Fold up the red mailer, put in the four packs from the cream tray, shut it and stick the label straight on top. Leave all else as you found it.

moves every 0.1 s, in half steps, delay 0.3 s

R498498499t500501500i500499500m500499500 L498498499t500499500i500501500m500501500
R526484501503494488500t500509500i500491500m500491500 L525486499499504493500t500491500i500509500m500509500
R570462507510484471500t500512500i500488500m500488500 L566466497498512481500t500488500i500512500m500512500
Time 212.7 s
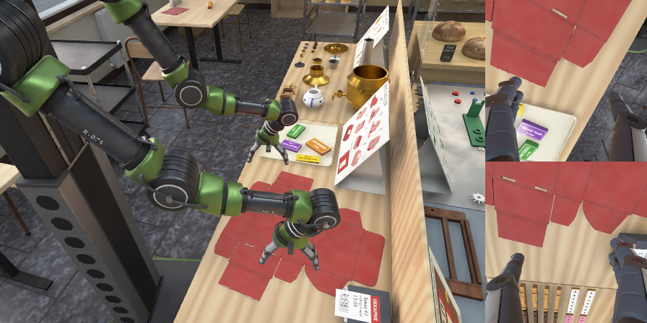C541 R518709376500600500600500491126t500425646i512574647m488574647e455622373 L510722498500600500400500509126t500575645i512426647m488426647e449631487

R610432511515468452500t500511499i500489499m500489499 L613442491498522468500t500489500i500511500m500511500
R632408517517450437500t500510499i500490499m500490499 L646422482495532460500t500489500i500511500m500511500
R624390520515434436500t500511500i500489500m500489500 L657406470494542462500t500489500i500511500m500511500
R600382522511420441500t500504501i500497501m500497501 L648398456493548468500t500489500i500511500m500511500
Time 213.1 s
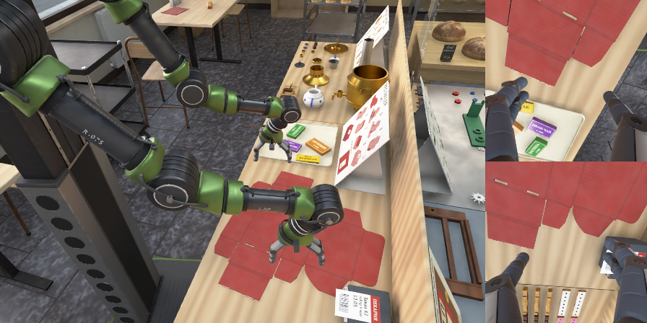C541 R529704377514599505599486499108t500437646i512562647m488562647e455622373 L521717498509600499402509516109t500564646i512438647m488438647e452630486

R573382520503410448500t500513501i500490501m500490501 L634392445494554475500t500489500i500511500m500511500
R549384517495402451500t500502500i500498500m500498500 L624390436494558479500t500489500i500511500m500511500
R529386510486396455500t500510500i500492500m500492500 L617388428496562480500t500489500i500511500m500511500
R513386502475394459500t500499499i500501499m500501499 L609388422497562483500t500489500i500511500m500511500
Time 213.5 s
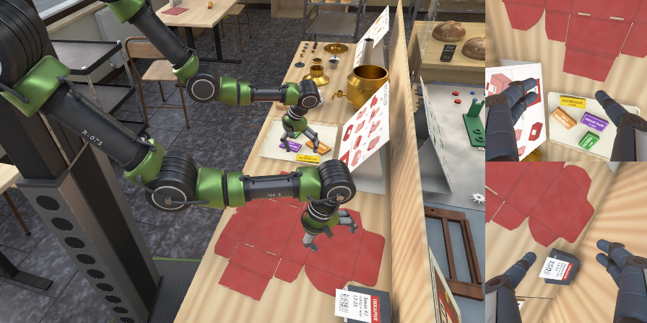C541 R550683381542587527578451539090t500446646i512553647m488553647e453623373 L548700490528595489414530541083t500551646i512451647m488451647e463624485

R492414489467394471500t500498499 L597386420500564487500t500489500i500512500m500512500
R467460477460396487500 L586384419503562490500t500488500i500512500m500512500
R444502464458402504500t500498500i500501500m500501500 L557404423504560497500t500488500i500512500m500512500
R432520456457410515500 L523438429504556511500t500491500
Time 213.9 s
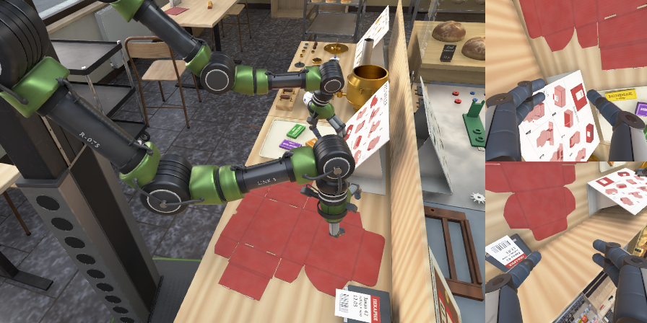C541 R554666383541581542532444576080t500452646i512549647m488549647e451625372 L567683478531592477435538566060t500539646i512462647m488462647e473617482

R431520449459418520500 L489474437505550522500t500493498i500506499m500506499
R439514448463428522500 L468496447504546529500t500496500i500504500m500504500
R448512451467440522500 L459504460504538529500t500494499i500505499m500505499
R460508458475454519500 L459506474503530526500t500488496i500510497m500510497
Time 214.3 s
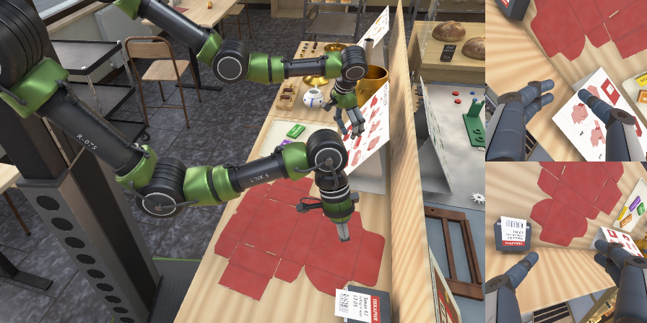C541 R543666375510593535475468592085t500448646i512551647m488551647e448627372 L575668463516594469466535587033t500525646i512475647m488475647e486603474

R473504473483470512500 L468504484503518517500t500497499i500503499m500503499
R485502486 Lt500494498i500505499m500505499
Lt500506503i500497502m500497502
Lt500505502
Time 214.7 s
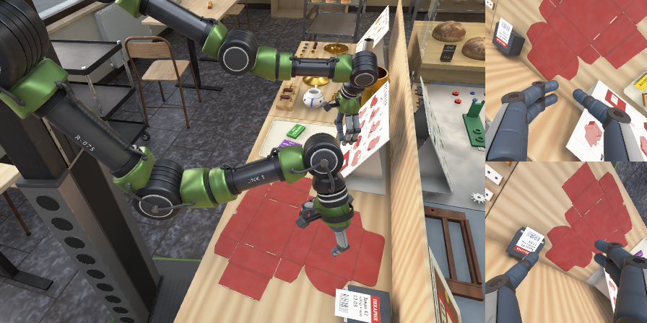C541 R535668367490598519451478584085t500449646i512551647m488551647e446628372 L569669457495595470479528594016t500516643i512483645m488483645e490596470

hold
hold
hold
L496496500
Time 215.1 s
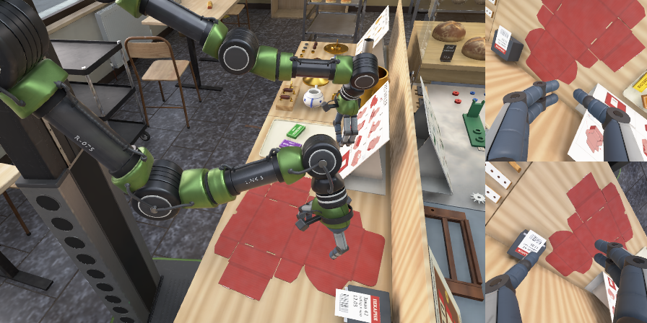C541 R534668366490598518449479584085t500449646i512551647m488551647e446628372 L568669457494595470480528594023t500520645i512481646m488481646e490596470

R497496501 L493494501
R495496502
hold
hold
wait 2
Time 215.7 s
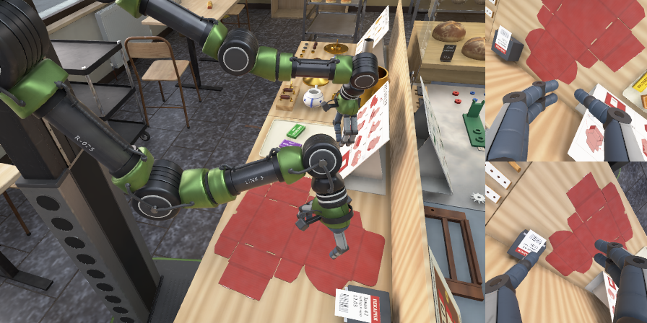C541 R534668366490598518449479584085t500449646i512551647m488551647e446628372 L568669457494595470479528594024t500521645i512480647m488480647e490597470

L496498500 B499502499
B495510493
R497498501 B489522486
B483535478
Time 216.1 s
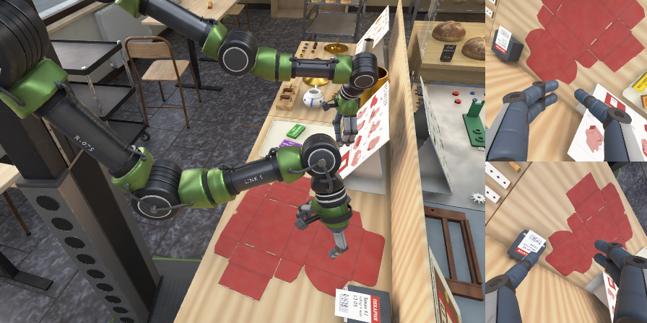C541 R534668366490598518449479584085t500449646i512551647m488551647e446628372 L568669457494595470479528594024t500521645i512480647m488480647e490597470

L489496513497500501500 B479544473
B476551468
L494496508 B474555466
B474555465
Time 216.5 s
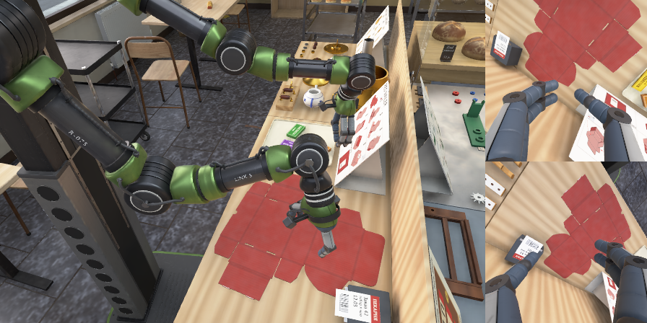C541 R525668371491598519455479587085t500449646i512551647m488551647e437628383 L564669459491595471485528595024t500521645i512480647m488480647e486597478

B476552467
B478546470
B482538475
B487528482
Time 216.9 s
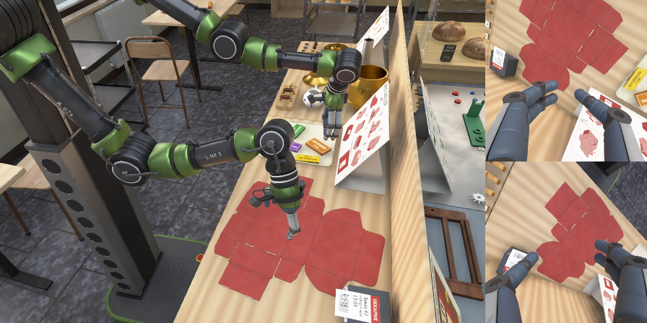C541 R509667384493598519464479591085t500449646i512551647m488551647e424628403 L557669468488595471495528596024t500521645i512480647m488480647e484596492

B492516490
hold
hold
hold
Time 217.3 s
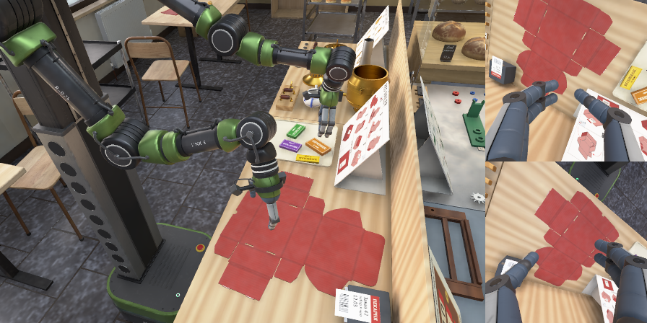C541 R502667390494598519469480593085t500449646i512551647m488551647e417628414 L555669471486595472500529596024t500521645i512480647m488480647e482596500

hold
hold
hold
hold
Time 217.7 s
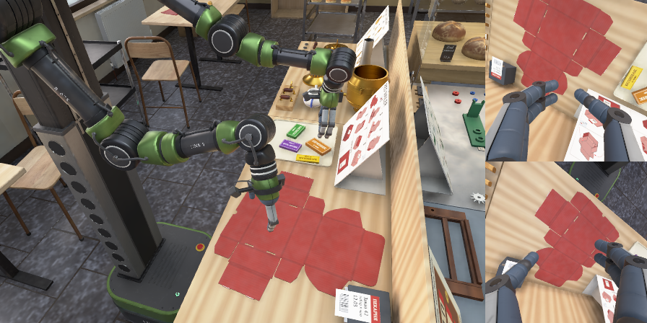C541 R502668388494598520469479593085t500449646i512551647m488551647e417628414 L555669469486595472501528596024t500521645i512480647m488480647e482596500

hold
hold
R499500497
hold
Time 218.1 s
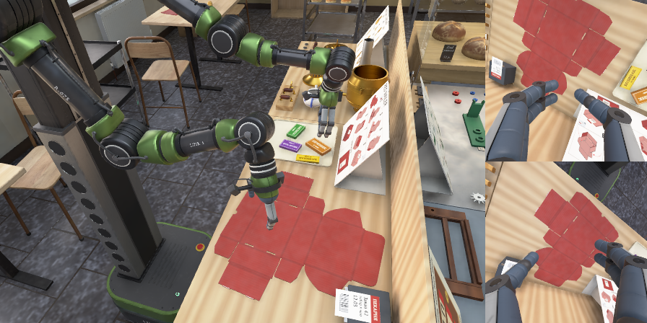C541 R502668390494598520469479593085t500449646i512551647m488551647e417628414 L555669471487595472500528596024t500521645i512480647m488480647e482596500

hold
R496500503 L494500504
R496508503e505508498 L494506504e505500498
R497520501e505520498 L496518503e505512498
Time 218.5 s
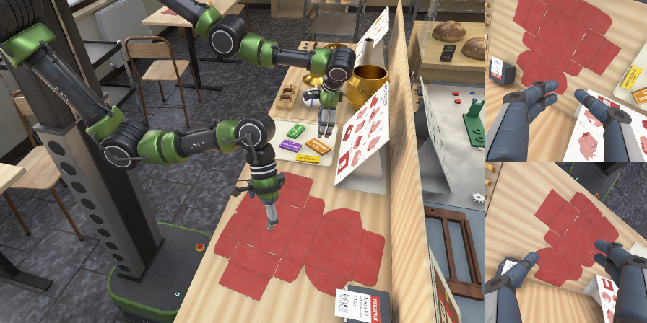C541 R502668389494598520469479593085t500449646i512551647m488551647e417628414 L555669470486595472501528596024t500521645i512480647m488480647e482596500

R498534499e505534498 L497532501e507526499
R498546499e505544498 L497546501e508534497
R498556499e503548499 L497556501e508536497
R497560501e503550499 L496560500e508536497
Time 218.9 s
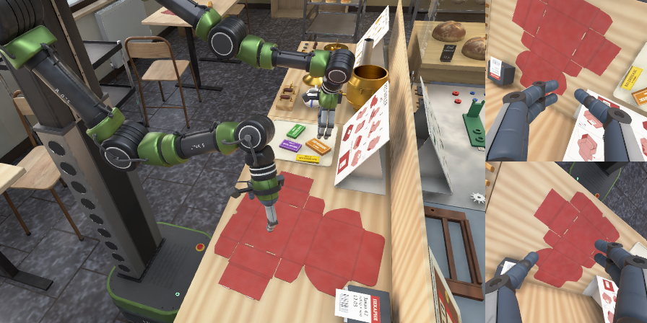C541 R502671389494598520469479593085t500449646i512551647m488551647e417631414 L555672470487595472501528596024t500521645i512480647m488480647e482599500

R497556501e503548499 L496554500e508538497
R497550501e504548500 L495550502e505540498
R497548501e504548500 L495546502e505540498
R497546501e505546498 L495544502e505540498
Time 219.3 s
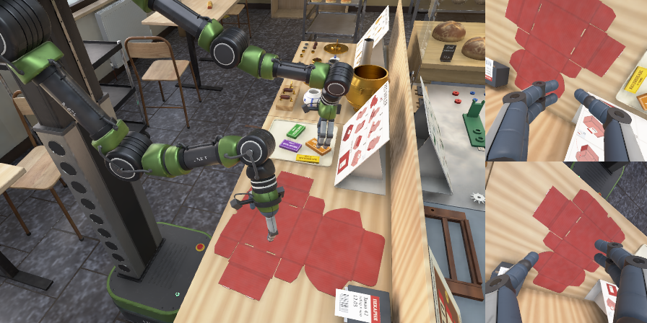C541 R502680389494598520469479593085t500449646i512551647m488551647e417638414 L555682470486595472500528596024t500521645i512480647m488480647e483605500

R497548501e504546500 L497546501e505538498
R499546502e505546498 L497544501e505540498
R499548502e505548498 L496546503e505542498
R497548501e505548498 L495546502e505544498
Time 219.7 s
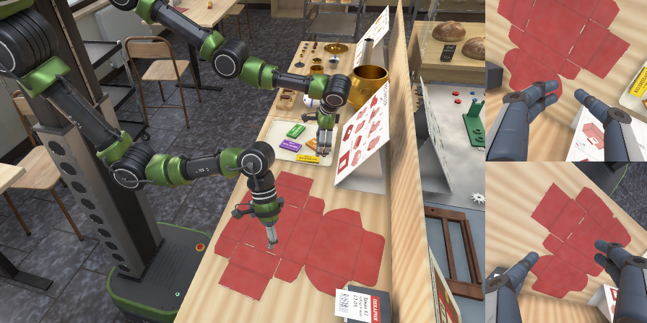C541 R502691389494598520469479593085t500449646i512551647m488551647e417649414 L555692470486595472501528596024t500521645i512480647m488480647e483616500

R497548501e505548498 L495548502e505542498
R497548501e505548498 L496548500e505540498
R498548499e505548498 L496548500e505540498
R498548499e505548498 L495546502e505542498
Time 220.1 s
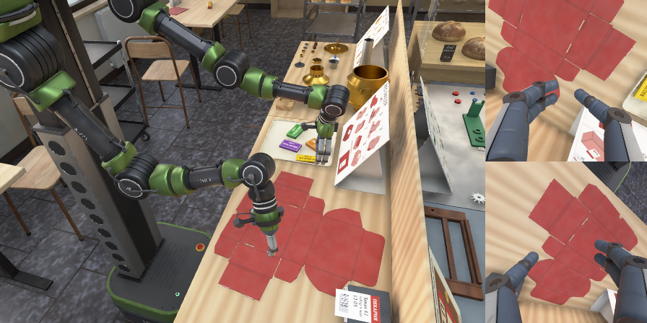C541 R502700389494598520469479593085t500449646i512551647m488551647e417658414 L555701470486595472500528596024t500521645i512480647m488480647e483625500

R497548501e505548498 L496546503e505542498
R497546501e504548500 L496544503e504544500
R497540501e505548498 L496540503e503546499
R497528501e507538499 L496528500e503540499
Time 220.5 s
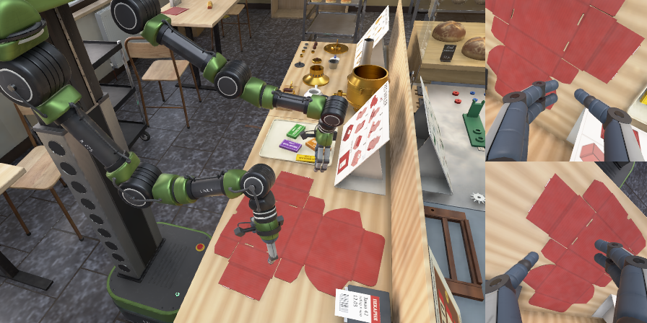C541 R502708389494598520469479593085t500449646i512551647m488551647e417667414 L555710470486595472501528596024t500521645i512480647m488480647e483634500

R499514502e507522499 L496514500e503520499
hold
hold
hold
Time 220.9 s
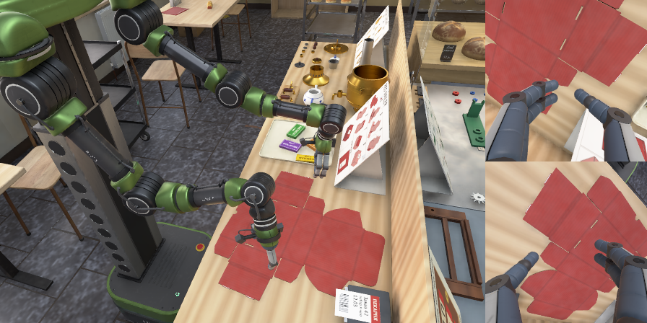C541 R502714389494598520469479593085t500449646i512551647m488551647e417675414 L555715470486595472501528596024t500521645i512480647m488480647e482643500

R498510499 L496510503497500496500
R501524498 L496524503495500491500
R504560497 L496556505490500480500
R507592499500498500500 L495582506486498469500
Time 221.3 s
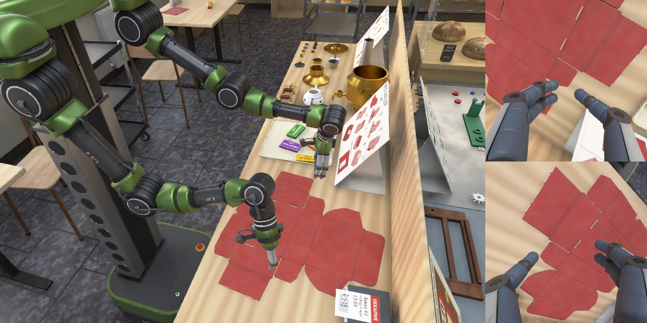C541 R502715389494598520469479593085t500449646i512551647m488551647e417675414 L555716470487595472501529596024t500521645i512480647m488480647e482643500

R504598500 L492592507484498468500
R503582499 L495582506488498474500
R500562500 L496566503492500485500
R500550500 L497552501
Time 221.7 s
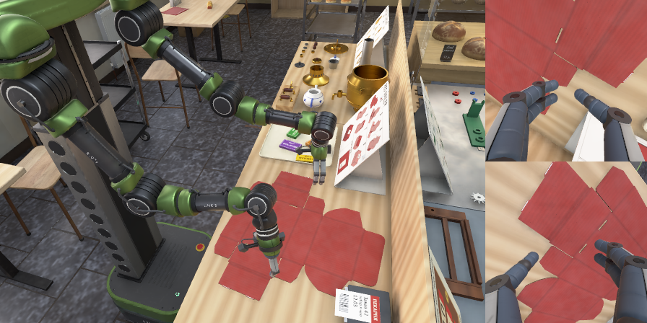C541 R503726389493598520469479593085t500449646i512551647m488551647e417675414 L555726471499594466504534594024t500521645i512480647m488480647e476652503

R500540500 L497540501499500497500
R500532500 L499530502
R497518501 L497518501
L497508501
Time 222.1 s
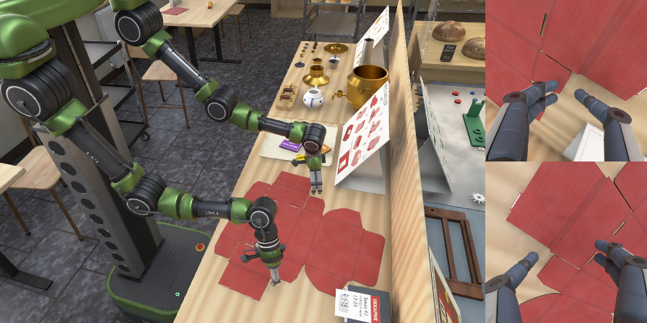C541 R503738389493598520468479592085t500449646i512551647m488551647e417675414 L555738471507592462507538592024t500521645i512480647m488480647e470659506

Rt500499500
R497506501 Lt500502501
Rt500499500
Lt500504502
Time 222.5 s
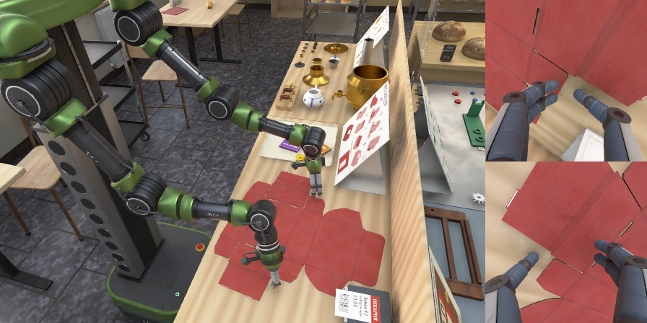C541 R504740389494598519468480593085t500449645i512551647m488551647e417674414 L555741471508592462507538592023t500520645i512480647m488480647e472657505

R491506505 L490504502499500497500
R485506508 L480504508498500495500
R472506511 L458504517498498499500t500505502
R459506516503498504500 L433504528500496504500
R440506522503494504500t500501501 L415504532503494512500t500507502
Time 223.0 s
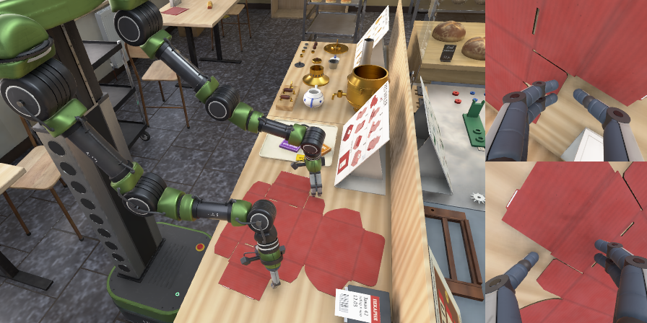C541 R503740389495598519468481593086t500448645i512551647m488551647e416675414 L554741471509592462508538592022t500519645i512480647m488480647e470659506

R429506528503492504500 L405506536506492516500
R422506529504490502500t500502501 L404506538506490519500t500507501
R420506528504492502500t500503501 L404506538506490519500
R420506528503490504500t500504501 L404506538506492519500t500507501
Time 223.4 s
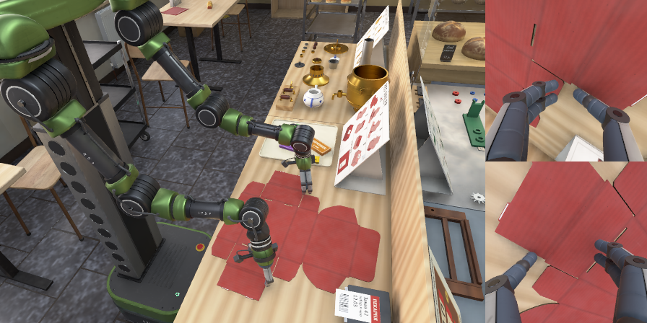C541 R497740392494598518466481592088t500446645i512551647m488551647e411678416 L544741476507593463504537593023t500520645i512480647m488480647e461668509

R420506528503490504500 L404506538506492519500
R420506528503490504500t500504500 L401506539506490519500t500506502
R422506529505492504500t500504500 L401508539506490521500t500506502
R435508524505494504500t500504500 L414510531505492518500
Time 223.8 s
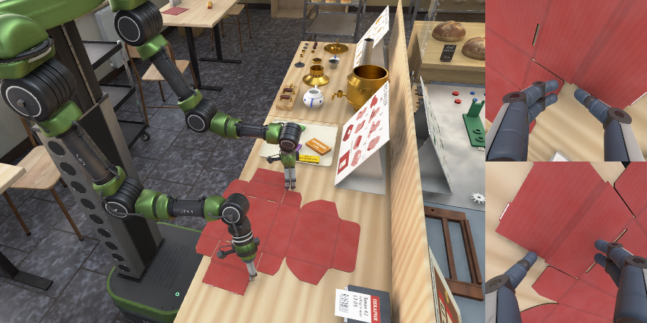C541 R482740397493598517459481589087t500447646i512551647m488551647e394683420 L526741483499595467495532594024t500521645i512480647m488480647e446677515

R455508516 L435510524505494513500
R480492504503498504500 L469494509505500504500t500507502
R502472496 L498474499501504498500t500501502i500504500m500504500
R515460501 L517456497478502500500t500496501i500505500m500505500
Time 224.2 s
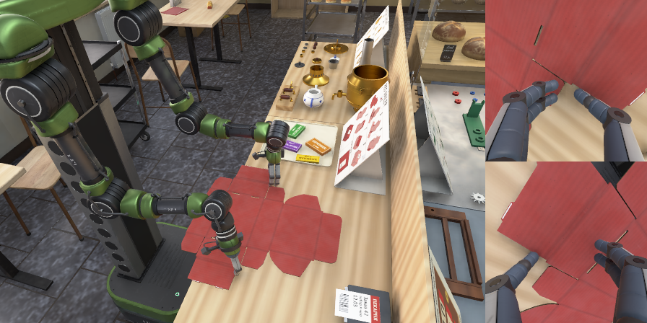C541 R471740401492598517456481588085t500449645i512551647m488551647e383685422 L512741489493595471487528595023t500520645i512480647m488480647e437680518

R515460514500500500500t500499500 L525448503452496508500t500493499i500505500m500505500
R506476556496500498500t500498500 L521456512430492517500t500492499i500505500m500505500
R497492598493500497500 L517468515418490522500t500493499i500505500m500505500
R492504636489500495500 L514476516414488527500t500494500i500505500m500505500
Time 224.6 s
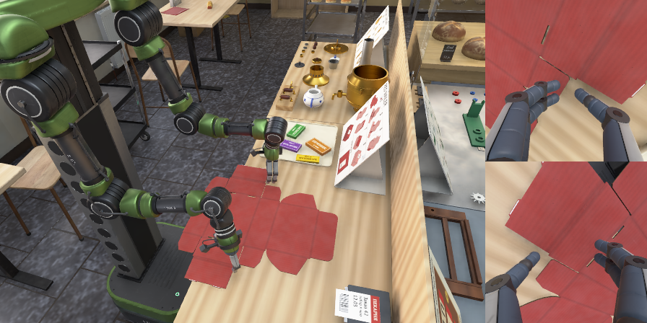C541 R473735401491598518455480587083t500451646i512551647m488551647e385685422 L513736489491591460487538591018t500519646i512484647m488484647e438681520

R489508655488500492500 L515478514414488527500t500494500i500506500m500506500
R489508664488500492500 L514478511414488527500t500495500i500506500m500506500
R491506665488500492500 L515478510415488528500t500494500i500506500m500506500
R491506665487500494500 L514478509419488525500t500496499i500503499m500503499
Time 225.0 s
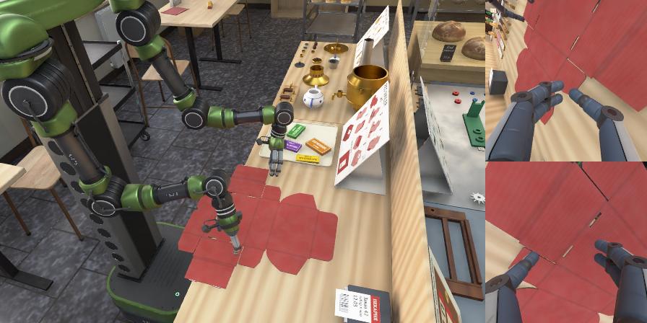C541 R472735422494599511455487588085t500449646i512551647m488551647e382685425 L516730490483558420472575560005t500511646i512490647m488490647e444679527

R490506658487500494500 L510480507430488521500t500490495i500508496m500508496
R492504621492500494500 L505486504454492513500t500483490i500514493m500514493
R493502574 L500492500479496507500t500480488i500516492m500516492
R495500533 Lt500487493i500511495m500511495
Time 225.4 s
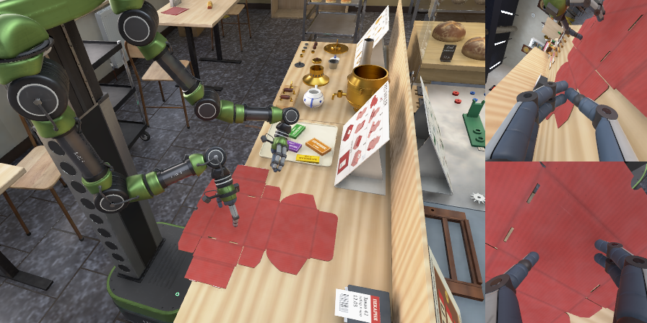C541 R472736451498600503455497589085t500449646i512551647m488551647e386685429 L519725491484509402456588516000t500505645i512495646m488495646e456673534

L497498496t500494498i500505498m500505498
Lt500501501i500499501m500499501
R500500500500500500500 Lt500501501
hold
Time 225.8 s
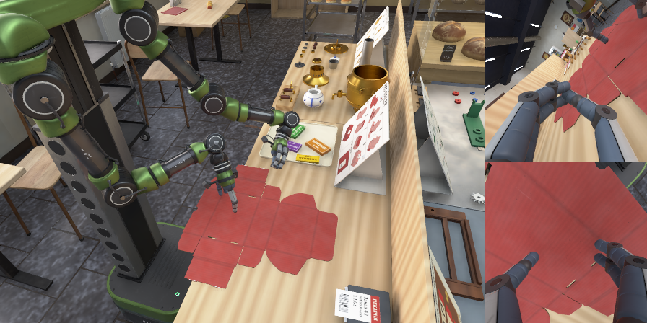C541 R471737461500600501455499589085t500449646i512551647m488551647e388684432 L519724492485499401453588506000t500503643i512498645m488498645e459671535

hold
hold
hold
R497498496 L497500496
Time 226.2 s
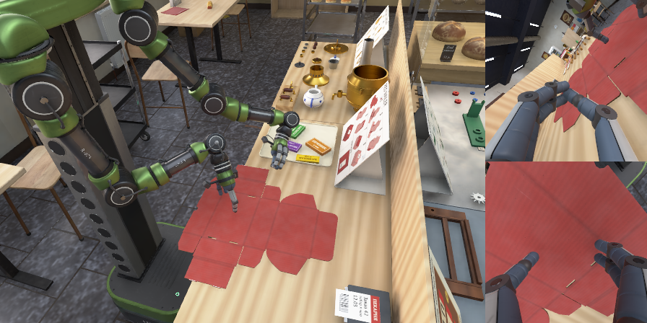C541 R471737461500600501455499589085t500449646i512551647m488551647e389684433 L519724492485499401453588507000t500504644i512496646m488496646e459671536

L497500496
L497500496
hold
hold
R498514499 L496498498497500501500
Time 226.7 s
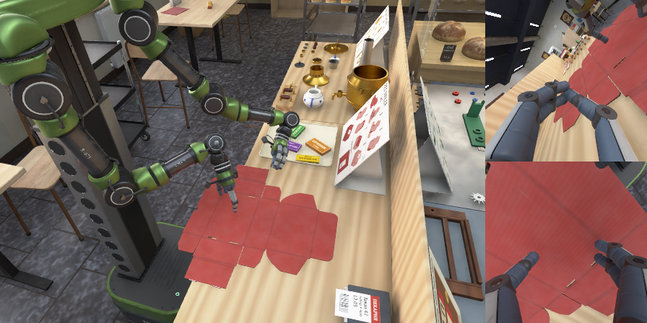C541 R471737461500600501455499589085t500449646i512551647m488551647e389684432 L519725491485500401453588507000t500504644i512496646m488496646e459671535

R498530499 L498496499496502503500
R500542500501498503500 L498496499
R499542502 L499496497498502504500
R497526501498500490500 L497496496498502504500
R490514502493500474500 L499496497498502504500
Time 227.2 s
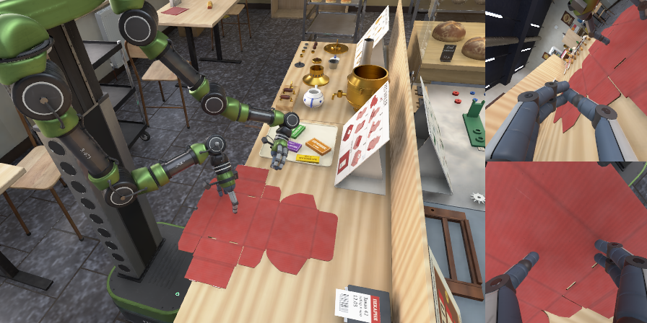C541 R471740461500600501455499589085t500449646i512551647m488551647e389684433 L519725491485498401452587506000t500504644i512496646m488496646e461670536

R488512501487500458500 L498498499498500504500
R486510502481500447500 L500498500498500504500
R484510501480500437500 L500498500498500504500
R483512503477500433500 L500498500498500504500
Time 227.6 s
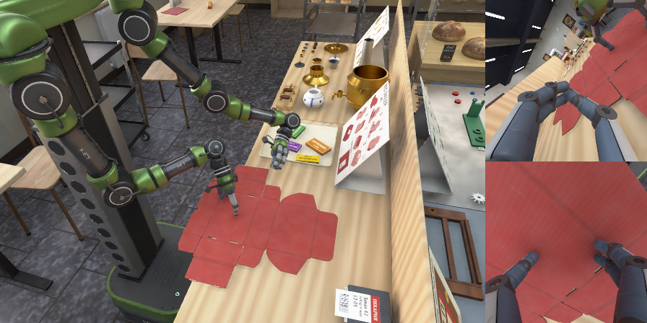C541 R471742461508600499454505589085t500448645i512550646m488550646e385685431 L519724491484497401450586505000t500504644i512496646m488496646e463668536

R486514502478500431500 L500498500498500504500
R488516501478500436500i500501501m500501501 L500498500
R494516499484500450500 L497498492498500504500
R498514499489500468500i500501502 L488498474497500505500
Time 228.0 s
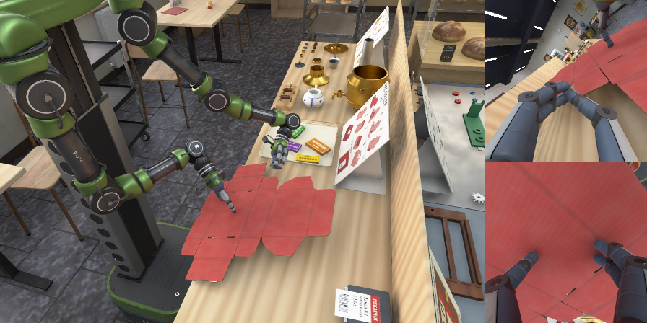C541 R469741462544589487461531587085t500448645i512550646m488550646e375686425 L519724491484495401448585504000t500504644i512496646m488496646e464667536

Ri500502502m500502501 L473498440495504511500
Rm500503501 L460496409490508515500
R507512495t500502500i500503501 L452494392487510518500
L451496390486510520500
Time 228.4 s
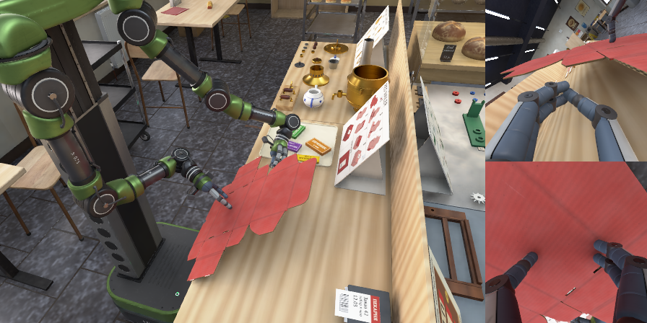C541 R467741463566572481472548583085t500447645i512549646m488549647e374686423 L518723489484493401446584503000t500504644i512496646m488496646e462669534

Rt500502501m500504500 L462498413489508517500
Rt500503501i500503501 L474500443492506512500
R510514494498500504500i500504501m500504500 L485492475495508502500
R512516494500500509500 L492482494497512492500
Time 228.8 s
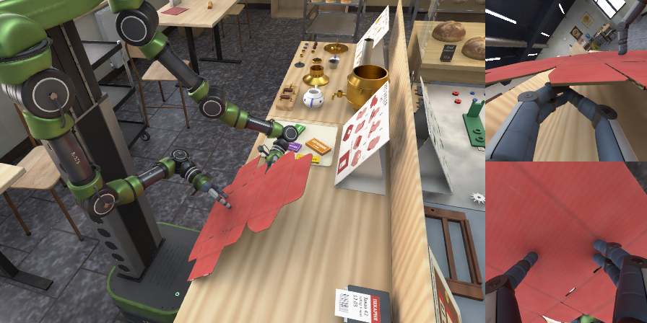C541 R467741463567572480473548583085t500448645i512549647m488549647e374686423 L509722470480484403437578500000t500504644i512496646m488496646e460670526

R514514494504500515500 L500482500502518483500
R514514494508502520500i500504500 L504488495506524478500
R519514494519504520500m500502499 L512500493520532477500
R521514493532504518500 L516510490533536474500
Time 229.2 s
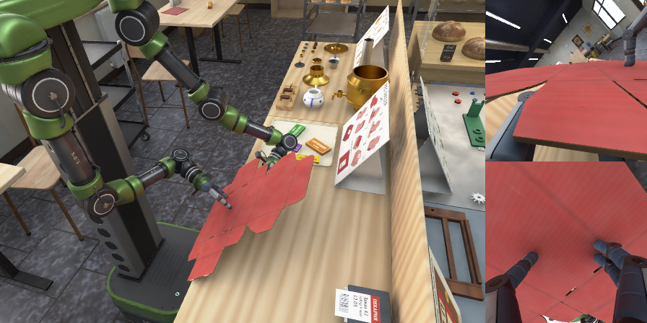C541 R467741463564574481471547584085t500448645i512550647m488551647e374686424 L506720466474481405437577502000t500504644i512496646m488496646e461670524

R522516491541502516500t500503501m500500499 L517520488542536474500
R519518489545496513500m500498500 L511524486544534474500
R517520488547492509500t500504501 L505530485537530474500i500499500
R512524488547490508500 L498534486527524473500
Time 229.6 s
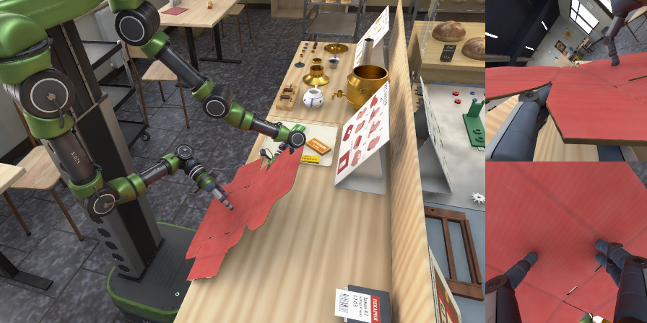C541 R469740462555582488469534589088t500448645i512552646m488553646e373686423 L508721465455498411451584523000t500505645i512498646m488496646e469663520

R512524490548492506500i500498501 L492542489510518476500t500499499
R508526493547494503500m500499500 L486544491498516477500
R504524495539496488500i500496501 L470524494503534484500
R501522498530498470500i500494501 L454500498515552487500
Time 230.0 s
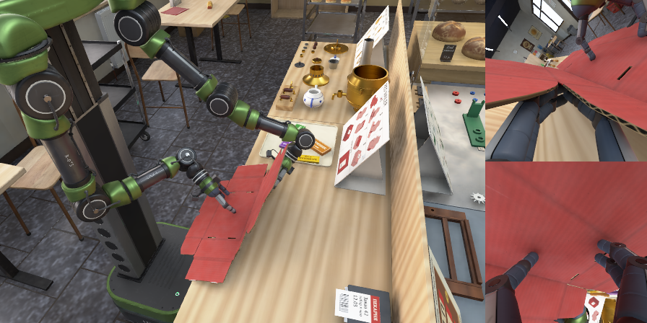C541 R470741461551585512464508593087t500449645i512555646m488551646e367685419 L508727463442524422471584547000t500505645i512497645m488496646e470661515

R496522500521500466500i500494501 L448488501520552481500
R495520502518498473500t500501501 L446492505515542469500
R496520503512498484500t500501502i500494502 L447500508509530464500
R498520504509498491500t500500502 L452506512506524461500
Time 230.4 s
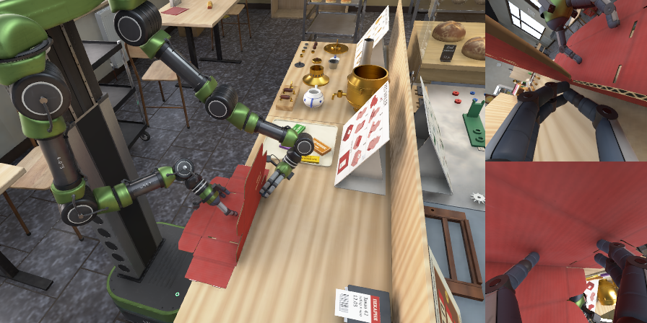C541 R471741460559575530462493592085t500450645i512553646m488551646e359684414 L503731463429533438492584554000t500505644i512497645m488496646e468662510

R499518502506498496500i500494501 L461508512507518468500
R502520501505498498500 L470510508506514474500m500501499
Rt500501500i500498500m500498500 L482508505505508485500
Rt500505499i500497500m500495500
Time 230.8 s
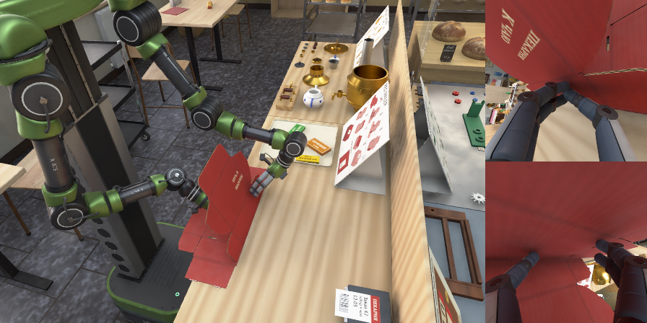C541 R471741460568565534461492592085t500449646i512552647m488551646e356683412 L495731464429553454521579558000t500505644i512496646m488496646e451674511

Rt500508499i500495500m500493500 Lm500501500
Rt500507500m500496500 L499502502500500500500
Rt500504501m500500501
Rt500502501i500495501m500503501
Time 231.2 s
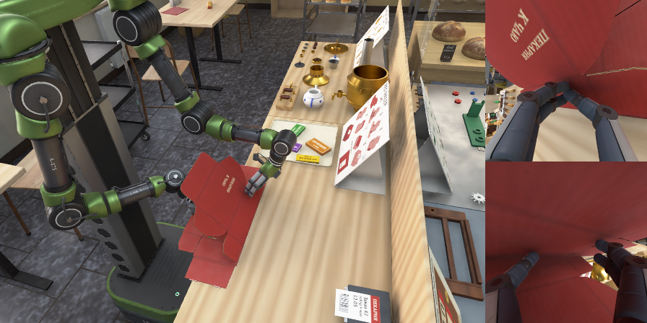C541 R471741460569564535461492592084t500449645i512552646m488548646e356683412 L492732465432561459531574559000t500505644i512496646m488496646e446676512

Rt500501501m500503500 L507498499497496507500
Ri500496501 L520496496493492519500
Rm500502500 L533494496492486530500
Rt500501501i500497501 L541494498493482537500
Rm500501500 L546496502493474537500
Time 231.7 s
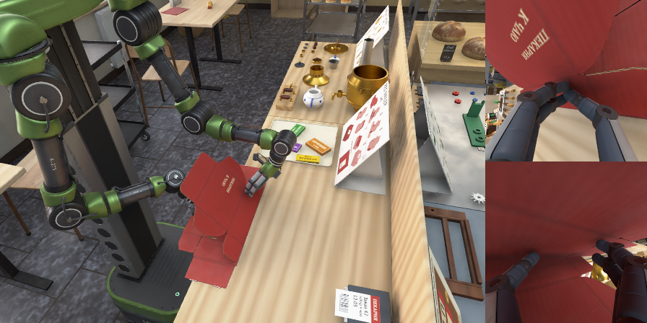C541 R471742460569564535461492592084t500449645i512552646m488548647e356683412 L492732465431559458528576559000t500505644i512496646m488496646e449675512

Ri500498500 L547498505491470533500
R501518503 L545504508486462524500
L545508513484456514500i500502500
L544518515497458501500t500499500
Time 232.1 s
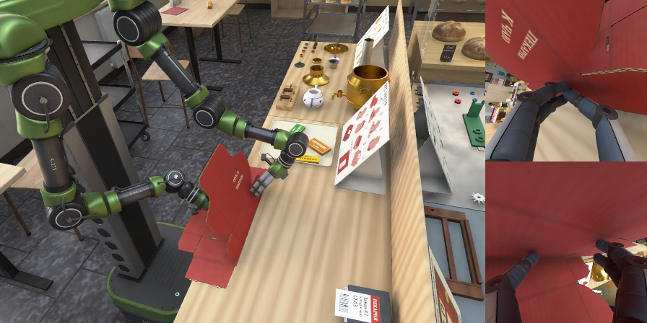C541 R471741460569564535461492592085t500449645i512552646m488549647e355683412 L499731464426541446504582557000t500505644i512496646m488496646e465665510

L548524516518468491500
Rm500501500 L544530528534476481500
L541532544540480473500
L529534563535480468500
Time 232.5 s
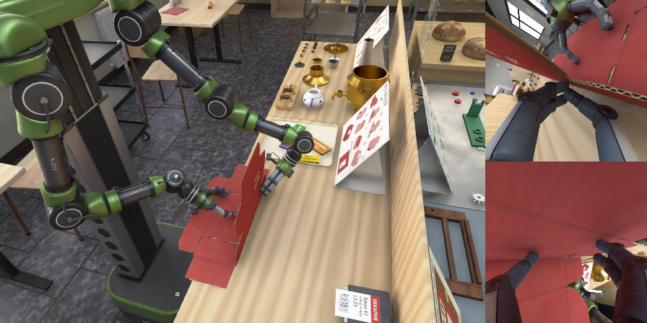C541 R471742460569564535461492592085t500449645i512552646m488549647e356683412 L508732466439532428484584551000t500505644i512496646m488496646e469662515

L517528575526482468500i500501499
L491512573513490473500
L463490562501500480500
L436476536489510481500
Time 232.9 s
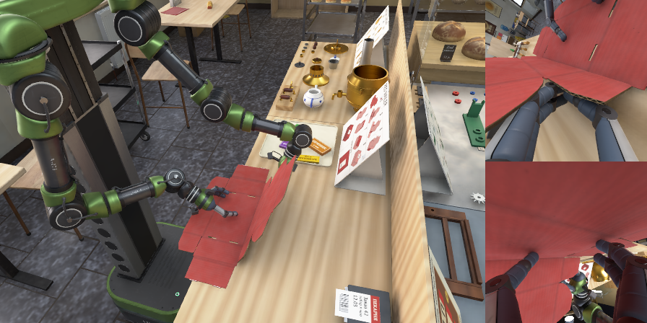C541 R471742460569564535461492592085t500449645i512552646m488550647e356683412 L515738474456556430489574567000t500505644i512496646m488496646e459670519

L419468512480516477500
L415468479478520472500
L421470453480520468500
L444478442484514470500
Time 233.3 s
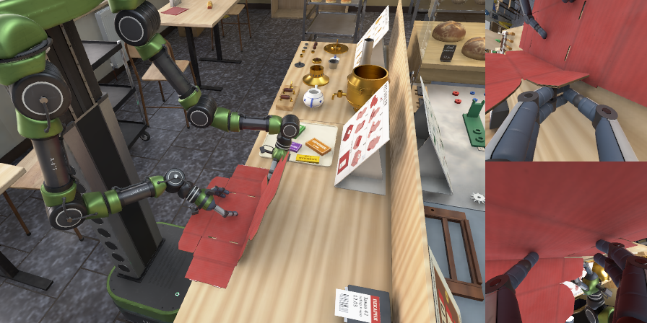C541 R471742460569564535461492592085t500449645i512552646m488550647e356683412 L508737484464562430499575567000t500505644i512496646m488496646e442680524

L469488445489508472500
L494502439496504471500
L507514426501504465500
L515522427512498470500
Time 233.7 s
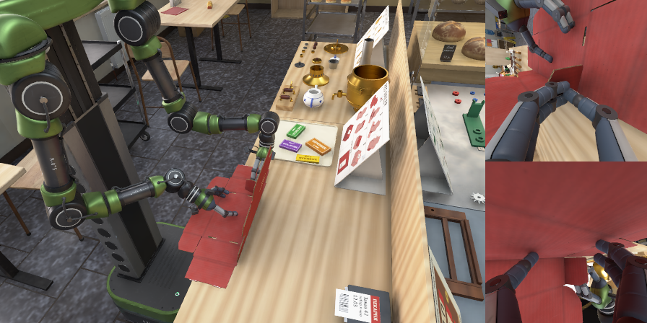C541 R471742461569564535461492592085t500448645i512552646m488550647e356683412 L496732476468561427521580557000t500505644i512496646m488497646e425684525

L519524443523490480500
L517518466522488491500
hold
L504506495
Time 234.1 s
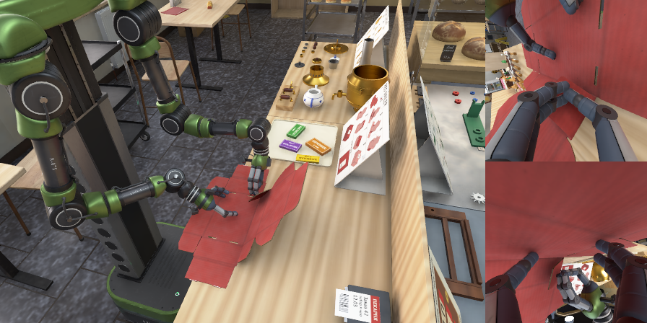C541 R471741461569564535461492592085t500448645i512552646m488550647e356683412 L497735464479568430535572559000t500505644i512496646m488497646e422684523

hold
hold
hold
hold
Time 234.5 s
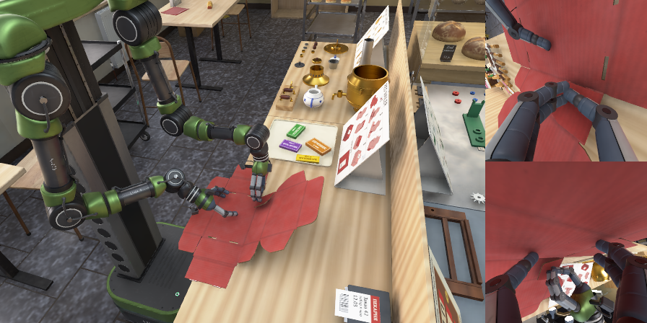C541 R471742461569564535461492592085t500448645i512552646m488550647e356683412 L498736461484574434535566566000t500505644i512496646m488497646e423684522

hold
L504502502
L505504503
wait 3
L494492513492504503500
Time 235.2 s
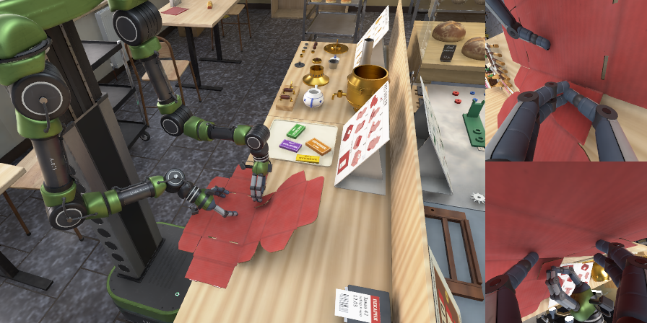C541 R471742461569564535461492592085t500448645i512552646m488550647e356683412 L499737462484574434535566566000t500505644i512496646m488496646e424684522

L486484529484508506500
L488476556482508518500
L496474581486506529500
L500476600496502527500
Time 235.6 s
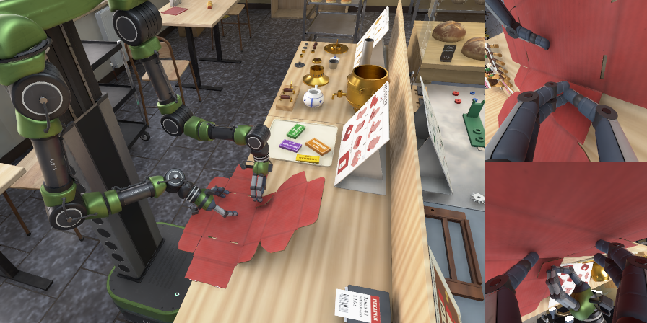C541 R471742460569564535461492592085t500449645i512552646m488550647e356683412 L498736463483572433535568564000t500505644i512496646m488496646e423684523

R500514500502498505500t500505500i500496501m500495500 L492482612502500519500
R498502499499498511500t500512500i500490501m500489500 L472490618506502505500
R495486497495498520500t500521499i500484500m500483499 L452494617507500499500
R495476491490502526500t500527497i500478499m500481498 L433498592511480496500t500507501i500493501m500493501
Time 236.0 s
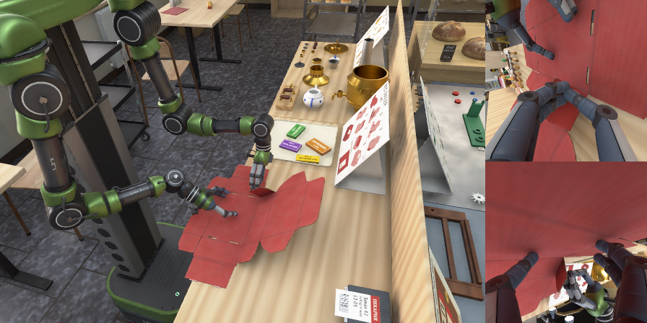C541 R471742461569564535461492592085t500449645i512552646m488550647e356683412 L497731477471564429526577558000t500505644i512496646m488496646e424684526

R502470479486508533500t500523495i500478498m500482497 L422498564515454496500t500517502i500478502m500479502
R515480456484520543500t500491501i500503501m500507501 L412498539521430497500t500528501i500474501m500475501
R529492436480530555500i500509501 L411496528523418498500m500474499
R525498448485526544500 L436498518516438499500t500518499i500483499
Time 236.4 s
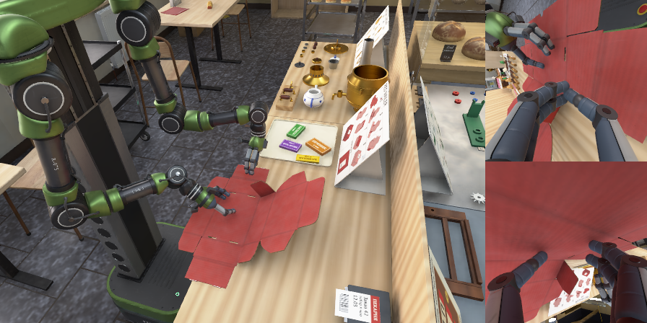C541 R471740460562571533461492592052t500467644i512538646m488534646e357683413 L491730495473566430524575562000t500506644i512495646m488495646e415685528

R514500471m500505500 L469500509509468500500m500490499
hold
L498500499
hold
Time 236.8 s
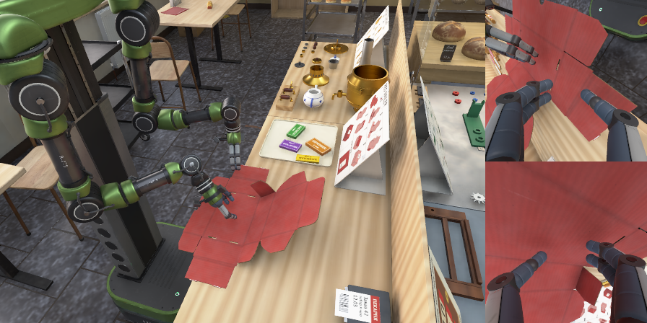C541 R474738450542589517478492597063t500459645i512540647m488540647e369685422 L476730501506575435493566575051t500535646i512467647m488466647e388683530

L498498499500500500500
R503498490497504507500 L488498501504492497500
R511498477493512519500 L475498506510478494500
R527498453485524540500 L451496514511454492500
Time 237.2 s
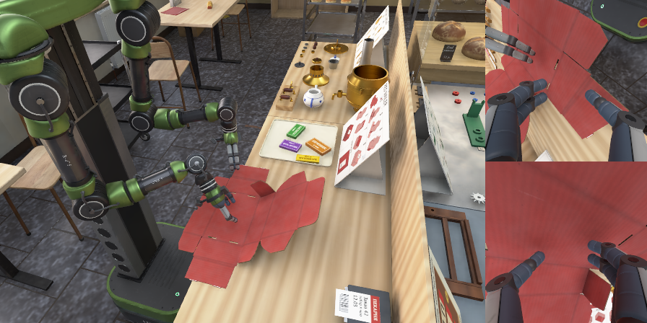C541 R474738449541590515479493598065t500458645i512540646m488541647e369685422 L476730501507576436492565576058t500538645i512463647m488464646e388683530

R540496431477536560500 L426494524509428491500
R542496427477538562500 L420492528503422493500
R534500443482532551500 L429492523495434496500
R518516467489520532500 L439498493491456496500
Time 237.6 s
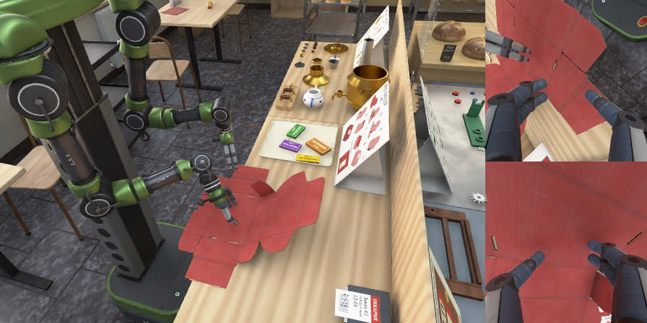C541 R477739444528596507489496599065t500458645i512541646m488541647e383685427 L471730503521579442480562576058t500538645i512463647m488464646e375679534

R507530486494508513500 L440508453486474493500
R499530497 L439516428486486493500
L439518424486492493500
R496514500 L443518426486494493500
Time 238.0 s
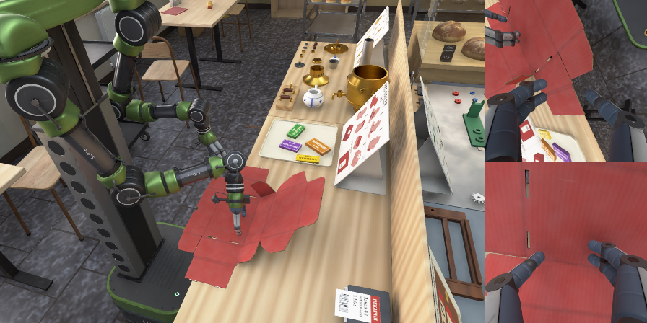C541 R482740434499600495507505600065t500458645i512541646m488541647e401681431 L460729505544577453455564563058t500538645i512463647m488464646e359670544

Ri500502501m500502501 L445518425486494493500
L447518425486492493500
Ri500503501m500503501 L453520433487494494500
L466530450489496495500
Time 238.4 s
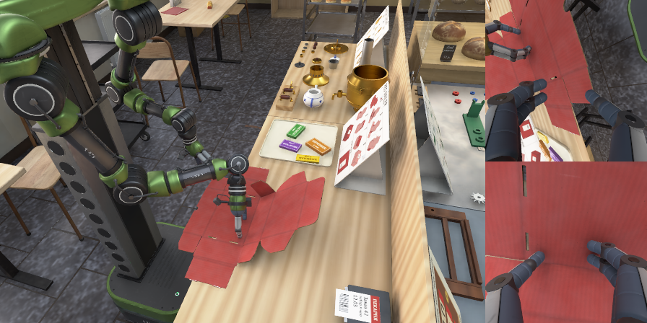C541 R482742434500600495507505600064t500458645i512539646m488539646e401681431 L450732493549571450455570555058t500538645i512463647m488464646e364667564

Ri500504501m500504501 L480538468493498497500
Ri500504502 L493542483495500497500
R496512498497500501500 L507538486496502500500
Ri500505502m500505502 L529530476496502500500
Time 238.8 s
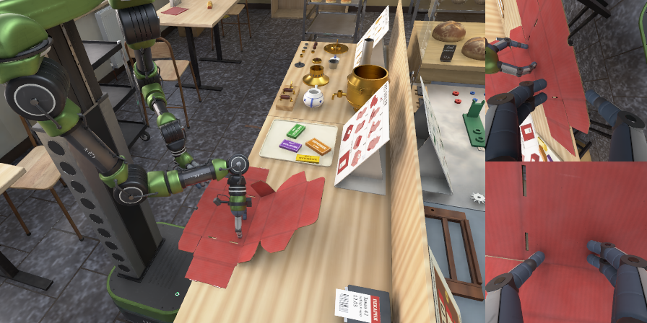C541 R482742434500600496507504600064t500458645i512539646m488539646e400682431 L442736481555564447456577547058t500538645i512463647m488464646e390668580

R496514500 L545520466
L547508463496500498500
R496514500i500506501 L536500471498500499500
Rm500506501 L521498484
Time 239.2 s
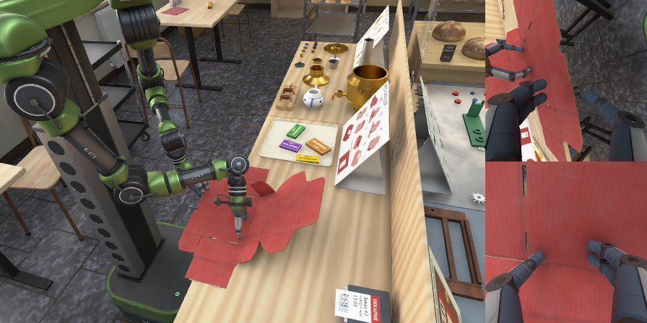C541 R482742434500600496507504600064t500458645i512539646m488540646e400682431 L444743477555562444457578545058t500538645i512463647m488464646e387671574

hold
Ri500506501
Ri500507501m500506501
Rm500507501
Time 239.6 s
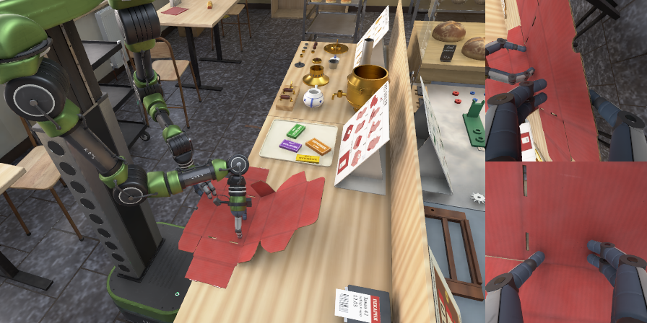C541 R482742434500600497507503600064t500458645i512540647m488540647e400682431 L450743473555562444457579544058t500538645i512463647m488464646e386674569

hold
hold
Ri500508501 L499498497
Rm500508501
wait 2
Ri500509501m500508500 L500482500
L500464500501500503500
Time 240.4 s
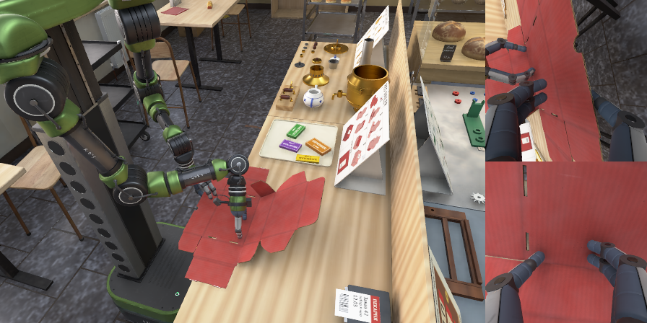C541 R482742434500600496507504600065t500458645i512540647m488540647e400682431 L450743473555562444457579544058t500538645i512463647m488464646e386674569

L504446500503500504500
L510436498505500504500
L517436497505500504500
L527438495506500505500t500497500
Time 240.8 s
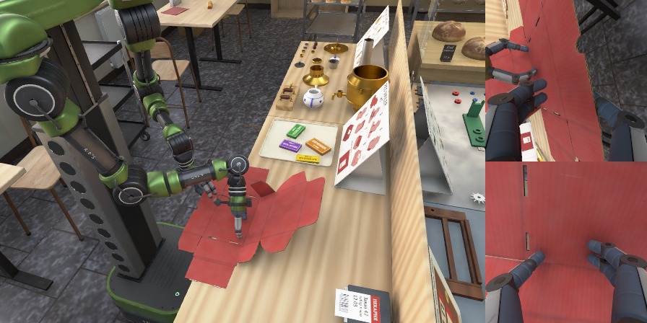C541 R482742434500600496507504600066t500458645i512540647m488542646e400682431 L450739473555562444456578544059t500539645i512463647m488464646e385673569

Ri500510501m500503501 L552440490508500506500
Rm500501500 L578444480511500510500t500495500
Rm500499500 L603468472515500514500t500493500
Rm500498500 L609494468520500519500t500492500
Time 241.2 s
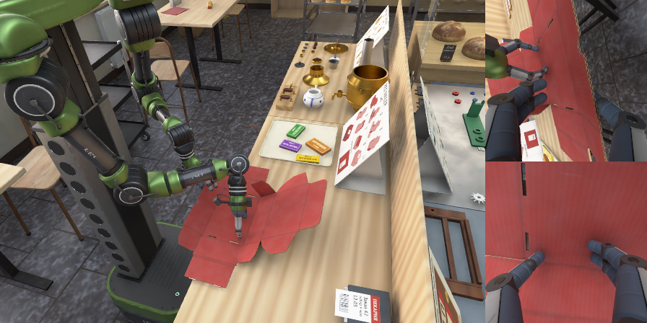C541 R482741434500600497507503600068t500458645i512540646m488546647e401681431 L454729472553565446454576547062t500542646i512463647m488464646e384675564

Ri500509502m500497501 L590512475518500518500t500491499
Rm500496501 L562518481515500514500t500490499
Rm500495501 L533516492
Ri500506501m500494500 Lt500493500
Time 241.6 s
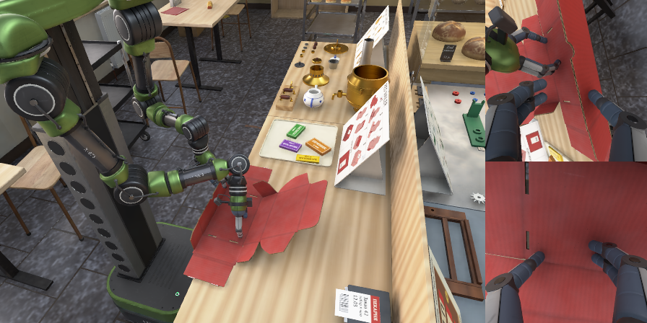C541 R483742434500600497507503600069t500458645i512543646m488546646e401681431 L470725468546575452448566554062t500542646i512463647m488464646e394683543

Rm500493500
Ri500506501m500492500
Ri500505501m500494500
Rm500495500 L500500500t500498500
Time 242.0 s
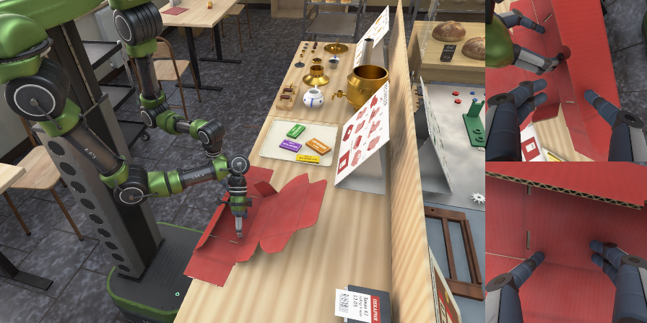C541 R483742434500600497507503600069t500458645i512543647m488545647e401681431 L475727467542580456444561557055t500535645i512463647m488464646e399685538

Ri500504501 L496494509496506494500t500499500
L486488524491510491500t500499500
L465494545486508487500t500501500
Ri500503501 L451506561484506483500t500502500
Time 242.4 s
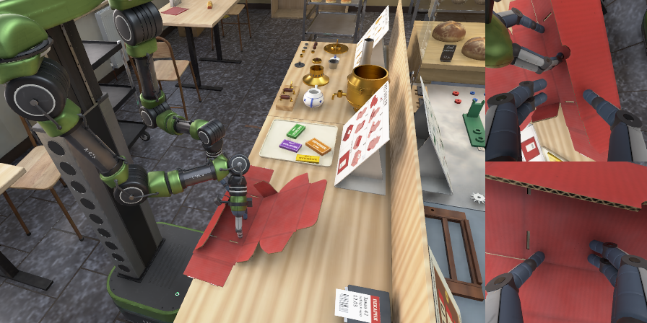C541 R483742434500600497507503600066t500458645i512543647m488540647e401681431 L475727467542579456445561557055t500535645i512463647m488464646e398684538

L456520572486504484500t500503500
Ri500502501m500498500 L478528578486504487500
L510526585489508490500t500502500
L532520585492514494500
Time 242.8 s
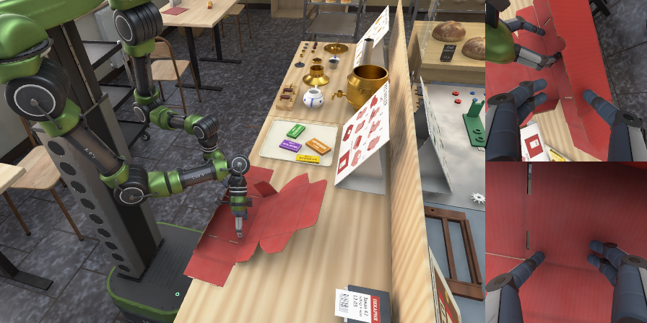C541 R483742434500600497507503600066t500458645i512543647m488540647e401681431 L470726475546572448452569554055t500535645i512463647m488464646e383680548

Rm500499500 L540510559497520496500t500501500
Ri500502502m500500501 L541500526501524498500
Ri500501502 L539492492504528500500
L537488469505532503500
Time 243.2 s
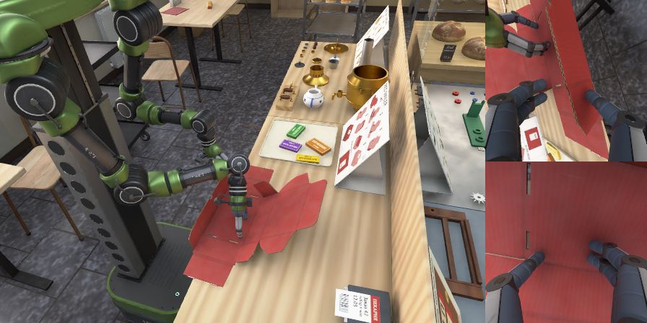C541 R483742435500600497507503600066t500458645i512543646m488539646e401681431 L472730489546566440459575552058t500538645i512463647m488464646e372678540

L533484441509544504500
Ri500500501m500501500 L525484417513554506500
L500486404515560505500
Rm500502500 L475492405518560504500t500498500
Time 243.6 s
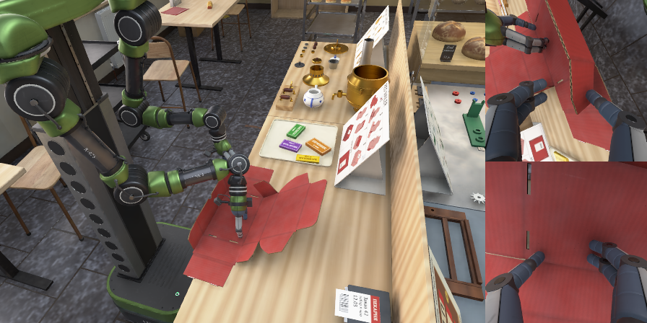C541 R483741435500600497507503600065t500458645i512542647m488539647e401681431 L478729488534567434469574560059t500539645i512463647m488464646e384682536

Ri500500501 L455500423515554501500
Rm500503500 L446506442513546502500t500497500
Ri500499501 L443512461511538501500
Rm500503500 L447516472511536501500
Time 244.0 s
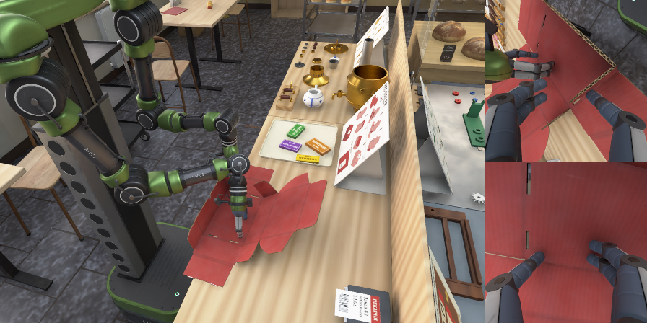C541 R483742435500600497507503600065t500458645i512542647m488539647e401681431 L477727472508575434492566574059t500539645i512463647m488464646e399685534

L451518481512536499500
Ri500498501m500503500 L457520488512534497500t500499501
L470514492510524498500
Rm500503500 L484508497
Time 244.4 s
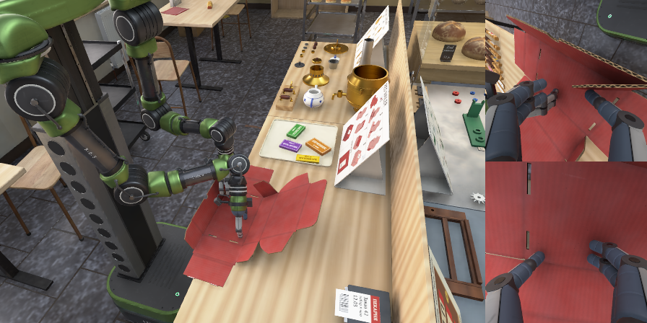C541 R483742434500600497507503600066t500458645i512543647m488540647e401681431 L467730465492579440511561579057t500537645i512463647m488464646e401685535

Ri500497501 Lt500501500
hold
hold
Ri500496501
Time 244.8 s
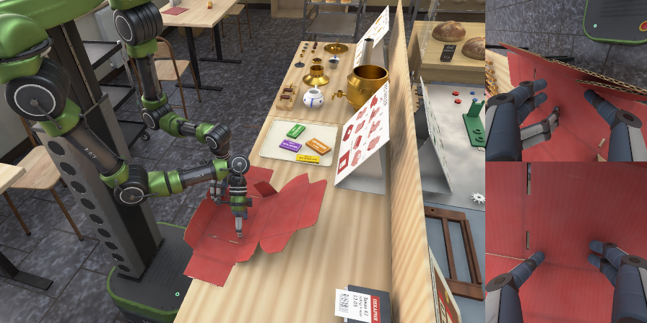C541 R483742434500600497507503600066t500458645i512543646m488541646e401681431 L462732464485583446522556580057t500537646i512463647m488464646e401685535

Rm500503501 L506494501498494499500t500502499
L518486504494484499500
L535476515487470500500
L552468530482456500500
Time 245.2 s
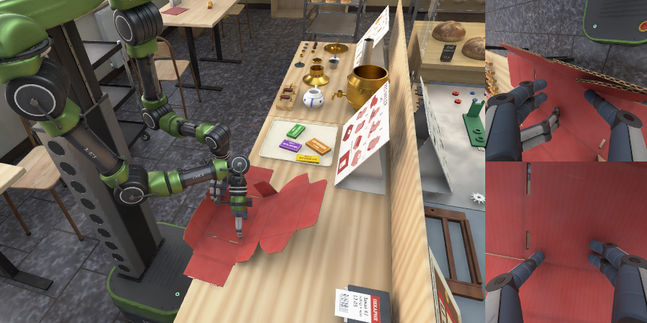C541 R483742435500600497507503600066t500458645i512542646m488541646e401681431 L463732464486583445522556580057t500537646i512463647m488464646e401685535

Ri500495501 L555470538483454498500
L543480534487464498500
R491510496499500502500 L532490544490468497500
R488504492506504501500i500495501 L532496567489462495500
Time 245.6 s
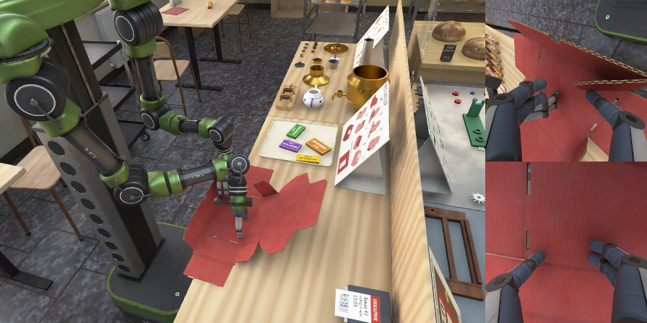C541 R483742435500600497507503600066t500458645i512542646m488541647e401681431 L471727468499577436504564577059t500539645i512463647m488464646e399685535

R485498486512510499500t500502500i500497500m500499500 L529490572492468494500t500492500i500508500m500508500
R480492481517514497500t500506500i500496500m500495500 L524476552498490495500t500488500i500512500m500511500
R482488478518518495500t500511499i500494499m500490499 L517460519507516495500t500498500i500502500m500502500
R483490476519522494500t500517497i500488498m500485498 L517448497513532495500t500491499i500507499m500507499
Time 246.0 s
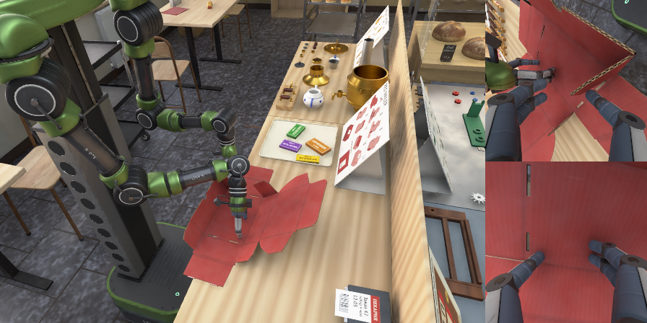C541 R481742434500600501510499599066t500458645i512540647m488543647e399682430 L478725478515572433489569572056t500537645i512464647m488465646e392684535

R484494479517524493500t500498500i500499500m500499500 L513446486518540495500t500498500i500501500m500501500
R482494482516526494500 L511450481521540493500t500491499i500508499m500507499
R481494484518526495500 L508464475523538489500t500499500i500502500m500502500
R481492484518526495500m500503500 L502480468525534485500t500495499i500504499m500504499
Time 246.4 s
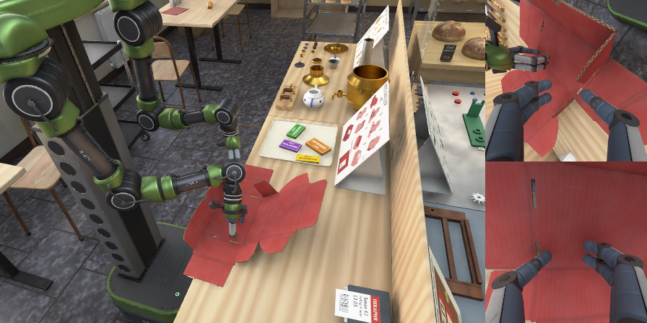C541 R479740430504599512523487597043t500471644i512532646m488531646e395683427 L481717480507576436502564576038t500528645i512472646m488473646e399685533

R481494484519524494500 L498492459528530484500t500502501i500499501m500500501
R481494484517522493500 L496502454530528484500m500499501
R482494482517524493500 L495504451531526482500
R483494481519532494500 L495506451531528482500
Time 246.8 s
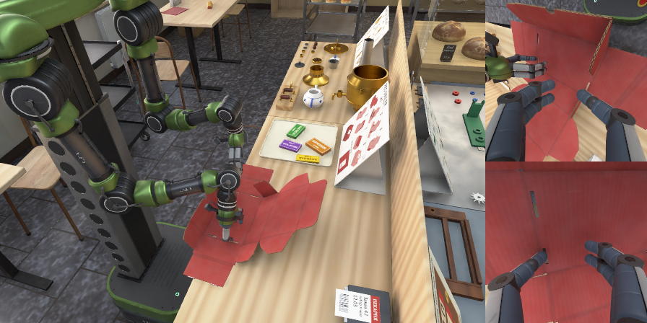C541 R476739427510597522537476590057t500462645i512536647m488536647e390684425 L482713475501585447524551583032t500524645i512476646m488476646e407686530

R486494473520546492500 L495504451530528484500
R487494467523564489500 L495504451530528484500
R488494461524576487500 L494504448532528484500
R487494458526582488500 L493502446534528485500
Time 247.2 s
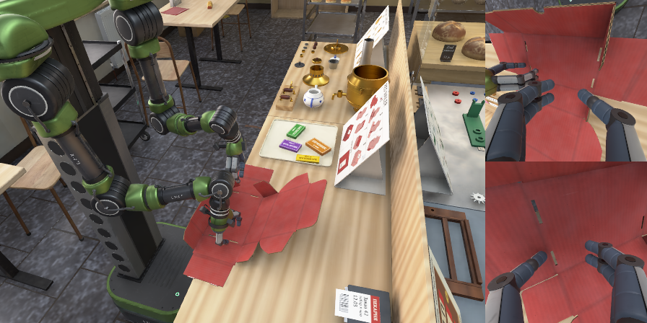C541 R473738424520593530552464578057t500462645i512536647m488537647e385685424 L482714467503593465543531585036t500527646i512474647m488475647e412685526

R485494457524582487500 L491514449533524487500
R481496457524580487500 L492538456532516493500
R475498459524578487500 L494574471525506499500
R473500460525576485500 L497608488518498504500
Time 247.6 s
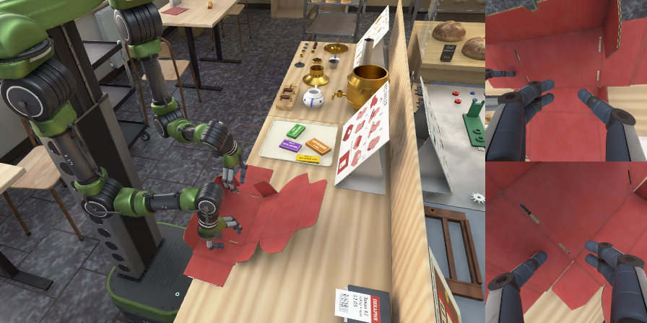C541 R472737417542586528577450539058t500462645i512536647m488537647e377686423 L481716458507598484559509580036t500527646i512474647m488475647e417685518

R477494456525586490500 L497616501511492505500
R489482446527604504500 L497598505509488504500
R497472437528618516500 L498570504509488504500
R497468434530622521500 L499548502509490504500
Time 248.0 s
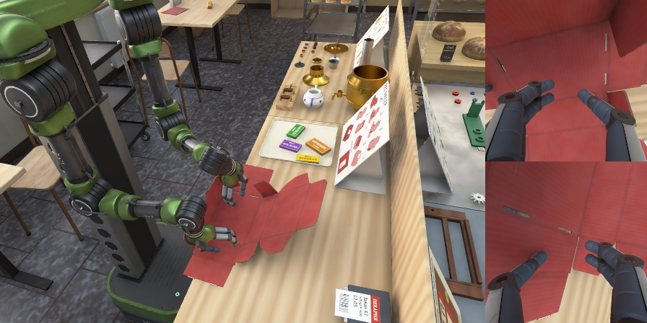C541 R468736409560579515580441490057t500462645i512537647m488537646e367685426 L480732454506600497560499580036t500527646i512474647m488475647e419684513

R491470436530622521500 L500530500506492505500
R482468440531622519500 L497514501
R481472448531624519500
R482476455532622522500 Li500498501
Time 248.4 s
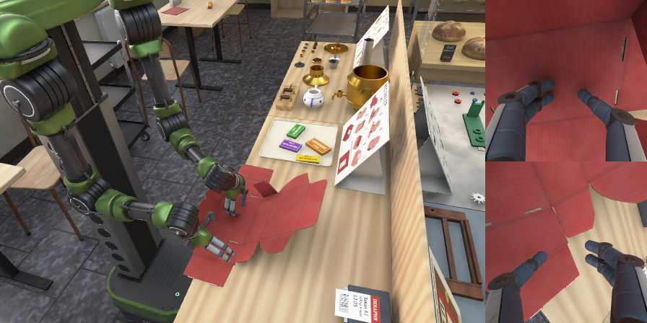C541 R467731396552585487554456428057t500462645i512537647m488537646e369685426 L480742454503600503555496584035t500527646i512475646m488475646e421683510

R495490464538618532500
R510512471548608543500 Li500497501m500498501
R524526478556604549500 Lm500497501
R528530483561600552500 L500510504503500499500i500496502
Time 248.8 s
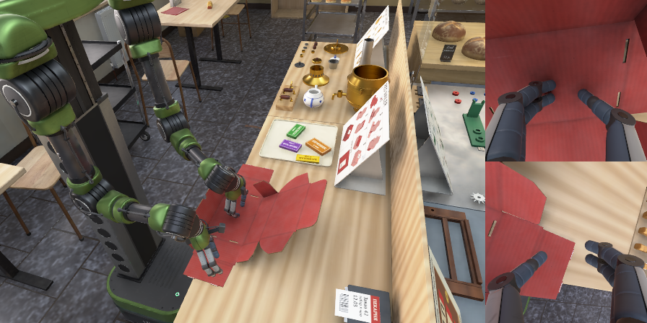C541 R463728387524594476492478403057t500462645i512537647m488537646e374686424 L480742454502600503554497584034t500527646i512476646m488476646e421683509

R528526487561600552500 Lm500497502
R527522491560600551500
R529520494560602551500 Li500496502m500497502
R533518496560604551500
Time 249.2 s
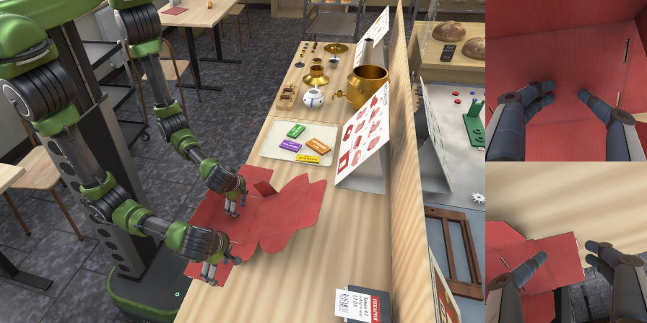C541 R467733384491599504443498418058t500462645i512537647m488537646e387684416 L480742454502600503554497584034t500527646i512476646m488476646e421683510

R537514498557598548500 Li500495502m500496502
R536510500552588543500
R529506501538566532500
R515502501520538519500 Li500494502
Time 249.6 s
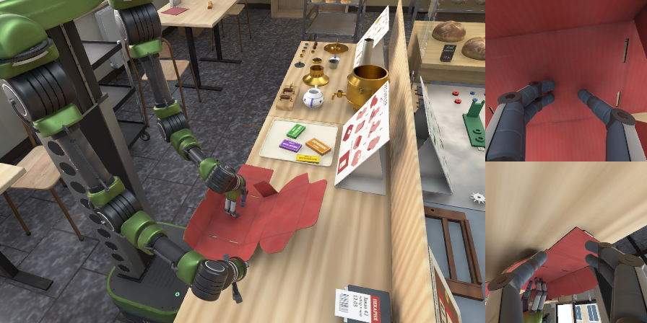C541 R472736384478583551406495467058t500462645i512537647m488537646e399680404 L480742454502600503554497584034t500527646i512476646m488475646e421683510

hold
Li500494503m500495503
R498498504500500500500
Li500493503
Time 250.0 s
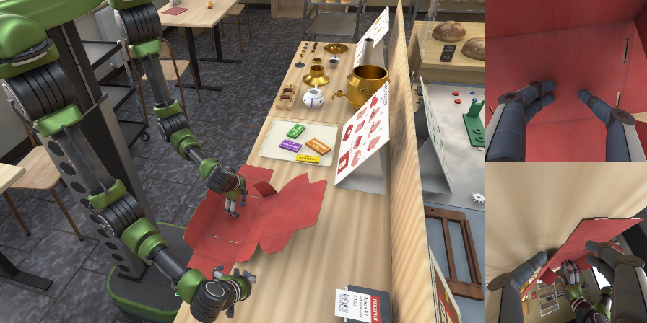C541 R477737384488566575402481501058t500462645i512537647m488537646e403677399 L480742454502600503554497584034t500527646i512476646m488475646e421683510

R502494501500496500500 L498512504
R506482496500492500500 Li500493502m500495502
R495478502500490500500
R470484512
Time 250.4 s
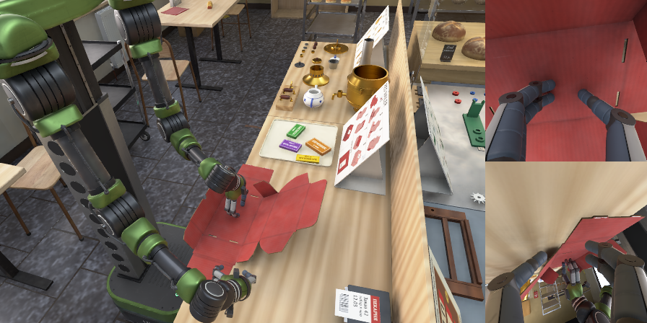C541 R476737385488565575402481501058t500462645i512537647m488537646e403677399 L480742454502600503554497584034t500527646i512476647m488475647e421683510

R433496528 Li500492502m500494502
R398502540
R378502550
R372502553 Lm500494501
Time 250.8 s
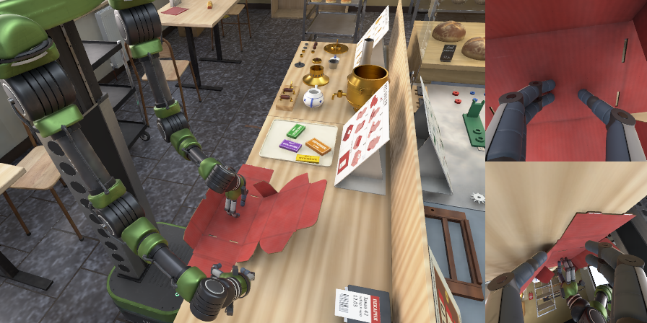C541 R474734385485566574402481496058t500462645i512537647m488537646e403678399 L480742454502600503554497584034t500527646i512476647m488475647e421683510

R374502554
R372504553 Li500491501
R375502551
R383500548 Lm500494502
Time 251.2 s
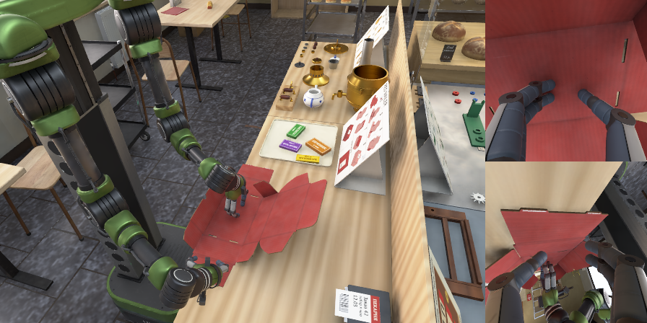C541 R450734395485566574402481497058t500462645i512537647m488537646e382685416 L480742454502600503554497584035t500527646i512475647m488475647e421683510

R407508540 Lm500494502
R443528526
R474544512
R495550502 Li500492502
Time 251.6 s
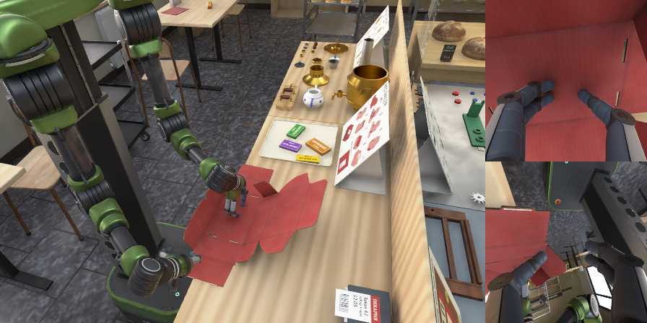C541 R429735404485566574402481497058t500462645i512537647m488537646e369685431 L480742454502600503554497584035t500527646i512475646m488474646e421683510

R503540499
R508520497 Li500492503
R511504496
R511498496
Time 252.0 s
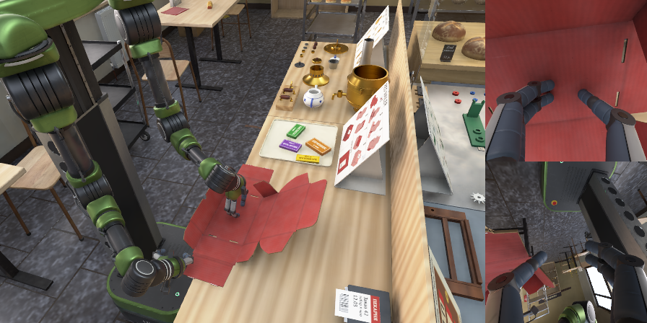C541 R426743405484565574402481496058t500462645i512537647m488537646e369685432 L480742455502600503554497584036t500527646i512475646m488474646e421683510

R511498496
R513500495 Li500491503
R512500494t500496501 L495512502m500494503
Rt500494501 L492512503503498499500
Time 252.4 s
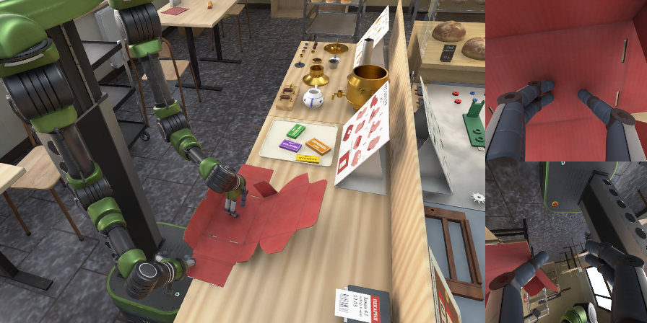C541 R428743404484565574402481496055t500465645i512537647m488537646e369685430 L480742454502600503554497584035t500527646i512475646m488474646e422683509

R504500495t500493501 L488512503
R503500493t500492501 L483512503503496499500
R502500492t500491500 L479512501m500493502
R500500491t500491500 L475512501502496501500i500490502
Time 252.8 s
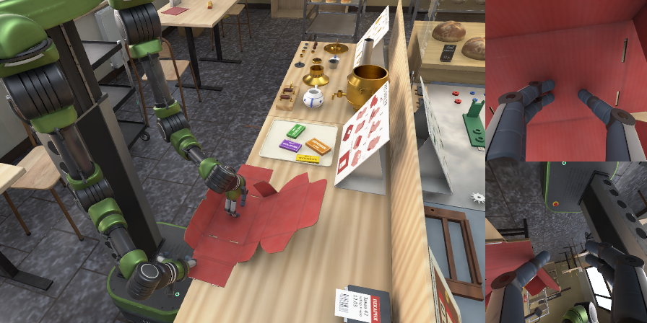C541 R429743404484565574402481496053t500467645i512537647m488537646e370685429 L480742454503600503553496585035t500527646i512475647m488475647e422683509

R500502491t500491500 L475512501502496501500
R501504494t500492500 L478512500502496501500m500492501
R496500498 Li500489502m500491501
R488492503 L494512504
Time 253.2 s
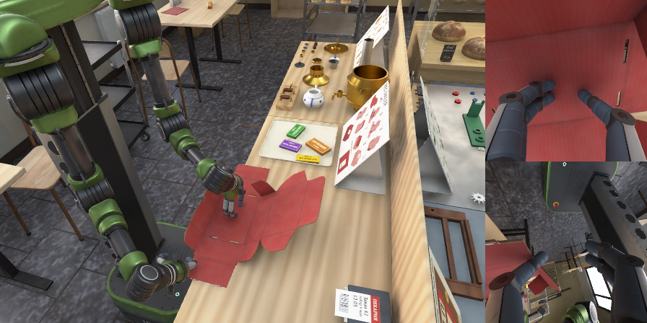C541 R429743402485565574402481496057t500462645i512537647m488537646e371685428 L477742454503600502550496586034t500527646i512475647m488476647e421683510

R487472505 L500512504
R492444503t500499500 L505512504
R513436495t500504500 L505512503
R545450486500500500500t500505500 L508512502
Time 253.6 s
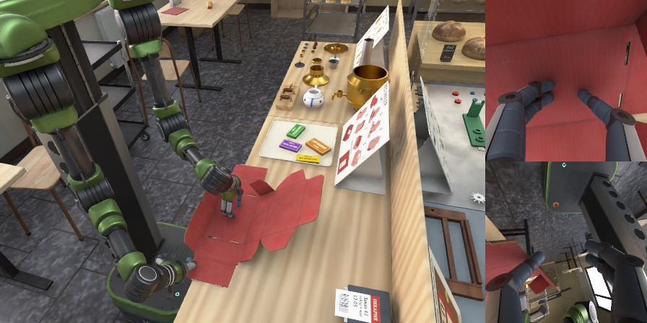C541 R428743402485566574402481496062t500457645i512537647m488537646e371685429 L476742454502600503549496587035t500527646i512475646m488474647e420683510

R579468474 Lm500495502
R610476462t500503500 Lm500496502
R626478457 L504512500i500493502m500497502
R628476456t500501500 Li500494502m500498502
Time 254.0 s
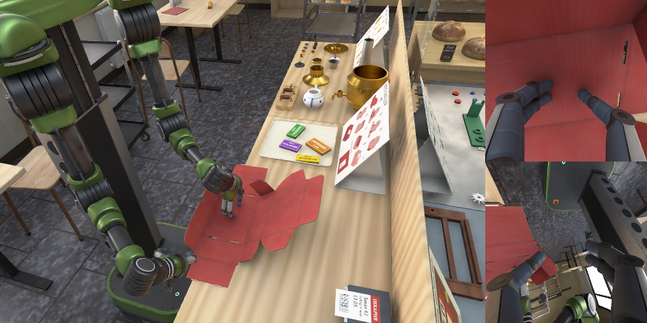C541 R434732400485566574402481496059t500460645i512537647m488537646e373686426 L477742454502600503550497587038t500527646i512472647m488471647e421683510

R627476457 Li500495502
R629472458 Lm500499501
R622474459 Li500496502
R609478464 Li500497502m500499501
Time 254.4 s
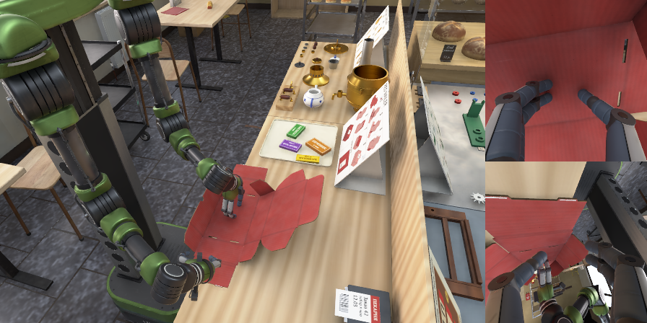C541 R456728392484565574402481496058t500462645i512537647m488537646e387684411 L477742454502600502550497586038t500527646i512472647m488472647e421683510

R579500474 Lm500500501
R546534487 Li500498502
R518560495 Lm500501501
R504564500
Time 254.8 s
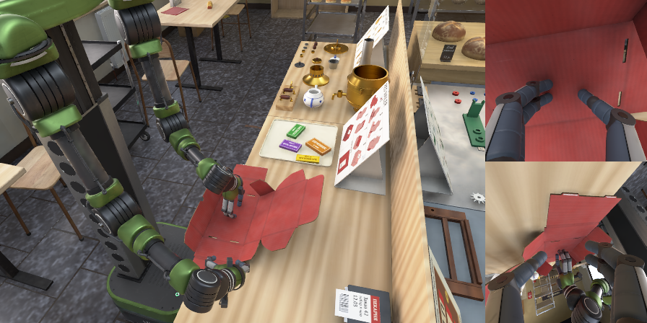C541 R474725386484565574402481496058t500462645i512537647m488537646e400679401 L477742454501600502550497586038t500527646i512472647m488472647e421683510

R499550502 Li500499502
Li500499501m500501500
hold
Li500499501m500502500
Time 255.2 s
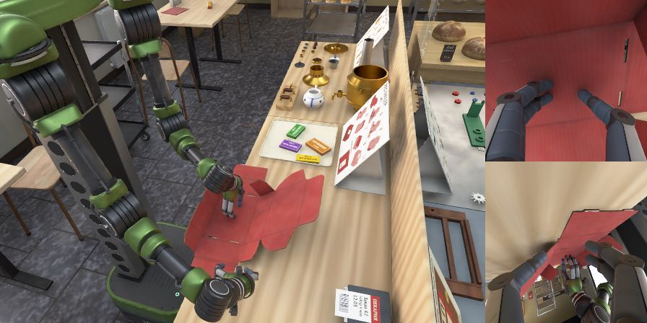C541 R478735384484565574402481496058t500462645i512537647m488537646e406676397 L477742454501600502550497586037t500527646i512473647m488473647e421683510

R499500502
Li500500501
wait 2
R503500504 Li500501501m500503500
hold
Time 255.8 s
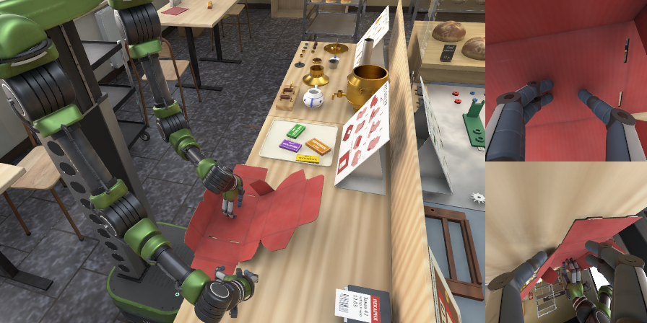C541 R478737384485566574402481496058t500462645i512537647m488537646e406676397 L477742454501600502550497586037t500527646i512473647m488473647e421683510

hold
Li500501501
hold
Li500502501
R502500505
R506502514
R516504530500498500500 Lm500503500
R531510560500496500500
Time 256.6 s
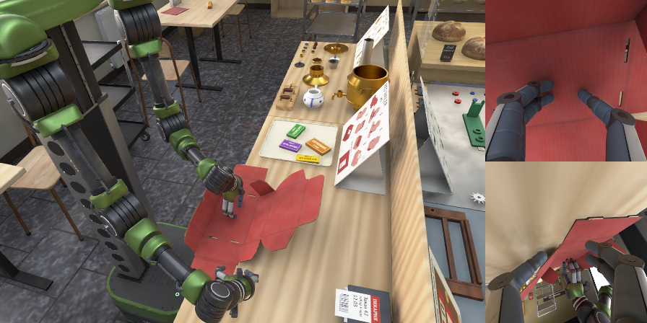C541 R478737384485566574402481496058t500462645i512537647m488537646e406676397 L477742454501600502550497587036t500527646i512473647m488474647e421683510

R543514581500496500500 Li500502501
R532510571500496500500
R507500546
R465482525503500495500 Li500503501
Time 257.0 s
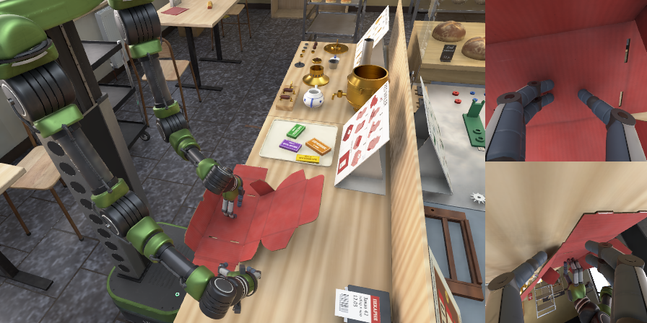C541 R482738391483565574402481495058t500462645i512537647m488537646e408676400 L477742454501600502550497587036t500527646i512474647m488475647e421683510

R435468524505500489500
R424460537505498485500
R432460554506494483500 Lm500501501
R456468563503492486500
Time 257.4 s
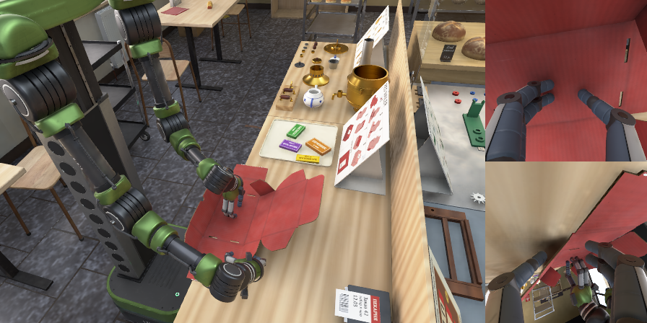C541 R481737399483565574402483493058t500462645i512537647m488537646e401680405 L477742454501600502550497587035t500527646i512474647m488475647e421683510

R481476566500490491500
R503484563497492492500t500501500 Lm500500501
R513492560493494492500
R526506561484500488500 Lm500499500
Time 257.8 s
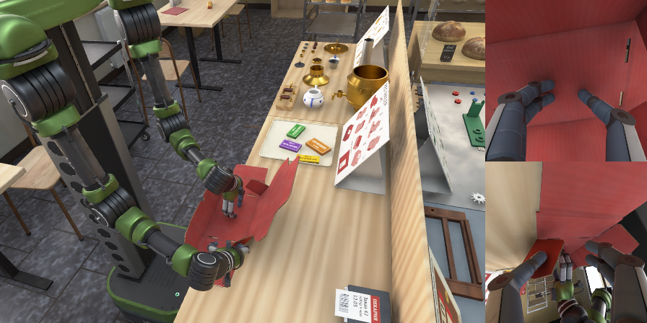C541 R471731408488566575401492490058t500461646i512537647m488537646e389684414 L477742454502600502550497587035t500527646i512474647m488476647e421683510

R535516566476506486500
R535524557476508486500
R531526542477506489500
R526530528474500490500
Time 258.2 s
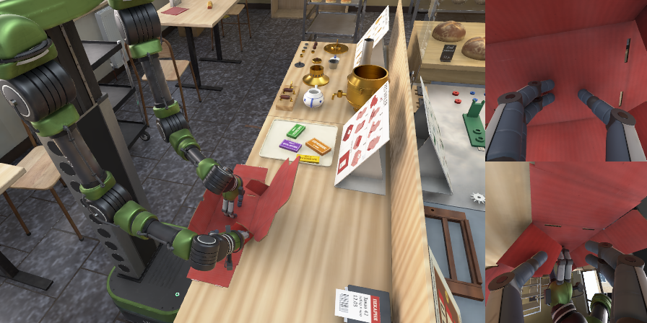C541 R474730419490571570401497488057t500463645i512537647m488537646e385685418 L477742454502600502550497587035t500527646i512474647m488476647e421683510

R525530521470496492500t500499500 Lm500499500
R517522515478496494500
R508510506t500496500i500503500m500503500
R490494497506502501500t500494500 Li500503500
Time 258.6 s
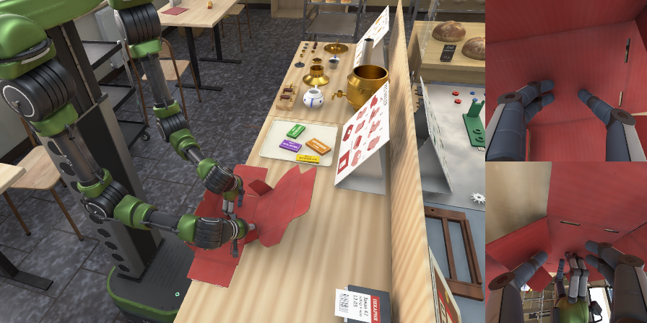C541 R480736425496582557400502490057t500463645i512537647m488537646e383685421 L477742454501600502550497587035t500527646i512474647m488475647e421683509

R477478489518504504500t500493500i500504500m500503500 Lm500498500
R460458463532500511500t500493500i500504500m500504500
R449448435540496517500t500493500i500504500m500504500 Li500504501
R452458412538494518500t500493500i500505500m500505500
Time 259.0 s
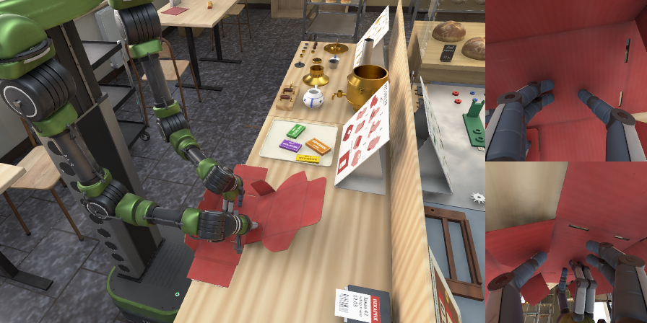C541 R480737426497584554401503490062t500460645i512539647m488539646e382685421 L477742454501600502550497587036t500527646i512474646m488475646e421683509

R463480407528496516500t500496500i500505500m500505500
R489504417515504514500i500505500m500505500 Lm500498501
R514518434506512514500t500498500i500505500m500505500 Li500505501
R537530451501520516500t500497500i500505500m500505500
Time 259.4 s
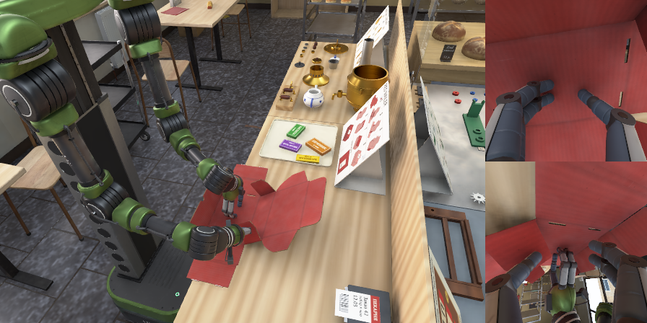C541 R472729415490570571401497488075t500452645i512544647m488543647e387684416 L477742454501600502550497587036t500527646i512474646m488475646e421683509

R550538466499524515500t500498500
R554550493499524511500 Lm500498501
R550554520500524504500
R539542548498518499500
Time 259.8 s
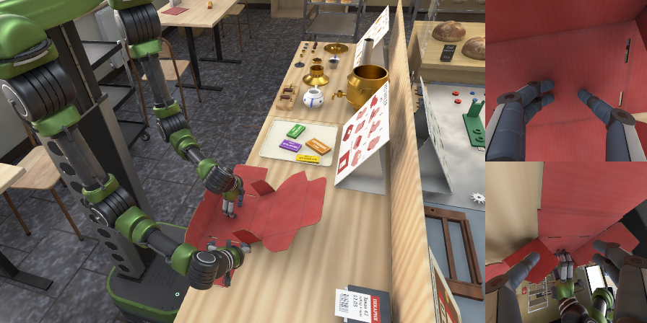C541 R473732404489565575401490494082t500450645i512549647m488549647e393683411 L477742454501600502550497587036t500527646i512474646m488475646e421683509

R528522562498514499500
R516506563500508500500
R505498554504504497500 Lm500497501
R488488539507498490500
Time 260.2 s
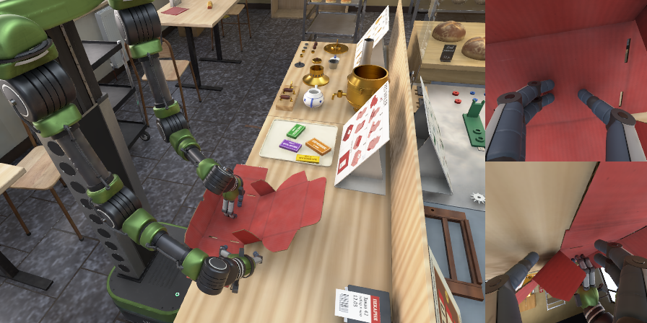C541 R483741407497564576402485509084t500449645i512550647m488550647e396682411 L477742454501600502550497587035t500527646i512474647m488475646e421683510

R470476525511494483500t500497500i500502500m500502500
R455472518511492477500 Li500505501
R450476520511496472500
R461488525506510474500
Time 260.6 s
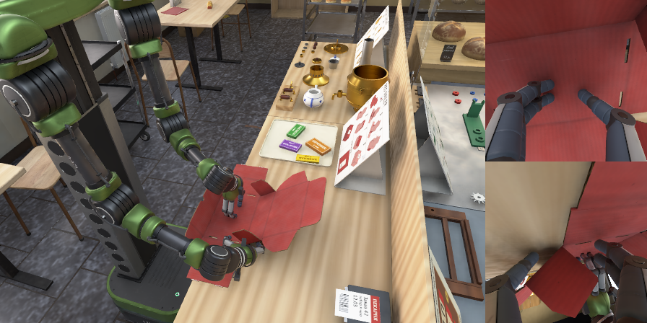C541 R484740415500563578401488510085t500449645i512550647m488550647e391683414 L477742454501600502550497587036t500527646i512474647m488475647e421683509

R478498527503528479500
R492504530500542487500
R499504529498548490500t500502501 Lm500497501
R503508526494544488500t500503501 Li500505500
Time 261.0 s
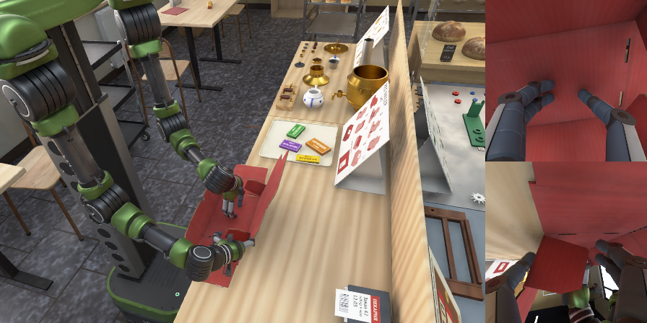C541 R477736418508558581400502509090t500445645i512552647m488552647e383685419 L477742454501600502550497587035t500527646i512474647m488475647e421683509

R503514521489536486500
R503522517486528484500
R502524514485520486500t500503500
R500520509487512489500
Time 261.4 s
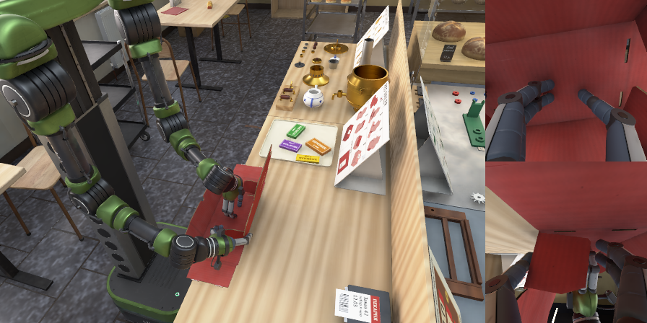C541 R477737423534558575407510535090t500445646i512552647m488552647e368685427 L477742454501600502550497587036t500527646i512474647m488475647e421683509

R502522510 Li500505500
hold
hold
Rt500501500i500499503
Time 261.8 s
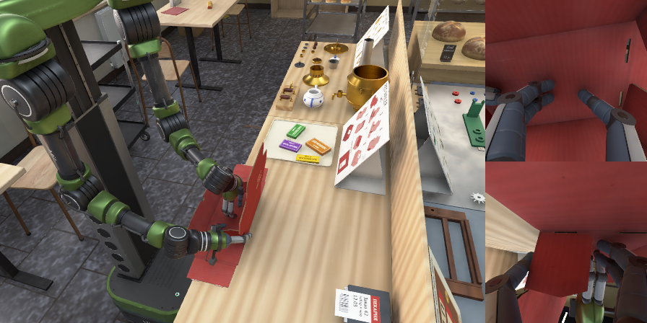C541 R477738424547560565413519546088t500447646i512553645m488552647e361684430 L477742454502600502549497587035t500527646i512475647m488475647e421682509

L502510505
L502498505491500500500
Rt500500499 L500482504479496501500
Ri500499504 L500450500463488502500
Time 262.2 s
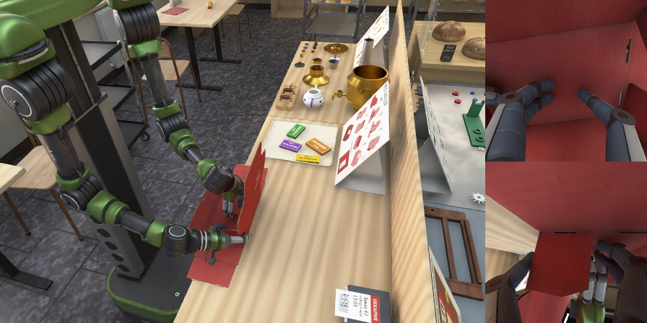C541 R477738424547560565413518546088t500447646i512553645m488552647e361684430 L477742454502600502549497587035t500527646i512475647m488475647e421683509

Ri500499504 L499420497455482505500t500503500i500494500m500497499
L497410496451478505500t500512500i500484500m500490499
Rt500500501 L498412499452476503500t500503500i500493500m500500499
L498424508456470499500t500508500i500490500m500494500
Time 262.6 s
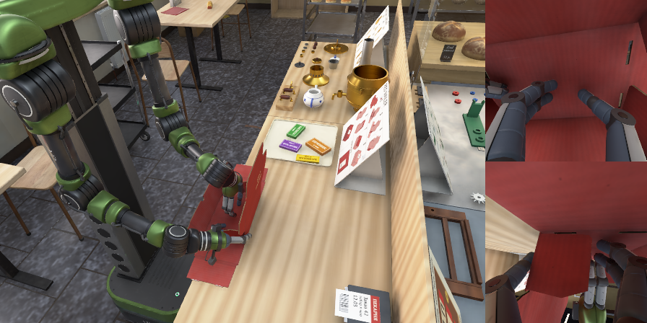C541 R477738424547560565413517547088t500447645i512553646m488552647e361684430 L477737453501599488545511588035t500527646i512479647m488472648e418684516

Rt500500501 L496434522458460495500t500513500i500486500m500488500
L492448547459444493500t500520500i500479500m500480500
L489458573460428492500
L484464592461416492500
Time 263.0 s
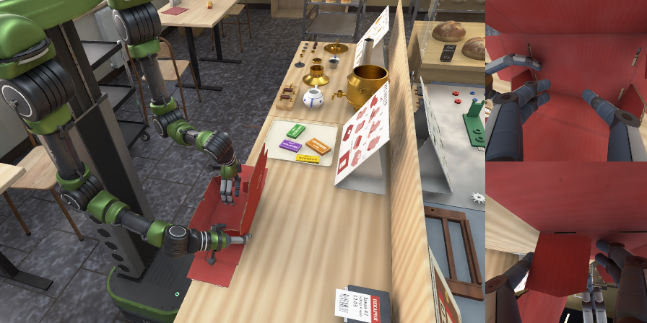C541 R477738424546560565413517546089t500446645i512553647m488552647e361684430 L476721453505592460531537588052t500535646i512466647m488467647e413685524

L479466603461412492500
L476466609456412494500m500498500
Rt500502500 L473466611454412493500
L472474604458420495500
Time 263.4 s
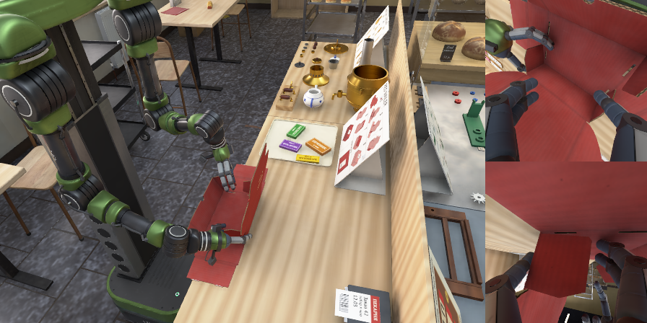C541 R477738424546560565413517546090t500445646i512553647m488552647e361684430 L474713466531579447494557582088t500553646i512448647m488449647e397684540

Ri500498502 L471490592464430496500
Rt500502500 L473530578474442494500
R504524511i500499502 L474570567482448491500
L477600560490452488500
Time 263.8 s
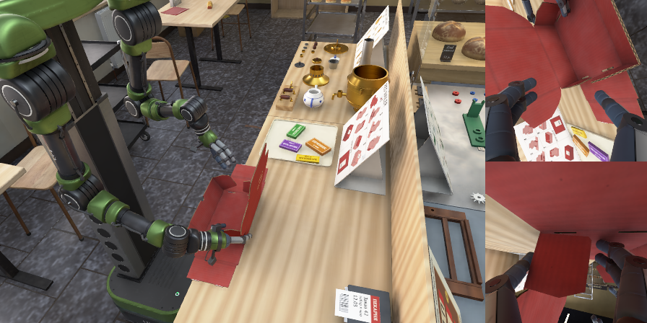C541 R477738424546560565413517546089t500446646i512553647m488552647e361684430 L470707483558565450464575555089t500553646i512448647m488448647e379678552

L479614557494456488500
L480618555496458489500
Rt500499500i500501502m500502500 L480620555494458488500
Ri500502502 L483618554495456487500
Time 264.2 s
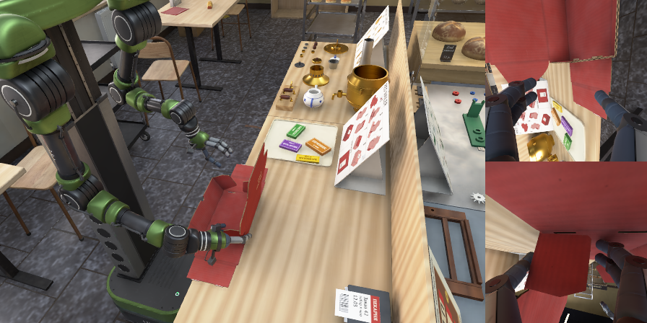C541 R477738424547560565413517546089t500446645i512552647m488552647e361684430 L466716496576556466453583530089t500553646i512447647m488448647e365668563

R504522511m500502500 L485618555495454487500
Rt500499500i500503502 L488618552495456487500
R504520511 L492616547494460488500
Ri500504502 L503608530
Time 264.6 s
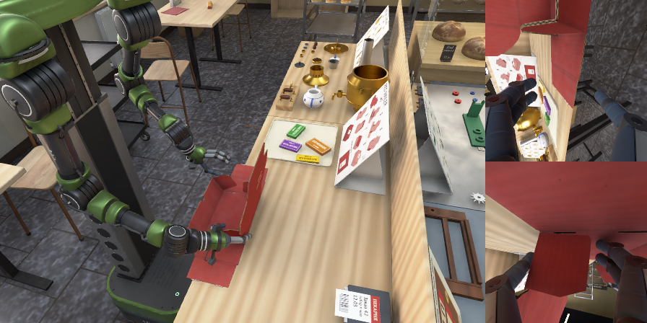C541 R477738424547560565413517547091t500445645i512552647m488553647e361684430 L462740508587547489454588513089t500553646i512447647m488448647e375666575

L517594511
L546568498500500500500
Ri500504501 L570540494502504501500t500502500i500499500m500498500
Ri500505501 L559482493491490514500
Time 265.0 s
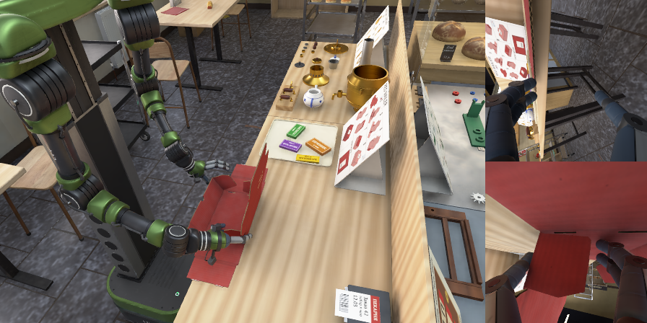C541 R477738424547560565413517546092t500444645i512553647m488554647e361684430 L461758515591541505459591502089t500553646i512447647m488448647e384670574

L524422492475474532500t500503500i500497500m500497500
L497394483460472545500
Rt500501501i500505501 L491396473451482545500t500503500i500496500m500497500
Ri500506501 L491398455447492536500
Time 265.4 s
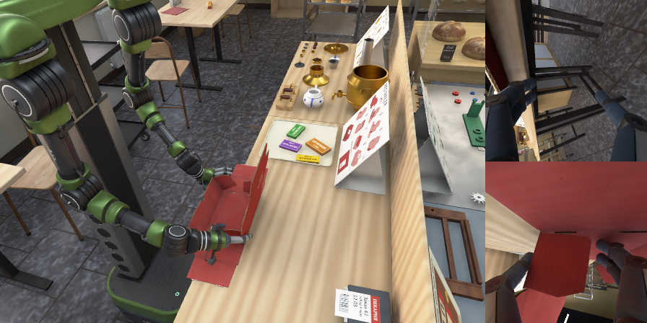C541 R477738424547560565413518546092t500444645i512553647m488554647e361684430 L470764515589545508455589498091t500555646i512447647m488446647e374674557

L489394441448496528500t500503500i500494499m500497500
L485406439459498520500i500494499
L484430446471500515500i500494499
Rt500502500i500507501 L486456460482500509500
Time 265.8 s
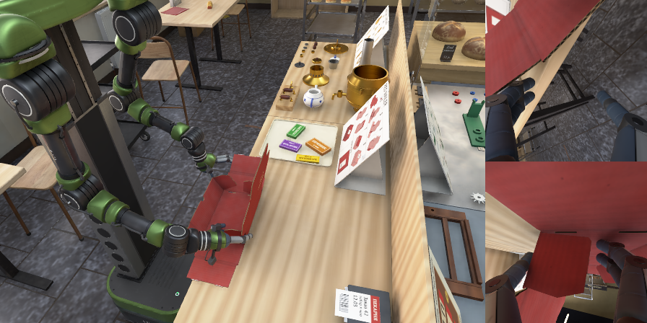C541 R477738424547560565413518546093t500444646i512553647m488554647e361684430 L468745509574568501436570469097t500558646i512445647m488443647e363671549

L492470471488502507500t500498500i500500499m500501500
L491460464486504506500i500502500
L488442447482508509500t500493501i500507501m500505501
L491446440491508500500t500485501i500512502m500511501
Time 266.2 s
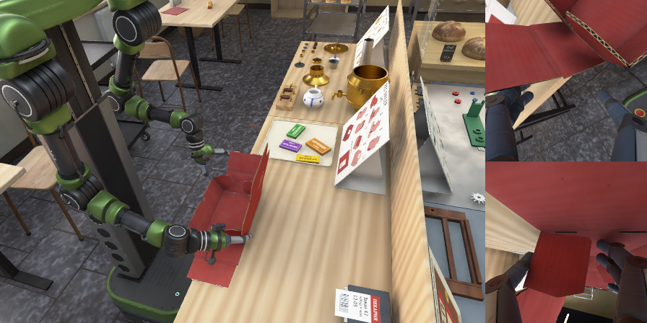C541 R477738424547560565413518547093t500444646i512553647m488554647e361684430 L465734501568572489431559457102t500559646i512440647m488442647e363671550

Rt500501499i500508500 L502466445509504486500t500482500i500515501m500514500
L509482449520502477500t500482499i500515500m500515500
L514486449527500473500t500491498i500509499m500509499
L512490448535500475500t500494499i500508499m500508499
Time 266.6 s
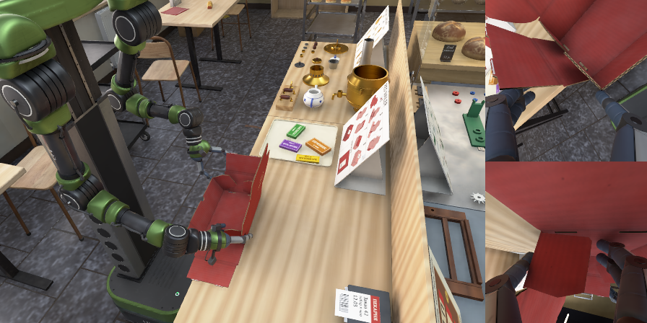C541 R477738423547560565413518547092t500444646i512554647m488554647e361684430 L463725493565574481428552455089t500552647i512446647m488447648e365671554

L508496451547502476500i500506499m500505499
Ri500509501 L505502458550514480500t500500501i500501500m500501500
Rt500501501 L501508465547528485500t500500501i500498501m500498501
L501510474538536494500t500501501i500496501m500496501
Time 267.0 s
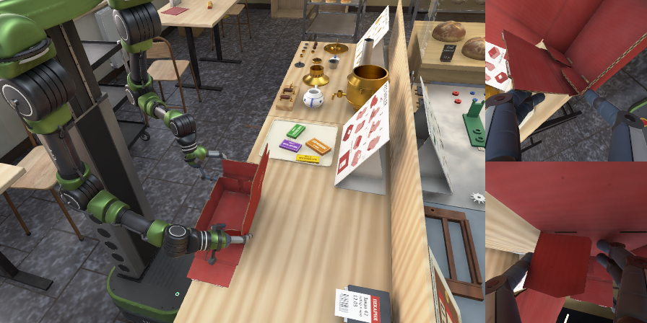C541 R477738424547560564413518546092t500445645i512554646m488554647e361684430 L464722483577564494438571468058t500536645i512461647m488462647e388677563

L503510479528534498500t500502500i500496500m500495500
L506508487518522500500t500504500i500496500m500495500
L505506494t500506500i500496500m500495500
Ri500509500 Lt500505500i500497500m500498500
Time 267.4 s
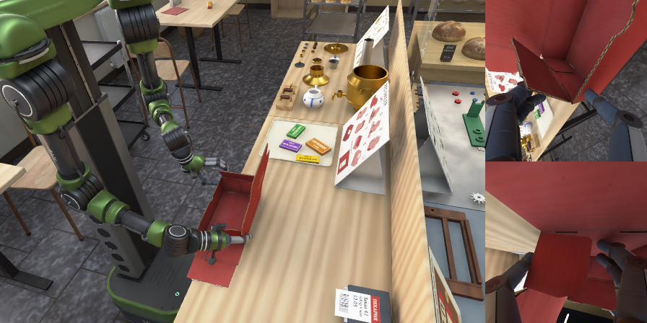C541 R478738424547560564413518546092t500445646i512554646m488554647e361684430 L464723477581558497442581498061t500537646i512458647m488460647e396680558

Ri500510500 Lt500504500i500498500
hold
Lt500500499
R501522512 L502502501501502503500i500498499m500502499
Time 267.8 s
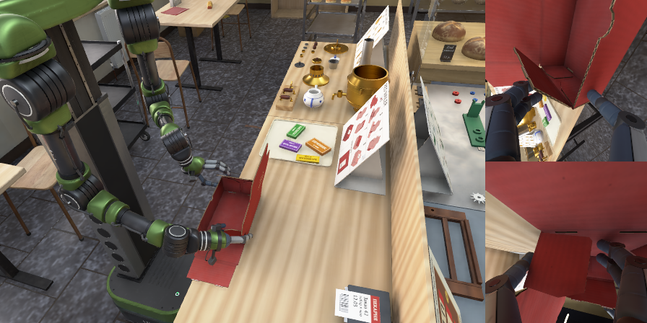C541 R478738423547560565413518546092t500445646i512554646m488554647e361684430 L464723476582558495443582506071t500542646i512453647m488456647e397680557

L502506501505506504500t500497499i500501499
L501510498508514506500t500493500i500506500m500505500
L501520494517526511500t500487499i500512500m500508499
L499528488526538515500t500486498i500513500m500510499
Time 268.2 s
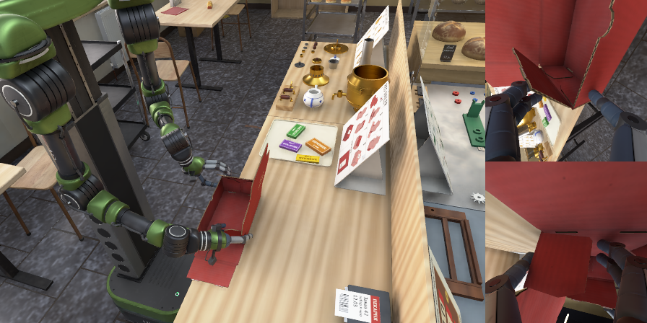C541 R478738423547560565413518547092t500445646i512554646m488554647e361684430 L464723476581558494442581506072t500543645i512451647m488457647e397680557

L500530482524536514500t500492499i500511500m500506499
Rt500500499 L502522479516528508500t500502500i500504500m500499500
L503510493520532510500t500504501i500499500
Ri500510500 L504498511535546515500t500501500m500499500
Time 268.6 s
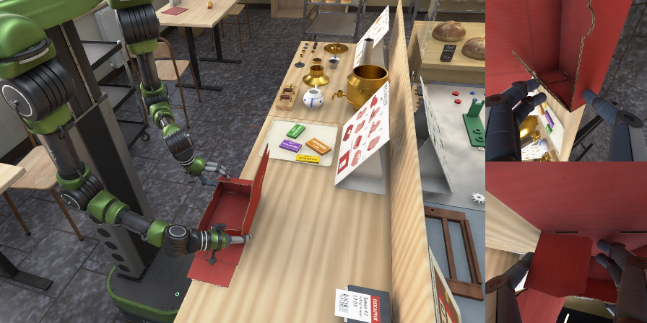C541 R478738423547560564413518546092t500445646i512554646m488554647e361684430 L464727475576564488440576525053t500530644i512455647m488466646e397681554

L507492526545560517500t500501500i500498500m500499500
Rt500500501 L513490528543566516500i500499500
L519494529536570513500t500502500i500499500m500497500
L527496527526574510500t500503500i500499500m500496500
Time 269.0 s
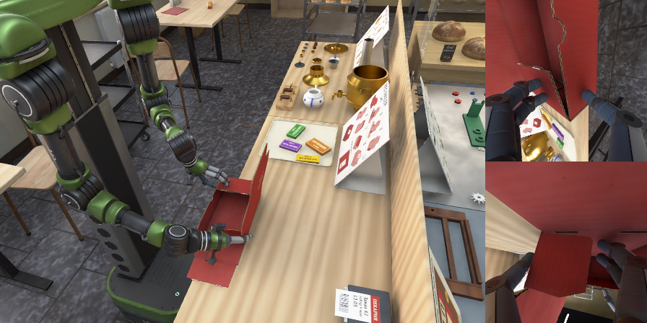C541 R478738423547560565413518546092t500445645i512554646m488554647e361684430 L464728474570570483443568545057t500533644i512454646m488464646e397682552

L535500519514576511500t500505500i500498500m500495500
L545500508504576515500t500501500i500502500m500499500
L550502498498576519500
Ri500511500 L550504493495576520500t500502502i500504501m500502501
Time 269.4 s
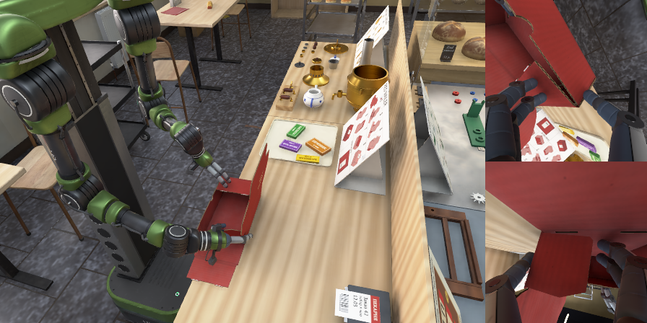C541 R478738424547560565413518547093t500444646i512554646m488554647e361684430 L466727479551581470470549581065t500537644i512448646m488462646e392682549

L549506490492578521500i500511501
L547506490493576519500t500498501i500503501
L534504490498554513500t500489498i500506500m500507499
L515504492507522503500t500484497i500509500m500511499
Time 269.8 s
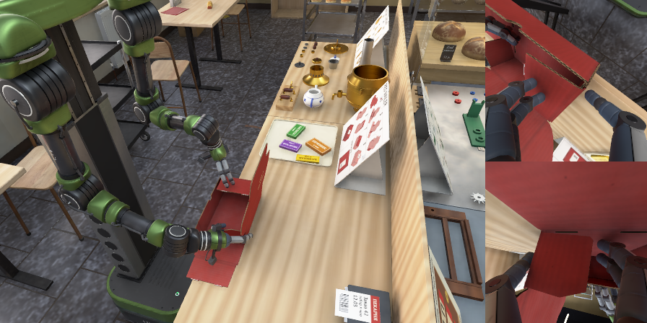C541 R478738424547560565413518547093t500444646i512554646m488554647e361684430 L474727478522584451504550587066t500539645i512450646m488461646e394684539

L503508495515502496500t500481495i500514499m500516498
L500514496524496492500t500484496i500514499m500517498
L500518496527498491500t500488498i500509499m500513498
L501522494526498488500t500493500i500502500m500508499
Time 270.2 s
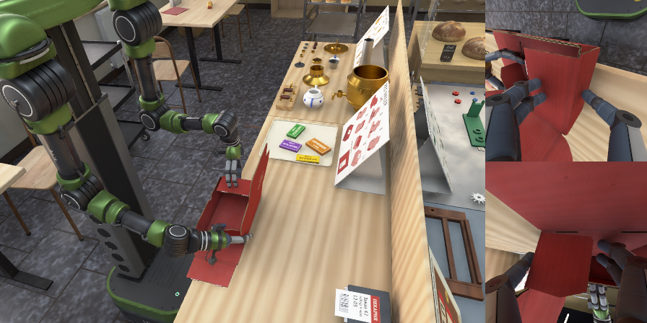C541 R478738424547560565413518547093t500445646i512555646m488554647e361684430 L479728476502585447525551582050t500528644i512458647m488465646e400685534

L499524493524496487500t500500501i500495500m500503500
L499526493524496487500
L498526495525498485500t500500501i500498500m500500501
L499524497526498484500t500498500
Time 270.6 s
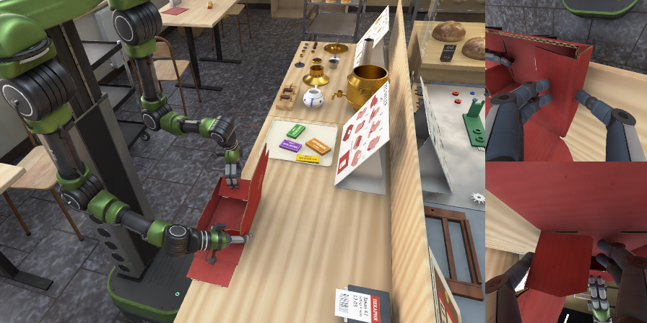C541 R478738424547560564413518546092t500445646i512554646m488554647e361684430 L479730477508591460527536589035t500522643i512467646m488473645e402685534

L498524499526498484500t500496500i500503500m500503500
Ri500511500 L498522499526498484500
L501522503525498485500t500495499i500503500m500505499
L502520505523498489500t500495499i500503500m500506500
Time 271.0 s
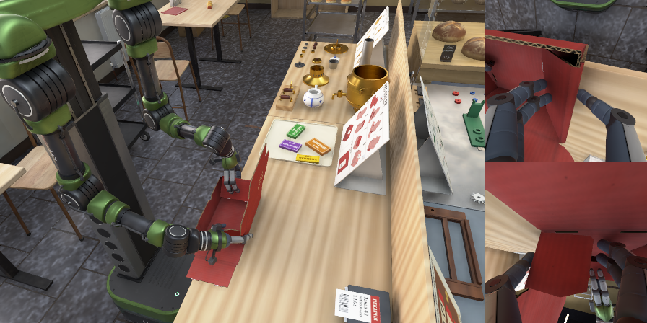C541 R478738424547560565413518547092t500445646i512554646m488554647e361684430 L479734476518595475528520594039t500524644i512464646m488472646e404685534

L504516511517498493500t500494499i500504500m500507500
L504512515512500497500t500494499i500504500m500507500
L506508516t500494498i500505499m500508498
L505504513t500494498i500506499m500509498
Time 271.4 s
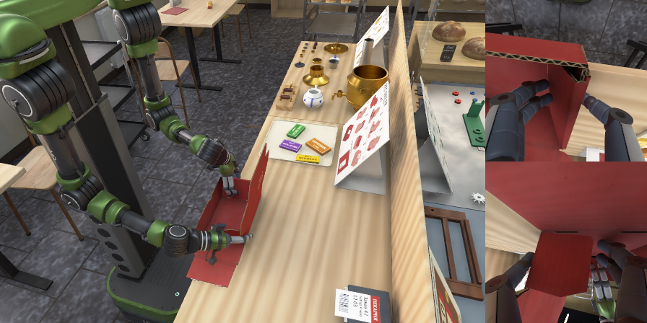C541 R478738424547560565413518547093t500445646i512554646m488554647e361684430 L479737477526596489528504596032t500520644i512467646m488475646e406685533

Lt500494499i500506499m500509498
Lt500495499i500505499m500509498
Ri500511500 Lt500495499i500506499m500511498
Lt500494498i500506499m500512497
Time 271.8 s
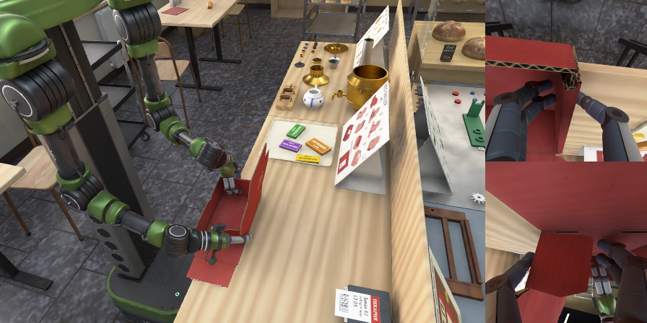C541 R478738424547560565413518547093t500445646i512555646m488554647e361684430 L480738479527596492529500596020t500512642i512473645m488479646e405685533

Lt500493498i500505499m500513496
Lt500492497i500505499m500514496
Lt500491497i500505499m500515496
Lt500491496i500506498m500516495
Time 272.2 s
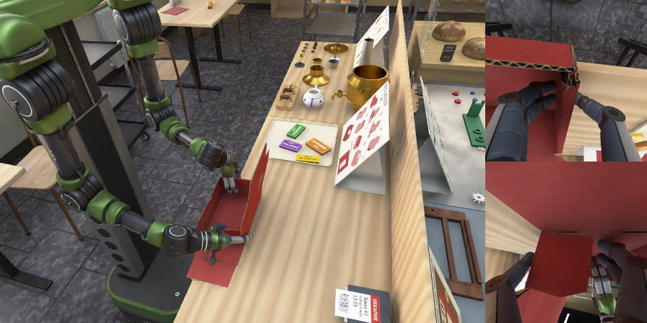C541 R478738424547560565413518547093t500445646i512555646m488554647e361684430 L480738479527596492529500596013t500509642i512478645m488480646e405685533

Lt500490496i500506499m500516495
Lt500489495i500506499m500516495
Lt500488495m500515495
Lt500487494i500506498
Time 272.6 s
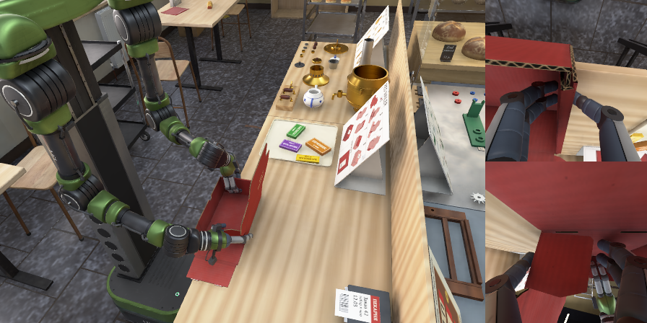C541 R478738424547560565413518547093t500445646i512555646m488554647e361684430 L480738479527596493529500596008t500508642i512482644m488484646e405685533

L501504498t500486494i500506498m500516494
L500506496t500487494
L501510494t500488495i500505499m500515495
L502512492t500490496i500503499m500512496
Lt500496498i500501499m500505498
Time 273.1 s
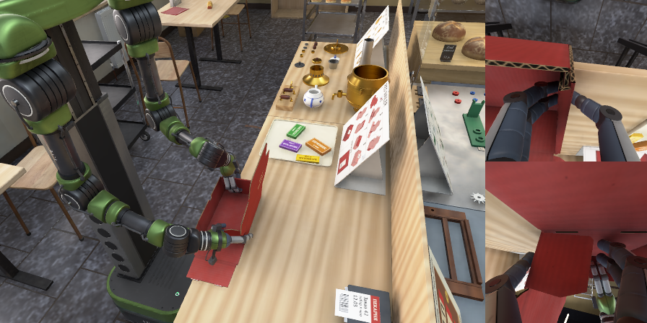C541 R478738424547560565413518546093t500445646i512555646m488554647e361684430 L480738479527596493528500596004t500507642i512485644m488486646e405685533

Ri500512500 L501512494t500500499i500499500m500499500
Lt500501499i500497500m500497500
Lt500501500i500496501m500496501
Lt500502500i500495501m500495501
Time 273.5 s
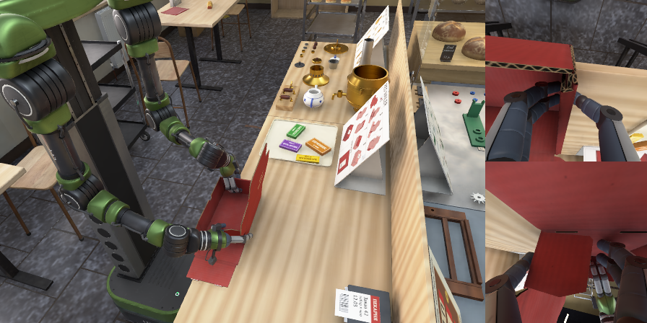C541 R478738424547560565413518546092t500445646i512554647m488554647e361684430 L480739479527596493528499596006t500509643i512486643m488486646e406685533

Lt500511501i500492501m500493500
Lt500514502i500493502m500494500
Lt500513502i500496502
Lt500506501m500497500
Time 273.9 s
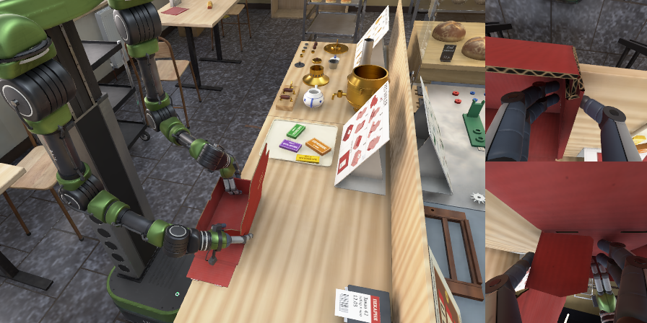C541 R478738423547560565413518547093t500445646i512555647m488554647e361684430 L479740478526596493529500596017t500514643i512480644m488481646e406685532

Lt500501501
hold
hold
Ri500511499
hold
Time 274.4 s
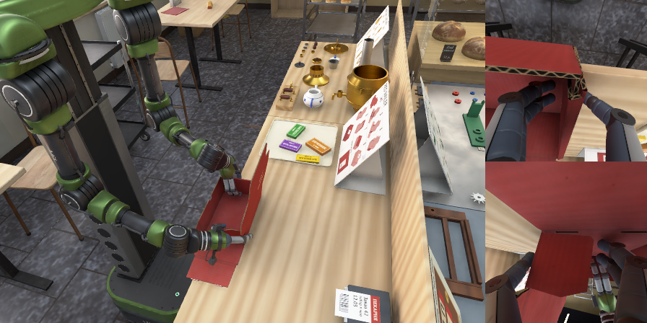C541 R478738424547560565413518547093t500445646i512555646m488554647e361684430 L480740478527596493528500596032t500525646i512476646m488476646e406685532

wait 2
L502494501
L502482501
L502450501
L500416500
Ri500511500 L502408501
L501420503
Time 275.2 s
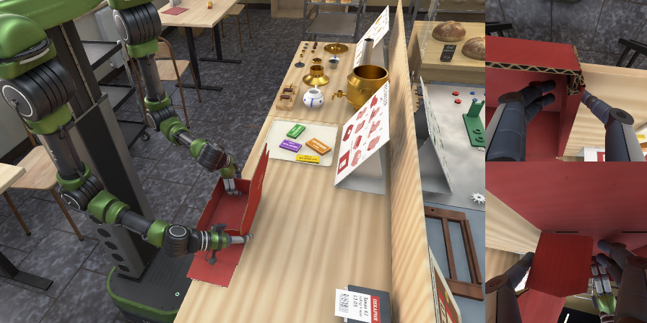C541 R478738424547560565413518547093t500445646i512555646m488554647e361684430 L480739478527596493528500596032t500525646i512476646m488476646e406685532

L506446512500500504500
L511466523502500510500
L513490528504500511500
Ri500511500 L510508525505500509500
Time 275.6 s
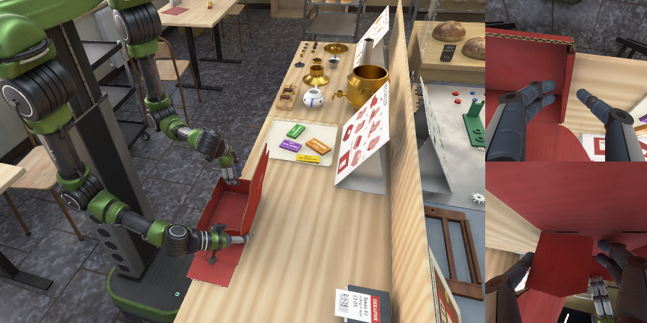C541 R478738424547560565413518547093t500445646i512555646m488554647e361684430 L479723479527596492528500596032t500525646i512476646m488476646e407686531

L506520516502500505500
L503526508
L501520503
L501518503
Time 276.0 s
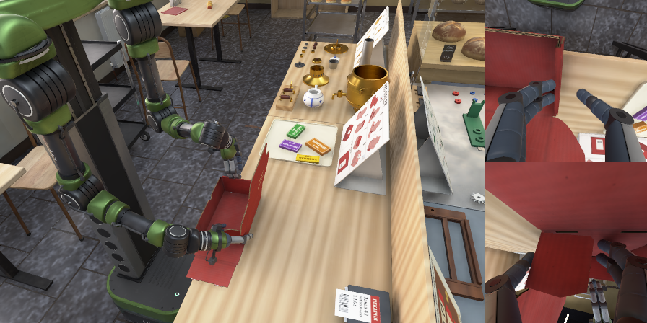C541 R478738424547560565413518547093t500445646i512555646m488554647e361684430 L481721483521598494529500596032t500525646i512476646m488476646e407686531

Li500500502
hold
Li500499503
hold
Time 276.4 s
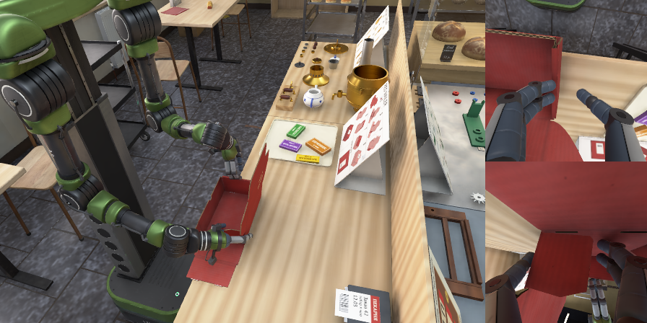C541 R478738424547560565413518547093t500445646i512554646m488554647e361684430 L481722483520598493528501596032t500525646i512476645m488476646e407685531

hold
Li500499504
hold
hold
Li500498503
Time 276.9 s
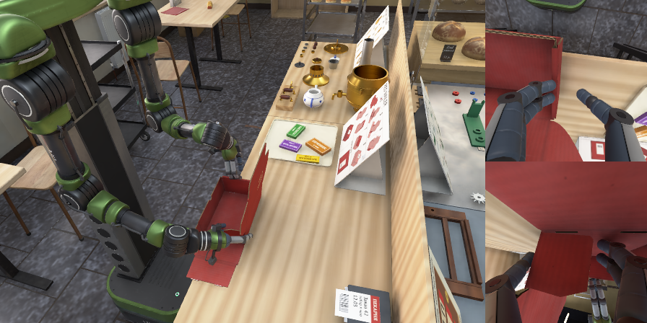C541 R478738424547560565413518547092t500445646i512554646m488554647e361684430 L481722483520598493528501596032t500525646i512477645m488476646e407686531

hold
Ri500512500
Li500497503
hold
R501516512497498496500 L502510505503502499500
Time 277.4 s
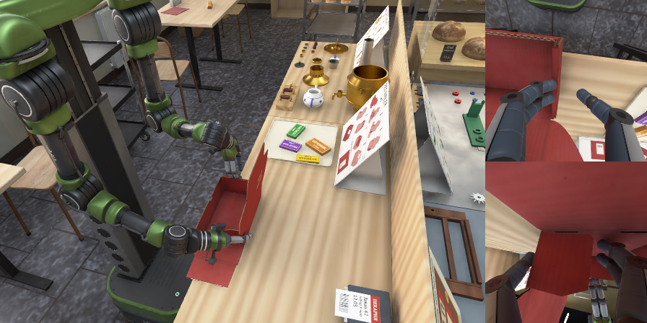C541 R478738424547560565413518547092t500445646i512554646m488554647e361684430 L481722483520598492528502596032t500525646i512477647m488476646e407686531

R500502509507490503500 L501492507501506494500
R498488499514484509500t500498500i500515499m500503500 L501478503497510492500t500495500i500500501m500504501
R492478476511484510500i500515498 L501468489496514494500i500502499
R481472442503488508500i500500499m500502500 L501466467496518500500t500494500i500503498m500505500
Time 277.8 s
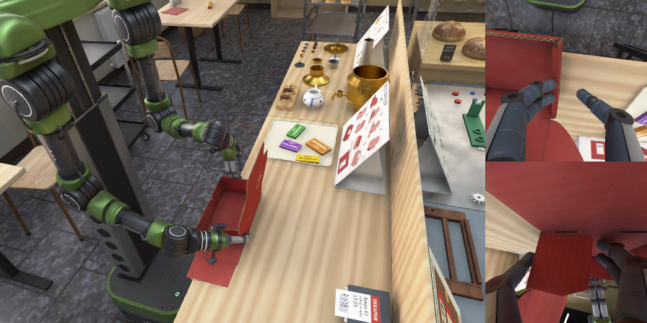C541 R477738424545560567412516545092t500445646i512554648m488554647e362685430 L481722484520598492530502596032t500525646i512475648m488476646e406686531

R469474403496492509500i500491500 L503480430495528511500t500494500m500506500
R462474386486488506500t500506500i500493501m500493500 L505492402495536520500t500495500m500506500
R459478400470470501500t500511500i500489500m500488500 L510498387494538526500t500494500m500506500
R458482426454444493500t500511500i500488500m500488500 L510504396496534527500t500494500m500506500
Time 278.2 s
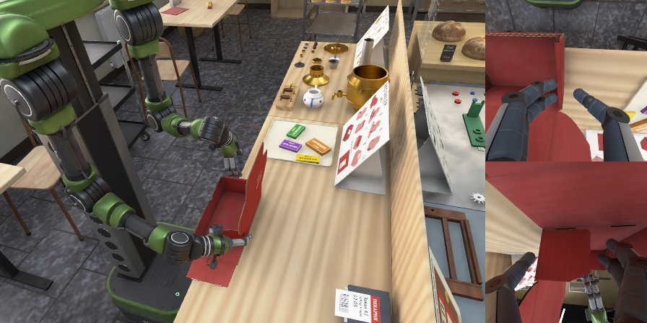C541 R475734416536559572408509538100t500443646i512563646m488556647e368685428 L482717478519597487540504592022t500518646i512478647m488481647e408686530

R456482450437418487500t500511500i500489500m500488500 L507520421498524521500t500494500m500506500
R453480459426402484500t500510500i500488500m500495500 L501550452501514516500t500494500m500506500
R455474465422398482500t500504500i500488500m500495500 L499590479504504511500t500494500m500506500
R460470467422398482500i500495500m500499500 L497612496505496507500m500506500
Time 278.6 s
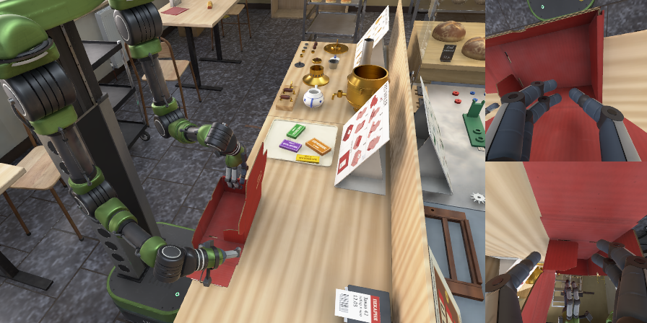C541 R467731401518575563402517508075t500455646i512550647m488544647e374686424 L483718460501599483557513581012t500511646i512478647m488488647e418684517

R466466470423398480500t500505499i500498500m500494500 L498606504505494503500t500495498i500506499m500505498
R468464474422398482500t500502500i500498500m500498500 L498582504505494503500t500488494i500513497m500510495
R470460479422398482500t500503500i500496500m500497500 L499558502505494503500t500482489i500518494m500515492
R470458488422400482500t500508499i500491499m500493499 L499538502505496503500t500483489i500515494m500515492
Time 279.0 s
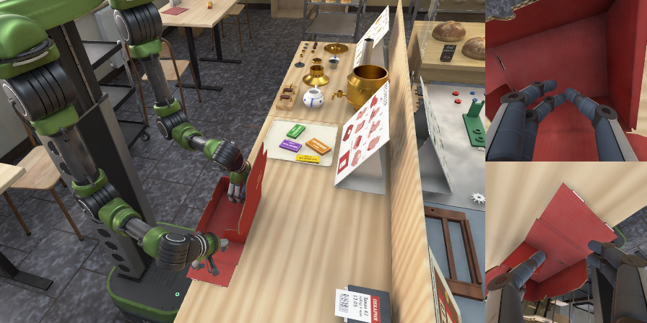C541 R459727393500597525420515441063t500460646i512541647m488539647e377686422 L483735457495599487556514582002t500505645i512479647m488494647e420684515

R470460497424398479500t500499500i500497500m500499500 Lt500491496i500505499m500510496
R469464509431396478500t500498500m500501500 Lt500500501i500497502m500504499
R470474525443388479500 Lt500505503i500494503m500499501
R470482539454384480500
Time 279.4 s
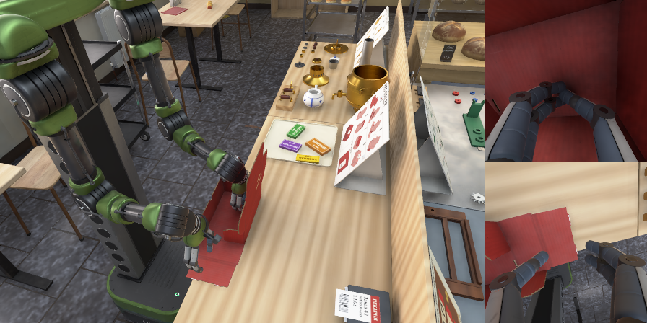C541 R455721389508598483464487408052t500466645i512536646m488534646e373686424 L483743457494599490554512583000t500498641i512491643m488497645e421684514

R469486550461380483500 Lt500501500i500498500m500501500
R467486555461378483500 Lt500493496i500506497m500508497
R461484561460376485500 Lt500485491i500513495m500514494
R459488562460380485500 Lt500484490i500512495m500515493
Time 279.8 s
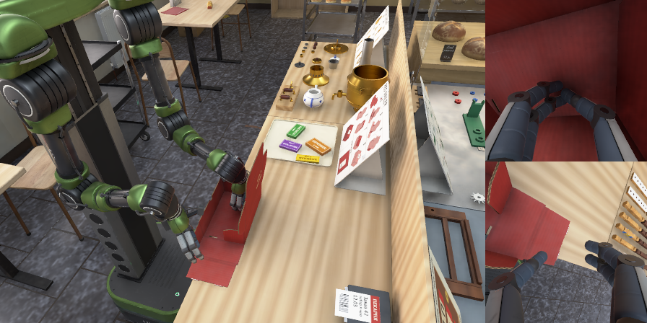C541 R450716394540585467524455414057t500462645i512536647m488537647e359684431 L483742457494599490554512583000t500501643i512486646m488496645e421683514

R460498560466396488500 Lt500486492m500515493
R464524560471410486500
R470564570477418480500 L498506504
R477588571483428476500
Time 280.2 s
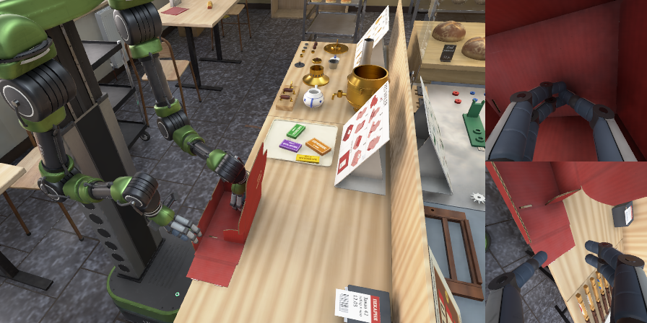C541 R443713406567574491569434471057t500462645i512536647m488537647e340678438 L483743457494599489554512583000t500497641i512492644m488497645e421684514

R489582555489446481500
R505558531493468488500 Lt500492495i500505498m500511495
R525536508 Lt500498498i500499500m500506498
R531522495498498499500 Lt500504502i500495502m500501501
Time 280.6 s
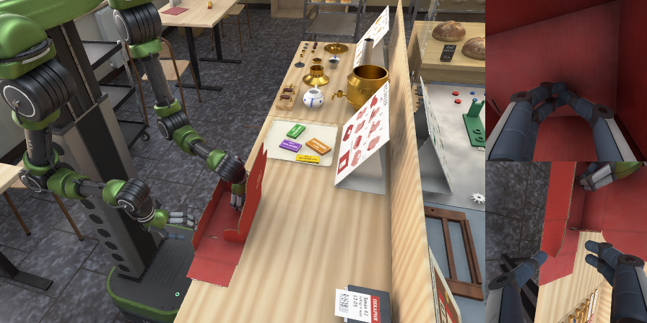C541 R439726418574565515564424510057t500462645i512536647m488537647e328672441 L483743457494599489554512583000t500497641i512492644m488497645e421684514

R526512493499502502500 Lt500505502i500494502m500499501
Lt500504502
Lt500503501m500499501
Lt500497498i500503499m500504499
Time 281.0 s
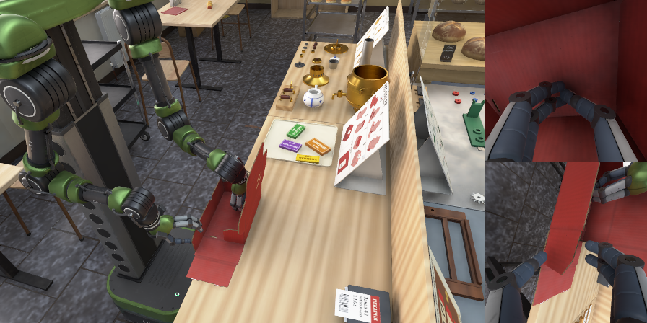C541 R444731418575564518562423515057t500462645i512536647m488537647e331674438 L483743457494599490554512583000t500501643i512488645m488497645e421684514

Lt500489494i500510496m500510496
R504498500 Lt500484490i500514494m500514493
R518498495500496500500 Lt500486492
R541498493498486504500 Li500508497
R571496496497468507500 Lm500514494
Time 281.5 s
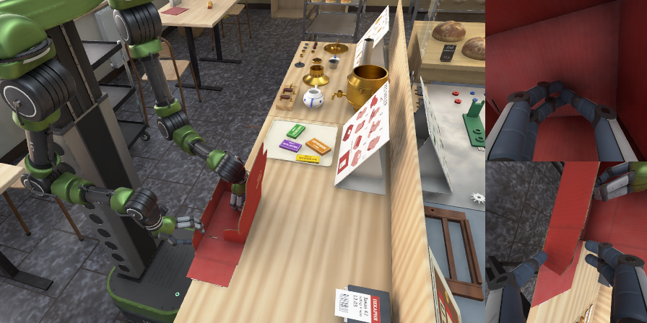C541 R444731418575564518563423515057t500462645i512536647m488537647e332675438 L483743457494599489554512583000t500499641i512490644m488497645e421684514

R590496508495450511500 Lt500488493
R592496529494442513500 Lm500514494
R580498555493440514500 Lt500492496i500504498m500510496
R558502577491440514500 Lt500498499i500499500m500505499
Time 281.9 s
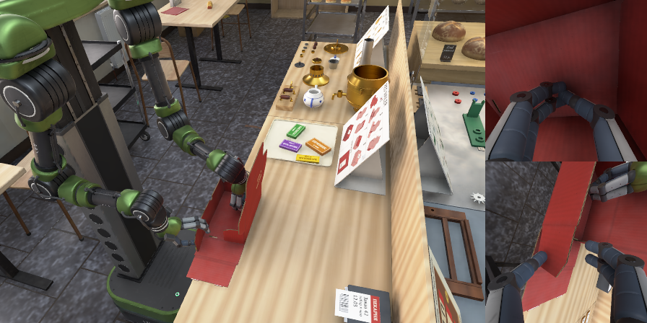C541 R452731417570566526562425523058t500462645i512536647m488537647e345681434 L483743457494599490554512583000t500497641i512492643m488498644e421684514

R536506586489442513500 Lt500504502i500494502m500499501
R512508586490448511500 Lt500505502i500494502m500498502
R495508575492454507500t500501500 Lt500505502m500497502
R481508562490462506500
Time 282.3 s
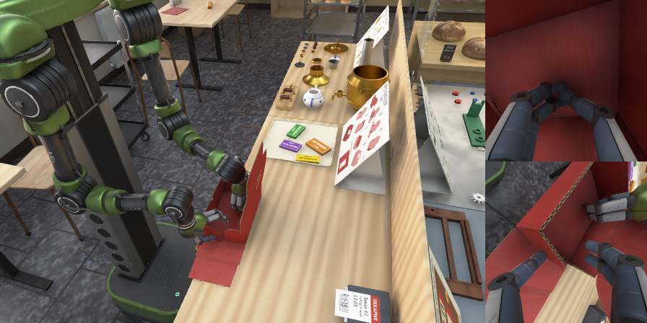C541 R465731427551573545555432549058t500461645i512536647m488537647e363685426 L483743457494599490554512583000t500499641i512491644m488498644e421684514

R475508552490464506500 Lt500497498i500503499m500502500
R470508543488464506500t500501500 Lt500489494i500510496m500508496
R473506533490468506500 Lt500484491i500514494m500512494
R481504520494478504500t500501500
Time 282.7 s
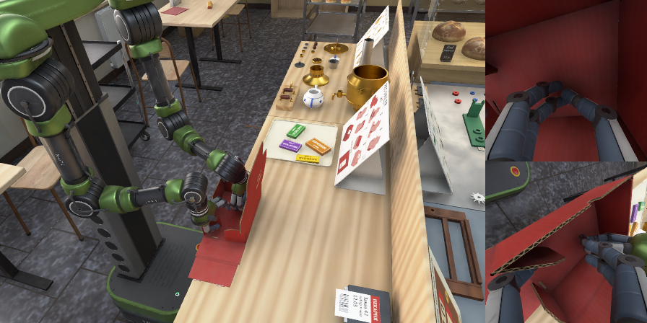C541 R464733440533579552542438567058t500462645i512536647m488537647e367685424 L483743457494599490554512583000t500502642i512486645m488498644e421684514

Li500508497m500513495
Rt500501500
hold
Lt500487494m500513494
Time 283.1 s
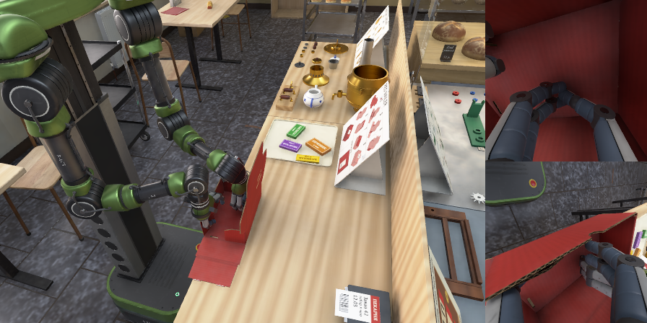C541 R460734445522582552531443576057t500462645i512536647m488537647e368685423 L483743457494599490554512583000t500497640i512492643m488498644e421684514

Lt500492496i500504498m500509496
Lt500498499i500499500m500504499
R503498499501506498500 Lt500504502i500495502m500499501
R510494489504514497500 Lt500506502i500494502m500497502
R511494487
R507496490503508499500 Lt500504501m500497502
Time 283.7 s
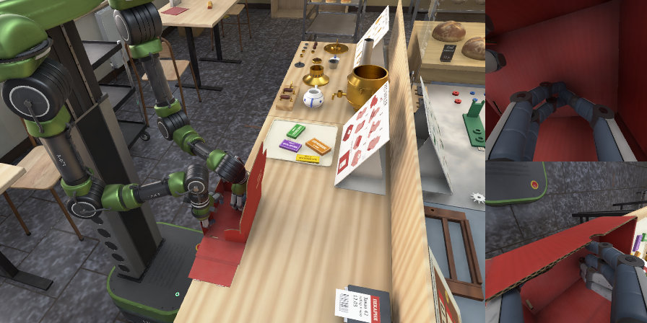C541 R460734445521582552531443576057t500462645i512536647m488537647e367685423 L483743457494599490554512583000t500499642i512490644m488498644e421684514

R503498499
Lt500503501m500496502
R499498502t500499500 Lt500504501
L499500502500500500500
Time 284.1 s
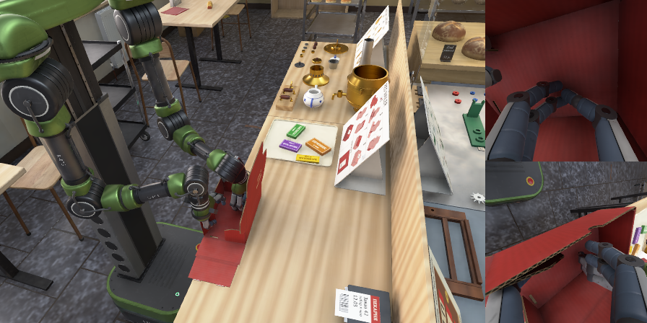C541 R461733444526581552535442573057t500463645i512536647m488537647e368685424 L483743457494599490554512583000t500502642i512486645m488498644e421684514

hold
Lm500495502
Lt500504501
Lm500495502
R504498487503508499500
R517490455510530494500 L497506501
R526486433513546491500 L497510501501500503500t500503501m500495502
R522488433511542492500
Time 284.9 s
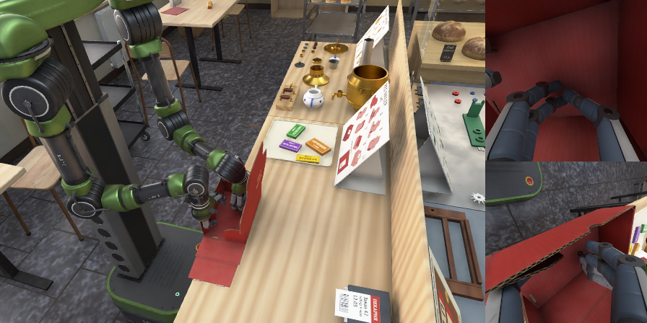C541 R462733444526581553535441573058t500462645i512536647m488537647e368685424 L483743457494599490554512583000t500504642i512485646m488498645e421684514

R508494437508534493500 Lt500496499i500504499m500500501
R487496421508538493500 Lt500488494i500510496m500507497
R466496406509556491500 L498510504t500483491i500514495m500511495
R442488409507578490500 Lt500485492m500511495
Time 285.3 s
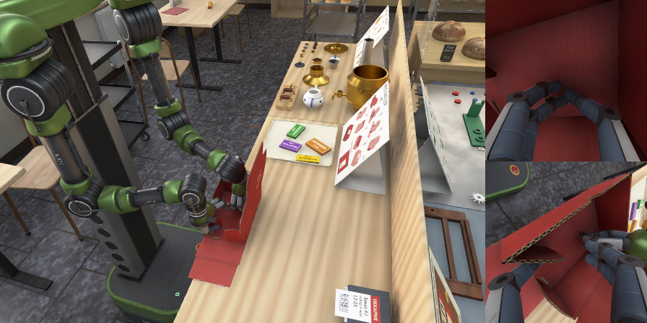C541 R466731433541576550548435559058t500462645i512536647m488537647e365685425 L483743457493599490554512583000t500505642i512486645m488498644e422683513

R425484421503596488500
R416482430503604486500 Lt500511506i500494504m500494504
R415490432503606479500 Lt500507506i500498504m500496504
R417508437501604467500 L498508504i500499503m500497504
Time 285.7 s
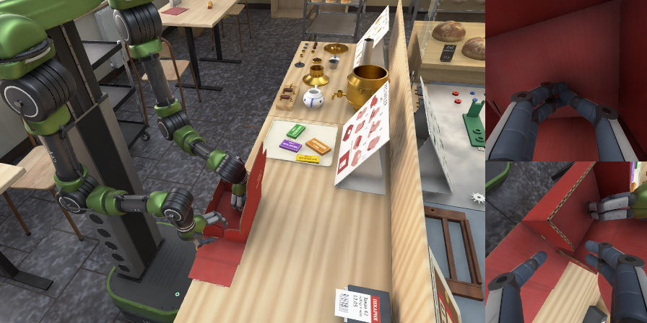C541 R461730419558572539560430540058t500462645i512536647m488537647e357684429 L483743457493599490554512583000t500499640i512493643m488498643e422683514

R421522444497598456500 Li500501502
R426524455495586455500 Li500502501
R434522461494578457500 Lt500503502i500503501m500498501
R453530473496558467500 Lt500499500i500502499m500501500
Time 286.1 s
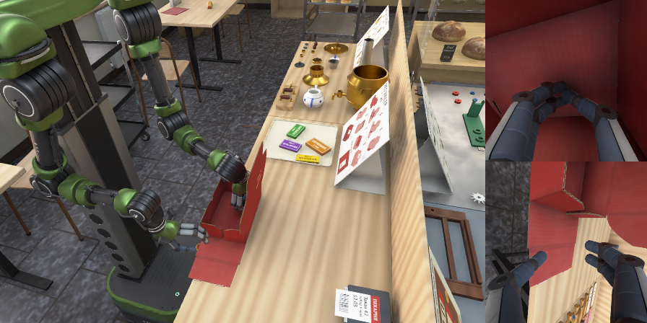C541 R445729404579560489560420493058t500462645i512536647m488537647e329672442 L483742457493599489554512583000t500502643i512492646m488498645e422683513

R477546482497536479500 Lt500491495i500508496m500508496
R505556485498518490500 Lt500484491i500514493m500514493
R531556482499506497500 Lt500483490i500515493m500515493
R541540480499502502500 Lt500485491
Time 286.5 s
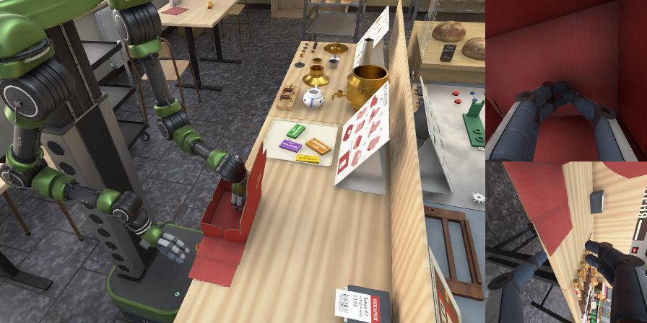C541 R435732397578542454534409475058t500462645i512536647m488537647e318666437 L483742457493599489554512583000t500502644i512493646m488498646e422683513

R544520479
R536496482496498500500 Li500513494
R529474485494494495500
R515442496486482487500
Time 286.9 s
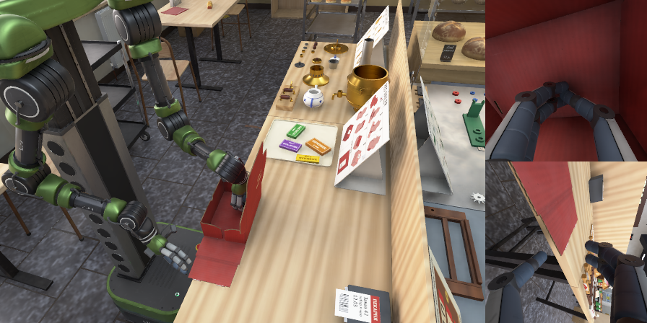C541 R439742393576538447528408474058t500462645i512536647m488537647e325671436 L483743457493599489554512583000t500499642i512495645m488499644e422683513

R504408511481468480500 Lt500487492m500513494
R502386528479454488500 Lt500493496i500507497m500508497
R512380544482446500500 Lt500499499i500502499m500503499
R529386559489444517500t500501500 Lt500505501i500497501m500498501
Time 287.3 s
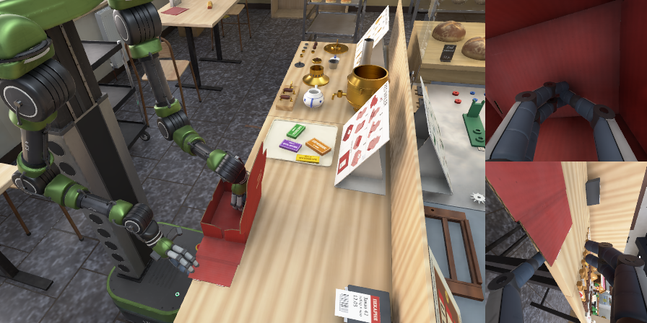C541 R443736391581532451525405480058t500461645i512536647m488537647e325670441 L483743457493599489554512583000t500499642i512495645m488499644e422683513

R541396571497444530500 Lt500504501
R553410583504454538500t500502500 Lt500503501
R565426591510470543500 Lt500497499i500502500m500503500
R570446585517498542500t500502500 Lt500490495i500509497m500509497
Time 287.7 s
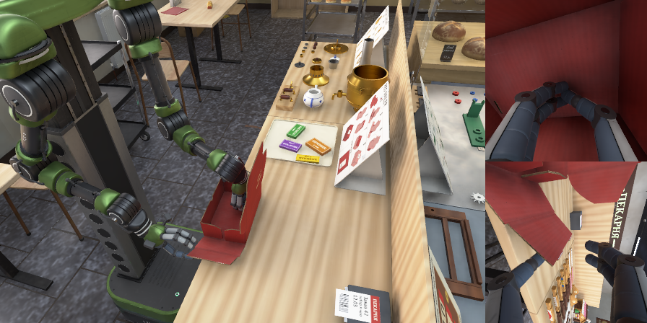C541 R446716399592531476531405498059t500461646i512536647m488537647e323668446 L483743457494599489554512583000t500502642i512494645m488498645e422683513

R569466569521528539500t500502500 Lt500484491i500513494m500514494
R556484540525556530500
R540496515527578522500 Li500512494
R525502499530588517500
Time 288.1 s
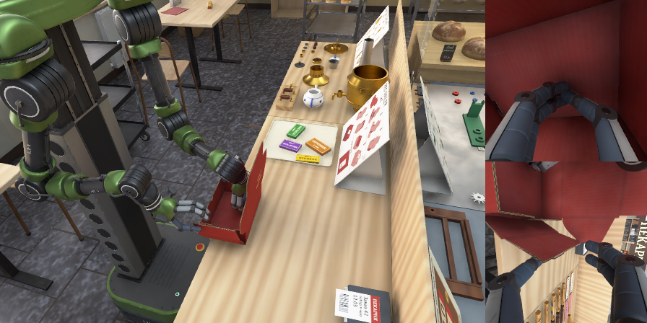C541 R457704414584553492553415496058t500462646i512537647m488537647e339679427 L483743457493599490554512583000t500501642i512495645m488499644e422683513

R519502494532590516500 Li500512494m500513494
R512504493542586514500 Lt500486493
R505508489553580510500 Lt500488493i500511495m500512495
R500512487559578511500 Lt500494496i500506497m500507497
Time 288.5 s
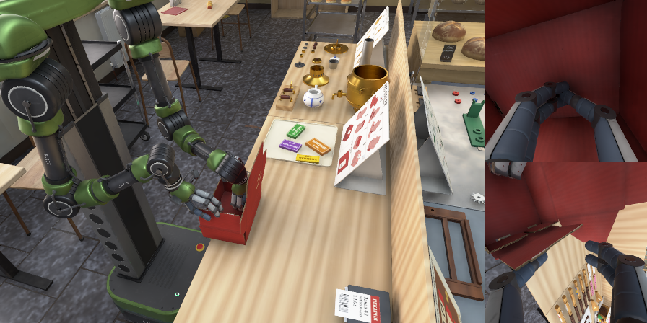C541 R463703416566567467552427456057t500463646i512536647m488537647e357684423 L483743457493599489554513583000t500499641i512496644m488499644e422683513

R497514488561578512500i500499500m500499500 Lt500500499i500501500m500502500
R496518494563568508500 Lt500505502i500497502m500498502
R495524497564554500500t500500499 Lt500505502m500498502
R493530501564542491500 Lm500498502
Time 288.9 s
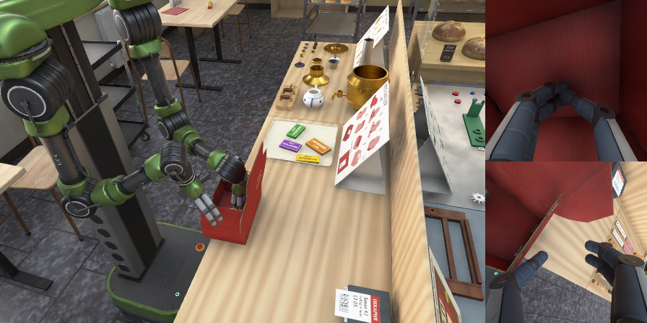C541 R463705414542583464524451416056t500463646i512536647m488537647e367685425 L483743457493599489554513583000t500500641i512496644m488499644e422683514

R491534505565538485500 Li500497501m500498502
R492534507562534483500 Lt500497499i500501500m500502500
R493530510557532483500 Lt500490495i500508497m500508497
R497522507539522488500t500499501 Lt500484491i500512494m500513494
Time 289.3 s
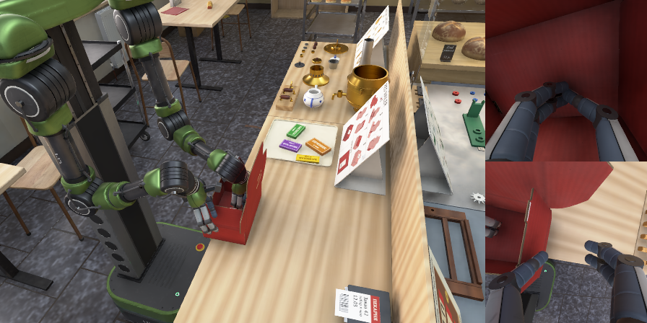C541 R462709413533593484496484401055t500464645i512536647m488536647e366685426 L483743457493599489554513583000t500503642i512495645m488498645e422683514

R497512505521512494500 Li500512494
Rt500498501
hold
Lt500487493
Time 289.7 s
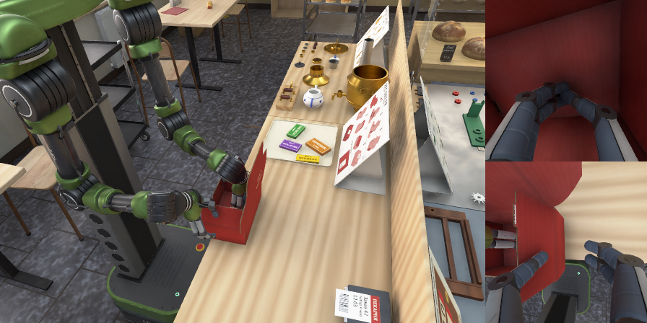C541 R461714415541591509477520405055t500464645i512536647m488536647e359684432 L483743457493599489554512583000t500500641i512496644m488499644e422683513

Rt500500501i500498500m500498500 Li500512495m500513494
R504504506502498501500t500503500 Lt500491495i500509496m500510496
R506508512504496500500t500506499i500495499m500495499 Lt500497499i500504499m500505499
R510516520513492500500t500511498i500491499m500491499 Lt500503501i500499501m500500501
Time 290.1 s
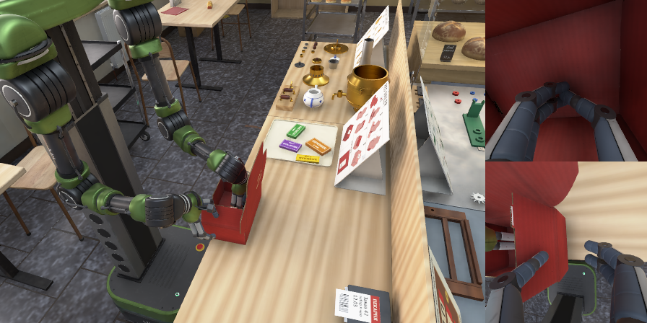C541 R461715415542590511476523406055t500464645i512536647m488536647e359684432 L483743457493599489554512583000t500499641i512496644m488499644e422683513

R515522529521486499500t500511498i500490499m500490499 Lt500505502i500497502m500498502
R517528533527484500500t500508498i500491499m500491499 Lm500498502
R519530534527482500500t500492502i500502501m500502501 Lt500504501i500497501m500497501
R516534528525486503500t500486504 Lm500497502
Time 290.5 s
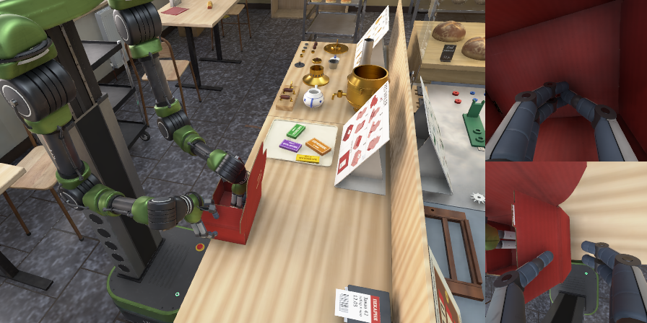C541 R463717418541589520480530407034t500477643i512528646m488528646e361684431 L483743457493599489554512583000t500502642i512495645m488498644e422683513

R512538521522490506500i500503501m500503501
R507540517514496509500t500484502i500504500m500504500 Lt500498499i500501500m500501500
R503538512506500510500t500488501 Lt500490495i500507497m500508497
R502530510498502508500 Lt500485491i500512494m500513494
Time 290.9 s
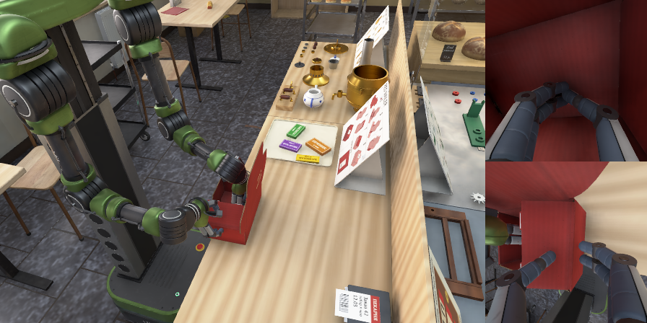C541 R465723423538585537488544411040t500471645i512528647m488529647e366685428 L483743457493599490554512583000t500503642i512495644m488498644e422683514

R501520507495502506500i500499500m500499500 Lt500486492
R501518507489502508500t500503499m500498500 Lt500487493i500512495
R502522510484504510500t500501499i500499500m500499500
R502528510480504513500t500506499i500497500m500497500 Lt500489494i500510495m500512495
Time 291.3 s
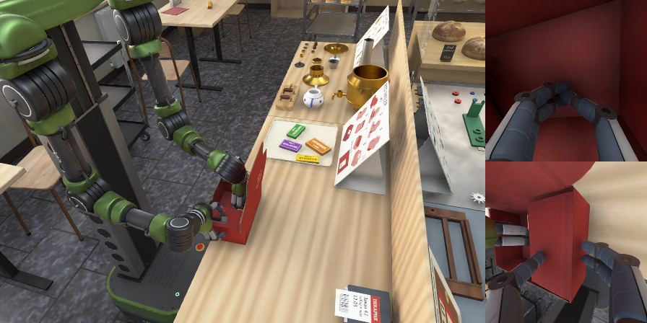C541 R466728425534586539486545412054t500459646i512531646m488531646e368685427 L483743457493599489554512583000t500499640i512496644m488499644e422683513

R498528508478506514500i500497499 Lt500495497i500506498m500507498
R497528505472506516500t500506499i500496499m500496499 Lt500501500i500501500m500502500
R496526503466506515500t500505499i500495499m500495499 Lt500506503i500496502m500497502
R497526501462506515500t500505500 Lm500497502
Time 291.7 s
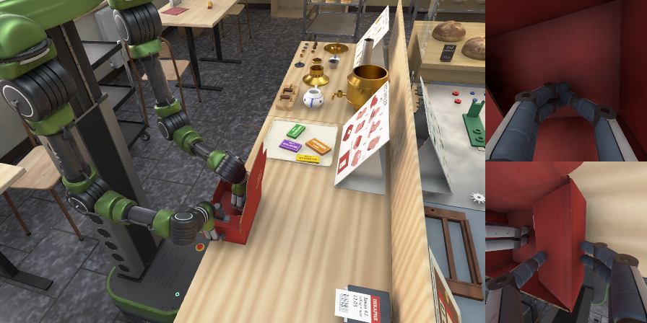C541 R466732426529591531482537409049t500463645i512529646m488529646e367685427 L483743457493599489554513583000t500499640i512496644m488499644e422683513

R497524496460508514500i500496500 Lt500504502
R497520492465508512500t500504500m500497500
R496514485473506509500t500504500i500497500m500497500 Lt500504501m500497502
R494508484486502506500t500504500i500497500m500497500 Li500497502
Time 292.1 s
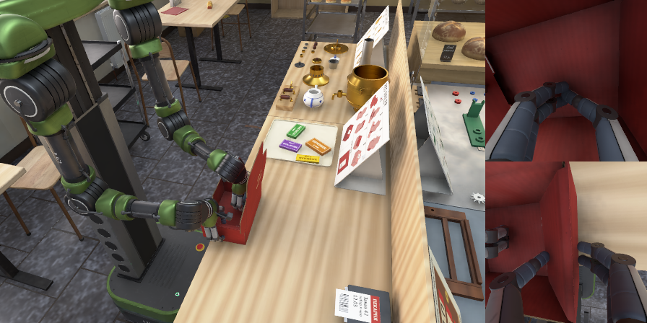C541 R465737426520598507475512404039t500467645i512524645m488524646e366685426 L483743457493599489554512583000t500502642i512495644m488498644e422683514

R495502487t500504500i500497500m500497500 Lt500504501
R495500491t500505499i500497500m500497500 Lt500504502
Rt500507499i500497500m500497500 Lt500504502
Rt500509498i500497499m500497499 Lm500496503
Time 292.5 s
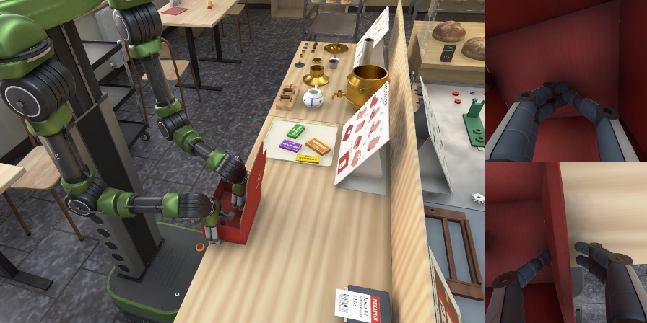C541 R464739423515599496472500404035t500469645i512521646m488521646e366685425 L483743457493599489554512583000t500503641i512495644m488497644e422683514

R499502497t500510498i500497499m500497499 Lt500504501m500496502
Rt500511498i500496499m500496499
Rt500512497i500496499m500496499 Lt500504501
Lt500501501i500498501m500498502
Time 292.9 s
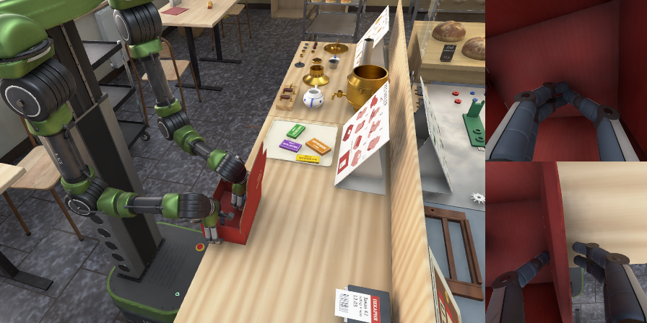C541 R464739423515599495472500404032t500469645i512517645m488518645e366685426 L483743457493599489554513583000t500503642i512495645m488497644e422683513

Rt500513497i500496499m500496499 Lt500492497i500505498m500505499
Rt500513497i500496499m500496499 Lt500484492i500512495m500512495
Rt500514497i500496499m500496499 Lt500483491i500514494m500514494
Rt500515496m500497499 Lm500514494
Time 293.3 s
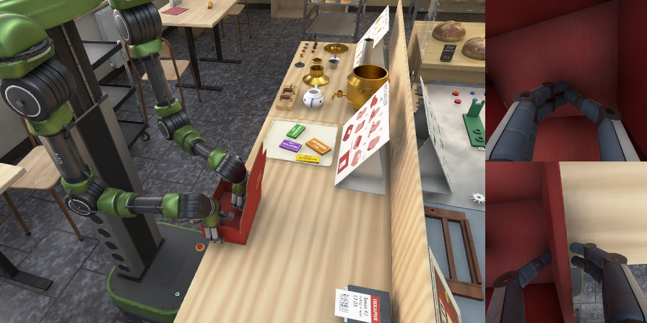C541 R464739423515599495472500404025t500471644i512513644m488514644e367685425 L483743457493599489554513583000t500504642i512494645m488496645e422683513

Rt500516496i500497499m500497499 Lt500487493m500514494
Ri500496499 Lt500487493
Rt500517496m500496499 Lm500515494
Rt500518495i500495498m500495498 Lt500487493
Lt500490495i500509496m500512495
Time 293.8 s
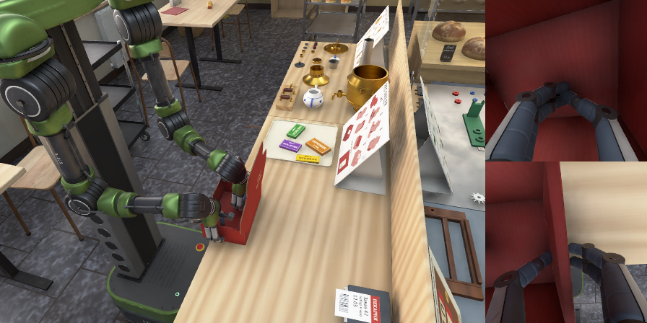C541 R464739423515599496472500404022t500472644i512511644m488511644e367685425 L483743457493599489554513583000t500500640i512496644m488497644e422683513

Rt500519494i500494498m500494498 Lt500496498i500504498m500507498
Rt500520494 Lt500502502i500499501m500502501
Rt500520493i500493497m500493497 Lt500504502i500497501m500500501
Rt500521493i500492497m500492497 Li500497501m500500501
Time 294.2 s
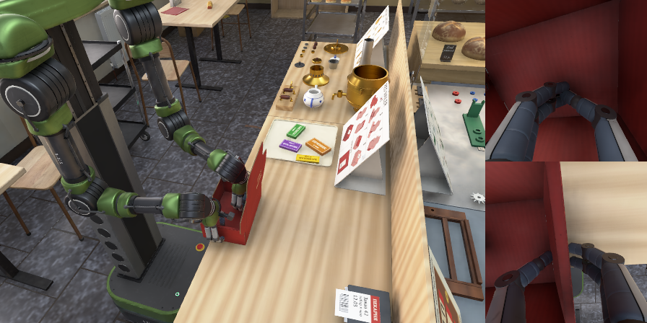C541 R464739423515599496472500404021t500473644i512511644m488511644e367685425 L483743457493599489554513583000t500500641i512496644m488497644e422683513

Rt500521493i500489496m500490496 Lt500501500i500499500m500502500
Ri500489496m500489496 Lt500492496i500506497m500508497
Rt500518494i500489496m500489496 Lt500485492i500512495m500514494
Ri500489496m500489496 Lt500484491i500513494m500515493
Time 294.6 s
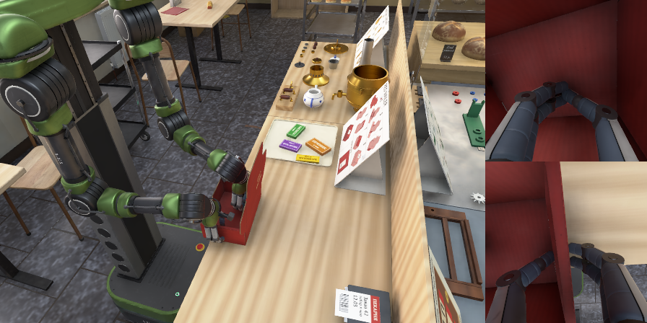C541 R464739422515599495472500404015t500477644i512510643m488510643e367685425 L483743457493599489554513583000t500503643i512494645m488496645e422683514

Rt500507498i500492498m500493498 Lm500514494
Rt500506499i500494498m500494499 Lm500514494
Ri500493497m500493498 Lt500486493m500515494
Rt500508498
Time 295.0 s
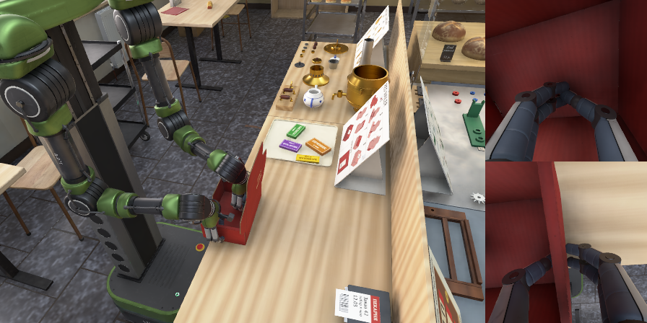C541 R464739422515599495472500404004t500485642i512506643m488506643e367685425 L483743457493599489554513583000t500499641i512496644m488498644e422683513

Ri500492497m500492497
Rt500510497i500491497m500491497 Lt500489494i500510496m500512495
Rt500509497m500492497 L499508506t500495497i500505498m500507498
R500504504t500510496m500491496 L499506506t500501500i500500501m500502500
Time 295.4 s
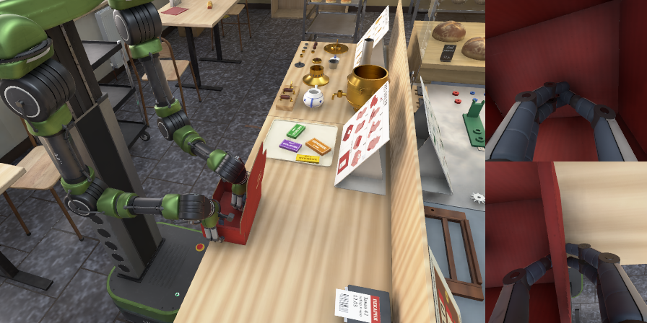C541 R464739422515599495472500404005t500484643i512506643m488506644e367685425 L483743457493599489554512583000t500499642i512496644m488498644e422683513

R500508504t500511496i500489496m500489496 L499502506t500505502i500497502m500499502
R501512507m500490496 L499500506i500497501m500499501
R500514509t500509497i500490496 L500496504500498500500t500503501
R500516509t500508497m500491496 L500494504
R501518507t500508498i500491497m500491497 L500490504
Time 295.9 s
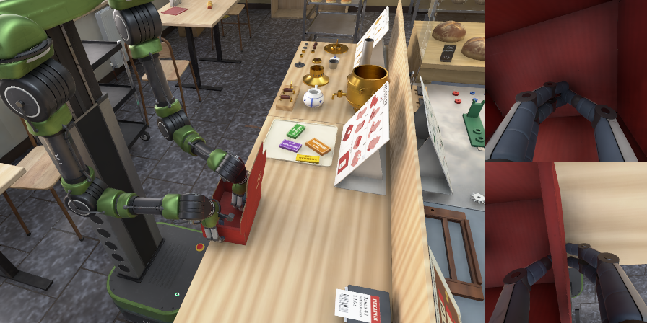C541 R464739422515599495472500404004t500485643i512506644m488506644e367685425 L483742457493599490554512583000t500502643i512495646m488497646e422683514

R499516506t500507498 L498488504t500502500
Rt500509497i500494498m500494498 L504490502m500499500
R500504504 L517494497i500501500
R511502501t500508497i500494498m500495498 L532496493
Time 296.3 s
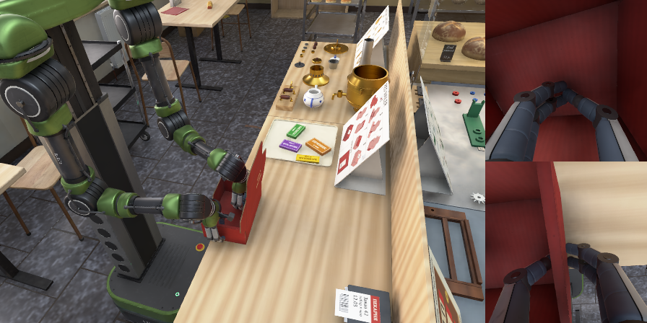C541 R465741423515599495472500404004t500485644i512506644m488506644e367685425 L483741458494599489553512584000t500504643i512493646m488497646e421684514

R534502494i500494498 L545498489
R555504487t500507498 L554500486
R567504481 L557500483
R565504480i500495498 L554500484
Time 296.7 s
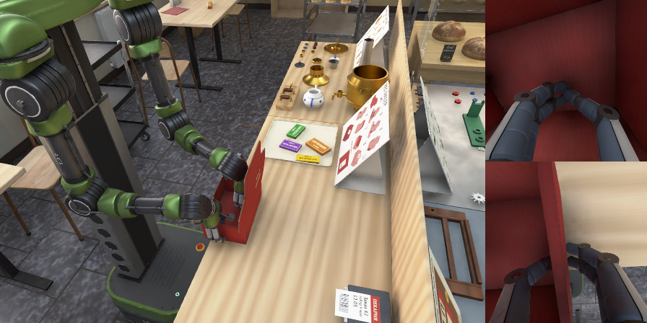C541 R466741423515599495472500404005t500485643i512507645m488507645e369685425 L487740457493599489553512584000t500505643i512493646m488496646e425683511

R557504483 L548498488
R541504489t500504499i500497499m500497499 L535500492
R523504493t500501500i500499500m500499500 L517502497t500500501
Rt500499500i500501500m500501500 L501508498
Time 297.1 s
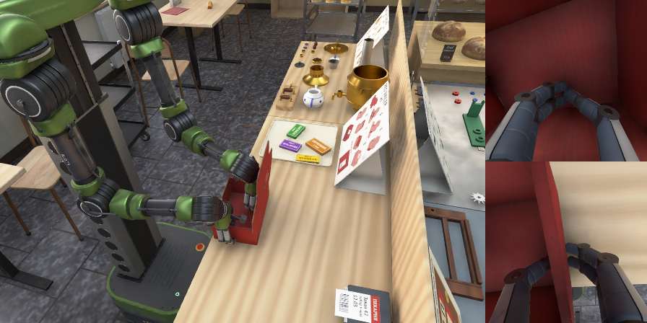C541 R477741420515599496472500404005t500485644i512506645m488507645e380685423 L497741454493599490553513584000t500505643i512493646m488496646e432680506

Rt500497500i500503500m500503500 L496508500
Rt500496500i500504500m500504500 L496510500m500501500
Rt500492501i500511501m500511501 L497508501
Rt500490501i500513501m500512501 L499508502
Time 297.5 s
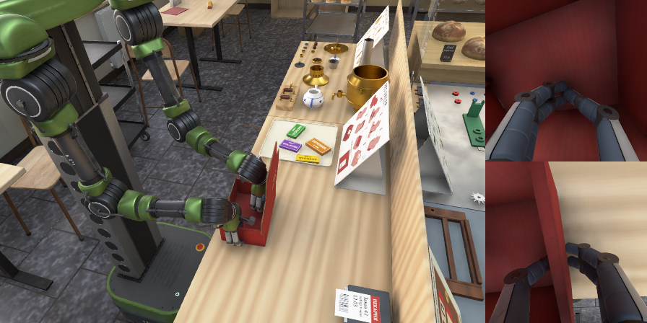C541 R481741419515599496472500404007t500483644i512507645m488508645e383685422 L500741453493599490553512584000t500505644i512493646m488496646e433679505

Rt500494501i500512501m500511501 L499512502t500493497i500506498m500506498
R499494502t500499501 Lt500486492i500512494m500512494
R500486500 L499512502t500482489i500515492m500516492
R502462501502500501500 Lt500484491i500514493
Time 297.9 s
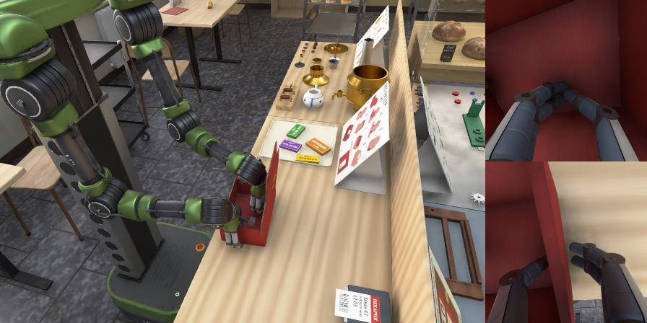C541 R481741419515599495472500404023t500476645i512516646m488517646e383685422 L500742453494599489553512584000t500504644i512493646m488496646e433679505

R502424501501500503500
R502400501500500504500 L500510504
R500404500500500504500
R501428507504500506500
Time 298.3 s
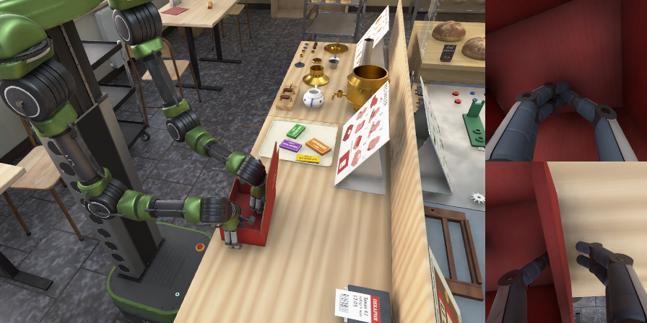C541 R481739418515599496472500404031t500475646i512523646m488523646e383685422 L500743452494599489553513584000t500500641i512496644m488498644e433679504

R507456523510500507500 Lt500488493i500511495m500513494
R511480537514498507500 Lt500494497i500506498m500508497
R512502535514498507500 Lt500500501i500501500m500503500
R508518524 Lt500505502i500497501m500499501
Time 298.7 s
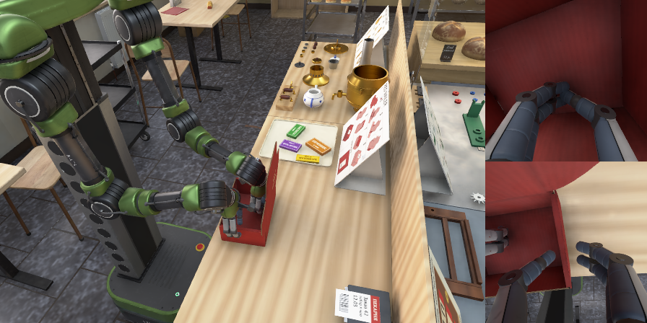C541 R481723419513599497472500404031t500475646i512523646m488523646e386685421 L500743452494599489553513584000t500499641i512496644m488497644e433679504

R502528510 Li500497501
R498524504 Lt500500499i500499500m500502500
R497522501m500501502 Lt500491496i500506497m500509497
Ri500501501m500502503 Lt500484491i500512494m500514493
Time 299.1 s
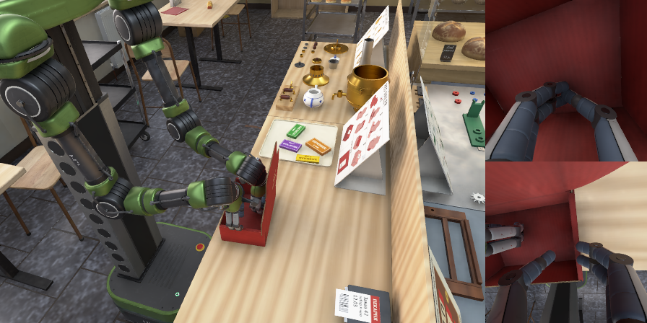C541 R483722424508600504473507404031t500475646i512523646m488523646e390684421 L500743453494599489553513584000t500502643i512495645m488496645e433679504

Rm500503504 Lt500484491i500513494m500515493
Lt500486492
Rm500505505 Lt500486493m500515494
hold
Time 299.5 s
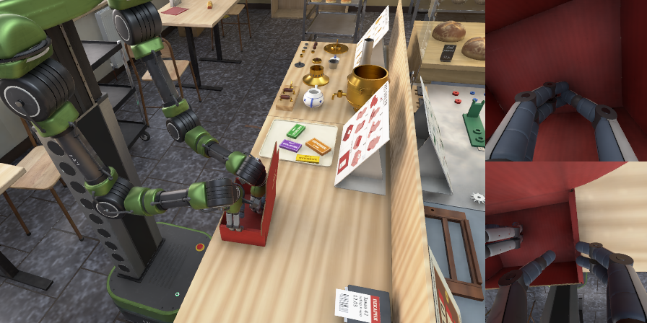C541 R483723424508600504473506404030t500475646i512523646m488522644e390684421 L500743452494599489553513584000t500500642i512496644m488497644e433679504

Rm500506506
R498518504m500507506
Lt500492495i500508497m500511496
Rm500508506 Lt500498498i500503498m500506498
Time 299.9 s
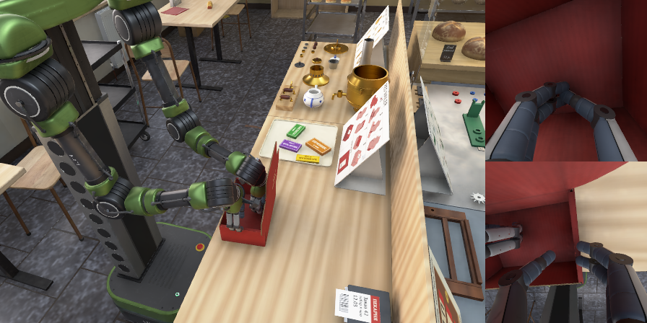C541 R483722424508600504473506404031t500475646i512524647m488521644e391684421 L500743452494599489553513584000t500499642i512496644m488498645e433679504

Rm500508505 Lt500504502i500498501m500500501
Rm500509505 Lt500505502i500497501m500499501
hold
R499520502m500510505 Lt500500499i500499500m500502500
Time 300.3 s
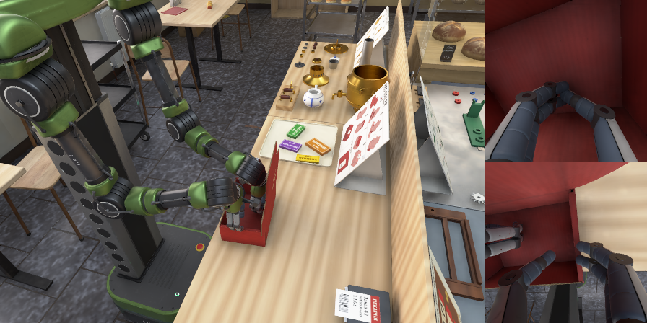C541 R483722424508600503473505404031t500475646i512524647m488521646e391684421 L500743452494599489553513584000t500500642i512495645m488497645e433679504

R498514504m500510504 Lt500492496i500506498m500508497
R499496506505496498500m500511504 Lt500485491i500512494m500514493
R504466511507494499500 Lt500485491i500513494m500515493
R496450505499486497500t500494500i500506500m500516502 L499504506500500500500t500486492
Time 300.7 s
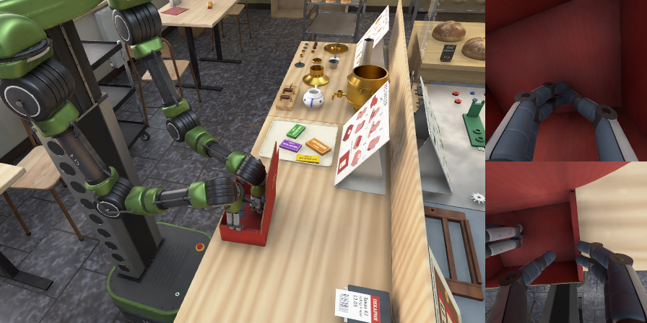C541 R483722424508600503473505404031t500475646i512524647m488522647e391684421 L500743453494599489553513584000t500501642i512495645m488497645e433679504

R477456482479476492500t500488500i500511500m500512498 L497492507496502498500
R457476466461466488500m500504497 L492464512491502496500t500487493
R448488457452462488500m500499497 L485420517487498494500
R448488457452460488500 L479392525484488492500t500489493i500510495m500512494
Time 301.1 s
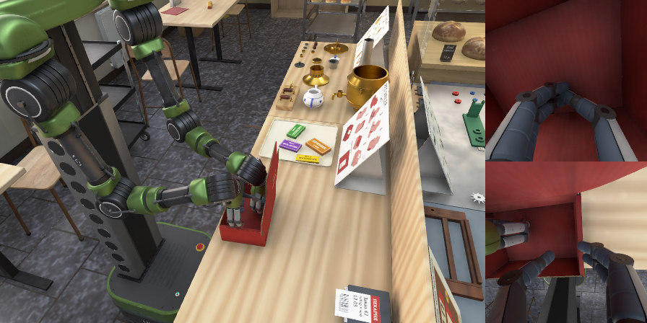C541 R482716424509600502481504402046t500470646i512529647m488537650e392684421 L500743453494599488554513583000t500499641i512497644m488498645e433679505

R450488456452462488500 L475390532480476495500t500495497i500505498m500507497
R452490457452462488500 L475406537478470496500t500501500i500499500m500502499
R452492457452464488500 L477422538475468497500t500505502i500496501m500498501
R452492457454462489500 L476438549473466496500t500507503i500494502m500495502
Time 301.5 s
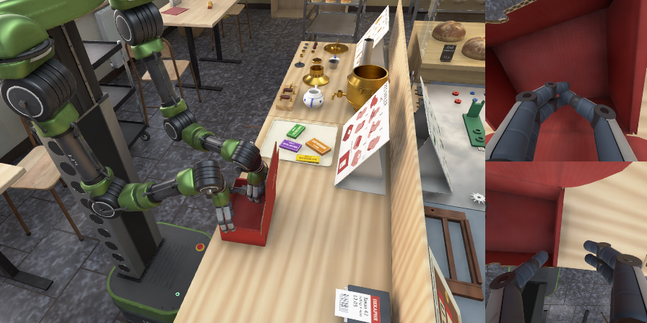C541 R473713416520595477504476403055t500463646i512535647m488536647e383685423 L497727456499598479549519585000t500499641i512496645m488498645e427682512

R451490454454462489500 L476456568468458493500t500522504i500481503m500482503
R450490456453462491500 L475472588465448494500t500535504i500472503m500469503
R450490456452464490500 L474486603462440497500t500534502i500469501m500467501
R449492453452464488500 L473492611459434498500t500528499i500477499
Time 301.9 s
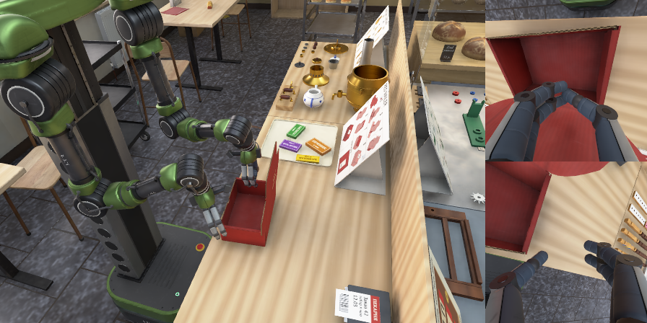C541 R465712407534584458522449417055t500463646i512535647m488536647e369685424 L494714464508593463531533589001t500509644i512489647m488492647e420685520

R448492451452462488500 L472494613458434500500t500515498i500484498m500482498
R452492452454464489500 L470494612458436500500
R459492460461468490500 L466494615457438497500m500494499
R471496473472478493500 L479492603460434500500t500506500i500493500m500492499
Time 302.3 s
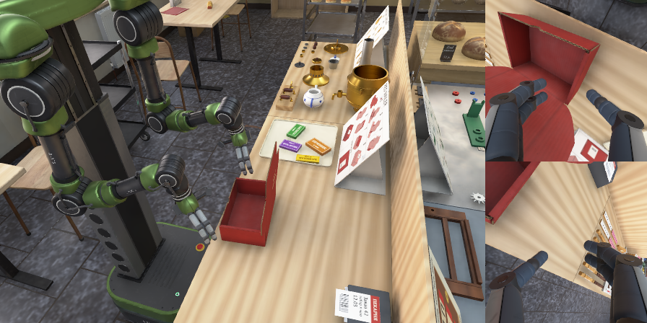C541 R457710398551567445535426442055t500463646i512535647m488536647e352683426 L490712483527581448497555584070t500545646i512458647m488460648e401685532

R482496487484488497500 L510490571469422509500t500514501i500486500m500486500
R494500495 L542490542475412519500t500520501i500480500m500482500
L558494531480408523500t500514501i500483500m500484500
L558494532479408521500t500510499m500489499
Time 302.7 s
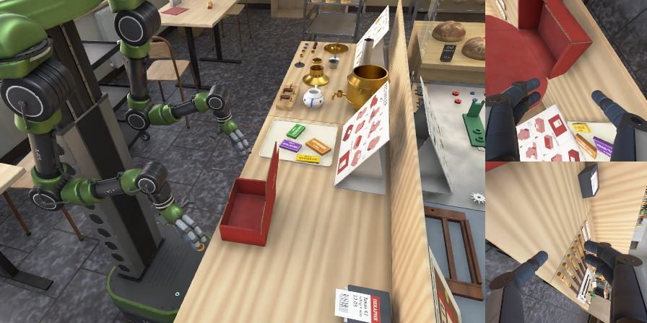C541 R451708393562554443538416462055t500463646i512535647m488536647e341679428 L487710500547568444471572563082t500550645i512451647m488451647e385683533

L554492535478408518500
L552492534480406515500
L552490534483406512500t500501500
L553490532486404511500
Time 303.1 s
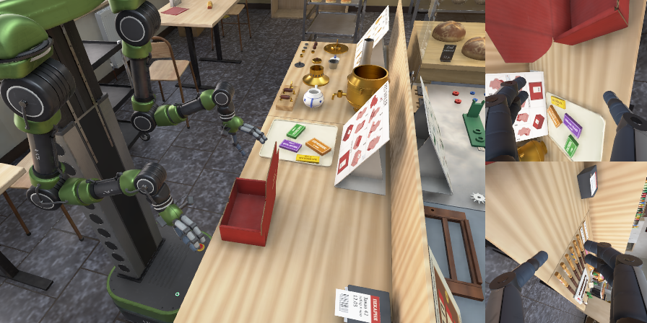C541 R451708392562553442539415464055t500463646i512535647m488536647e339679428 L498709507565570470433571519120t500569646i512431647m488432647e392684531

L559494533488404510500
L567498532489404513500
L575506534487408518500
L581514535483412521500
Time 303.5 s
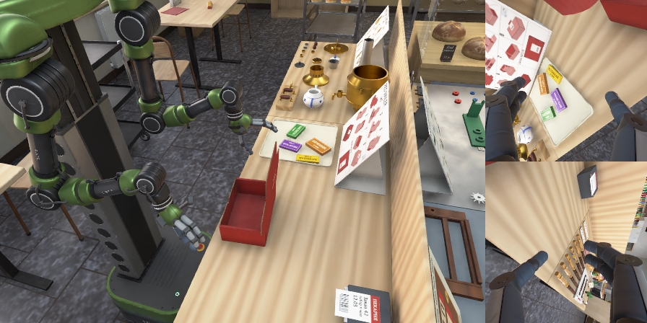C541 R451708393562553442539415464055t500463646i512535647m488536647e339679428 L508708514568573503431566471122t500570645i512431647m488431647e403685530

L588524538479416521500
L593530538473420518500
L596536540470420516500
R497498501 L598538541468422511500
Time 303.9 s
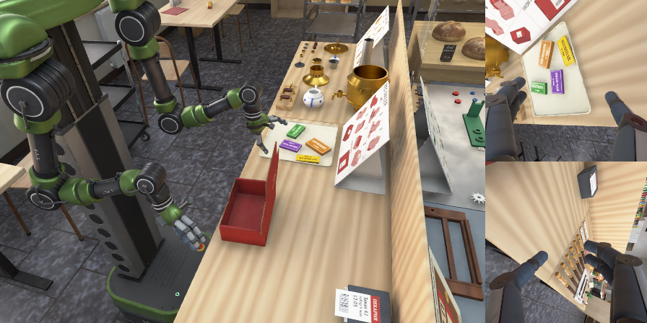C541 R451709393562553442539415464055t500463646i512535647m488536647e339679428 L522710521549582529451554431122t500570645i512431647m488431647e423684527

L598538541467422508500
L598538541469422505500
L597536543468420502500
L599538544469418500500
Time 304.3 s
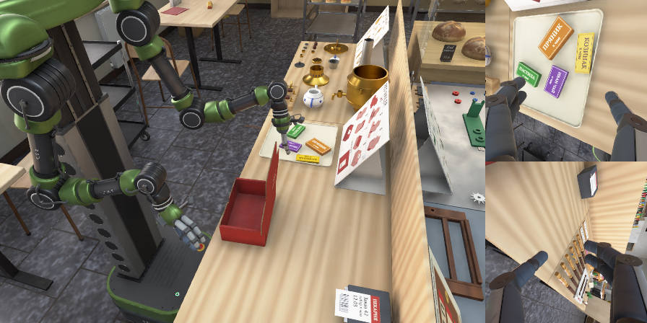C541 R451708393562553442539415464055t500463646i512535647m488536647e339679428 L540718528525592531488535407122t500570645i512431647m488431647e444679528

L600540546470416499500
L593538543472422498500
L571528532478440496500
L543516521485462495500
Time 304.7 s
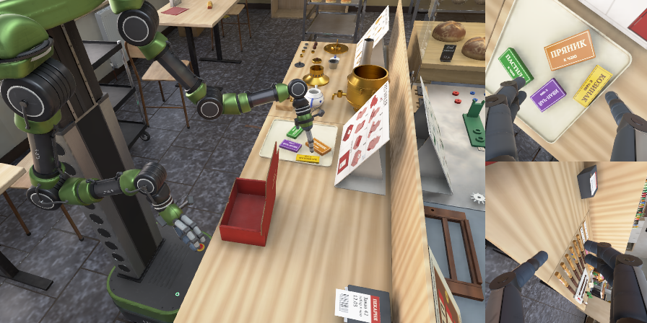C541 R451708393562553442539415464055t500463646i512535647m488536647e339679428 L558725535509597521535517408122t500570645i512431647m488431647e460670533

L520508510493482497500
hold
hold
hold
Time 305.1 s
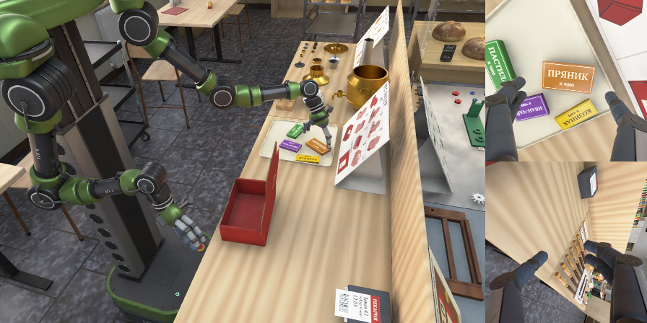C541 R451708393562553442539415464055t500463646i512535647m488536647e339679428 L568729539504599512561507421122t500570645i512431647m488431647e469663536

hold
hold
hold
R497500496 L496496500
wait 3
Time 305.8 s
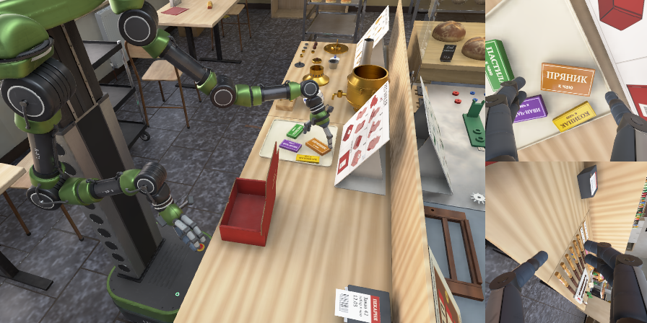C541 R451708393562553442539415464055t500463646i512535647m488536647e339679428 L568729539505599512561507421122t500570645i512431647m488431647e469663536

L499508502496500498500
L498522504492502498500
L497544505487506498500
L497560505486506497500
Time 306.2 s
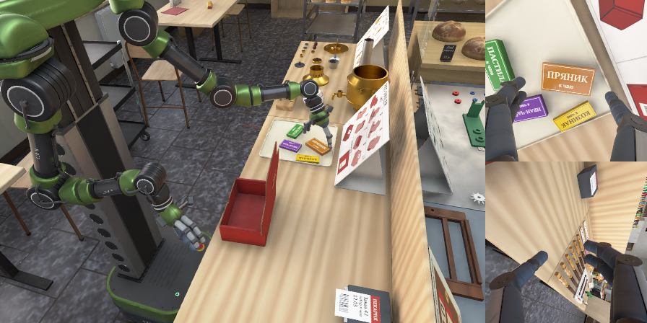C541 R451708392562553442539415464055t500463646i512535647m488536647e339679428 L568730539505599512561506421122t500570645i512431647m488431647e469663536

L498556504
L497540501
L496520498
hold
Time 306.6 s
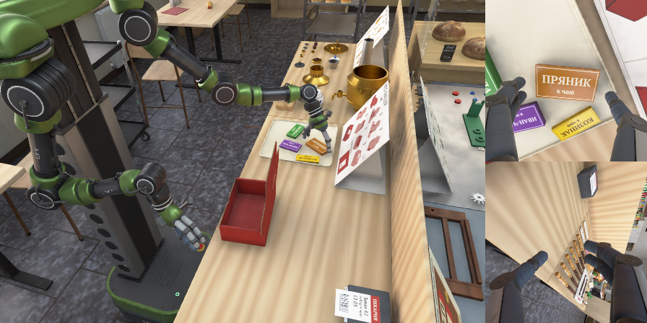C541 R451708392562553442539415464055t500463646i512535647m488536647e339679428 L568739540506600504559500419122t500570645i512431647m488431647e471661539

L498498499
Lt500496500i500503500m500504500
L498498499502500501500t500495500i500504500m500505500
Lt500495500m500505500
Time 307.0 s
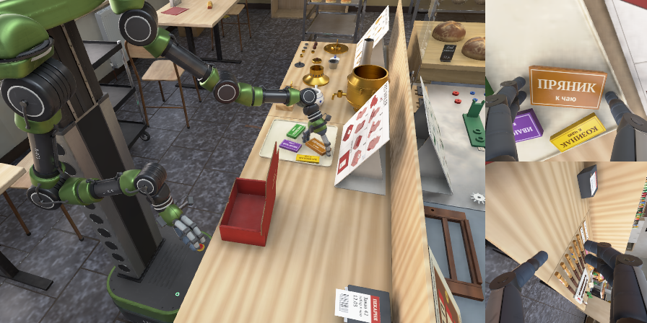C541 R451708392562553442539415464055t500463646i512535647m488536647e339679428 L568742540506600504559499419122t500570645i512431647m488431647e472660539

Lt500495500i500504500m500505500
Lt500495500m500505500
Lt500495500i500504500m500505500
Lt500495500i500503500m500505500
Lt500501500i500503499m500501500
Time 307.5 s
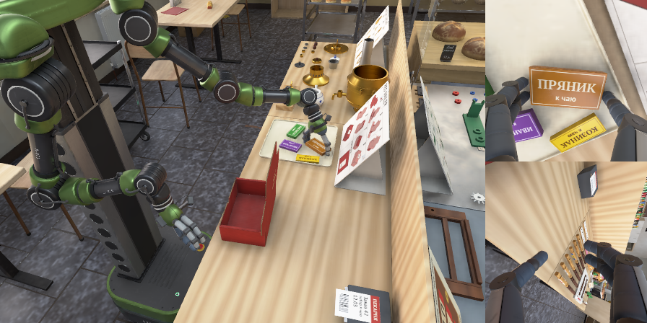C541 R451708392562553442539415464055t500463646i512535647m488536647e339679428 L568742540506600505559500419109t500563646i512437647m488438647e472660539

Lt500501500i500503499
Lt500495501i500501501m500504501
Lt500484501i500507501m500511501
Lt500475500i500515502m500518501
Lt500474499i500520501m500522501
Lt500474499i500521501m500524501
hold
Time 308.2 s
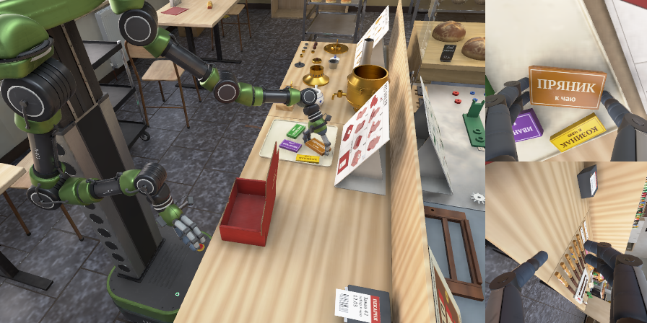C541 R451708392562553442539415464055t500463646i512535647m488536647e339679428 L568742540506600505559500419100t500558646i512440647m488441646e472660539

Lt500475500
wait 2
L500480500
L502460501
L496440498498502499500
L480430495500508500500
L443436484500522500500
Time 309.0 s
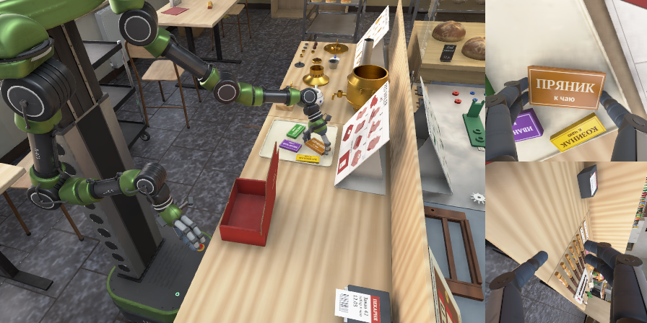C541 R451708392562553442539415464055t500463646i512535647m488536647e339679428 L568740540506600505559500419099t500557645i512441647m488441646e472661539

L409444472500538500500
L380450459500550500500
L368448451500556500500
L363454443499554502500
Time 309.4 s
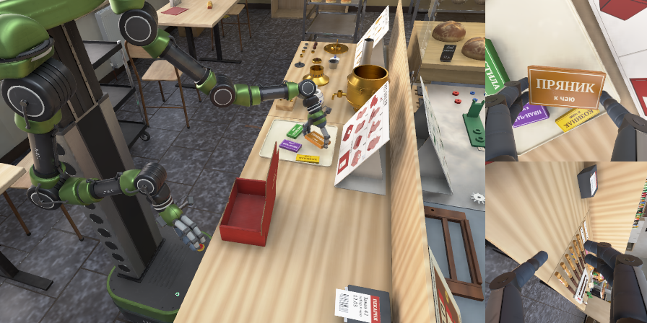C541 R451708392562553442539415464055t500463646i512535647m488536647e339679428 L563729539507600504552500415099t500557645i512441647m488441646e462668538

L366462433499550502500
L370474424501544503500
L374482416501538503500
L374486412499534502500
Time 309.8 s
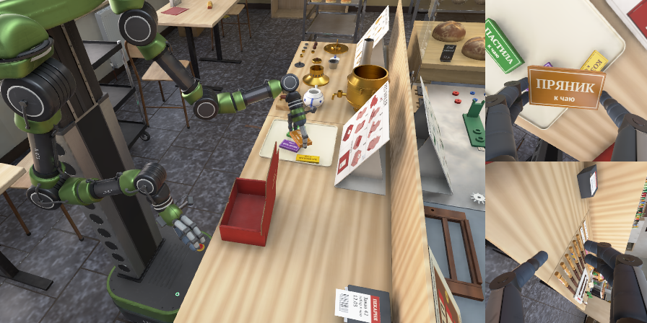C541 R451708392562553442539415464055t500463646i512535647m488536647e339679428 L540721530509600502522500402099t500557645i512441647m488441646e444678534

L374486412499534502500
L374486412499534502500
L377486409499534502500
L393490395498528504500
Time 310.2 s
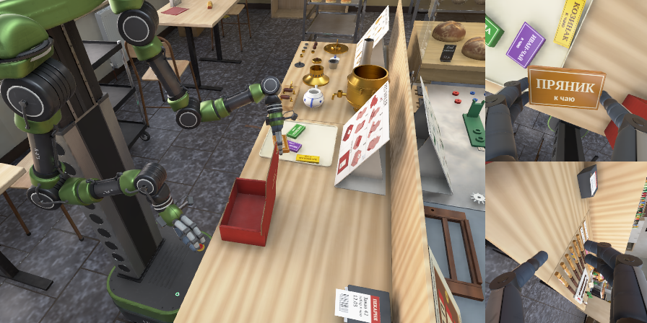C541 R451709392562553442539415464055t500463646i512535647m488536647e339679428 L518717516509600500499501400099t500557645i512441647m488441646e427684529

L415494378498520504500
L441496360
L461498352
L472500346
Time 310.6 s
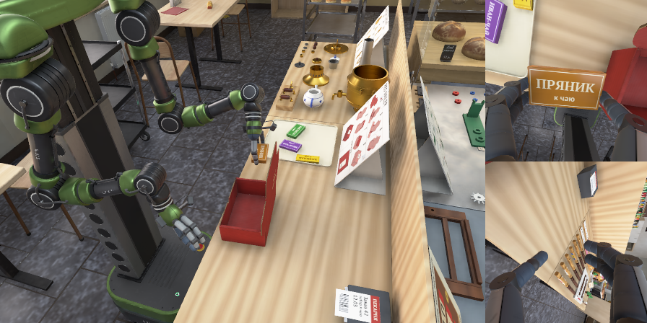C541 R451708392562553442539415464055t500463646i512535647m488536647e339679428 L497715499508600499480501402099t500557645i512441647m488441646e414685528

L475500346
L472500351
L473500363
L478516394
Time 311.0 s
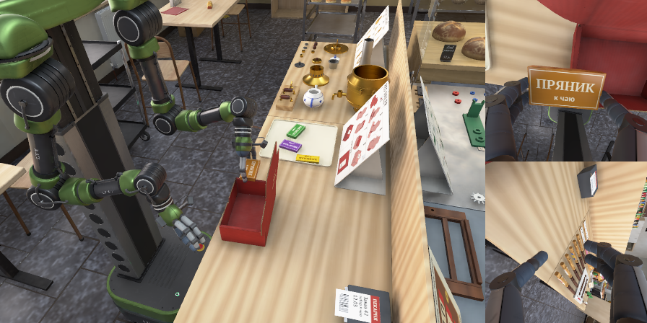C541 R451709392562553442539415464055t500463646i512535647m488536647e339679428 L490715473507600499477501403099t500557645i512441647m488441646e416685525

L486538429
L495572464
L499596488
L500608500
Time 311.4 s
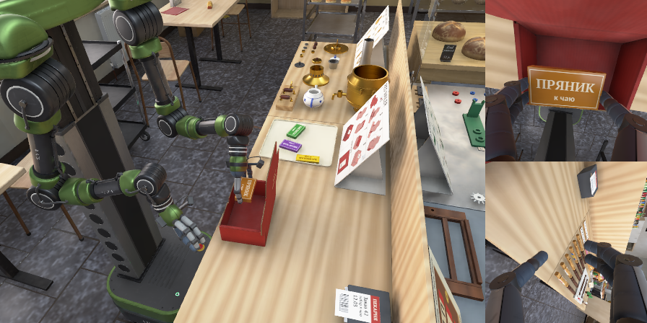C541 R451709392562553442539415464055t500463646i512535647m488536647e339679428 L486716452507600499477501403099t500557645i512441647m488441646e420684520

L499606502
L500580500
L499550502
L499522502
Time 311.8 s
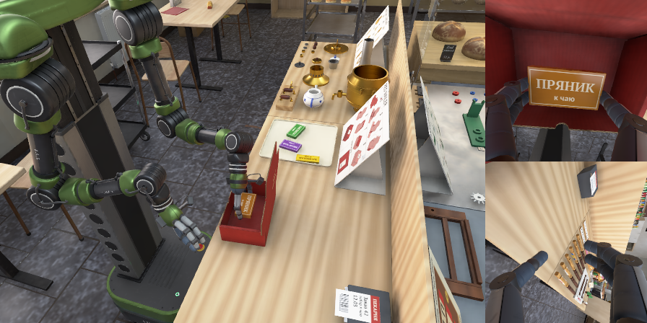C541 R451709392562553442539415464055t500463646i512535647m488536647e339679428 L486733448507600499477500403099t500557645i512441647m488441646e419685520

L497508501
hold
hold
Lt500481500i500516501m500518501
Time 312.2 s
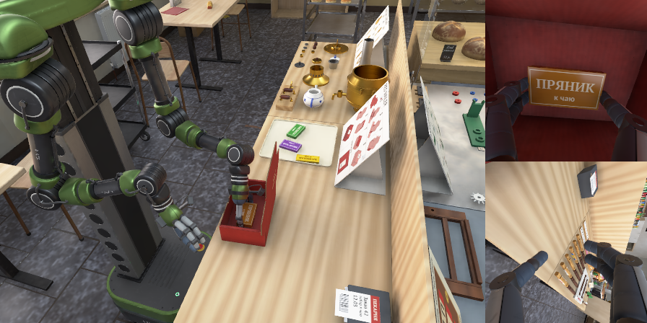C541 R451709392562553442539415464055t500463646i512535647m488536647e339679428 L486742448507600498477500403099t500557645i512441647m488441646e419685520

Lt500494501i500505501m500506501
Lt500501500i500499500m500499500
Lt500502500i500498500m500498500
Lt500503500i500497500m500497500
Lt500504500i500496500m500496500
Lt500507500i500496500m500495500
Lt500505500i500499500m500495500
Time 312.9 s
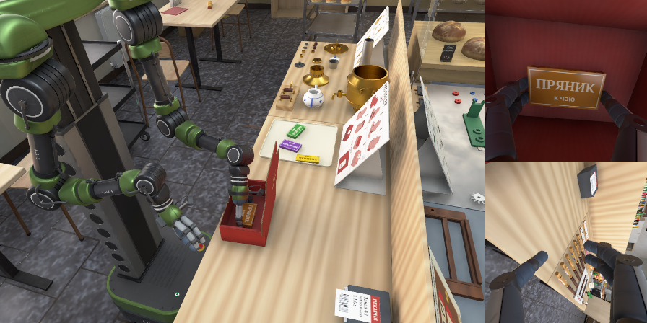C541 R451709392562553442539415464055t500463646i512535647m488536647e339679428 L486742448507600499477500403105t500560645i512438647m488438646e419685520

L499500502i500501500
hold
L499498502m500499501
L499486502m500500501
L499468502499500502500
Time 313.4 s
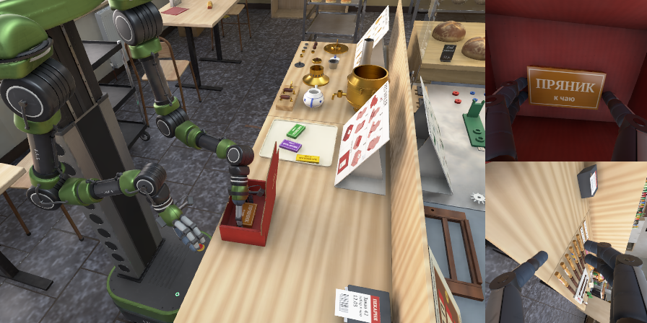C541 R451709392562553442539415464055t500463646i512535647m488536647e339679428 L486742448507600499477500403115t500566645i512436647m488433646e419685520

L497430501500500504500m500503500
L496394498503500508500t500499500m500504500
L494366490504500511500
L495364493504500511500t500501501i500499500m500500499
L505408549503498508500m500499500
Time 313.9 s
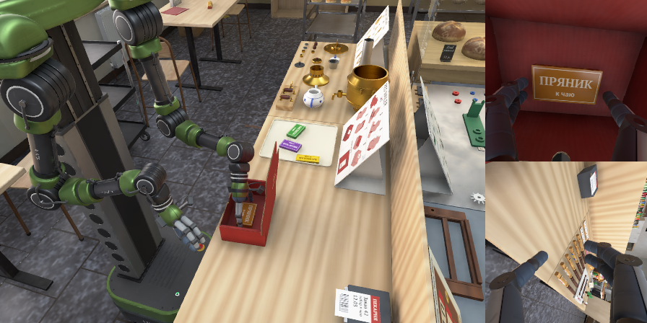C541 R451709392562553442539415464055t500463646i512535647m488536647e339679428 L485735448505600498477500403114t500566645i512436647m488434647e420684520

L517460615500496504500t500501500
L525494659499494502500
L524498665500492500500
L524496661
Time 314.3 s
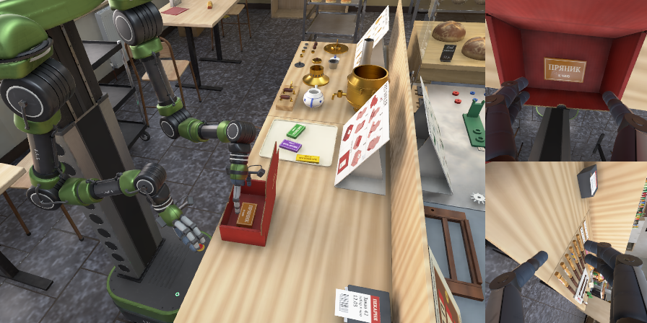C541 R451709392562553442539415464055t500463646i512535647m488536647e339679428 L486715451500600500478500403115t500567646i512435647m488435647e422684519

L524496656503494499500
L532500653502488501500
L545504651502476501500
L567516641502456501500
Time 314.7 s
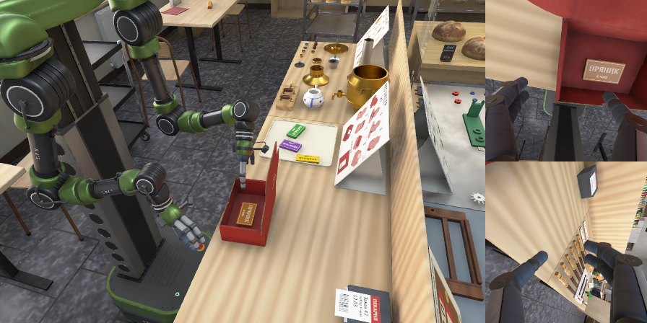C541 R451708392562553442539415464055t500463646i512535647m488536647e339679428 L491714480500600499482499402115t500566645i512435647m488435647e416685526

L586526629503438499500
L601534618503424499500
L607538610503416499500
L610540607503414499500
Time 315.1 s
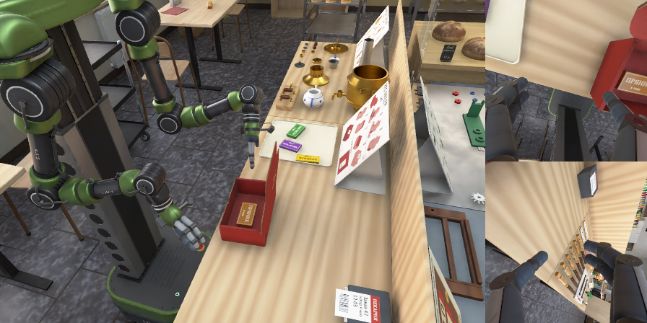C541 R451708392562553442539415464055t500463646i512535647m488536647e339679428 L500716506500600499500499400115t500566645i512435647m488435647e419685529

L611540605503414499500
L610540607503414499500
L606536603504418497500
L580526579502436496500
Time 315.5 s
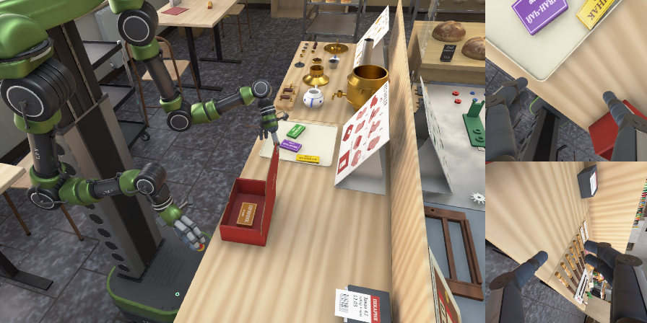C541 R451709392562553442539415464055t500463646i512535647m488536647e339679428 L519722525499600499548500412115t500566645i512435647m488435647e429683532

L550516549502460496500
L523506522502480496500
hold
hold
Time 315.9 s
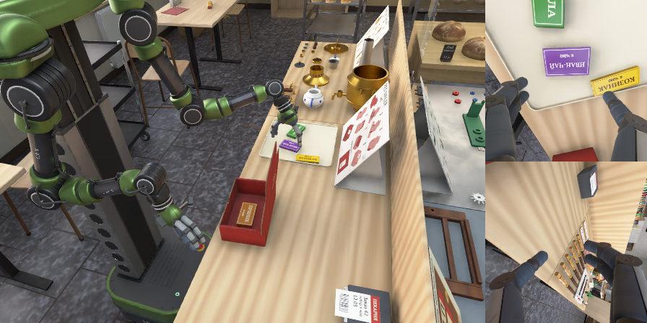C541 R451708392562553442539415464055t500463646i512535647m488536647e339679428 L536729541499600499582500442115t500566645i512435647m488435647e439680535

hold
L498510504t500497500i500503500m500503500
L499524506t500495501i500503501
L497546510t500497500i500503500
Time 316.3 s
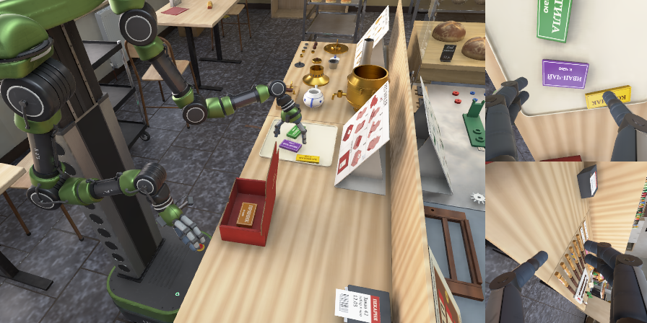C541 R451708392562553442539415464055t500463646i512535647m488536647e339679428 L538729543500600500585500447115t500566645i512435647m488435647e439680535

L497560512t500496501i500503501m500502501
L497556507t500491501i500507501m500506501
L496540503t500501500i500500499m500500499
L498520499i500498499m500499499
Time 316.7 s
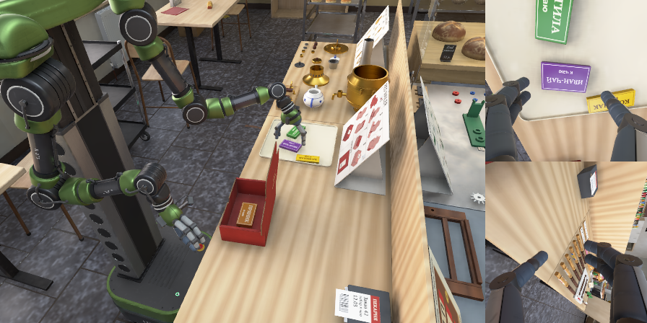C541 R451708392562553442539415464055t500463646i512535647m488536647e339679428 L538735544500600500585500447108t500562646i512438647m488438647e439680535

hold
hold
Lt500497500i500504500m500504500
Li500505500m500505500
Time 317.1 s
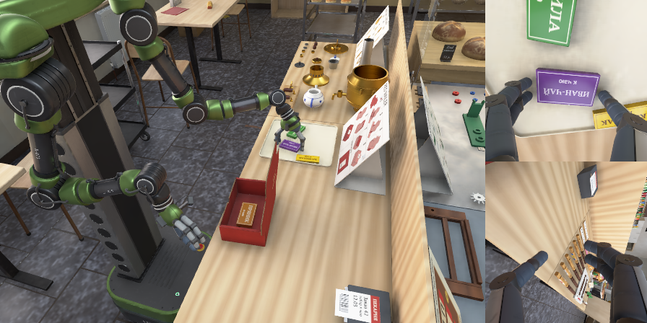C541 R451708392562553442539415464055t500463646i512535647m488536647e339679428 L538742545500600500585500447106t500562646i512439647m488439647e439680536

Lt500496500i500505500m500505500
Lt500496500i500505500m500505500
Lt500496500i500505500m500505500
Lt500496500i500505500m500505500
Lt500496500i500505500m500505500
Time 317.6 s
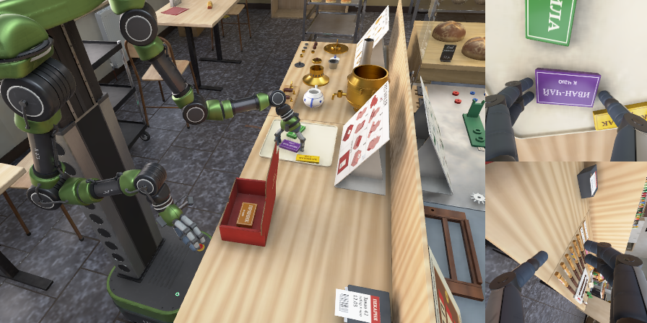C541 R451708392562553442539415464055t500463646i512535647m488536647e339679428 L538742545500600500585500447097t500558646i512444646m488444647e439680536

Lt500496500i500505500m500505500
Lt500496500i500505500m500505500
Lt500497500i500503500m500503500
Lt500488500i500510500m500510500
Lt500478499i500517500m500517500
Lt500475498i500519499m500519499
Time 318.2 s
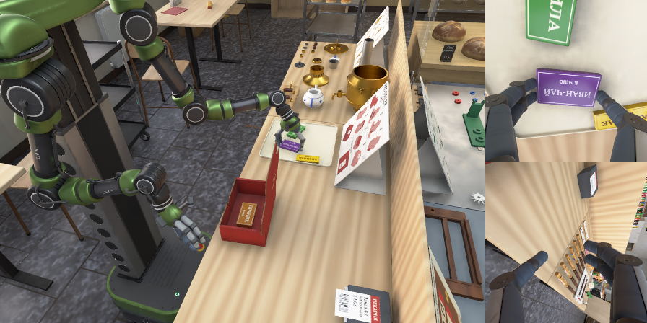C541 R451708392562553442539415464055t500463646i512535647m488536647e339679428 L538742545500600500585500447085t500553646i512451646m488451646e439680536

Lt500474498i500521499m500521499
Li500522499m500522499
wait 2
L500480500500498500500
L500462500
L493438497500506500500
L481428489500518500500
L463432475500538500500
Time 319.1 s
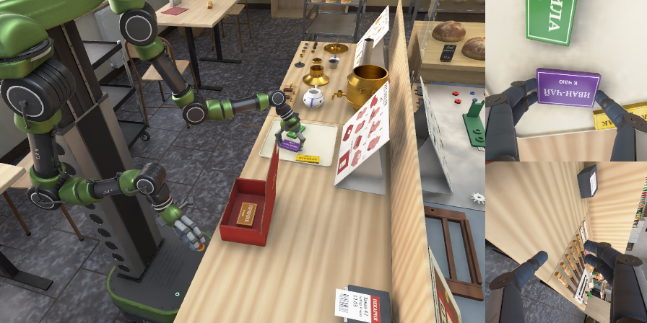C541 R451708392562553442539415464055t500463646i512535647m488536647e339679428 L538740545500600500585500447083t500551645i512451647m488451647e439680536

L449446464500556500500
L440456458500566500500
L438458454499568502500
L433462445499566502500
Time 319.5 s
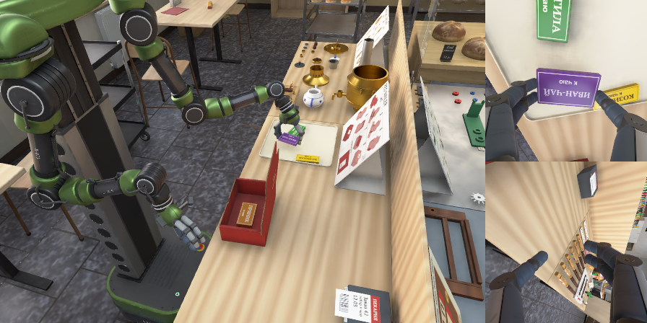C541 R451708392562553442539415464055t500463646i512535647m488536647e339679428 L536730543500600500579500439083t500551645i512451647m488451647e437681535

L428464434499566502500
L419470414499566502500
L412474397499566502500
L404480387499566502500
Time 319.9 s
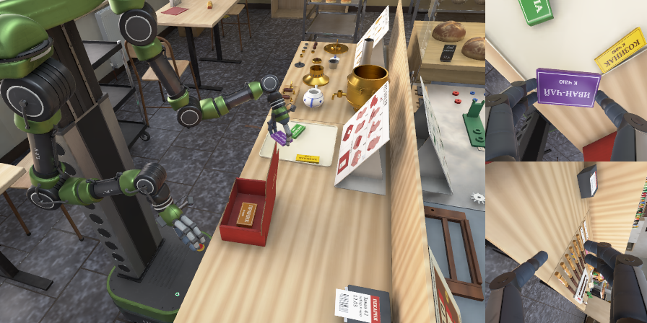C541 R451708392562553442539415464055t500463646i512535647m488536647e339679428 L523721534501600500545500410083t500551645i512451647m488452647e431683533

L402482381499564502500
L408484378499558502500
L418486371499550502500
L436492362499534502500
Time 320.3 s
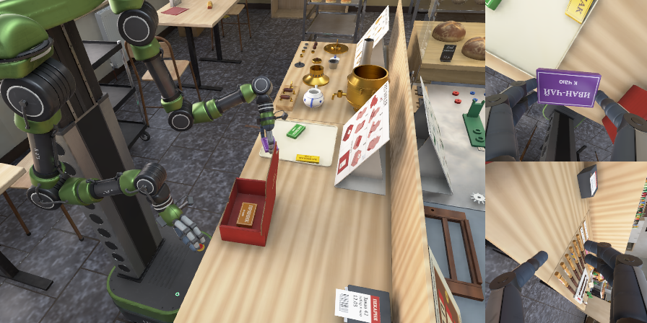C541 R451708392562553442539415464055t500463646i512535647m488536647e339679428 L508717516501600501506501400083t500551645i512451647m488452647e422685529

L451496354
L463498351
L470498347
L470498346
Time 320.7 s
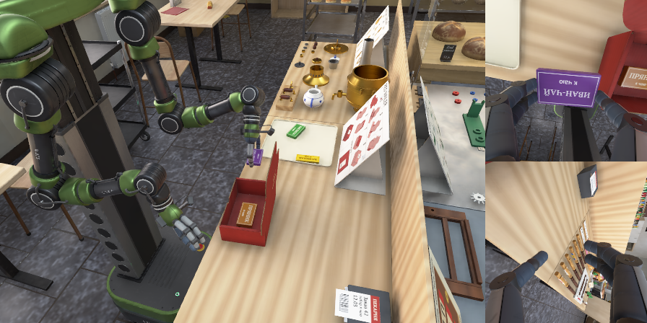C541 R451708392562553442539415464055t500463646i512535647m488536647e339679428 L494715493501600501478501402083t500551645i512451647m488452647e417685527

L470498346
L473504367
L479518396
L488546434
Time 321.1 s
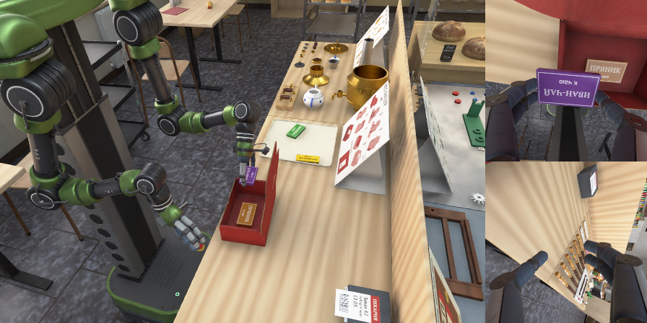C541 R451709392562553442539415464055t500463646i512535647m488536647e339679428 L489715466500600502477502403083t500551645i512451647m488452647e421684521

L495576464
L499598488
L500604500
L500582504
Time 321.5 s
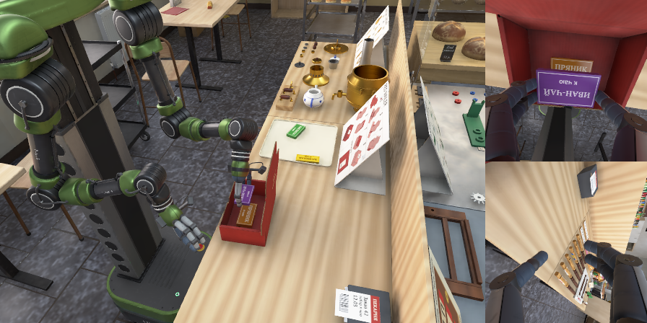C541 R451709392562553442539415464055t500463646i512535647m488536647e339679428 L485720449500600501477501403083t500551645i512451647m488452647e423684517

L499552502
L500524500
hold
hold
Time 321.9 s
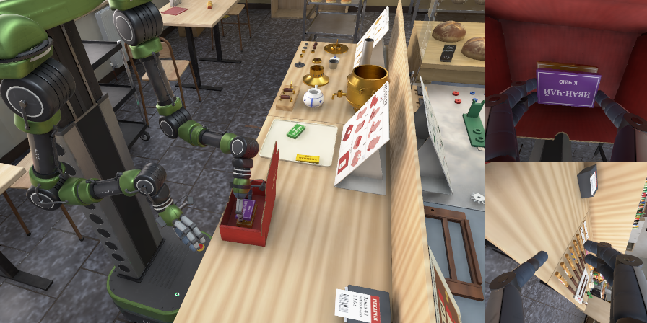C541 R451709392562553442539415464055t500463646i512535647m488536647e339679428 L485735448500600501477501403083t500551645i512451647m488452647e422684518

hold
hold
Lt500481499i500516499m500516499
Lt500494500i500505500m500505500
Lt500501500i500499500m500499500
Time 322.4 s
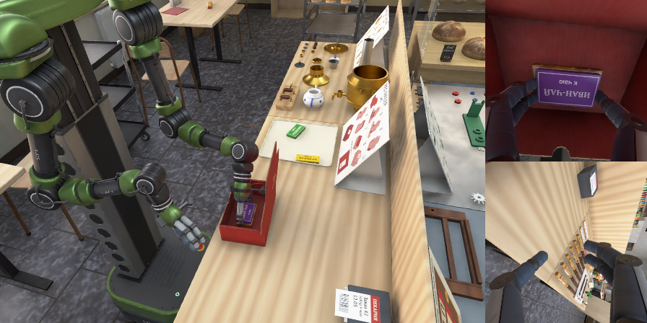C541 R451709392562553442539415464055t500463646i512535647m488536647e339679428 L486738448500600501477501403084t500552645i512451647m488451647e422684518

Lt500502500i500498500m500498500
Lt500502500i500497500m500497500
Lt500503500i500496500m500496500
Lt500504500i500495500m500495500
Lt500502500
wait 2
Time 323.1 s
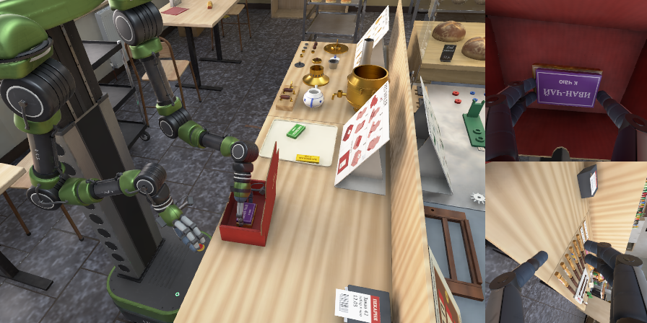C541 R451709392562553442539415464055t500463646i512535647m488536647e339679428 L486738448500600500477500403094t500557645i512446647m488446647e422684518

L497496501
L497490501
L497476501
L497444501
L496410500
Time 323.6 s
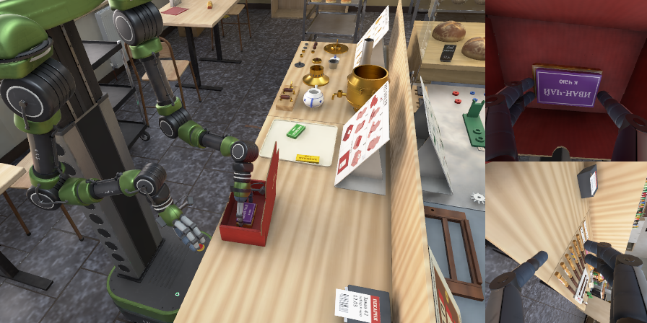C541 R451709392562553442539415464055t500463646i512535647m488536647e339679428 L486738448500600500477500403096t500557645i512444647m488444647e422684518

L493386492
L492382494t500494500i500504500m500504500
L503420548500498500500t500487500i500512500m500512500
L517468613500496500500t500492500i500505500m500505500
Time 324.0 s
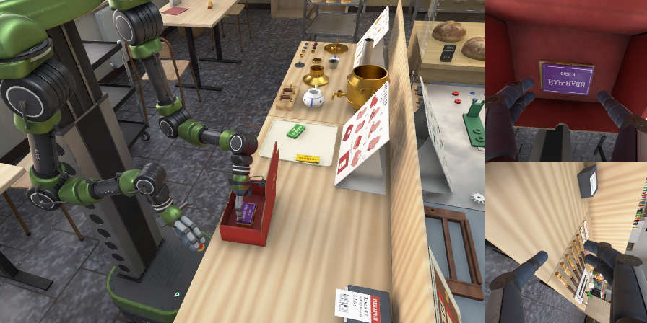C541 R451709392562553442539415464055t500463646i512535647m488536647e339679428 L485724447500600500477500403096t500557645i512444647m488444647e423684518

L525496654499494502500t500493500i500506500m500505500
L526500662499494502500i500503500m500503500
L523496658502494501500t500494500i500505500m500505500
L523496654503494499500t500486499i500511500m500511500
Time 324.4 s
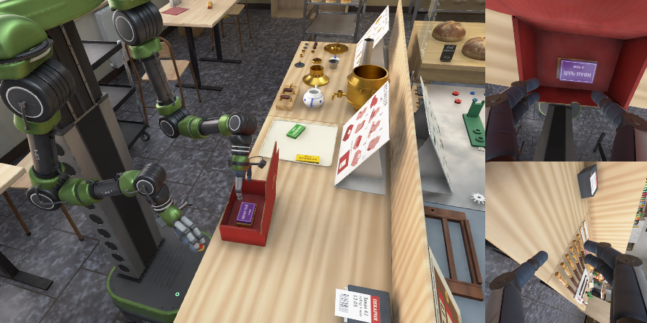C541 R451709392562553442539415464055t500463646i512535647m488536647e339679428 L487715462500600499479500402079t500547645i512452647m488452647e420685522

L529498652503490499500t500498500i500502500m500502500
L537502649502484501500t500504500
L553508643502472501500t500507501i500497500m500497500
L569516638502462501500m500499500
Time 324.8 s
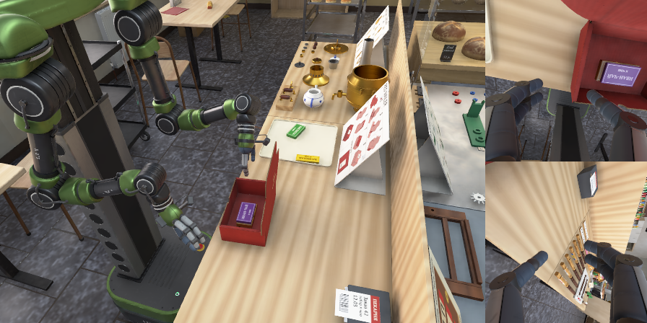C541 R451709392562553442539415464055t500463646i512535647m488536647e339679428 L492714490500600499483499401061t500537645i512460647m488459647e416685527

L582522629503454499500
L589526623503448499500
L593528621503444499500
L592528622503444499500
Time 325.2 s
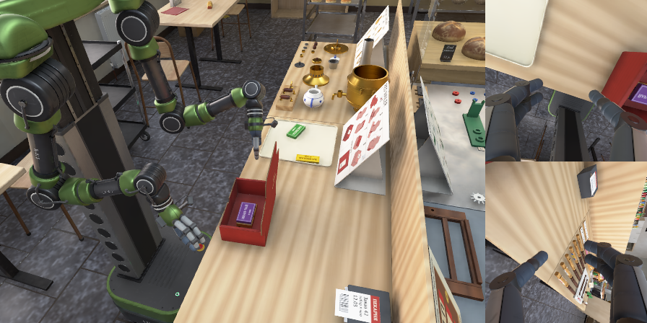C541 R451708392562553442539415464055t500463646i512535647m488536647e339679428 L504716514500600499504499400070t500544646i512457647m488457647e421685529

L592528622503444499500
L592528622503444499500
L594526623503444499500
L594526623501444498500
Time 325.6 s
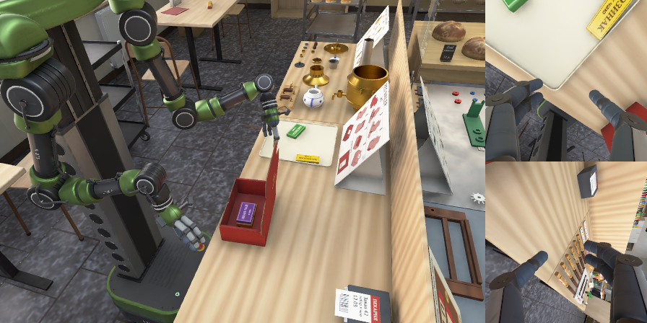C541 R451709392562553442539415464055t500463646i512535647m488536647e339679428 L520721535499600499537500407071t500544646i512457647m488457647e432683534

L594526623502444496500
L588526616502446496500
L566518588504458497500
L540510555503474499500
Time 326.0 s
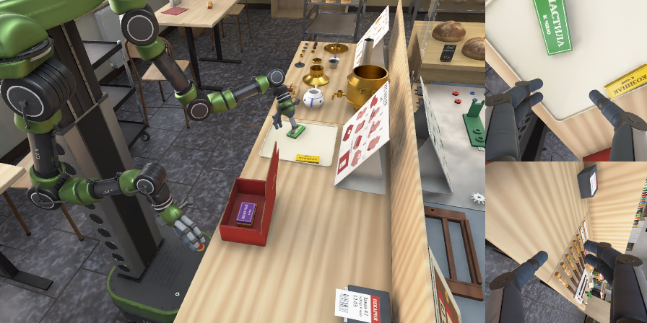C541 R451708392562553442539415464055t500463646i512535647m488536647e339679428 L537726557499600499566500425071t500544646i512457647m488457647e445677542

L517504524
hold
L500498500501498498500
hold
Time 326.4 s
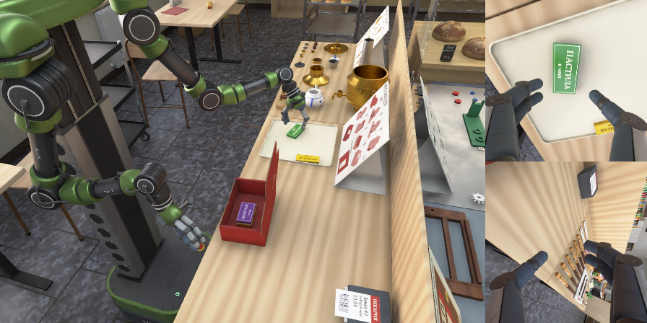C541 R451708392562553442539415464055t500463646i512535647m488536647e339679428 L547729569499600500579500439071t500544646i512457647m488457647e453672547

hold
L497510501i500501500m500501500
L496522503t500496500i500503500m500503500
L496544505500498500500t500500499i500501500m500501500
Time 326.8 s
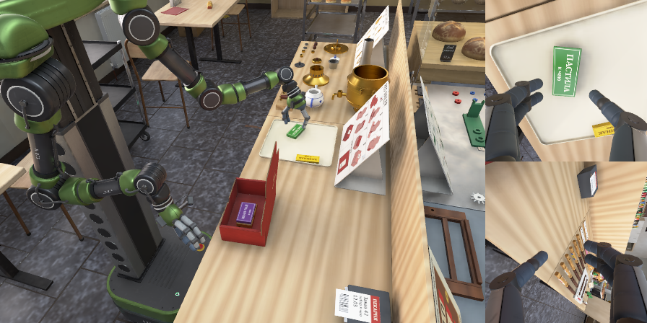C541 R451708392562553442539415464055t500463646i512535647m488536647e339679428 L547729569500600500580500440071t500544646i512457647m488457647e453672547

L496560505t500499500
L496556503
L497540501
L498520499
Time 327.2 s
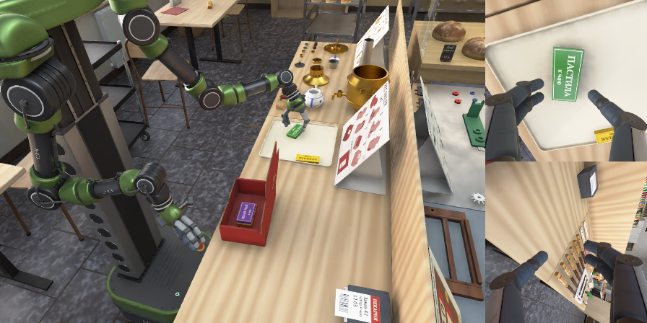C541 R451708392562553442539415464055t500463646i512535647m488536647e339679428 L547735570500600500580500440068t500543645i512459647m488458647e453672547

hold
hold
Lt500496500i500504500m500504500
Lt500495500i500505500m500505500
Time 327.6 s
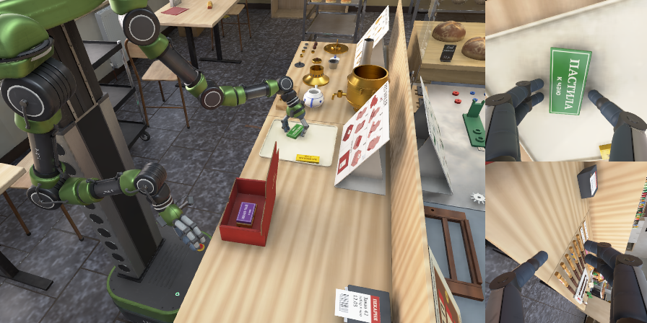C541 R451708392562553442539415464055t500463646i512535647m488536647e339679428 L547742570500600500580500441068t500543646i512458647m488458647e454672548

hold
Lt500495500i500505500m500505500
Lt500495500i500505500m500505500
Lt500495500i500505500m500505500
Lt500495500i500505500m500505500
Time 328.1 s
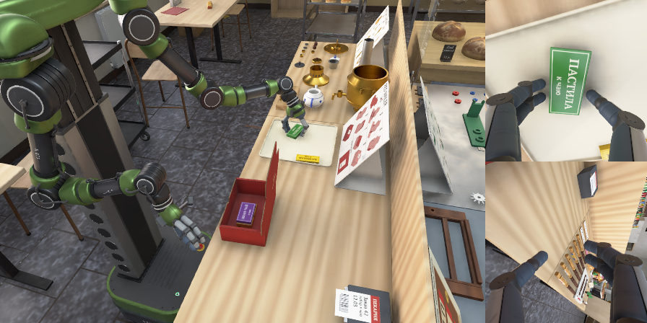C541 R451708392562553442539415464055t500463646i512535647m488536647e339679428 L547742570500600500580500441060t500539646i512462647m488462647e454672548

Lt500495500i500505500m500505500
Lt500495500i500505500m500505500
Lt500499500i500501500m500501500
Lt500491498i500506499m500506499
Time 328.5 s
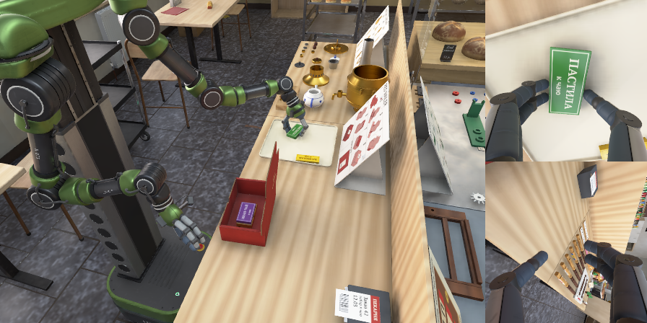C541 R451708392562553442539415464055t500463646i512535647m488536647e339679428 L547742570500600500580500441050t500534646i512467647m488468647e454672548

Lt500482495i500512497m500512497
Lt500476492i500518495m500518495
hold
Lt500478493i500519495m500519495
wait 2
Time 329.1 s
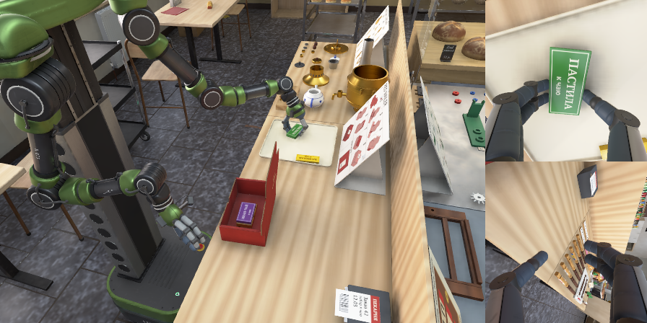C541 R451708392562553442539415464055t500463646i512535647m488536647e339679428 L546742570499600500581500441044t500530645i512469646m488469646e454672548

L500482500501498498500
L500462500
L495440496501502498500
L483430485500512500500
L462434464500532500500
L443444443500552500500
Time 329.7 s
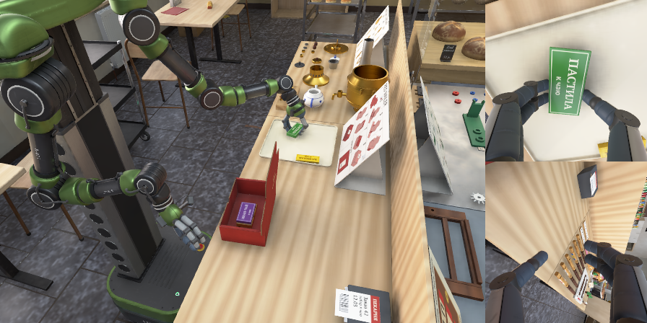C541 R451708392562553442539415464055t500463646i512535647m488536647e339679428 L547738570500600500581500441044t500530645i512469646m488469646e453673547

L428452429499564502500
L423454420499566502500
L418456409499566502500
L415462396499564502500
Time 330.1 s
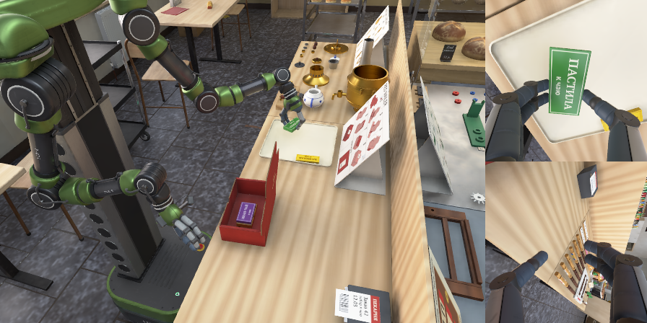C541 R451708392562553442539415464055t500463646i512535647m488536647e339679428 L541728565501600501570500429044t500530645i512469646m488469646e449675545

L413470382499558502500
L414480374499550502500
L416486370499546502500
L418488371499544502500
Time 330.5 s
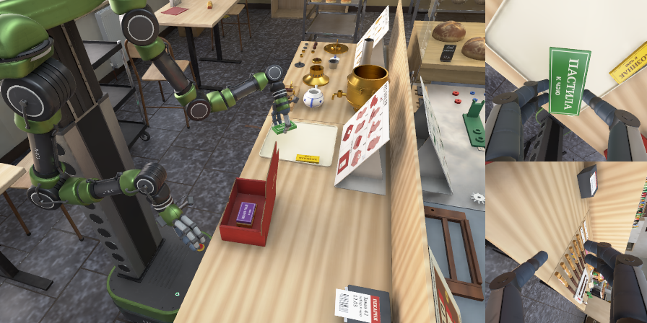C541 R451708392562553442539415464055t500463646i512535647m488536647e339679428 L527721550501600501537500407044t500530645i512469646m488469646e440680539

L418488371497542501500
L418488371497542501500
L419488369499540502500
L424488368499536502500
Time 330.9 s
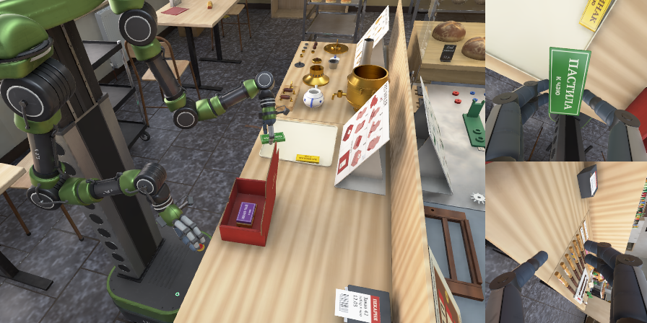C541 R451708392562553442539415464055t500463646i512535647m488536647e339679428 L512718528501600501508501400044t500530645i512469646m488469646e428683532

L437492360499526502500
L452494357497516501500
L463498351
L469500349
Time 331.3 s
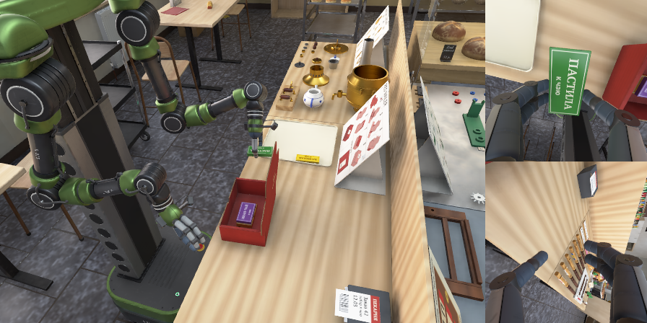C541 R451708392562553442539415464055t500463646i512535647m488536647e339679428 L497715502501600501481501402044t500530645i512469646m488469646e418685527

L470500346
L472498346
L475500359
L477508382
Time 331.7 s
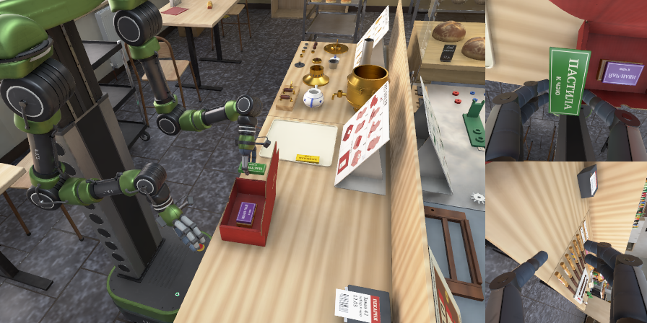C541 R451709392562553442539415464055t500463646i512535647m488536647e339679428 L490715476500600501477501403044t500530645i512469646m488469646e419685524

L485532417
L491558449
L497586479
L500598496
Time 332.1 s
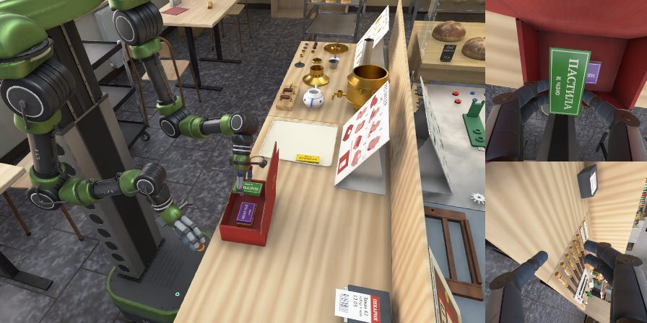C541 R451709392562553442539415464055t500463646i512535647m488536647e339679428 L486716452500600501477501403044t500530645i512469646m488469646e424684517

L501582503
L498552504
L499524502
hold
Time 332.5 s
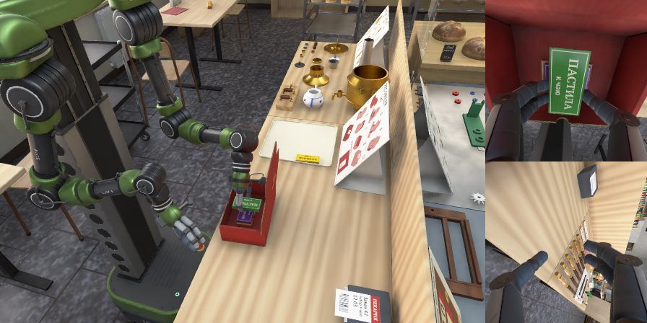C541 R451709392562553442539415464055t500463646i512535647m488536647e339679428 L486731448500600501477501403044t500530645i512469646m488469646e422684518

hold
hold
hold
Lt500489498i500510498m500510498
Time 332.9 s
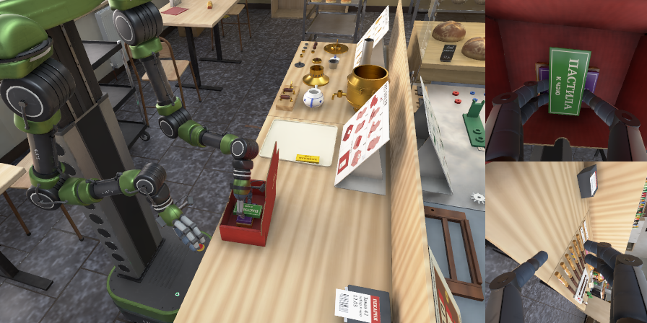C541 R451708392562553442539415464055t500463646i512535647m488536647e339679428 L486735448500600500477500403044t500530645i512469646m488469646e422684518

Lt500499500i500501500m500501500
Lt500501500i500499500m500499500
Lt500502500i500497500m500497500
Lt500503500i500496500m500496500
Lt500505500i500494500m500494500
Lt500506500i500493500m500493500
Lt500507501m500493501
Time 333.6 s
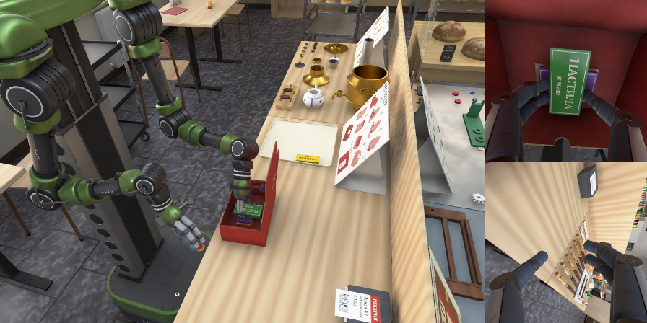C541 R451709392562553442539415464055t500463646i512535647m488536647e339679428 L486735448500600500477500403049t500533645i512467646m488467646e422684518

Li500494501m500494501
Lt500504501m500495501
L496500503i500499501
L496492503
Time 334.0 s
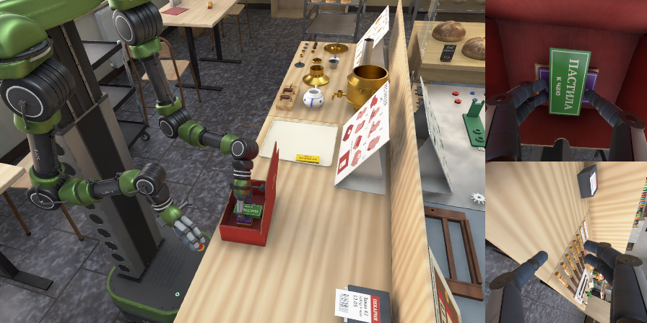C541 R451709392562553442539415464055t500463646i512535647m488536647e339679428 L486735448500600500477500403060t500539645i512461646m488463646e422684518

L495470502t500501500m500499500
L496438500t500495499i500503499m500504499
L494408495t500490499i500507499m500508499
L491390487t500499500i500502500m500502500
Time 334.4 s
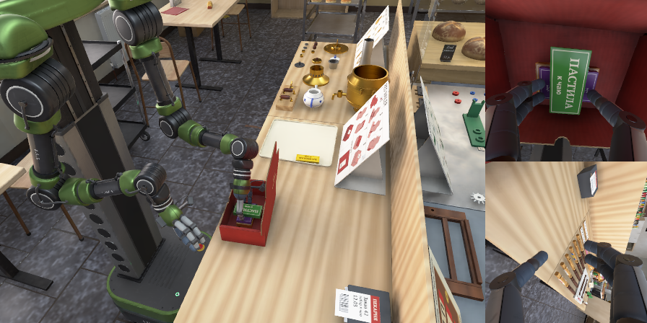C541 R451709392562553442539415464055t500463646i512535647m488536647e339679428 L486734448500600500477500403065t500541646i512460647m488459647e422684518

L498408519500498500500t500505501i500497501m500496501
L512450586502496501500t500517502i500484502m500484502
L522486642501494503500t500524501i500477501m500478501
L525498663499492502500t500525499i500477499m500475499
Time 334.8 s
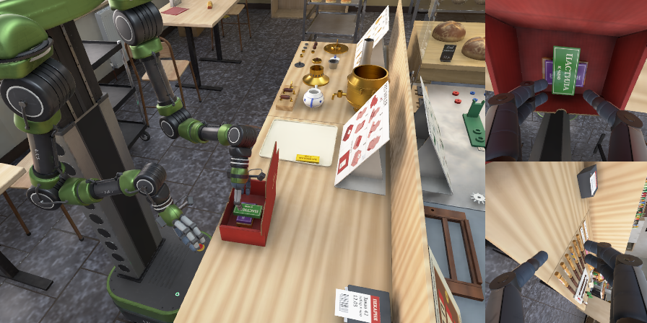C541 R451708392562553442539415464055t500463646i512535647m488536647e339679428 L485718447501600500477500403056t500536645i512464647m488464646e423684517

L524496665500494500500t500518498i500482498m500482498
L523494663502494501500
L529496656502490501500
L539502644502482501500m500498500
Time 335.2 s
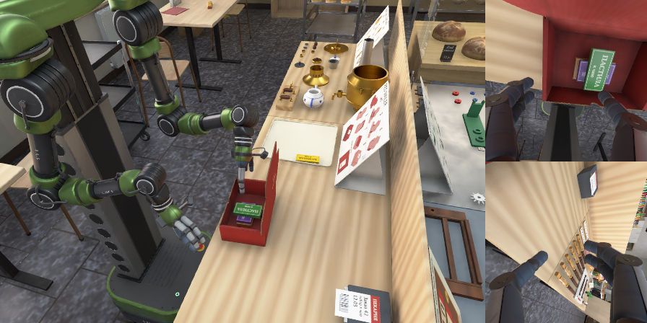C541 R451708392562553442539415464055t500463646i512535647m488536647e339679428 L489714473500600499481499402111t500565646i512438647m488437647e418685525

L561508621503466499500
L585518595503446499500
L605524571503428499500
L615530551503418499500
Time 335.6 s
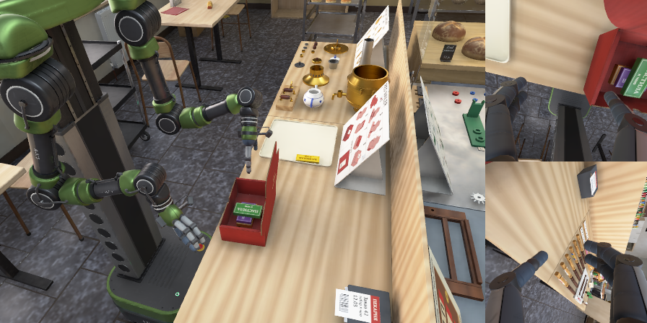C541 R451708392562553442539415464055t500463646i512535647m488536647e339679428 L495714497500600499488499401119t500568645i512433647m488432646e416685527

L621530543503414499500
L622530542501414498500
L620530541501414498500
L620530541502414496500
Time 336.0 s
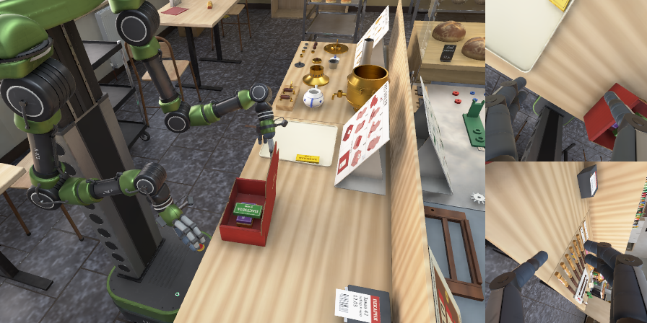C541 R451708392562553442539415464055t500463646i512535647m488536647e339679428 L516719510499600500537500407119t500569645i512433647m488432646e427684528

L624530542502412496500
L628532544502410496500
L611526536502420496500
L581518526502442496500
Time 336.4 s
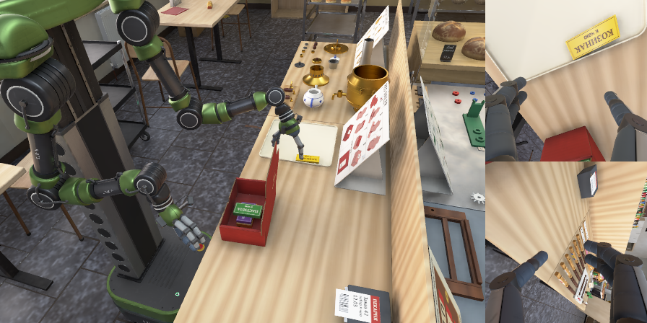C541 R451708392562553442539415464055t500463646i512535647m488536647e339679428 L535724516498600500575501434119t500569645i512433647m488432646e436682529

L547510514502468496500
L520504505502486496500
hold
L500498500
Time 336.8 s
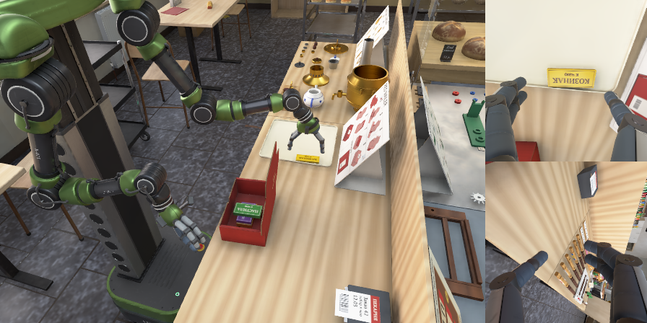C541 R451709392562553442539415464055t500463646i512535647m488536647e339679428 L554729522499600500597501474119t500569645i512433647m488432647e451675528

hold
hold
L497510501t500499500m500501500
L497524501500498500500
L497546501
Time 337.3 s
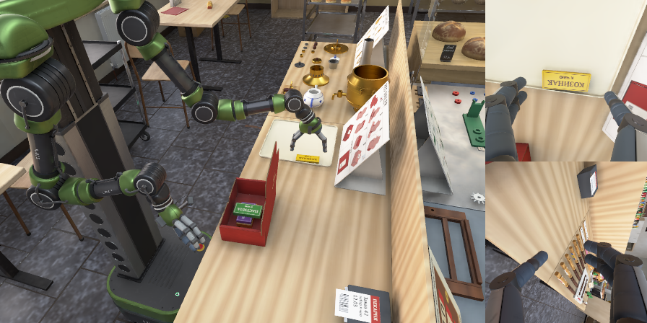C541 R451708392562553442539415464055t500463646i512535647m488536647e339679428 L555729523500600500597500476119t500569645i512433647m488432647e452675528

L497562501
L497558501
L497542501500500500500
L497520501
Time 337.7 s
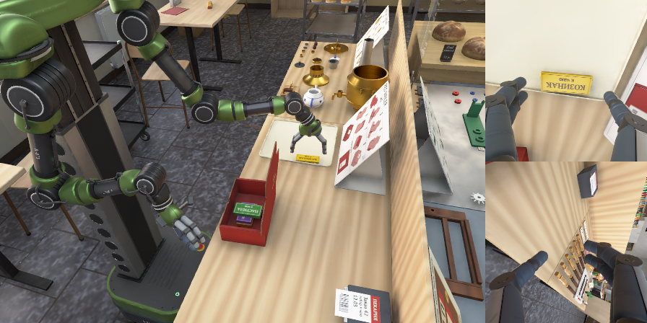C541 R451708392562553442539415464055t500463646i512535647m488536647e339679428 L555735523499600500597501477118t500568645i512433647m488433647e452675528

hold
L498500499
Lt500495500i500504500m500504500
Li500505500m500505500
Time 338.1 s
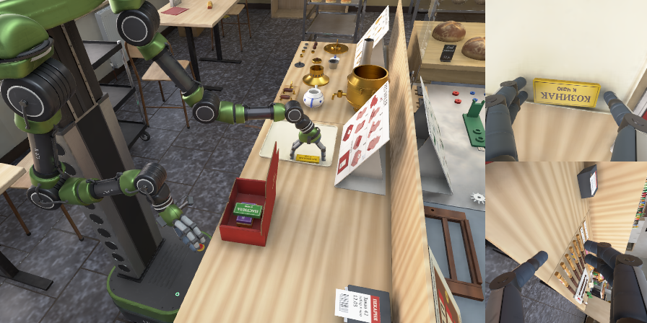C541 R451708392562553442539415464055t500463646i512535647m488536647e339679428 L555742523499600500597501477118t500568645i512433647m488433647e452675528

Lt500494500i500505500m500505500
Lt500494500i500505500m500505500
Lt500494500i500505500m500505500
Lt500494500i500505500m500505500
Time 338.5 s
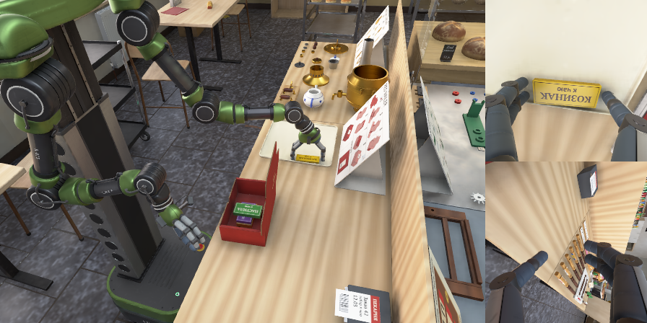C541 R451708392562553442539415464055t500463646i512535647m488536647e339679428 L555742523499600500597501477109t500563645i512437647m488437646e452675528

Lt500494500i500505500m500506500
Lt500494500i500506500m500506500
Lt500499500i500506500m500501500
Lt500490501i500507501m500507501
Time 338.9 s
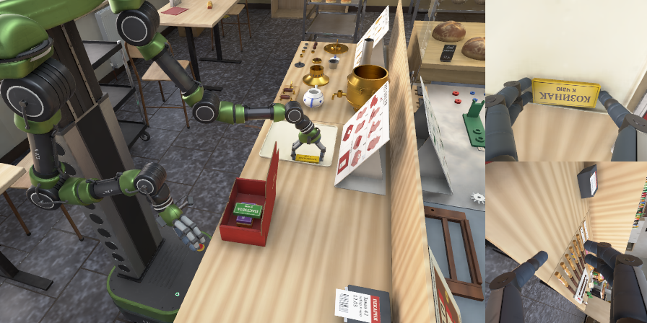C541 R451708392562553442539415464055t500463646i512535647m488536647e339679428 L555742523499600500597501477098t500557645i512442646m488442646e453675528

Lt500480501i500514502m500515502
Lt500471499i500520501m500521501
Lt500473499
Lt500473498i500522500m500522500
Li500522501
Lt500474499
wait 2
L500482500500498500500
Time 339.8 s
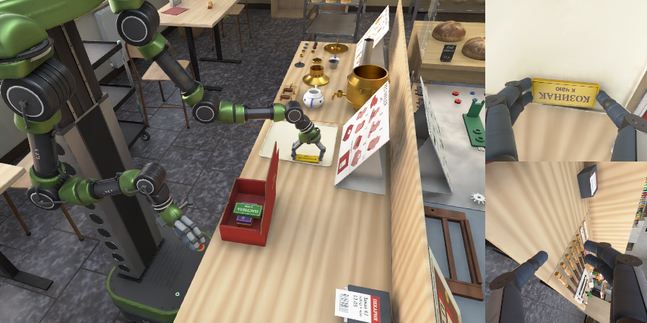C541 R451708392562553442539415464055t500463646i512535647m488536647e339679428 L555742523499600500597501477094t500554645i512443646m488443646e453675528

L500464500
L494440499500506500500
L481430498500518500500
L459436493500538500500
L443452490500554500500
L432462489500564500500
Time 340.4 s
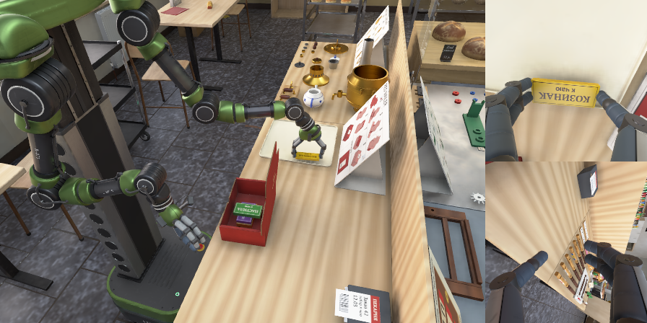C541 R451709392562553442539415464055t500463646i512535647m488536647e339679428 L555735523499600500597501475094t500554645i512443646m488443646e451676528

L432464489500566500500
L431464486499566502500
L428468483499566502500
L424470479499566502500
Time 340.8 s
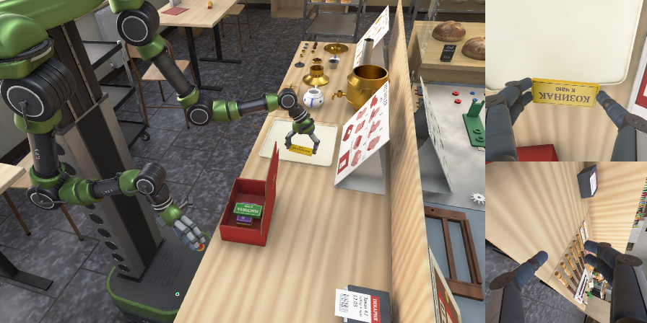C541 R451708392562553442539415464055t500463646i512535647m488536647e339679428 L545727521500600501584501446094t500554645i512443646m488443646e443679529

L416472471499566502500
L409476463499566502500
L402480455499566502500
L396484449499564502500
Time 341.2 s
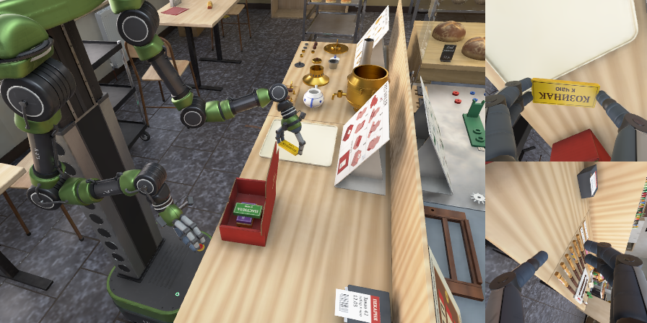C541 R451708392562553442539415464055t500463646i512535647m488536647e339679428 L534722519500600501560501420094t500554645i512443646m488443646e438681530

L393484446499564502500
L389486440499566502500
L389486431499566502500
L403488411499554502500
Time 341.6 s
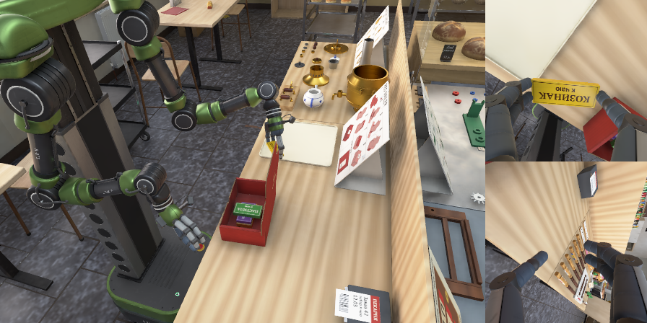C541 R451708392562553442539415464055t500463646i512535647m488536647e339679428 L515718510501600501519501402094t500554645i512443646m488443646e426684528

L421492388498538504500
L447496367498520504500
L463500353
L472500346499500502500
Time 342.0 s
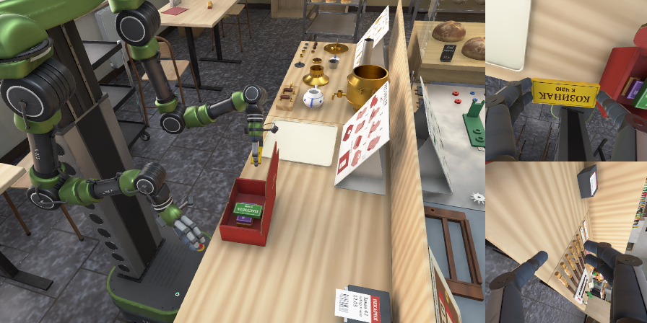C541 R451708392562553442539415464055t500463646i512535647m488536647e339679428 L496715497501600501482501402094t500554645i512443646m488443646e417685527

L472500346
L473498354
L473498367
L480514399
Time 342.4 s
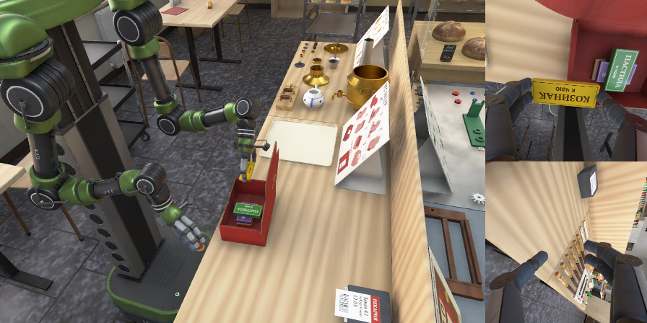C541 R451709392562553442539415464055t500463646i512535647m488536647e339679428 L490715471500600501477501403094t500554645i512443646m488443646e420685523

L487536436
L496568471
L502588492
L502580501498500499500
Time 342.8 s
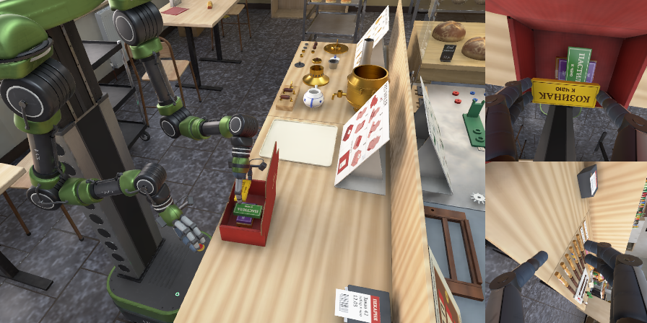C541 R451709392562553442539415464055t500463646i512535647m488536647e339679428 L485716450500600501477501403094t500554645i512443646m488443646e424684517

L499554502
L497524501
L497508501
hold
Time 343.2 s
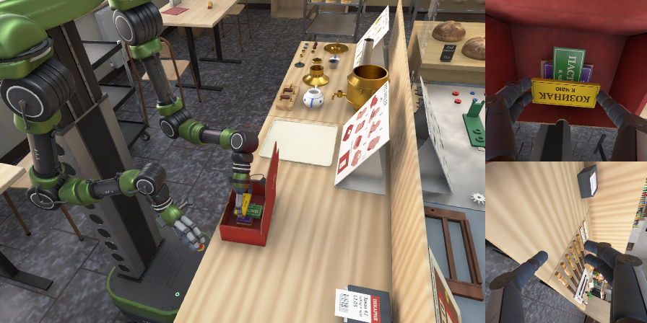C541 R451709392562553442539415464055t500463646i512535647m488536647e339679428 L486730448499600501477501403094t500554645i512443646m488443646e423684518

hold
Lt500480500i500516501m500517501
Lt500493501i500506501m500506501
Lt500501500i500499500m500499500
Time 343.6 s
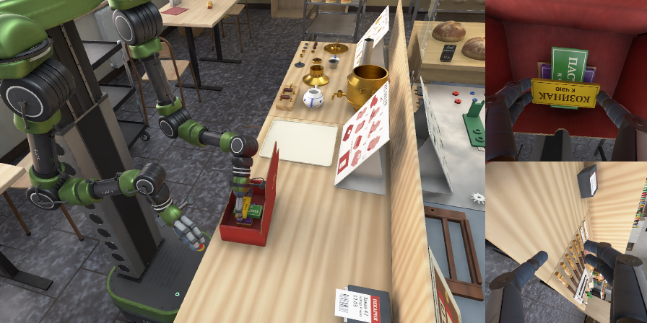C541 R451709392562553442539415464055t500463646i512535647m488536647e339679428 L486732448500600500477500403094t500554645i512443646m488443646e422684518

Lt500502500i500498500m500498500
Lt500503500i500497500m500497500
L499500502t500504500i500496500m500496500
Lt500507500i500496500m500496500
Lt500505500i500499500m500499500
Lt500502500i500501500m500501500
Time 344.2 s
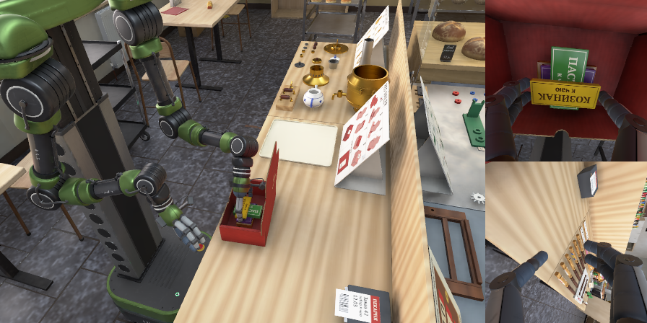C541 R451709392562553442539415464055t500463646i512535647m488536647e339679428 L486732448500600500477500403102t500558645i512439646m488439646e422684518

hold
R499498502503500499500t500504500i500495500m500496500 L499496502
R510496503513498495500t500504499i500497499m500497499 L497484501
R522492504528498493500t500511498i500492499m500492499 L497464501
R538488505545496489500t500502500i500498500m500498500 L495418497497498501500
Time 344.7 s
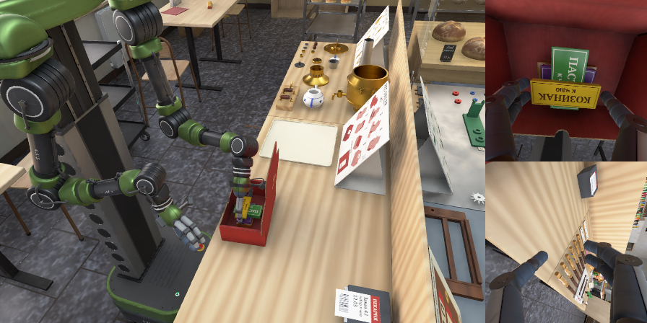C541 R451709392562553442539415464055t500463646i512535647m488536647e339679428 L486732448500600500477500403107t500562645i512438646m488438646e422684518

R550484507558494486500t500508499i500493499m500494499 L492382498t500495500i500505500m500505500
R557482506565492485500t500498501i500501501m500500501 L491404514507506495500t500487500i500513500m500513500
R557482506566490483500i500502500 L491456538519518485500t500487500i500513500m500513500
R556484505566490483500 L489488568533534474500t500487500i500513500m500513500
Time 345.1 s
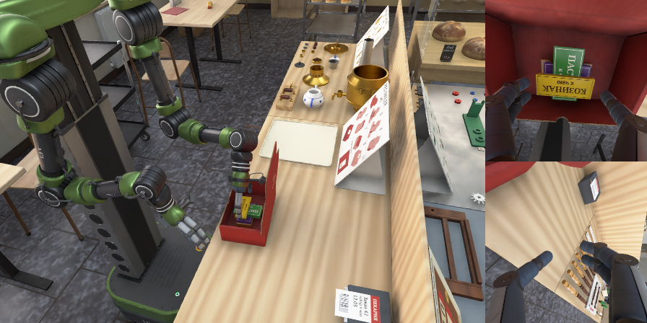C541 R457707393567561458535424445042t500471645i512529646m488530646e347681433 L485720447500600499478499403105t500561645i512439646m488439646e423684517

R556484505566492483500t500498500m500501500 L484490592543546467500t500487500i500513500m500513500
R556484505565492485500 L482484605546554465500t500487500i500512500m500513500
R556486505565492485500 L483482608546554465500t500497500i500502500m500502500
R556486507568492484500 L490476589541554462500t500490499i500507500m500507500
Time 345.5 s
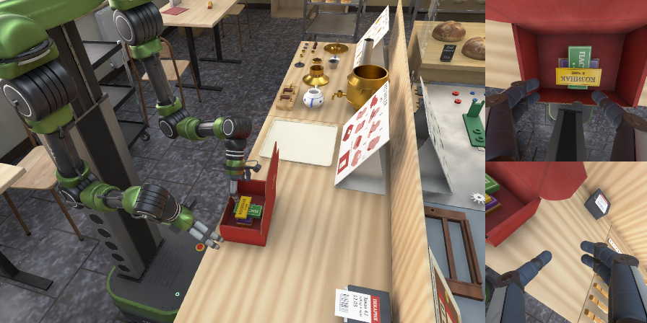C541 R468705395575565488532449420044t500469646i512530646m488530647e362685432 L484714458515598514462519409072t500545645i512456646m488456646e420684519

R556488507568492484500 L498464564535554459500t500498500i500502500m500502500
R550490507559494484500 L509448527527554458500t500491499i500508500m500508500
R540492504546494487500 L520436496521552457500t500502500i500501500m500501500
R523494502528496493500 L529426472517550460500
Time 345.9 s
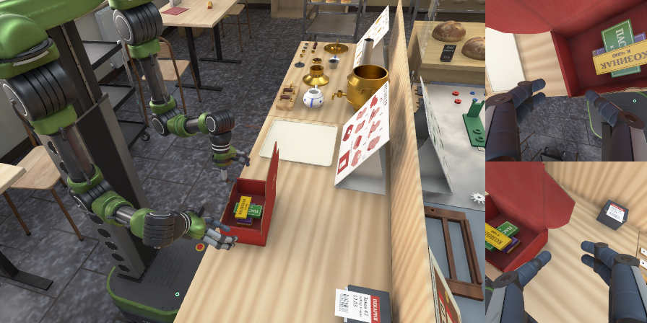C541 R479702396580557517533482407045t500468645i512531646m488531647e374686424 L483709474544585527444550434054t500535645i512463646m488464646e411686527

R510496503512498497500 L534420458515550460500t500504501
L536418453516550463500
L538418454516550463500
L537418456517550464500
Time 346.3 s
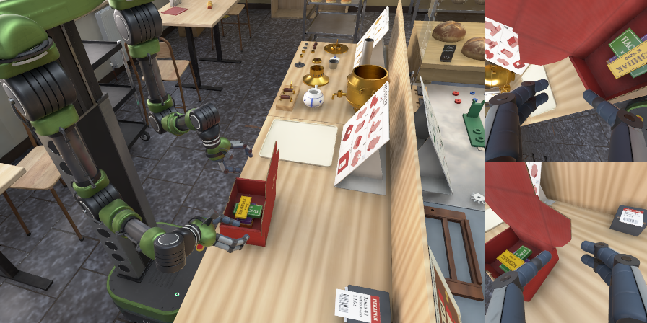C541 R484701397583547530535500406045t500468645i512531646m488531647e379685420 L488698472569570519442569456054t500535645i512465646m488465646e409686528

L539418457518550462500
L537414456517550460500
L539416457516550459500
L540432464515540469500
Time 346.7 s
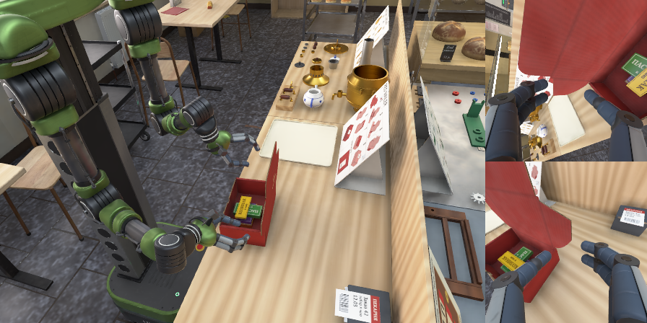C541 R484701397583547531534500406045t500468645i512531646m488531647e379685420 L496682462587549498451586484055t500537646i512465646m488465646e412685524

L545456471513528482500
L545482480509514495500
L542504487506504505500
L537532493506500514500
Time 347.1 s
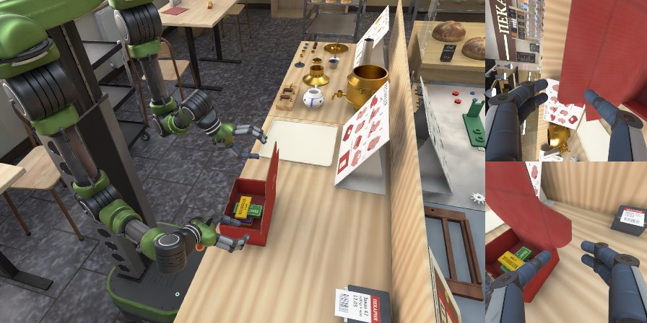C541 R484701397583547530534500406045t500468645i512531646m488531647e379685420 L504669454592533478467594503055t500537646i512465646m488465646e415685520

L531554495506498519500
L519564498507498521500
L506558501506498516500t500496500i500504500m500504500
L495534502502498501500t500495500i500510500m500510500
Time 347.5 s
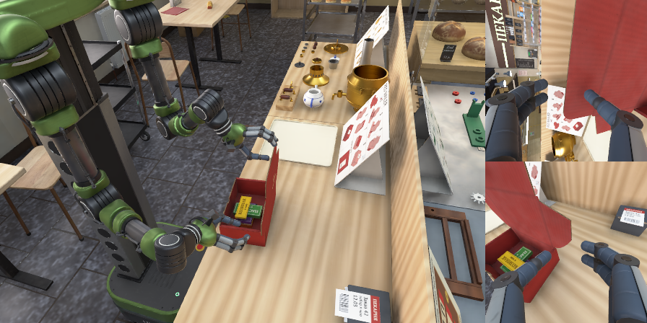C541 R484701397583547530534500406045t500468645i512531646m488531647e379685420 L510672452590538478463593508055t500537646i512465646m488465646e419684516

L489510504498500486500t500491500i500512500m500512500
L484496506495500473500t500488500i500512500m500512500
L481496506492500467500t500488500i500499500m500499500
L481500506491500464500t500493500i500501500m500501500
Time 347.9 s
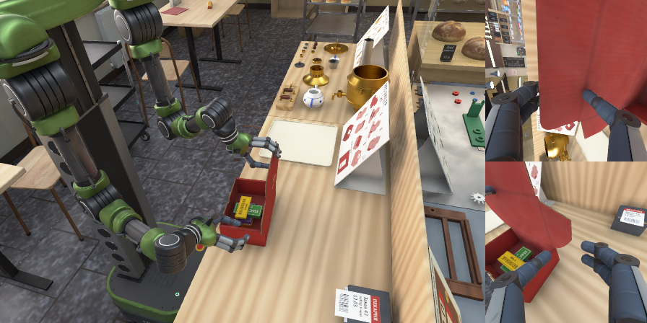C541 R484701397583547530534500406045t500468645i512531646m488531647e379685420 L511681452588542480459591510043t500532646i512472647m488472646e419684517

L482502505491500464500t500493497i500506498m500506498
L480504504492500465500t500486494i500515496m500515496
L478508505492500465500t500480491i500518494m500519494
L477512507493500463500t500483493
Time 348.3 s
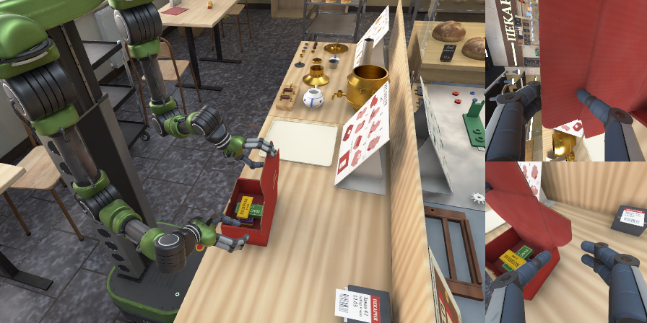C541 R484701397583547530534500406045t500468645i512531646m488531647e379685420 L509680453595523478478597505033t500524646i512475647m488474647e411686526

L477516507493502463500t500485494i500514496m500514496
L479522507492502465500t500490497i500512497m500512497
L479528506491500464500i500512497m500512497
L482534505491500464500t500492498i500513496m500513496
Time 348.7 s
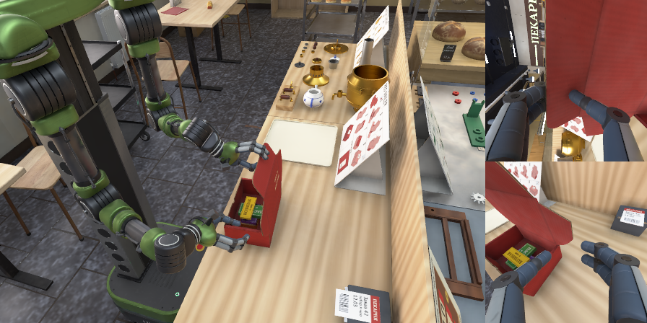C541 R484701397583547530534500406045t500468645i512531646m488531647e379685420 L505681453597504478496600501011t500512640i512485643m488485644e406685533

L485538504492500465500i500513495m500513495
L489542504492500465500t500493498i500513495m500514495
L495544502492500465500i500513495
L497538501493502472500i500513495m500513495
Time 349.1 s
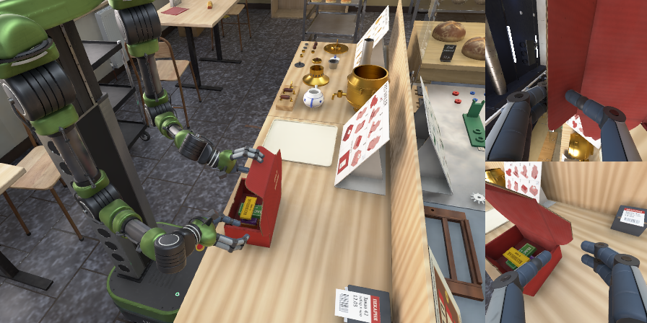C541 R484701397583547530534500406045t500468645i512531646m488531647e379685419 L502686454596480478520598495001t500507639i512489644m488489644e401685541

L499528502495502482500t500493498
L499516502498500490500t500492497
L499508502t500491497
Li500512495m500512495
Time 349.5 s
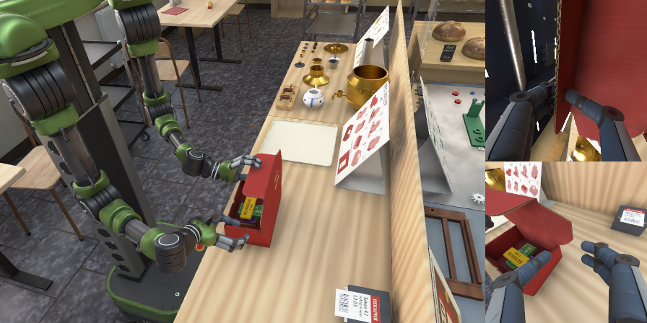C541 R484701397583547530534500406045t500468645i512531646m488531647e379685419 L501691454590462479537593491000t500507641i512492643m488492644e401684541

Lt500491496i500513495
Lt500490496m500513495
hold
Li500514494
Lt500489495m500514494
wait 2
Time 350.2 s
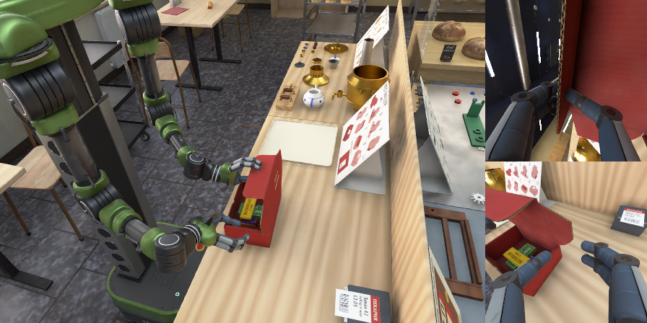C541 R484701397583547530534500406045t500468645i512531646m488531647e379685420 L501692454589460479539592491000t500507642i512492645m488492645e401685541

R499498502
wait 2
R497498501
Lt500492496i500511495m500511495
L499500502501500503500t500497499i500504499m500504499
L497498501501500507500t500501500i500499500m500499500
L495494502503500512500t500502500i500498500m500498500
L494490504504498515500t500503500i500497499m500497499
L491488505505498518500t500505500i500497499m500497499
L489488504504500520500t500511502i500490500m500490500
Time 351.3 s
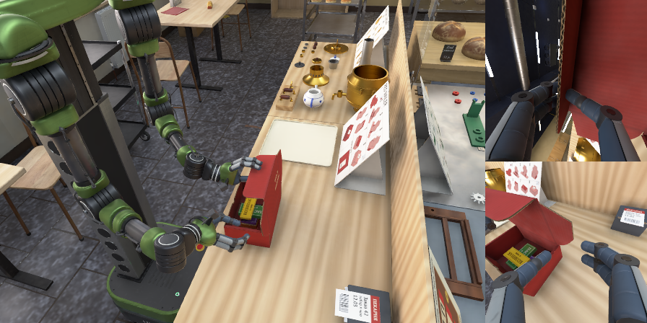C541 R484701397583547530534500406045t500468645i512531646m488531647e379685420 L501692454590462479537592491000t500507642i512491645m488491646e401684541

L489488504504500520500t500512503i500489501m500489501
L492488503505500518500t500510503i500489501m500489501
L496490500505502513500i500493501
L496492500502502510500t500507500i500495500m500492500
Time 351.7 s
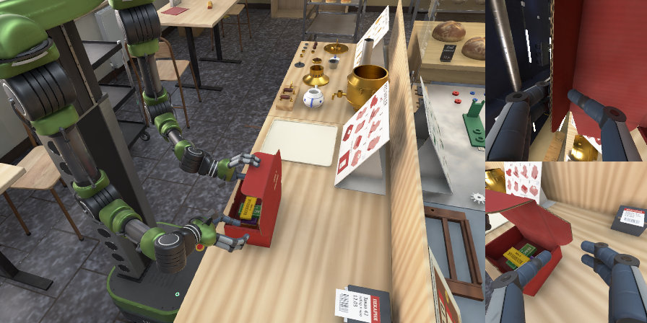C541 R484701397583547530534500406045t500468645i512531646m488531647e379685420 L499690455594473478526596494017t500515643i512481646m488481646e401684543

L482490509502494510500t500509500i500495500m500489500
L463486522504484515500t500508500m500494500
L440480537503474526500m500499500
L430478548499468535500m500503500
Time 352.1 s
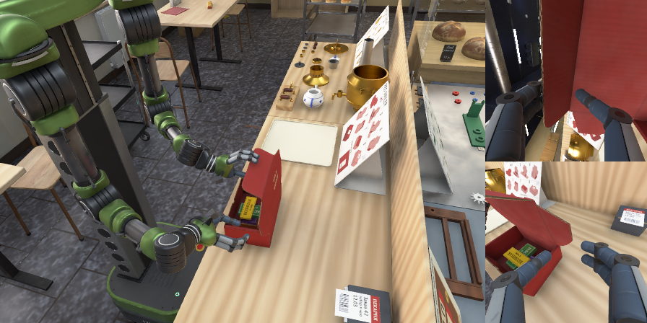C541 R484701397583547530534500406045t500468645i512531646m488531647e379685420 L499689455596482477518598496037t500525645i512472647m488471647e401684544

L457488552483480540500
L493504550466494543500
L523516553450506544500
L531520555442508545500
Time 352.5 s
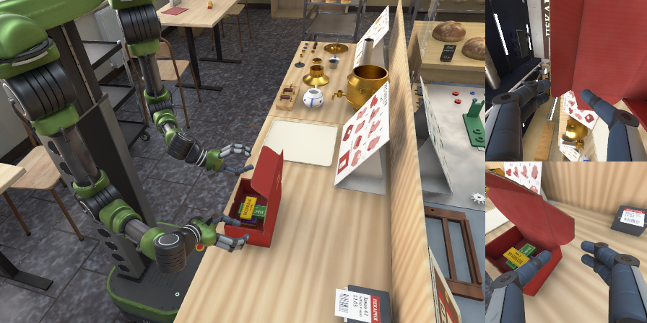C541 R484701397583547530534500406045t500468645i512531646m488531647e379685420 L489686461600499491501600498046t500531645i512469647m488468647e402684546

L530520557438510545500
L529520554438510545500
L529520554438510545500
L531520555440508546500
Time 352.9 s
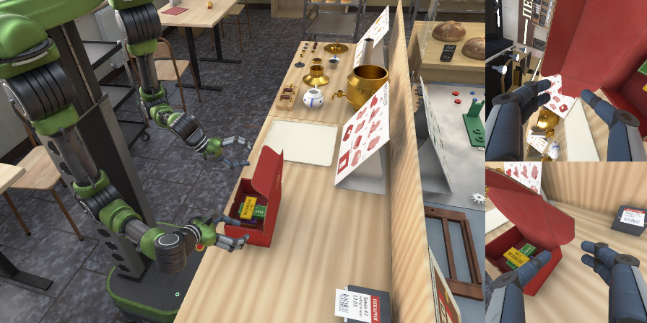C541 R484701397583547530534500406045t500468645i512531646m488531647e379685420 L492690471596524486473591470046t500531645i512469647m488469647e390681550

L533520556440508546500
L534522554438510545500
L535524557438510545500
L535522557438510545500
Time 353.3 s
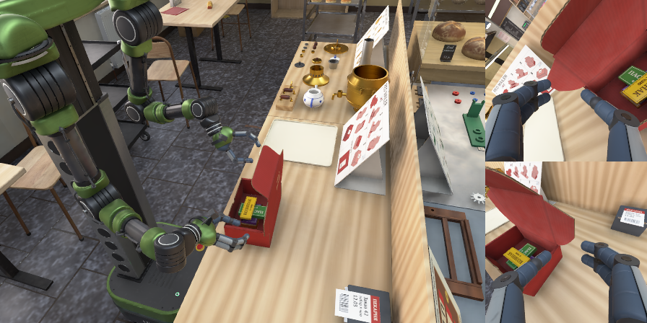C541 R484701397583547530534500406045t500468645i512531646m488531647e379685420 L498695480585542468447563443046t500531645i512469647m488469647e383682537

L530520552444508542500
L523516544455508534500
L513510528472504522500
hold
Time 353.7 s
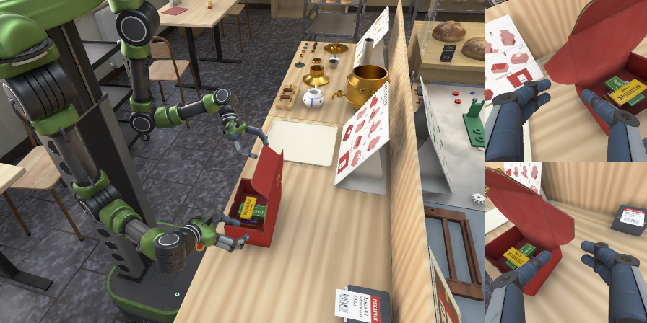C541 R484701397583547530534500406045t500468645i512531646m488531647e379685420 L503699488571548449432526431046t500531645i512469647m488469647e391684529

hold
hold
hold
R513500500501502498500 L514500494
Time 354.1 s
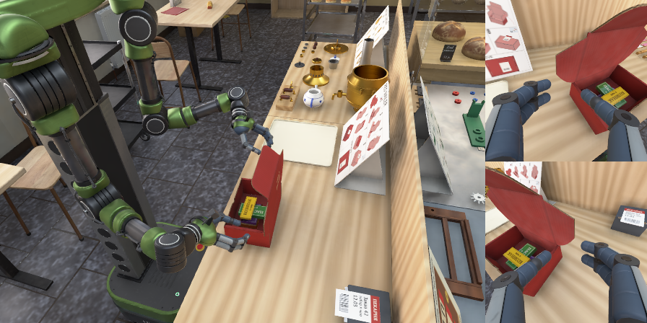C541 R484701397583547530534500406045t500468645i512531646m488531647e379685420 L506701494561547436428500431046t500531645i512469647m488469647e400685527

R533502501 L534502485499502497500
R567504499502504496500 L569504471499504497500
R590506502500504496500 L596506458497504496500
R582506518 L582506446496506498500
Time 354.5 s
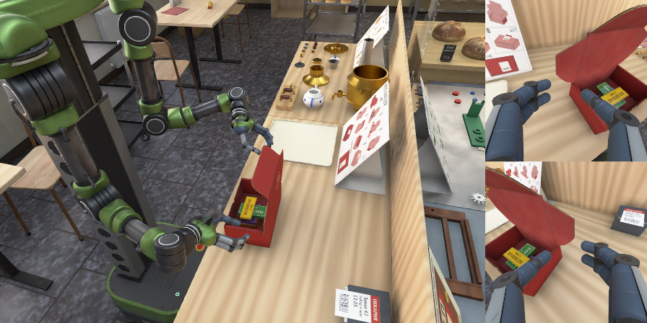C541 R485701397583547530534500406045t500468645i512531646m488531647e380685419 L508701493561547436428500431046t500531645i512469647m488469647e402685528

R559504540501498498500 L545504440498506499500
R530500552501494498500 L505500440499508497500
R512496553501492498500t500504500i500496500m500496500 L485496444499508497500t500496500i500504500m500504500
R501496534498504504500t500510500i500490500m500495500 L483496465504496502500t500495500i500511500m500511500
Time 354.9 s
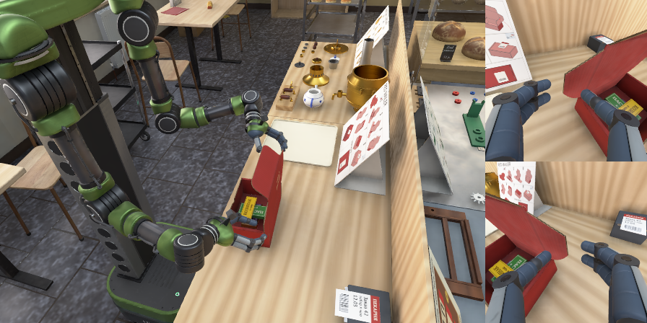C541 R498702398584545529532500405045t500468645i512531646m488531647e387684415 L521702486560545434426500432046t500531645i512469647m488469647e414685529

R495496515497518512500t500512500i500488500m500491500 L491496487507482508500t500492500i500512500m500512500
R491496505496528513500t500512500i500488500m500488500 L491496500510472512500t500488500i500512500m500512500
R488496506496530513500t500505500i500495500m500489500 L488496503510470512500t500489500i500505500m500505500
R485496508497530512500t500499500i500495500m500501500 L482496500508470511500t500498500i500505500m500499500
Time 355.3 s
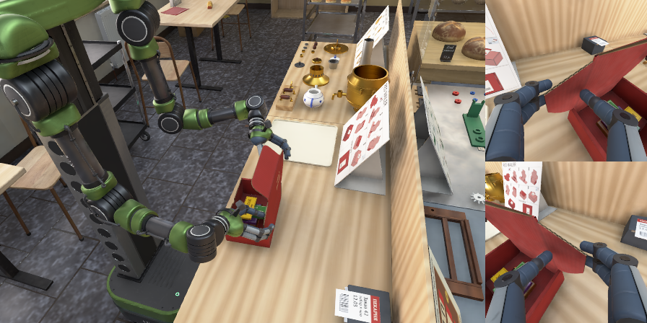C541 R503702406584546529533500406034t500475645i512525647m488527647e387684417 L521702476559546434425500434036t500528645i512475647m488475647e414685529

R484496510498530513500t500507497i500496498m500495498 L480498499508470511500t500495497i500505498m500507497
R482498514498530513500t500516493i500490496m500489495 L478498496508470511500t500488494i500511496m500515495
R483498516498530513500t500517493i500490496m500486495 L476498495508470511500t500481491i500514493m500520492
R481498520500530513500t500514494i500491496m500485494 L475496492506470510500t500484493i500511495
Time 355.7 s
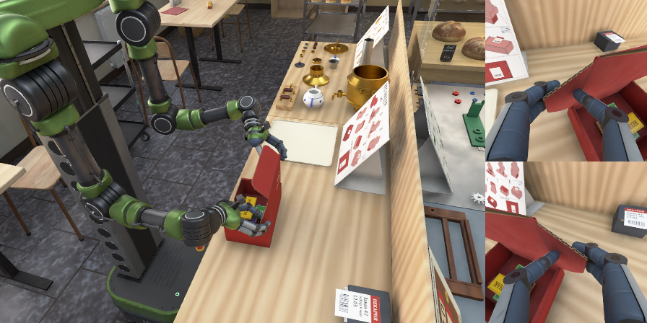C541 R501702407583554513515500401022t500480646i512516647m488521647e380685421 L519702477566554448438500421021t500520646i512484647m488479647e407686529

R482496523500530513500t500510496i500493497m500484494 L474496490506470512500t500488495i500508497m500518493
R485496526500530513500i500494497m500484494 L475496483506470512500
R489496532501530512500t500510496i500492497m500484494 L475496479506470512500t500490497i500507498
R492496539503530512500i500491497 L476496471504470511500
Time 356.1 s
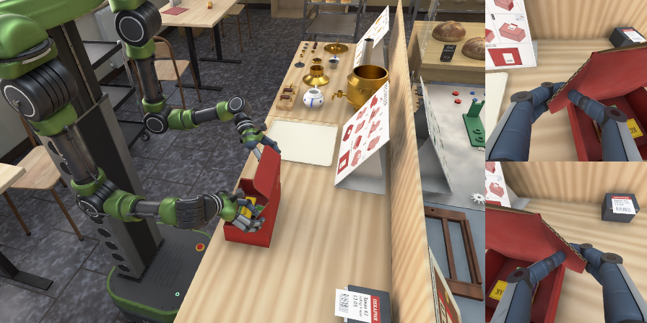C541 R498702410579561498497500400003t500492641i512508643m488516645e374686424 L515702476570561464454500411002t500510641i512494642m488487645e401685531

R495498542503530512500t500509497 L477496464503472512500i500508497
R499498535502522510500i500490496m500488495 L482498469502478510500t500490496i500510496m500513495
R499498524502514505500t500510496i500488495m500489496 L486498478499486506500t500489496i500512495
R500498513 L493498488499492502500i500513494m500510496
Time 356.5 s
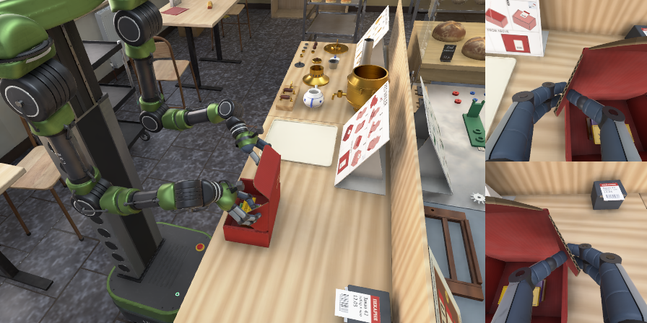C541 R496702415572567484479500402000t500493641i512507643m488511644e370686425 L511702472571567479471501404000t500508641i512495643m488491644e399685533

Rt500511495i500486494m500491497 Lt500488495i500514494
R498498504500500500500t500512495 Li500515493m500509496
R496500503 L496500498500502500500
R489504504498496495500i500484493 L491504500500506496500
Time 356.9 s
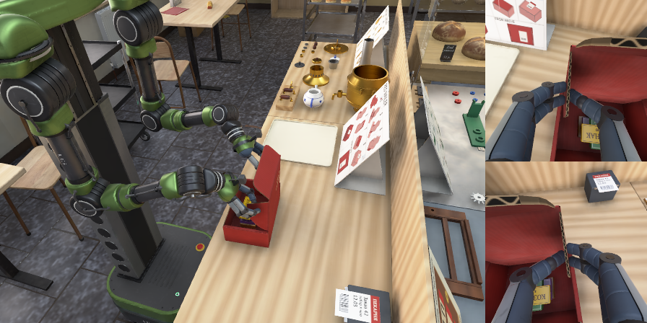C541 R496702418568570478470500405000t500493642i512507643m488509644e370686424 L510702469570570486480500402000t500509643i512494643m488494644e400685533

R479512506497494488500 L483510503498512490500
R464522509495490478500 L472520507494518479500
R455530511492490471500 L464528509492522471500i500516492m500509497
R452534512491492469500i500483491m500491496 L463534511492522467500
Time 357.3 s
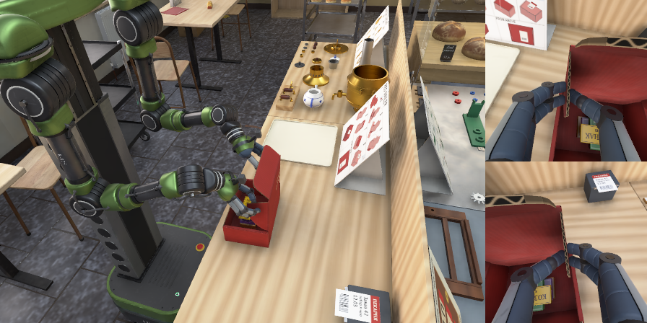C541 R496702419569569478470500405000t500494643i512508644m488509644e369685425 L509702469571569485480500402000t500508643i512494643m488494644e399685534

R456534512492494471500 L466538510492518467500
R463534511493496474500 L471542508491514469500
R470536512494498475500 L474546507488512470500
R472542513492498471500 L477552507488508470500i500517492m500507497
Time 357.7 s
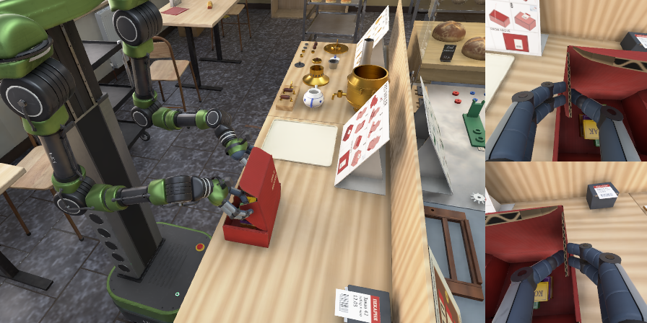C541 R489706420581554479474500403000t500493643i512508643m488508644e353683427 L503706471579554473468500405000t500509643i512494643m488495645e386682539

R472548511492498467500t500513494i500482492m500493497 L479554507490504471500
R476546508492498470500 L482548505492502476500
R482538505493500477500 L488538503495502482500
R490526502495500487500 L496526500498500490500
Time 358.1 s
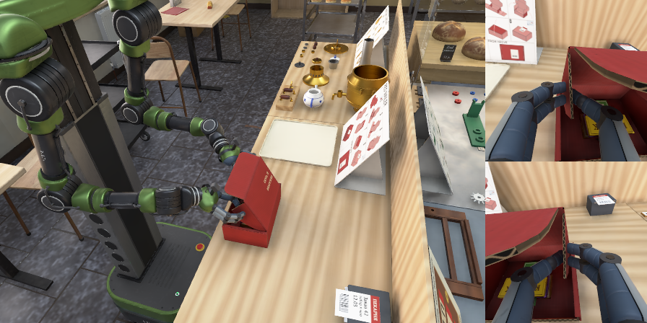C541 R483712422589539477475501403000t500493643i512508643m488507644e344680427 L499712472587535465463499407000t500509643i512494642m488495645e378680542

hold
Rt500514493i500482491m500494498
L499504497500502500500
hold
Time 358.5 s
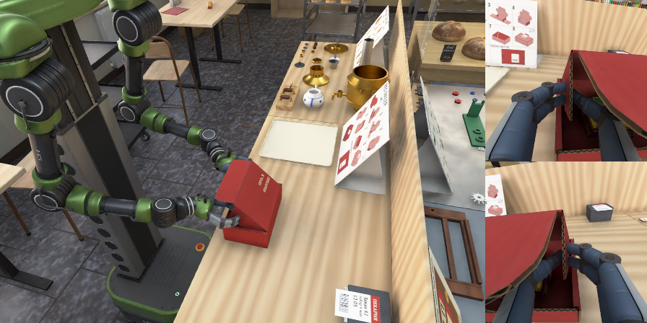C541 R481717423594525476475501403000t500492644i512507643m488507644e341680427 L497717473590525464463500407000t500509643i512494642m488494645e377679542

hold
hold
Lt500491496i500513494m500505498
Lt500497498i500505498m500502499
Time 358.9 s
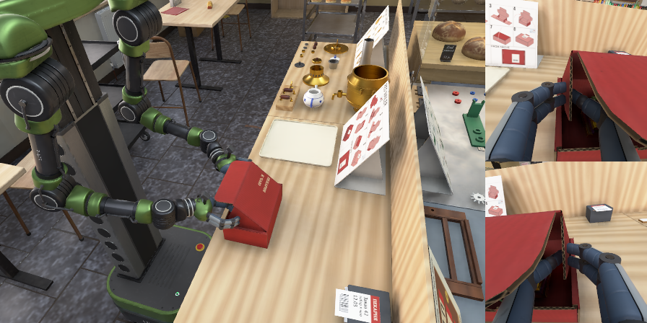C541 R480718423594525476475501403000t500492644i512507643m488507645e341680427 L497717473590524464463500407000t500509643i512494642m488494645e377679542

Lt500501500i500499500m500499500
Lt500502500i500498500m500498500
R501502503 Lt500503500i500497500m500497500
Lt500504500i500497500m500496500
Lt500507501i500491502m500488500
Ri500481490m500495498 Lt500507501i500488503m500487500
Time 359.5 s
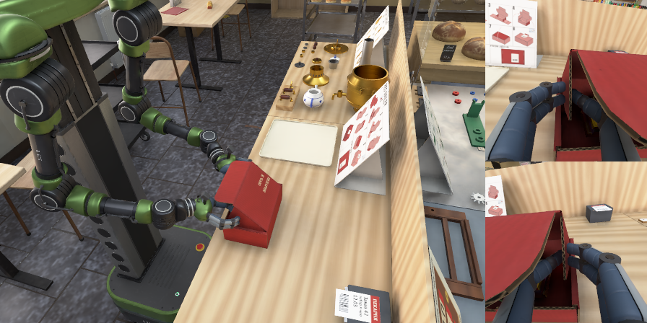C541 R480718422594525476475501403000t500492644i512507643m488507645e341680427 L497718473590525463462500407004t500512644i512491643m488492645e378679542

Li500487504m500488501
Lt500503501i500492502m500495501
Lt500502501i500500501m500500501
Li500504500m500503501
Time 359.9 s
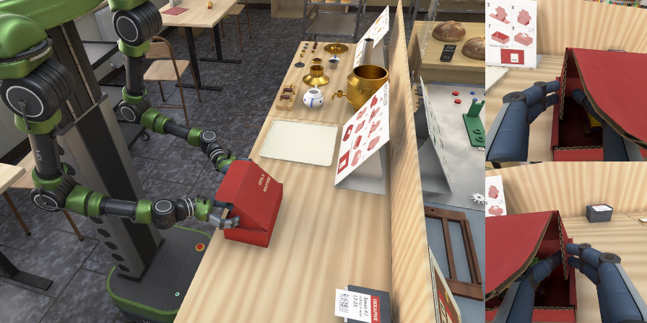C541 R480718423594525476475501403000t500492644i512506643m488508645e341680427 L497718473590525463462500407021t500518644i512481645m488481645e378679542

hold
Li500502500m500502500
L498500504
L485498508503500508500
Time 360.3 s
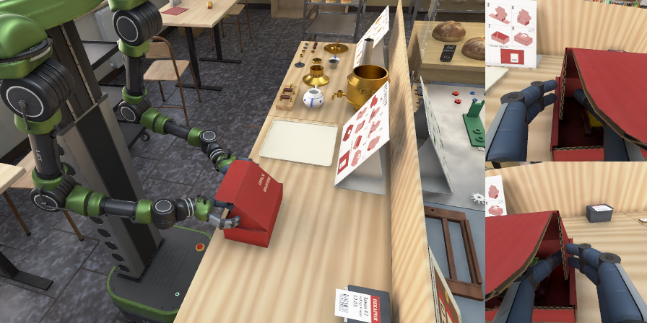C541 R480718423594525476475501403000t500492644i512506643m488508645e341680427 L497718473590525463462500407025t500521645i512479647m488479647e378679542

L468498516504500515500
L440498527502500532500
L421498535504500542500t500504500i500496500m500496500
L430492530524500525500t500508500i500492500m500492500
L455486520548502497500
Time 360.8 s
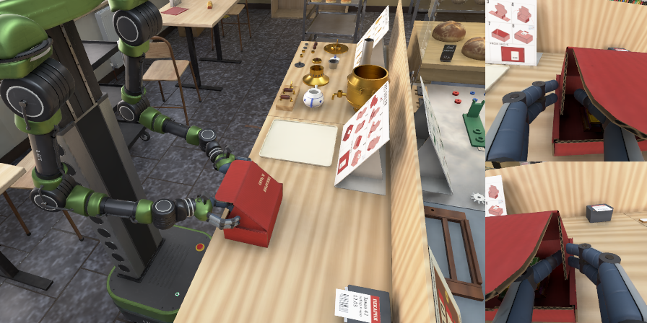C541 R481718423594525476475501403000t500492644i512506643m488508645e341680427 L494718474589529464462500407024t500521645i512480647m488480647e375678543

L474480512565504476500t500505500
L480476508569504471500
L477476507567504472500
Rt500513493i500481489m500496498 L474478507567504472500
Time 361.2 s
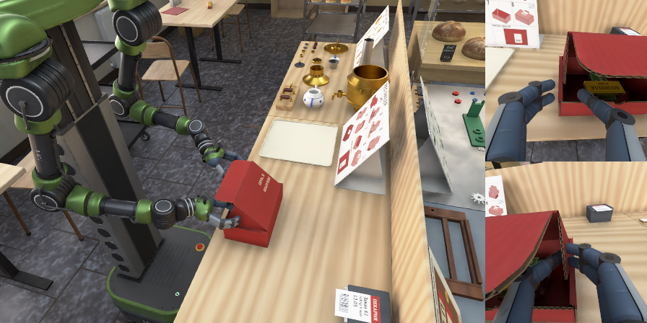C541 R480718423594525476475501403000t500492644i512506643m488508645e342680427 L482717479584546471461512409038t500528645i512473647m488473647e367673552

L471480506571504472500
L470478508575502470500
L468480507582502469500
L462482506590502466500
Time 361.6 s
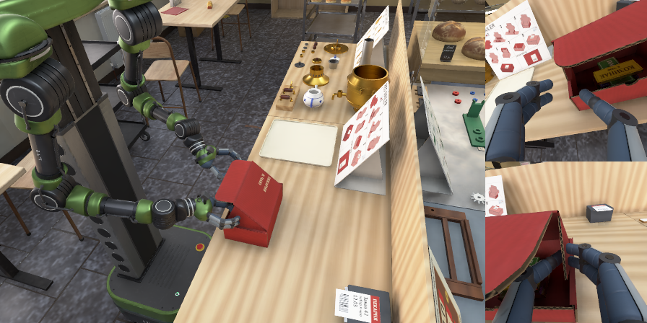C541 R480718423594525476475501403000t500492644i512506643m488508645e342680427 L477713481590540485464554424040t500529645i512472647m488472647e377672567

L458486504593502465500
L459488502588502465500
L469474490568504466500
L484446474542510465500
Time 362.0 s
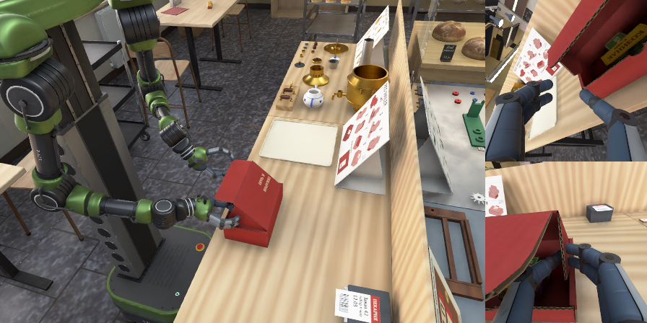C541 R481718423594525476475501403000t500492644i512506643m488508645e342680427 L471710482597525499477590463040t500529645i512472647m488472647e398675570

L494422462517516464500
L501406456504520464500
L503420453499516470500
Rt500513494m500497500 L507448450499510479500
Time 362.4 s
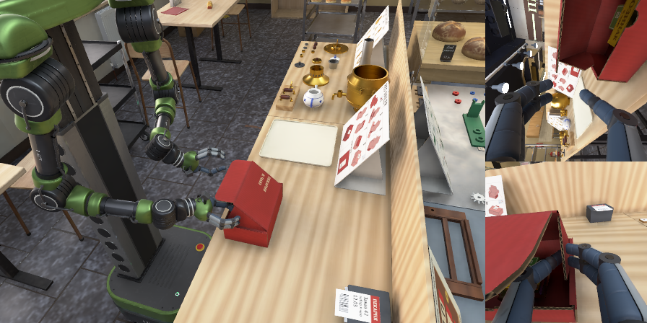C541 R481718423594525476475501403000t500492644i512506642m488508645e341680427 L466703479600502500498600499040t500529645i512472647m488472647e407678565

Rt500506498i500491496m500498500 L516480452
Rt500499500i500500501m500500499 L528504460
Rt500498500i500501500m500502499 L533516474
Rt500497500i500503500m500503500 L532520484
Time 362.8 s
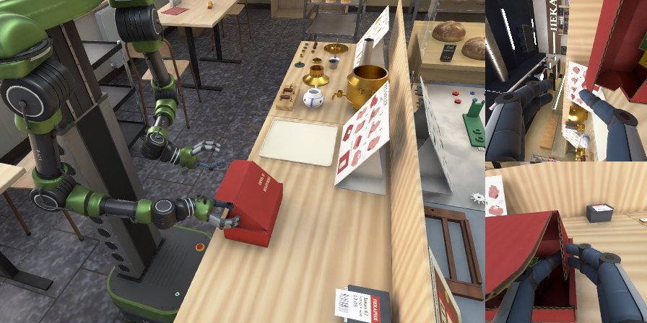C541 R481718423594525476475501403000t500492644i512506642m488508645e341680427 L467690470599486491514599499040t500529645i512472647m488472647e408680561

Rt500497499i500503499m500504500 L523516493
Rt500492500i500509501m500507501 L514510498
R490498502500500504500t500492501i500510502m500508501 L504504500
R473498505502500510500t500493502i500508503m500507502
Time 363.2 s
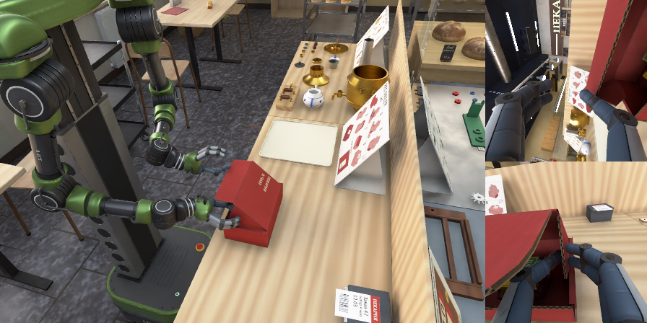C541 R481718423594525476475500403003t500489644i512509643m488510645e342680427 L473692466598485491515599499040t500529645i512472647m488472647e405681556

R446498516507498521500t500496501
R417498529512496535500i500503502
R415492497508506537500i500500501
R429486435503524530500
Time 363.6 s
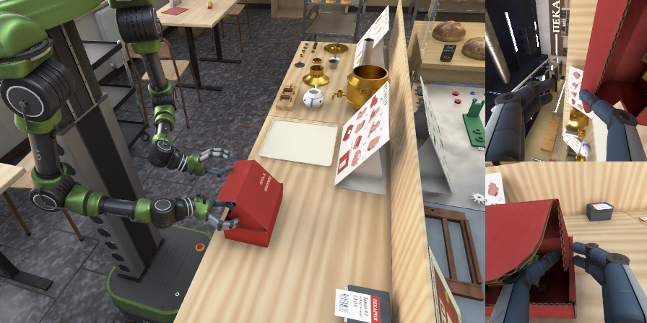C541 R478718423593529477476500403020t500481645i512518645m488518646e338678427 L474693465598485491515599499040t500528645i512472647m488472647e405681556

R453484395498534523500 Lt500502501
R467486393497534521500
R496486416499524526500
R530486439503514535500 Lt500501500
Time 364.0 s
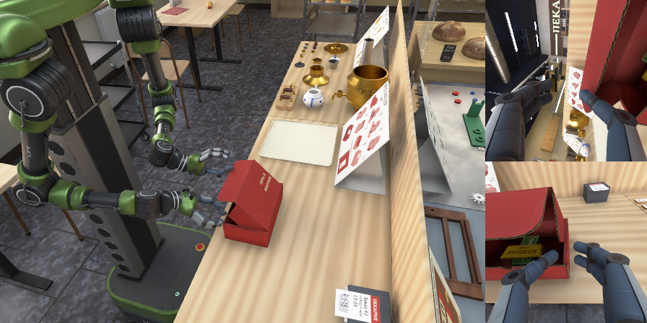C541 R464717419583548473469499405023t500479645i512519647m488519647e329673433 L474693465598485491515599499040t500529645i512472647m488472647e405681556

R567482453511506545500
R595482455517504557500
R610480458518502564500
R608482466519502562500
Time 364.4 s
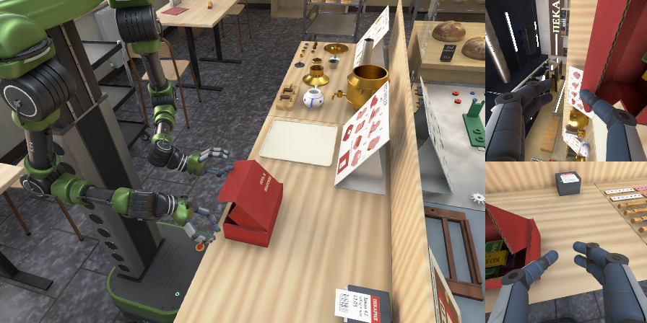C541 R464715405570561463458493409023t500479645i512519647m488519647e340678435 L474693466598485491515599499041t500529646i512472647m488472647e405681556

R598482485519502553500
R591488522519502538500 Lt500501500
R589492554518502527500
R591498578519502520500
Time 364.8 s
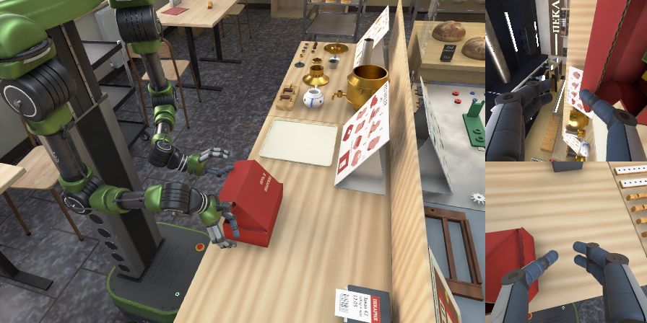C541 R483713398542586471460489409023t500479645i512519647m488519647e377686423 L474693465598485491515599499040t500529646i512472647m488472647e405681556

R597500585522502519500
R599500584522504519500
R599500584523504518500
R594504586521502517500
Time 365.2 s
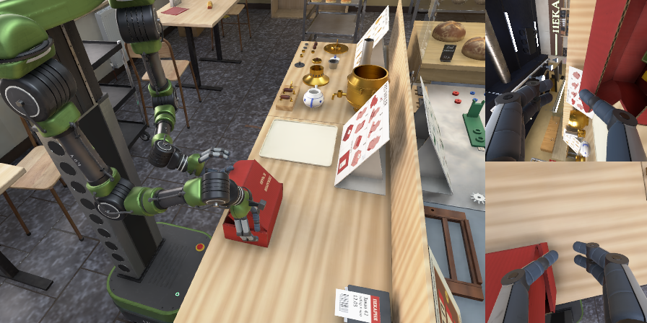C541 R499712407526595481461492408023t500479645i512519647m488519647e400682419 L474693465598485491515599499040t500529646i512472647m488472647e405681556

R582514589518502513500 Lt500501500
R557532597
R537550607
R525562614
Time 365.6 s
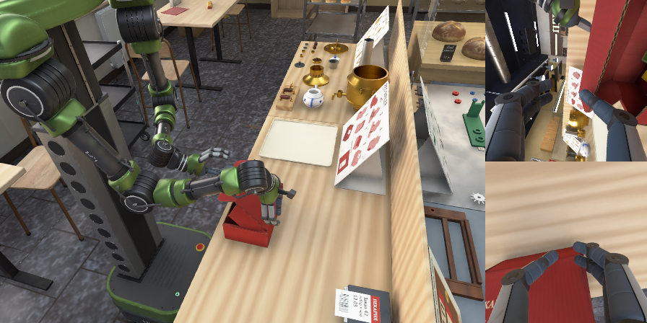C541 R517713423514599493459499409023t500479645i512519647m488519647e420674420 L474693465598485491515599499040t500529645i512472647m488472647e405681556

R520562610
R516548586
R510532554
hold
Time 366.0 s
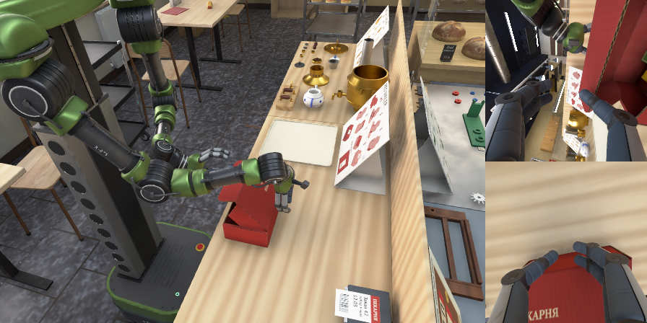C541 R524722442511599496459501409023t500479645i512519647m488519647e425670426 L474693466598485491515599499040t500529645i512472647m488472647e405681556

hold
R497500501
Lt500502500
hold
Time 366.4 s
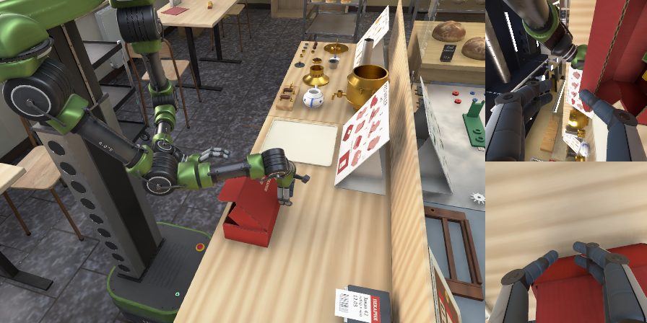C541 R526727451511599496459501409023t500479645i512519647m488519647e427669429 L474693466598485491515599499040t500529645i512472647m488472647e405681556

L500502500
R496500500 L501508498500498500500
R495502502 L503518499
R492504503 L503532499
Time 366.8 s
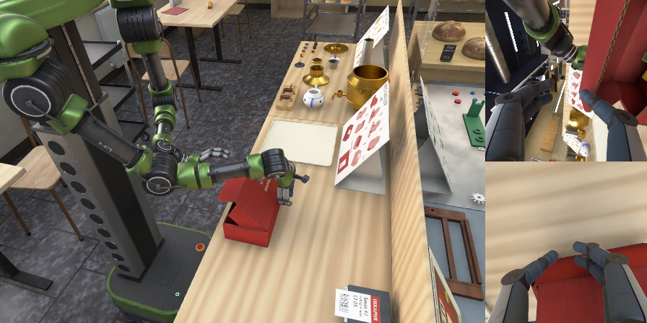C541 R526727451512599496459501409023t500479645i512519647m488519647e426670429 L474693466598485491515599499041t500529645i512472647m488472647e405681556

R491504505 L504544500t500501501
R491504505500498500500 L512546499500500496500
R491504505 L519542498500500500500
R491504505 L521534499501500525500
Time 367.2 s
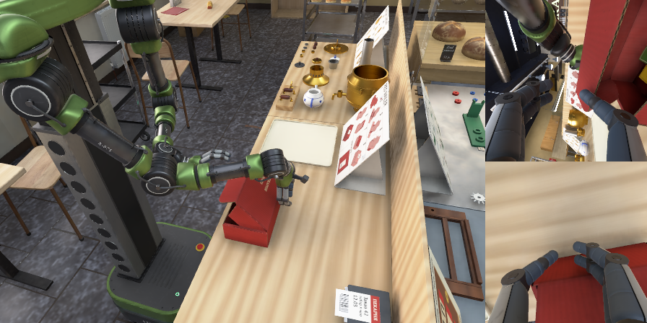C541 R526728452512599496459501409023t500479645i512519647m488519647e426670429 L475697466599485492515599499040t500529645i512472647m488472647e405682555

R491504505 L521526497504500551500t500506501i500498500m500497500
R491504505 L527516495505500567500t500507501
R491504505 L533510492506500570500t500510500i500496500m500496500
R492504503 L535506492504500569500t500510500i500496500m500497500
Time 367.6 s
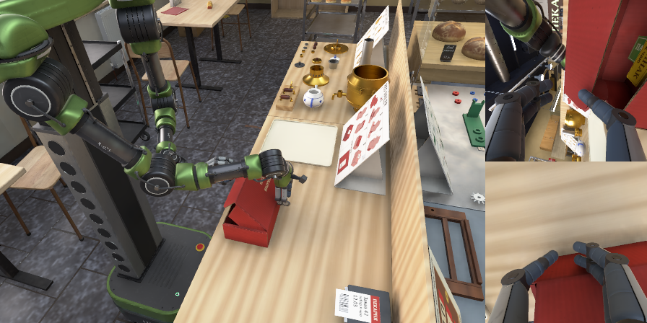C541 R524729453512599496460501409023t500479645i512519647m488519647e425671429 L478704465599492492508600499038t500527645i512472647m488472647e403682553

Rm500499500 L530506492503502562500t500509500
L519502494502502541500t500503500
Lt500498500i500504500m500499500
Lt500496500i500506500
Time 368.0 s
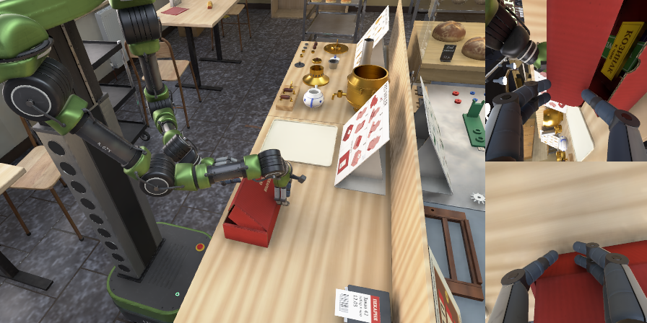C541 R524729453512599496460501408023t500479645i512519647m488519647e424671430 L484708464594533493467594503053t500536646i512465647m488468647e401684544

Li500508500
Li500509500
L502504501i500510500
L499508502
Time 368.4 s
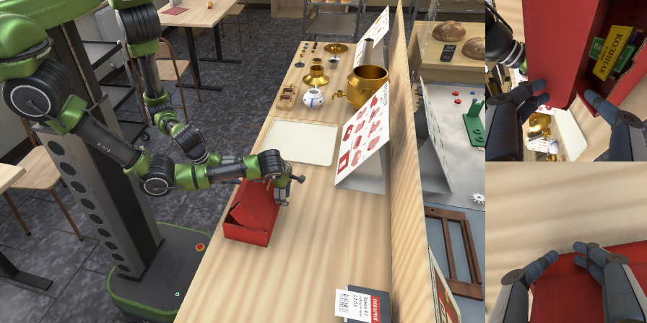C541 R524729453512599496460501408022t500479645i512519647m488519647e424671430 L485708464589545492455589504055t500536646i512462647m488467647e402684541

L494514504501502503500i500511499
L484522506502502505500i500512499
L479528507503500508500i500512499
L476532508
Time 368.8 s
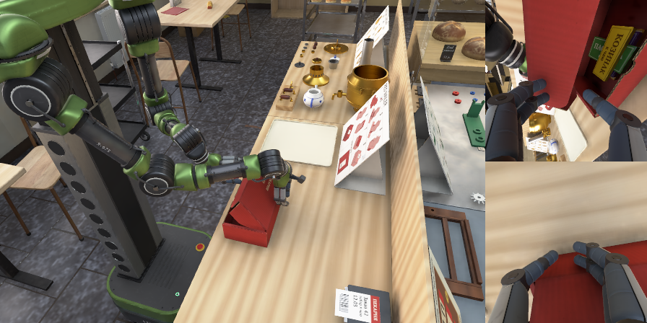C541 R524729453512599496460501408022t500479645i512519647m488519647e424671429 L485708464589545492455589504053t500535646i512462647m488467647e401684542

L476534508502500505500
L479536506501500507500i500503500
L485532504i500501500
L490522502i500500501
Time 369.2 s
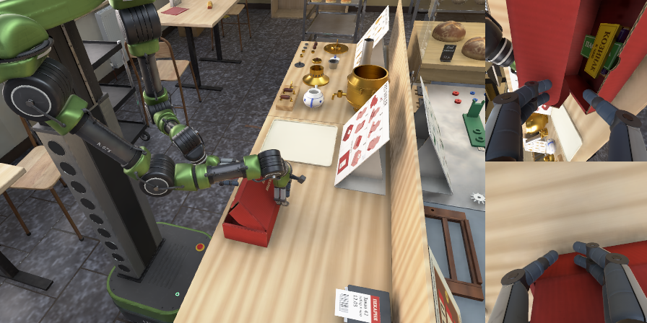C541 R524729453512599496460501408022t500479645i512519647m488519647e424671430 L481713465587548492452588504048t500535646i512472646m488467647e400684545

Rm500501499 Li500496501
Li500494501
Rm500501500 Li500495500
hold
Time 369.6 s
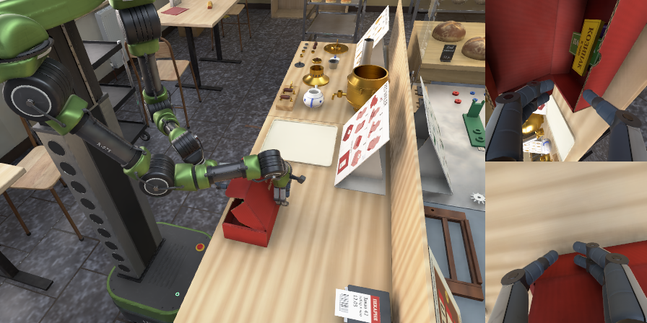C541 R524729453512599496460501408022t500479645i512519647m488519647e424671430 L479718466586550492450586505047t500535646i512473646m488467647e400684546

R498496499 L495498502t500495500i500503500m500505500
R501484498 L485494504499500497500t500495499i500505499m500504499
R501464498 L466488510500500491500t500499500i500501500m500501500
R491430500 L432478520500500482500t500496499i500503499m500503499
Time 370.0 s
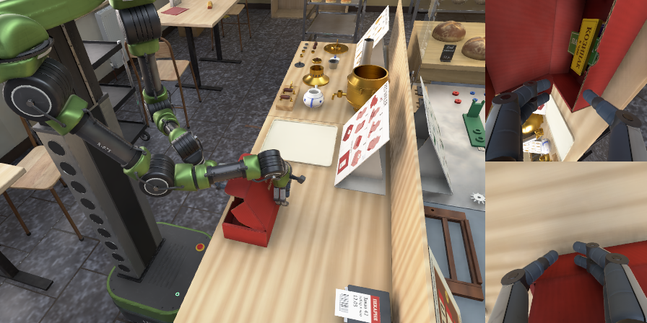C541 R523729453512599496460501408023t500479645i512519647m488519646e424671430 L479718466586550492450586505050t500534646i512468647m488467647e400684546

R476402504500502500500 L414466527498500472500t500490498i500507499m500507499
R459386507 L423450525497500461500t500499500i500501500m500501500
R452390508 L448436515495500451500t500502501
R458416504 L471420506495500437500
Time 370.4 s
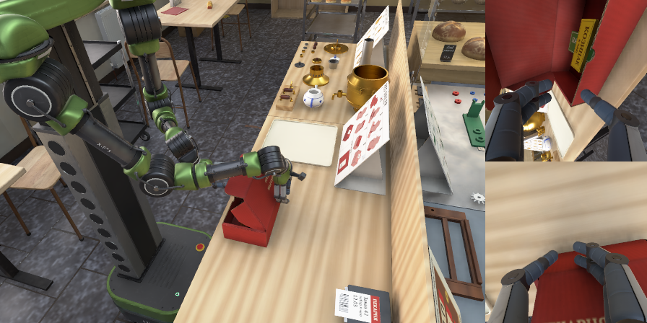C541 R523722453512599496460501409023t500479645i512519647m488519646e423672429 L471716468589545492456590504041t500529645i512472646m488471646e401682555

R467450504 L482414500495500433500
R473488505 L491428496495500442500
R474516507 L502454492497500456500
R479530506 L520480487497500470500
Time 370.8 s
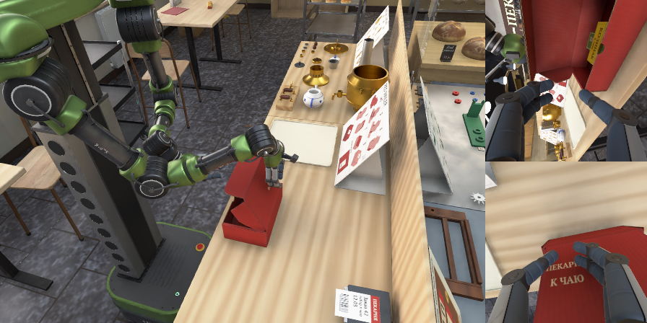C541 R516705454512599496459502409023t500479645i512519647m488519646e420674430 L463705471598520491481598502039t500529645i512473646m488472646e407680562

R488534503 L527496486498500481500
R494536499 L520502490498500490500
R498536499m500500501 L509502495500500496500
R498534499 L501500498
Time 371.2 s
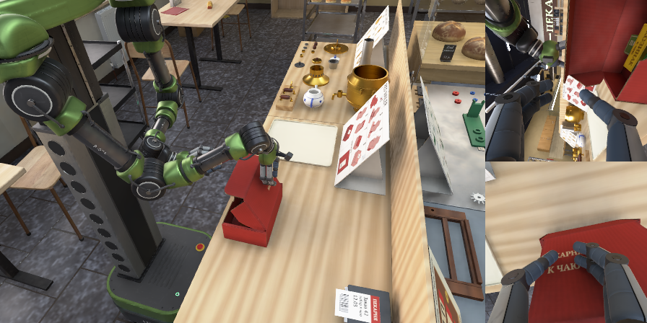C541 R512706455512599496459501409023t500479645i512519647m488519646e416676430 L464695470599488491512599499040t500529646i512472646m488472646e409680561

R498530499
Rm500502501
R496512500
R496506500m500504502
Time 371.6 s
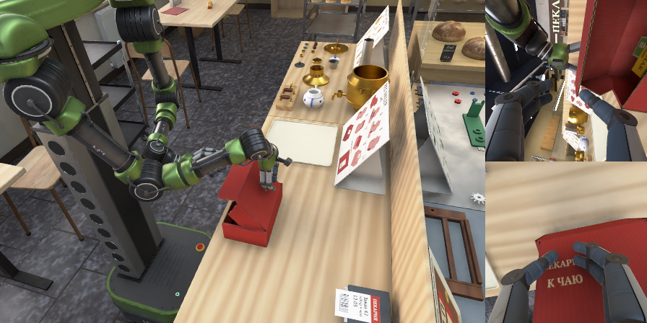C541 R512712455511599496459501409022t500479645i512519647m488517646e415676430 L466695469598485491515599499040t500529646i512472646m488472646e409680560

hold
Rm500505502
L503498499
R495508502m500505502 L515498496
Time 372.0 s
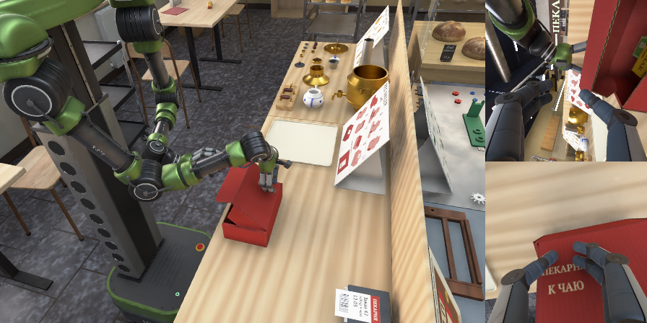C541 R512714455512599496459501409021t500479645i512519647m488517646e415676430 L466695469598485491515599499040t500529646i512472646m488472646e409680560

R493508501m500506502 L528500493
R493508501 L533504492
L531512491
Rm500506503 L522522491
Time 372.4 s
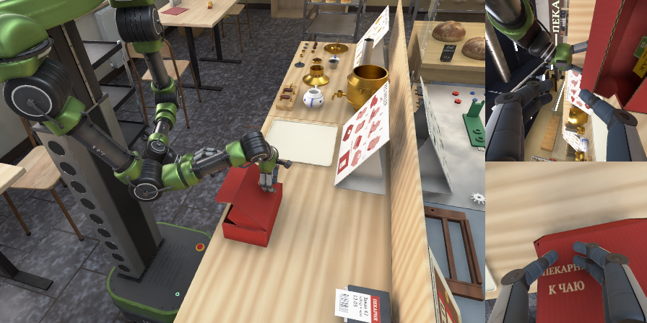C541 R512714455511599496459501409022t500479645i512519647m488517646e415676430 L468695468598485491515599499040t500529646i512472646m488472646e408680560

Rm500507503 L517530493
L519532494500502496500
R494506499 L523534493500502500500t500502500i500498500m500498500
R494506499m500507502 L525530494502500523500t500503500
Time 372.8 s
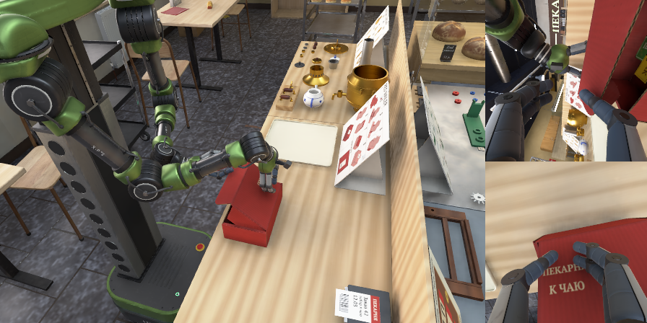C541 R512714456512599496459501409022t500479645i512519647m488518646e414676430 L473698467598485491515599499040t500529646i512472646m488472646e405681557

R494506499m500507502 L522526495504500551500t500506500i500495500m500495500
R494506499m500507502 L527518495505500567500t500508500m500496500
L532512493506500570500t500510500i500495500m500495500
R496502500 L537508492506500570500t500511500i500496500m500496500
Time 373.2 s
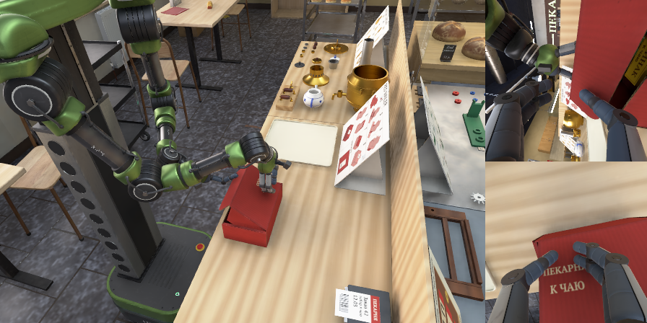C541 R511715456511599496459501409023t500479645i512519647m488520647e414677430 L478705466600497491503600500042t500529645i512470646m488470646e403682555

R496502500m500503500 L534506490505500563500t500510500
Rm500501500 L521504493502502541500i500498500
Lt500505501
Rm500499500 Lt500502501
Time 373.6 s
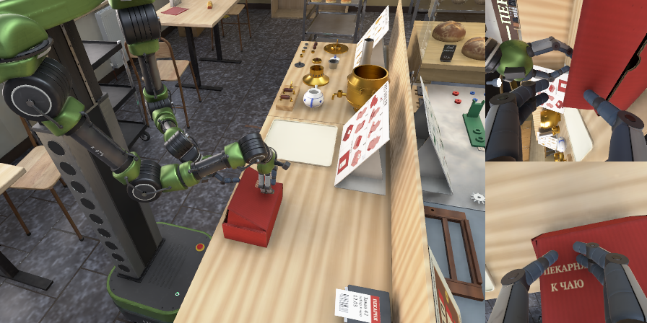C541 R511715456511599496459501409024t500479645i512519647m488523648e414677430 L484708465592538492462593504057t500539645i512465646m488465646e401684545

Lt500500501
Rm500498499 Lt500498501
L503500499500500500500t500497500
R496504500500502500500m500497499 L505500498500502504500t500496500
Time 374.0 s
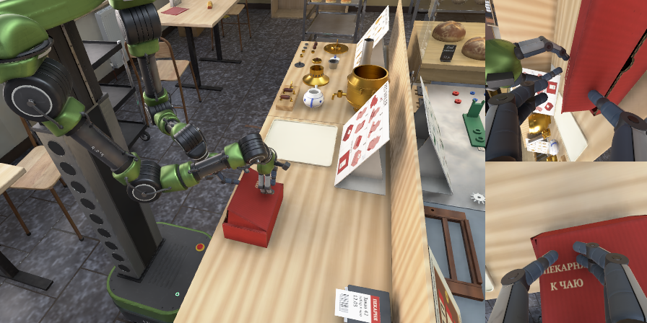C541 R511716456511599496459501409024t500479645i512519647m488523648e413677430 L485708464588546491454589504061t500543645i512465646m488464646e401684542

R494506499500504500500 L507504499502502510500t500496500
R490510502m500498500 L507512499503502521500t500496500
R488512503 L506522501504500529500t500495500
R487514505 L508526502503498535500t500495500
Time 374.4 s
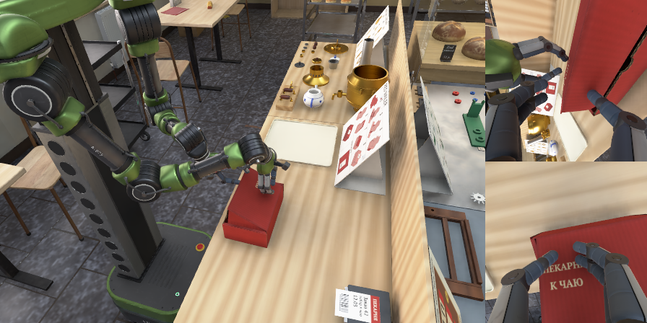C541 R511716455511599496458501409023t500479645i512519647m488520646e413677430 L485709464587549491452587505060t500541646i512465646m488464646e402685540

R487514505m500499501 L504528502502500532500t500495500
R488512506 L490526493502504528500t500495500
L475526483503508521500t500495500
L466526474504512520500
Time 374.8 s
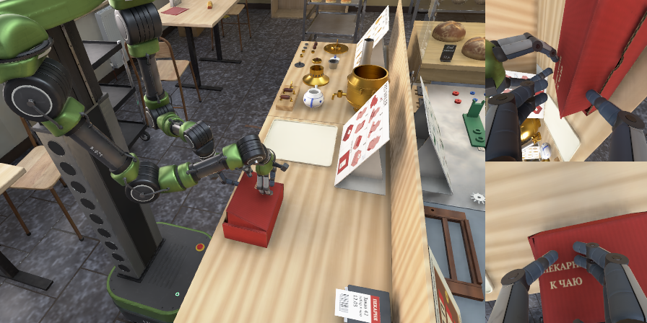C541 R509717456512599496458501409022t500479645i512519647m488519646e411678430 L486713465576565492436576507058t500539646i512464646m488464646e404685534

R495500497 L467528477504512520500t500499500
R496488489503502499500 L472534489503506517500t500502500
R497470474m500501501 L480538499501502516500
R501442452498498499500 L485540504502500514500t500502500
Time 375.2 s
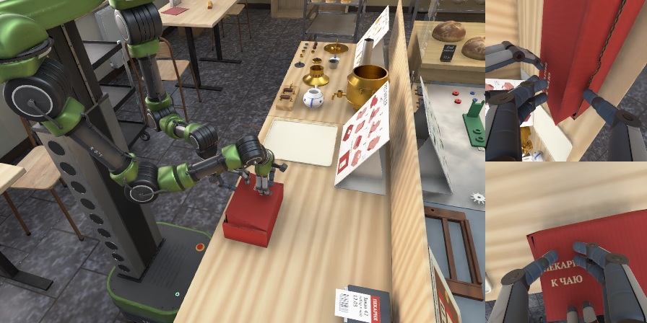C541 R509718456511599496458501409022t500479645i512519647m488518646e411678430 L481719461566574489427567513053t500534646i512464646m488464646e406686532

R505430429490490502500m500501500 L489538504503500512500
R511448410473472505500 L492534503502500510500m500502500
R514478398458456509500 L495528502501500507500
R517494392451446510500 L495518502i500502500m500503500
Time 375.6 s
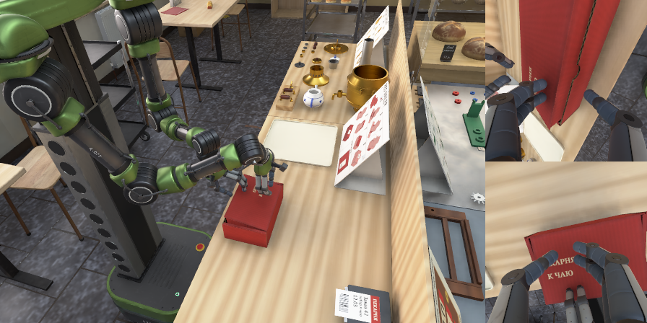C541 R509710449512599495459500409022t500479645i512519647m488519647e412677428 L479726461559580490422560514057t500536646i512463646m488462646e407686531

R517498392447444512500 L497508501i500503500
R515496392447444512500
R513496391446444511500 L497496501m500504500
R516498390447442508500 L493484505496502498500i500504500
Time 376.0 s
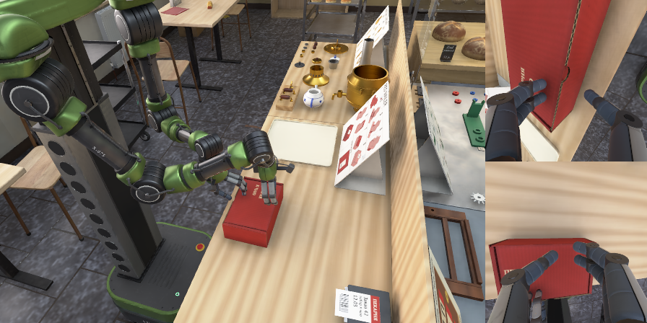C541 R512707429511595472488473404022t500479645i512519647m488519647e420674426 L478729461557582490420558514057t500536646i512462647m488462647e407686531

R519502387450440502500 L490466511494502495500m500504500
R523506384454438493500 L490444522492500489500i500501500m500501500
R528508382460436485500 L493430537493492488500t500494500i500505500m500505500
R533512382467434477500 L508436557492478489500t500490500m500505500
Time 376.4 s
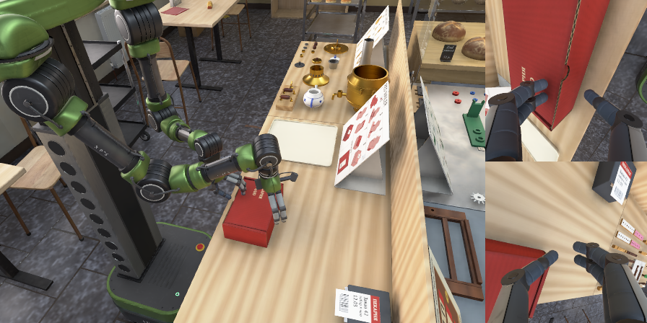C541 R515707409522583449522445420023t500479645i512519647m488519647e423672424 L477727462558581488420559514054t500536646i512465647m488466647e406685533

R537514382471432473500 L523448576492462494500t500495500i500505500m500505500
R540516381475432470500 L536456591492450494500t500494500i500505500m500505500
R542516381475430470500 L541456600494446495500i500505500m500505500
R545516375474428467500 L543454603495444493500t500497499i500502500m500502500
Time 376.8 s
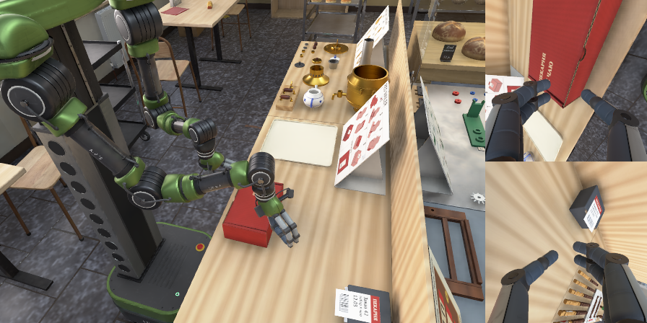C541 R521708390547569446540428443023t500479645i512519647m488519647e418674420 L478717469563577489423564505044t500530646i512469647m488469647e402685537

R541514380475432470500 L541456598495446493500t500499500i500501500m500501500
R529510403479448474500 L530468575496458494500i500502500m500501500
R517504437486466482500 L518480546498474495500
R508500470 L507490523500488496500
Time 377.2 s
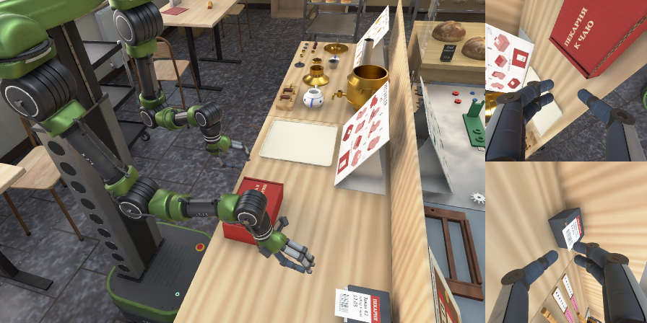C541 R529711369578551465544414474023t500479645i512519647m488519647e412677413 L486709487566575507428565477036t500526645i512473647m488474647e398685538

R503496490497494496500
hold
R499498502
hold
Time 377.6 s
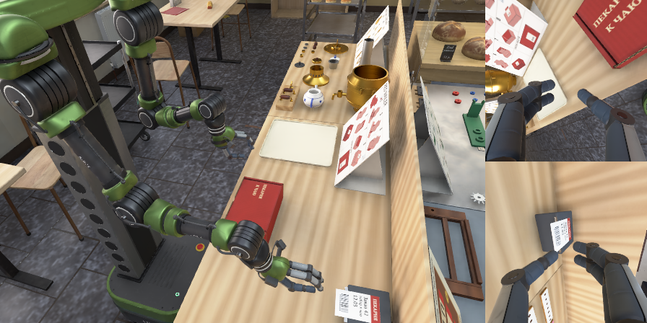C541 R533712358589541478540409490023t500479645i512519647m488519647e412676406 L489705495566573516434567465035t500526646i512475647m488475647e397684537

hold
R504512500497500492500
R509528500495500482500
R513552500492502470500
R518564500490502462500
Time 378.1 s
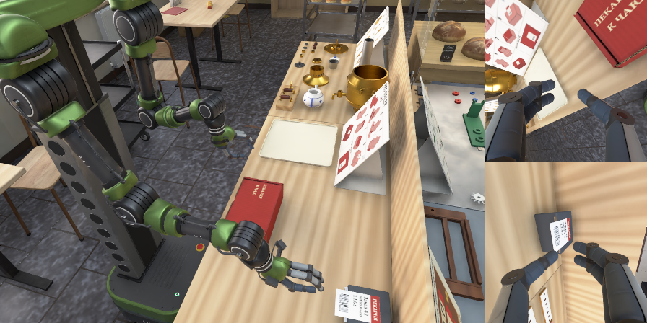C541 R533712358589541478540409490023t500479645i512519647m488519647e412676406 L489705495566573516435567465035t500526646i512475647m488475647e397684537

R521568499491502460500
R524560496492502463500
R528538493494502475500
R533516492496502485500
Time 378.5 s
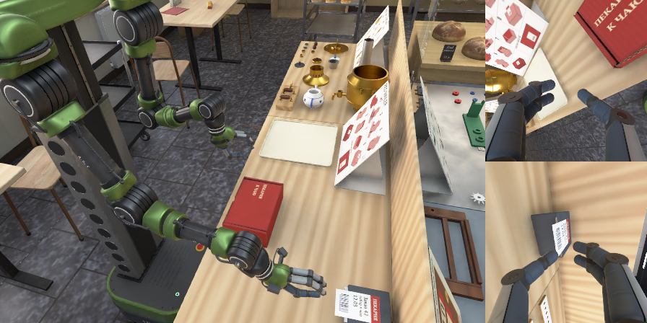C541 R537721358594523476522403495023t500479645i512519647m488519647e411676407 L489705495566573516435567465035t500526646i512475647m488475647e397684537

R536502491497500492500
R537502492498500495500
R535502492498500495500
R530502492498500495500
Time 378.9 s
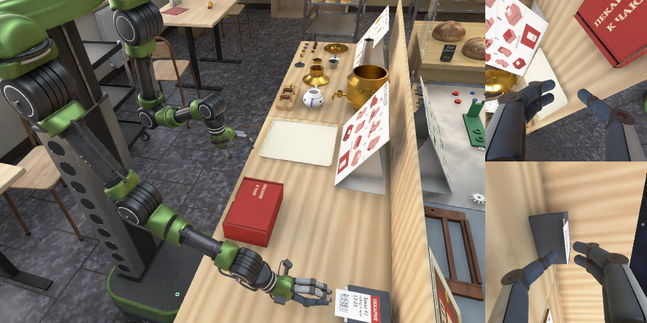C541 R541727357596508474508400498023t500479645i512519647m488519647e416674405 L489705495566573516435567465035t500526646i512475647m488475647e397684537

R518500495
hold
hold
Rt500503500i500496500m500495499
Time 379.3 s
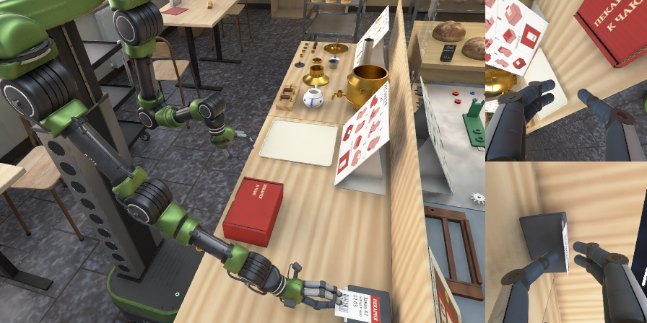C541 R548728355597504474504400499023t500479645i512519647m488519647e425667401 L489705495566573516435567465035t500526646i512475647m488475647e397684537

Rt500504500i500495500m500494499
Rt500504500i500495500m500494500
Rt500504500i500495500m500495500
Rt500504500i500495500m500496500
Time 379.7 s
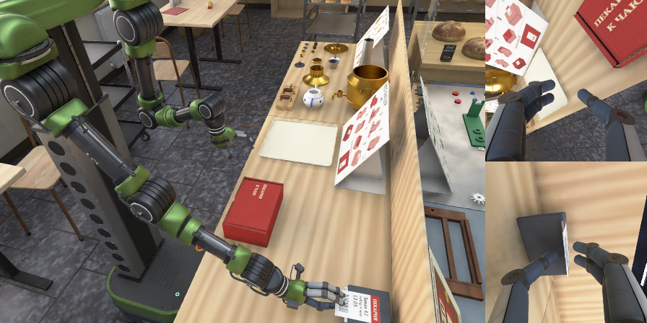C541 R549728355597504475504400499021t500480645i512518647m488518647e427666400 L489705495566573516435567465035t500526646i512475647m488475647e397684537

Rt500504500i500495500m500495500
Rt500504500i500495500m500495500
Rt500504500i500495500m500495500
Rt500504500i500495500m500495500
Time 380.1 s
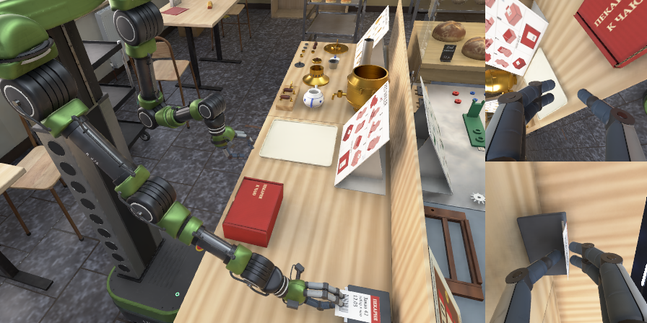C541 R549728355597504475504400499008t500486645i512511647m488511647e427665400 L489705495566573516434567465035t500526646i512475647m488475647e397684537

Rt500504500
Rt500504500i500499499m500500499
Rt500501500i500498499m500498499
Rt500508496i500491496m500492496
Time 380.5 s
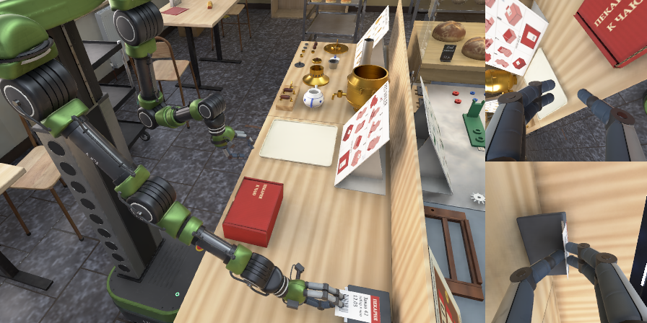C541 R549728355597504474504400499000t500490645i512507647m488506647e427666400 L489705495566573516435567465035t500526646i512475647m488475647e397684537

Rt500515491i500485493m500485493
Rt500520488i500481491m500481491
R497498501
hold
R490494502m500484492
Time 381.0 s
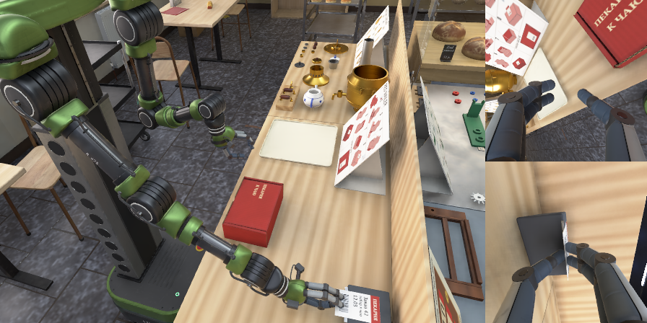C541 R549728355597504474504400499000t500492645i512506647m488506646e427665400 L489706495566573516434567465035t500526646i512475647m488475647e397684537

R484490506m500484492
R474482507
R462472510501500503500
R462460510501500503500
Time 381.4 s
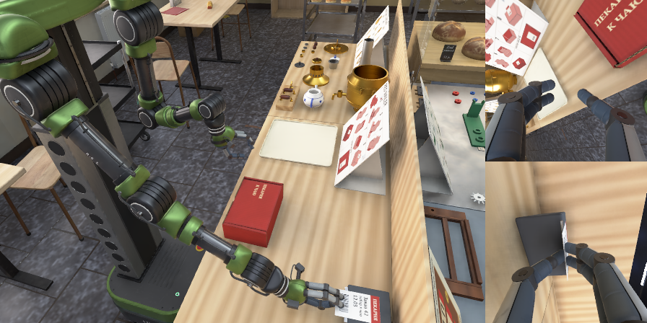C541 R549727355597503475503400499000t500493644i512504646m488504646e426667401 L489706495566573516434567465035t500526646i512475647m488475647e397684537

R463456508501500503500
R465448508500500504500
R465438508500500504500
R465430512501500503500
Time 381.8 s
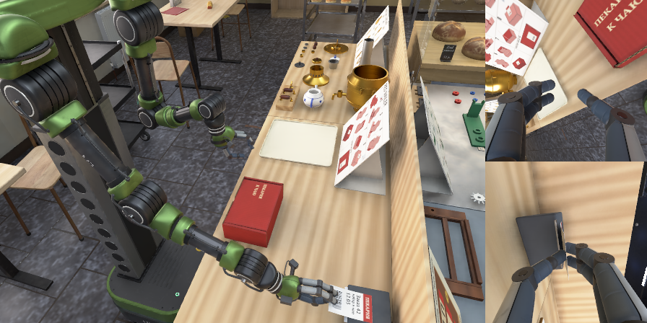C541 R544723356597505475505400499000t500493644i512505647m488505646e417673404 L489705495566573516435567465035t500526646i512475647m488475647e396684537

R461432521501500503500
R454448544502502501500
R449470569500502500500t500517491i500483491
R446486585500504500500
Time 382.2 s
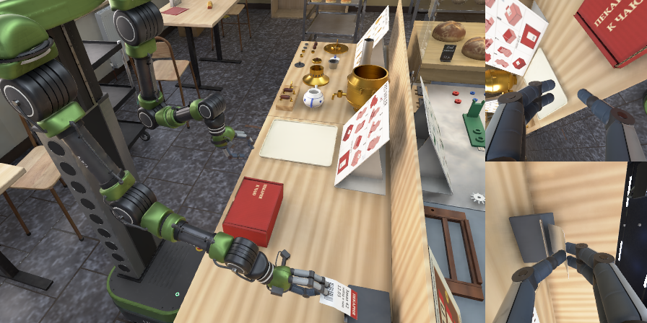C541 R537712358596509475508400498000t500493644i512505647m488505646e406679409 L489706495566573516434567465035t500526646i512475647m488475647e397684537

R444492593
R443492595500504500500
R442494592500504500500
R442492592
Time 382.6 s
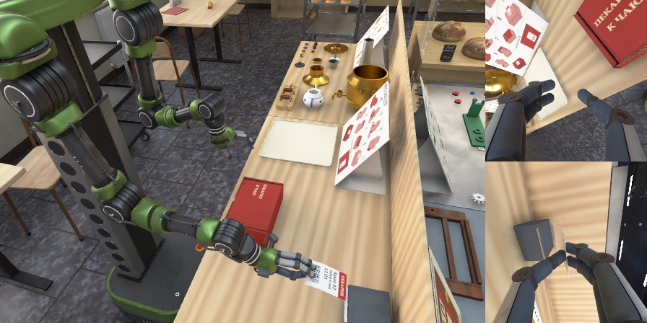C541 R528707370596510473509400497000t500493644i512505647m488505646e394683417 L489705495566573516435567465035t500526646i512475647m488475647e397684537

R442492592500504500500
R444494593
R444494593
R442498592500502500500
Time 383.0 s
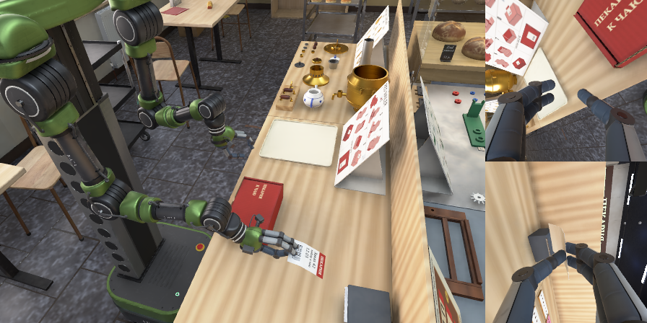C541 R518706387595510471510401497000t500493644i512505647m488505646e381685422 L489705495566573516435567465035t500526646i512475647m488475647e397685537

R442498592
R443502590
R443504590
R442506592
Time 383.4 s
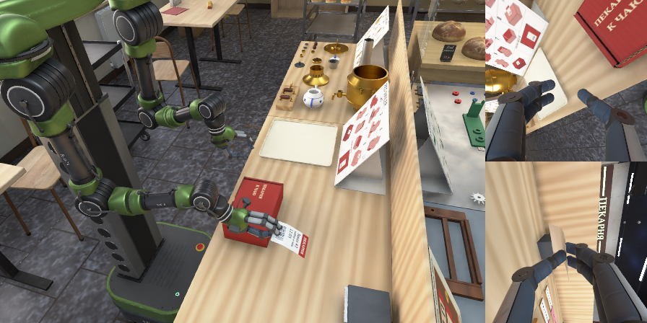C541 R508705403594511469510401497000t500493644i512505647m488505646e370685424 L489705495566573516435567465035t500526646i512475647m488475647e397685537

R442506592
R442504592
R442506592i500482490m500483491
R439506593
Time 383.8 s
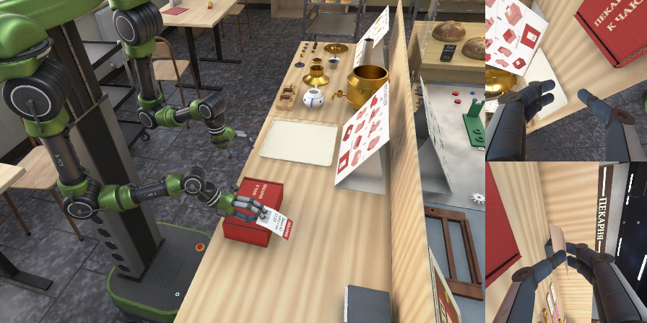C541 R498706420594511468510401497000t500493644i512505647m488505646e362685421 L489706495566573516434567465035t500526646i512475647m488475647e397685537

R439506593
R452504577
R465502554
R482502529
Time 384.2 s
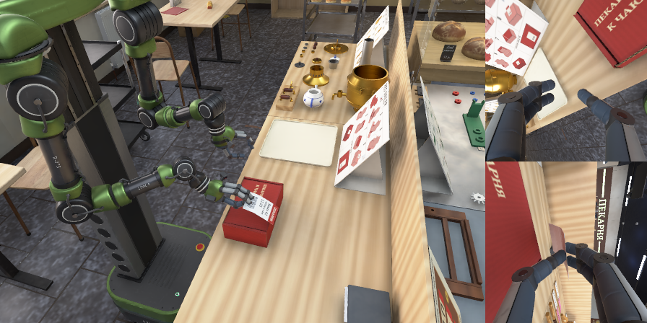C541 R488707437594511468510401497000t500493644i512504646m488505646e359684416 L489705495566573516435567465035t500526646i512475647m488475647e397685537

hold
hold
hold
R504504500 L506500487492492503500
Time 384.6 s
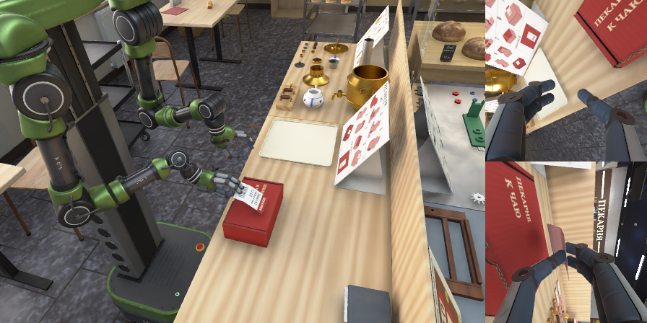C541 R482708446594511468510401497000t500493644i512504646m488505646e360684414 L489705495566573516435567465035t500526646i512475647m488475647e397685537

R510510498501500503500 L516502472483482507500
R515518496502500505500 L530506448474466516500
R516522494503500508500t500516492 L543508430467454526500
R512524494503500512500 L550510420466446534500
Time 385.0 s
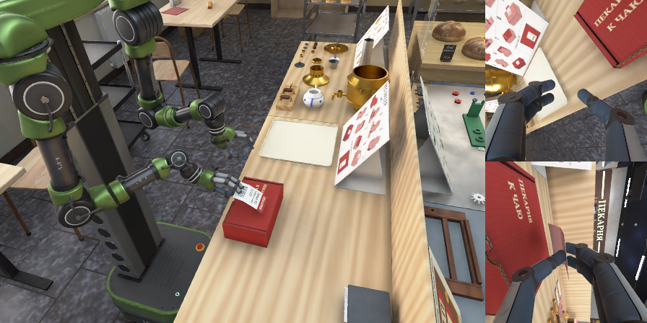C541 R483708446594511469510401497000t500493644i512504646m488505646e361684415 L490706494565574516435566462035t500526646i512475647m488475647e399685535

R506522496506500516500 L550510420467446540500
R500516500508500524500 L549508422468448542500
R495512502510500529500 L548508423468450542500
R494506504513500537500 L550508424467450544500
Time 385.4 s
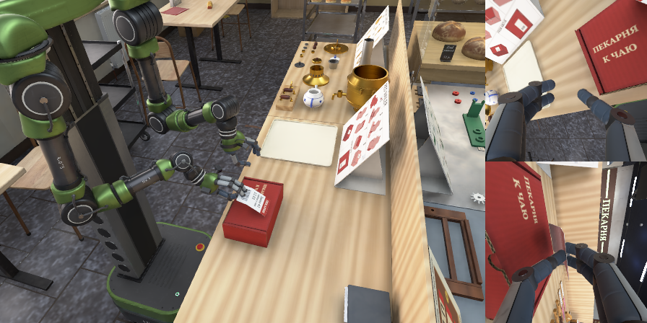C541 R485712445593517469516401495000t500493644i512504646m488504646e363685417 L497708482547587517441545433034t500526646i512475647m488475647e416685524

R495506502513500542500 L548510423467450544500
R498502499513500542500 L533516414472460535500
R500502500513500537500 L510522402480474523500
R500500500508500524500 L481528388489490513500
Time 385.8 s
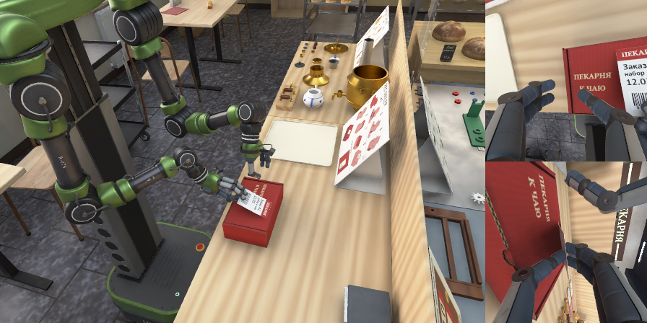C541 R485715445588536470534407488000t500493644i512504646m488504646e366685420 L505710468517598510457516411034t500526646i512475647m488475647e434681515

R497498501 L465530385
L465526407497504501500
L476518439
L487508472
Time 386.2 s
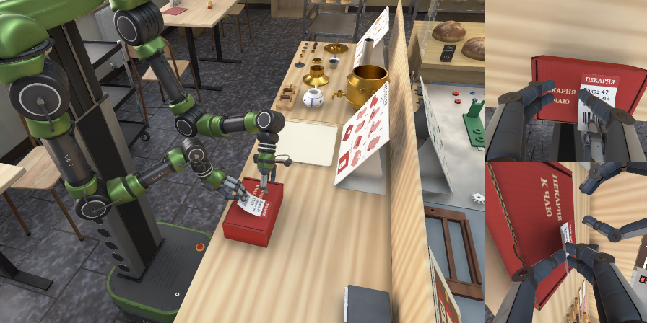C541 R485716445579555474552417483000t500493644i512504646m488504646e372686423 L506714450500600501470501405034t500526646i512475647m488475647e440678509

hold
L498500499
L499500502500500500500
hold
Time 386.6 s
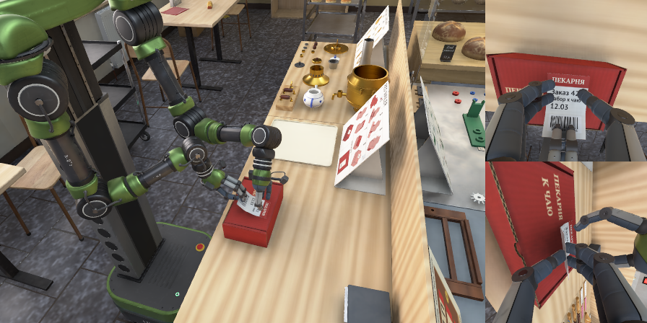C541 R485716445579556474553417482000t500493644i512504646m488504646e372686423 L502717439500600500469500405034t500526646i512475647m488475647e439677506

L497500501
L497510501
R497500501501500503500 L497522501
R497506501502500505500 L499532502
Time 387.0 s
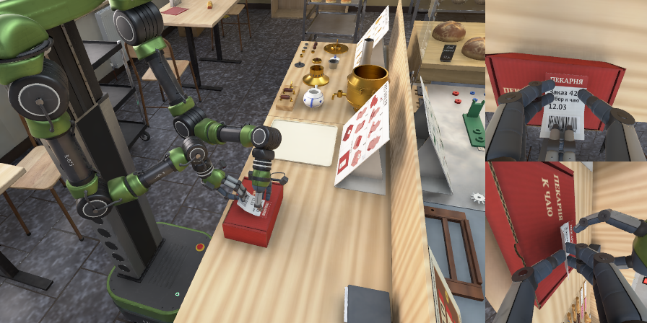C541 R485716445579556474553417482000t500493644i512504646m488504646e372686423 L502718439500600500469500405034t500526646i512475647m488475647e439677506

R496514503504500511500 L499532502
R497520501504500515500 L499522502
R497520501504500515500 L499508502
R497514501504500511500 L502494501
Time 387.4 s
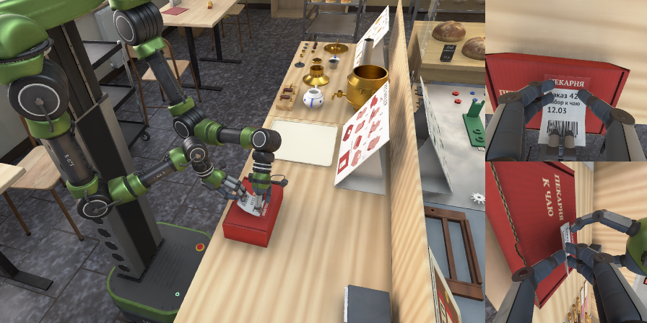C541 R485717445578557474554418482000t500493644i512504646m488504646e372686423 L502721439500600500469500405034t500526646i512475647m488475647e439678506

L500482500
L488478503
L469482509
R497498501 L455494514
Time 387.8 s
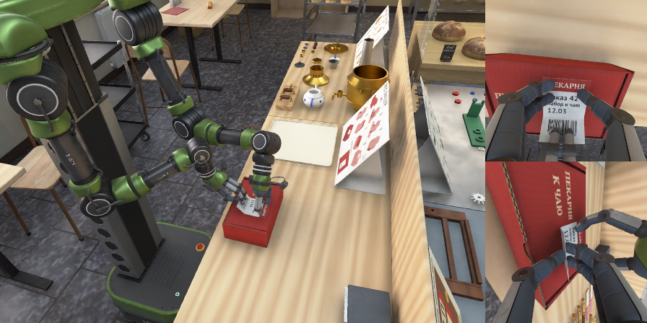C541 R484720445573564476561423480000t500493644i512504646m488504646e375686424 L503722439500600500469500405034t500526646i512475646m488475647e439678506

Rm500482490 L455504516
L471518510
L489528504
L500522500
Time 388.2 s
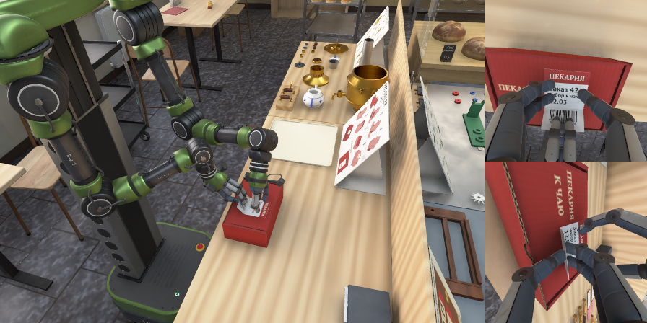C541 R484720445573564476561423480000t500493644i512504646m488504646e375686424 L498720441500600500469500405034t500526646i512475647m488475647e434680509

Rt500512495i500486493m500486493
Rt500504498i500495498m500495498
Rt500499500i500501500m500501500
Rt500498500i500502500m500502500 Lt500501500
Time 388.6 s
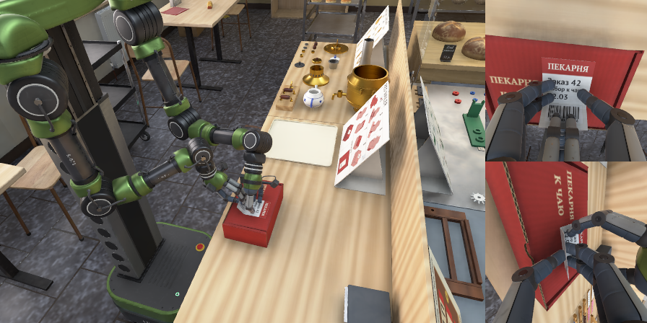C541 R484721445573564476561423480000t500493644i512504646m488504646e375686424 L495723441500600500468500405034t500526645i512475646m488475647e433680510

Rt500497500i500504500m500504500
Rt500496500i500505500m500505500
Rt500493500i500508500m500508500 Li500499501
Rt500492500
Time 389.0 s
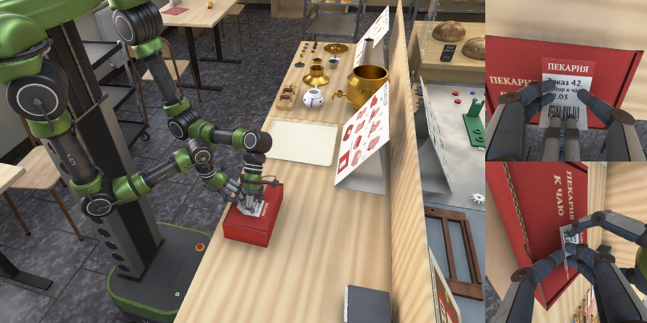C541 R484721445573564476561423480000t500491645i512505647m488506646e375686424 L495723441500600500469500405034t500526645i512475646m488475646e433680510

Rt500493501 Lt500501501
Rt500495501
Rt500496501
R500494500496500489500t500498501
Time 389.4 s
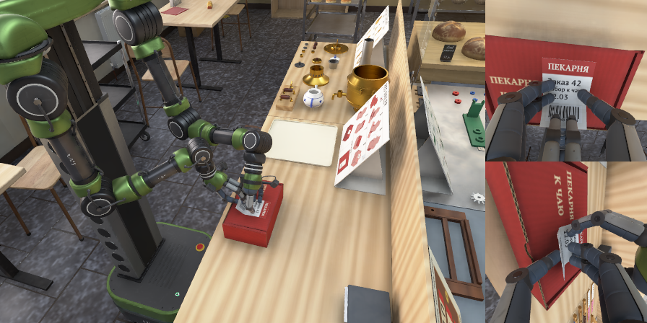C541 R484720445573564476561423480013t500483645i512513646m488513646e375686424 L495723441500600500469500405034t500526645i512475646m488475646e433680510

R500490500494500479500
R497486501492500471500
R495482502490500471500t500501500 Li500498501
R489482504493500479500t500502500 Lt500502501
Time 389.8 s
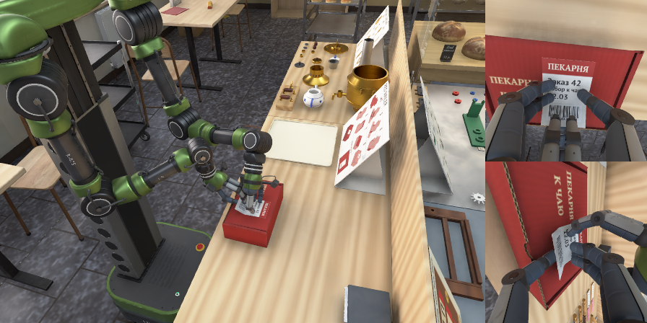C541 R484720445574563475560422480018t500479645i512514647m488514646e375686424 L495723441500600500469500405034t500526645i512475646m488475647e433680510

R484484506495500487500t500504499
R479488507t500507498
R476490508t500509497
R479492507t500510497
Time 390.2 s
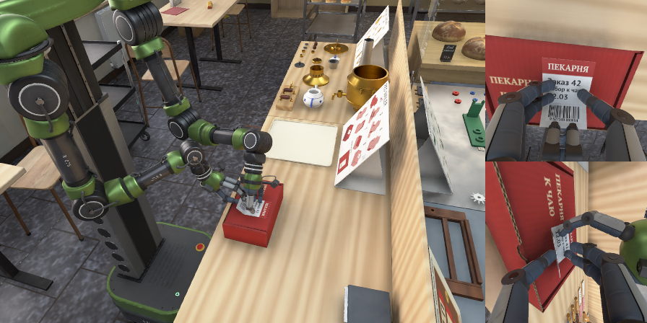C541 R484717445583548472546412485022t500475648i512514647m488514646e368685421 L496723441500600500469500405034t500526645i512475646m488475647e433680510

R481494506t500511496
Rt500511496
R491494505t500512496
Rt500512495
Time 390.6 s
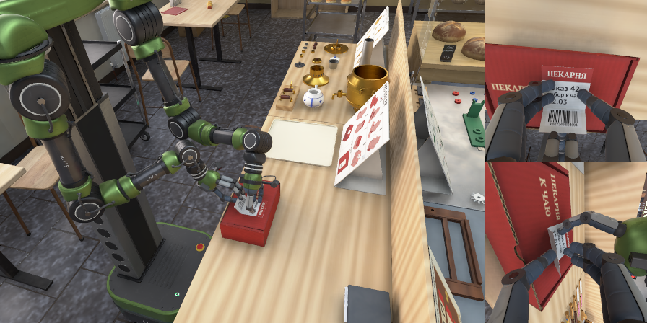C541 R481717446584546472544411486020t500477647i512514647m488514646e366685420 L495723441500600500468500405034t500526646i512475646m488475647e433680510

Rt500512495 Li500498501
R494494504t500512495
R494494504501498503500t500510495i500502500m500502500 L499510502t500502500
R497498501506496512500 L499514502
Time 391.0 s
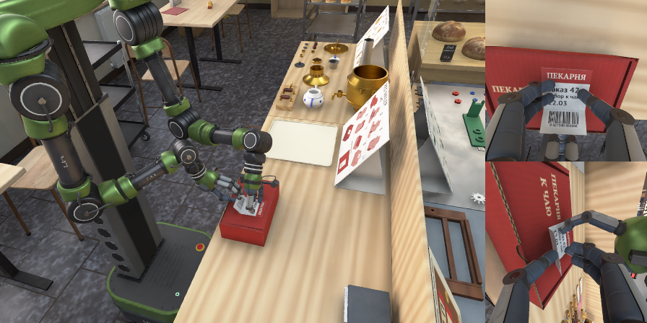C541 R480717446584546472544411486018t500479646i512514647m488514646e366685419 L495723441500600500468500405034t500526646i512475646m488475647e433680510

R500502500507494521500t500507496i500504500m500504500 L499516502
R503500499509496531500t500505497
R503498499511498537500t500501498i500504500m500504500 Li500497502
R504498500512500539500t500499499i500503500
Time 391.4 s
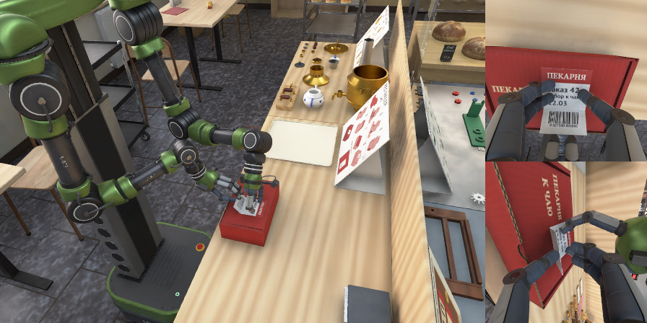C541 R480717446583550474548413485016t500482644i512516647m488516646e367685420 L495723441501600500469500405034t500526645i512475646m488475647e433680510

R503498499511500537500t500495500i500504500m500504500
R500498500508500530500t500494501
R495498502507500523500t500494501
R489500504t500495501 Lt500501501
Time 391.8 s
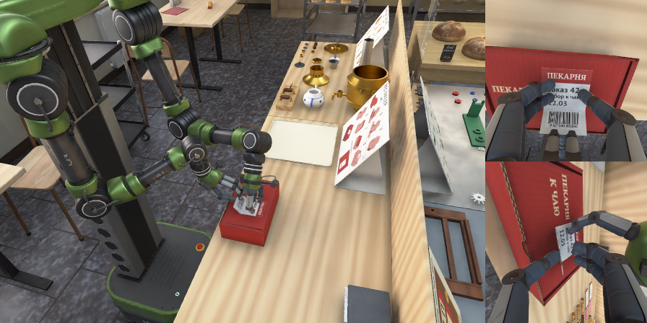C541 R480718446570568479565427480020t500483643i512520647m488520646e376686425 L495723441501600500469500405034t500526645i512475646m488475646e433680510

R484500506t500496501
R479500507500500500500
R479498506t500501501 L499516502
R480496504 Lt500502501i500497502
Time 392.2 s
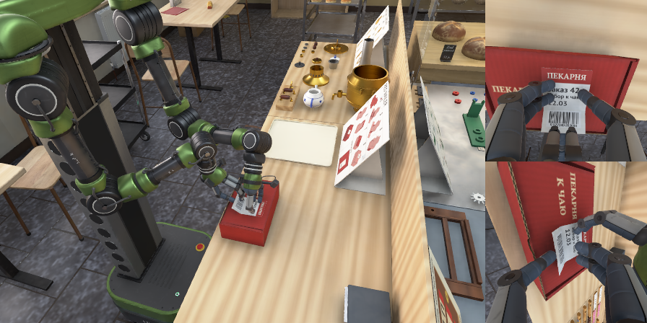C541 R480718447561577482574436478030t500475644i512522647m488522646e379685426 L495723441501600500469500405034t500526645i512475646m488475647e433680510

R482494505
R488496503
Rt500501500
Li500496502
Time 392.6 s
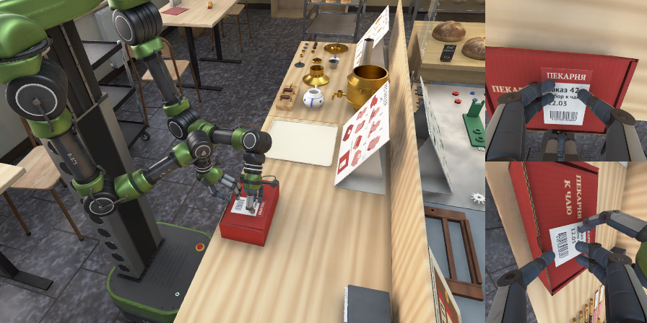C541 R476718448562577481573436478030t500475645i512522647m488522646e377686425 L495723441501600500469500405034t500526645i512475646m488475647e433680510

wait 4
R502500501 Lt500502502
hold
hold
hold
R501500498 Lt500503501
hold
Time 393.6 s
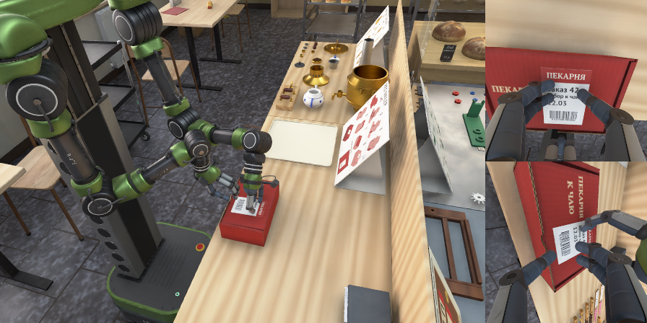C541 R475717448562577481573436478029t500476645i512522647m488522646e376686425 L496723441501600499469500405034t500525646i512475647m488475647e433680510

R498500499t500496500i500505500m500504500
R486496502499500493500t500490500i500511500m500511500
R465492503496500485500t500496500i500504500m500504500 L499516502t500503500
R436484500493502474500t500491500i500509500m500509500 L497506501502498501500
R412472488489504468500t500486500i500514500m500515500 L497496501502494501500t500503500
R402462464490508471500t500482500i500518500m500518500 L500488500
R406456437493512479500t500499500i500502500m500502500 L499482502
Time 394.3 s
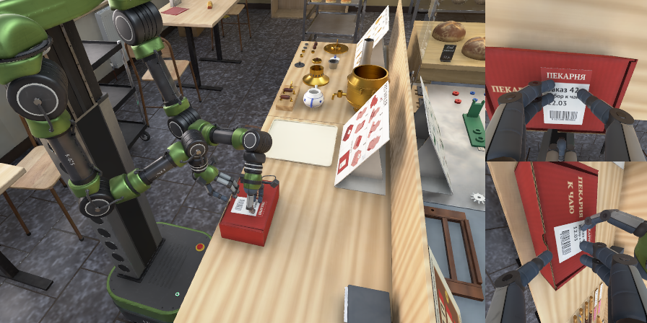C541 R473717448564574481571433478042t500470646i512529647m488529647e372686423 L496723441501600499469500405034t500526646i512475647m488475647e433680510

R422452413495516487500t500496500i500504500m500504500 L484480506t500499500i500499500
R438452399497516492500t500490500i500510500m500510500 L466486510t500498500i500502499
R450450389498516495500 L454496513i500503499
R457452388497516496500 L455508516
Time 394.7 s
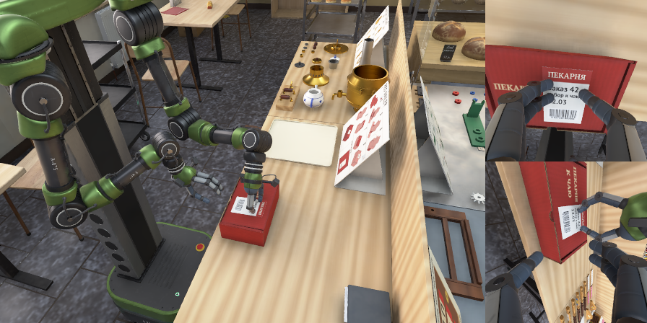C541 R455710441575560473557420479066t500458646i512541647m488541647e349681409 L496721441500600500471500404038t500528646i512472648m488475647e433681510

R465460412498514499500 L470520512i500502499
R477474442498510499500 L488528506
R490488471 L499522502
L503510499
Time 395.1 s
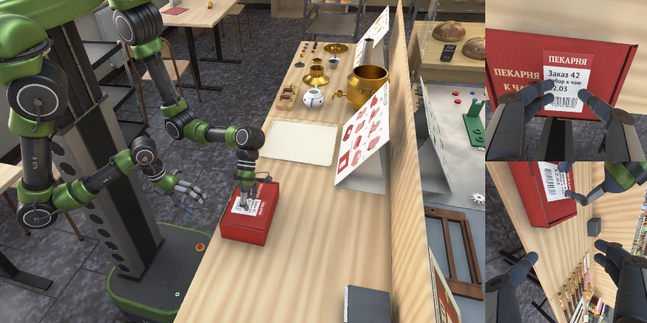C541 R446701421574558465552418475088t500447646i512552647m488552647e334676413 L488721443501600500471500404035t500526646i512474647m488475647e427682514

L504492500
L502478501
L489474504
L471482508
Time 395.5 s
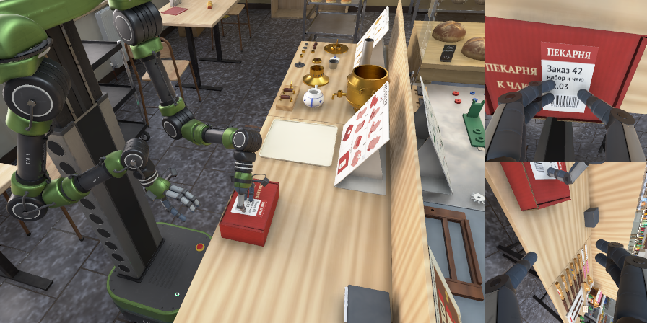C541 R444698416573558463551418474089t500446646i512552647m488553647e331675415 L488723444500600500471500404034t500526646i512475646m488475647e427683514

L458496513
R496498503 L457506515500502500500
L472520511
L491528505
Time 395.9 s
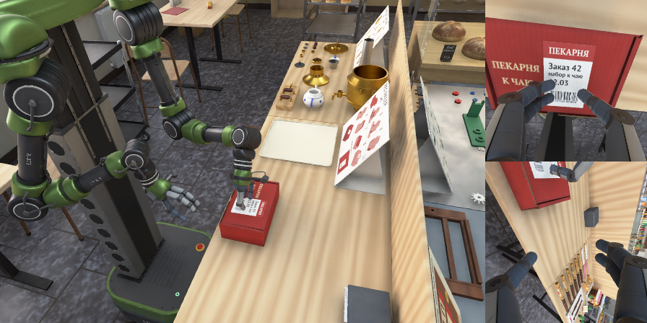C541 R445699415573558463551418474089t500446646i512552647m488553647e331675415 L486720444500600500471500404035t500526646i512475646m488475647e426683514

L500524500
hold
hold
L501504503
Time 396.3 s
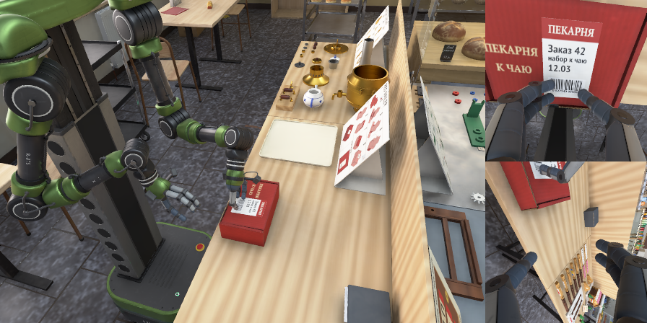C541 R444698416573557463551418474089t500446646i512552647m488553647e331675415 L481723446500600500470500405034t500526646i512475646m488475647e422684517

L501490503500498500500t500501500
L499476502499496497500
L499474502
hold
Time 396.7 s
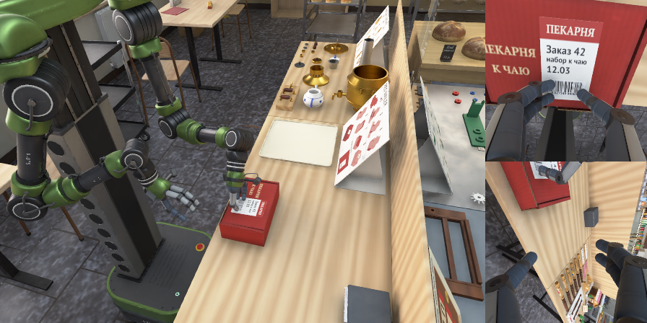C541 R444698416573557463551418474089t500446646i512552647m488553647e331675415 L481723446501600500470500405034t500526646i512475646m488475647e422684517

hold
hold
hold
hold
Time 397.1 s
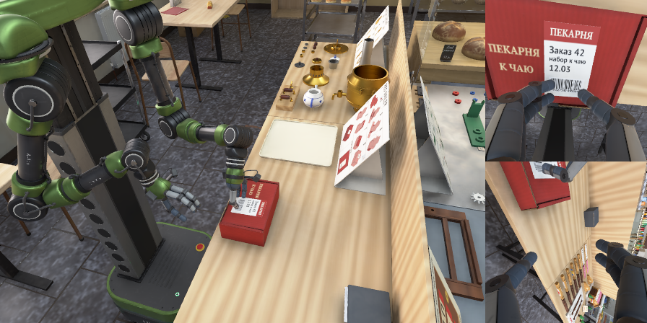C541 R444698415573558463551418474089t500446646i512552647m488553647e331675415 L481720446502600499472500404035t500526645i512475646m488475647e422684518

hold
hold
R496498503 L499498502
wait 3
L499472506499498497500t500504500i500495500m500496500
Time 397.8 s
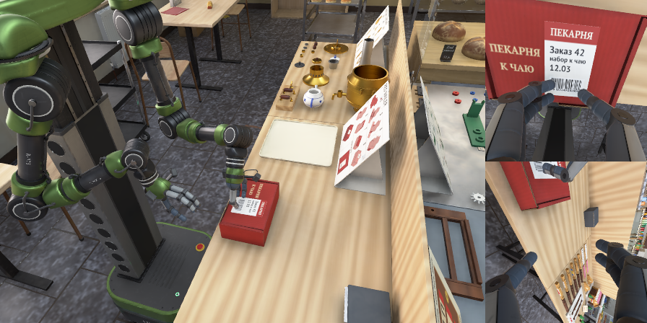C541 R444698416573557463551418474089t500446646i512552647m488553647e331675415 L482720446502600499472500404035t500527645i512475646m488475647e422684517

L502446514500498496500t500513500i500487500m500487500
L507434541504502491500t500520500i500479500m500480500
L513438569508506488500t500523500i500476500m500476500
L517442593511508486500i500483500
L520440601514510485500
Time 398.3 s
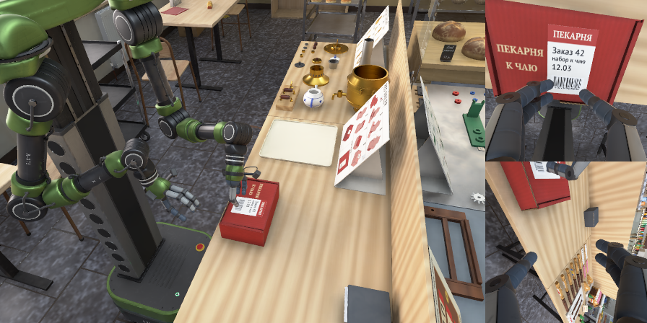C541 R444698416573558463551418474089t500446646i512552647m488553647e331675415 L482716447503600499473500404044t500531646i512471647m488471647e422684518

L521438608515510483500
L520438605515510483500
L515452583508506484500
L510468554503500486500
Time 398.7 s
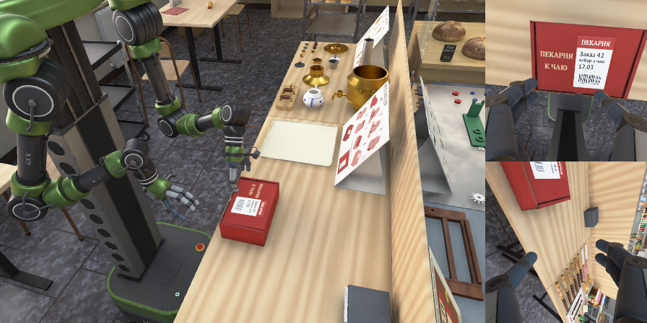C541 R444698416573557463551418474089t500446646i512552647m488553647e331675415 L486703463513599505468509406089t500553646i512448647m488448647e420685521

L502484528501498489500
hold
hold
hold
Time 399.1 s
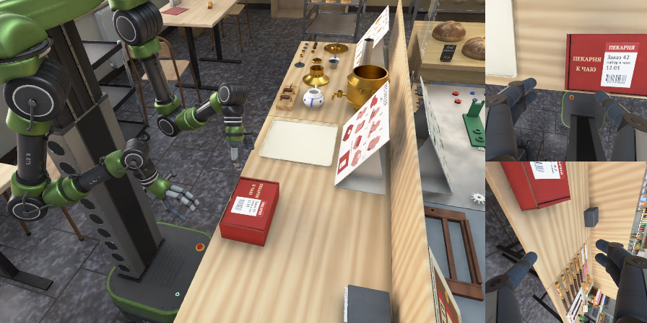C541 R444698416573557463551418474089t500446646i512552647m488553647e331675415 L489695476523597508467516407090t500554646i512447647m488447647e418685523

hold
hold
L499500502
hold
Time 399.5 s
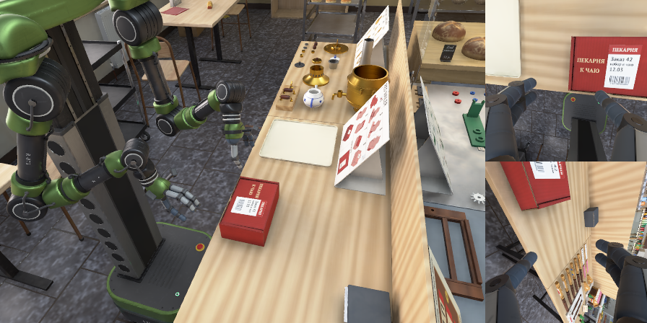C541 R444698416573557463551418474089t500446646i512552647m488553647e331675415 L489695477524597509467517407090t500554646i512447647m488447647e418685524

hold
hold
hold
hold
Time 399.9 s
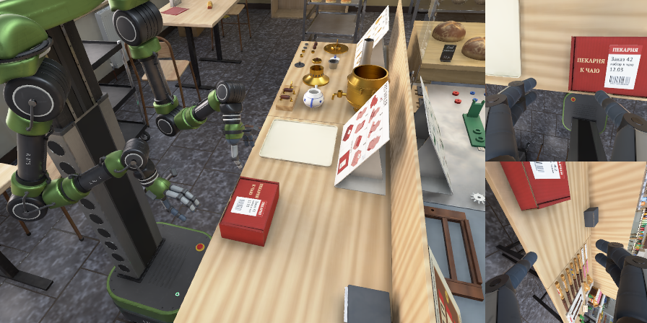C541 R444698416573557463551418474089t500446646i512552647m488553647e331675415 L489695477524597509467517407090t500554646i512447647m488447647e418685524

hold
hold
hold
hold
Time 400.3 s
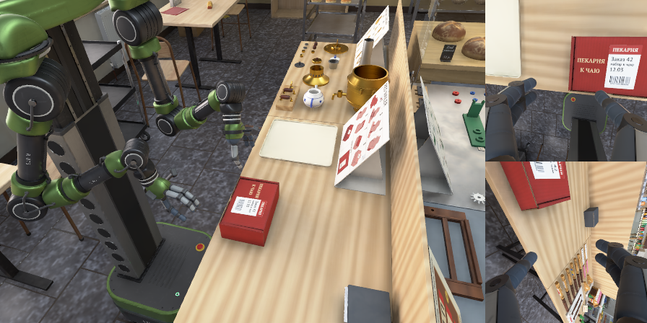C541 R444698416573557463551418474089t500446646i512552647m488553647e331675415 L489695477524597509467517407090t500554646i512447647m488447647e418685524

done
